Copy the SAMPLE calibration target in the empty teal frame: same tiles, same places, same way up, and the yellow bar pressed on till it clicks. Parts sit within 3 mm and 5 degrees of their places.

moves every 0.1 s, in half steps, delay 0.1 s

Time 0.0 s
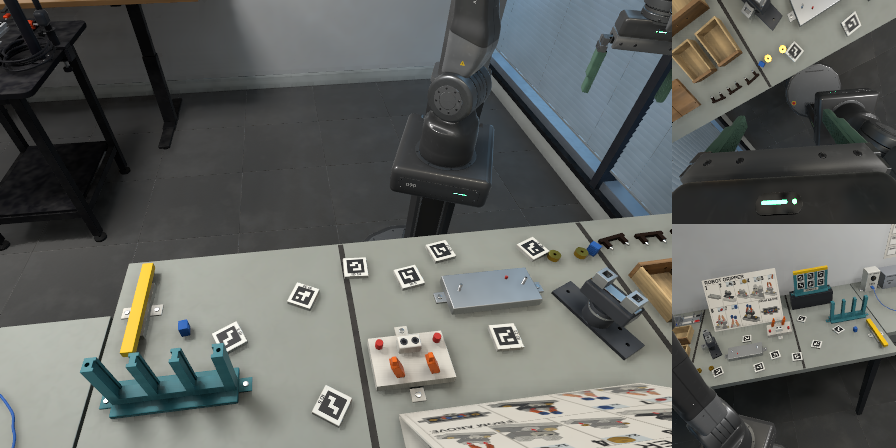C545 R625591421500600500404500529110e566515490

hold
B500498501
B500493503
B501486505
B501479507
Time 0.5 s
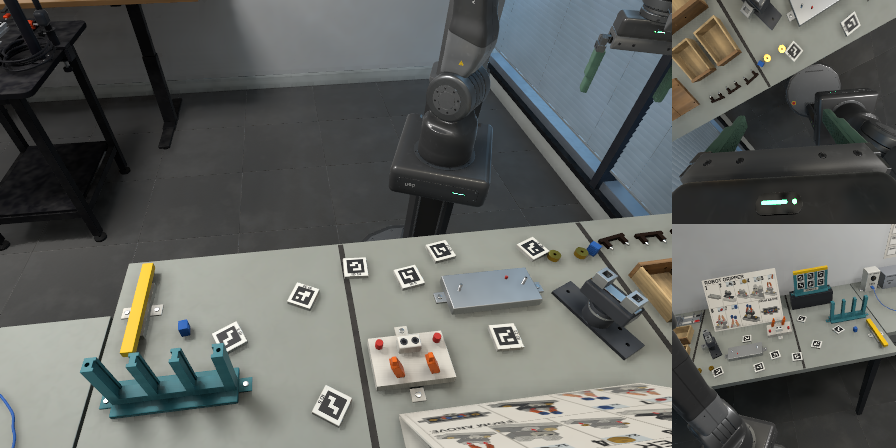C545 R624591422500600500404500529110e565515491

B501472510
B502465513
B502460515
R497500499 B502454517
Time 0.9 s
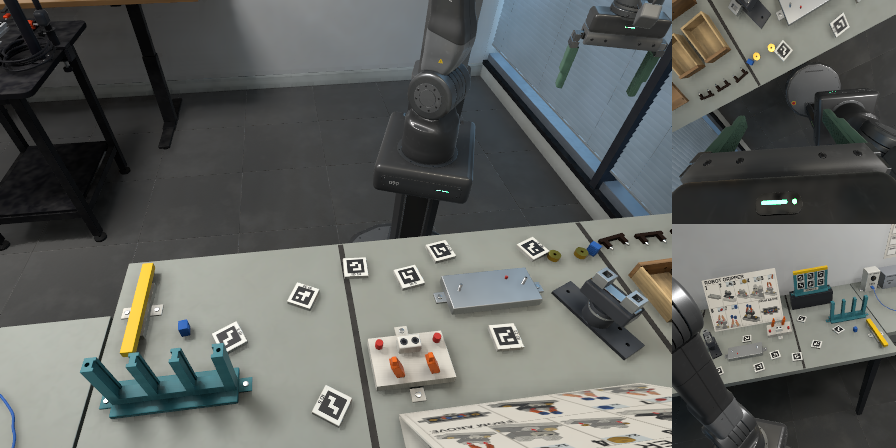C545 R613591426500600500403500525110e554515493

B503449519
B504444521
B504440522
B504437524
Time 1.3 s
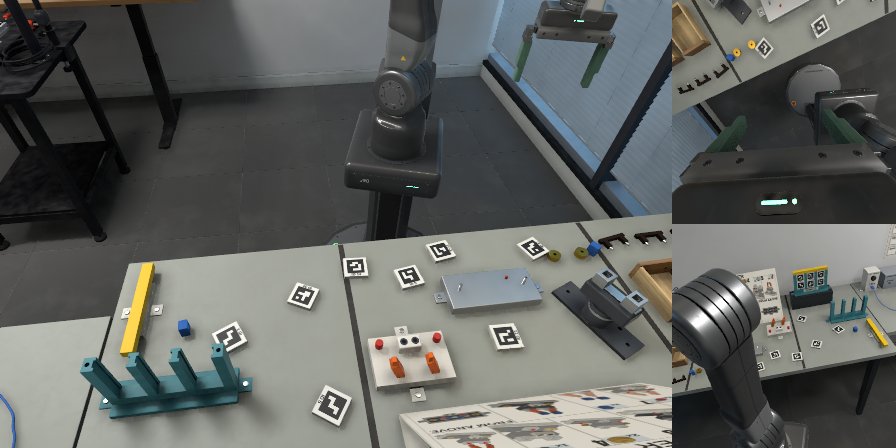C545 R595591434500600500402500519110e532515497

B504434525
B504432525
B504430526
B504429527
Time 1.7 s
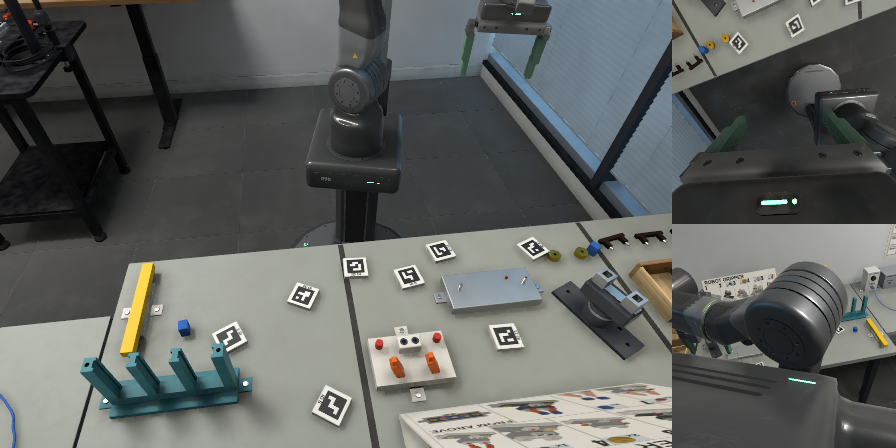C545 R570591442500600500401500512110e504515500

B505429527
B505430526
B504431525
B504432525
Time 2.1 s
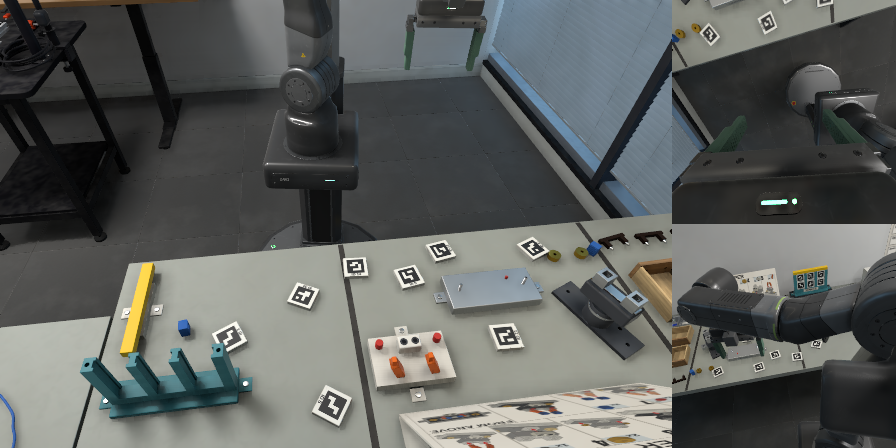C545 R544591448500600500400500504110e474515500

B504435524
B504439523
B503443522
B503447520
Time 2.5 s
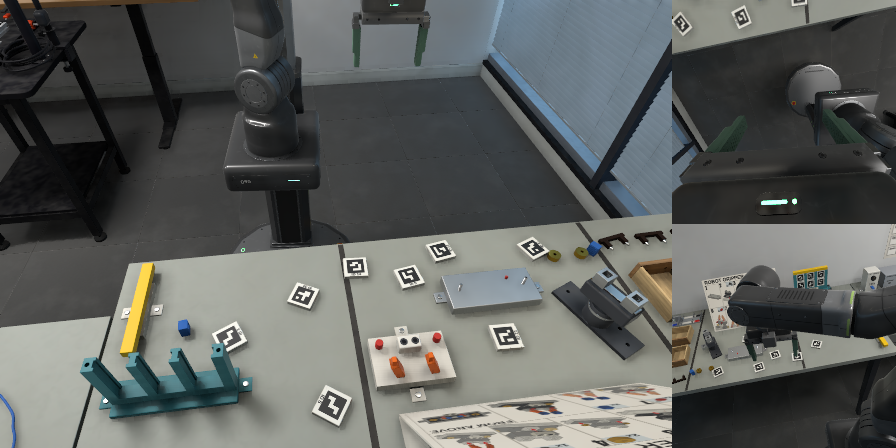C545 R520591452500600500400500496110e446515499

B503452518
B502457516
B502463514
B502469511
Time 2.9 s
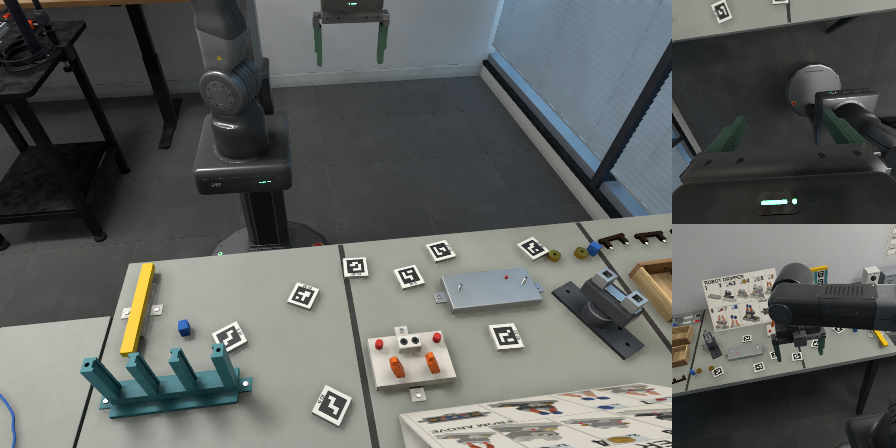C545 R503591454500600500400500491110e425515496

B501476509
B500483506
B500489504
hold
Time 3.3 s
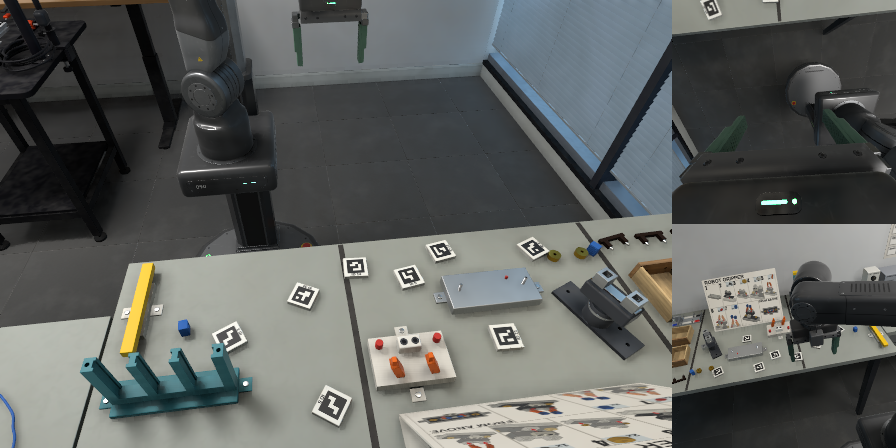C545 R494591454500600500401500488110e414515495

hold
hold
hold
hold
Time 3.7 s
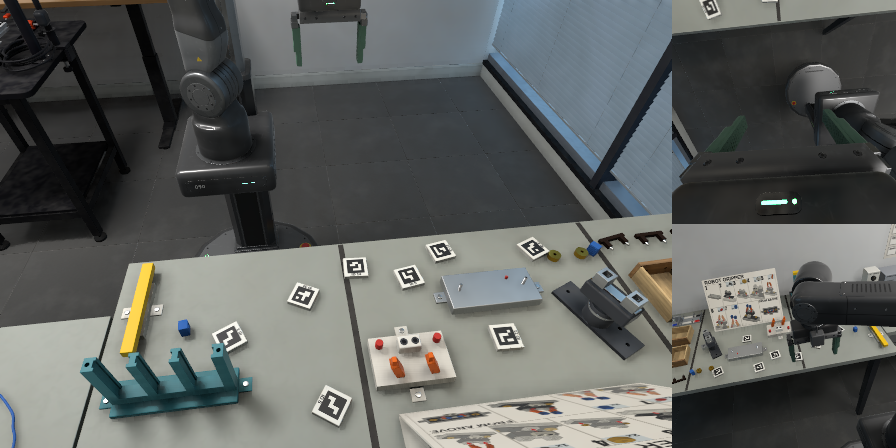C545 R494591454500600500401500488110e413515495

R503508492498500501464
R509518481494502500500
R518532466487504501500
R525546452482504503500
R536564437477502503500
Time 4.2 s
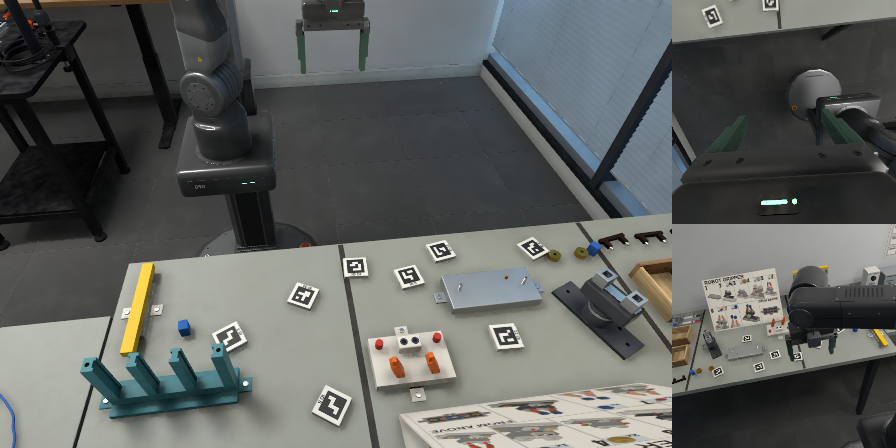C545 R497595450499600495401499490095e417515493

R544576425473500503500
R546580420473498503500
R546580420475496502500
R544580419476494499500
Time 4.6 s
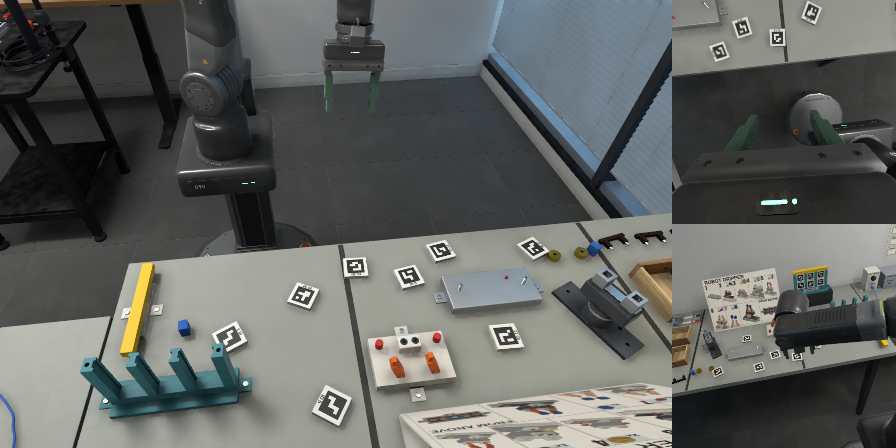C545 R506611435496597477401494491074e435515488

R544580419478492499500
R546580420480490498500
R546580420481488495500
R544580420484488494500
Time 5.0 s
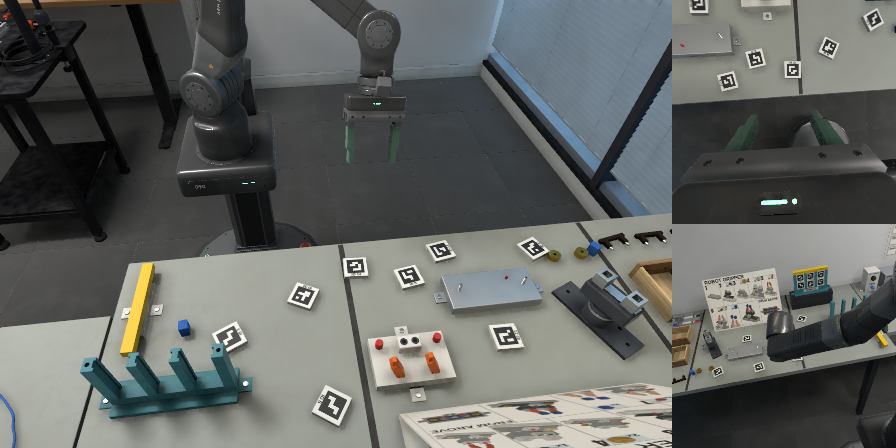C545 R516629417497592462401492487074e455521479

R544580420488488492500
R544580420491486489500
R543580423493486488500
R534574438494488492500
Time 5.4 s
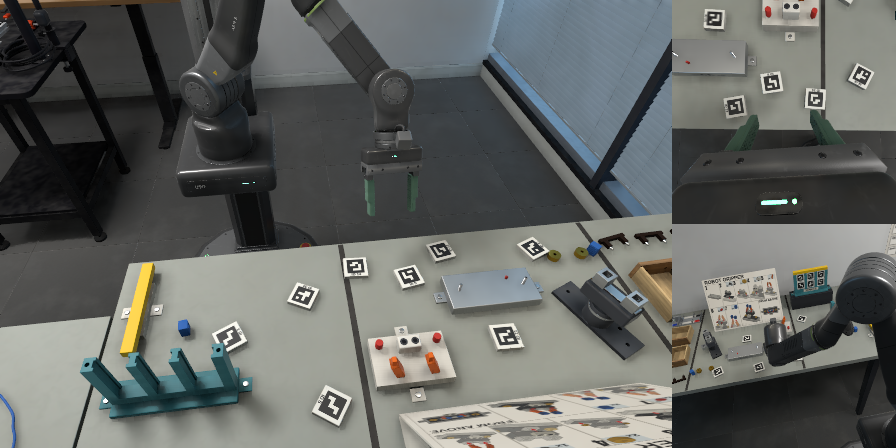C545 R527647399506588454403495478074e472531466

R524564455497492493500
R514546472498496494500
R506530484498498496500
R503516492
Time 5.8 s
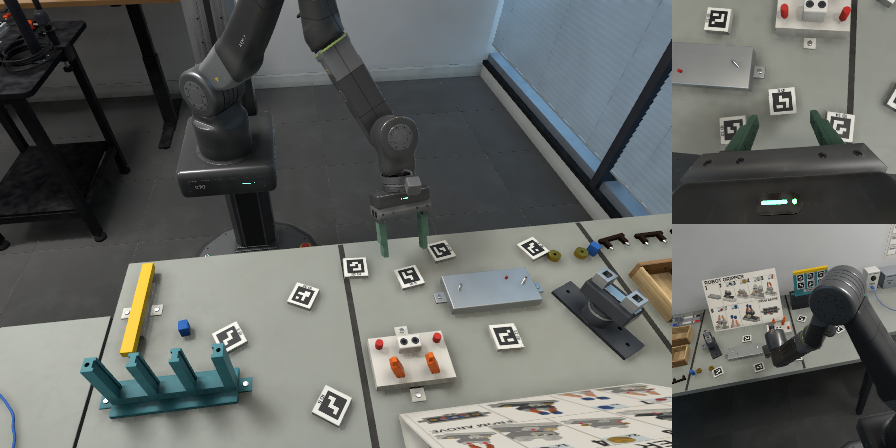C545 R533661388513587452404499473074e481541455

R498508496
hold
hold
hold
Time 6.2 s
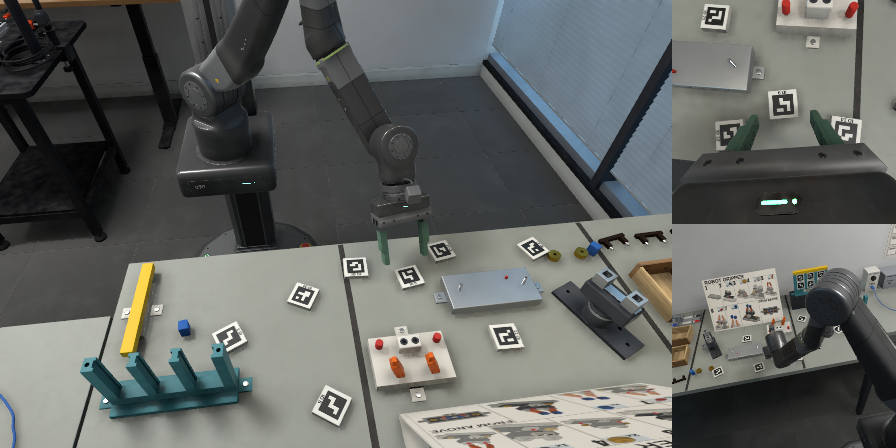C545 R533664387514587452404500472074e482542453

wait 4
R497496503
hold
hold
hold
R498506496
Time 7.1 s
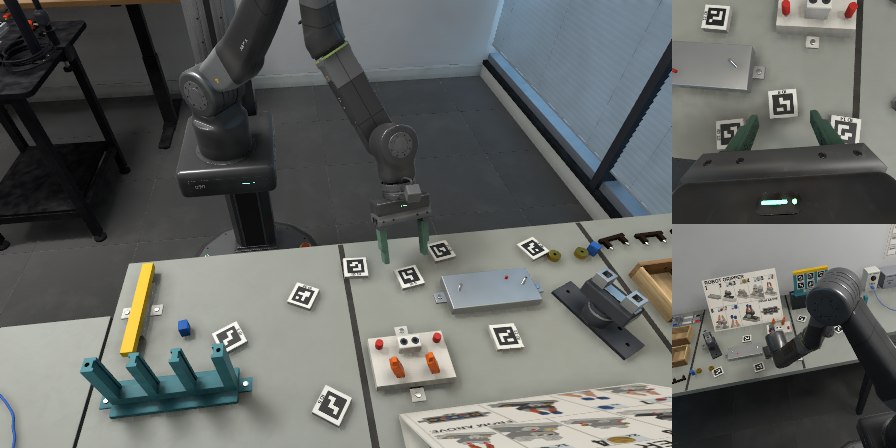C545 R533664388514587452404500472074e482542454

R499514492
R502522488
R503526488
R503522488
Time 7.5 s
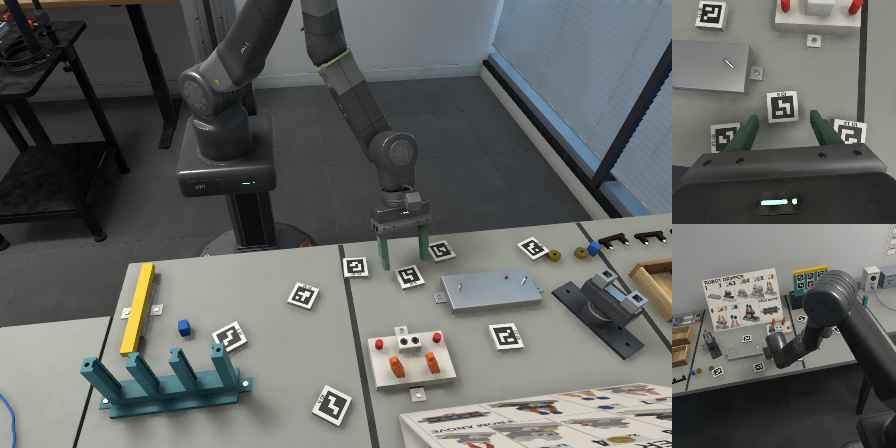C545 R533668385514587452404500472074e484544452

R502516490
R500510496
R499504498
hold
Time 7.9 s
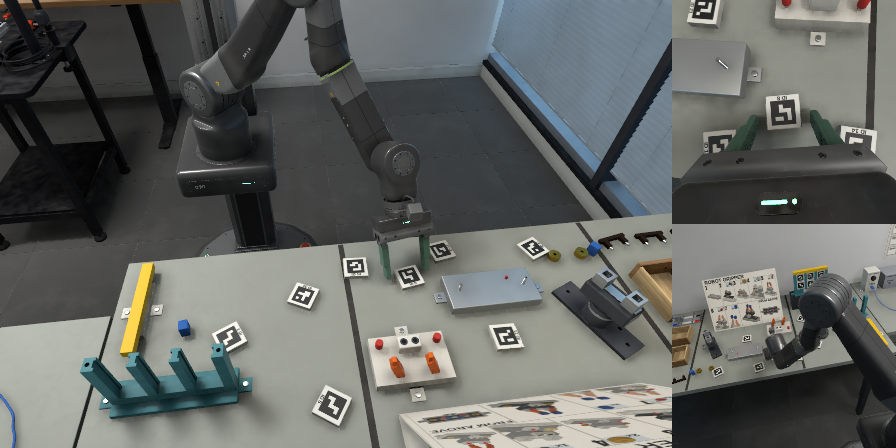C545 R534671383514587452404500472074e486548449

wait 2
R499498503500500500460
R499498503500500500460
R498498501500498500460
hold
R496498502499500498460
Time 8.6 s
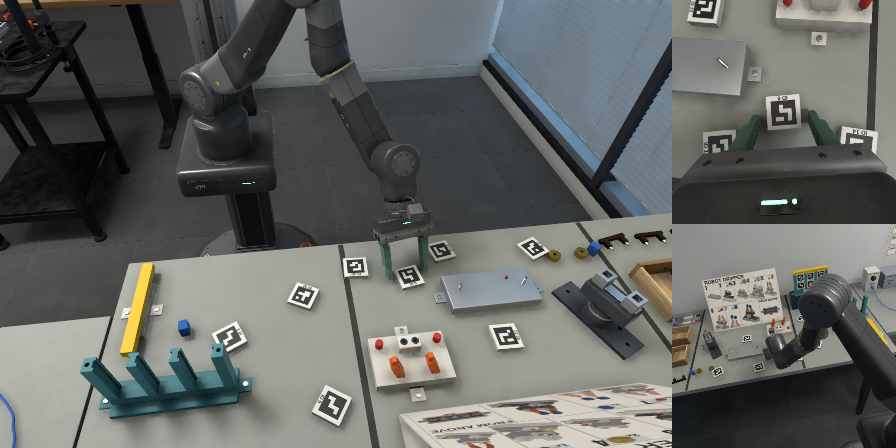C545 R534672383514587452404500471057e486548449

R496498502499500498460
R498498501500500500490
R498498501500500500490
R496492502500502500490
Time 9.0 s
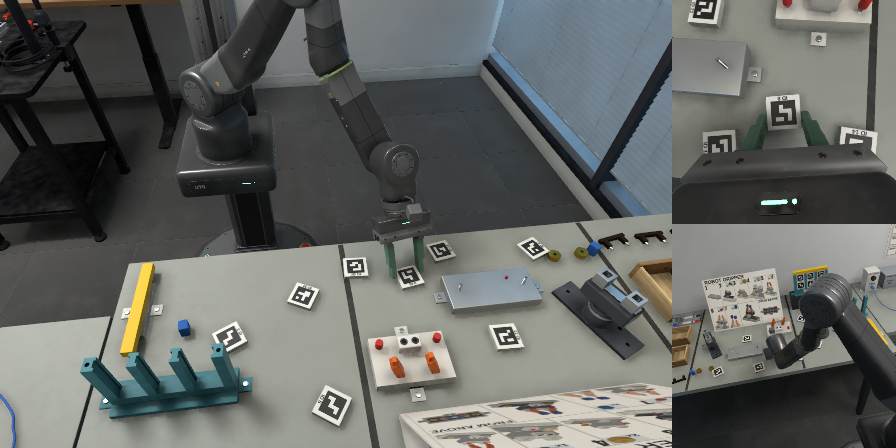C545 R534671383515587452404500471049e486548448

R494482500500504500500
R482476499504512498500
R462472497508524499500
R438470492516540496500
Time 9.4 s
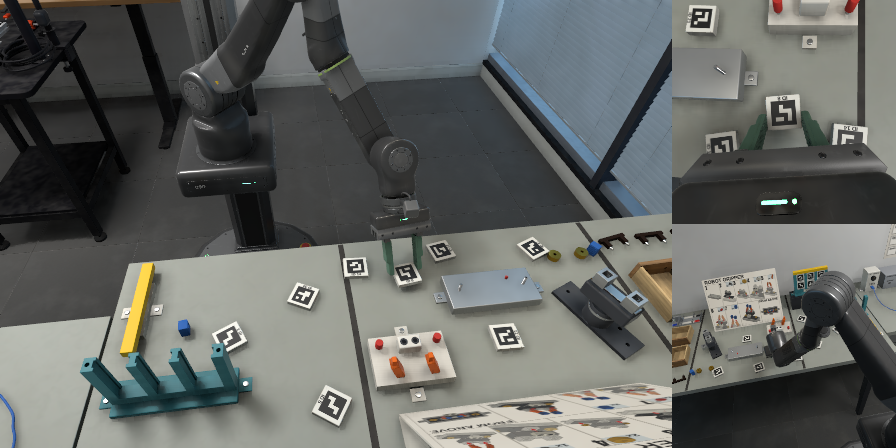C545 R531668383512588453402501478049e484546450

R419472489523554492500
R410478488528560490500
R410482488532562489500
R413484489535562485500
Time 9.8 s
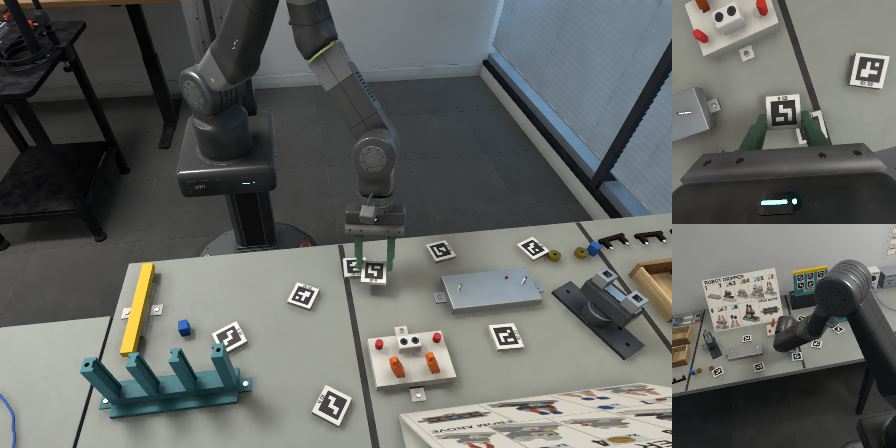C545 R514663380502595467402508519049e477540449

R415484490537562480500
R417484489537560475500
R417486489537556474500
R419488489538554471500
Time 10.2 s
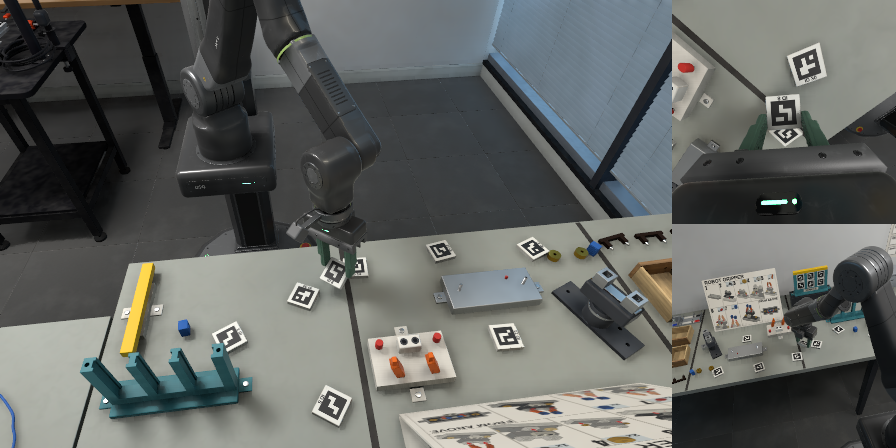C545 R496660378509599493423511563049e464537443

R421488488536554467500
R422488490534552462500
R423490492530550459500
R424494491527548456500
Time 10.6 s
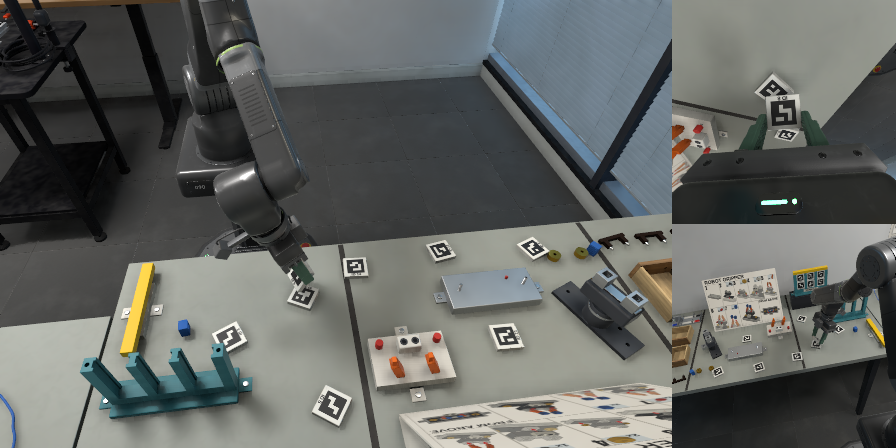C545 R479658375536593510458506590049e449536434

R426496490524546453500
R426500490516546452500
R426508490509548450500
R431512490503546455500
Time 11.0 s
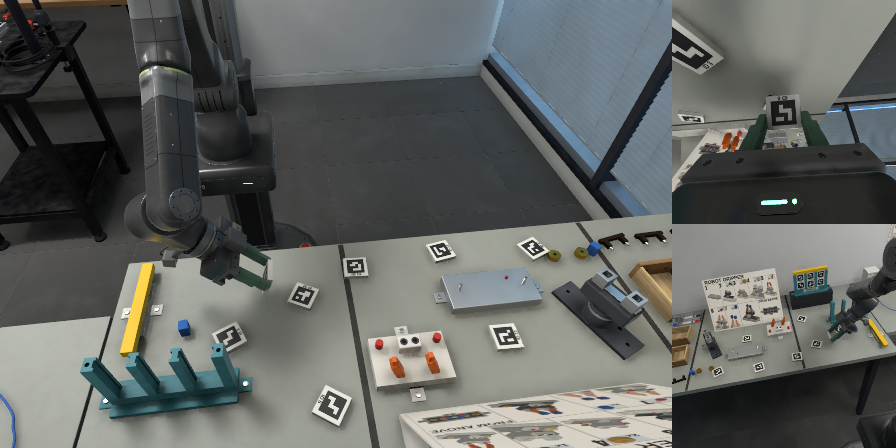C545 R462658372569572504494500600049e430538426

R440516493496542465500
R456518495494534475500
R471518497497524482500
R482518499498514490500
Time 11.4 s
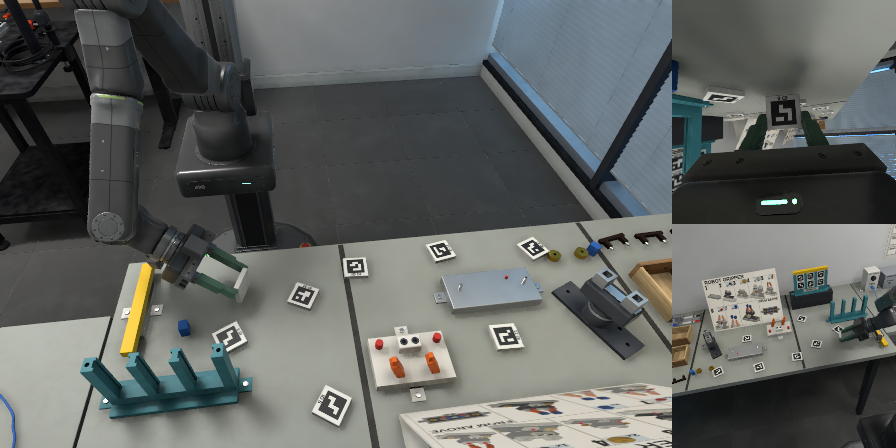C545 R450661370583553480523500597049e413543419

R492516501
R499510503500502500500
R502506504
hold
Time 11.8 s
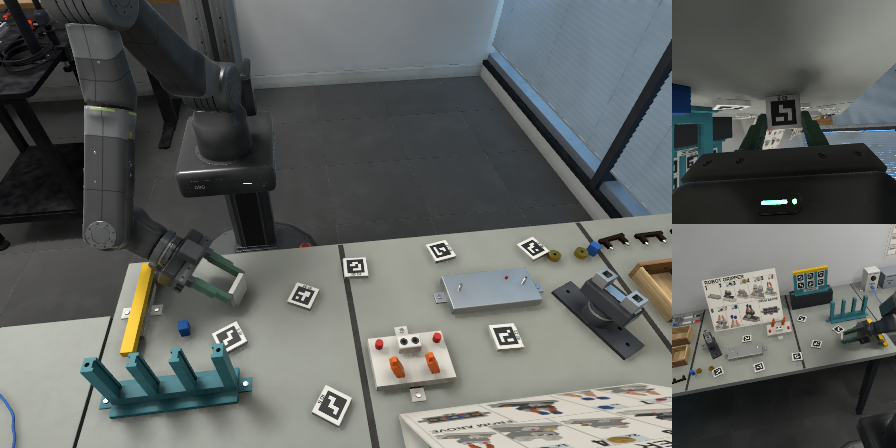C545 R449665370583550476528500596049e409546416

R501500502
hold
hold
R501500502500500500525
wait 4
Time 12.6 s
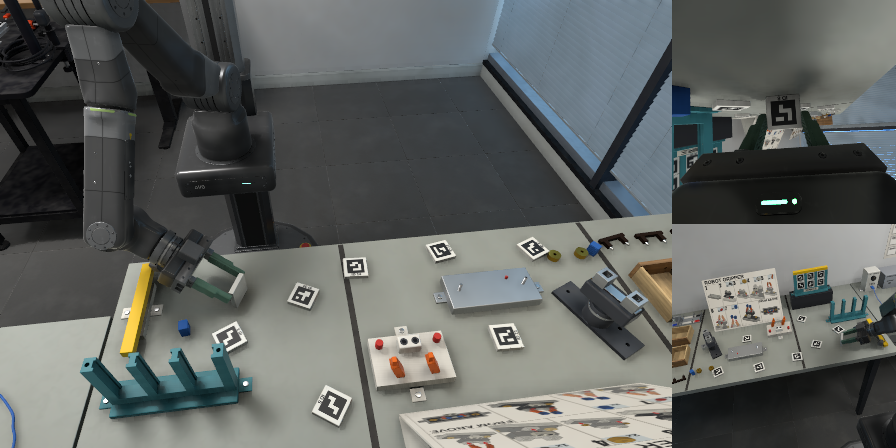C545 R449665370584550476527500596049e409547416

hold
hold
hold
R501498502499498503500
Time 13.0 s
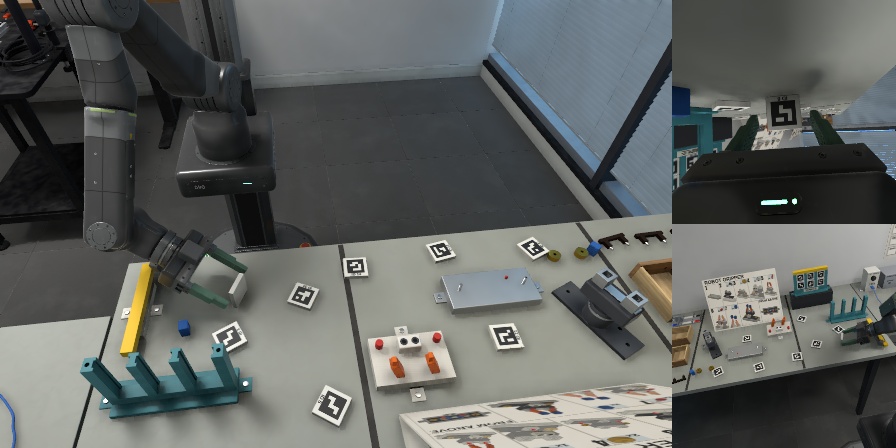C545 R449665370583550476528500596074e409547416

R501498502496492506500
R501498502492484512500
R501500502489476520500
R503500501485466530500
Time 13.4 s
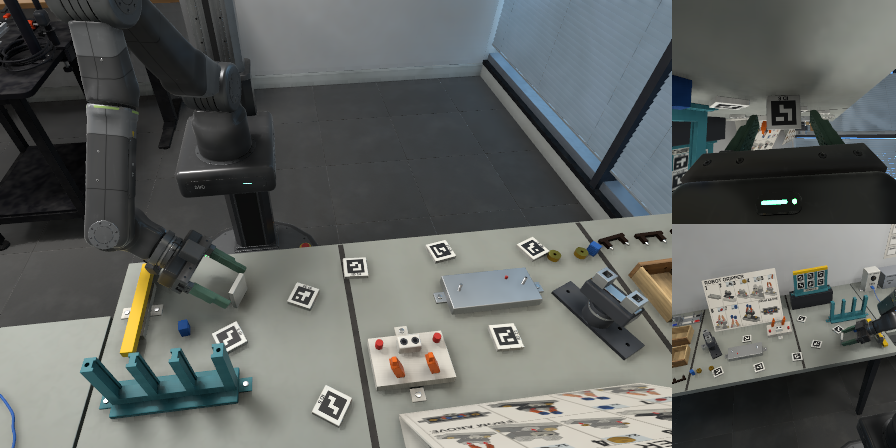C545 R449665370582555481519505598074e411546417

R503500501479456537500
R503498501476450541500
R501500502477448542500
R503498501477448544500
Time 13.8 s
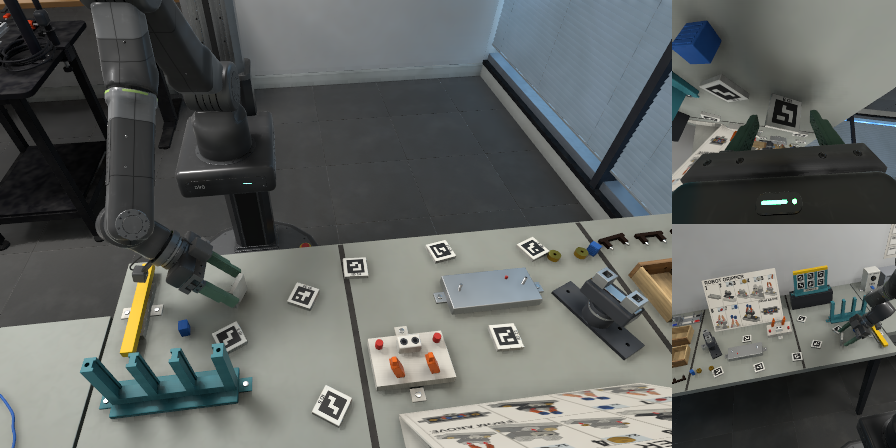C545 R449665370567574497481521596074e419542420

R501500502479448544500
R501500502479446542500
R501500502480446541500
R501498502482446540500
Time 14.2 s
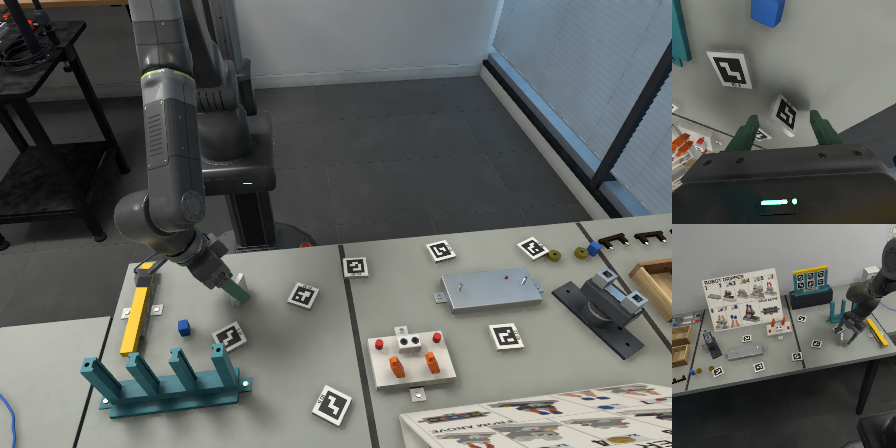C545 R449665370539592505438522575074e430538425

R501498502482444540500
R501500502484450535500
R502500504488458529500
R501500502492468521500
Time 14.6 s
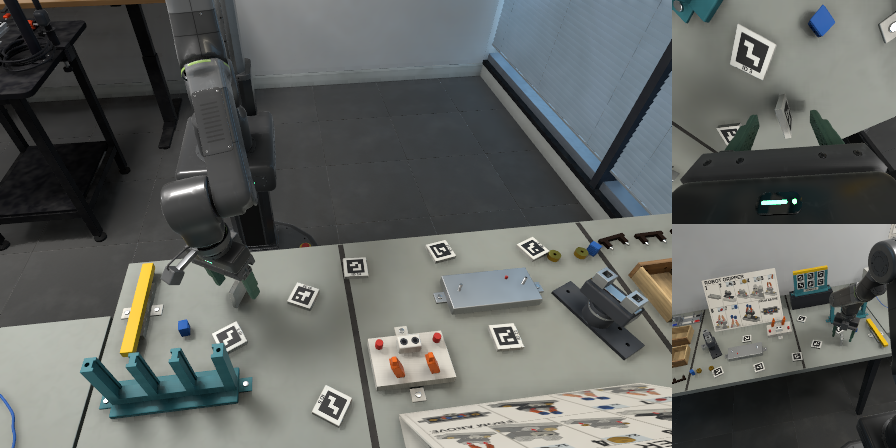C545 R449665370511599503410508542074e440537429

R499500503495480513500
R498500501497488508500
R498500501498494505500
R499500503
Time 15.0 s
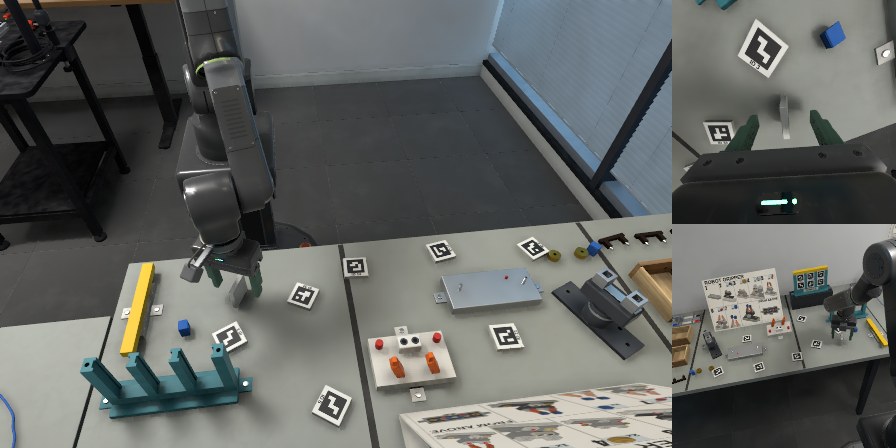C545 R450665370501600500404501528074e444537431

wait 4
R499498503500500500460
R499498503500500500460
R499498503500500500460
hold
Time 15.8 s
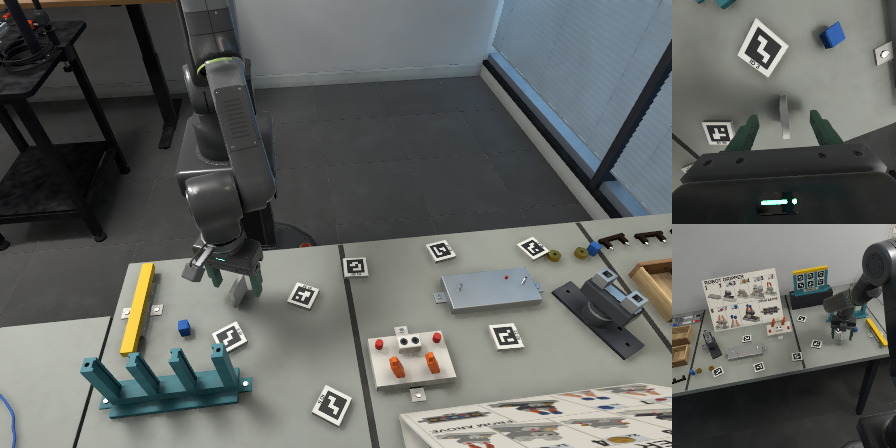C545 R449665370500600500404500528074e444537431

R498500501500500500460
R500500500500500500462
hold
R499498503
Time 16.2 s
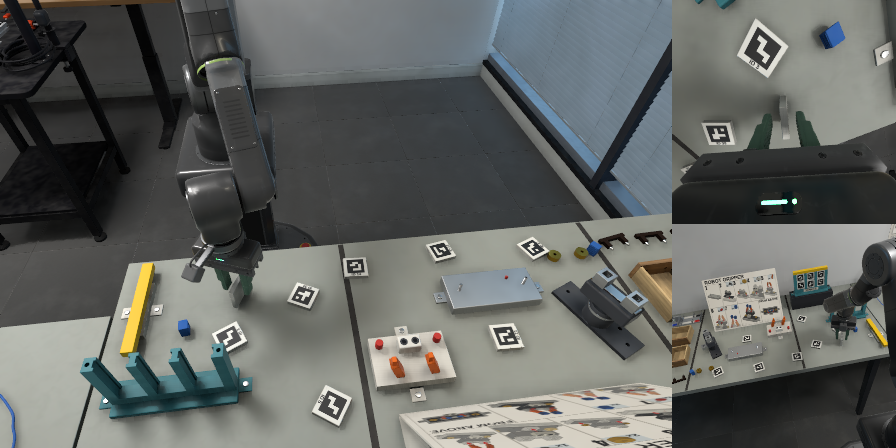C545 R449665370500600501404500528034e444537431

hold
hold
R498492501
R497480499
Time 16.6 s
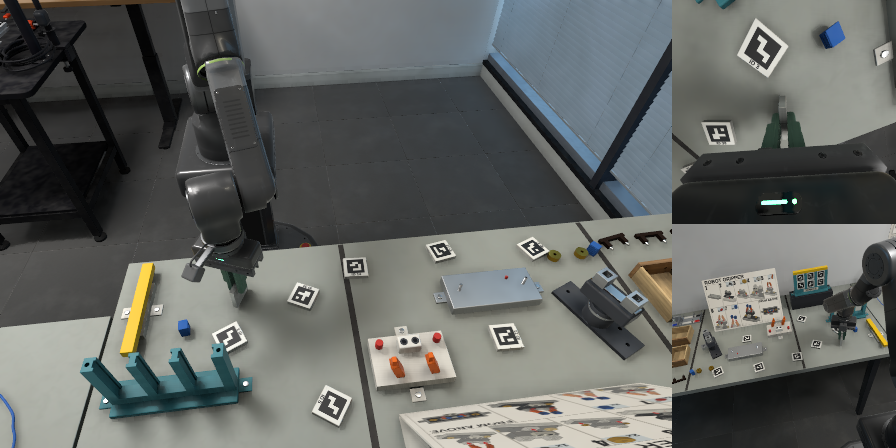C545 R449665370500600500404500528009e444537431

R491464489500508500500
R480450474500522500500
R465440454500536500500
R452434433501548502500
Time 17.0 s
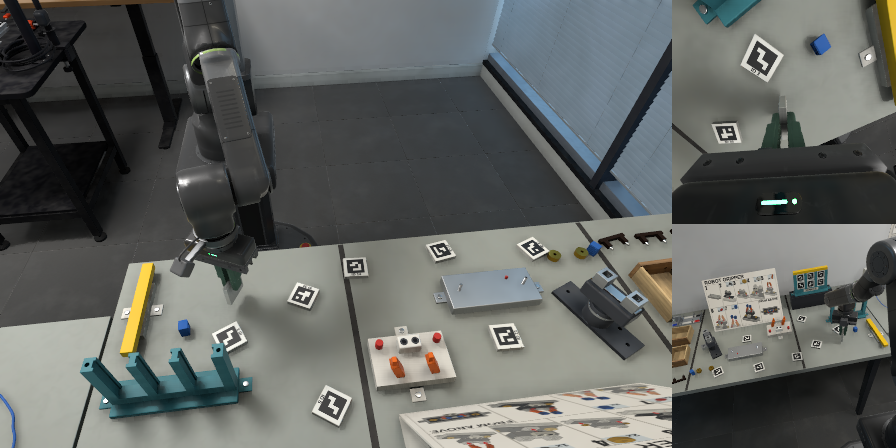C545 R447658367500600501406500535009e442535433

R443434422503556501500
R441438417503560501500
R439440417501560502500
R439440417499558503500
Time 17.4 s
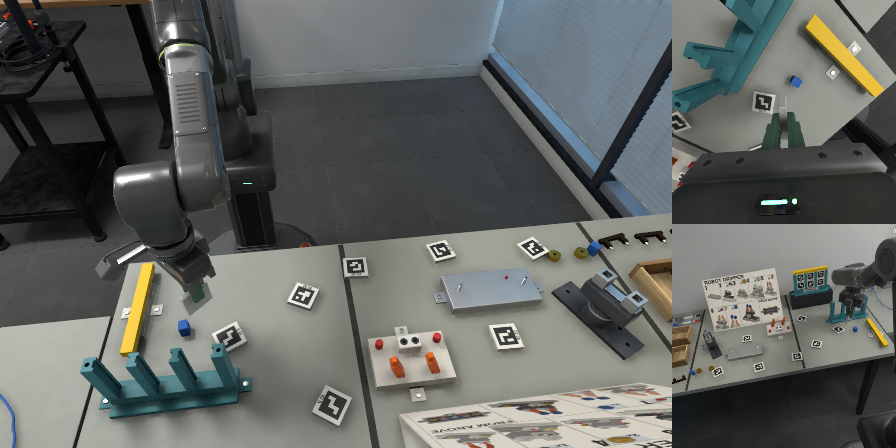C545 R436644350500600502428498570009e435537428

R442440418498556501500
R442442418498554501500
R446454425498550501500
R455472439496542502500
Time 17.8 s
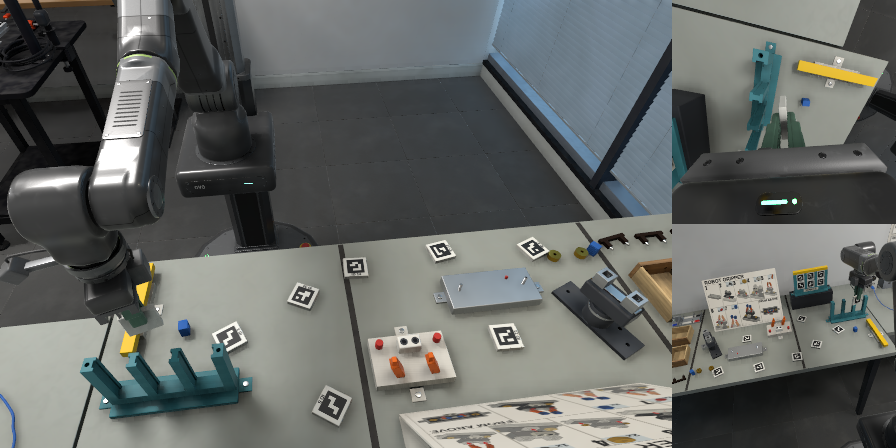C545 R422631331500600502465498594009e429544418

R469492457496528502500
R484508478497514499500
R494516492497506499500
R497512499
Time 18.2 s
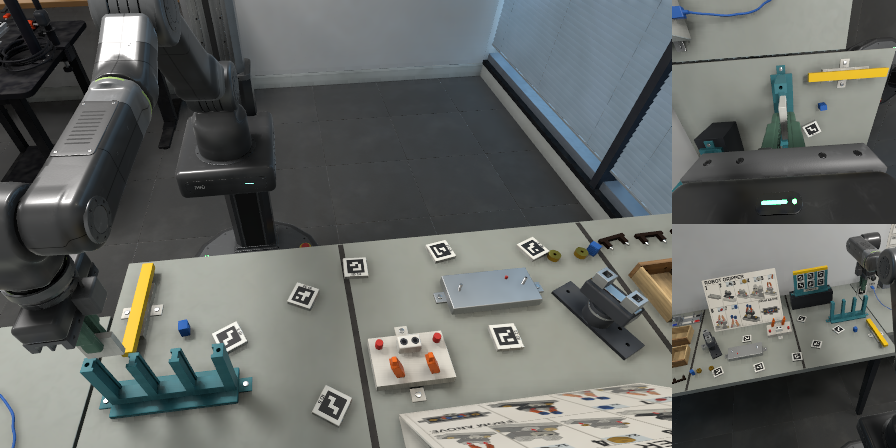C545 R415628321500600501487499599009e426551411

R501504502
hold
hold
hold
hold
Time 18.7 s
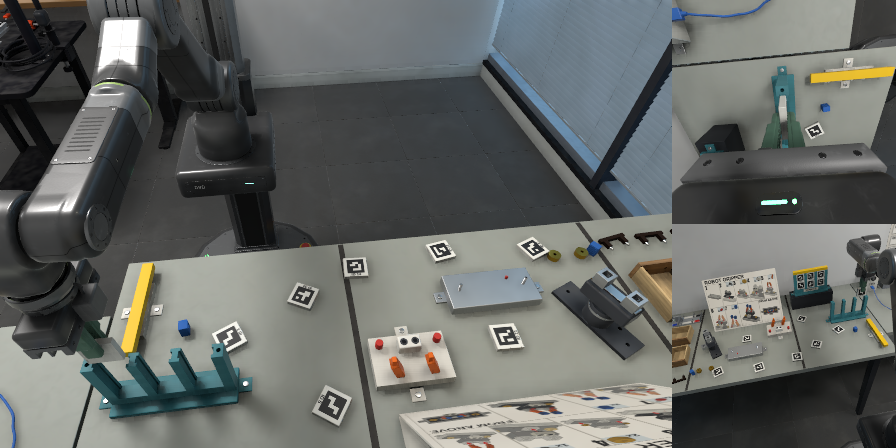C545 R415630321500600500488500599009e426552411

hold
R502498504
hold
hold
R501500502
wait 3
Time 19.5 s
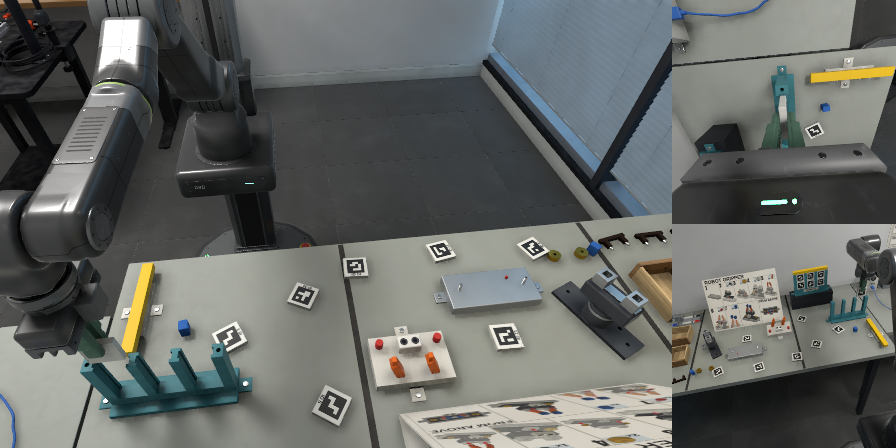C545 R415630321500600500488500599009e426552411

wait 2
R501500502
R500504500
R500510500500502500500
R501514502
R502522504
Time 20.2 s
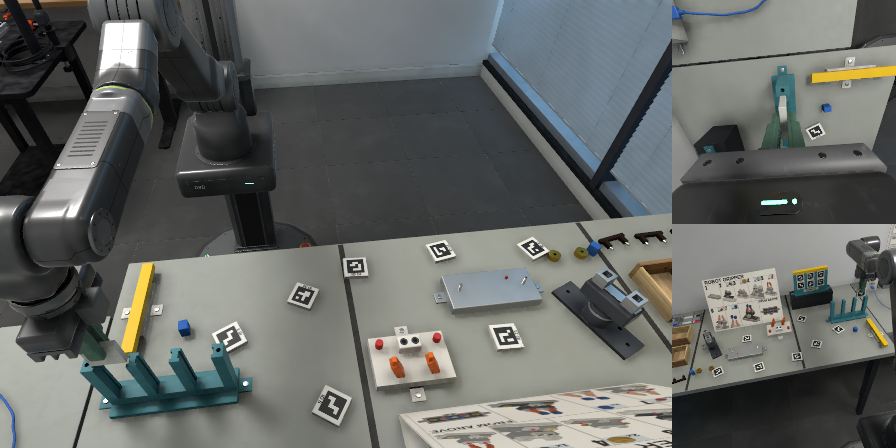C545 R415632320500600500489500599009e426552410

R501534502
R501552502
R499564503
R499568503
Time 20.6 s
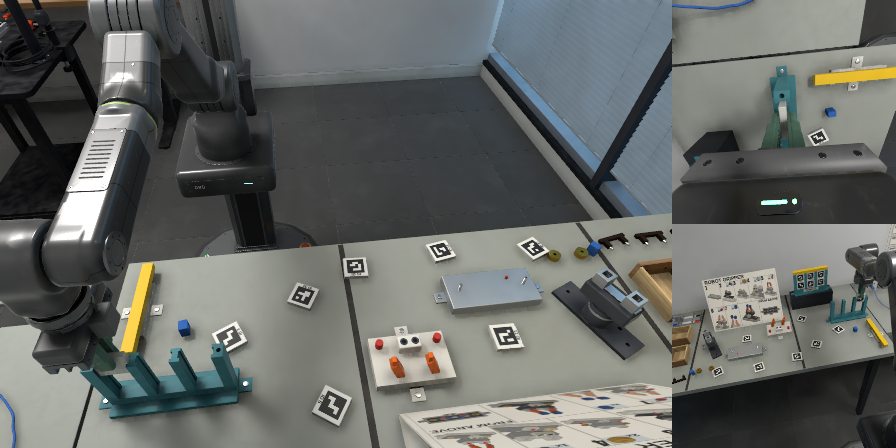C545 R415642321500600500489500599009e426554409

R501562502
R501552502
R501538502
R499522503
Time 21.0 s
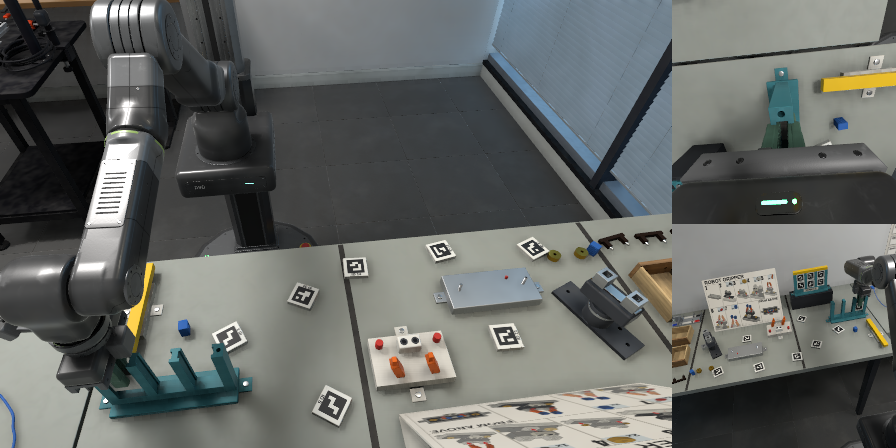C545 R415655321500600500489500599009e426559405

R501510502
R501502502
hold
hold
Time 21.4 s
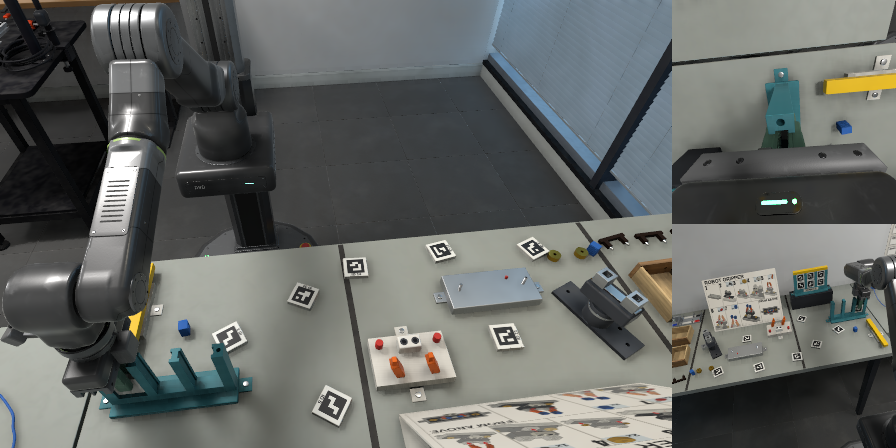C545 R415658321500600500489500599009e427560404

R501498502500500500540
R501498502500500500540
R501498502500500500540
R499498503500500500540
R499498503500500500540
R501498502500500500540
hold
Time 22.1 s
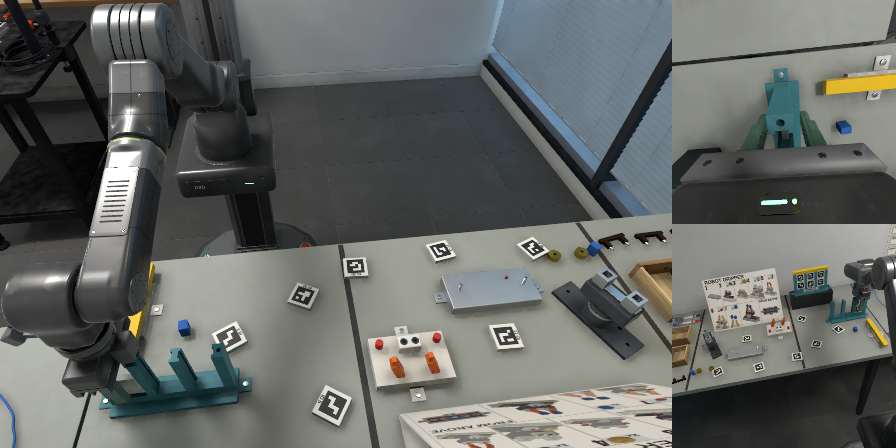C545 R415658321500600500489500599049e426560404

hold
hold
hold
R499496503
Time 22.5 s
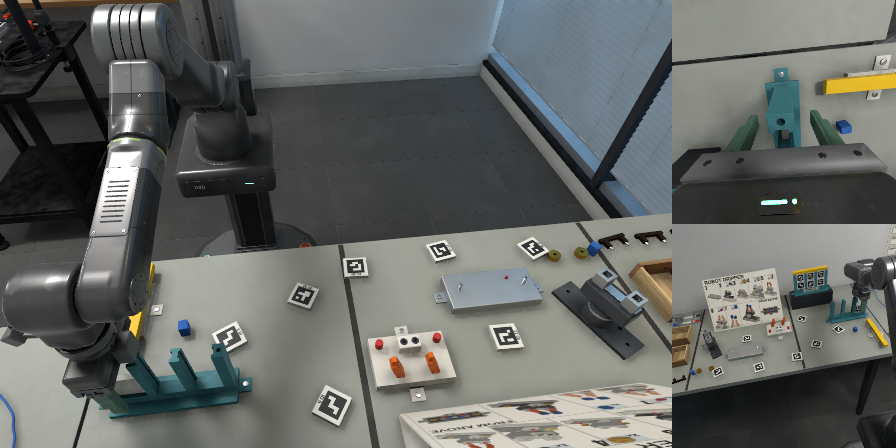C545 R415658321500600500489500599074e427560404

R499486503
R501474502
R501452502
R501432502
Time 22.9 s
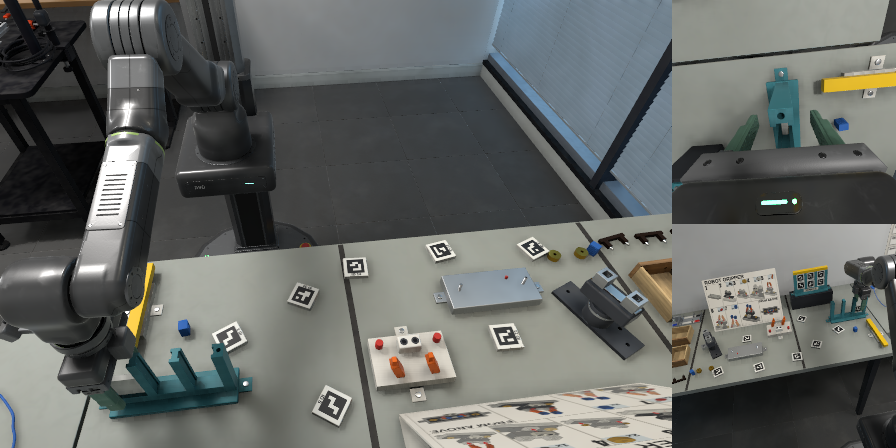C545 R415654321500600500489500599074e426559405

R508408508502496499500
R520396516505490496500
R546418532511478491500
R573450549518464486500
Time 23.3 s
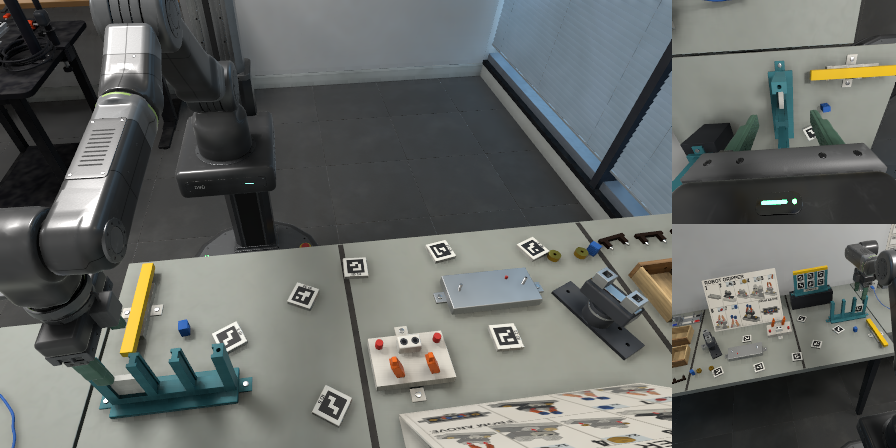C545 R419634323503600503483498599074e427553410

R590476559523456482500
R594496562524454479500
R594514562523454477500
R592526563522456475500
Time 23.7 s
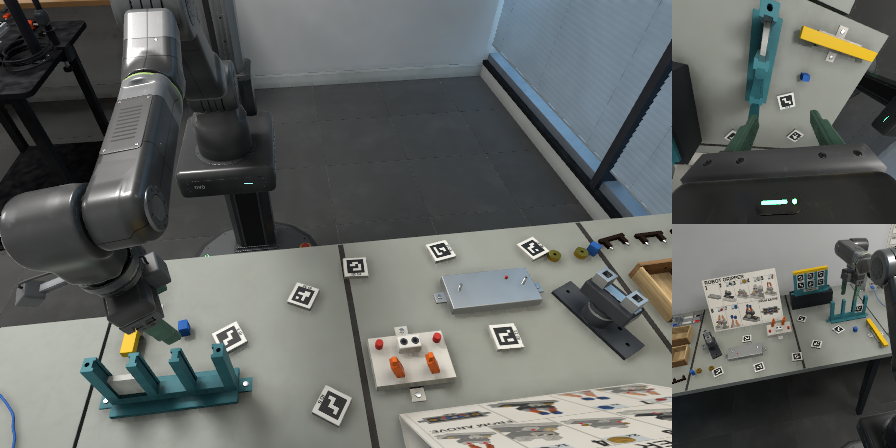C545 R438630335512597521451487586074e432550413

R589538562521458474500
R586550559520458474500
R582560556518460475500
R580566555518464475500
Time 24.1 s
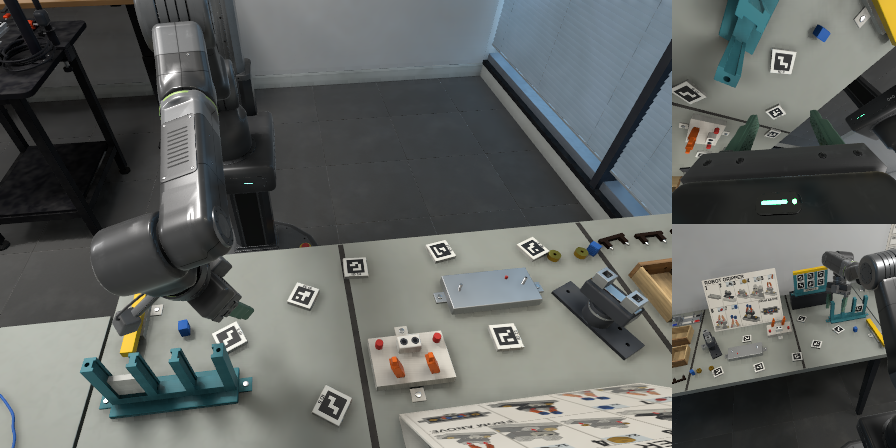C545 R457639348519589541424488564074e440553412

R577570554518466475500
R572570552516470476500
R558566545511476480500
R541558535507484486500
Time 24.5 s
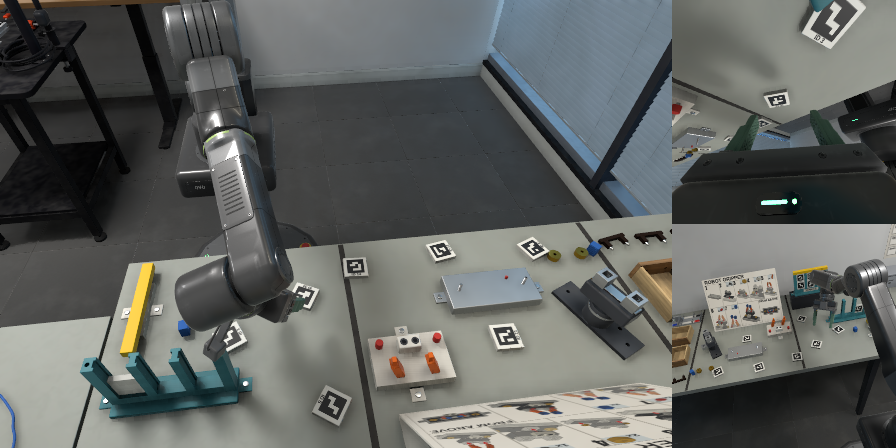C545 R474655359522579557409496542074e448561408

R524542525503492492500
R511528515501496497500
R504516509
R500508504
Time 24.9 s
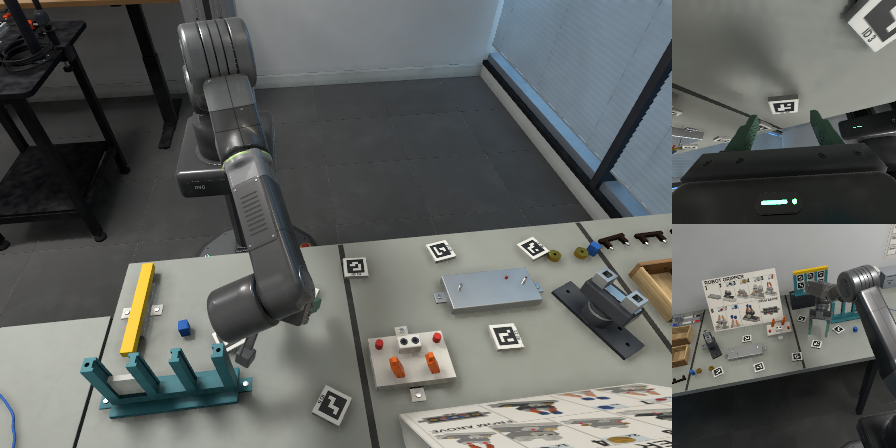C545 R479664364522577560407499536074e453566406

hold
hold
R499500503
hold
hold
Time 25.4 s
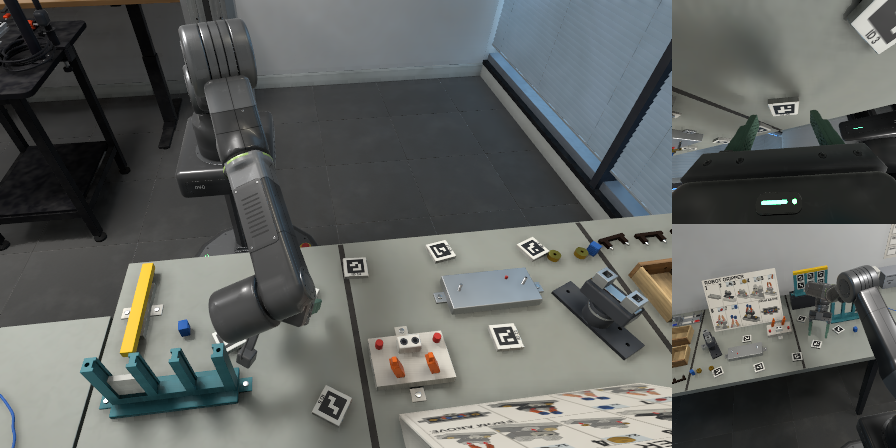C545 R479664364523577560407499536074e453566406

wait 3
R496498502
hold
hold
R498498501
hold
R499500503
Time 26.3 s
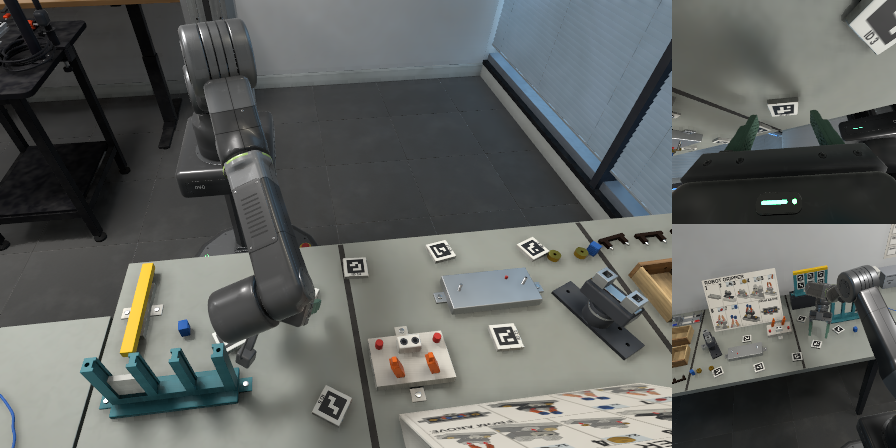C545 R479664364523577560407499536074e453566405

R500504506
R503512512
R505518517
R506522519
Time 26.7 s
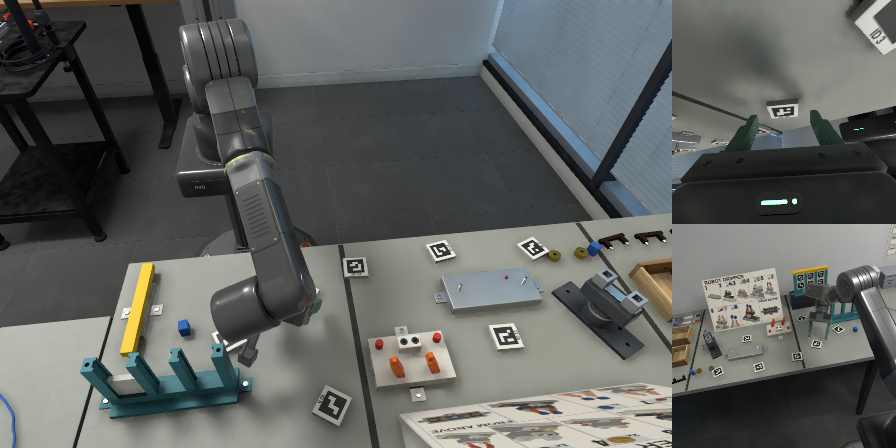C545 R479667366523577560407499536074e453566406

R505520517
R504516514
R502510510
R500504506499500498500
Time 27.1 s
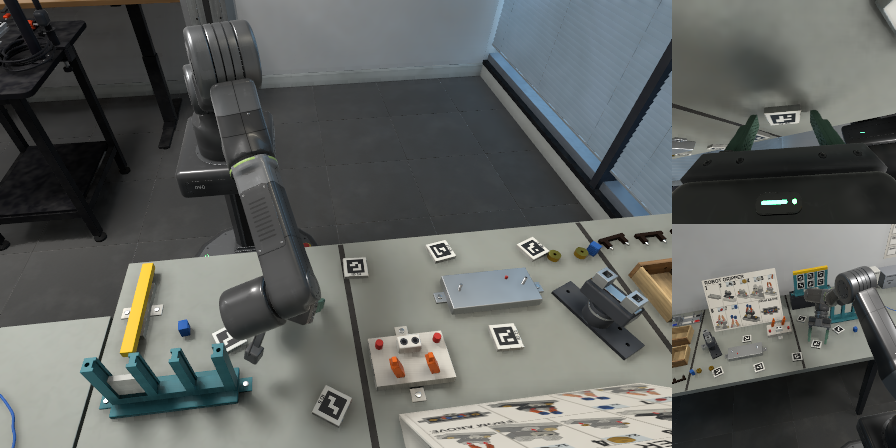C545 R480671369523577560407499536074e455567406

hold
R498498501
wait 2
R499498503500500500460
R499498503500500500460
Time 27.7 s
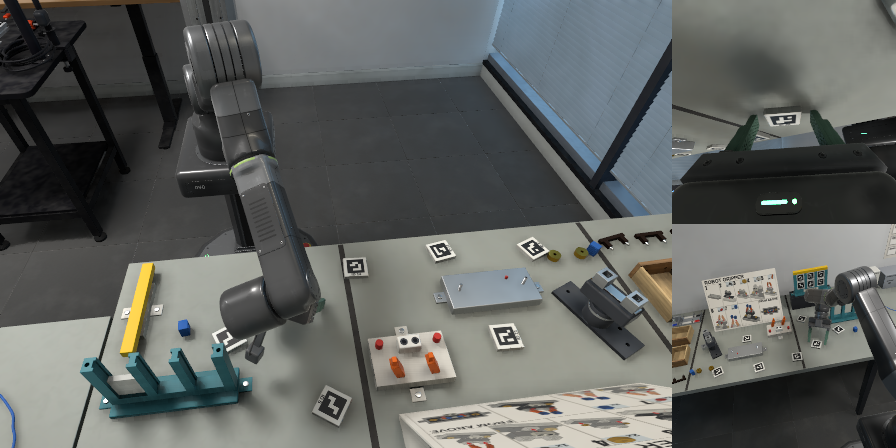C545 R480671369523577560407500536074e455567406

R498498501500500500460
hold
R498500501500500500460
R499500503500500500460
R501498502500500500490
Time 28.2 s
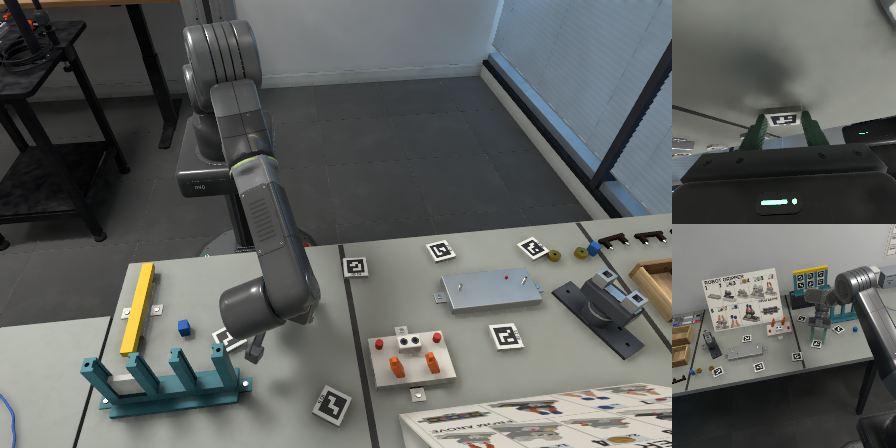C545 R480671369523577560407500536049e455567406

R501488502499500503490
R498476501498502505490
R496468495495504519500
R493468490491504534500
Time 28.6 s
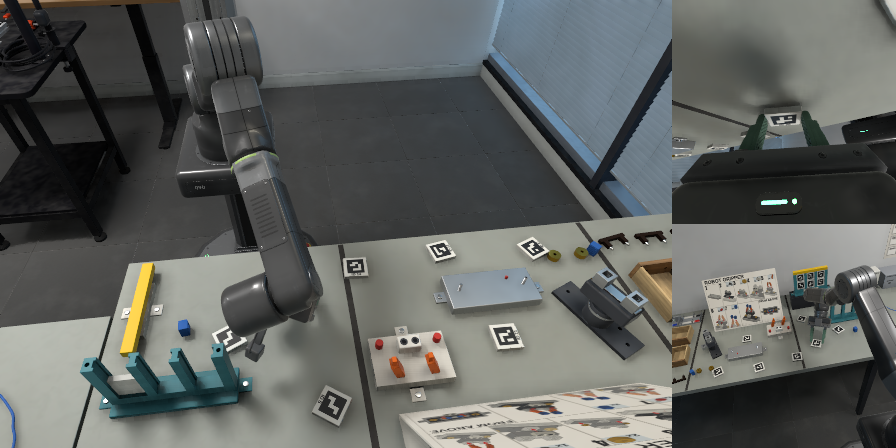C545 R480669369522577559407498536049e455565407

R495476487484508548500
R493482483477512558500
R492486482469510559500
R491490480461508558500
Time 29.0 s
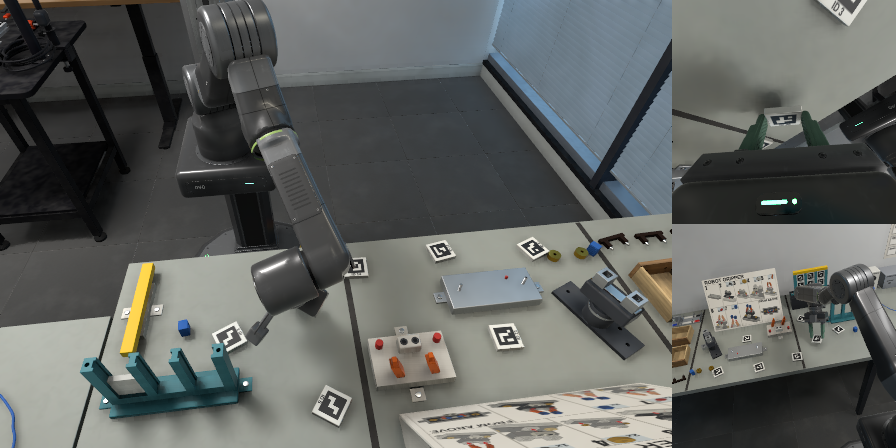C545 R479663366497587549415472544049e461561412

R490494481454506554500
R489496479449502548500
R489496479446498542500
R489498479445494539500
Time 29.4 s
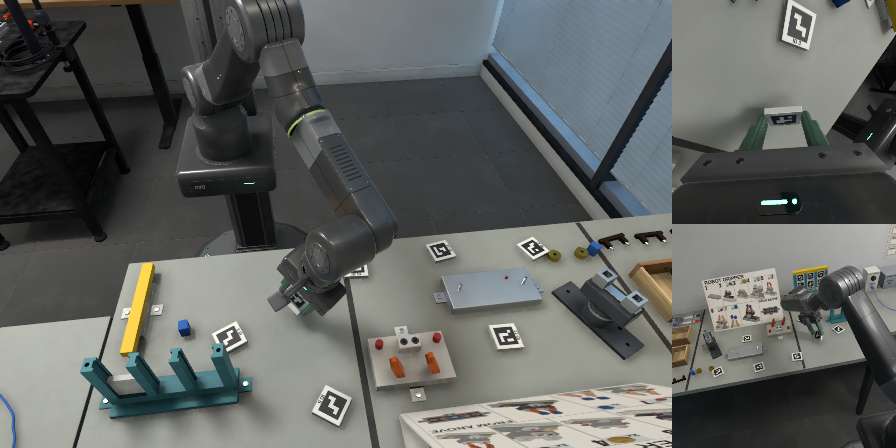C545 R477662361462590520432458560049e470558420

R488498477442488533500
R487498475441482525500
R486500473442476516500
R486502471447474507500
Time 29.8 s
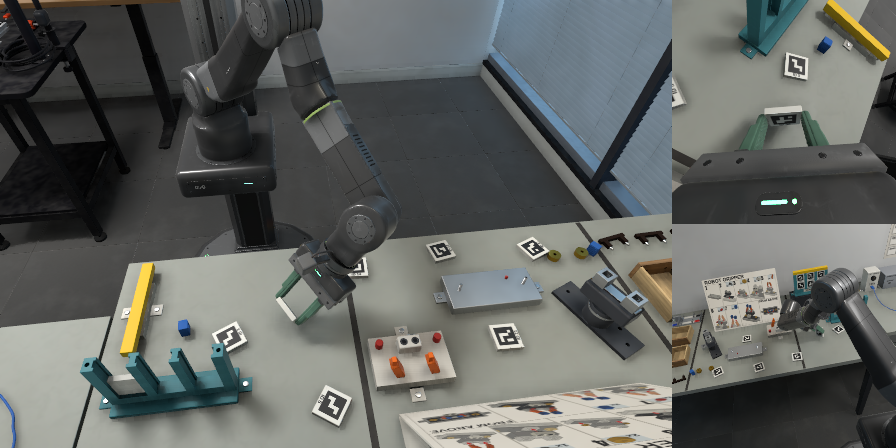C545 R475662355441578479437471571049e476556427

R490504476458476498500
R490508482470480491500
R493510488481484491500
R492512492488490492500
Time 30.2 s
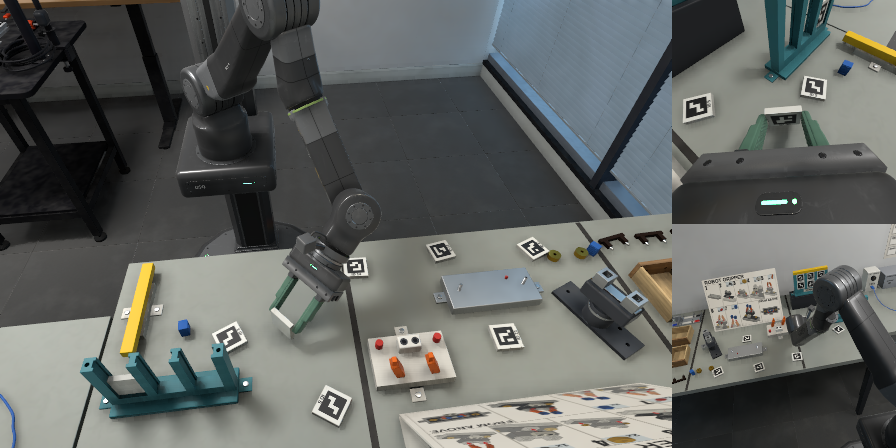C545 R473663350447565446425493566049e474553428

R494512496
R496512500498498496500
R498508501
hold
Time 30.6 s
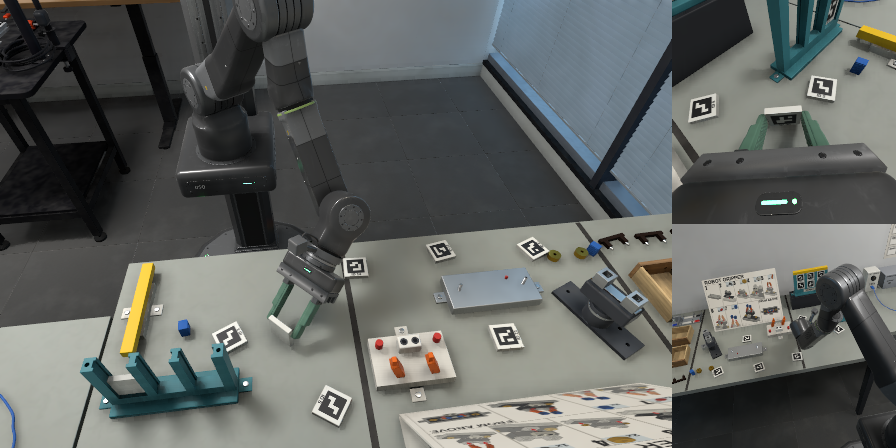C545 R473666348452564440422500562049e472554427

hold
R498502501500500500525
hold
hold
hold
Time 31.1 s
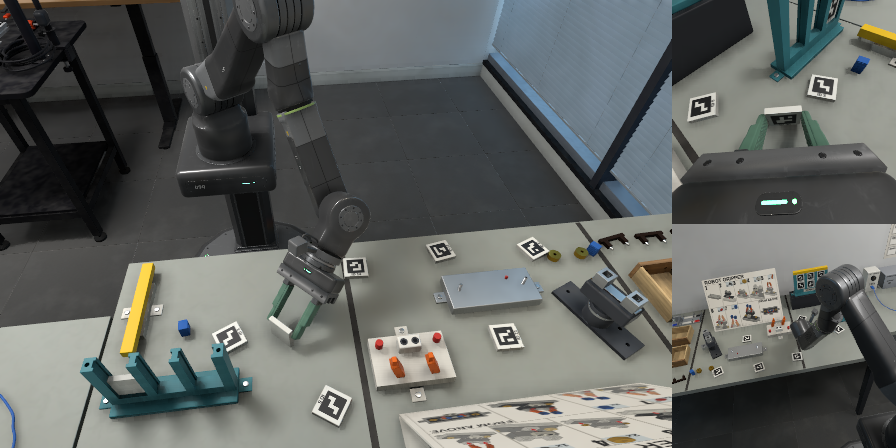C545 R473666348452564440422500562050e473554426

hold
R497496503
R497496503499502498500
R498498501500508494500
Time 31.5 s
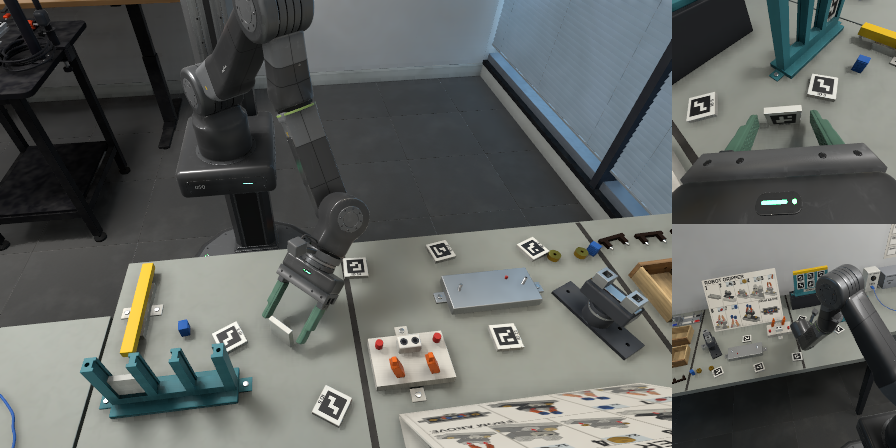C545 R473666348452564440422500562074e472554426

R498498501497518488500
R498496501497526482500
R498496501497536473500
R496496502497548467500
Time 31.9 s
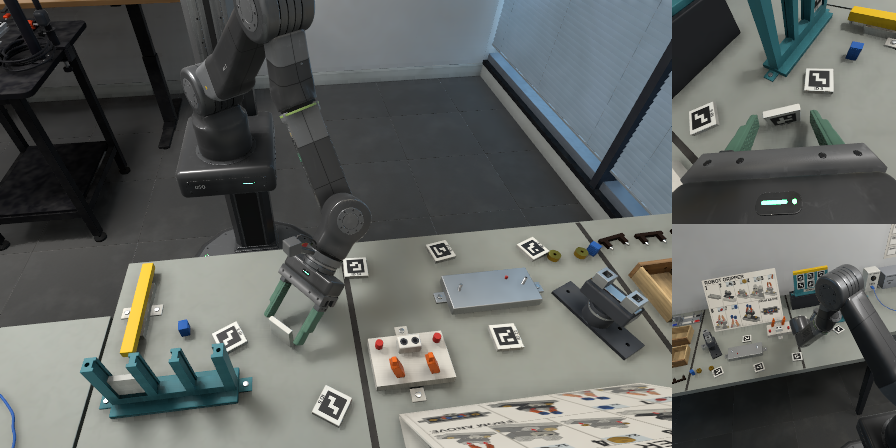C545 R473666348451569447433509574074e473554427

R498496501497554462500
R498498501501556461500
R498498501503556460500
R498496501503554460500
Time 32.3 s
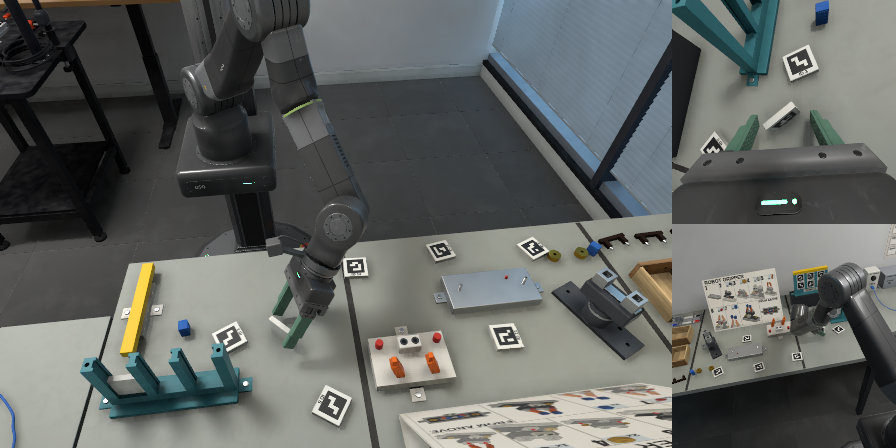C545 R472666348455583466474524593074e471553426

R498496501503554460500
R496496500505554461500
R496496500507554460500
R498496501509554459500
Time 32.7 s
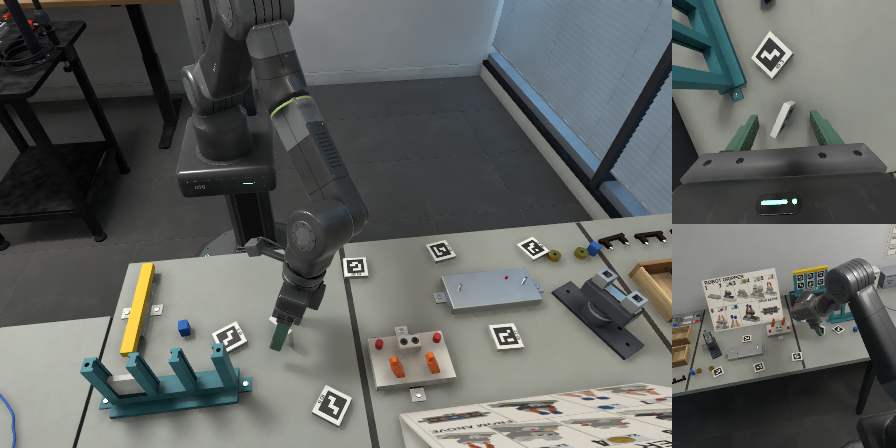C545 R472666348472595485521522595074e466552424

R498496501510548463500
R498496501509538470500
R498496501508528477500
R498498501506518484500
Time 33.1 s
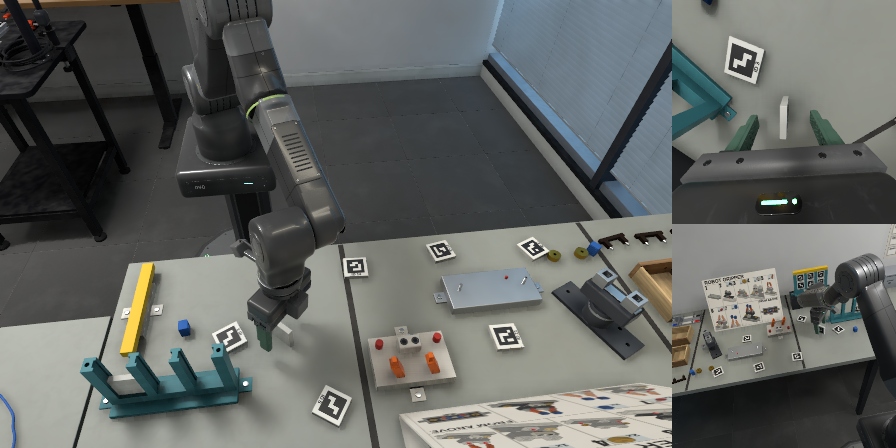C545 R472665347494600497556506583074e458550421

R498498501503512492500
R499498503501506497500
R499498503501502497500
hold
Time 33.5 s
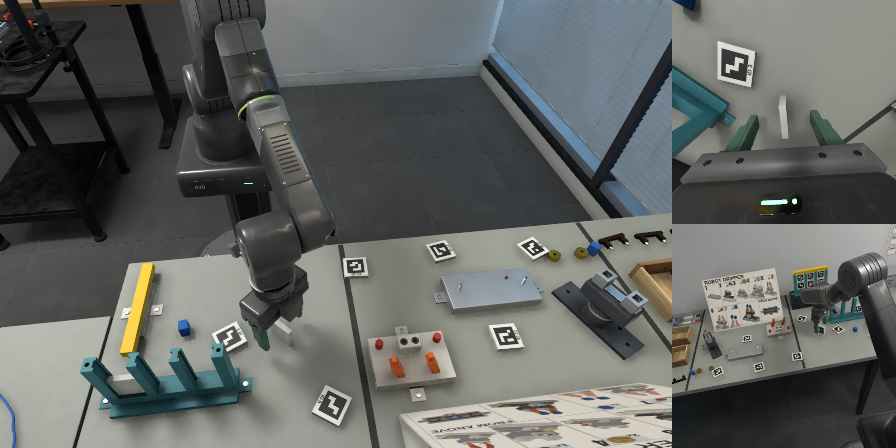C545 R472665347500600500562500578074e456550420

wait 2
R498500501500500500460
R498498501500500500460
R497498503500500500460
R499498503498500501460
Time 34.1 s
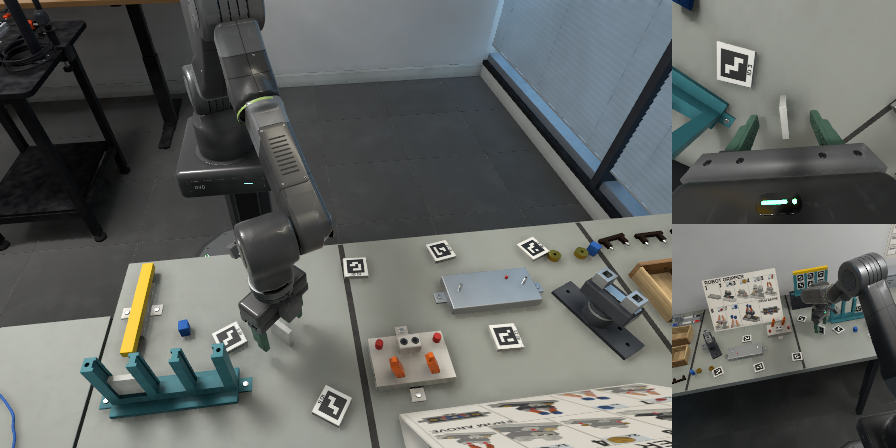C545 R472665347500600500562500578072e456551419

R499498503498500501460
R498498501500500500467
R498498501
hold
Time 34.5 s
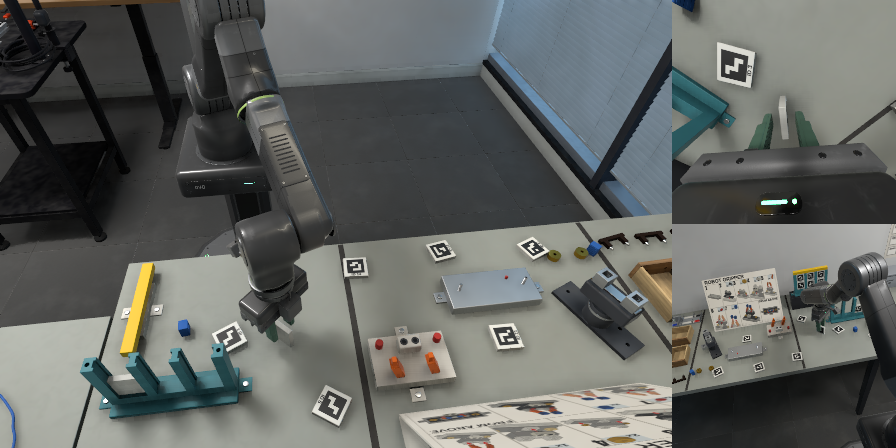C545 R472665347500600500562500578021e456550420

hold
hold
R498492501
R498482501
R490464498500496500500
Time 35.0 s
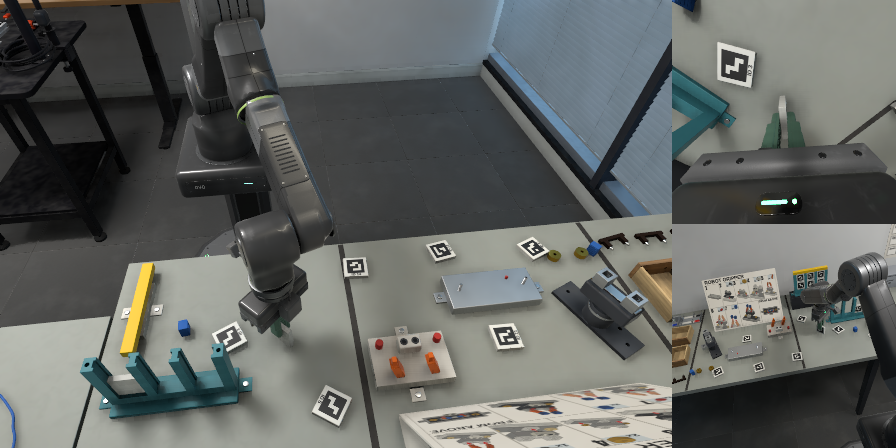C545 R472665347500600500562500578009e456550420

R478444490500488500500
R461426480502480499500
R446414471502472499500
R434408463502466499500
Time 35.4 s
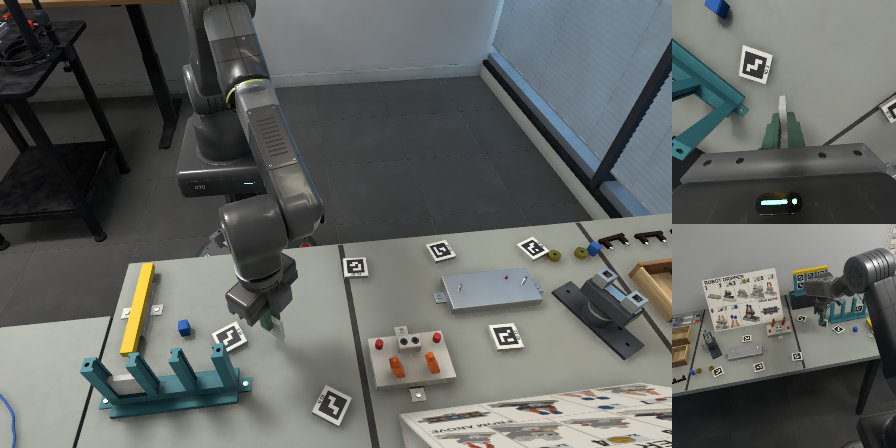C545 R468653345500600500555500583009e452546422

R429408461501464502500
R426412460500462500500
R424416458500460500500
R420428454500456500500
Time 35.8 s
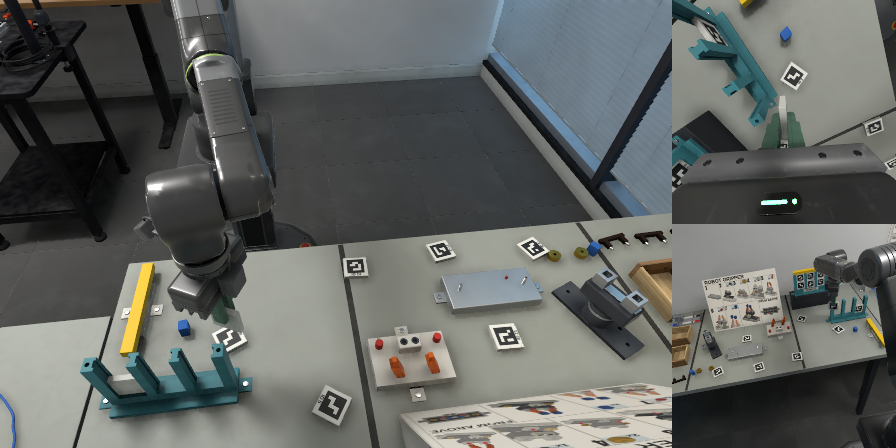C545 R453633336500600501530499595009e443543422

R414446452498454501500
R423480457498458501500
R441518469500468500500
R464540481500480500500
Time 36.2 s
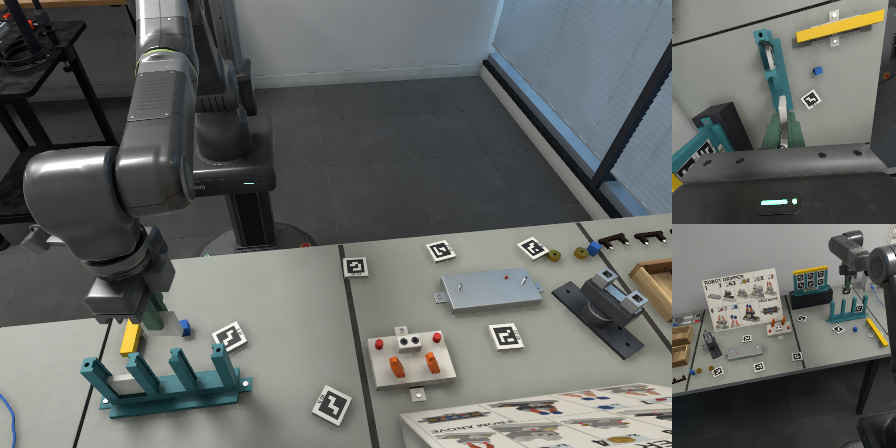C545 R435622325500600500498500600009e435547416

R483536492
R496520500498498501500
R502510504
R501504502
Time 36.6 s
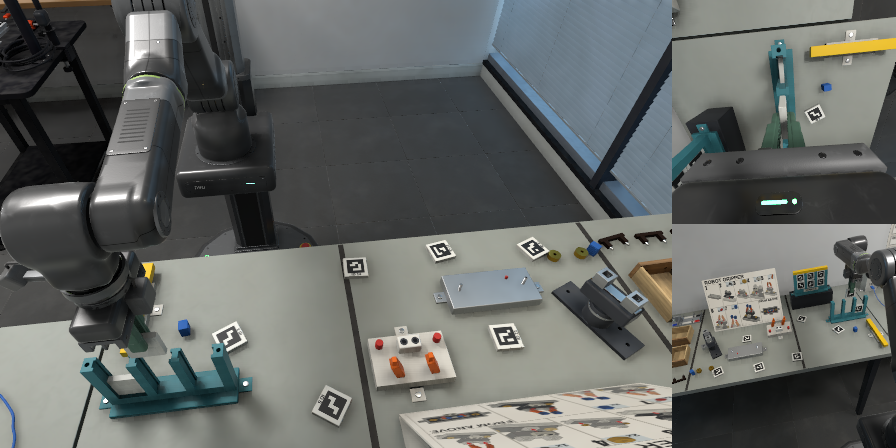C545 R430630322500600500488500599009e433550413

R501502502
hold
hold
hold
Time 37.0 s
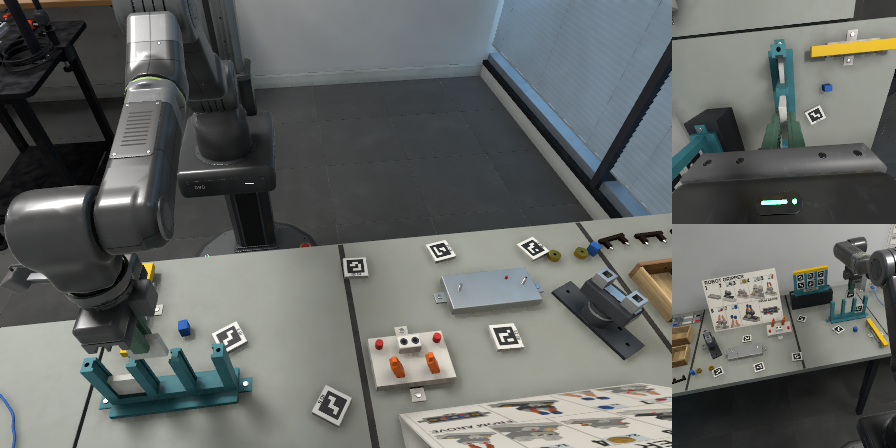C545 R430631322500600500488500599009e433550413

hold
hold
hold
R501498502
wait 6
R501500502
R501504502
R500510504
R499514503
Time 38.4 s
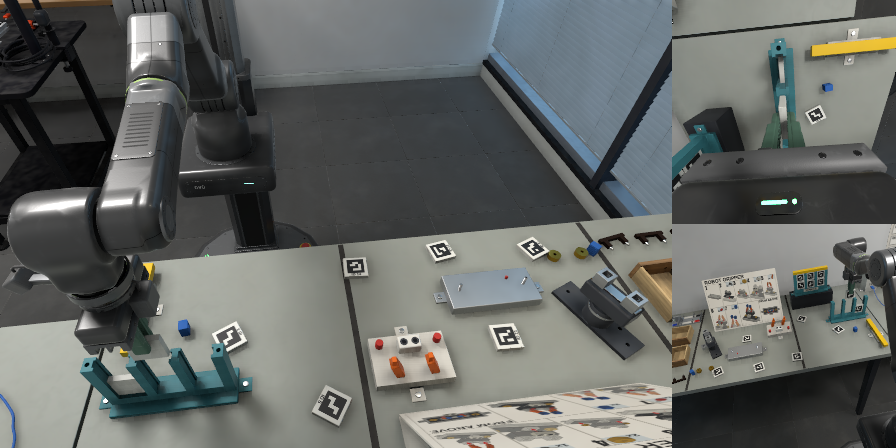C545 R430631322500600500488500599009e433551412

R499522503
R501534502
R501550502
R501564502
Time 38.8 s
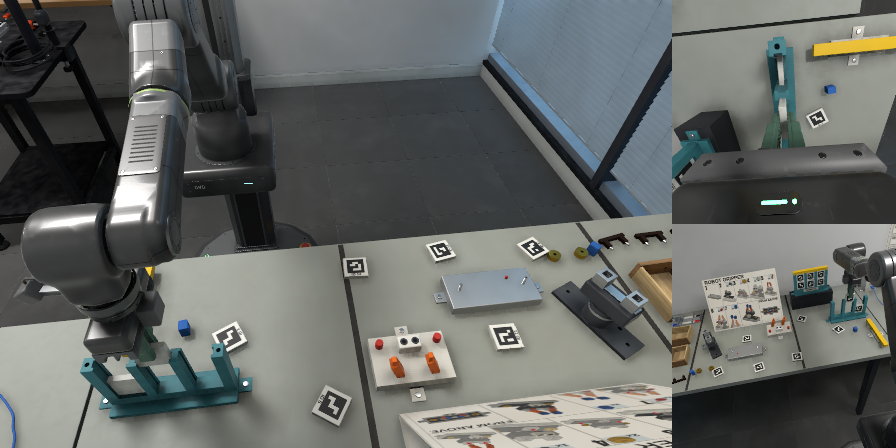C545 R430638322500600500488500599009e433552411

R499568503
R499564503
R499550503
R501538502
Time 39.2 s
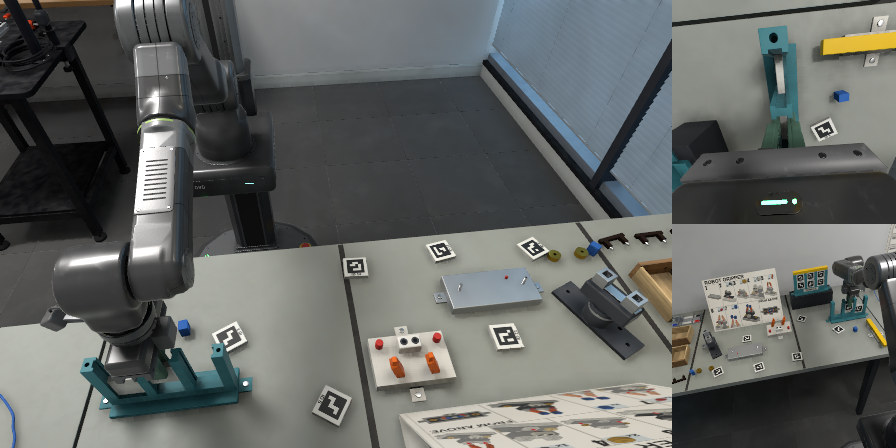C545 R430653322500600500488499599009e434556408

R501522502
R501510502
R499502503
R499500503
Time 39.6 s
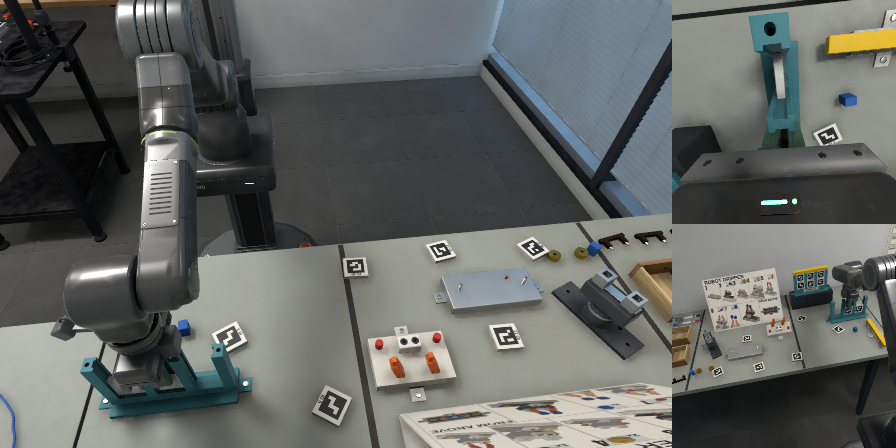C545 R430657322500600500488500599009e434558406

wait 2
R501498502500500500540
R501498502500500500540
R501498502500500500540
R499498503500500500540
R499498503500500500540
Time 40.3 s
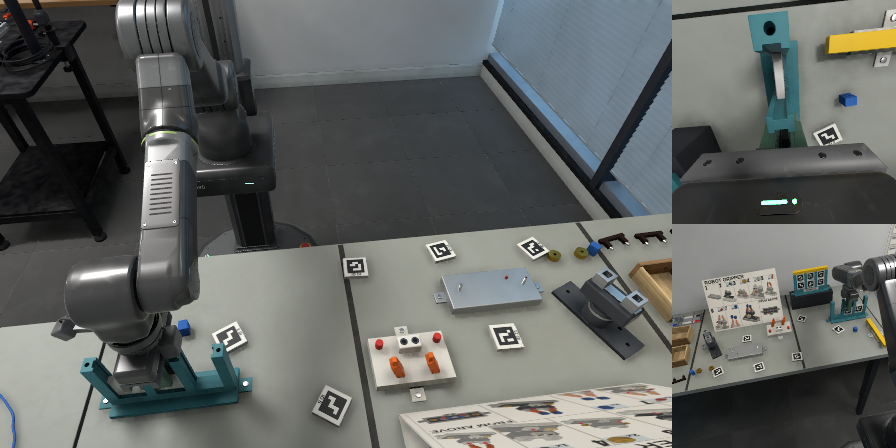C545 R430658322500600500488500599023e434559406

R498498501499500498540
hold
hold
hold
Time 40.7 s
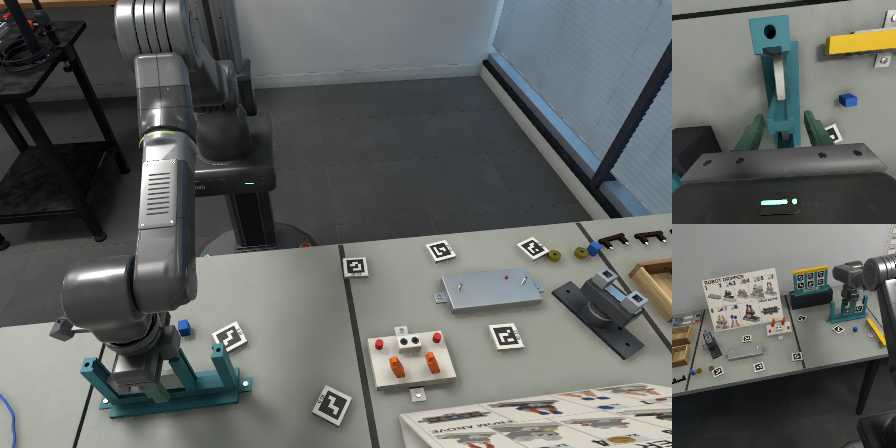C545 R430657322500600500488500599068e434559406

hold
R501492502
R501480502
R501460502
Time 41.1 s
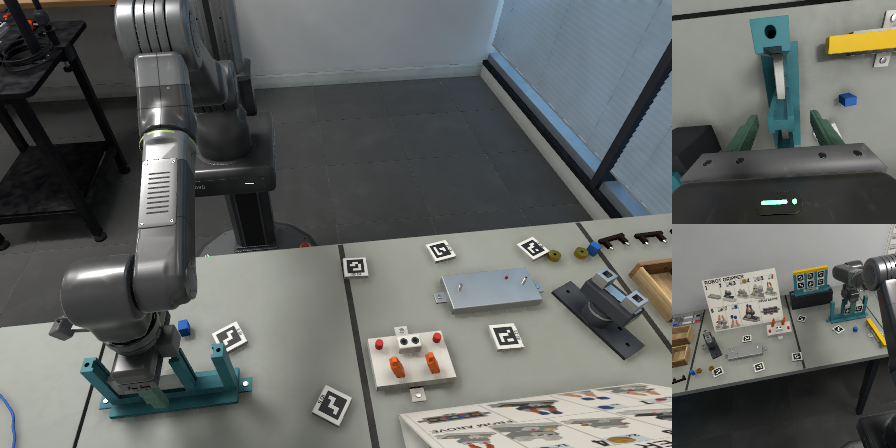C545 R430656322500600500488500599074e434558406

R499438503
R508416508502498499500
R522400517502496495500
R549414534502494488500
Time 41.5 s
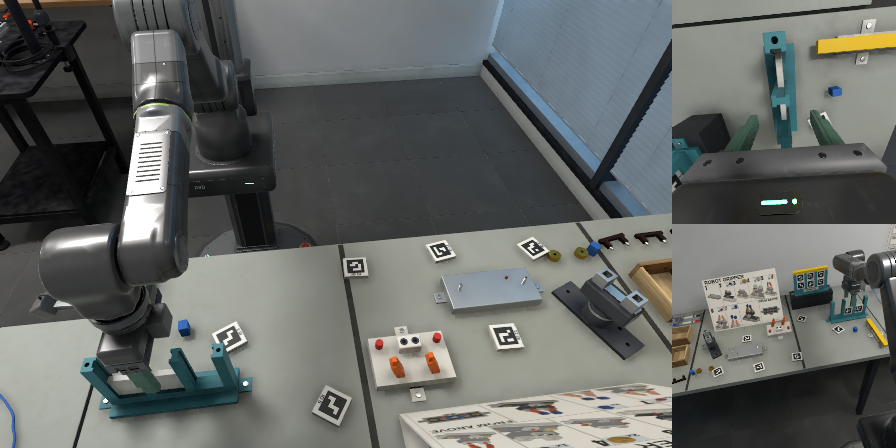C545 R432641323501600501487499599074e434554410

R579456553503492481500
R602496566505490476500
R607516568506488474500
R605524568506490474500
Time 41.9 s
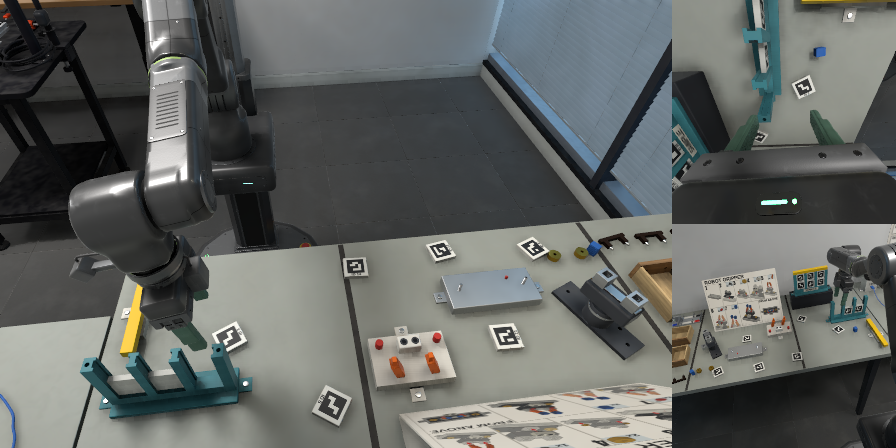C545 R450634335516599504481499598074e437544419

R603526569504492474500
R604524571504492474500
R606524570506494474500
R605526568507494475500
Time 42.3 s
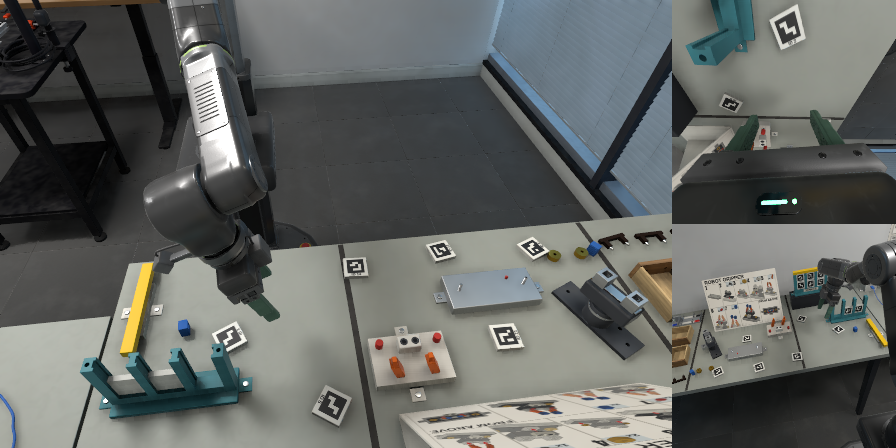C545 R473640350534594509474500597074e442540426

R603526569506496478500
R605526568506496478500
R605526568506496478500
R603526569506498478500
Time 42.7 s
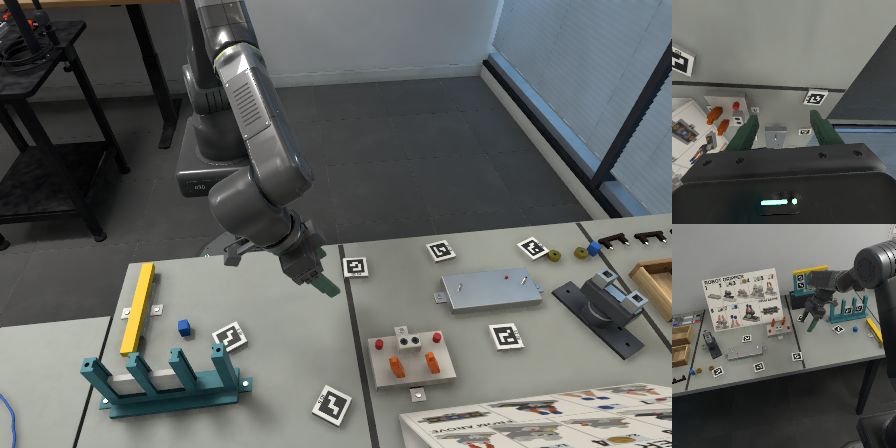C545 R497646365549586514471500596074e449539429

R603526569505500481500
R605526568506500482500
R605526568506498482500
R602528567506500482500
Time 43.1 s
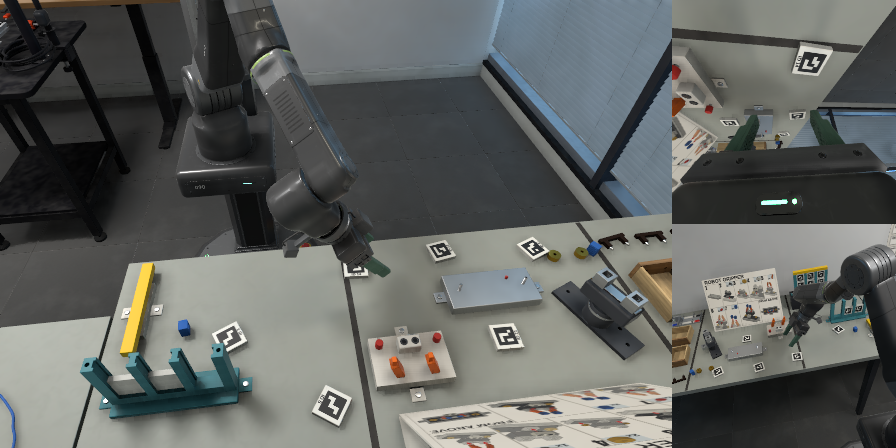C545 R520651380560578518470500595074e457540432

R602530566506500482500
R593532561505500485500
R577536548504502490500
R553534534
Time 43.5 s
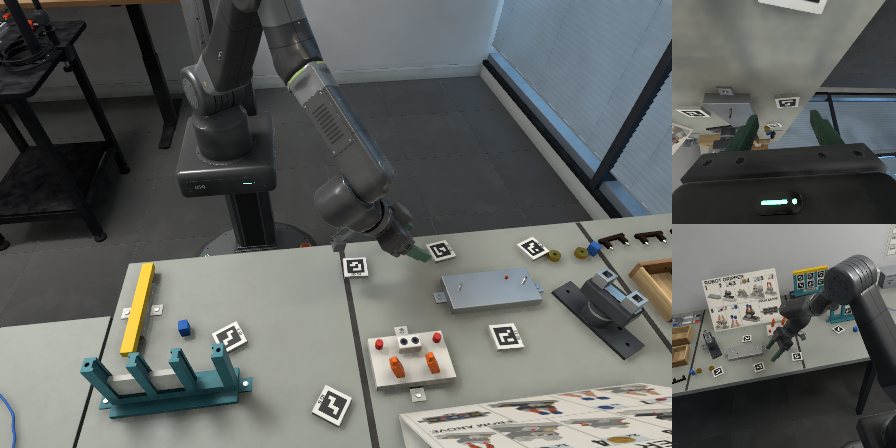C545 R542658393568570521470500595074e468545434

R530530520500500496500
R515520509
R505512502
R501504502
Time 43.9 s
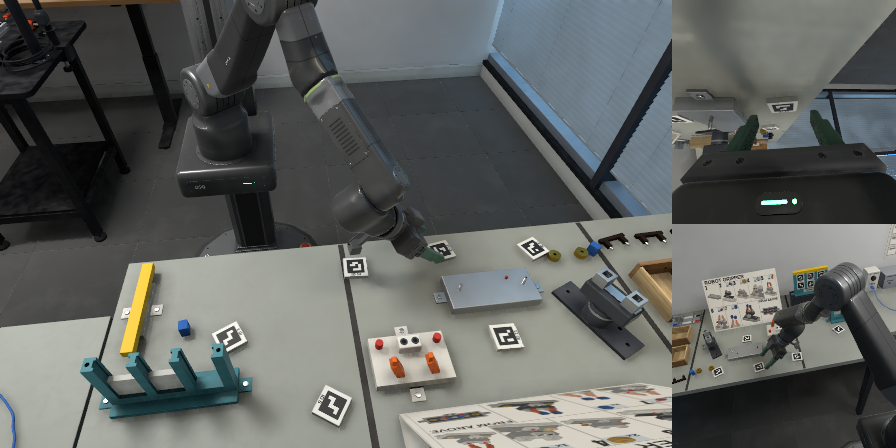C545 R548664397570568522470500595074e474550433

hold
hold
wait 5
R503504501
R508510503
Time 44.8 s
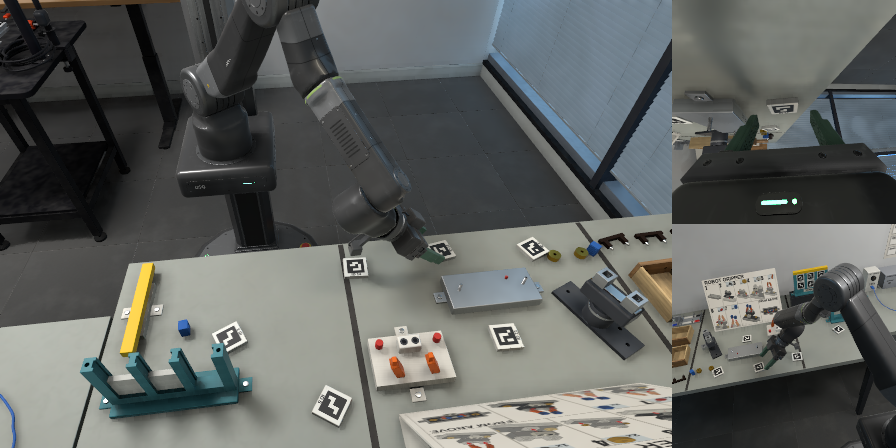C545 R548665397570568522470500595074e475550433

R516516506
R520520507
R518518507
R511514506
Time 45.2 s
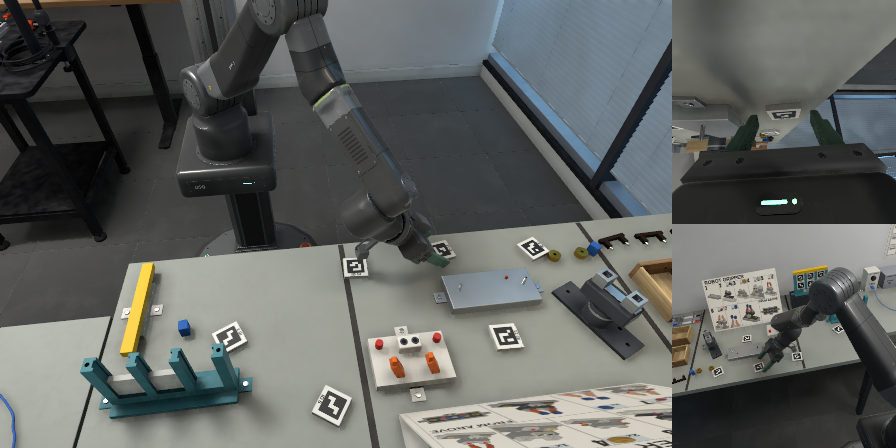C545 R552669398570568522470500595074e478553432

R506508504
hold
R501498502
hold
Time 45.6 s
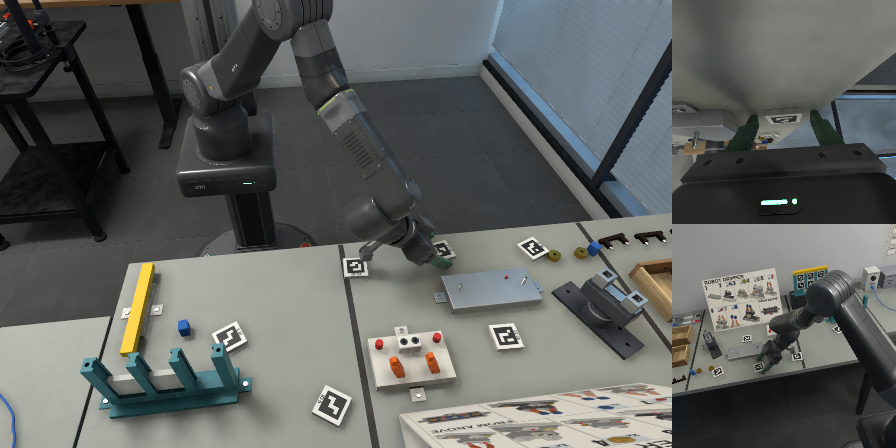C545 R554671398570568522470500595074e480555431

R498498501
hold
R496498502500500500460
R498498501500500500460
R498498501500500500460
R499498503500500500460
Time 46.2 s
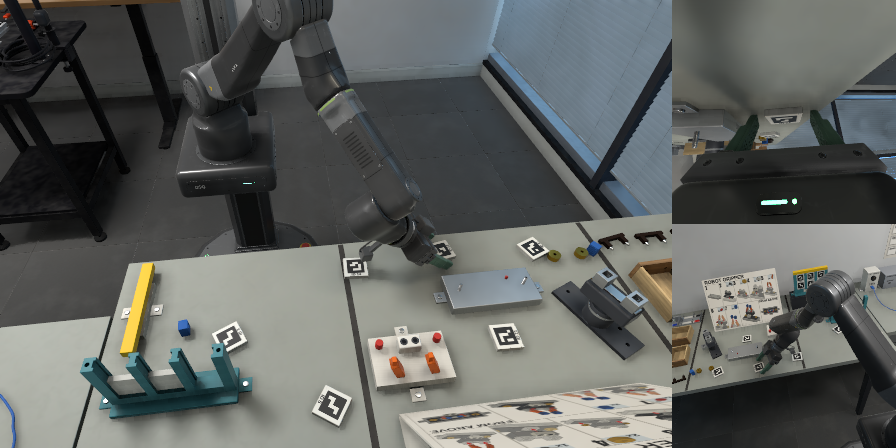C545 R554671398570568522470500595073e480555431

R499498503500500500460
R499498503500500500490
R496496502500500500490
R494488500500500500490
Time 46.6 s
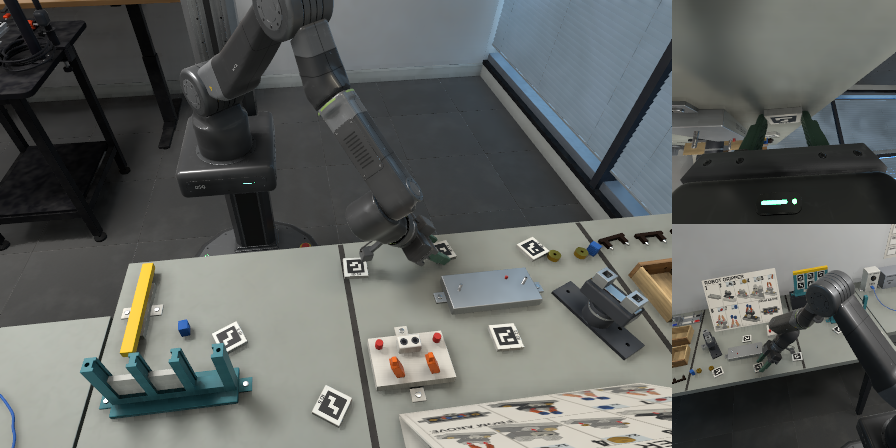C545 R554671398570568522470500595049e480555431

R490478496499498503500
R474470485494494511500
R454468474491488519500
R433470461486486530500
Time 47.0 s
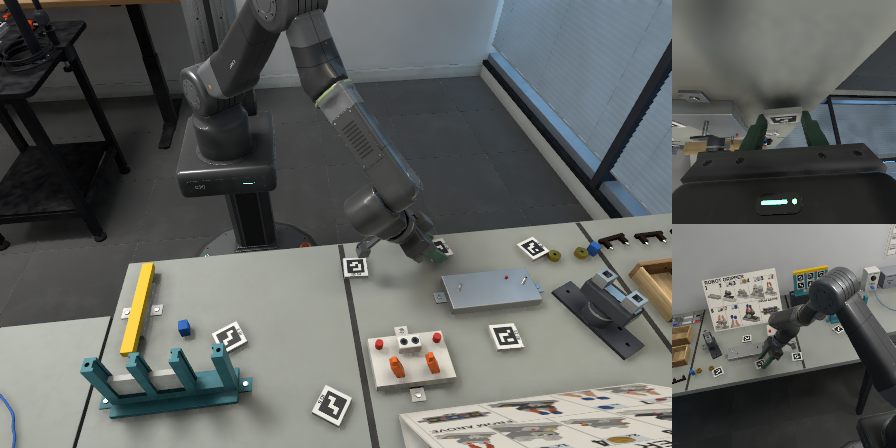C545 R550666396565573522467501594049e478552433

R417474453482484540500
R414478450480484545500
R414482450477486549500
R414484450474488550500
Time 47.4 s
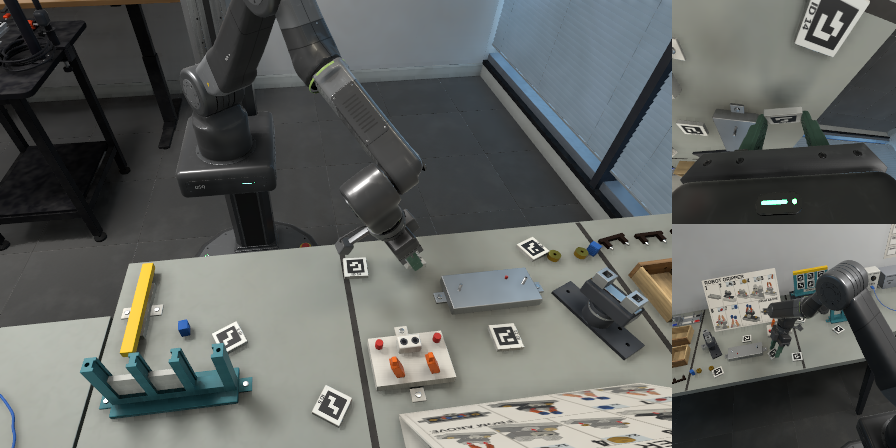C545 R533661385538591518456501590049e474547435

R414486450472490551500
R414492450470490552500
R414494450469490550500
R414498452466488547500
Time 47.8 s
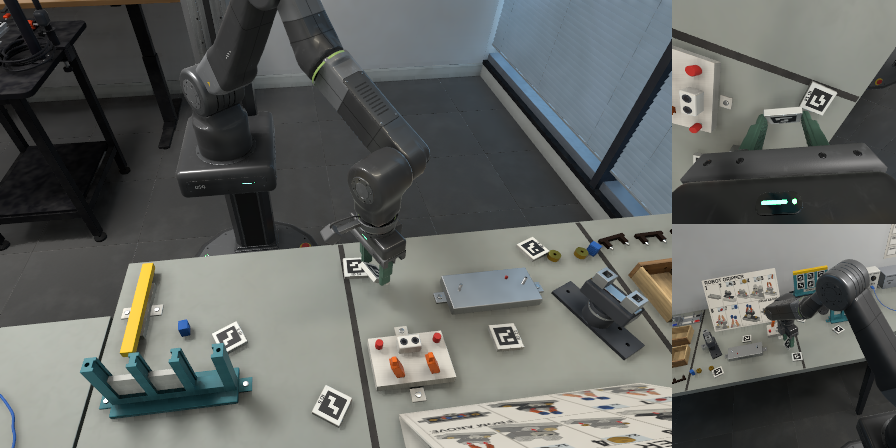C545 R514659374501600499448501585049e474545438

R414502452465486545500
R414504450466482543500
R411506449467480540500
R409510449470478537500
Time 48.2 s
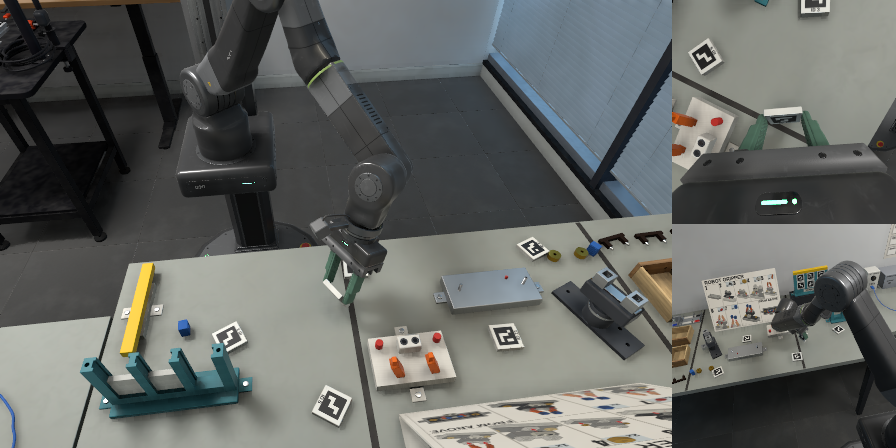C545 R495659362470591473438503578049e475546438

R414512450475476532500
R425514456480478526500
R438516466485482517500
R456518477489486511500
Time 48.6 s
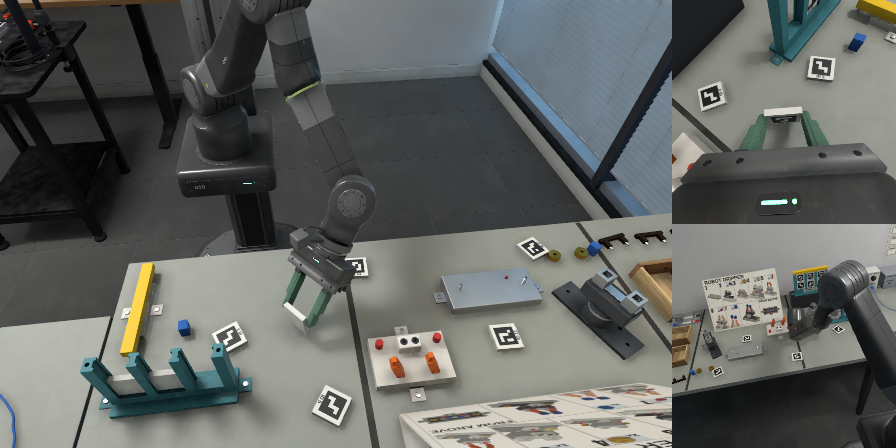C545 R478662351458577452425501567049e472548432

R470516486494492507500
R484514494497496503500
R491512499
R496506502
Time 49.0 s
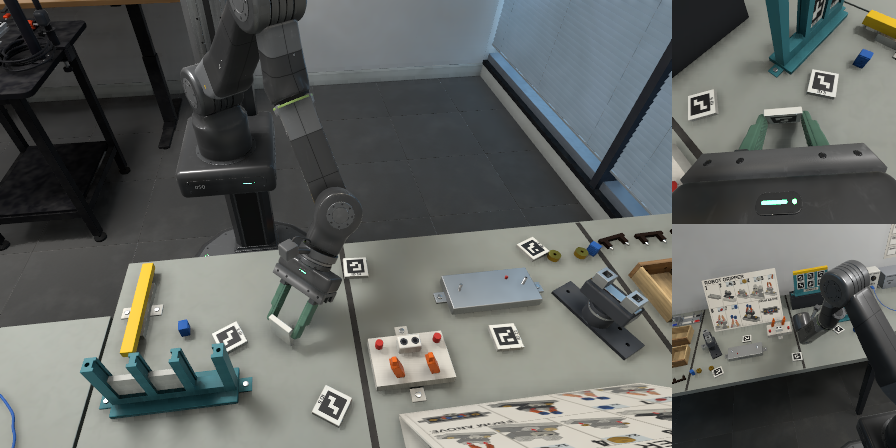C545 R473666348457573447422500562049e470551428

R499502503
hold
hold
R498502501500500500525
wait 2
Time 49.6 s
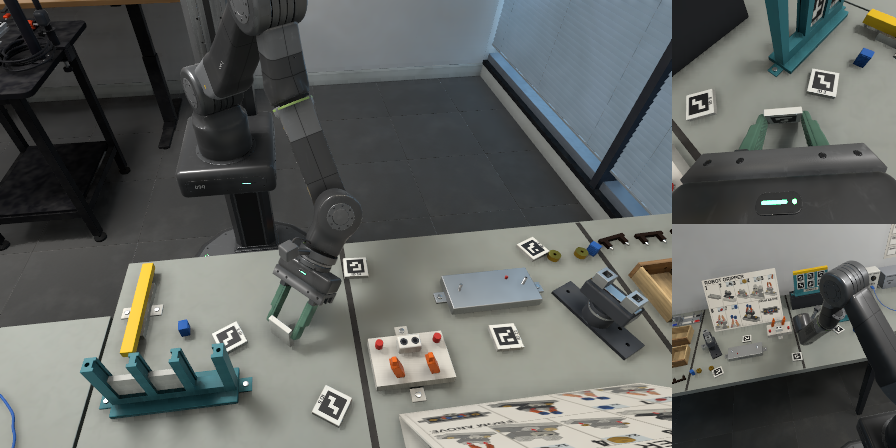C545 R473666348457573446422500562049e470551427

hold
hold
R499496503
R499496503501502497500
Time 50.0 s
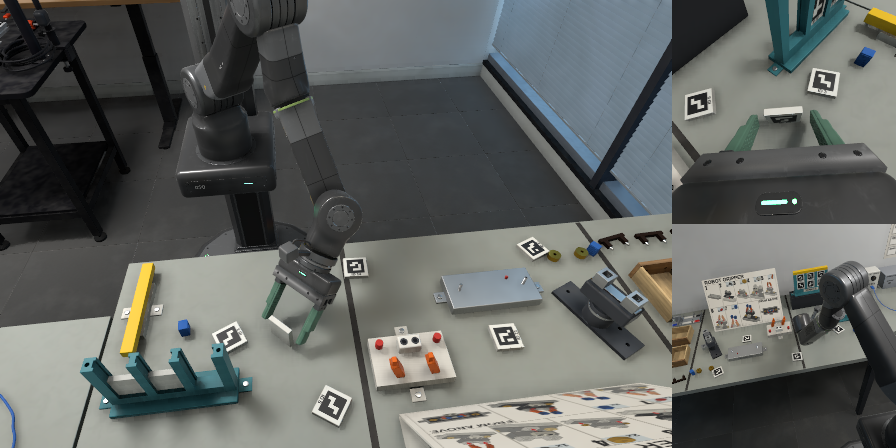C545 R473667348457573446422500562074e470552427

R499498503500508494500
R498498501498516490500
R498498501497526484500
R496496502497538477500
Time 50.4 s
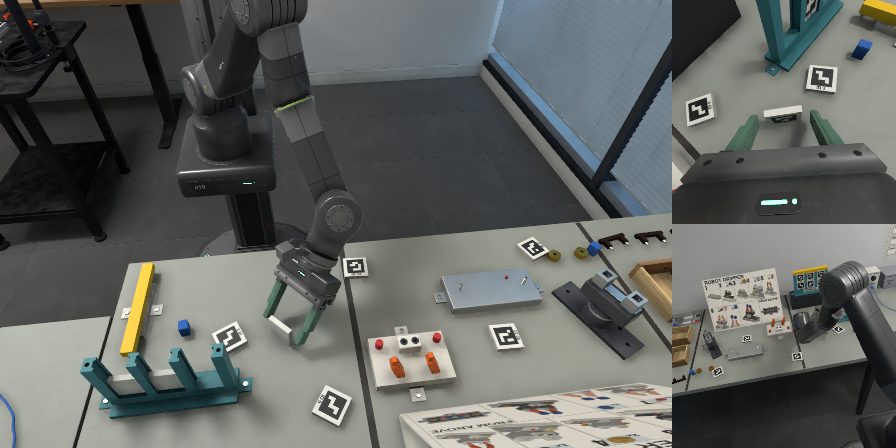C545 R473667348457575450428505569074e470552427

R496496500496550471500
R497496499497556467500
R498496501498556464500
R496496502500556465500
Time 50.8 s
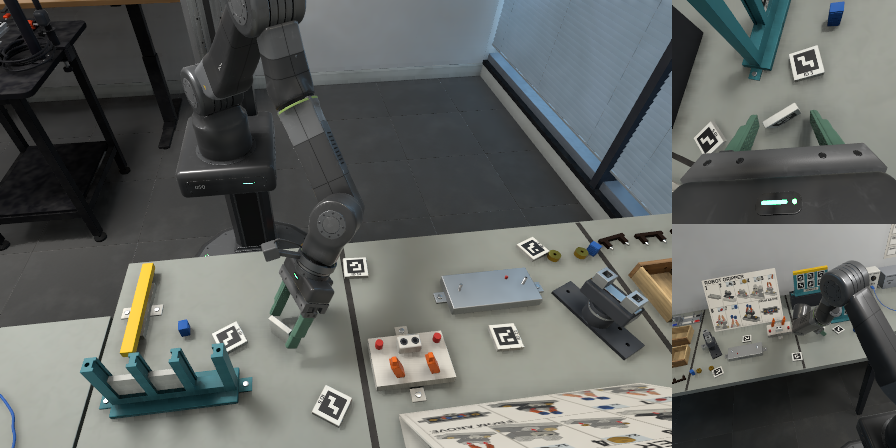C545 R473666348459584464462520590074e470552426

R496496502502556464500
R498496501503556466500
R496496500505556465500
R496496502507556465500
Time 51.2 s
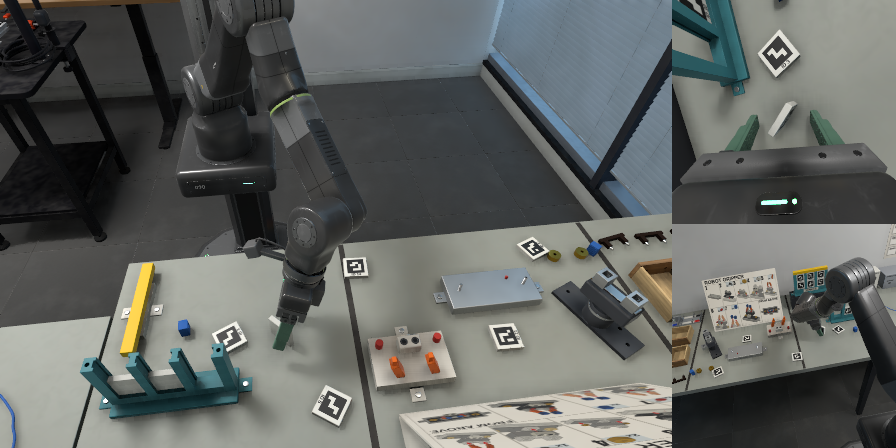C545 R472666348471594481509522597074e466551425

R496496500509556466500
R498496501510550467500
R498496501509540475500
R498496501507528482500
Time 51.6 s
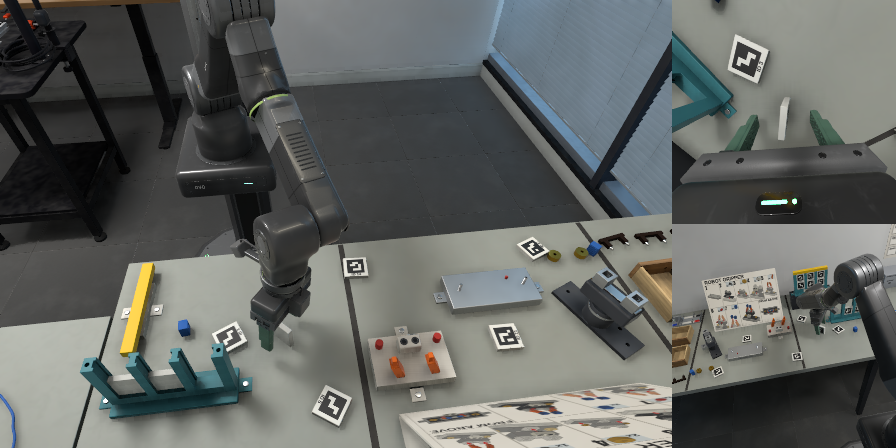C545 R472665348491600496551508586074e459550421

R498498501505518487500
R498498501503512492500
hold
R498498501501502497500
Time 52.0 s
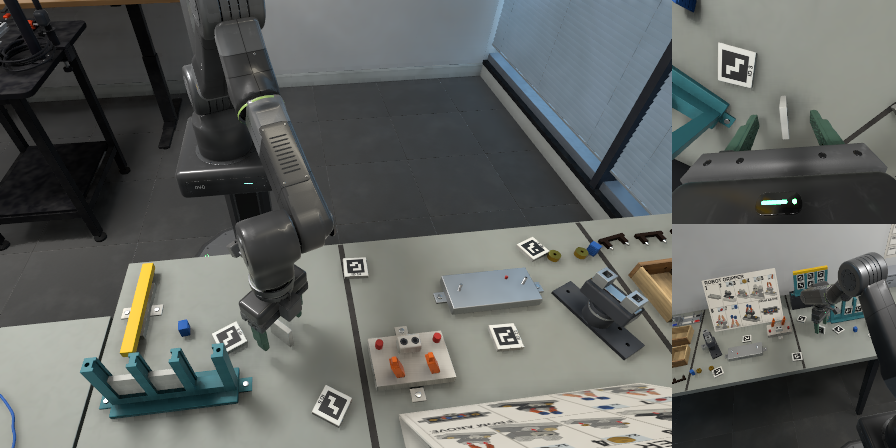C545 R472665347499600500562501578074e456550420

hold
hold
hold
R499498503498500501460
R499498503498500501460
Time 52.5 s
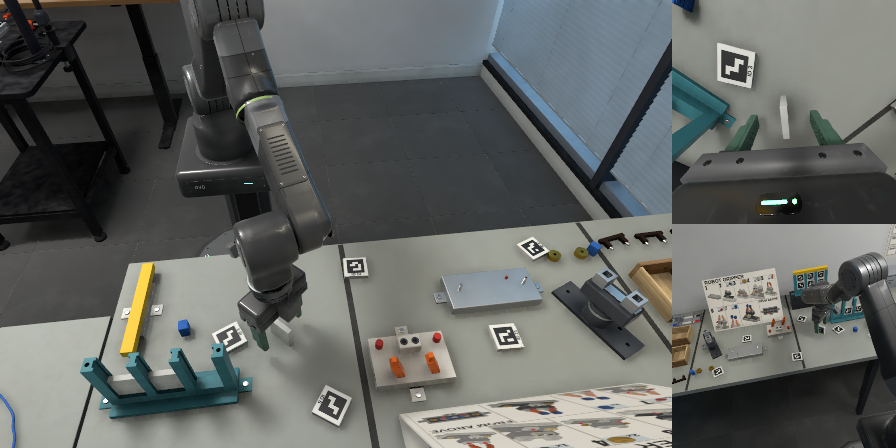C545 R472665347500600500563500578074e456550420

R499498503500500500460
hold
hold
R498498501500500500460
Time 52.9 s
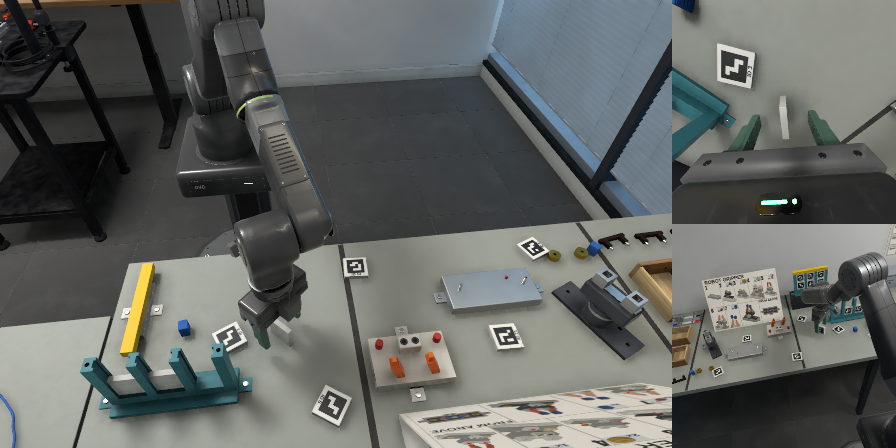C545 R472665348500600500563500578057e456550420

R498498501500500500465
hold
hold
hold
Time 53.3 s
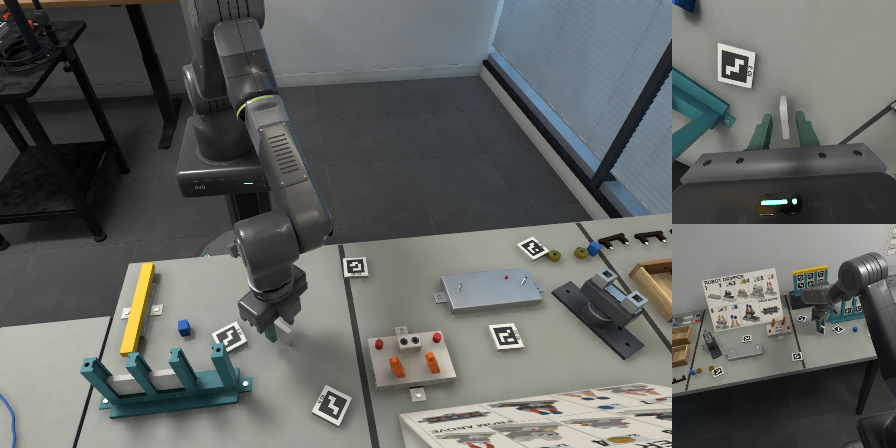C545 R472665347500600500563500578026e456550420

hold
hold
R499492503
R496482502
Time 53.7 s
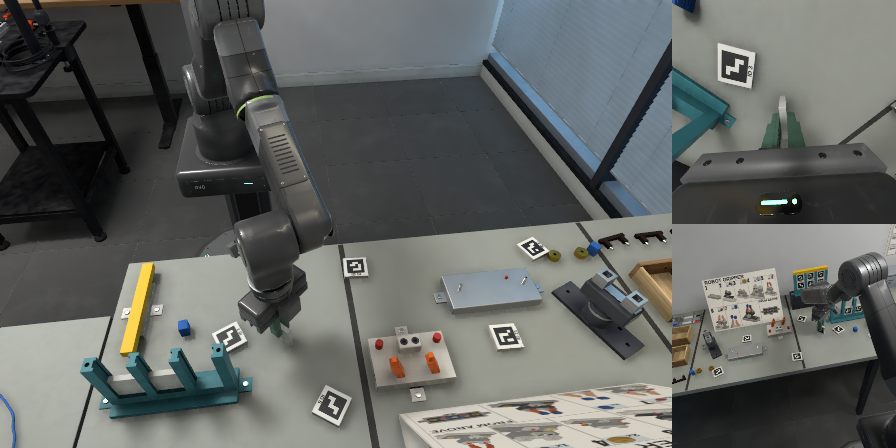C545 R472665347500600500563500578009e456550420

R490466498500496500500
R479446492500492500500
R463430485500486500500
R448416479502480499500
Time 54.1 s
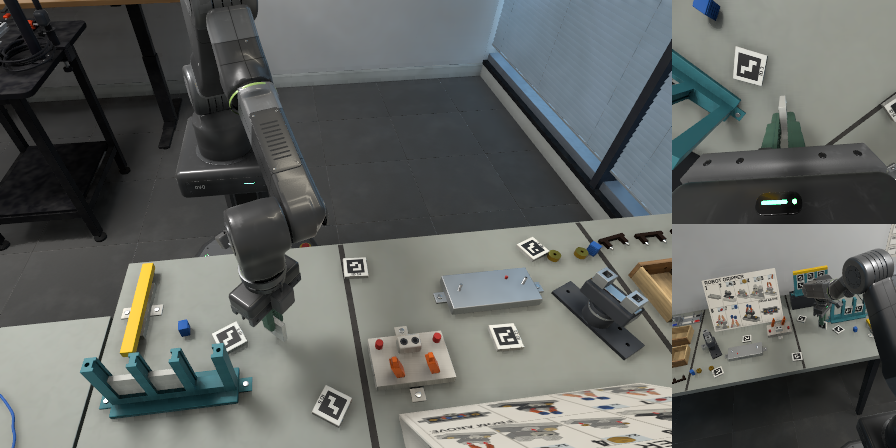C545 R469656346500600500559500581009e453547422

R434410472502476499500
R428412468500472500500
R425420467501470502500
R422426464500468500500
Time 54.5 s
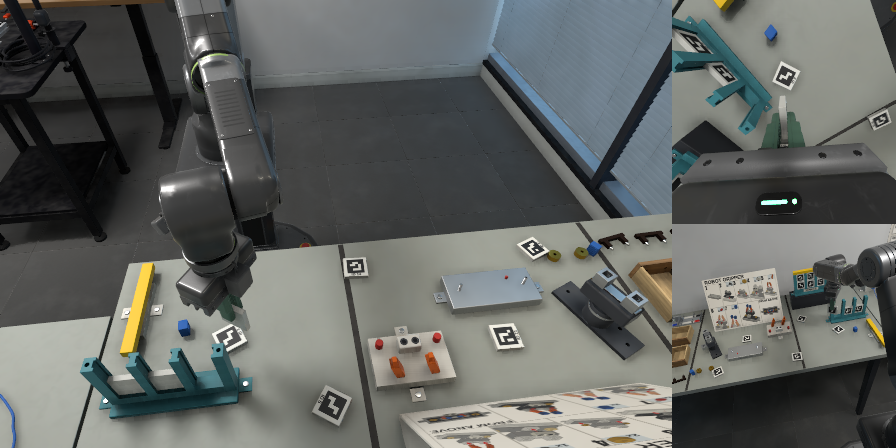C545 R454637339500600501542499591009e445542424

R414436461500466500500
R407450459500464500500
R401468457500462500500
R398488454500460500500
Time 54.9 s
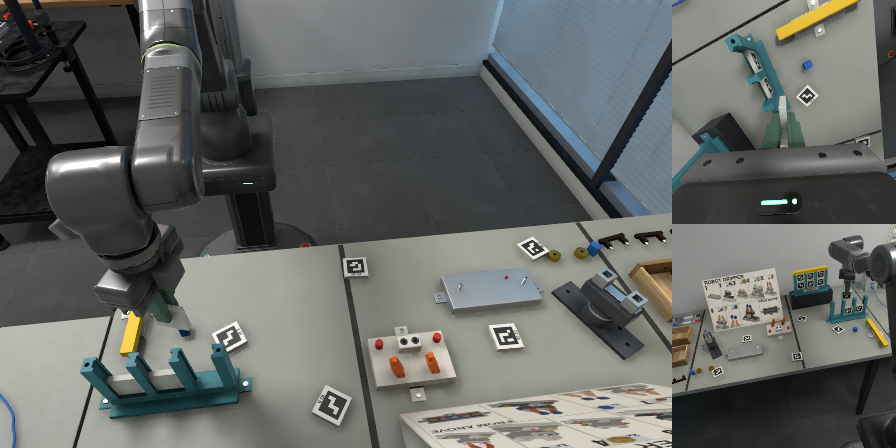C545 R435624330500600501516499599009e436543421

R409506458498462501500
R428518470498470501500
R455522480498480501500
R479524492
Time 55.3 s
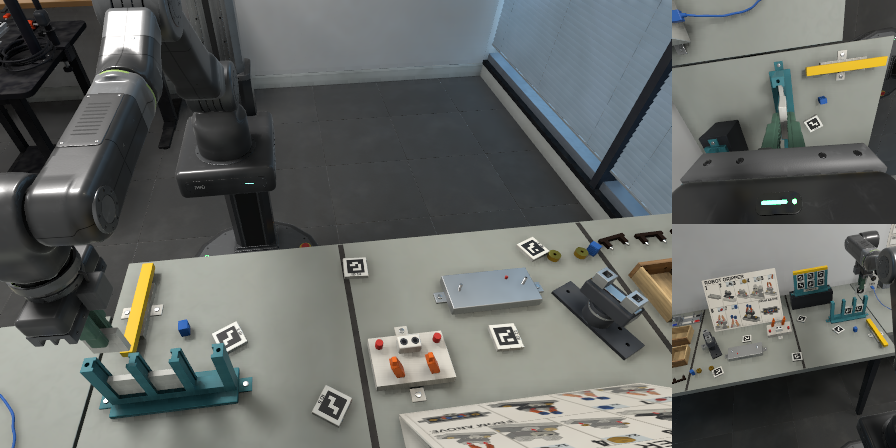C545 R417627322500600501491499600009e427550413

R493520499498498501500
R499510503
R501504502
hold
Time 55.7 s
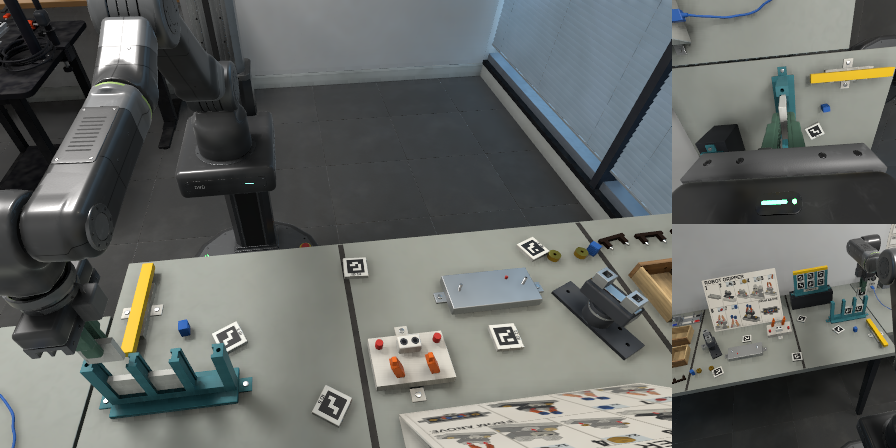C545 R415630321500600500488500599009e426551411

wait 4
R502498504
hold
hold
R501498502
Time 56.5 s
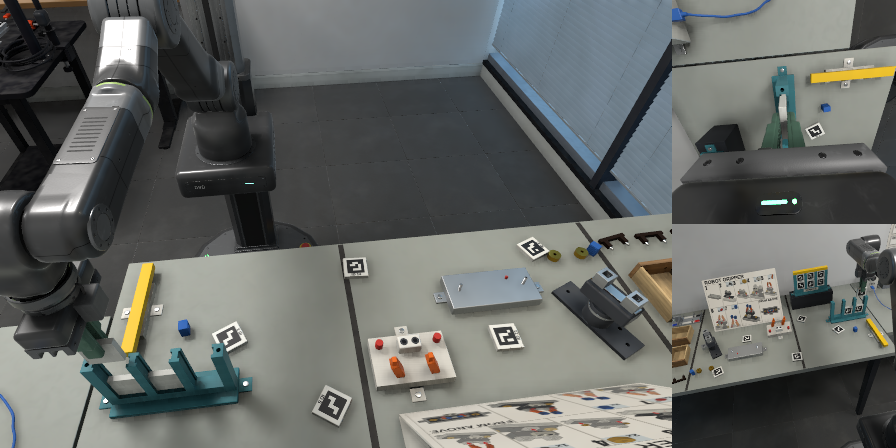C545 R415630321500600500489500599009e426551411

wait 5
R501502502
R501506502
R501510502
R499512503
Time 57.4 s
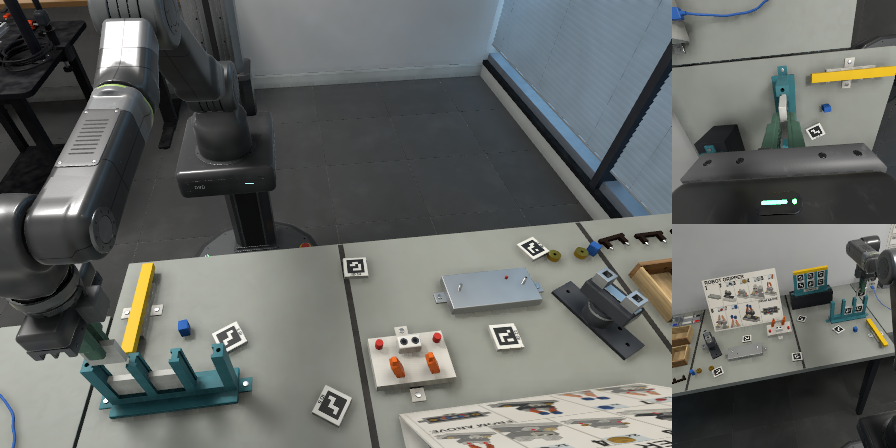C545 R415632321500600500489500599009e426552411

R500520504
R502528504
R501536502
R501538502
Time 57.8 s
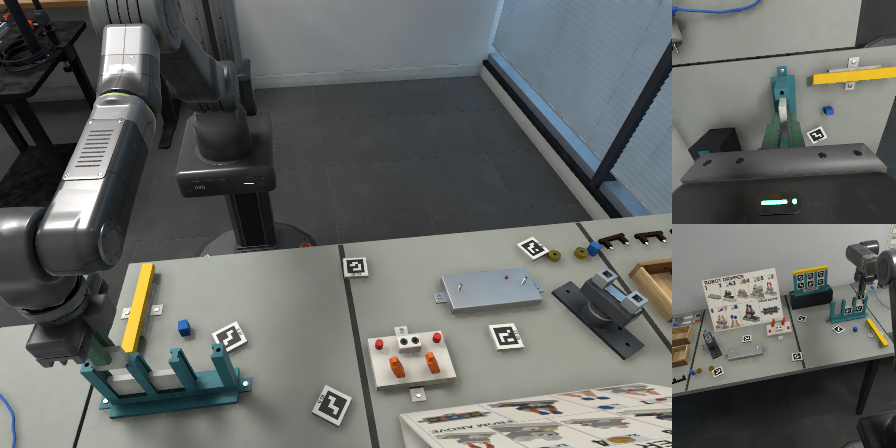C545 R415637321500600500489500599009e426553410

R499534503
R499526503
R501516502
R501508502
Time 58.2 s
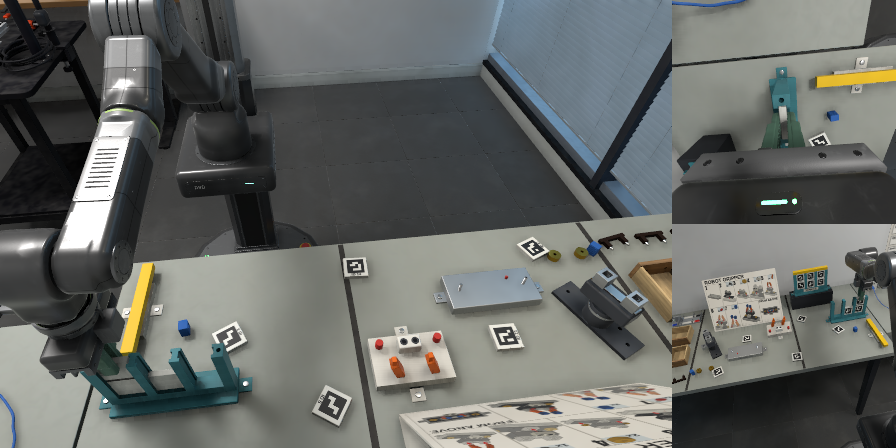C545 R415644321500600500489500599009e426555408

hold
hold
R501498502500500500540
R501498502500500500540
R501500502500500500540
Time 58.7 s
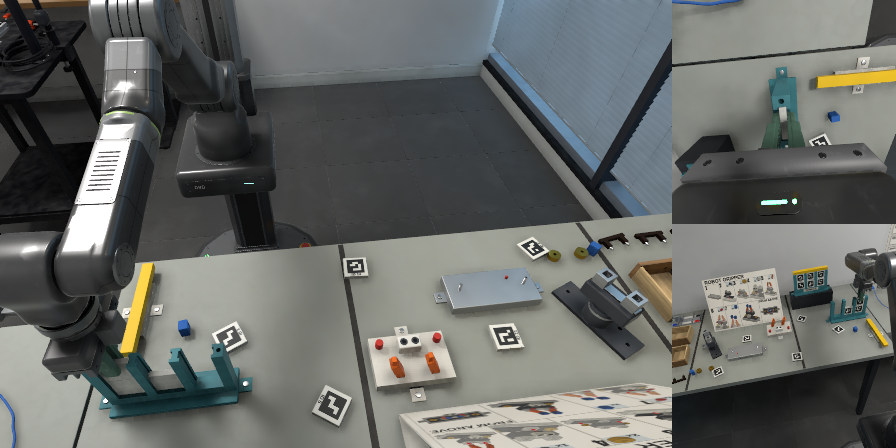C545 R415645321500600500489500599009e426555408

R499498503500500500540
R499498503500500500540
hold
hold
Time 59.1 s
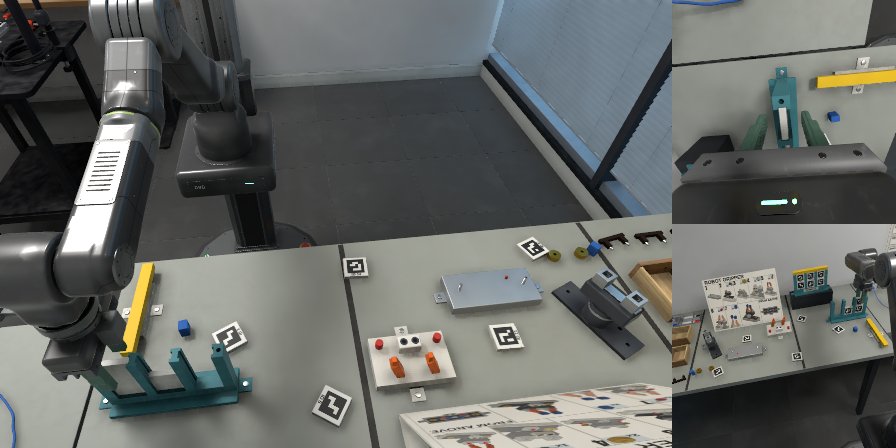C545 R415645321500600500489500599049e426555408

hold
R501496502
R501486502
R503472501
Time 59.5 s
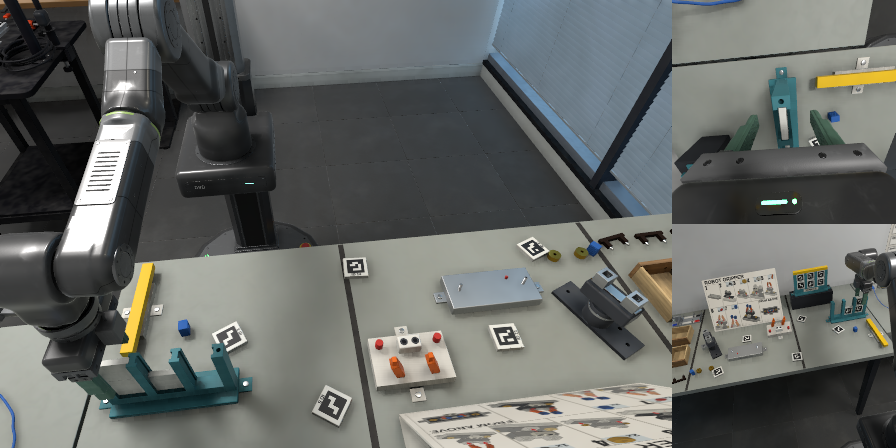C545 R415645321500600500489500599074e426555408

R510452504499498498500
R525436507498498496500
R557436513498498490500
R594448517498498486500
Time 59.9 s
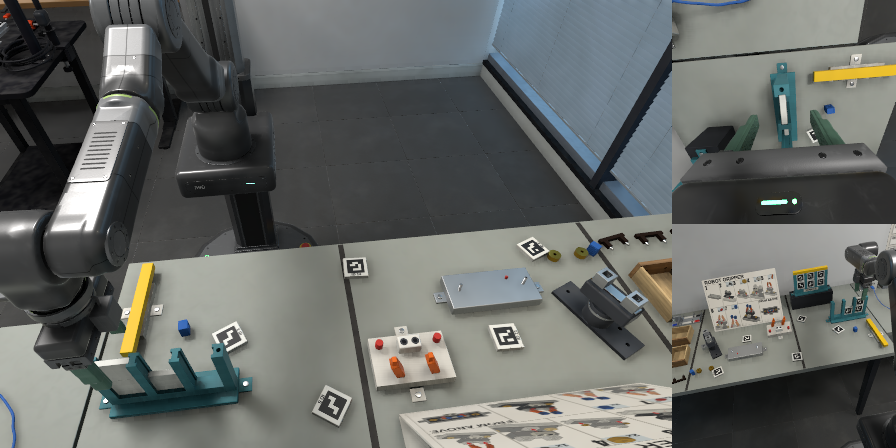C545 R418635321501600499488501599074e427552411

R615466521497496484500
R620480523496496480500
R620488523496498480500
R620490523498498479500
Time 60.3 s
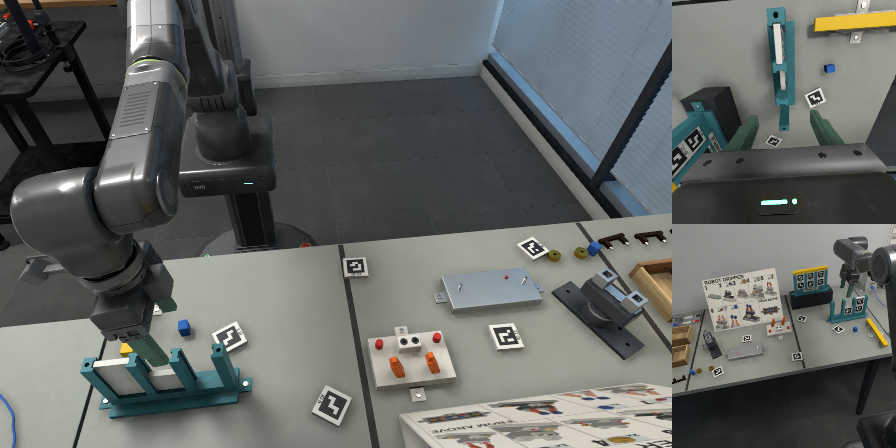C545 R441628325514599497486505599074e434546417

R622494522500498478500
R620498523500498478500
R620504523500498478500
R620508521500498478500
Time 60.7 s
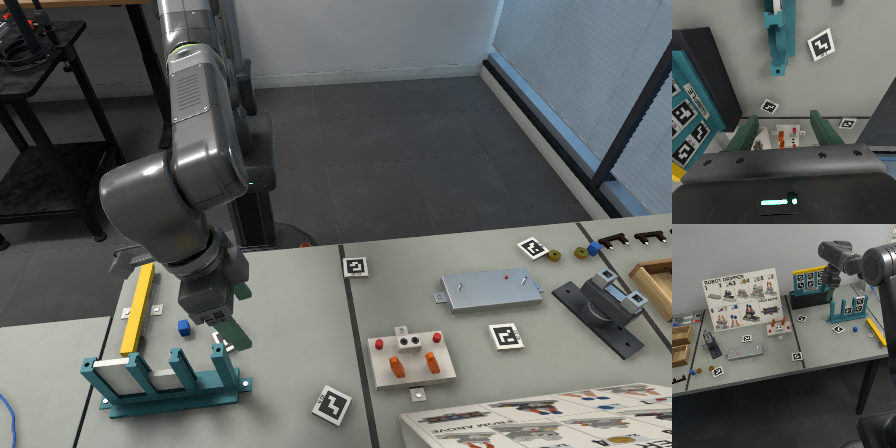C545 R468627330529596497485508599074e442544421

R618514522502498480500
R618518522502498480500
R618524522503500481500
R616530523505500481500
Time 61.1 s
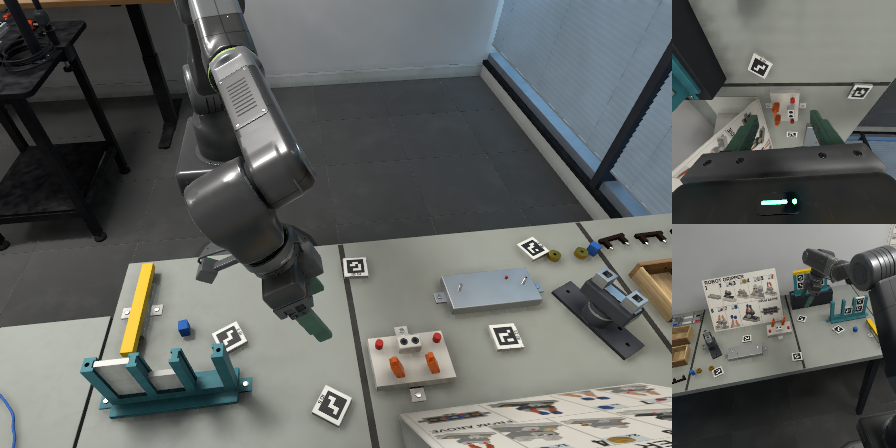C545 R495630334543590498485509598074e450546422

R613536521507500480500
R611542520506502482500
R610546519506502482500
R610548519507502482500
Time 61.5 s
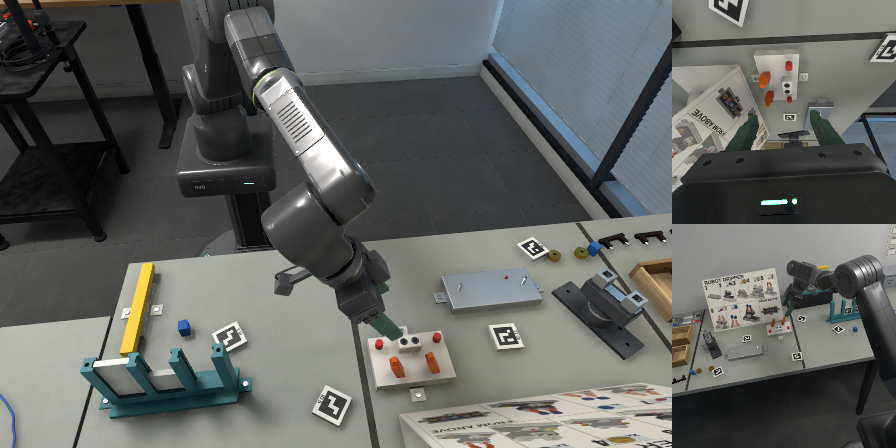C545 R521638339554584502487507599074e460552420

R608548519506502482500
R608548519506502482500
R606550520506504482500
R603554517506504484500
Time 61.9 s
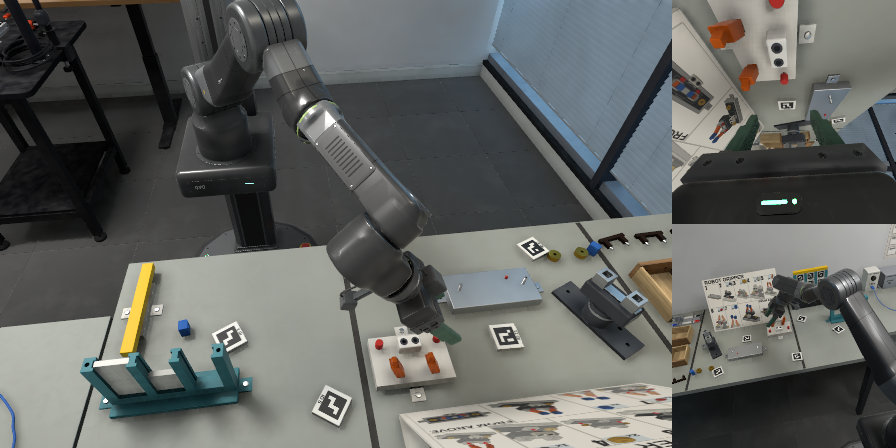C545 R546649343565576505489503599074e471563417

R587550515505504487500
R566546511502502488500
R538536508
R519526503500502496500
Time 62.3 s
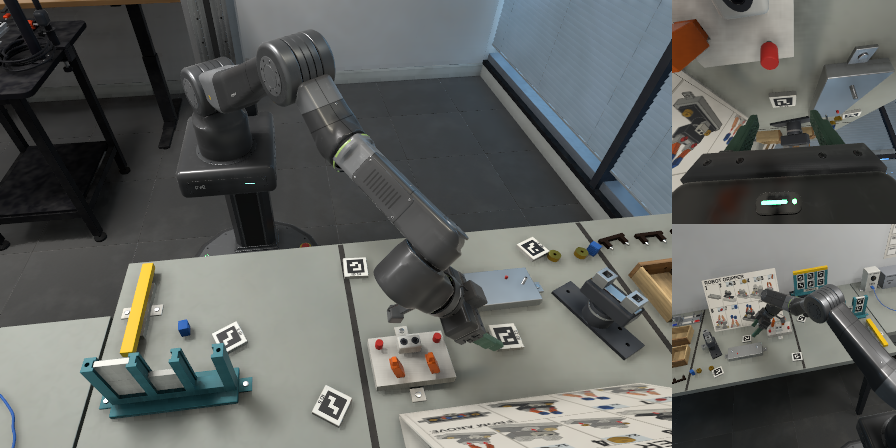C545 R566660346572569507491500600074e481576415

R507514501
R503508501500500500500
hold
hold
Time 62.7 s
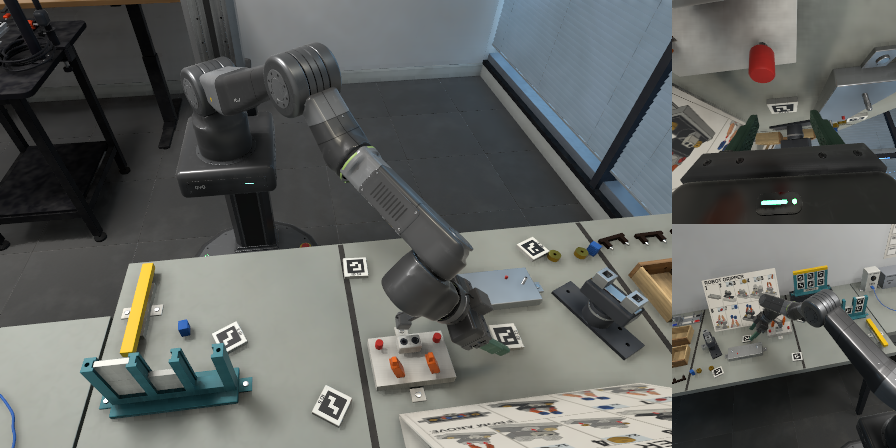C545 R569665347573568506491500600074e483580414

R498498501
hold
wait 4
R496496502
hold
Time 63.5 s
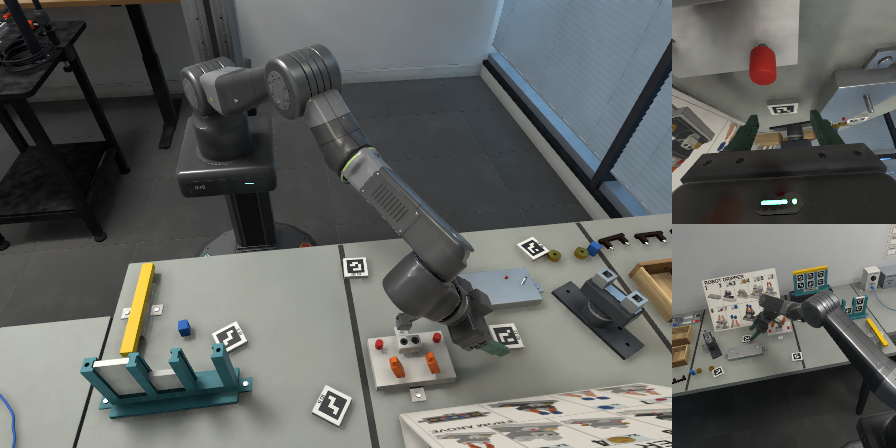C545 R569665346573568506491500600074e483580414

R496496502
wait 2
R503504503
R510510502
R516516502
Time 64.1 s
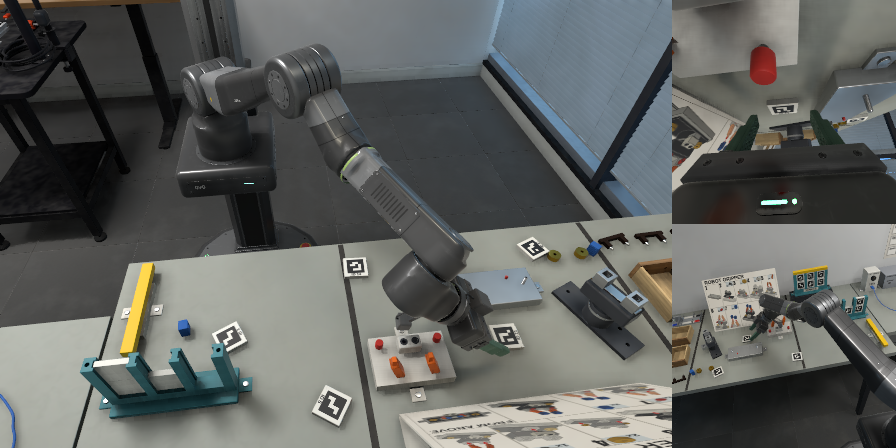C545 R569665346573568506491500600074e483580414

R520518502
R519518503
R514514503
R507506501
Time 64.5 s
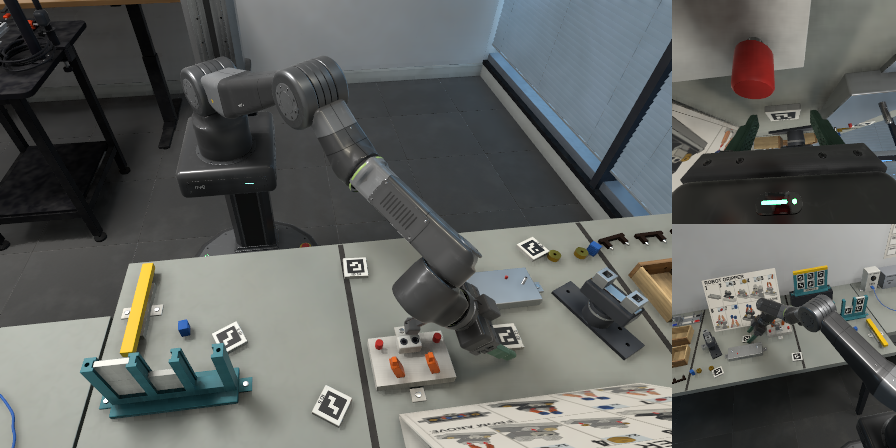C545 R573670347573568507491500600074e486586414

R501502502
hold
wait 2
R499496503500500500460
R499496503500500500460
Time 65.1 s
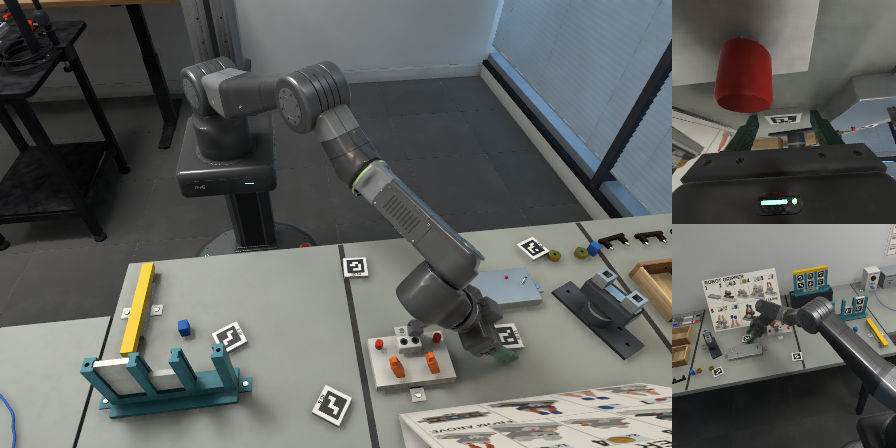C545 R575671347573568506491500600074e487587414

R498498501499500498460
R498498501499500498460
R498498501500500500460
R498498501500500500490
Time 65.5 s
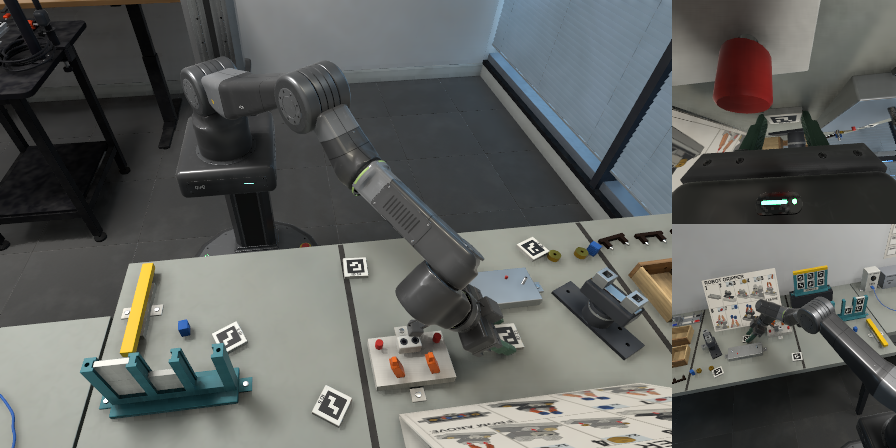C545 R575671347573568506491500600049e487587414

R496492502500500500490
R493480503499500503490
R479466502497498508500
R458458503493494518500
R434450502487492531500
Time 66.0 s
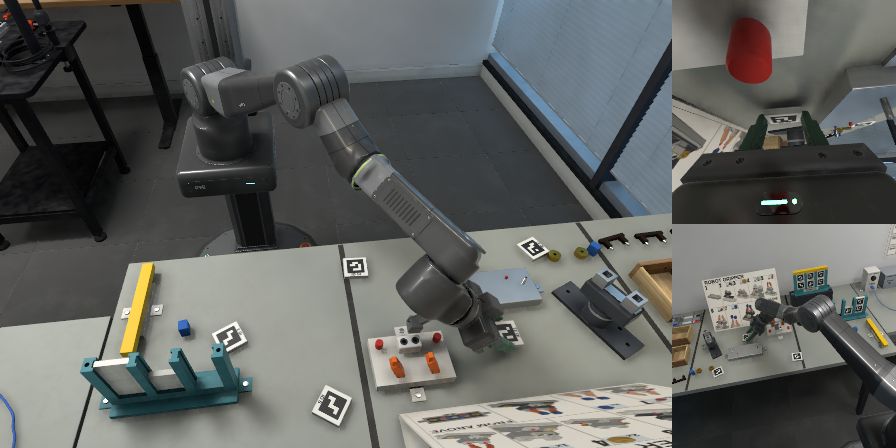C545 R573667347571570506491501600049e486584415

R410446503483492542500
R396444505481490547500
R391448505481490552500
R391456505480492554500
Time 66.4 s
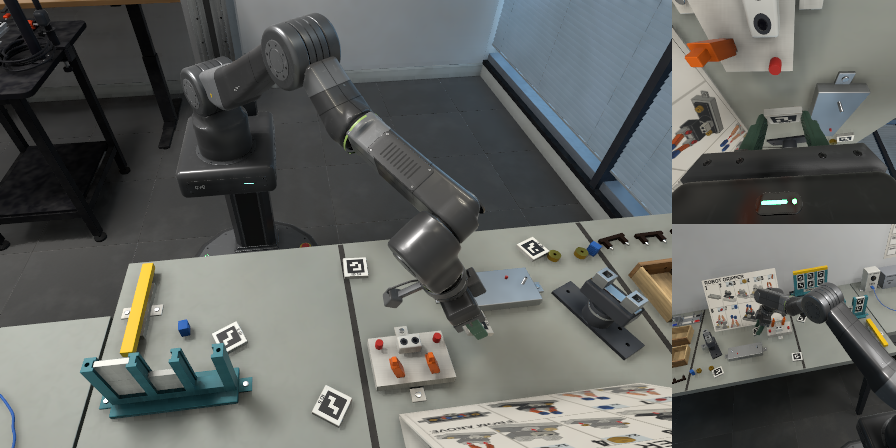C545 R555656347549587501483509598049e482568421

R389462504478492555500
R387472505476492556500
R387482505474492557500
R387494505474488557500
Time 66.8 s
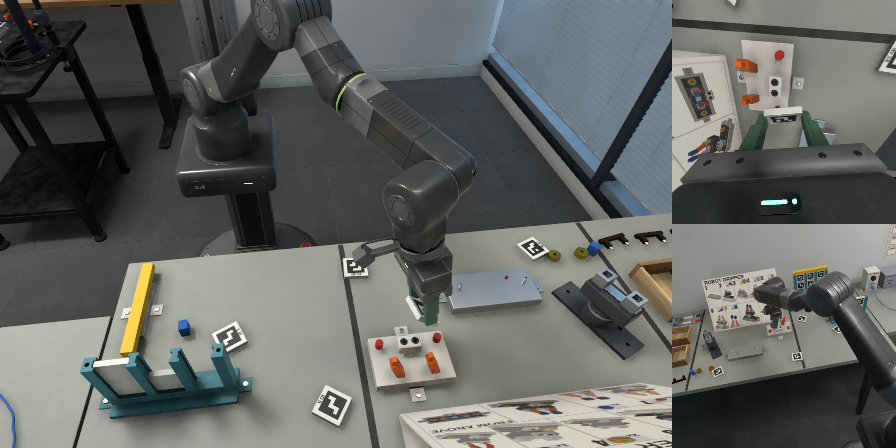C545 R531648347511599487472516595049e479557429

R386506503475482554500
R388518502476478551500
R389528504479474548500
R391536505485470546500
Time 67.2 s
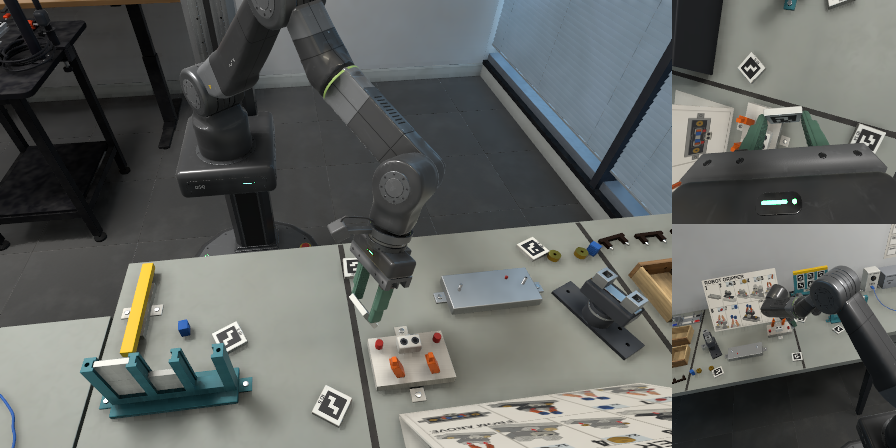C545 R506650348475591468453518587049e477551434

R390540503487466542500
R399540504493468534500
R415536505498472525500
R437532505501480517500
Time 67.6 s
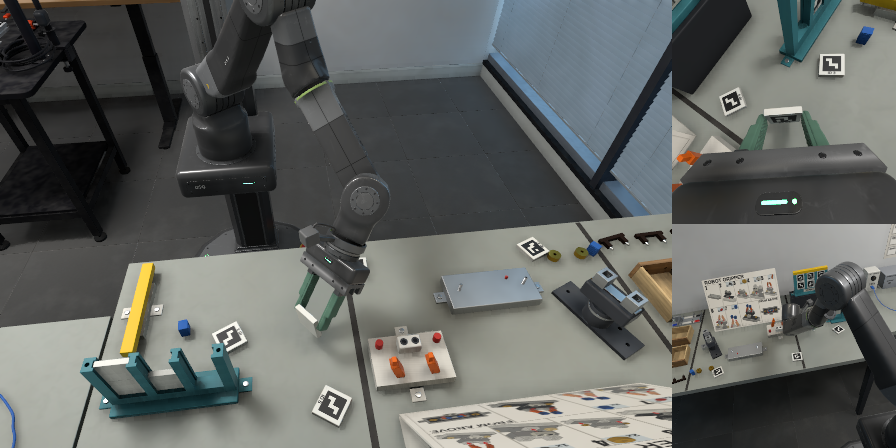C545 R483658348459577451430508571049e473549432

R458528503500488511500
R475522502500492506500
R488516503
R494510502
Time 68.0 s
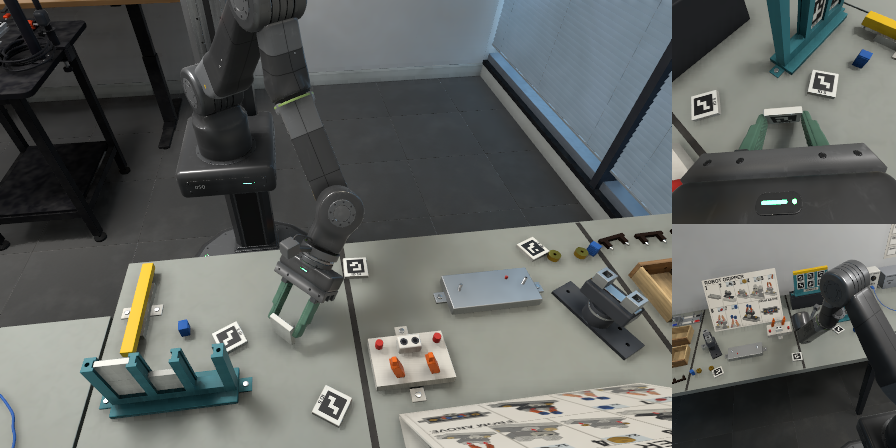C545 R473665348458573447422500562049e470550428

R498504501
hold
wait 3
R499502503
hold
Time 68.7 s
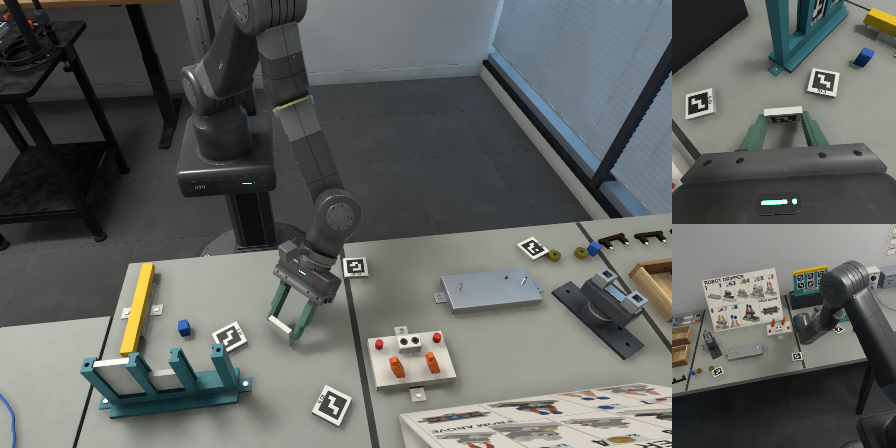C545 R473666348458573447422500562049e470551427

hold
R498502501502500499525
hold
hold
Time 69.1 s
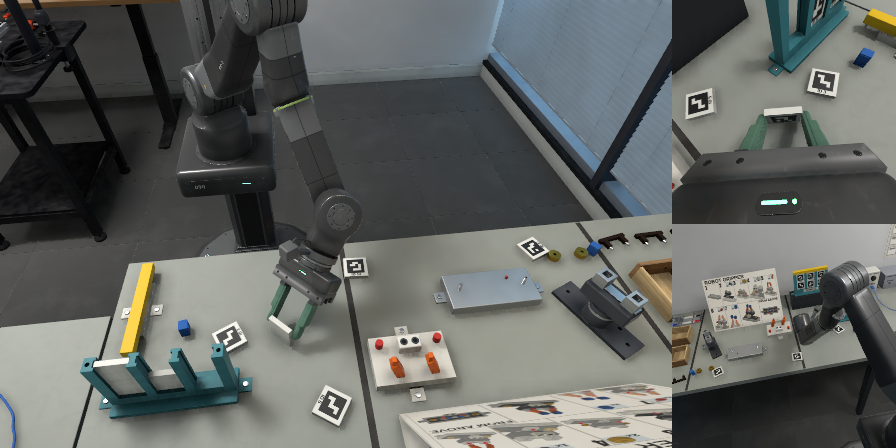C545 R473666348457573447422500562049e470551427

hold
hold
R499496503
R499496503499502498500
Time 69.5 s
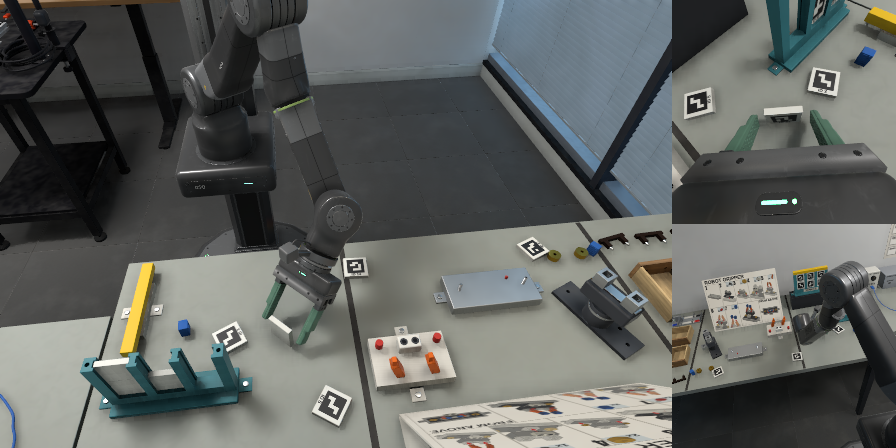C545 R473667348457573447422500562074e470552427

R498498501498508494500
R498498501498518490500
R498498501497528484500
R498496501496538476500
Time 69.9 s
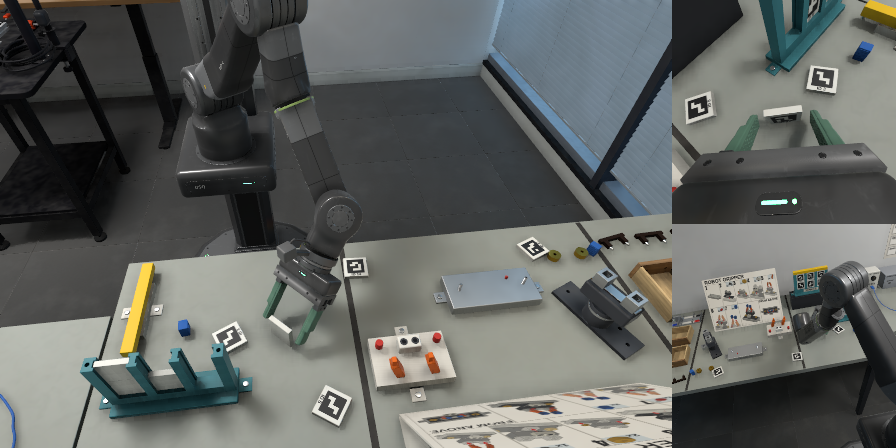C545 R473667348457575449426503568074e470552427

R496496502496548469500
R496496502497554467500
R497496499499556466500
R497496499500556465500
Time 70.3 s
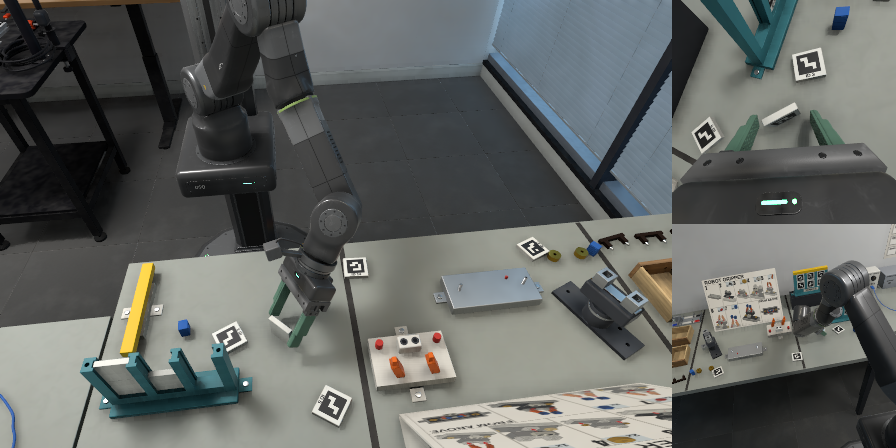C545 R473666348458583462456519588074e470551427

R496496502502556464500
R496496502503556466500
R496496500505556465500
R498496501507556466500
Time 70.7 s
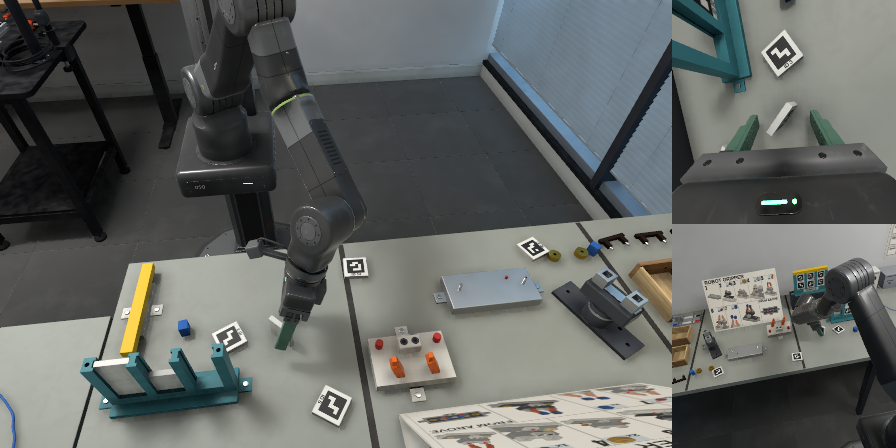C545 R472666348469593479503523597074e466551425

R498496501509554466500
R498496501510548467500
R496496500508540473500
R498496501507530482500
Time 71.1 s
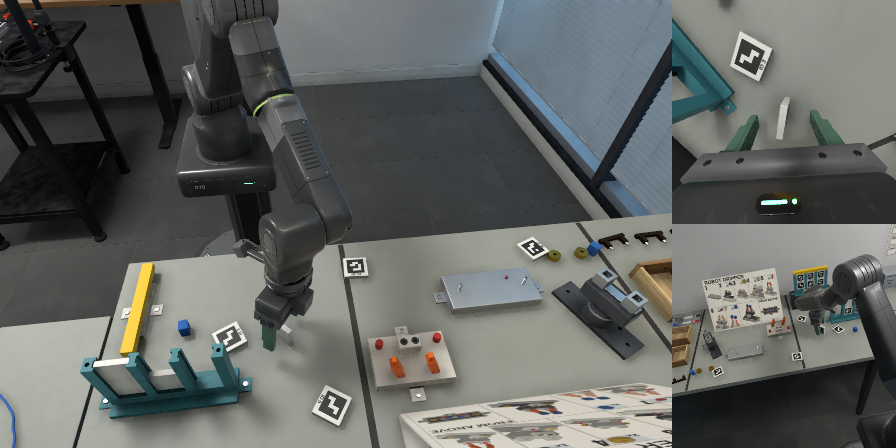C545 R472666348489599494546510588074e459550421

R498496501505520487500
R499498503503512492500
R499498503503506497500
hold
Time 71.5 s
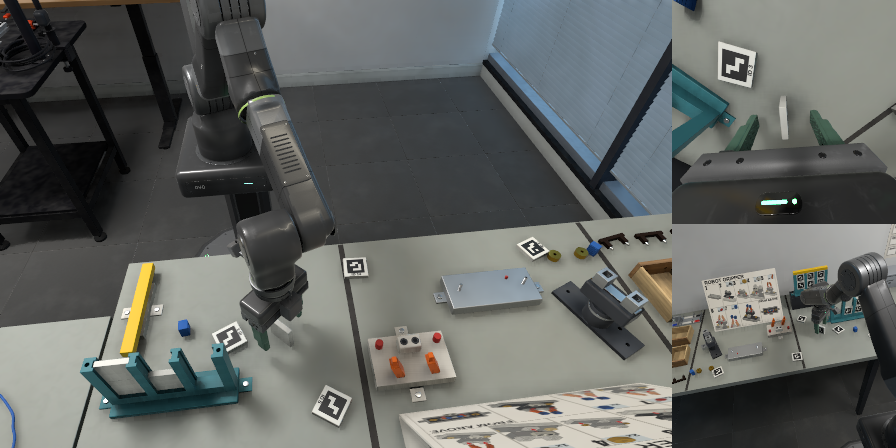C545 R472665348499600499562501579074e456550420

hold
R498500501499500498500
hold
hold
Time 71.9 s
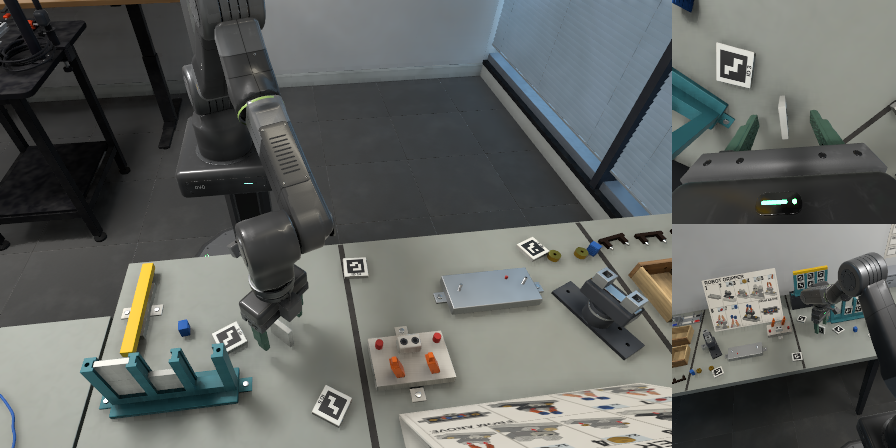C545 R472665348500600500562500578074e456550420

R499498503500500500460
R499498503500500500460
R498498501500500500460
R498498501
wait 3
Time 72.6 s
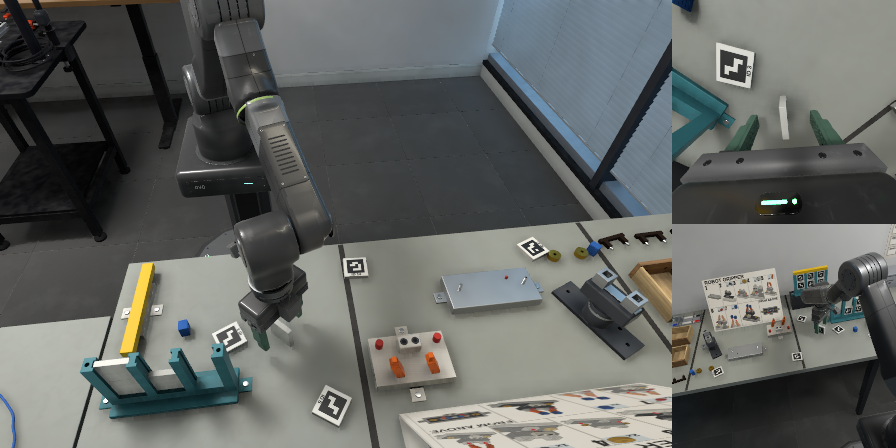C545 R472665348500600500562500578074e456550420

hold
R499498503500500500460
R499498503500500500460
hold
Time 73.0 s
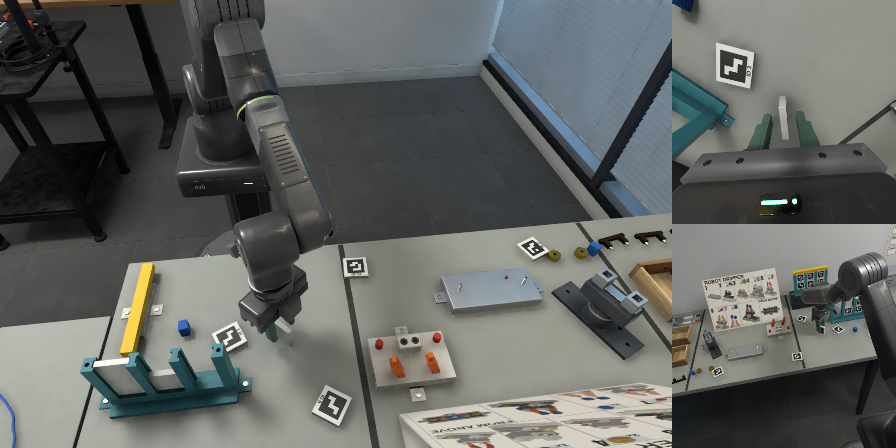C545 R472665348500600500562500578034e456550420

hold
R498498501
hold
hold
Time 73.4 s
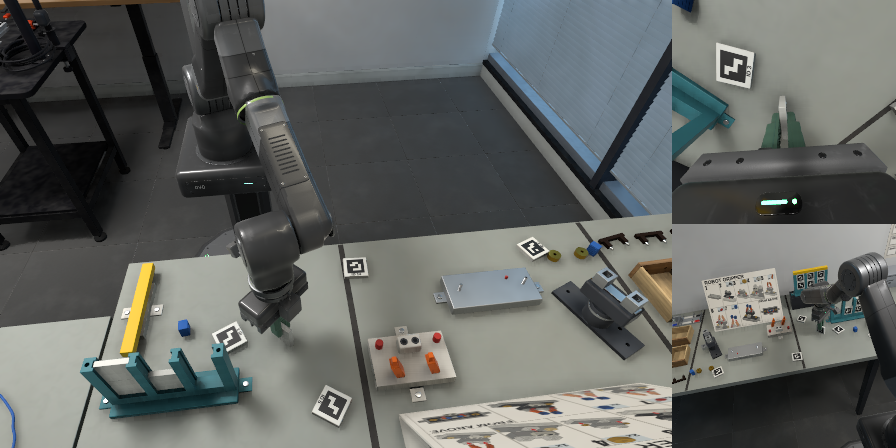C545 R472665348500600500562500578009e456550420

hold
R498492501
R496482502
R490464498500496500500
R478444490500488500500
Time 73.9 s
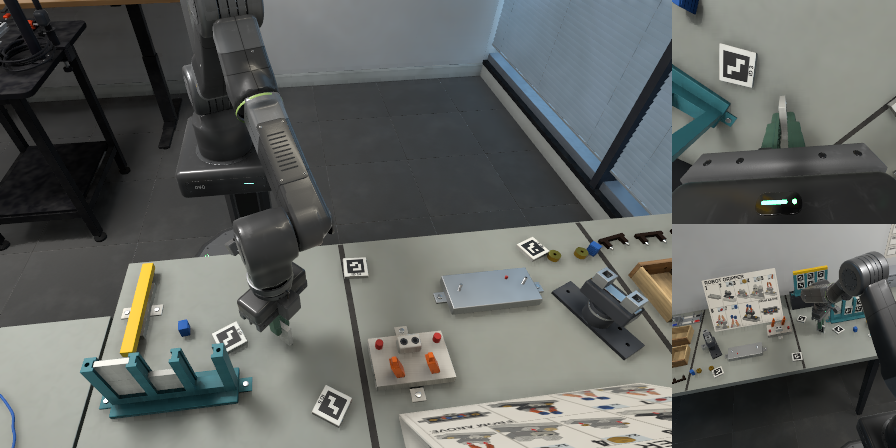C545 R472663347500600500562500578009e455550420

R463426479500480500500
R446414471501472502500
R434408463503466501500
R429408461502464499500
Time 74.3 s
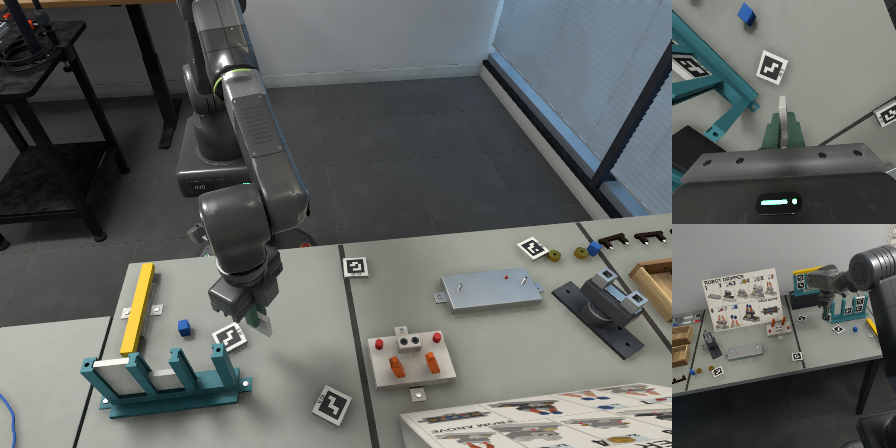C545 R462646342499600501547500588009e450545423

R426412460500462500500
R426416458500460500500
R420428454500456500500
R414446450497454499500
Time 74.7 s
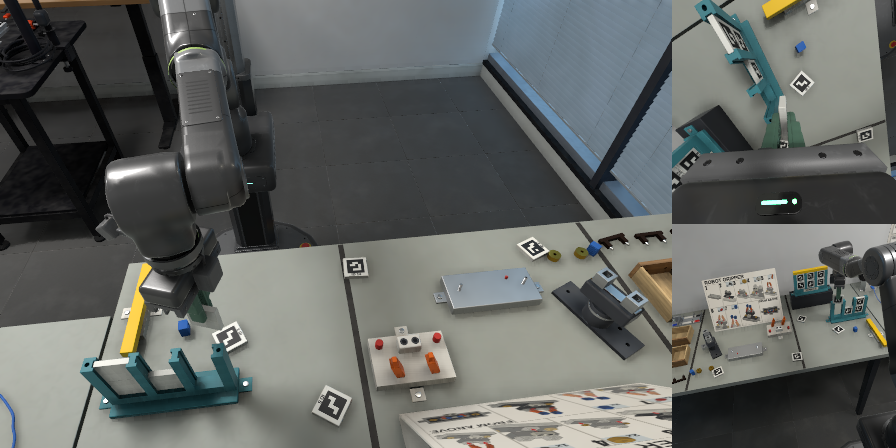C545 R446627332500600501519499598009e441543421

R422478455497458499500
R441518469500468500500
R464538481501480502500
R483534492498490501500
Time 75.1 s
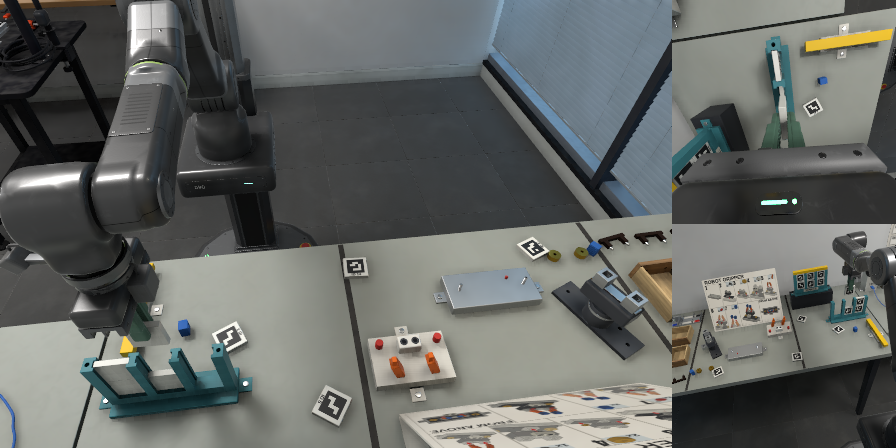C545 R431626323500600501491499600009e434548415

R496522500
R502512504
hold
R501500502
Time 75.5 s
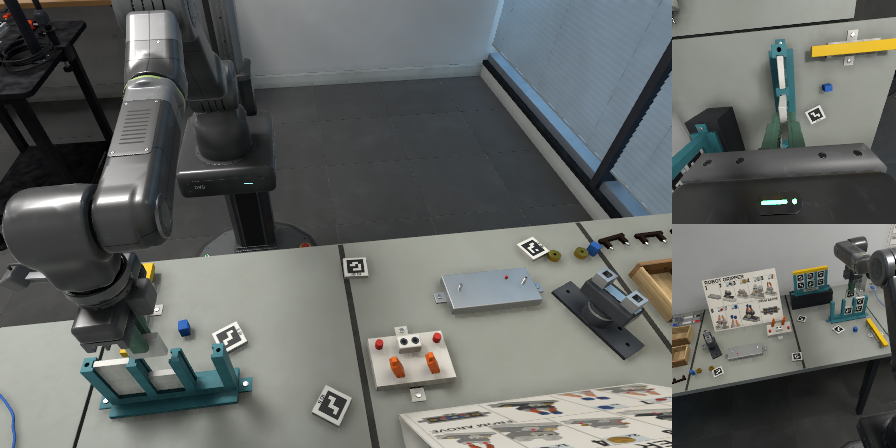C545 R430630322500600500488500599009e433550413

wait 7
R502498504
hold
hold
hold
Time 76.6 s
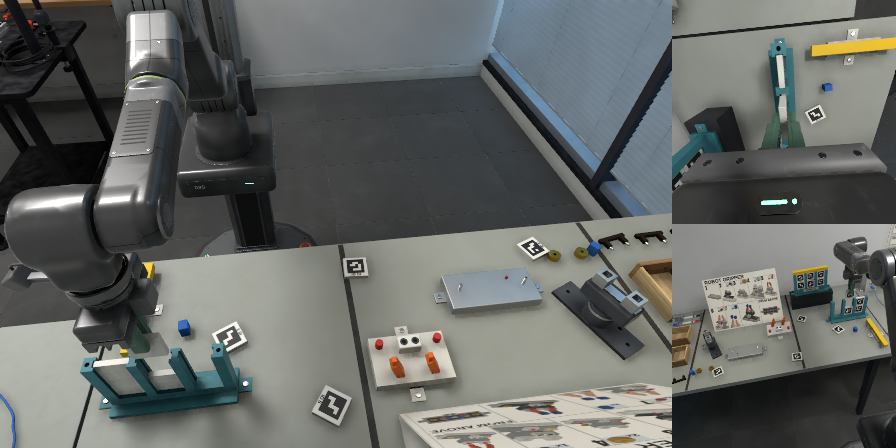C545 R430630322500600500488500599009e433550413

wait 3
R501502502
R501506502
R501510502
R499514503
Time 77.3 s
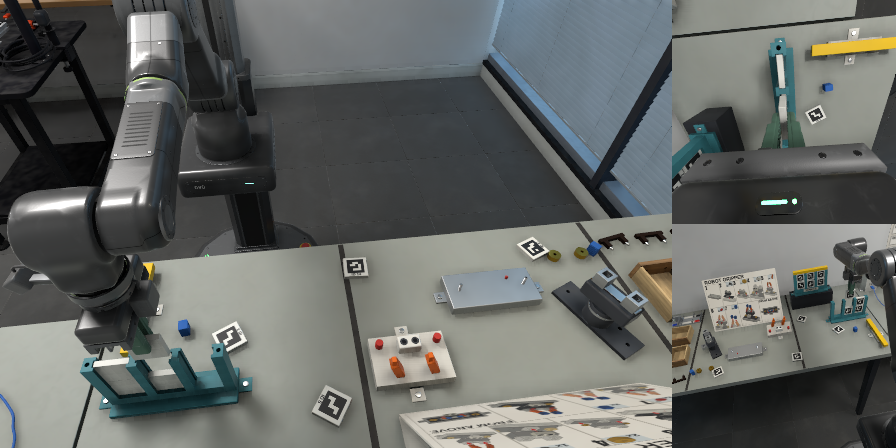C545 R430631322500600500488500599009e433550413

R499522503
R498528501
R500534500
R501538502
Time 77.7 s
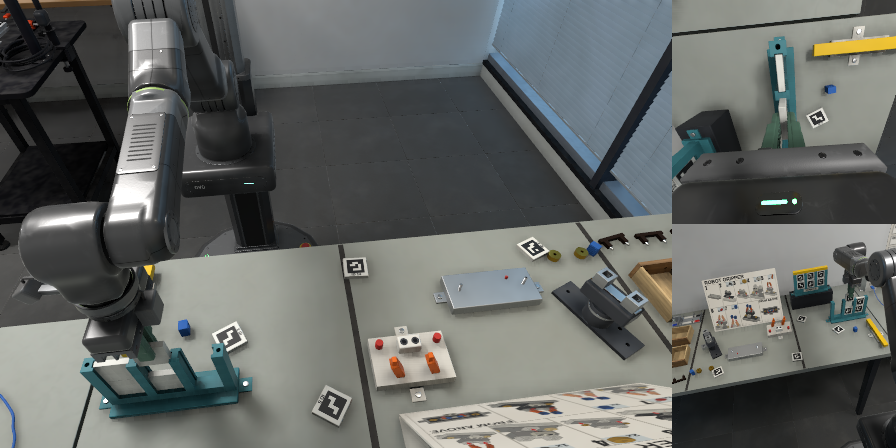C545 R430637322500600500488500599009e433552412

R501534502
R499526503
R499516503
R499508503
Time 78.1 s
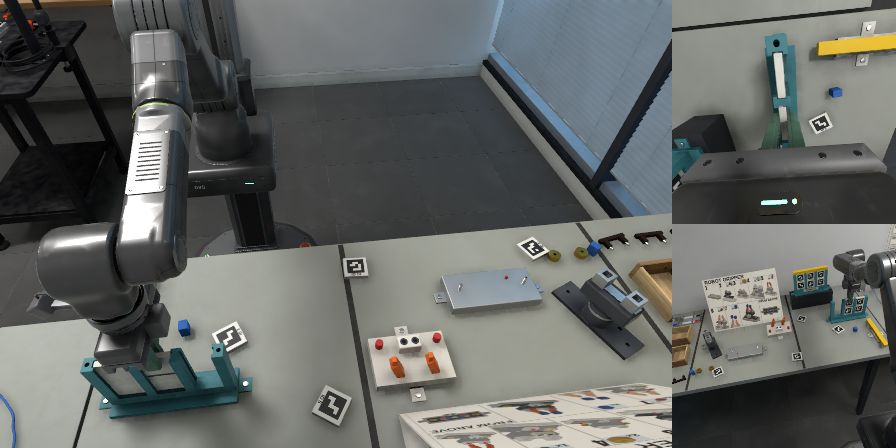C545 R430644322500600500488500599009e434554410

R501502502
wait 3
R499498503500500500540
R499498503500500500540
R499498503500500500540
R501498502500500500540
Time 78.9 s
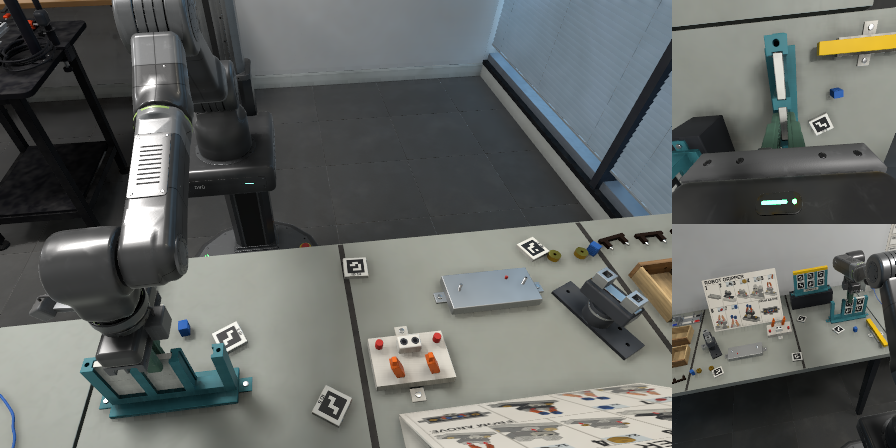C545 R430645322500600500488500599009e434554409

R501498502500500500540
R501500502500500500540
R499500503500500500525
hold
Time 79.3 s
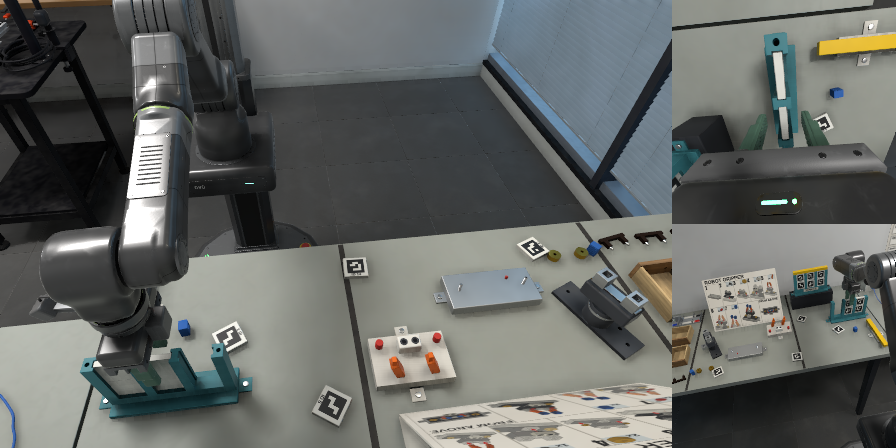C545 R430645322500600500488500599049e434554409

hold
hold
R501490502
R501478502
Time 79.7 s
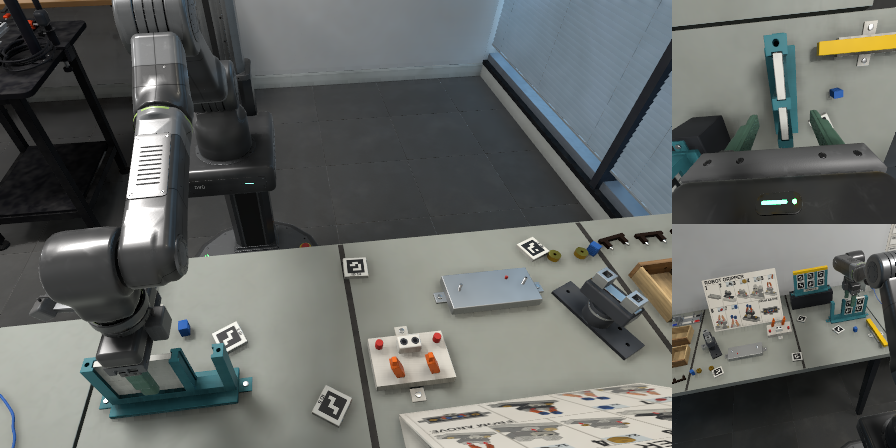C545 R430645322500600500488500599074e434554409

R500460504
R501438513
R505434537500494500500
R510448576500488500500
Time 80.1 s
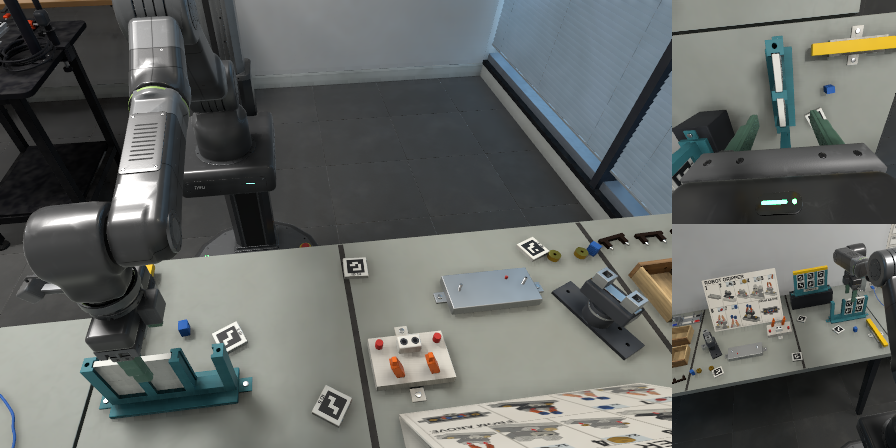C545 R430635324500600500488500599074e433551412

R523486595500480500500
R537534588500470500500
R551578565503464501500
R558600539502462499500
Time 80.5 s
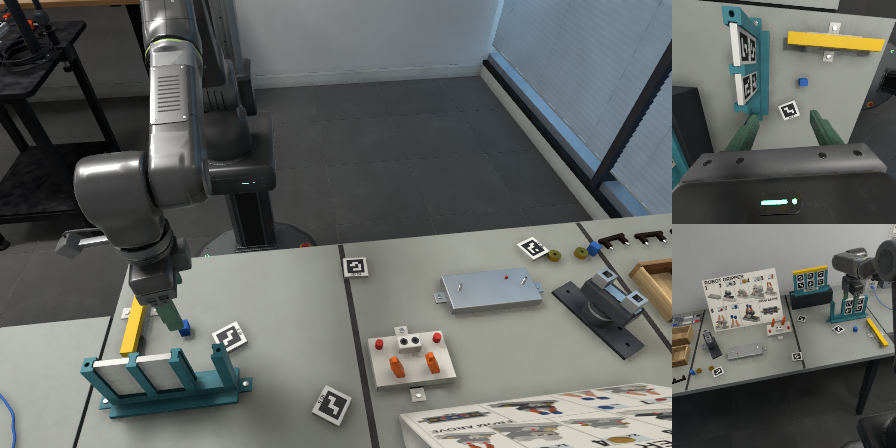C545 R437637343500600500469500595074e435538426

R552602521500466500500
R539590514500474500500
R524568510499484498500
R511546506499492498500
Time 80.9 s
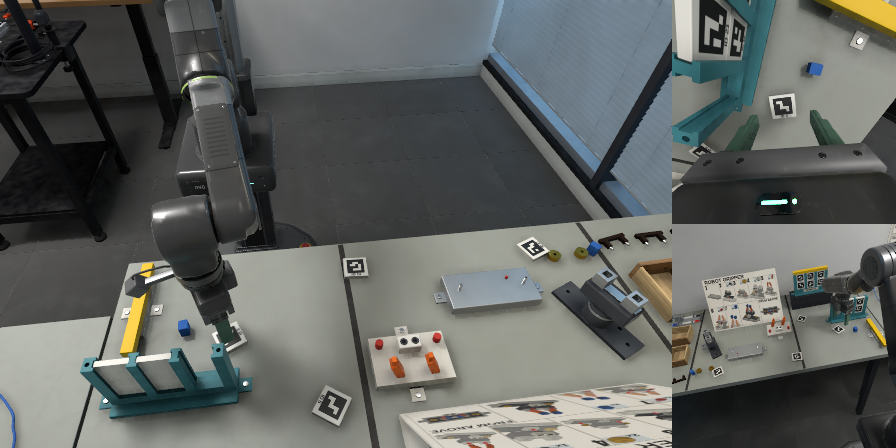C545 R447658347500600501448499586074e442543422

R503526503
R501514502
R499506503
R499502503
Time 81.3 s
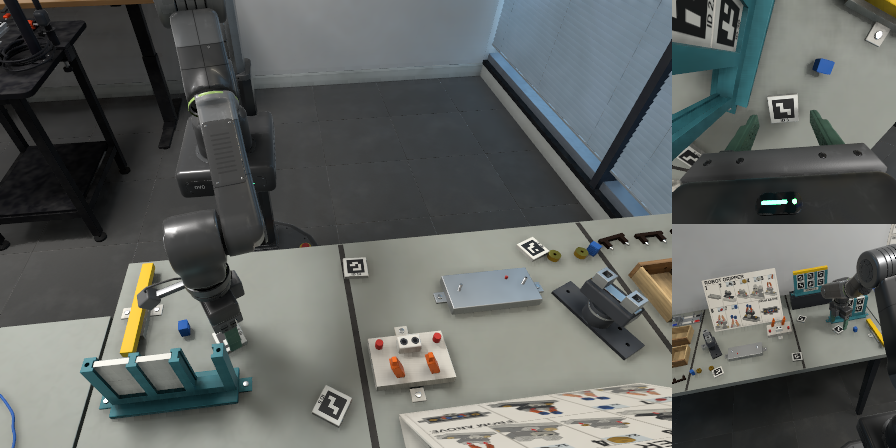C545 R448664347500600500446500584074e443546419

hold
hold
R498508501
R498516501
R498524501
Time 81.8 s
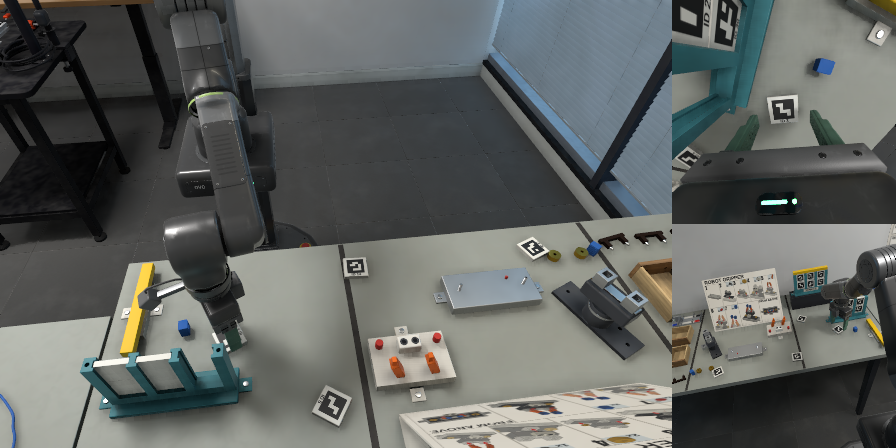C545 R448665347500600500446500584074e443547418

R498528501
R498528501
R498522501
R499512503
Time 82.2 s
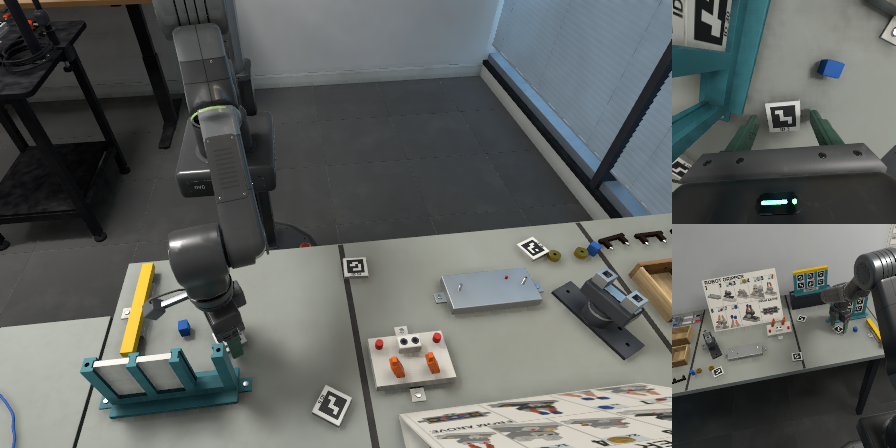C545 R448671347500600501447500584074e444550416

R501506502
hold
hold
R498498501
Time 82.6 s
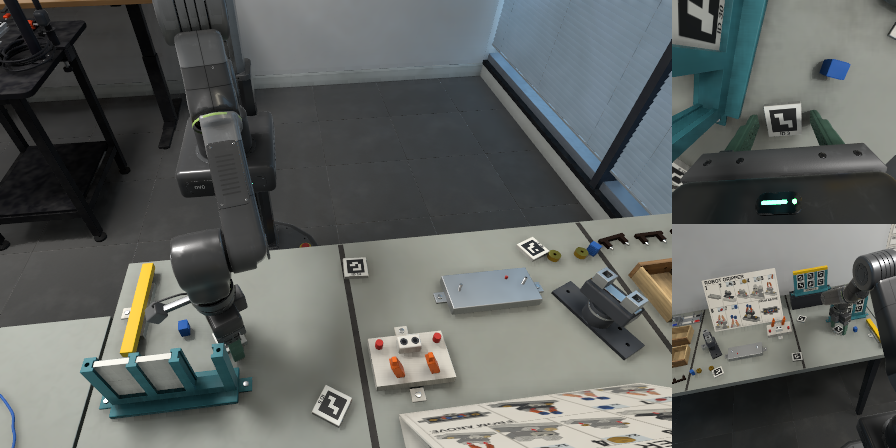C545 R448673347500600500447500584074e444551415

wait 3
R499498503498500501460
R499498503498500501460
R501498502500500500460
hold
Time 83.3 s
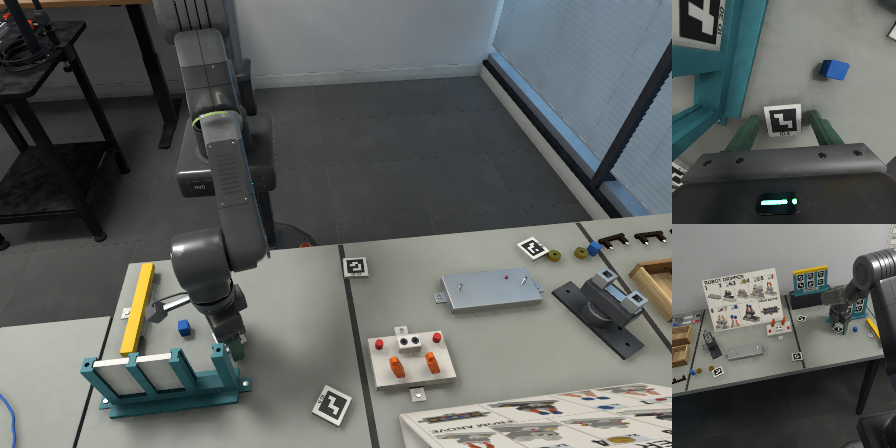C545 R448673347500600500446500584074e444551415

R499500503500500500460
R499498503500500500490
R499492503500502500490
R499482503501504497490
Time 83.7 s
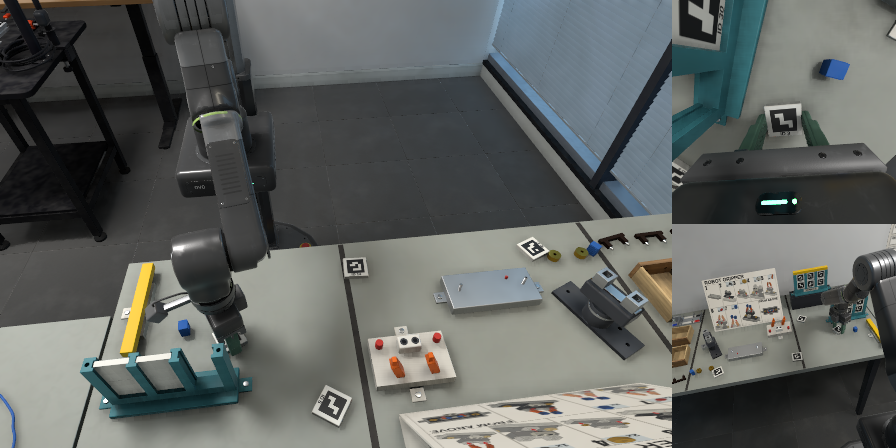C545 R448673347500600500447500585049e445551415

R495472509503512492500
R492462517507528486500
R489456526510542478500
R485452532514554472500
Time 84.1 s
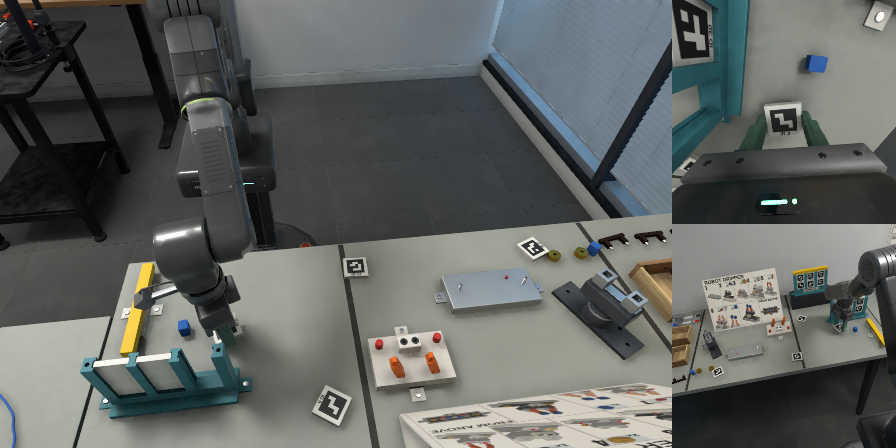C545 R447666349508600503461500592049e442547417

R483452536519560468500
R484454535522560465500
R485456537524558464500
R485456537526558463500
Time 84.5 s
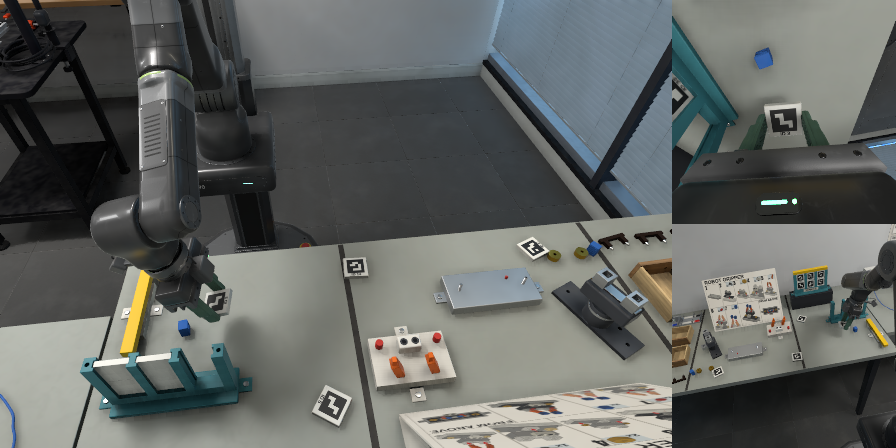C545 R444656357535594507504491600049e431541422

R485456537526556465500
R485460537528554464500
R484462535529554462500
R485466532533552460500
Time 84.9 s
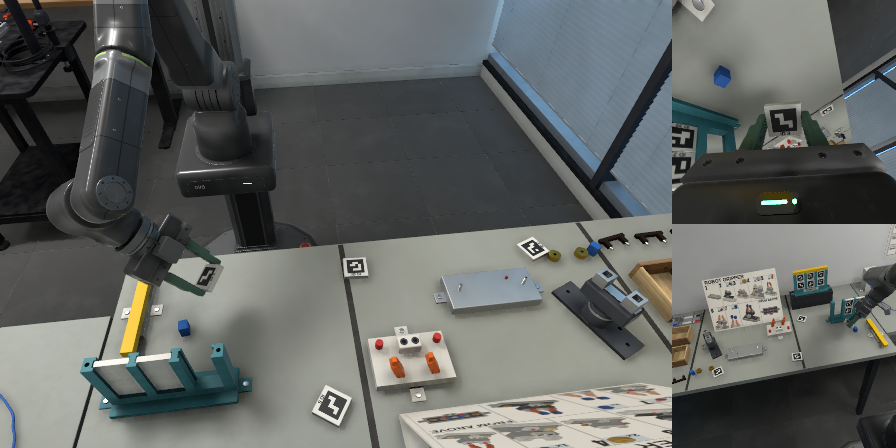C545 R440647364561579504539465585049e420536428

R486470530533550460500
R486476528534548457500
R488480527536546457500
R487484525536544457500
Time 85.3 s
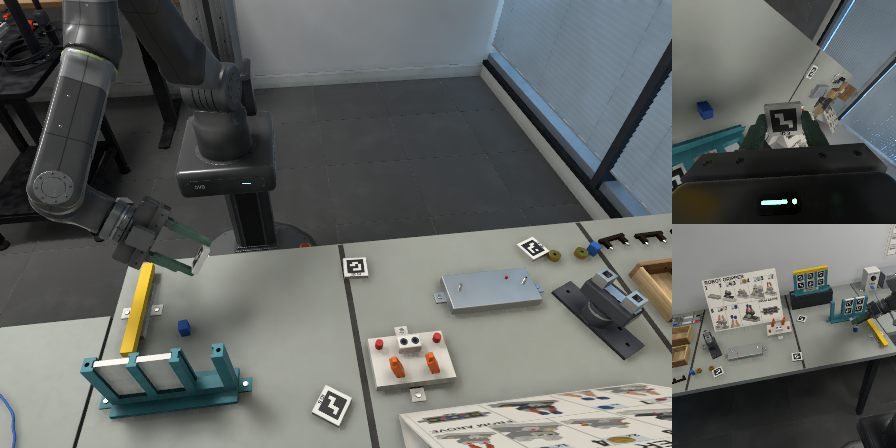C545 R437641371583555494550432554049e410535430

R488486523536542457500
R489490520537542454500
R489494520539540453500
R489498520538538451500
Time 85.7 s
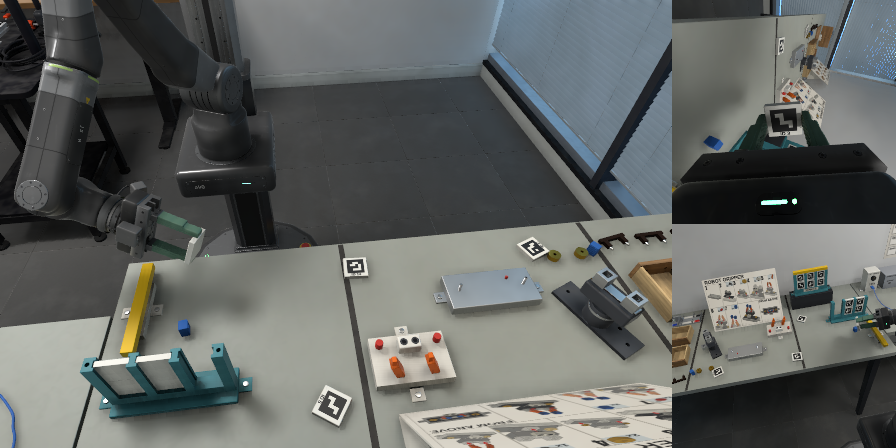C545 R434639375593529477533407516049e400537429

R490502517538536451500
R491504515538536451500
R490508513538534451500
R490512513537534449500
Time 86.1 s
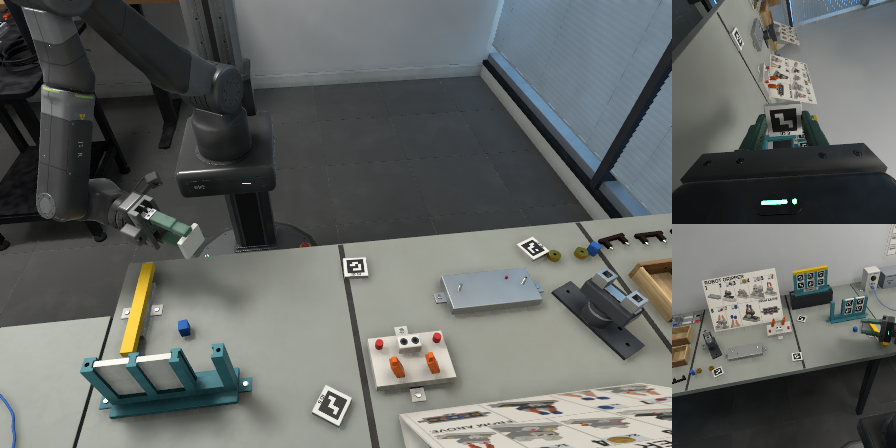C545 R432639378589504455496402482049e390544425

R491514510537534449500
R491518508539532449500
R491522508539532449500
R490526507537534449500
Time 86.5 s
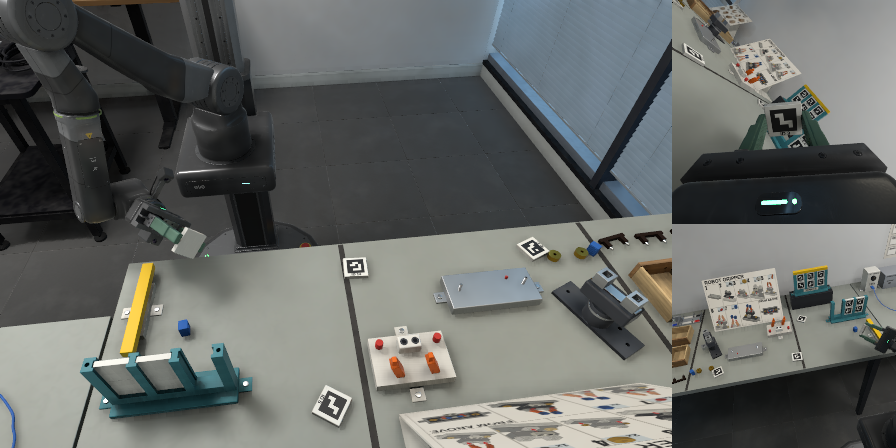C545 R429643380573489433452421461049e382554419

R490530507535534450500
R492536506535534450500
R489540505535536450500
R487544505535540450500
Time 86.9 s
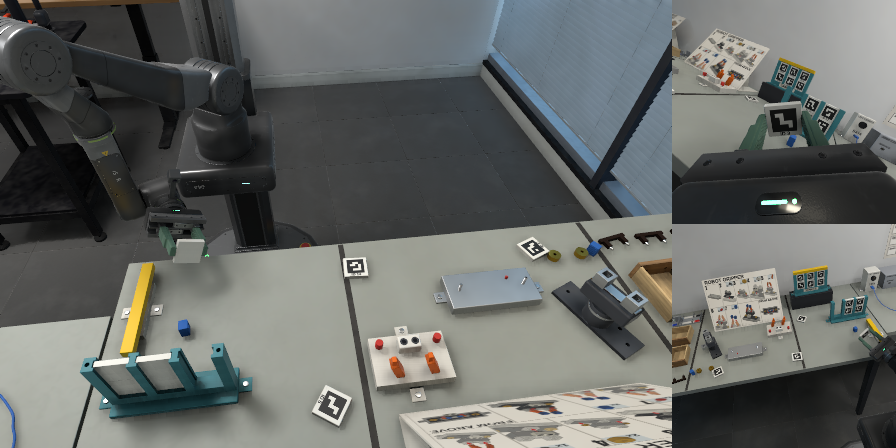C545 R427651380547487413418458462049e377568410

R488546507531538456500
R490546507525534466500
R491542504516526476500
R494534502510518483500
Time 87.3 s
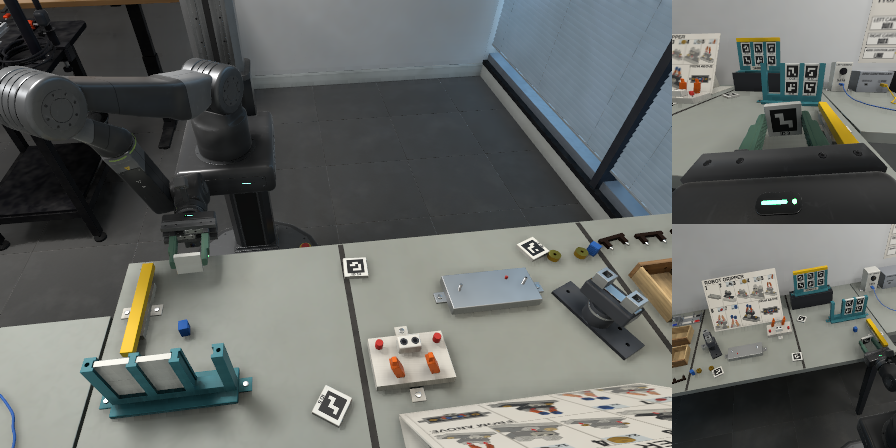C545 R424661381519497402402493481049e381582400

R497524503507512491500
R500516504503506497500
R501512502
hold
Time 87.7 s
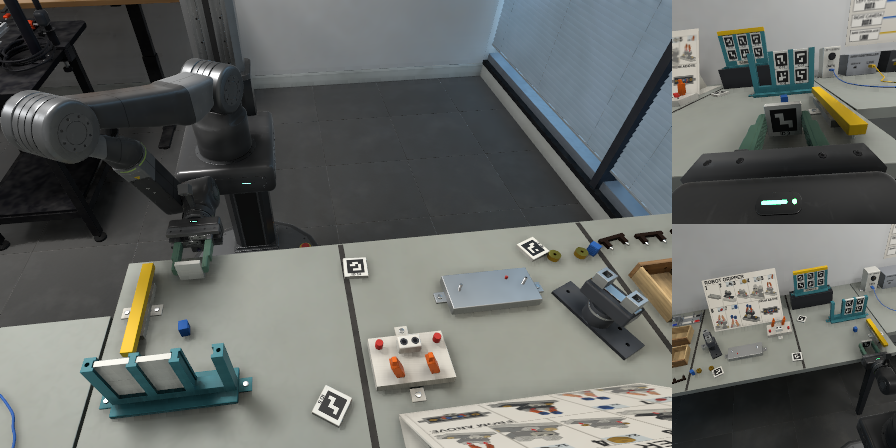C545 R423667381511501401401500489049e384590396

R501500502
hold
hold
R501500502500500500525
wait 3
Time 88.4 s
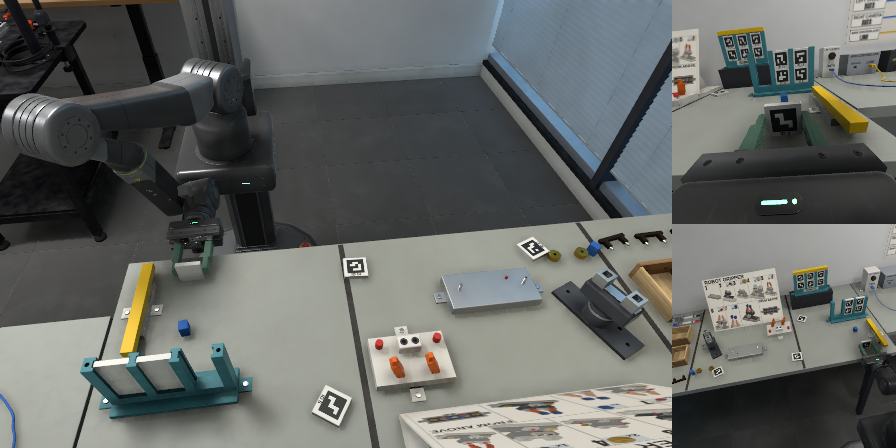C545 R423667381511500401401500489049e384591396

hold
hold
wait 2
R502494504499498503500
R502488504498494505500
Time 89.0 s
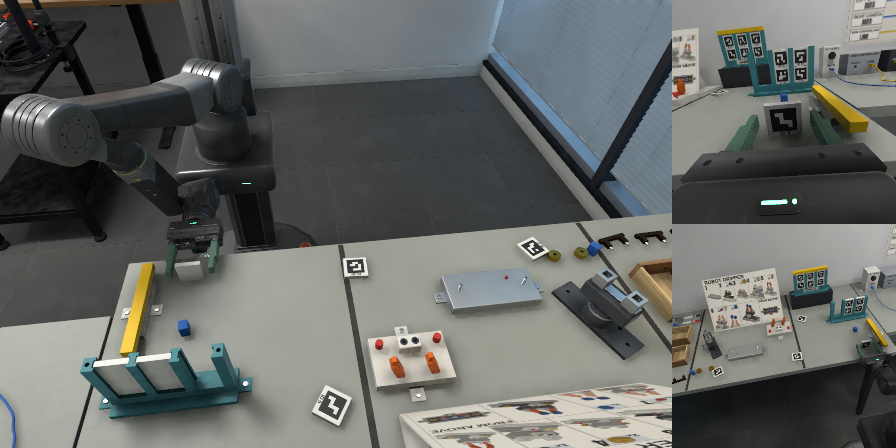C545 R423667381511500401401500489074e384591396

R501478502494486511500
R501466502488476518500
R501456502484468529500
R501448502476462541500
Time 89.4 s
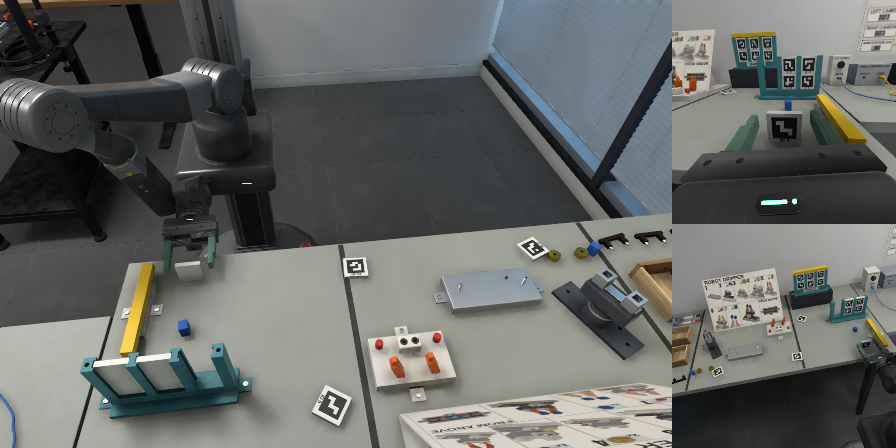C545 R423663381522497403403491478074e378585400

R501448502471460549500
R501452502470460552500
R501458502469462554500
R503462501469464554500
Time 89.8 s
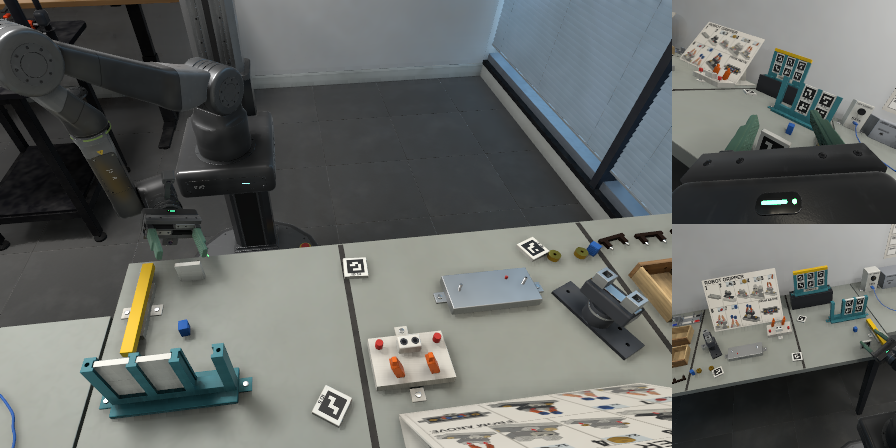C545 R423652382552491415422453458074e373566414

R503466501469466554500
R503472503470466556500
R503478503470466556500
R503482501470466556500
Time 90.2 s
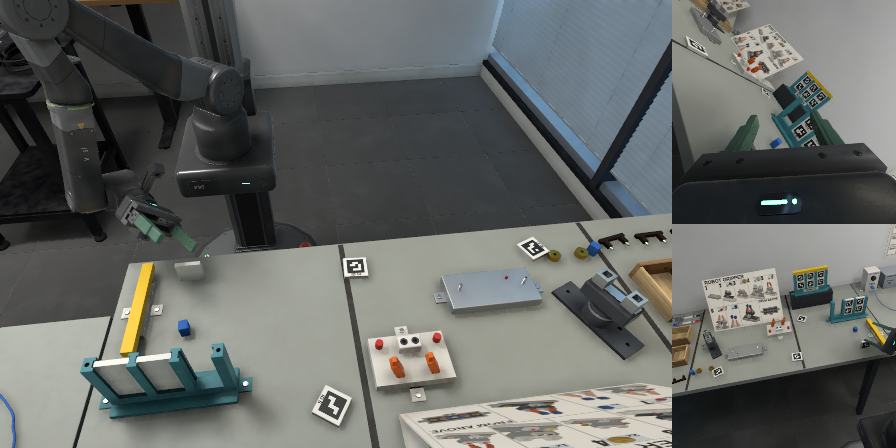C545 R423645382575500433463417458074e379550425

R501484502471466556500
R503488501471466556500
R503492501471464556500
R503496501471462556500
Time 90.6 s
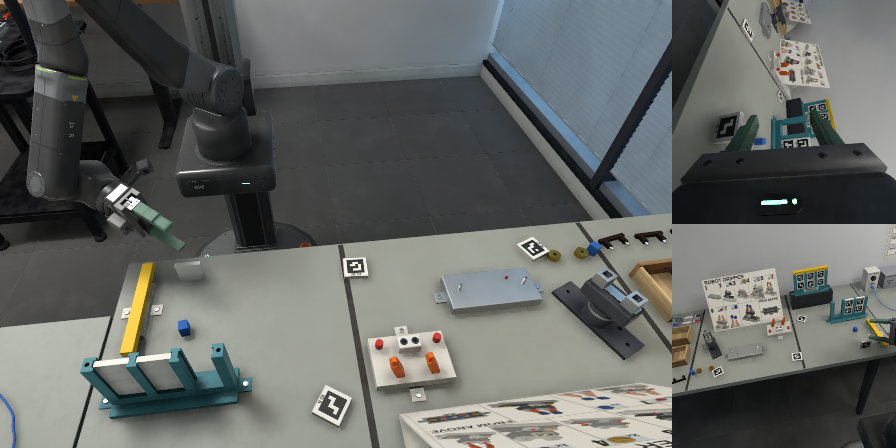C545 R423641382585522453511404475074e388538433

R501500502473462555500
R502504504473460555500
R503508503474458552500
R503512501476456551500
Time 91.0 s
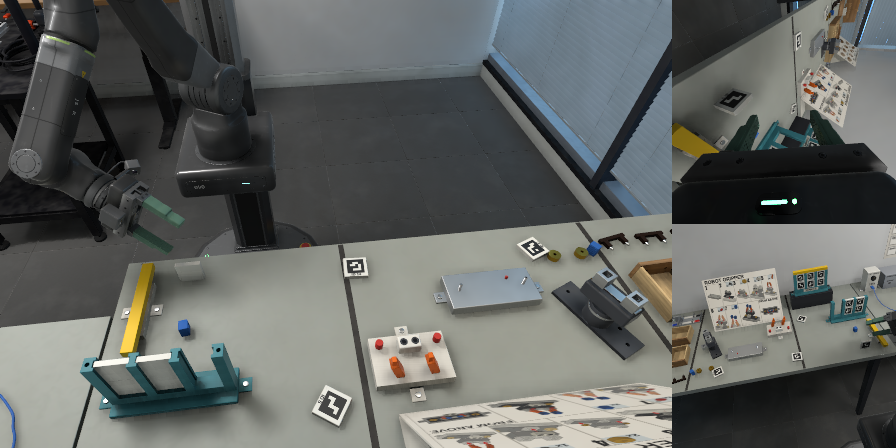C545 R423642382581550470554416506074e399531440

R501516502475454550500
R502518504477452549500
R501524502479450548500
R503528501480446545500
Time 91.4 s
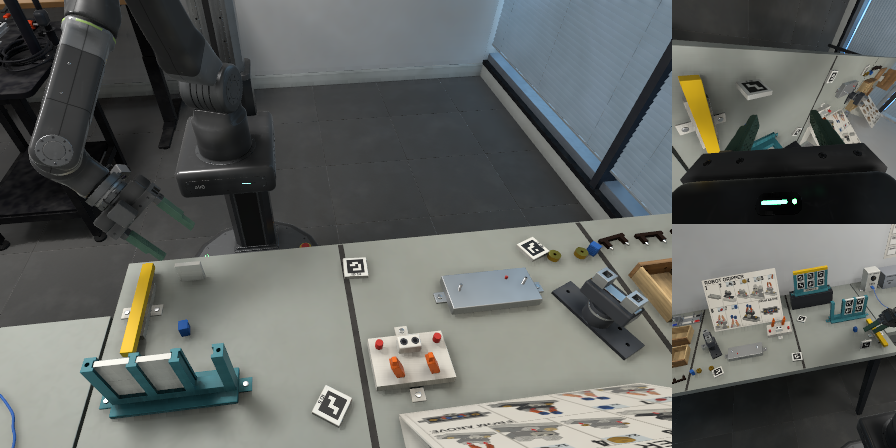C545 R423645382565574485572445542074e409527443

R501532502483444542500
R501534502485444541500
R502534504484442539500
R502534504486440539500
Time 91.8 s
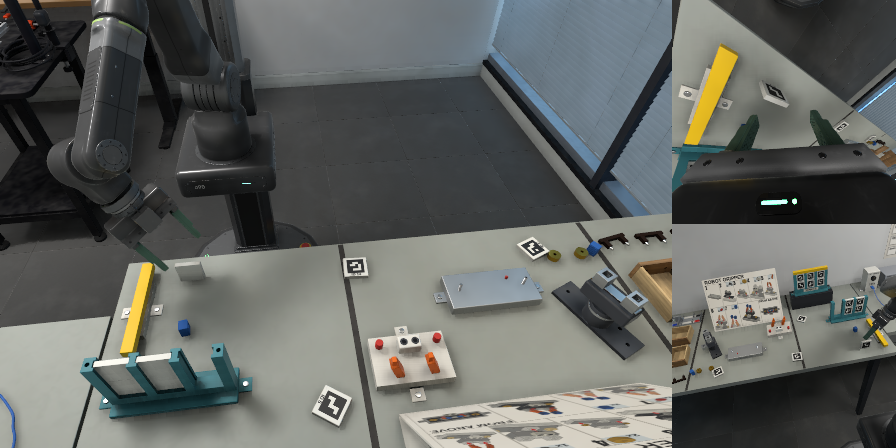C545 R423652382541591497559476577074e417527441

R500534504487440536500
R501534502490438533500
R501530502493442529500
R501526502495452524500
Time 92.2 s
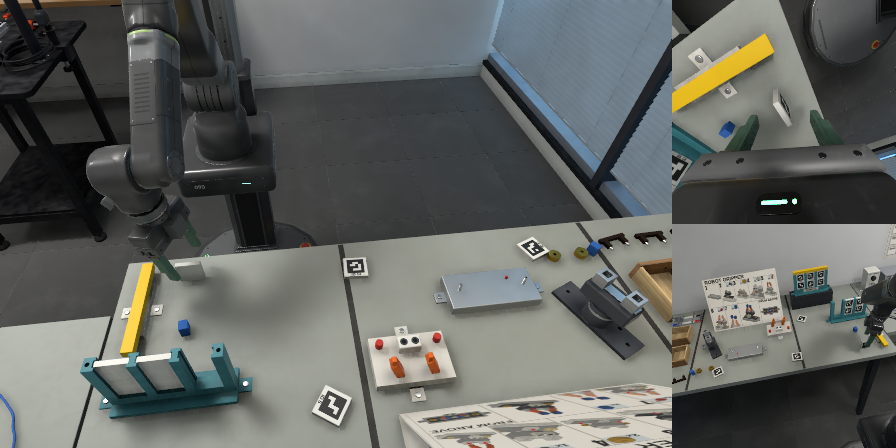C545 R423660382516599501520496598074e425529438

R499518503496466517500
R499512503496478510500
R499506503498486505500
R500502504500492504500
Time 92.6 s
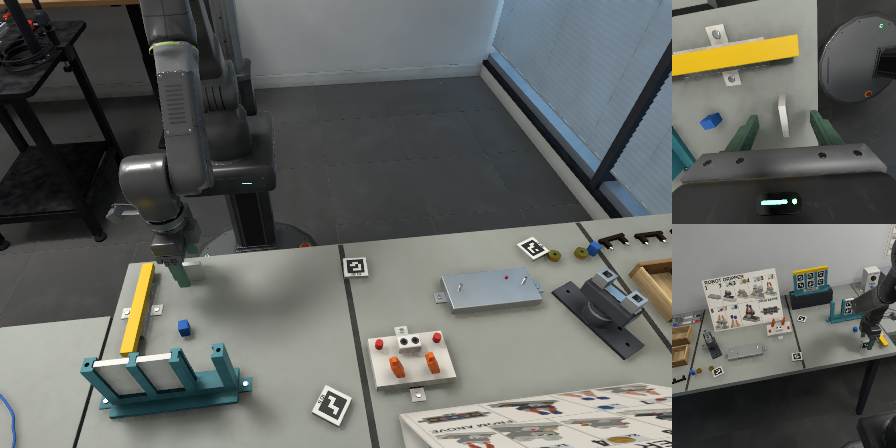C545 R423665382502600500492500600074e430531436

R499500503
hold
hold
R501500502500500500460
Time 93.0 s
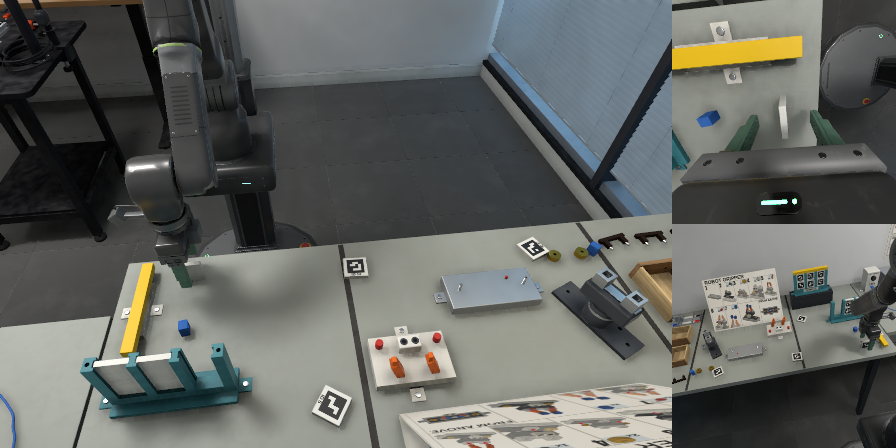C545 R423665382500600500488500599074e431531436

R501500502500500500460
R501498502500500500460
R499498503
R499498503499500498460
R499498503499500498465
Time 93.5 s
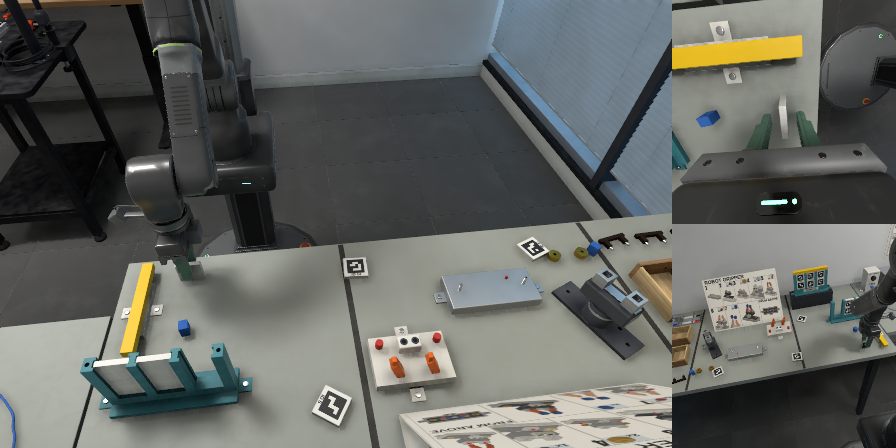C545 R423665382500600500488500599034e431531435

hold
hold
hold
hold
R500494500
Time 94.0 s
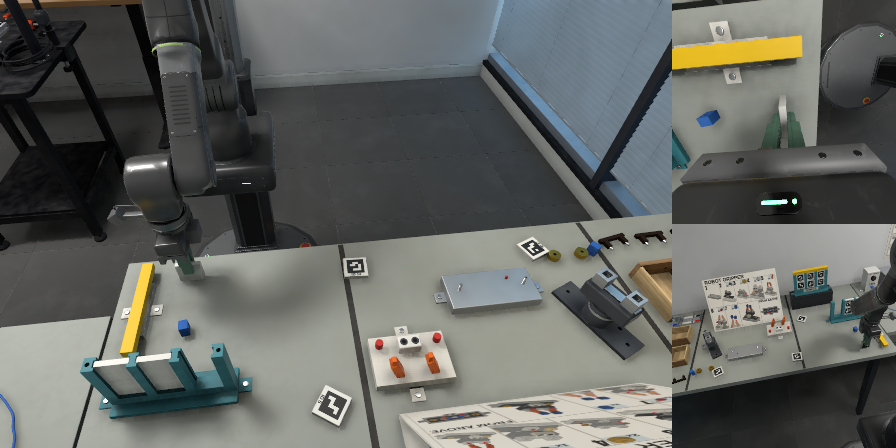C545 R423665382500600500488500599009e431531436

R502482499
R505464487
R513448469
R522438443501500502500
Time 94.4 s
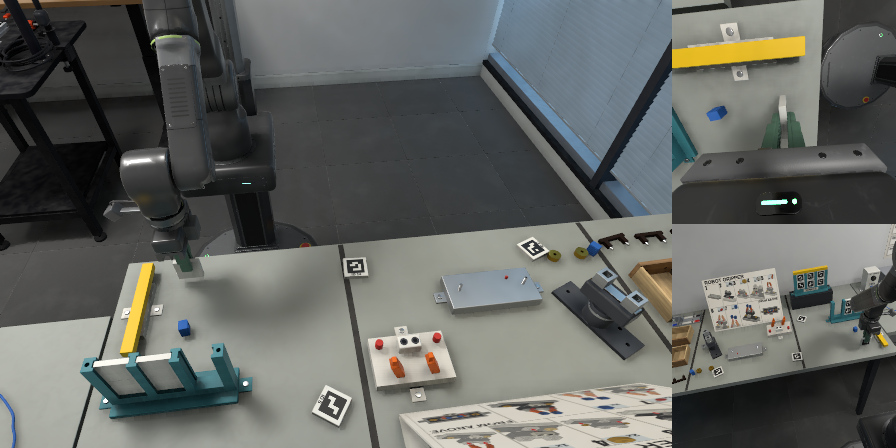C545 R424660380500600500488500599009e430530438

R531434420503500501500
R537434404
R538436399
R538438401500498500500
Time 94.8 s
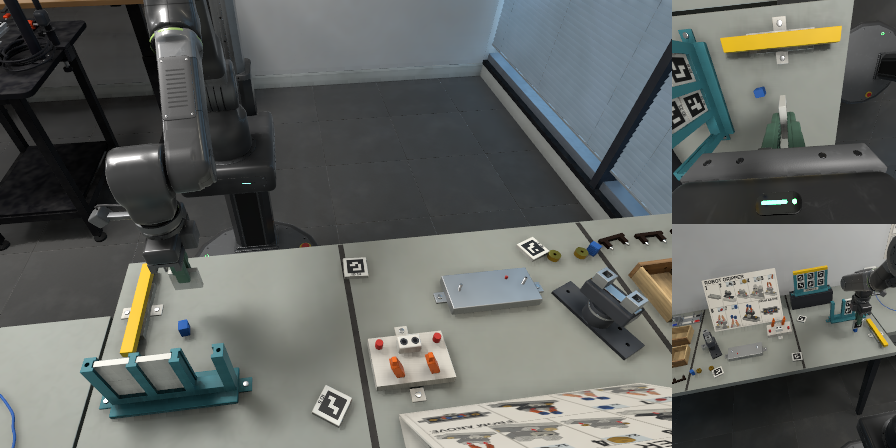C545 R431645361500600501488499599009e432531436

R537440404
R537442404500500500500
R536444405
R532456412497502499500
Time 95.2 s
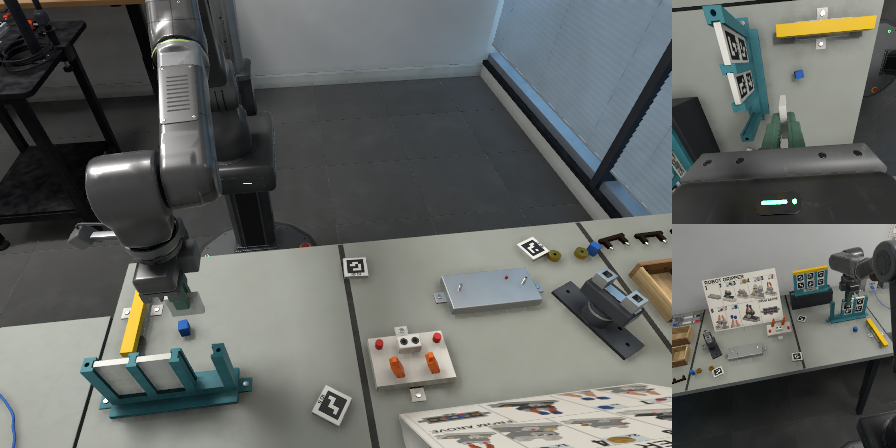C545 R439632339499600502488498599009e436539426

R526472428
R518492451496500500500
R511510474
R505516491
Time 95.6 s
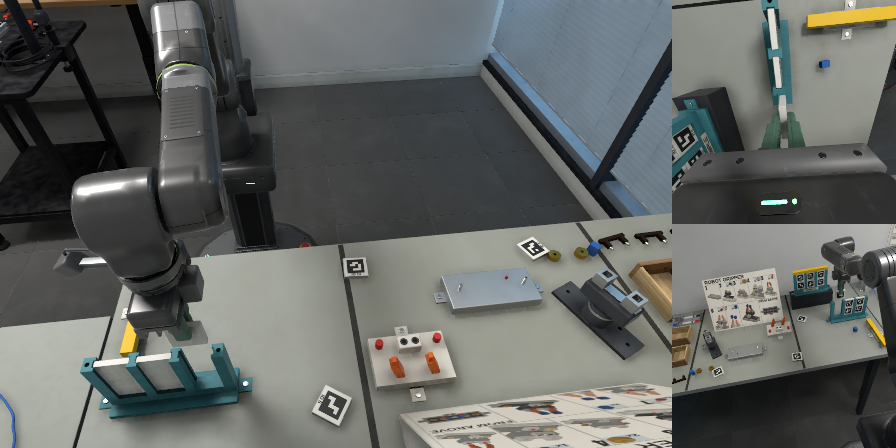C545 R445628325500600500488500599009e440548416

R501512497
hold
R499500503
hold
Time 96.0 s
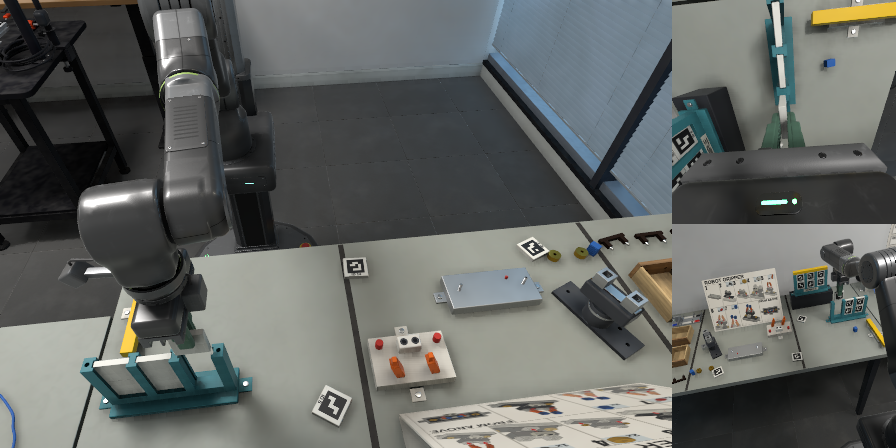C545 R445630324500600500488500599009e440550414

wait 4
R499502503
R500506504
R502508504
R501512502
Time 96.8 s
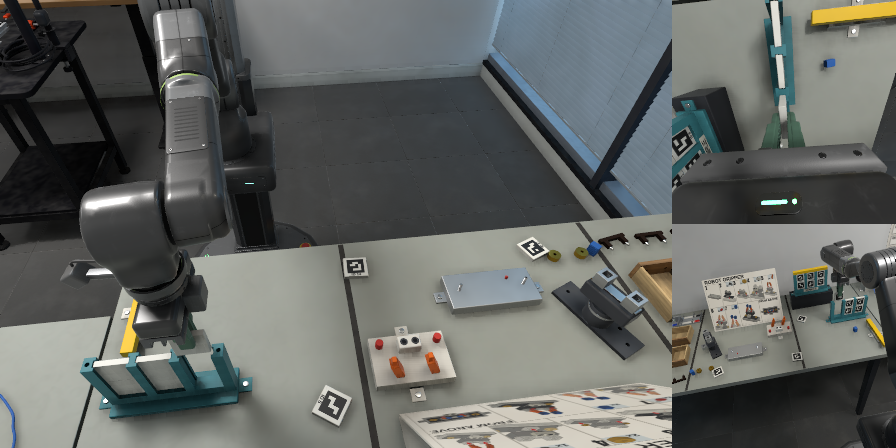C545 R445632324500600500488500599009e440550414

R499522503
R499534503
R499550503
R501564502
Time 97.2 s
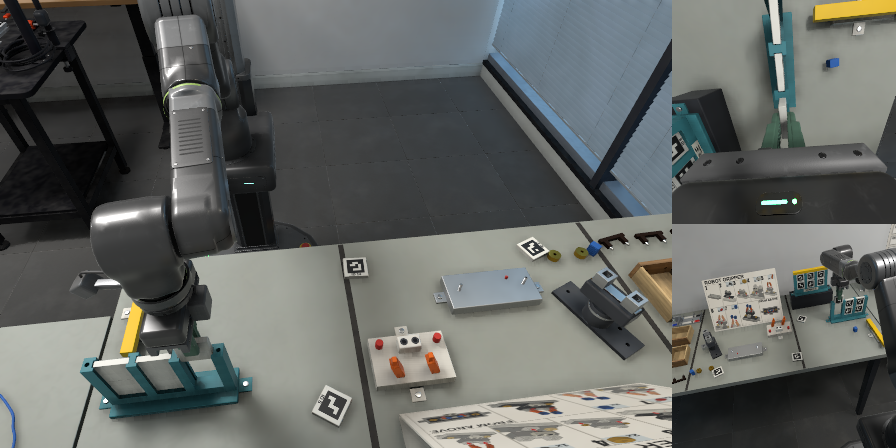C545 R445638324500600500488500599009e440551413

R501568502
R499564503
R498552501
R499538503
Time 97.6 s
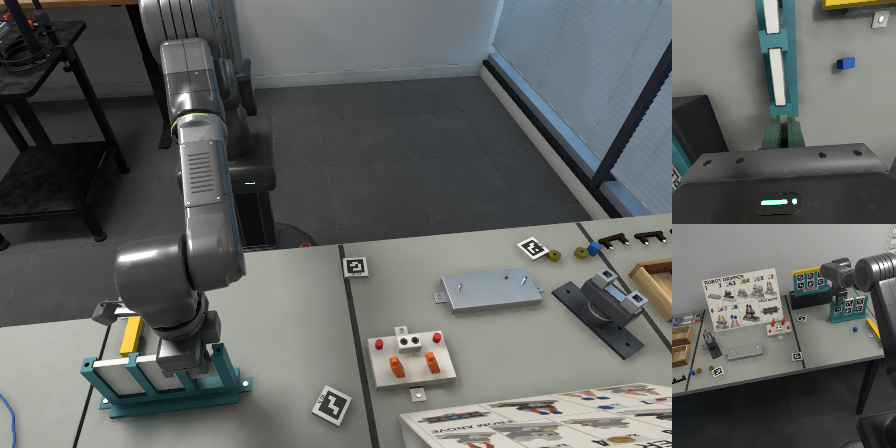C545 R445653324500600500488500599009e441556410

R499522503
R501510502
hold
hold
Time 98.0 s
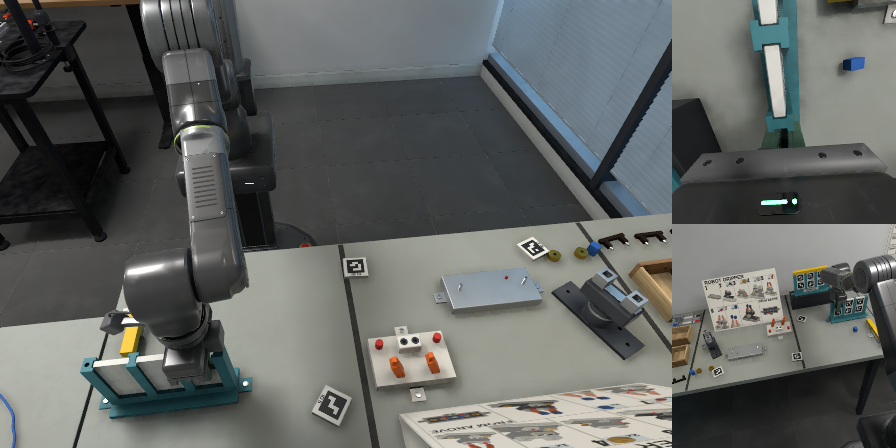C545 R445657324500600500488500599009e442558408

hold
R498498501500500500540
R498498501500500500540
R499498503500500500540
R499498503500500500540
R501498502500500500540
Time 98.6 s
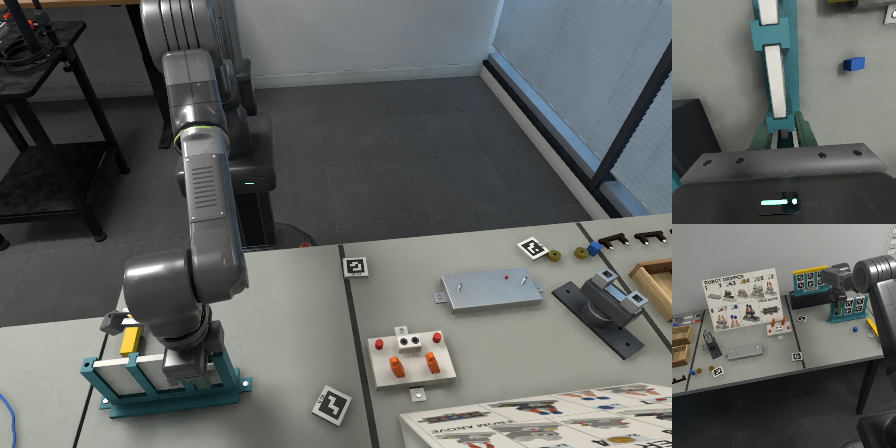C545 R445657324500600500488500599041e442558408

R501498502500500500525
hold
hold
hold
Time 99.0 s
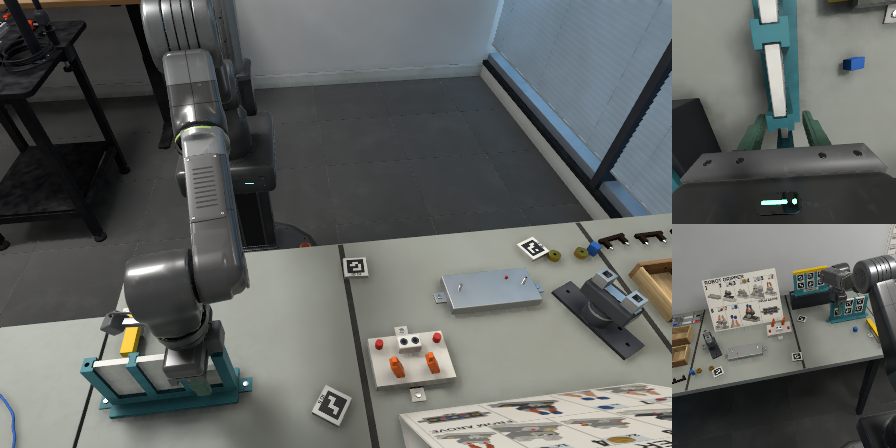C545 R445657324500600500488500599063e442558408

hold
R498492501
R499482503
R499462503
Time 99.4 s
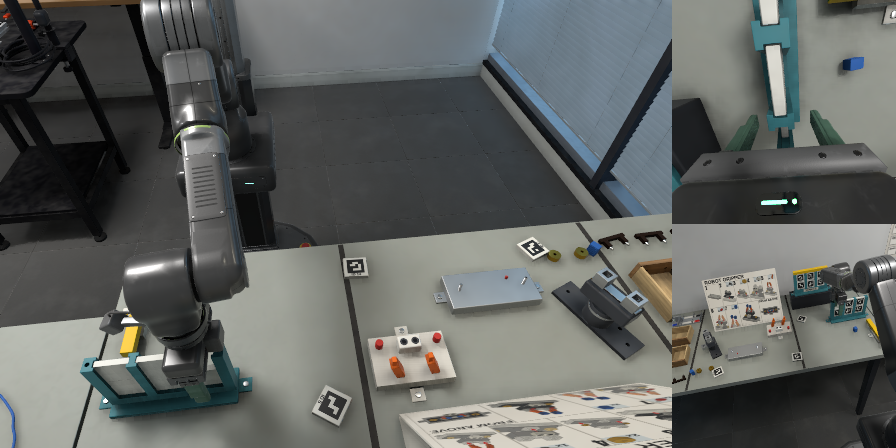C545 R445656324500600500488500599074e442558408

R499440503
R503420507500498500500
R513404516499494503500
R531418537497484508500
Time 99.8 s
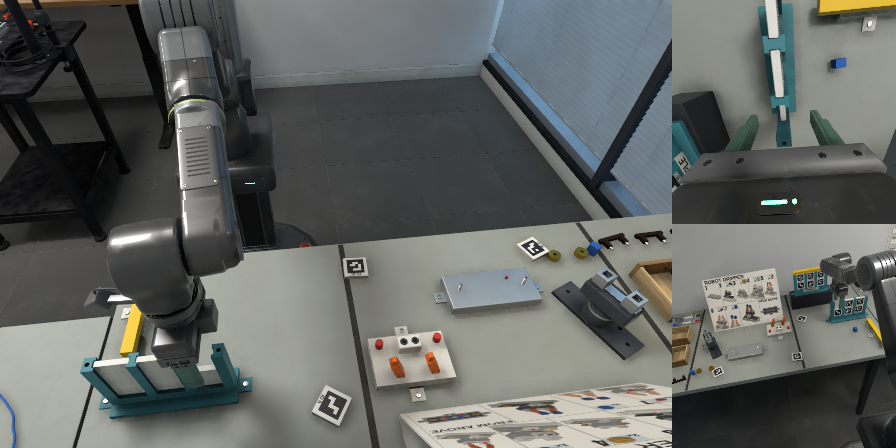C545 R446642325499600500487500599074e441553412

R553458562495472515500
R568496578494464518500
R569516581493460518500
R567526582492458517500
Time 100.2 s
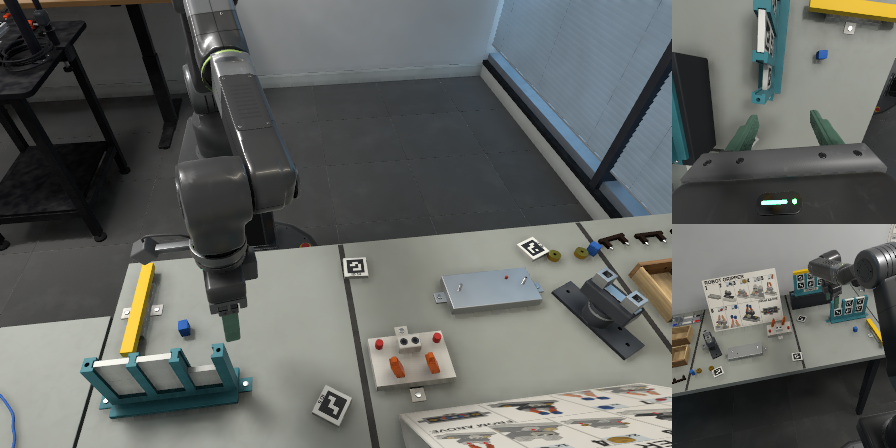C545 R458635339489599494465501594074e447543424

R567528582493456514500
R569528581492452512500
R568528580491450510500
R567528580493450509500
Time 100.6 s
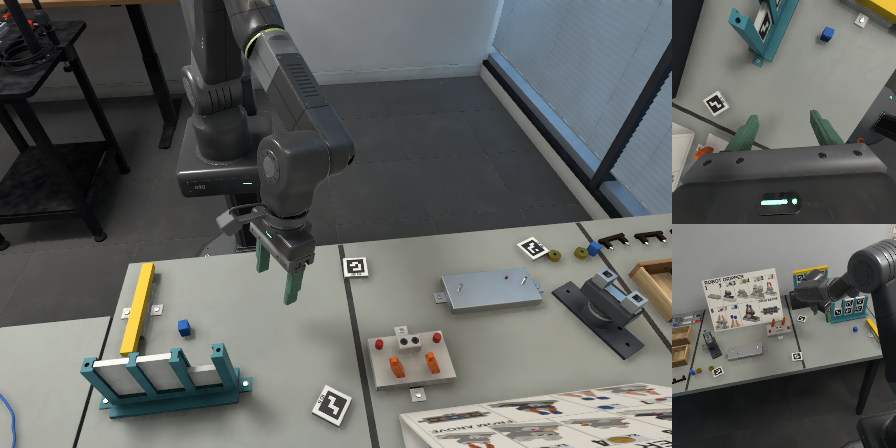C545 R474642357482597483434502575074e455536438

R567530582493448509500
R567530582492446508500
R567530582493446503500
R567530582494446502500
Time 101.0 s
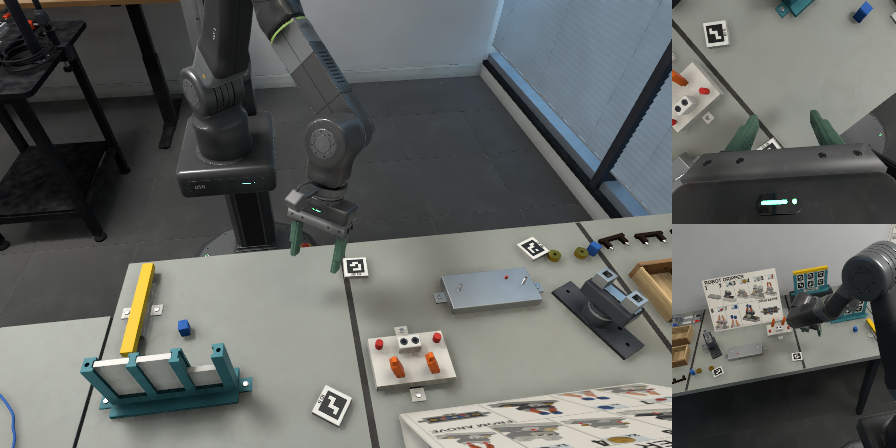C545 R489649374485594470410500543074e461532449

R569532581494446502500
R563536571496450500500
R549540555497458499500
R532540534499472498500
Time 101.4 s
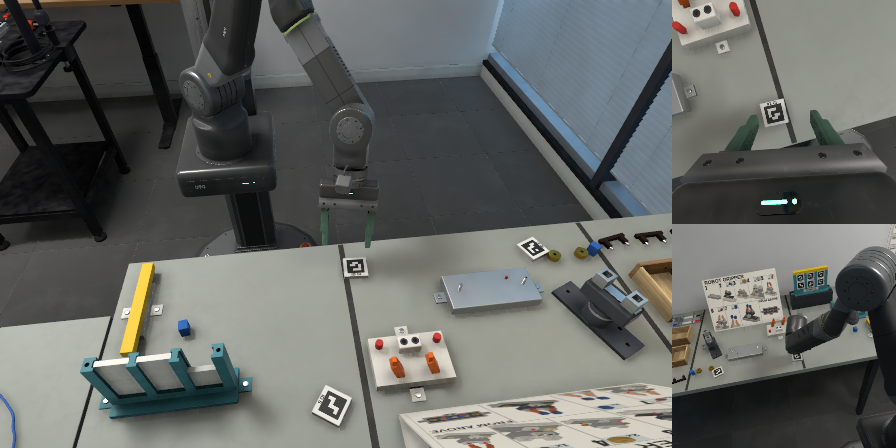C545 R504656391497593463400499505074e467531457

R515534515501486497500
R504524505
R500514500
hold
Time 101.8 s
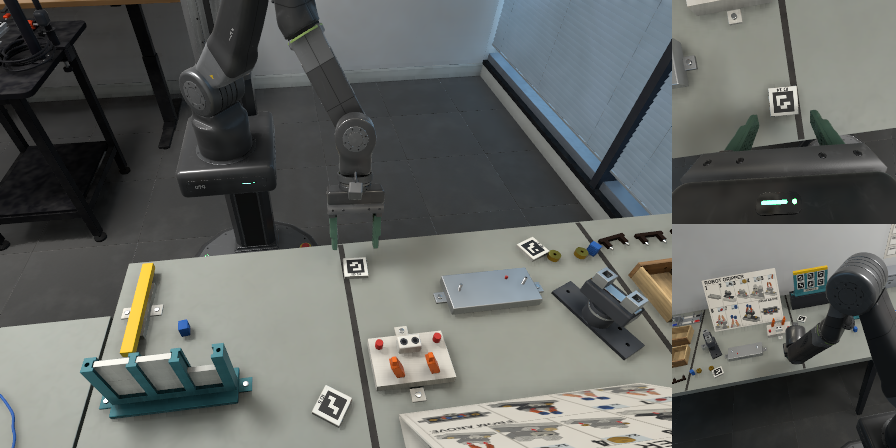C545 R507663394502593463400500495074e472534456

R497500499
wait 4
R496500502
R496500500
hold
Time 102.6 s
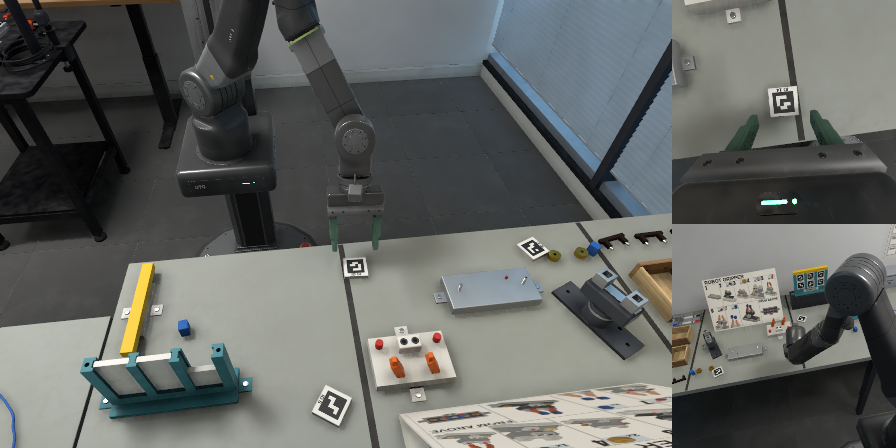C545 R507664394502593463400500495074e472535456

hold
hold
R497506499
R498514494
R498524490
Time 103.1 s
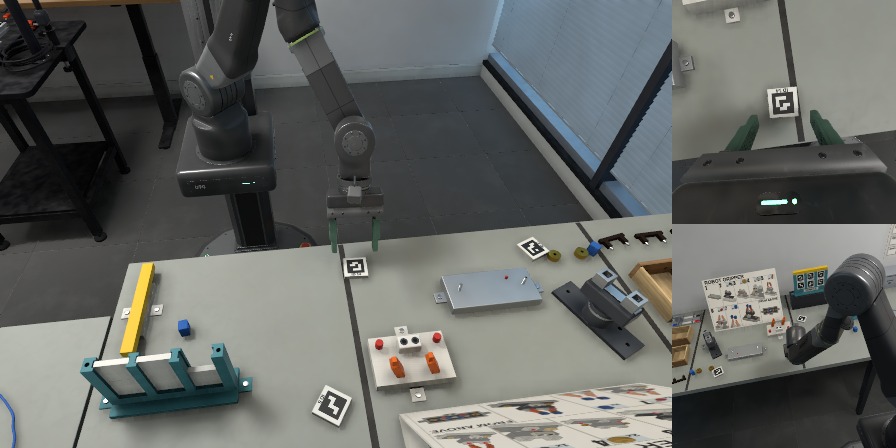C545 R507665393502593463400500495074e472535455

R499526487
R498524490
R499518492
R498512496
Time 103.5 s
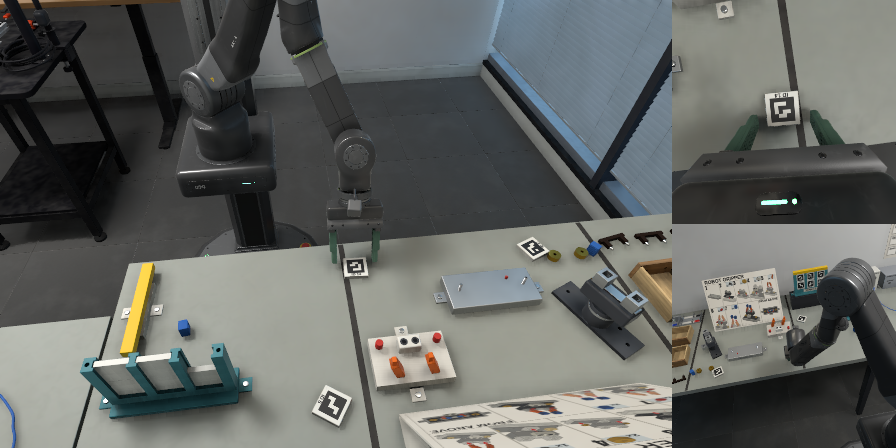C545 R507671391502593463400500495074e475539451

R499506498
hold
hold
hold
R496498502500498500460
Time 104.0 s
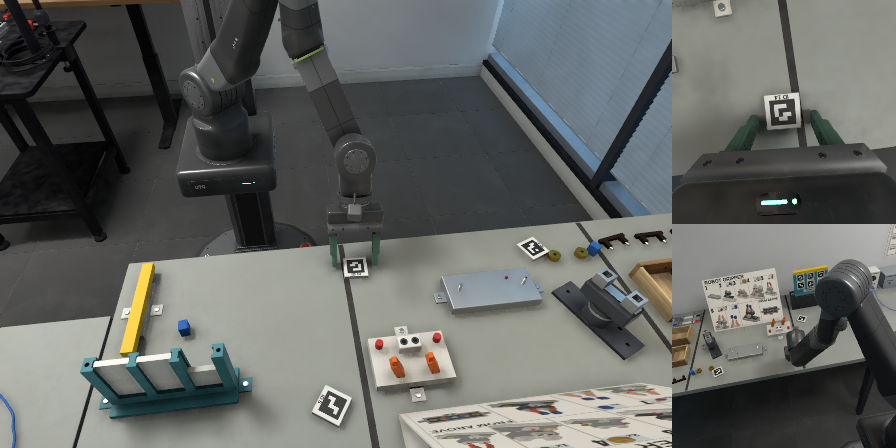C545 R507672390502593463400500495074e476540449

R496498502500498500460
R498498501500500500460
R498498501500500500460
R498498501500500500460
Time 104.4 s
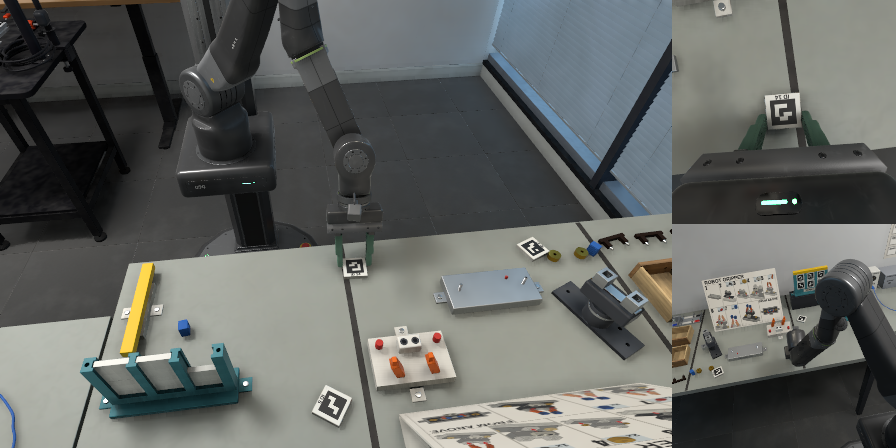C545 R507672390502593463400500495049e476540449

R498498501499500498490
R498492501498500501490
R496482500499498503490
R489476494498490510500
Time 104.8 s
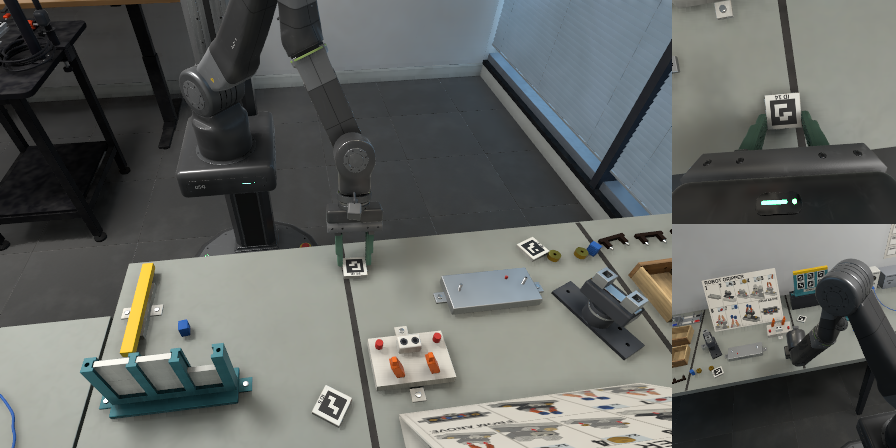C545 R507671390501593462400499494049e476540450

R475472487499478522500
R463474479498466536500
R453476472498458546500
R449480467500452552500
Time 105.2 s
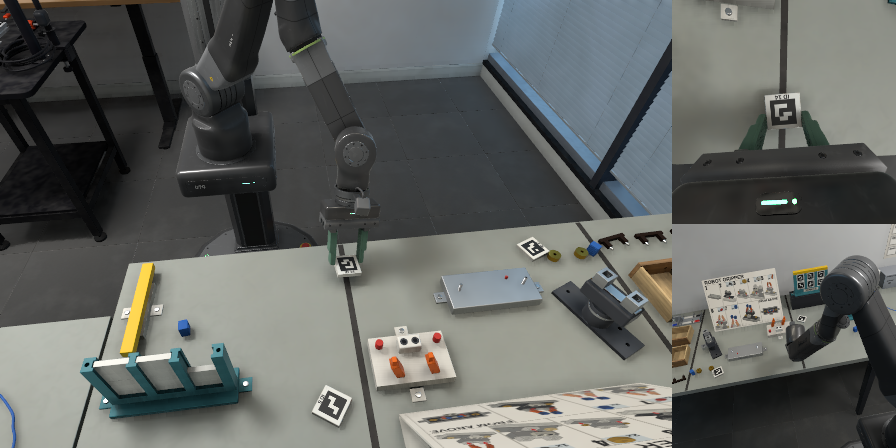C545 R501666386491591460406479474049e474538451

R447482466506452554500
R445484467508454555500
R447486466511454556500
R447490466513456557500
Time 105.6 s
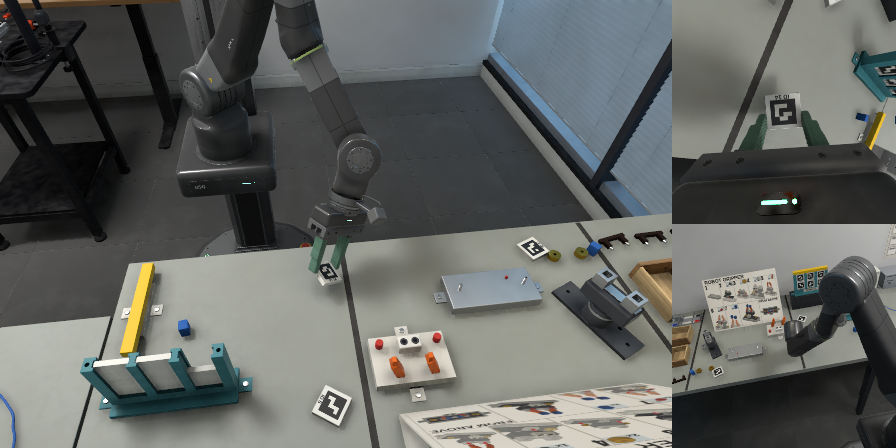C545 R489662379469585457437448443049e474539448

R446490464518458558500
R445492467521460559500
R445492467522462558500
R445494467525464559500
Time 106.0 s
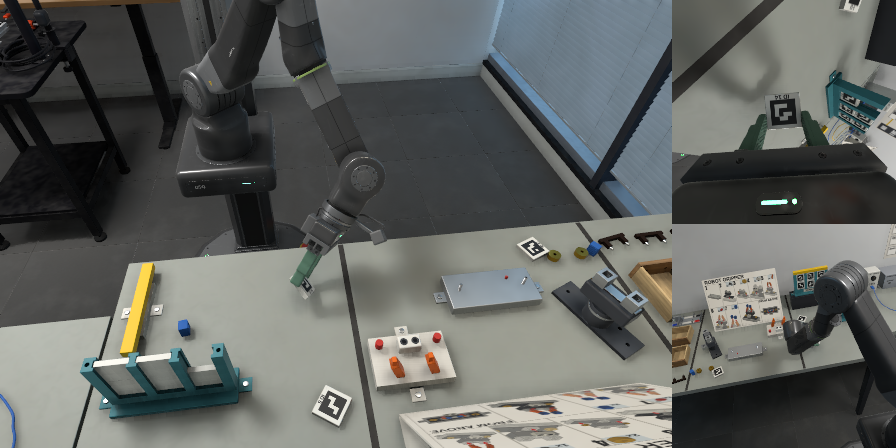C545 R478660371447573456485441421049e476544441

R446496464529466557500
R444498465531470558500
R444500465533472558500
R450502469532476554500
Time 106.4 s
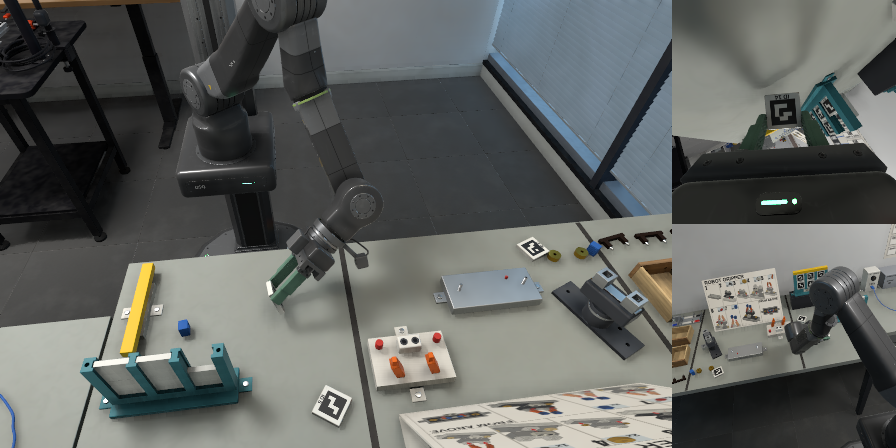C545 R466660362430555455528464411049e478552433

R457504475528480547500
R466508482522486536500
R475510487515492524500
R483510492510496513500
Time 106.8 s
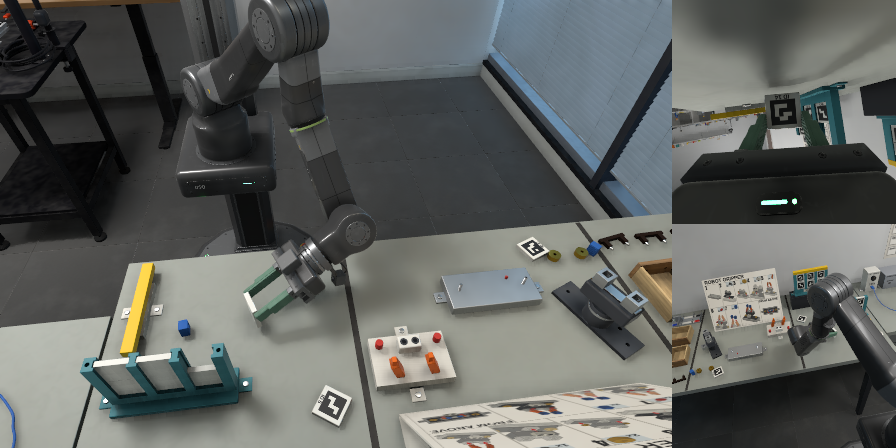C545 R458662357420540455547495412049e478561424

R490512498505498507500
R496510502
hold
R498502501
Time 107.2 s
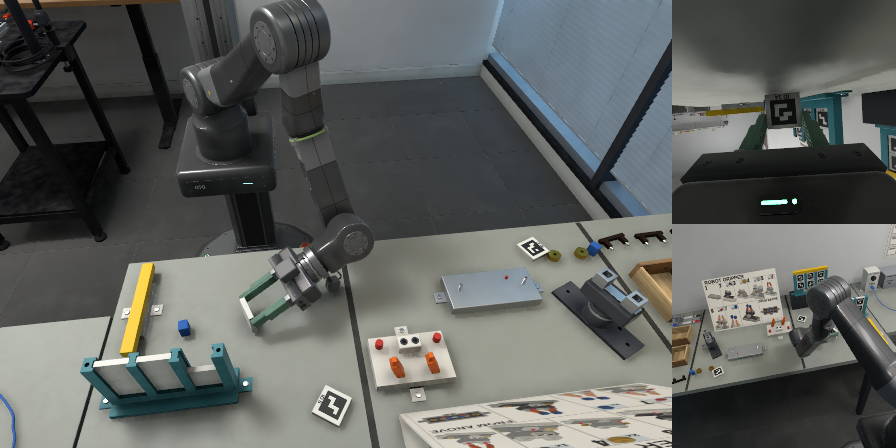C545 R456664356419537455548500412049e479564422

hold
hold
R499500503500500500525
hold
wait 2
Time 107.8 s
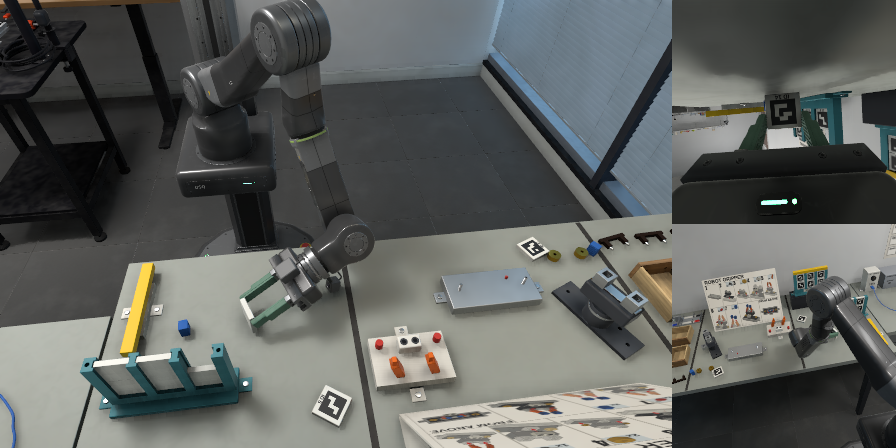C545 R456664356419537455548500412049e479565421

hold
hold
hold
R496498502500504494500
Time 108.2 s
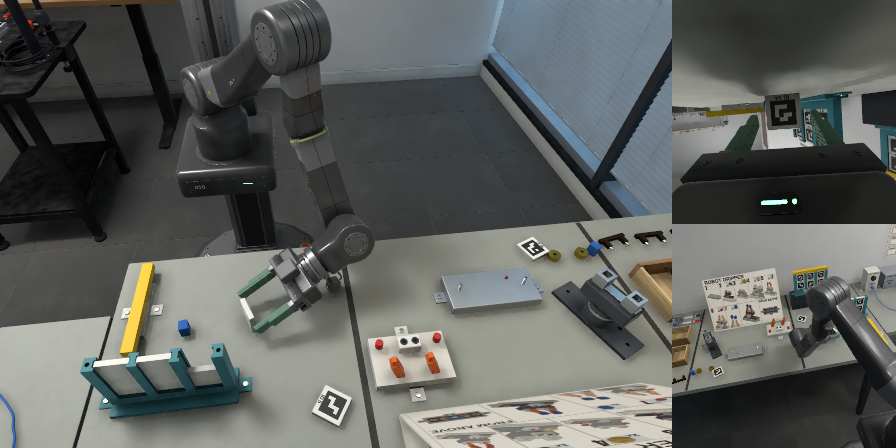C545 R456665356419537455548500412074e479565421

R496498502496510486500
R498498501493518479500
R499498503491526469500
R498498501488536457500
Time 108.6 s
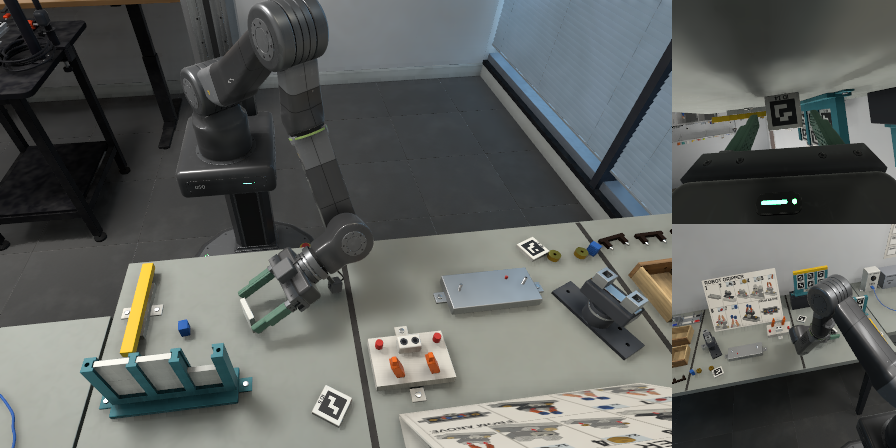C545 R456665356419544460541494409074e478563422

R496498502487544449500
R498500501486548445500
R499500503486548445500
R499500503488550446500
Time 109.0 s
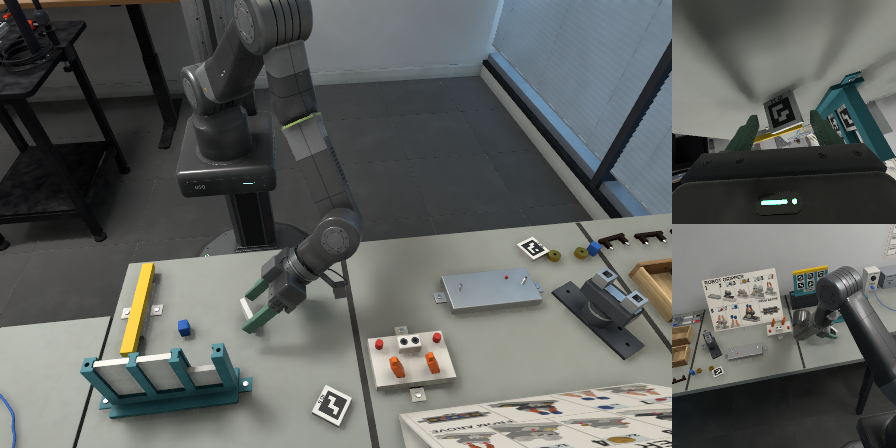C545 R456665356431569479505475403074e471556423

R499498503489550448500
R498498501490552450500
R498498501492554451500
R498500501493554453500
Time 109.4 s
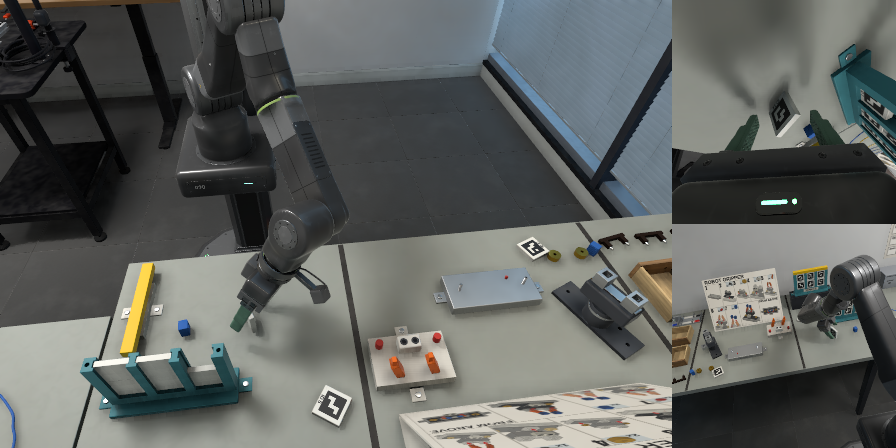C545 R456665356457590494458474413074e461549424

R499500503494554455500
R499498503494548461500
R498498501496538471500
R498498501499526481500
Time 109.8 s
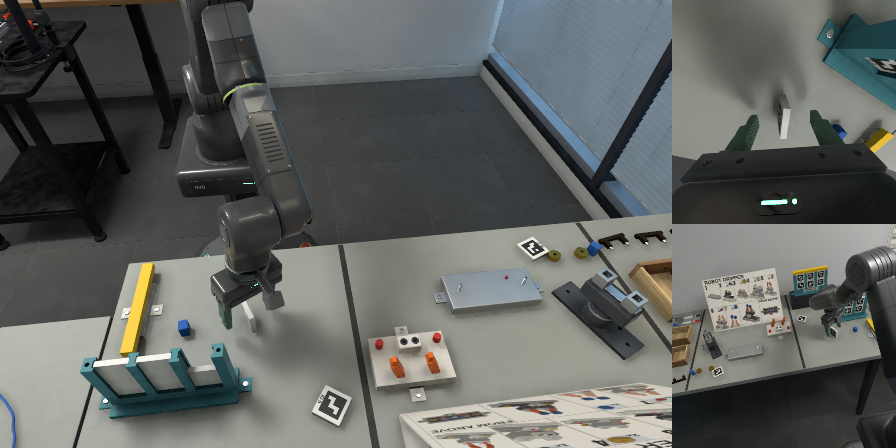C545 R456665356489599500421491439074e451545424

R501498502499516487500
R499500503499508492500
R499500503500504496500
hold
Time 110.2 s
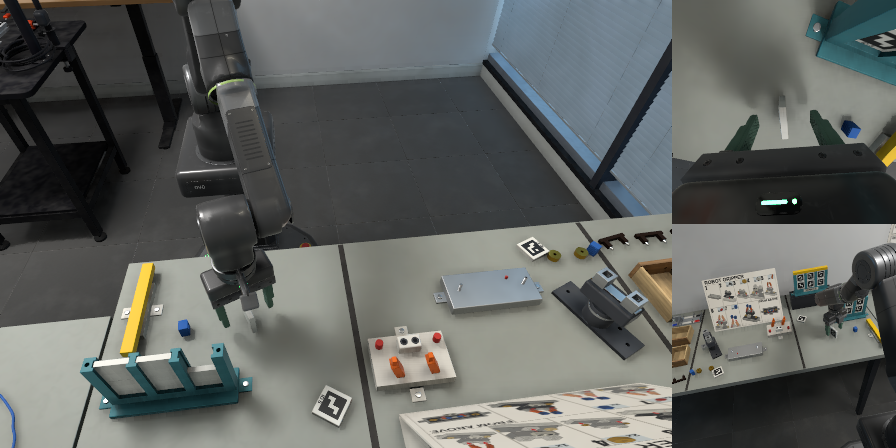C545 R456665356500600500413499451074e448543424

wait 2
R498498501
R498498501500500500460
R499498503500500500460
R499500503500500500460
hold
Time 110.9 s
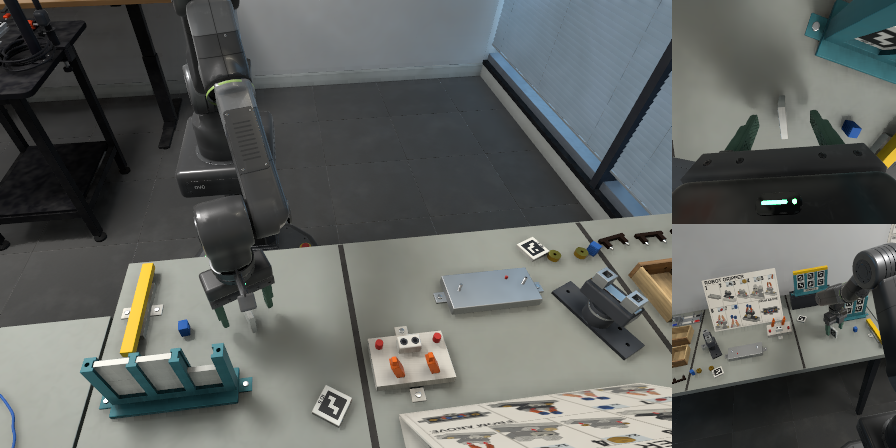C545 R456665356500600500412500452073e447543424

R498498501500500500460
R498498501500500500460
R501498502500500500466
hold
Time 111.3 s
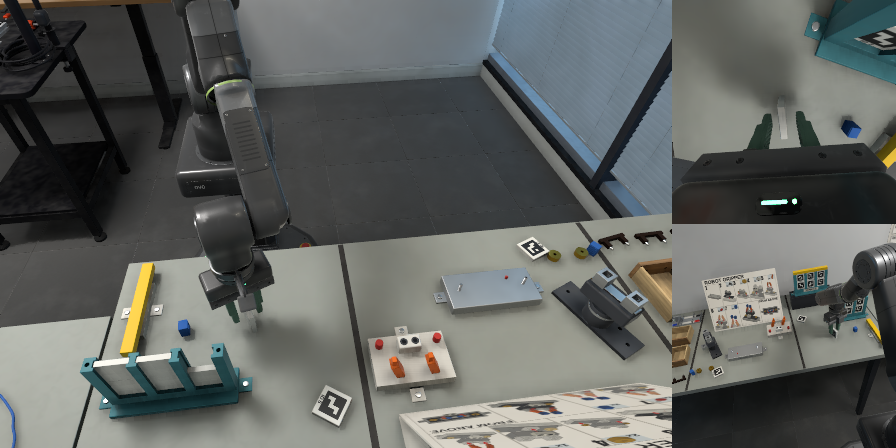C545 R456665356500600500412500452034e447543423

hold
hold
hold
hold
R498492501
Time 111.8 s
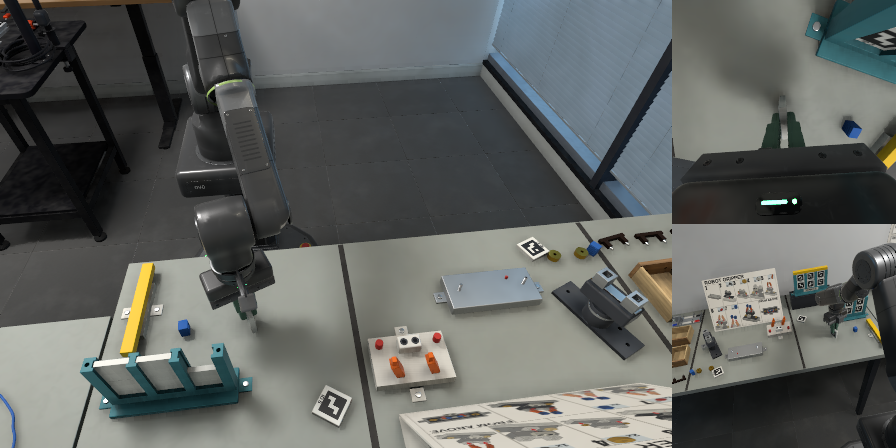C545 R456665356500600500412500452009e448543423

R498482501500498500500
R496466495500492500500
R492446486500482500500
R488428471500468500500
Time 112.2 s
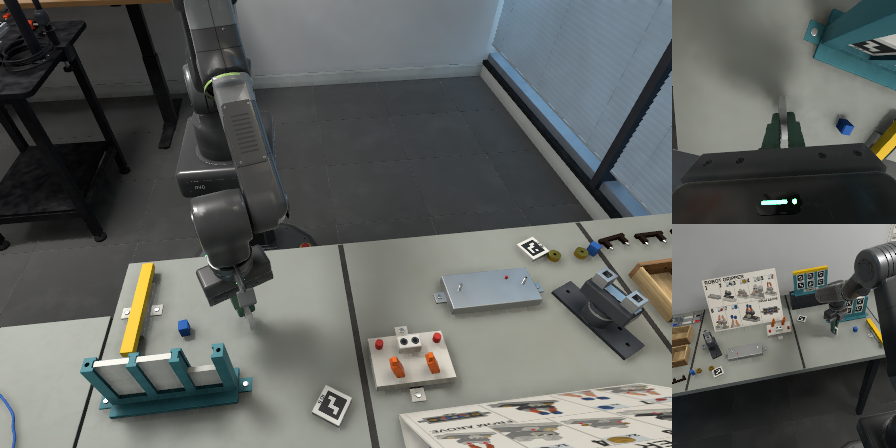C545 R456660355500600500415500448009e447542425

R484418457500454500500
R481414449500446500500
R480414448500442500500
R480420448500442500500
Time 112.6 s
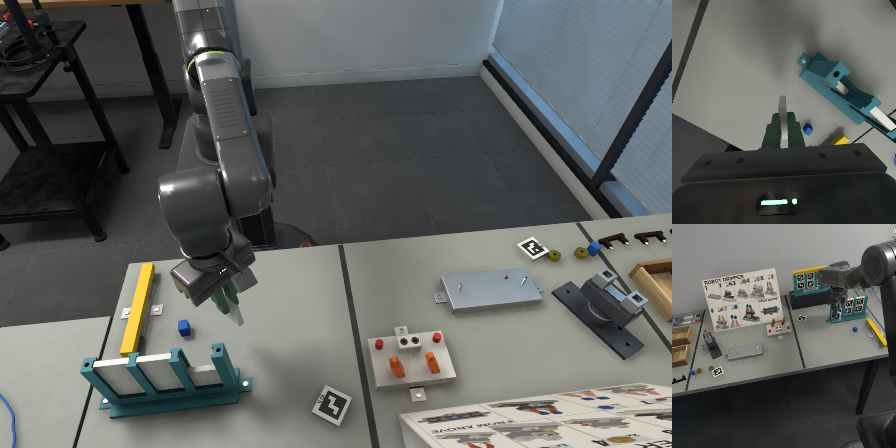C545 R452642345500600501439500421009e443540426

R479426446500440500500
R478434444500438500500
R478448444498438501500
R481472449497444499500
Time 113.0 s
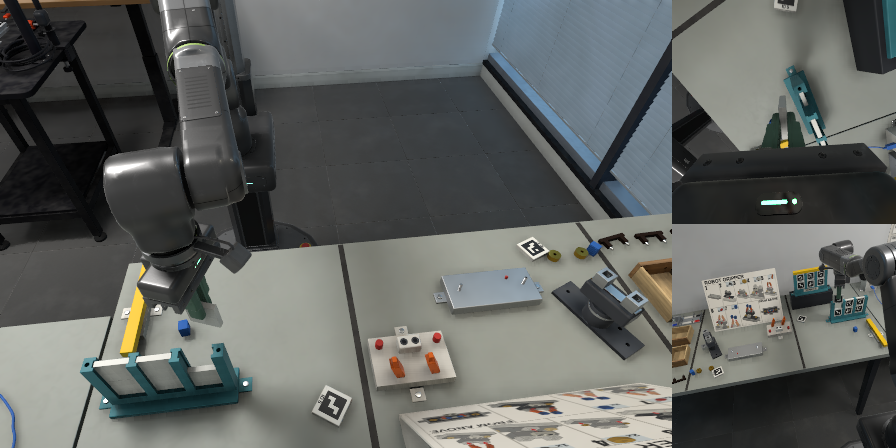C545 R448626332500600501481501402009e441543422

R485504461499454498500
R489524474500470500500
R496528491498486501500
R498520501
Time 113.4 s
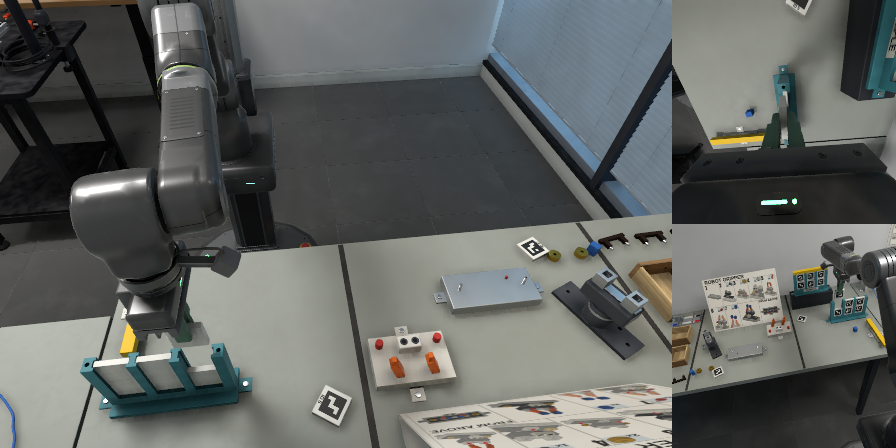C545 R445628324500600501511501401009e440549415

R499510503
R499504503500500500500
hold
R501498502
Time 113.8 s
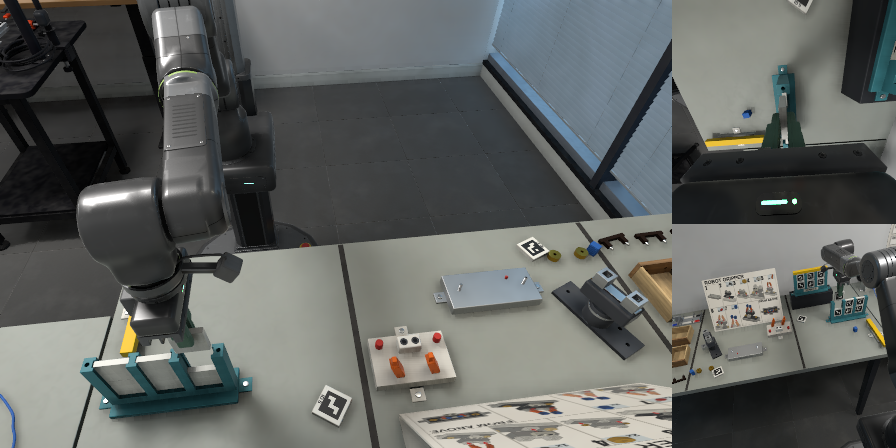C545 R445630324500600500512500401009e440550415

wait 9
R501502502
R503506501
R503510501
R501514502
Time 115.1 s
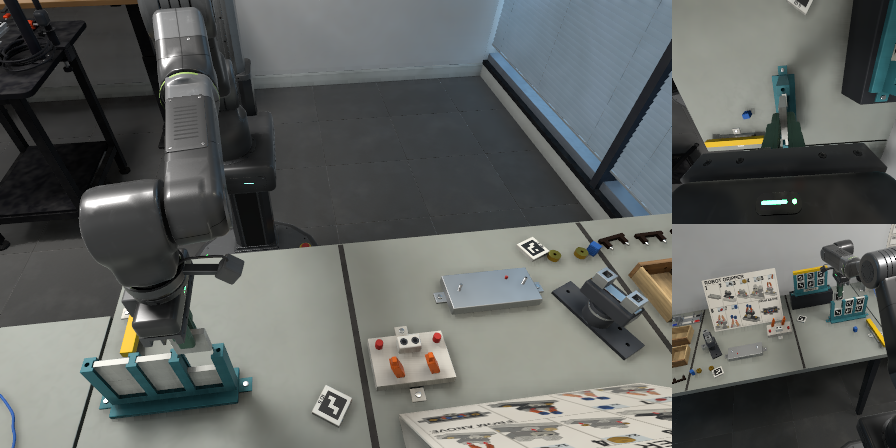C545 R445631324500600500512500401009e440550414

R499522503
R499530503
R499536503
R499538503
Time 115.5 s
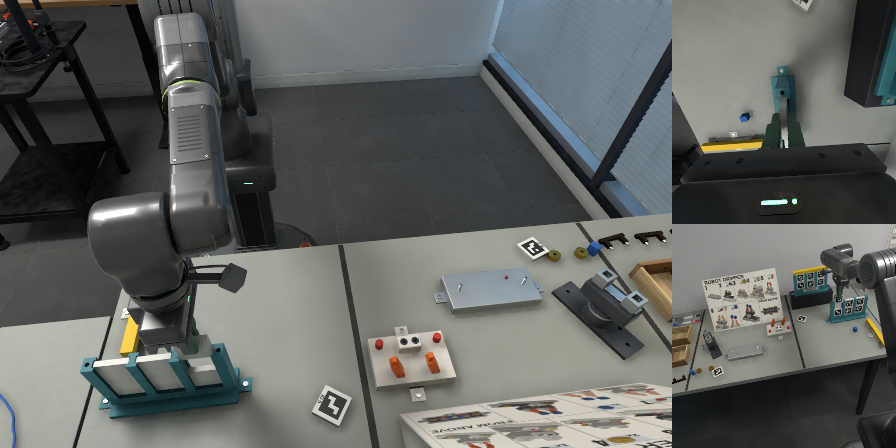C545 R445636324500600500512500401009e440551413

R501534502
R501526502
R499516503
R499508503
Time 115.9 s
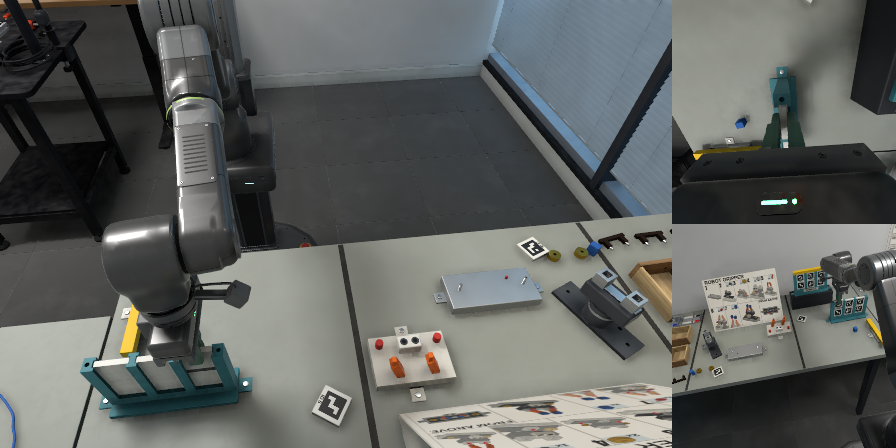C545 R445644324500600500512500401009e441553412

R501502502
hold
hold
R499498503500500500540
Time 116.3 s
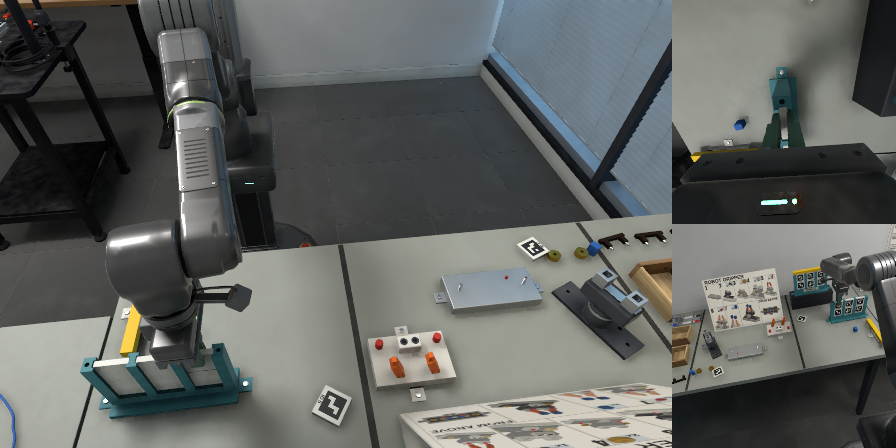C545 R445645324500600500512500401009e441554411

R499498503500500500540
R499498503500500500540
R501498502500500500540
R501498502500500500540
R499500503500500500531
hold
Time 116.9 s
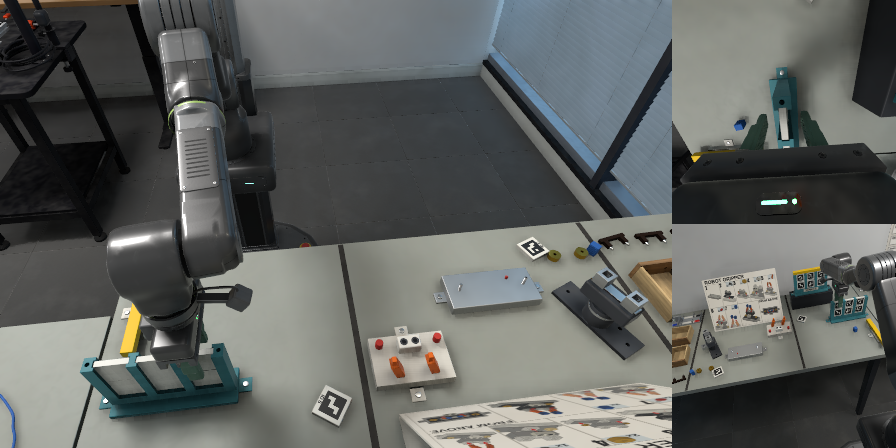C545 R445645324500600500512500401049e441554411

hold
hold
hold
R501490502
R501478502
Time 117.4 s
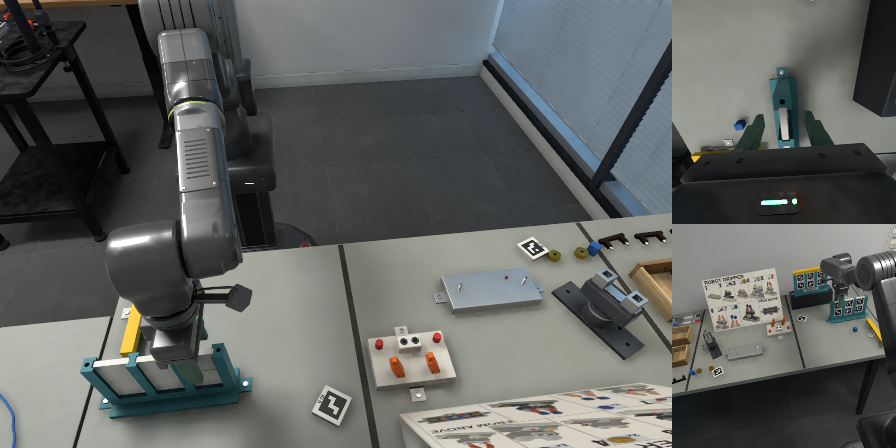C545 R445645324500600500512500401056e441554411

R497460503500502500500
R494438507500506500500
R478434520500522500500
R454448541500546500500
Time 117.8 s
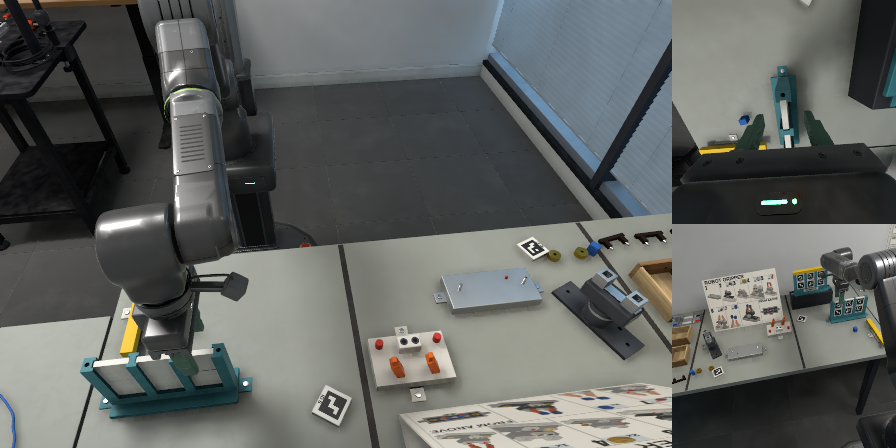C545 R445637325500600500509500400056e440551414

R437478557500562500500
R433510561502570499500
R433532561502572499500
R433542561500570500500
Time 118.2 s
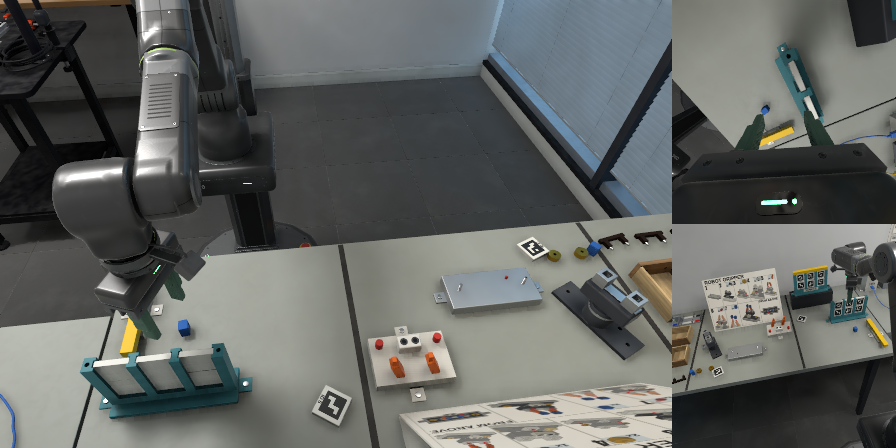C545 R433632336500600500467500406056e434541422

R433544563501570502500
R435548562501570502500
R434550560500570500500
R434554560500570500500
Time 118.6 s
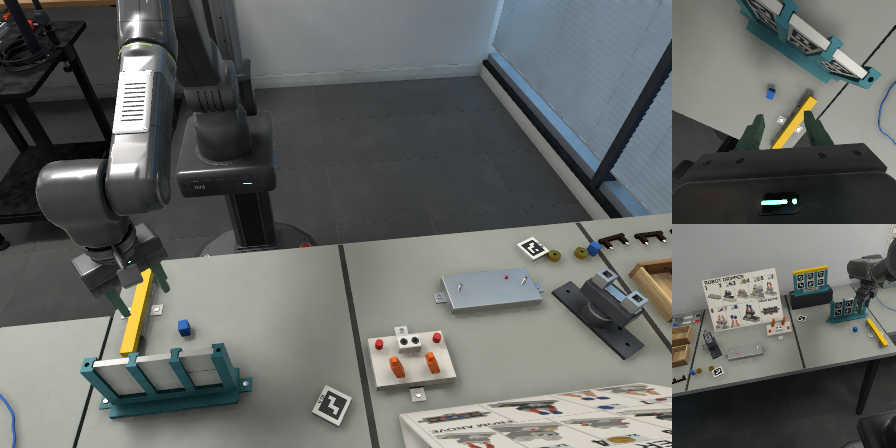C545 R418642349500600501423500437056e427536428

R443554555500562500500
R455554543498550501500
R469548530501536502500
R484538518501520502500
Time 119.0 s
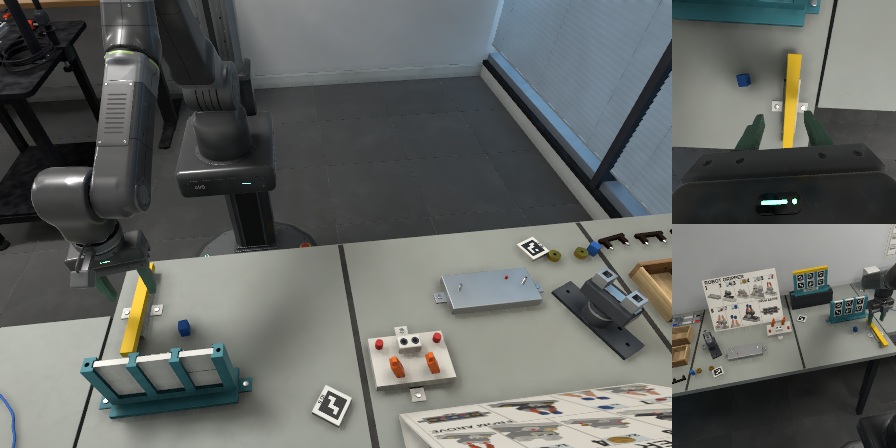C545 R405655360501600500402501479056e421535429

R493526509500508500500
R498514505
R501506502
hold
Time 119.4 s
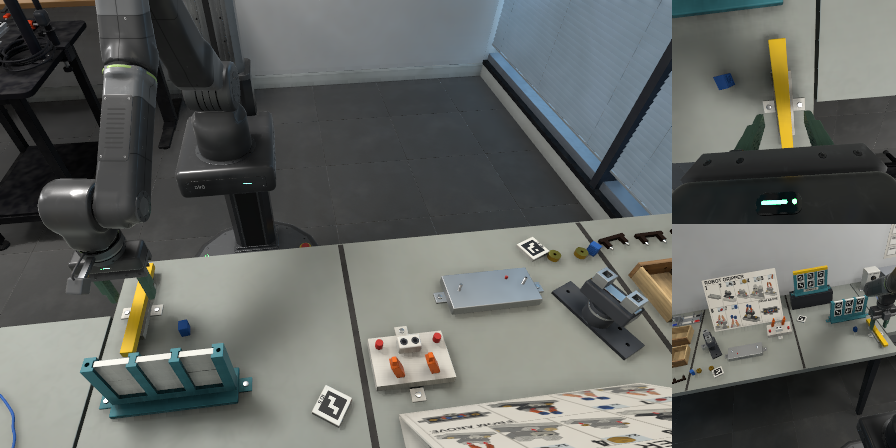C545 R403661362500600500401500489056e420537426

hold
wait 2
R501508502
R500518500
R500526500
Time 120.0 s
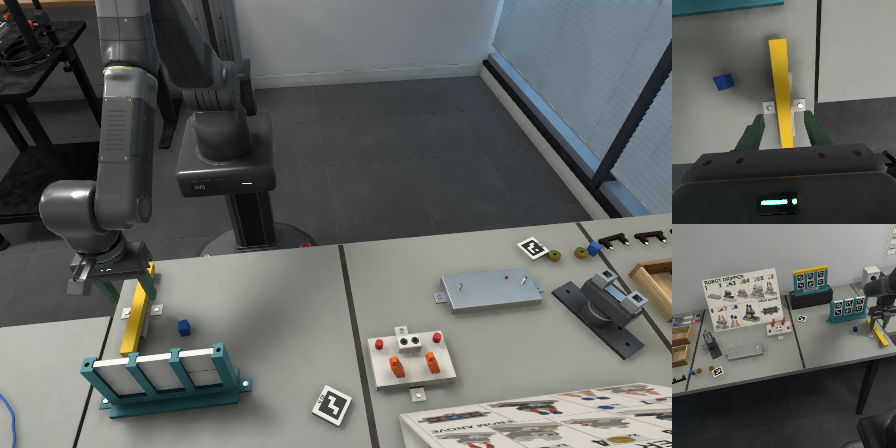C545 R403662362500600500401500488056e420538425

R500528500
R501524502
R501514502
R501506502498500501500
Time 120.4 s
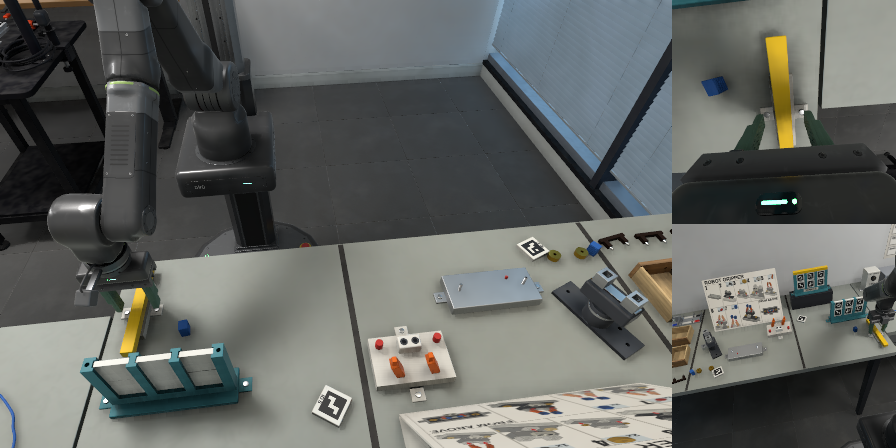C545 R403668362500600501401500488056e420541422

hold
hold
hold
R500498500500500500460
R500498500500500500460
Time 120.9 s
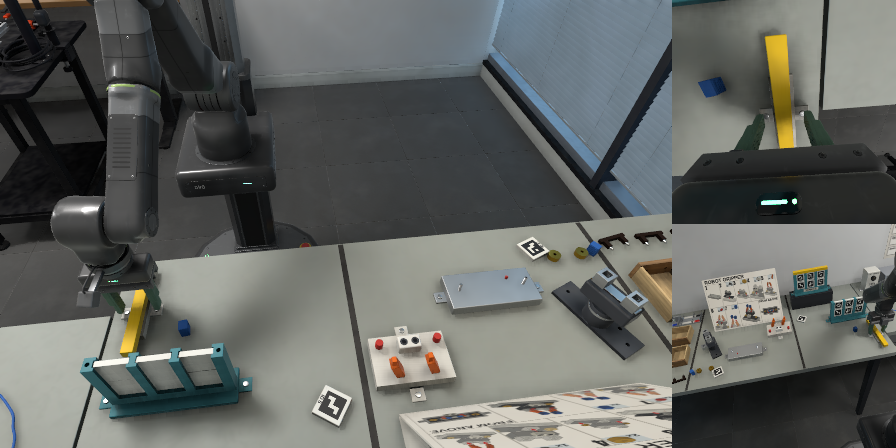C545 R403669362500600500401500488056e420541421

R501498502500500500460
hold
R501498502500500500460
R501498502500500500471
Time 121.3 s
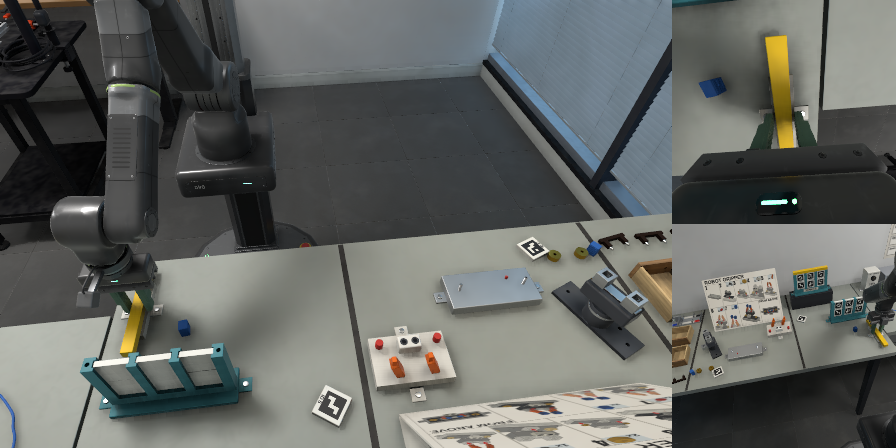C545 R403669362500600500401500488021e420541421

hold
hold
hold
hold
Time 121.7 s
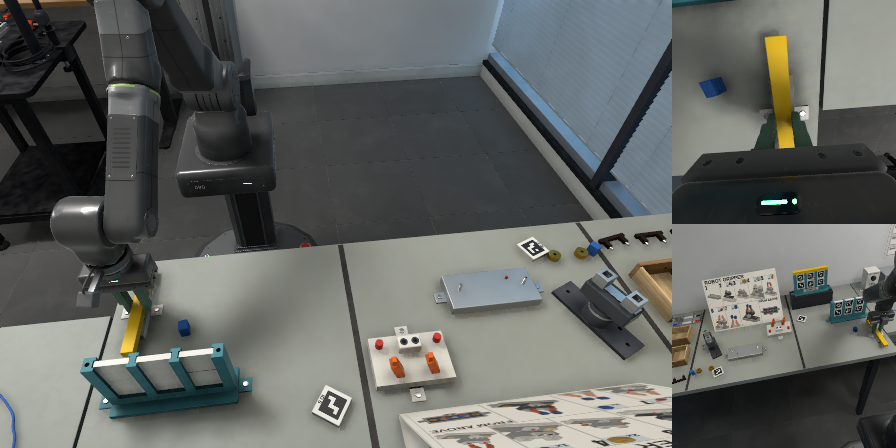C545 R403669362500600500401500488021e420541421

R499492503
R499480503
R504462498500508500500
R512440493500520500500
R523428484500538500500
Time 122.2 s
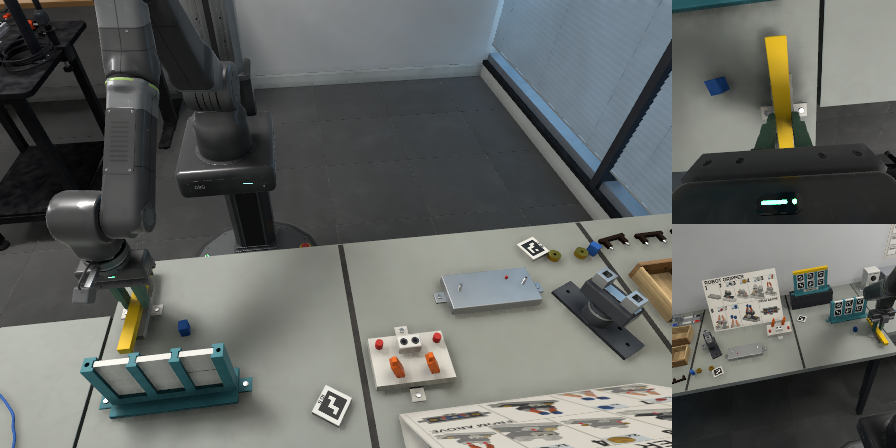C545 R403665362500600500400500491021e420539424

R533422475500556500500
R538424471500568500500
R540428470500572500500
R539436468500572500500
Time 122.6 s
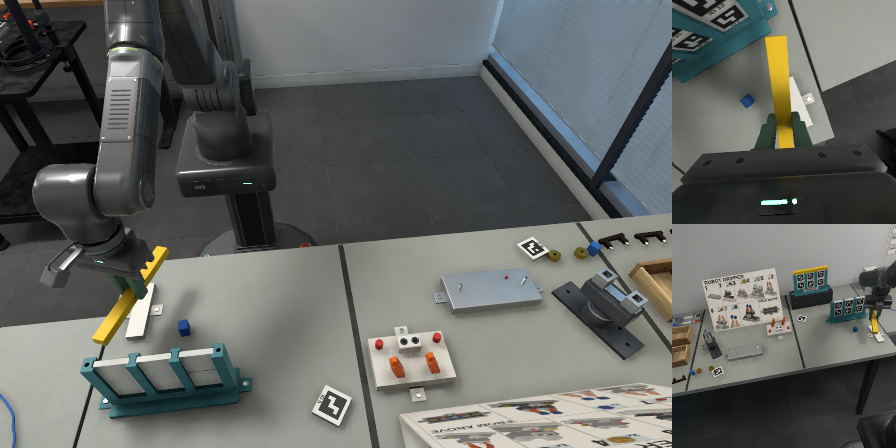C545 R410648356500600500405500530021e424534430

R542438465500572500500
R542444456500572500500
R542450445500570500500
R541462428500568500500
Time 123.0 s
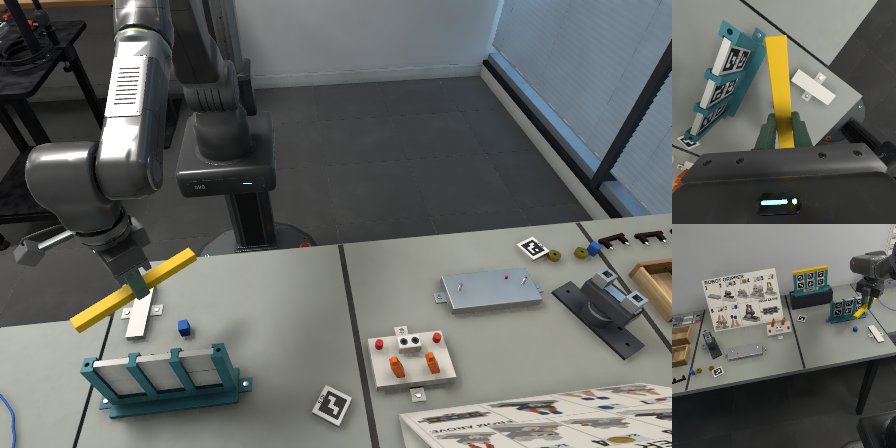C545 R419635348500600500435499576021e427534430

R541478413500562500500
R536496411500552500500
R527514426497538499500
R518524451497524499500
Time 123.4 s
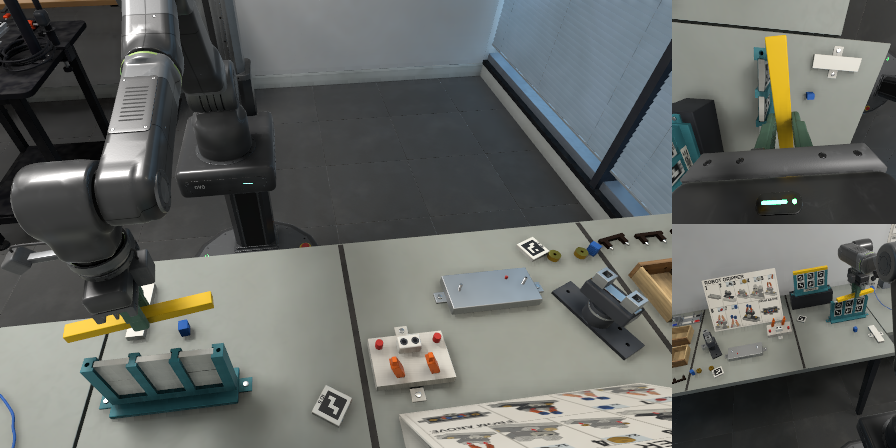C545 R428630330499600502476498597021e432545418

R508524477497512499500
R503520492
R500512500
R499506503
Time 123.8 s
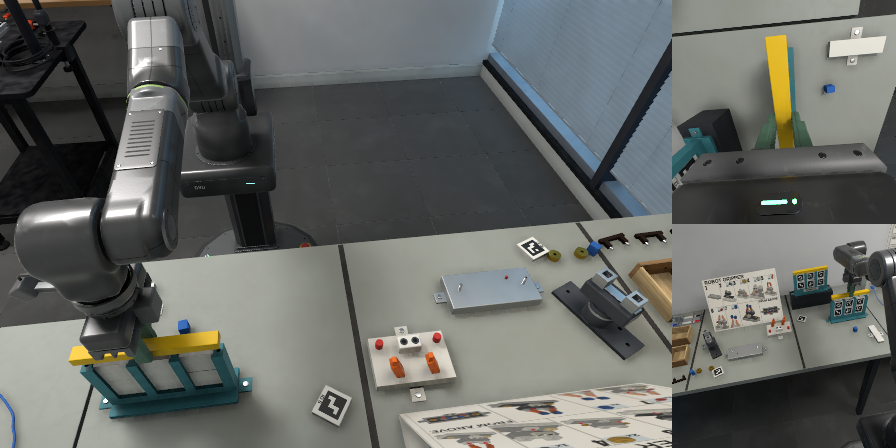C545 R430635322500600500488500599021e433551412

R499500503
hold
hold
R501500502500502500500
R501502502
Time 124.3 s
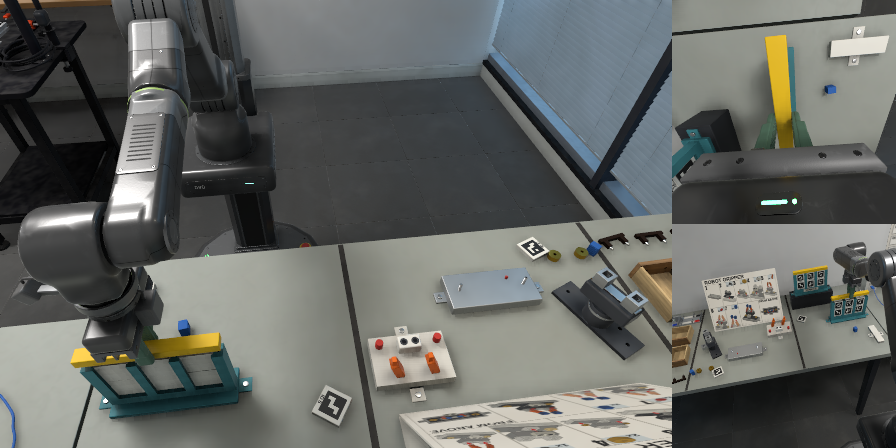C545 R430636322500600500488500599021e433552412

R501504502
R499506503
R499506503
R499506503
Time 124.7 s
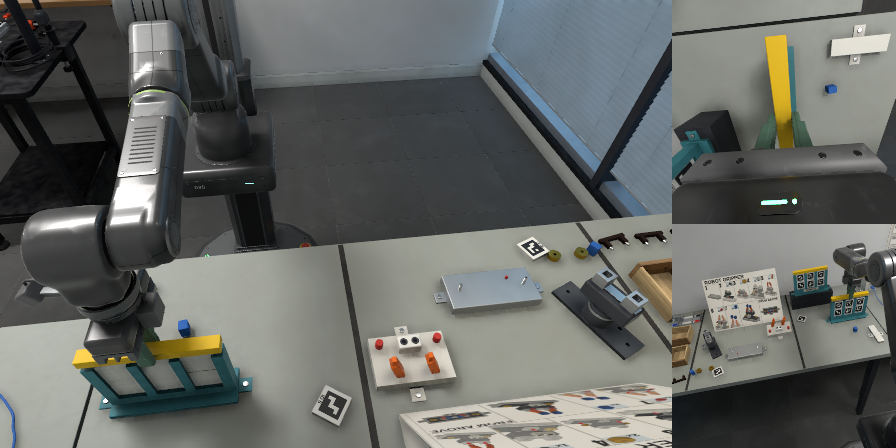C545 R430637322500600500489500599021e433552411

hold
hold
hold
R501502502
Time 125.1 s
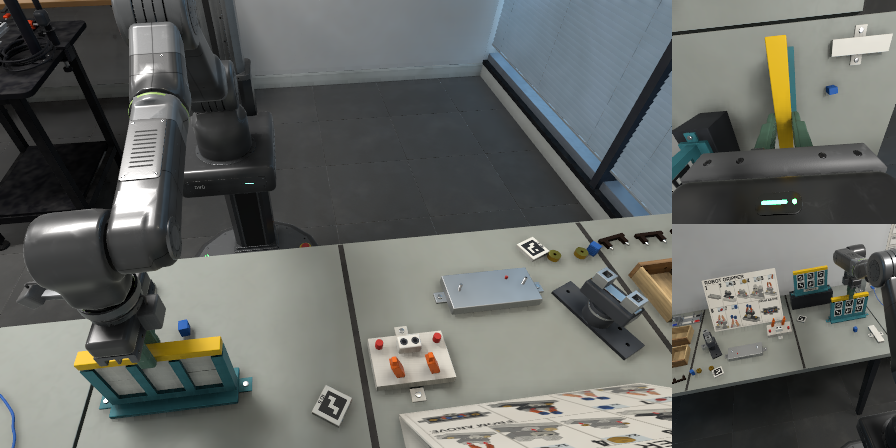C545 R430638322500600500489500599021e433552411

R501508502
R501514502
R499516503
R501522502
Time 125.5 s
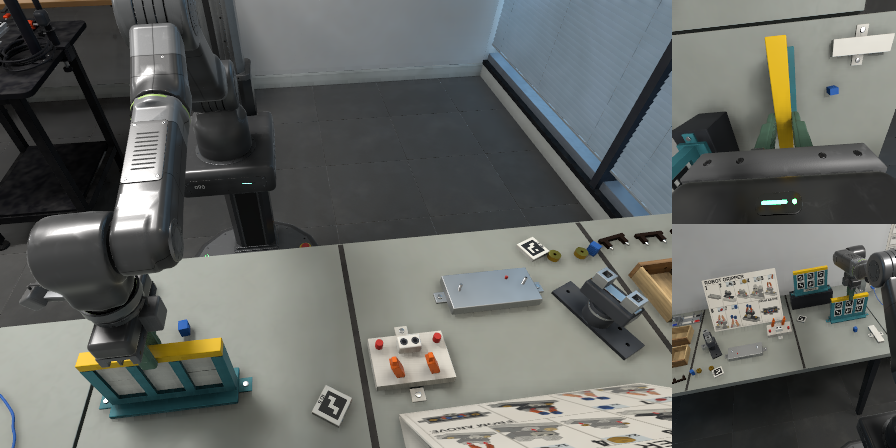C545 R430639322500600500488500599021e433553411

R501528502
R501528502500502500500
R501526502
R501516502
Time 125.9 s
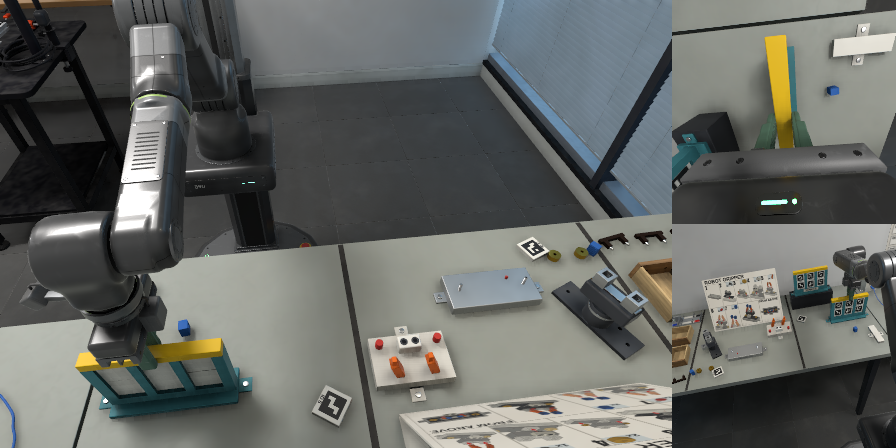C545 R430640322500600499489501599021e433553410

R501506502
R501498502
R501492502
hold
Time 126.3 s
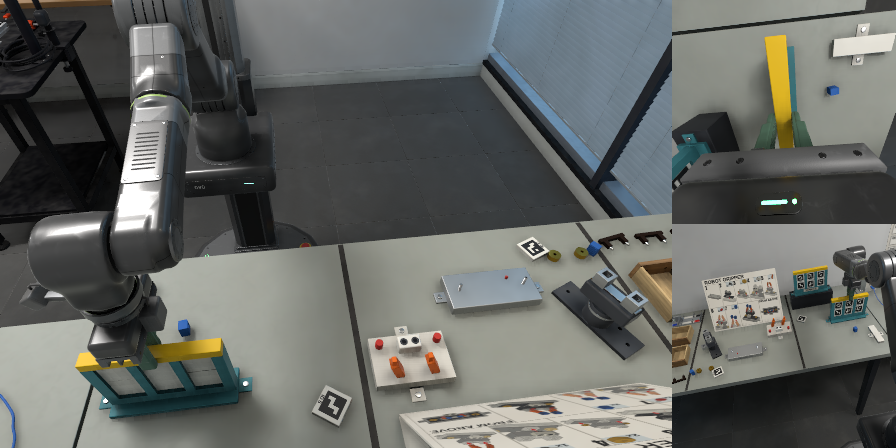C545 R430640322500600500489500599021e433553411

R501490502
hold
hold
R501490502500500500535
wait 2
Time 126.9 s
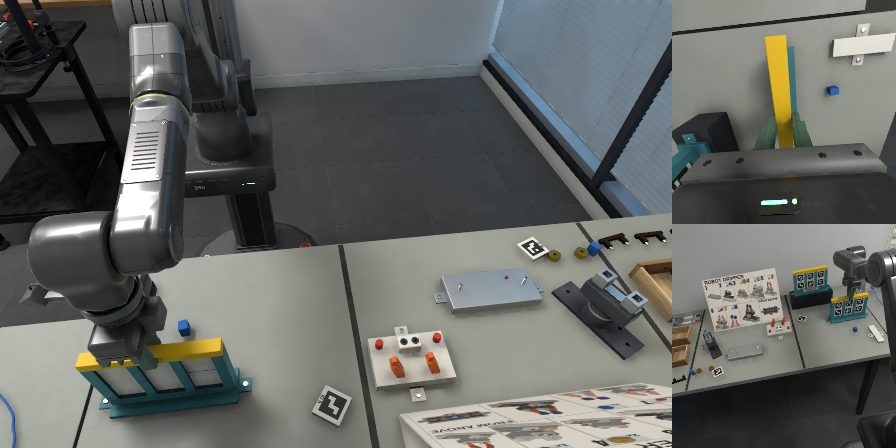C545 R430640322500600500489500599021e433552411

hold
R499502503
hold
R499494503
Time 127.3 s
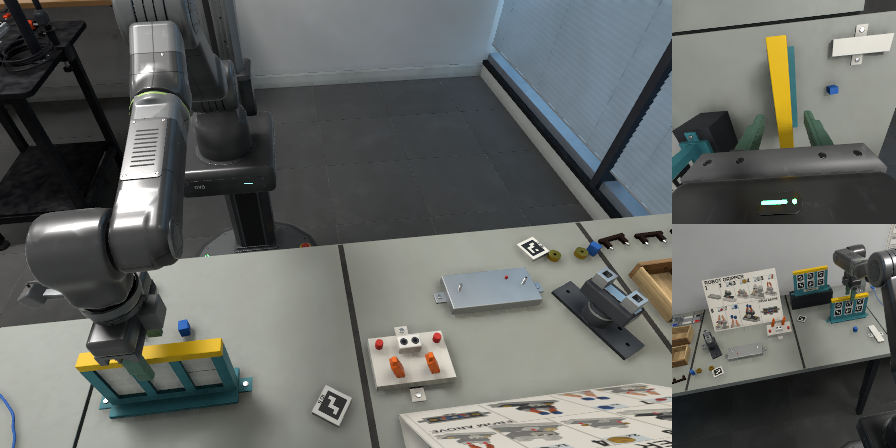C545 R430639322500600500489500599056e433552411

R499482503
R500462504
R499438509
R498424520
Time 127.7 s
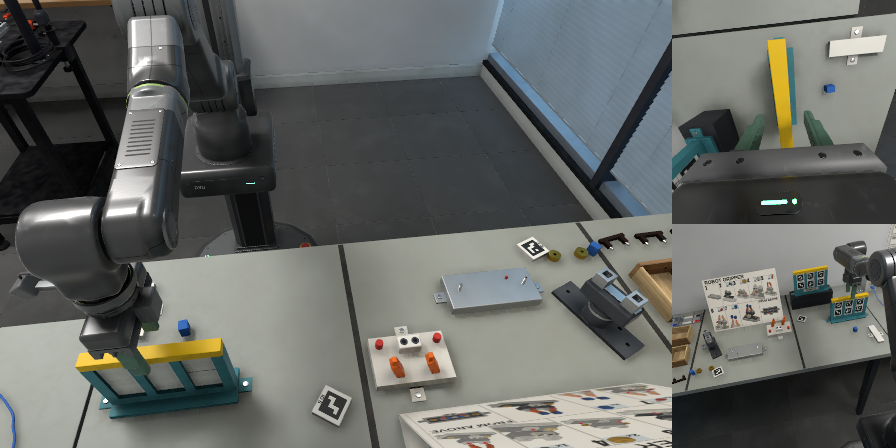C545 R430633323500600500489500599056e433551412

R496420536
R495430545
R496448547
R496472536
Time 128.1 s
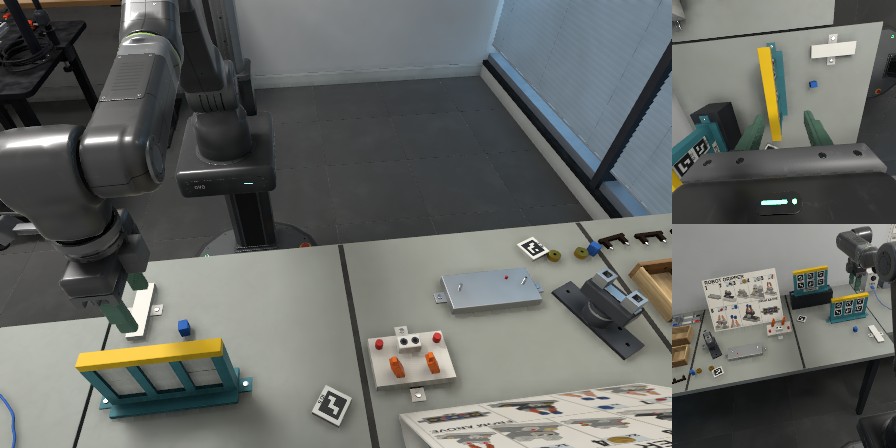C545 R429617330500600499489501599056e432542421

R496488517
hold
R501500502
hold
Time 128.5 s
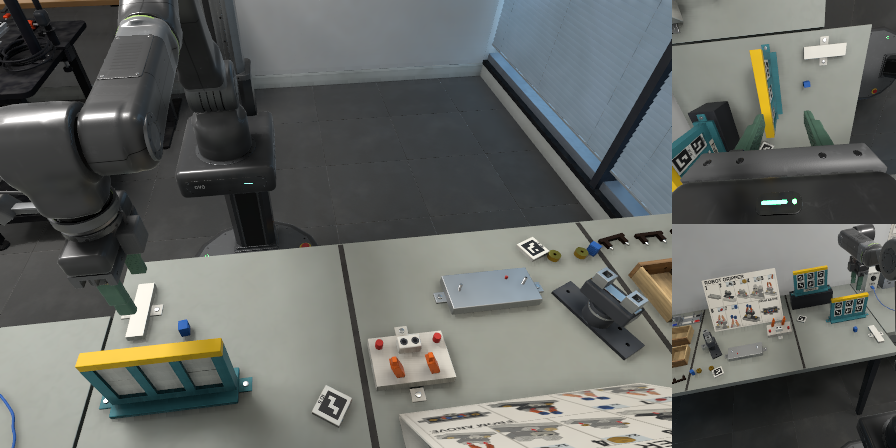C545 R429615333500600500489500599056e431539425

hold
hold
hold
hold
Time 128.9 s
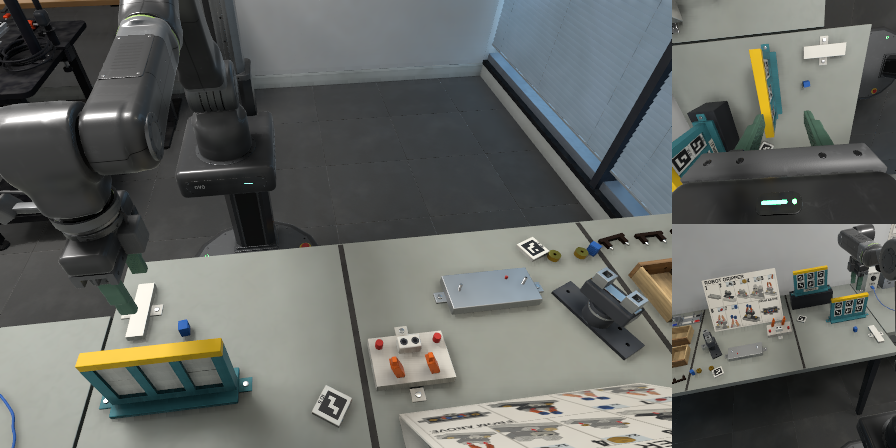C545 R429615334500600500489500599056e432539425

hold
hold
hold
hold
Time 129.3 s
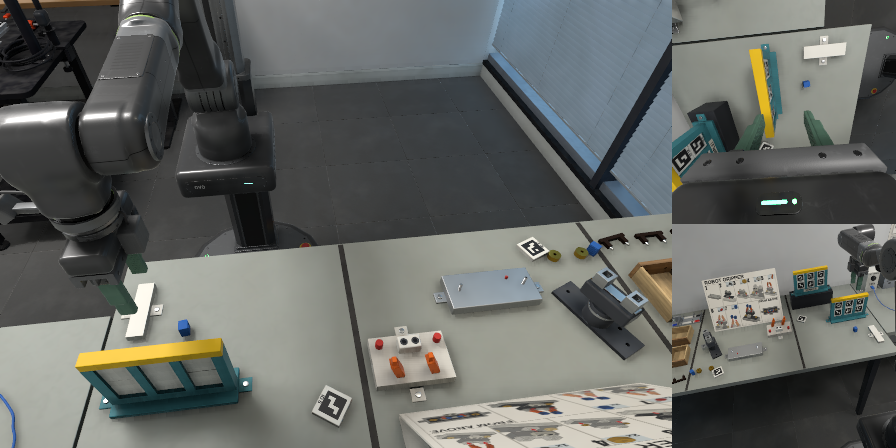C545 R429615334500600500489500599056e432539425

done
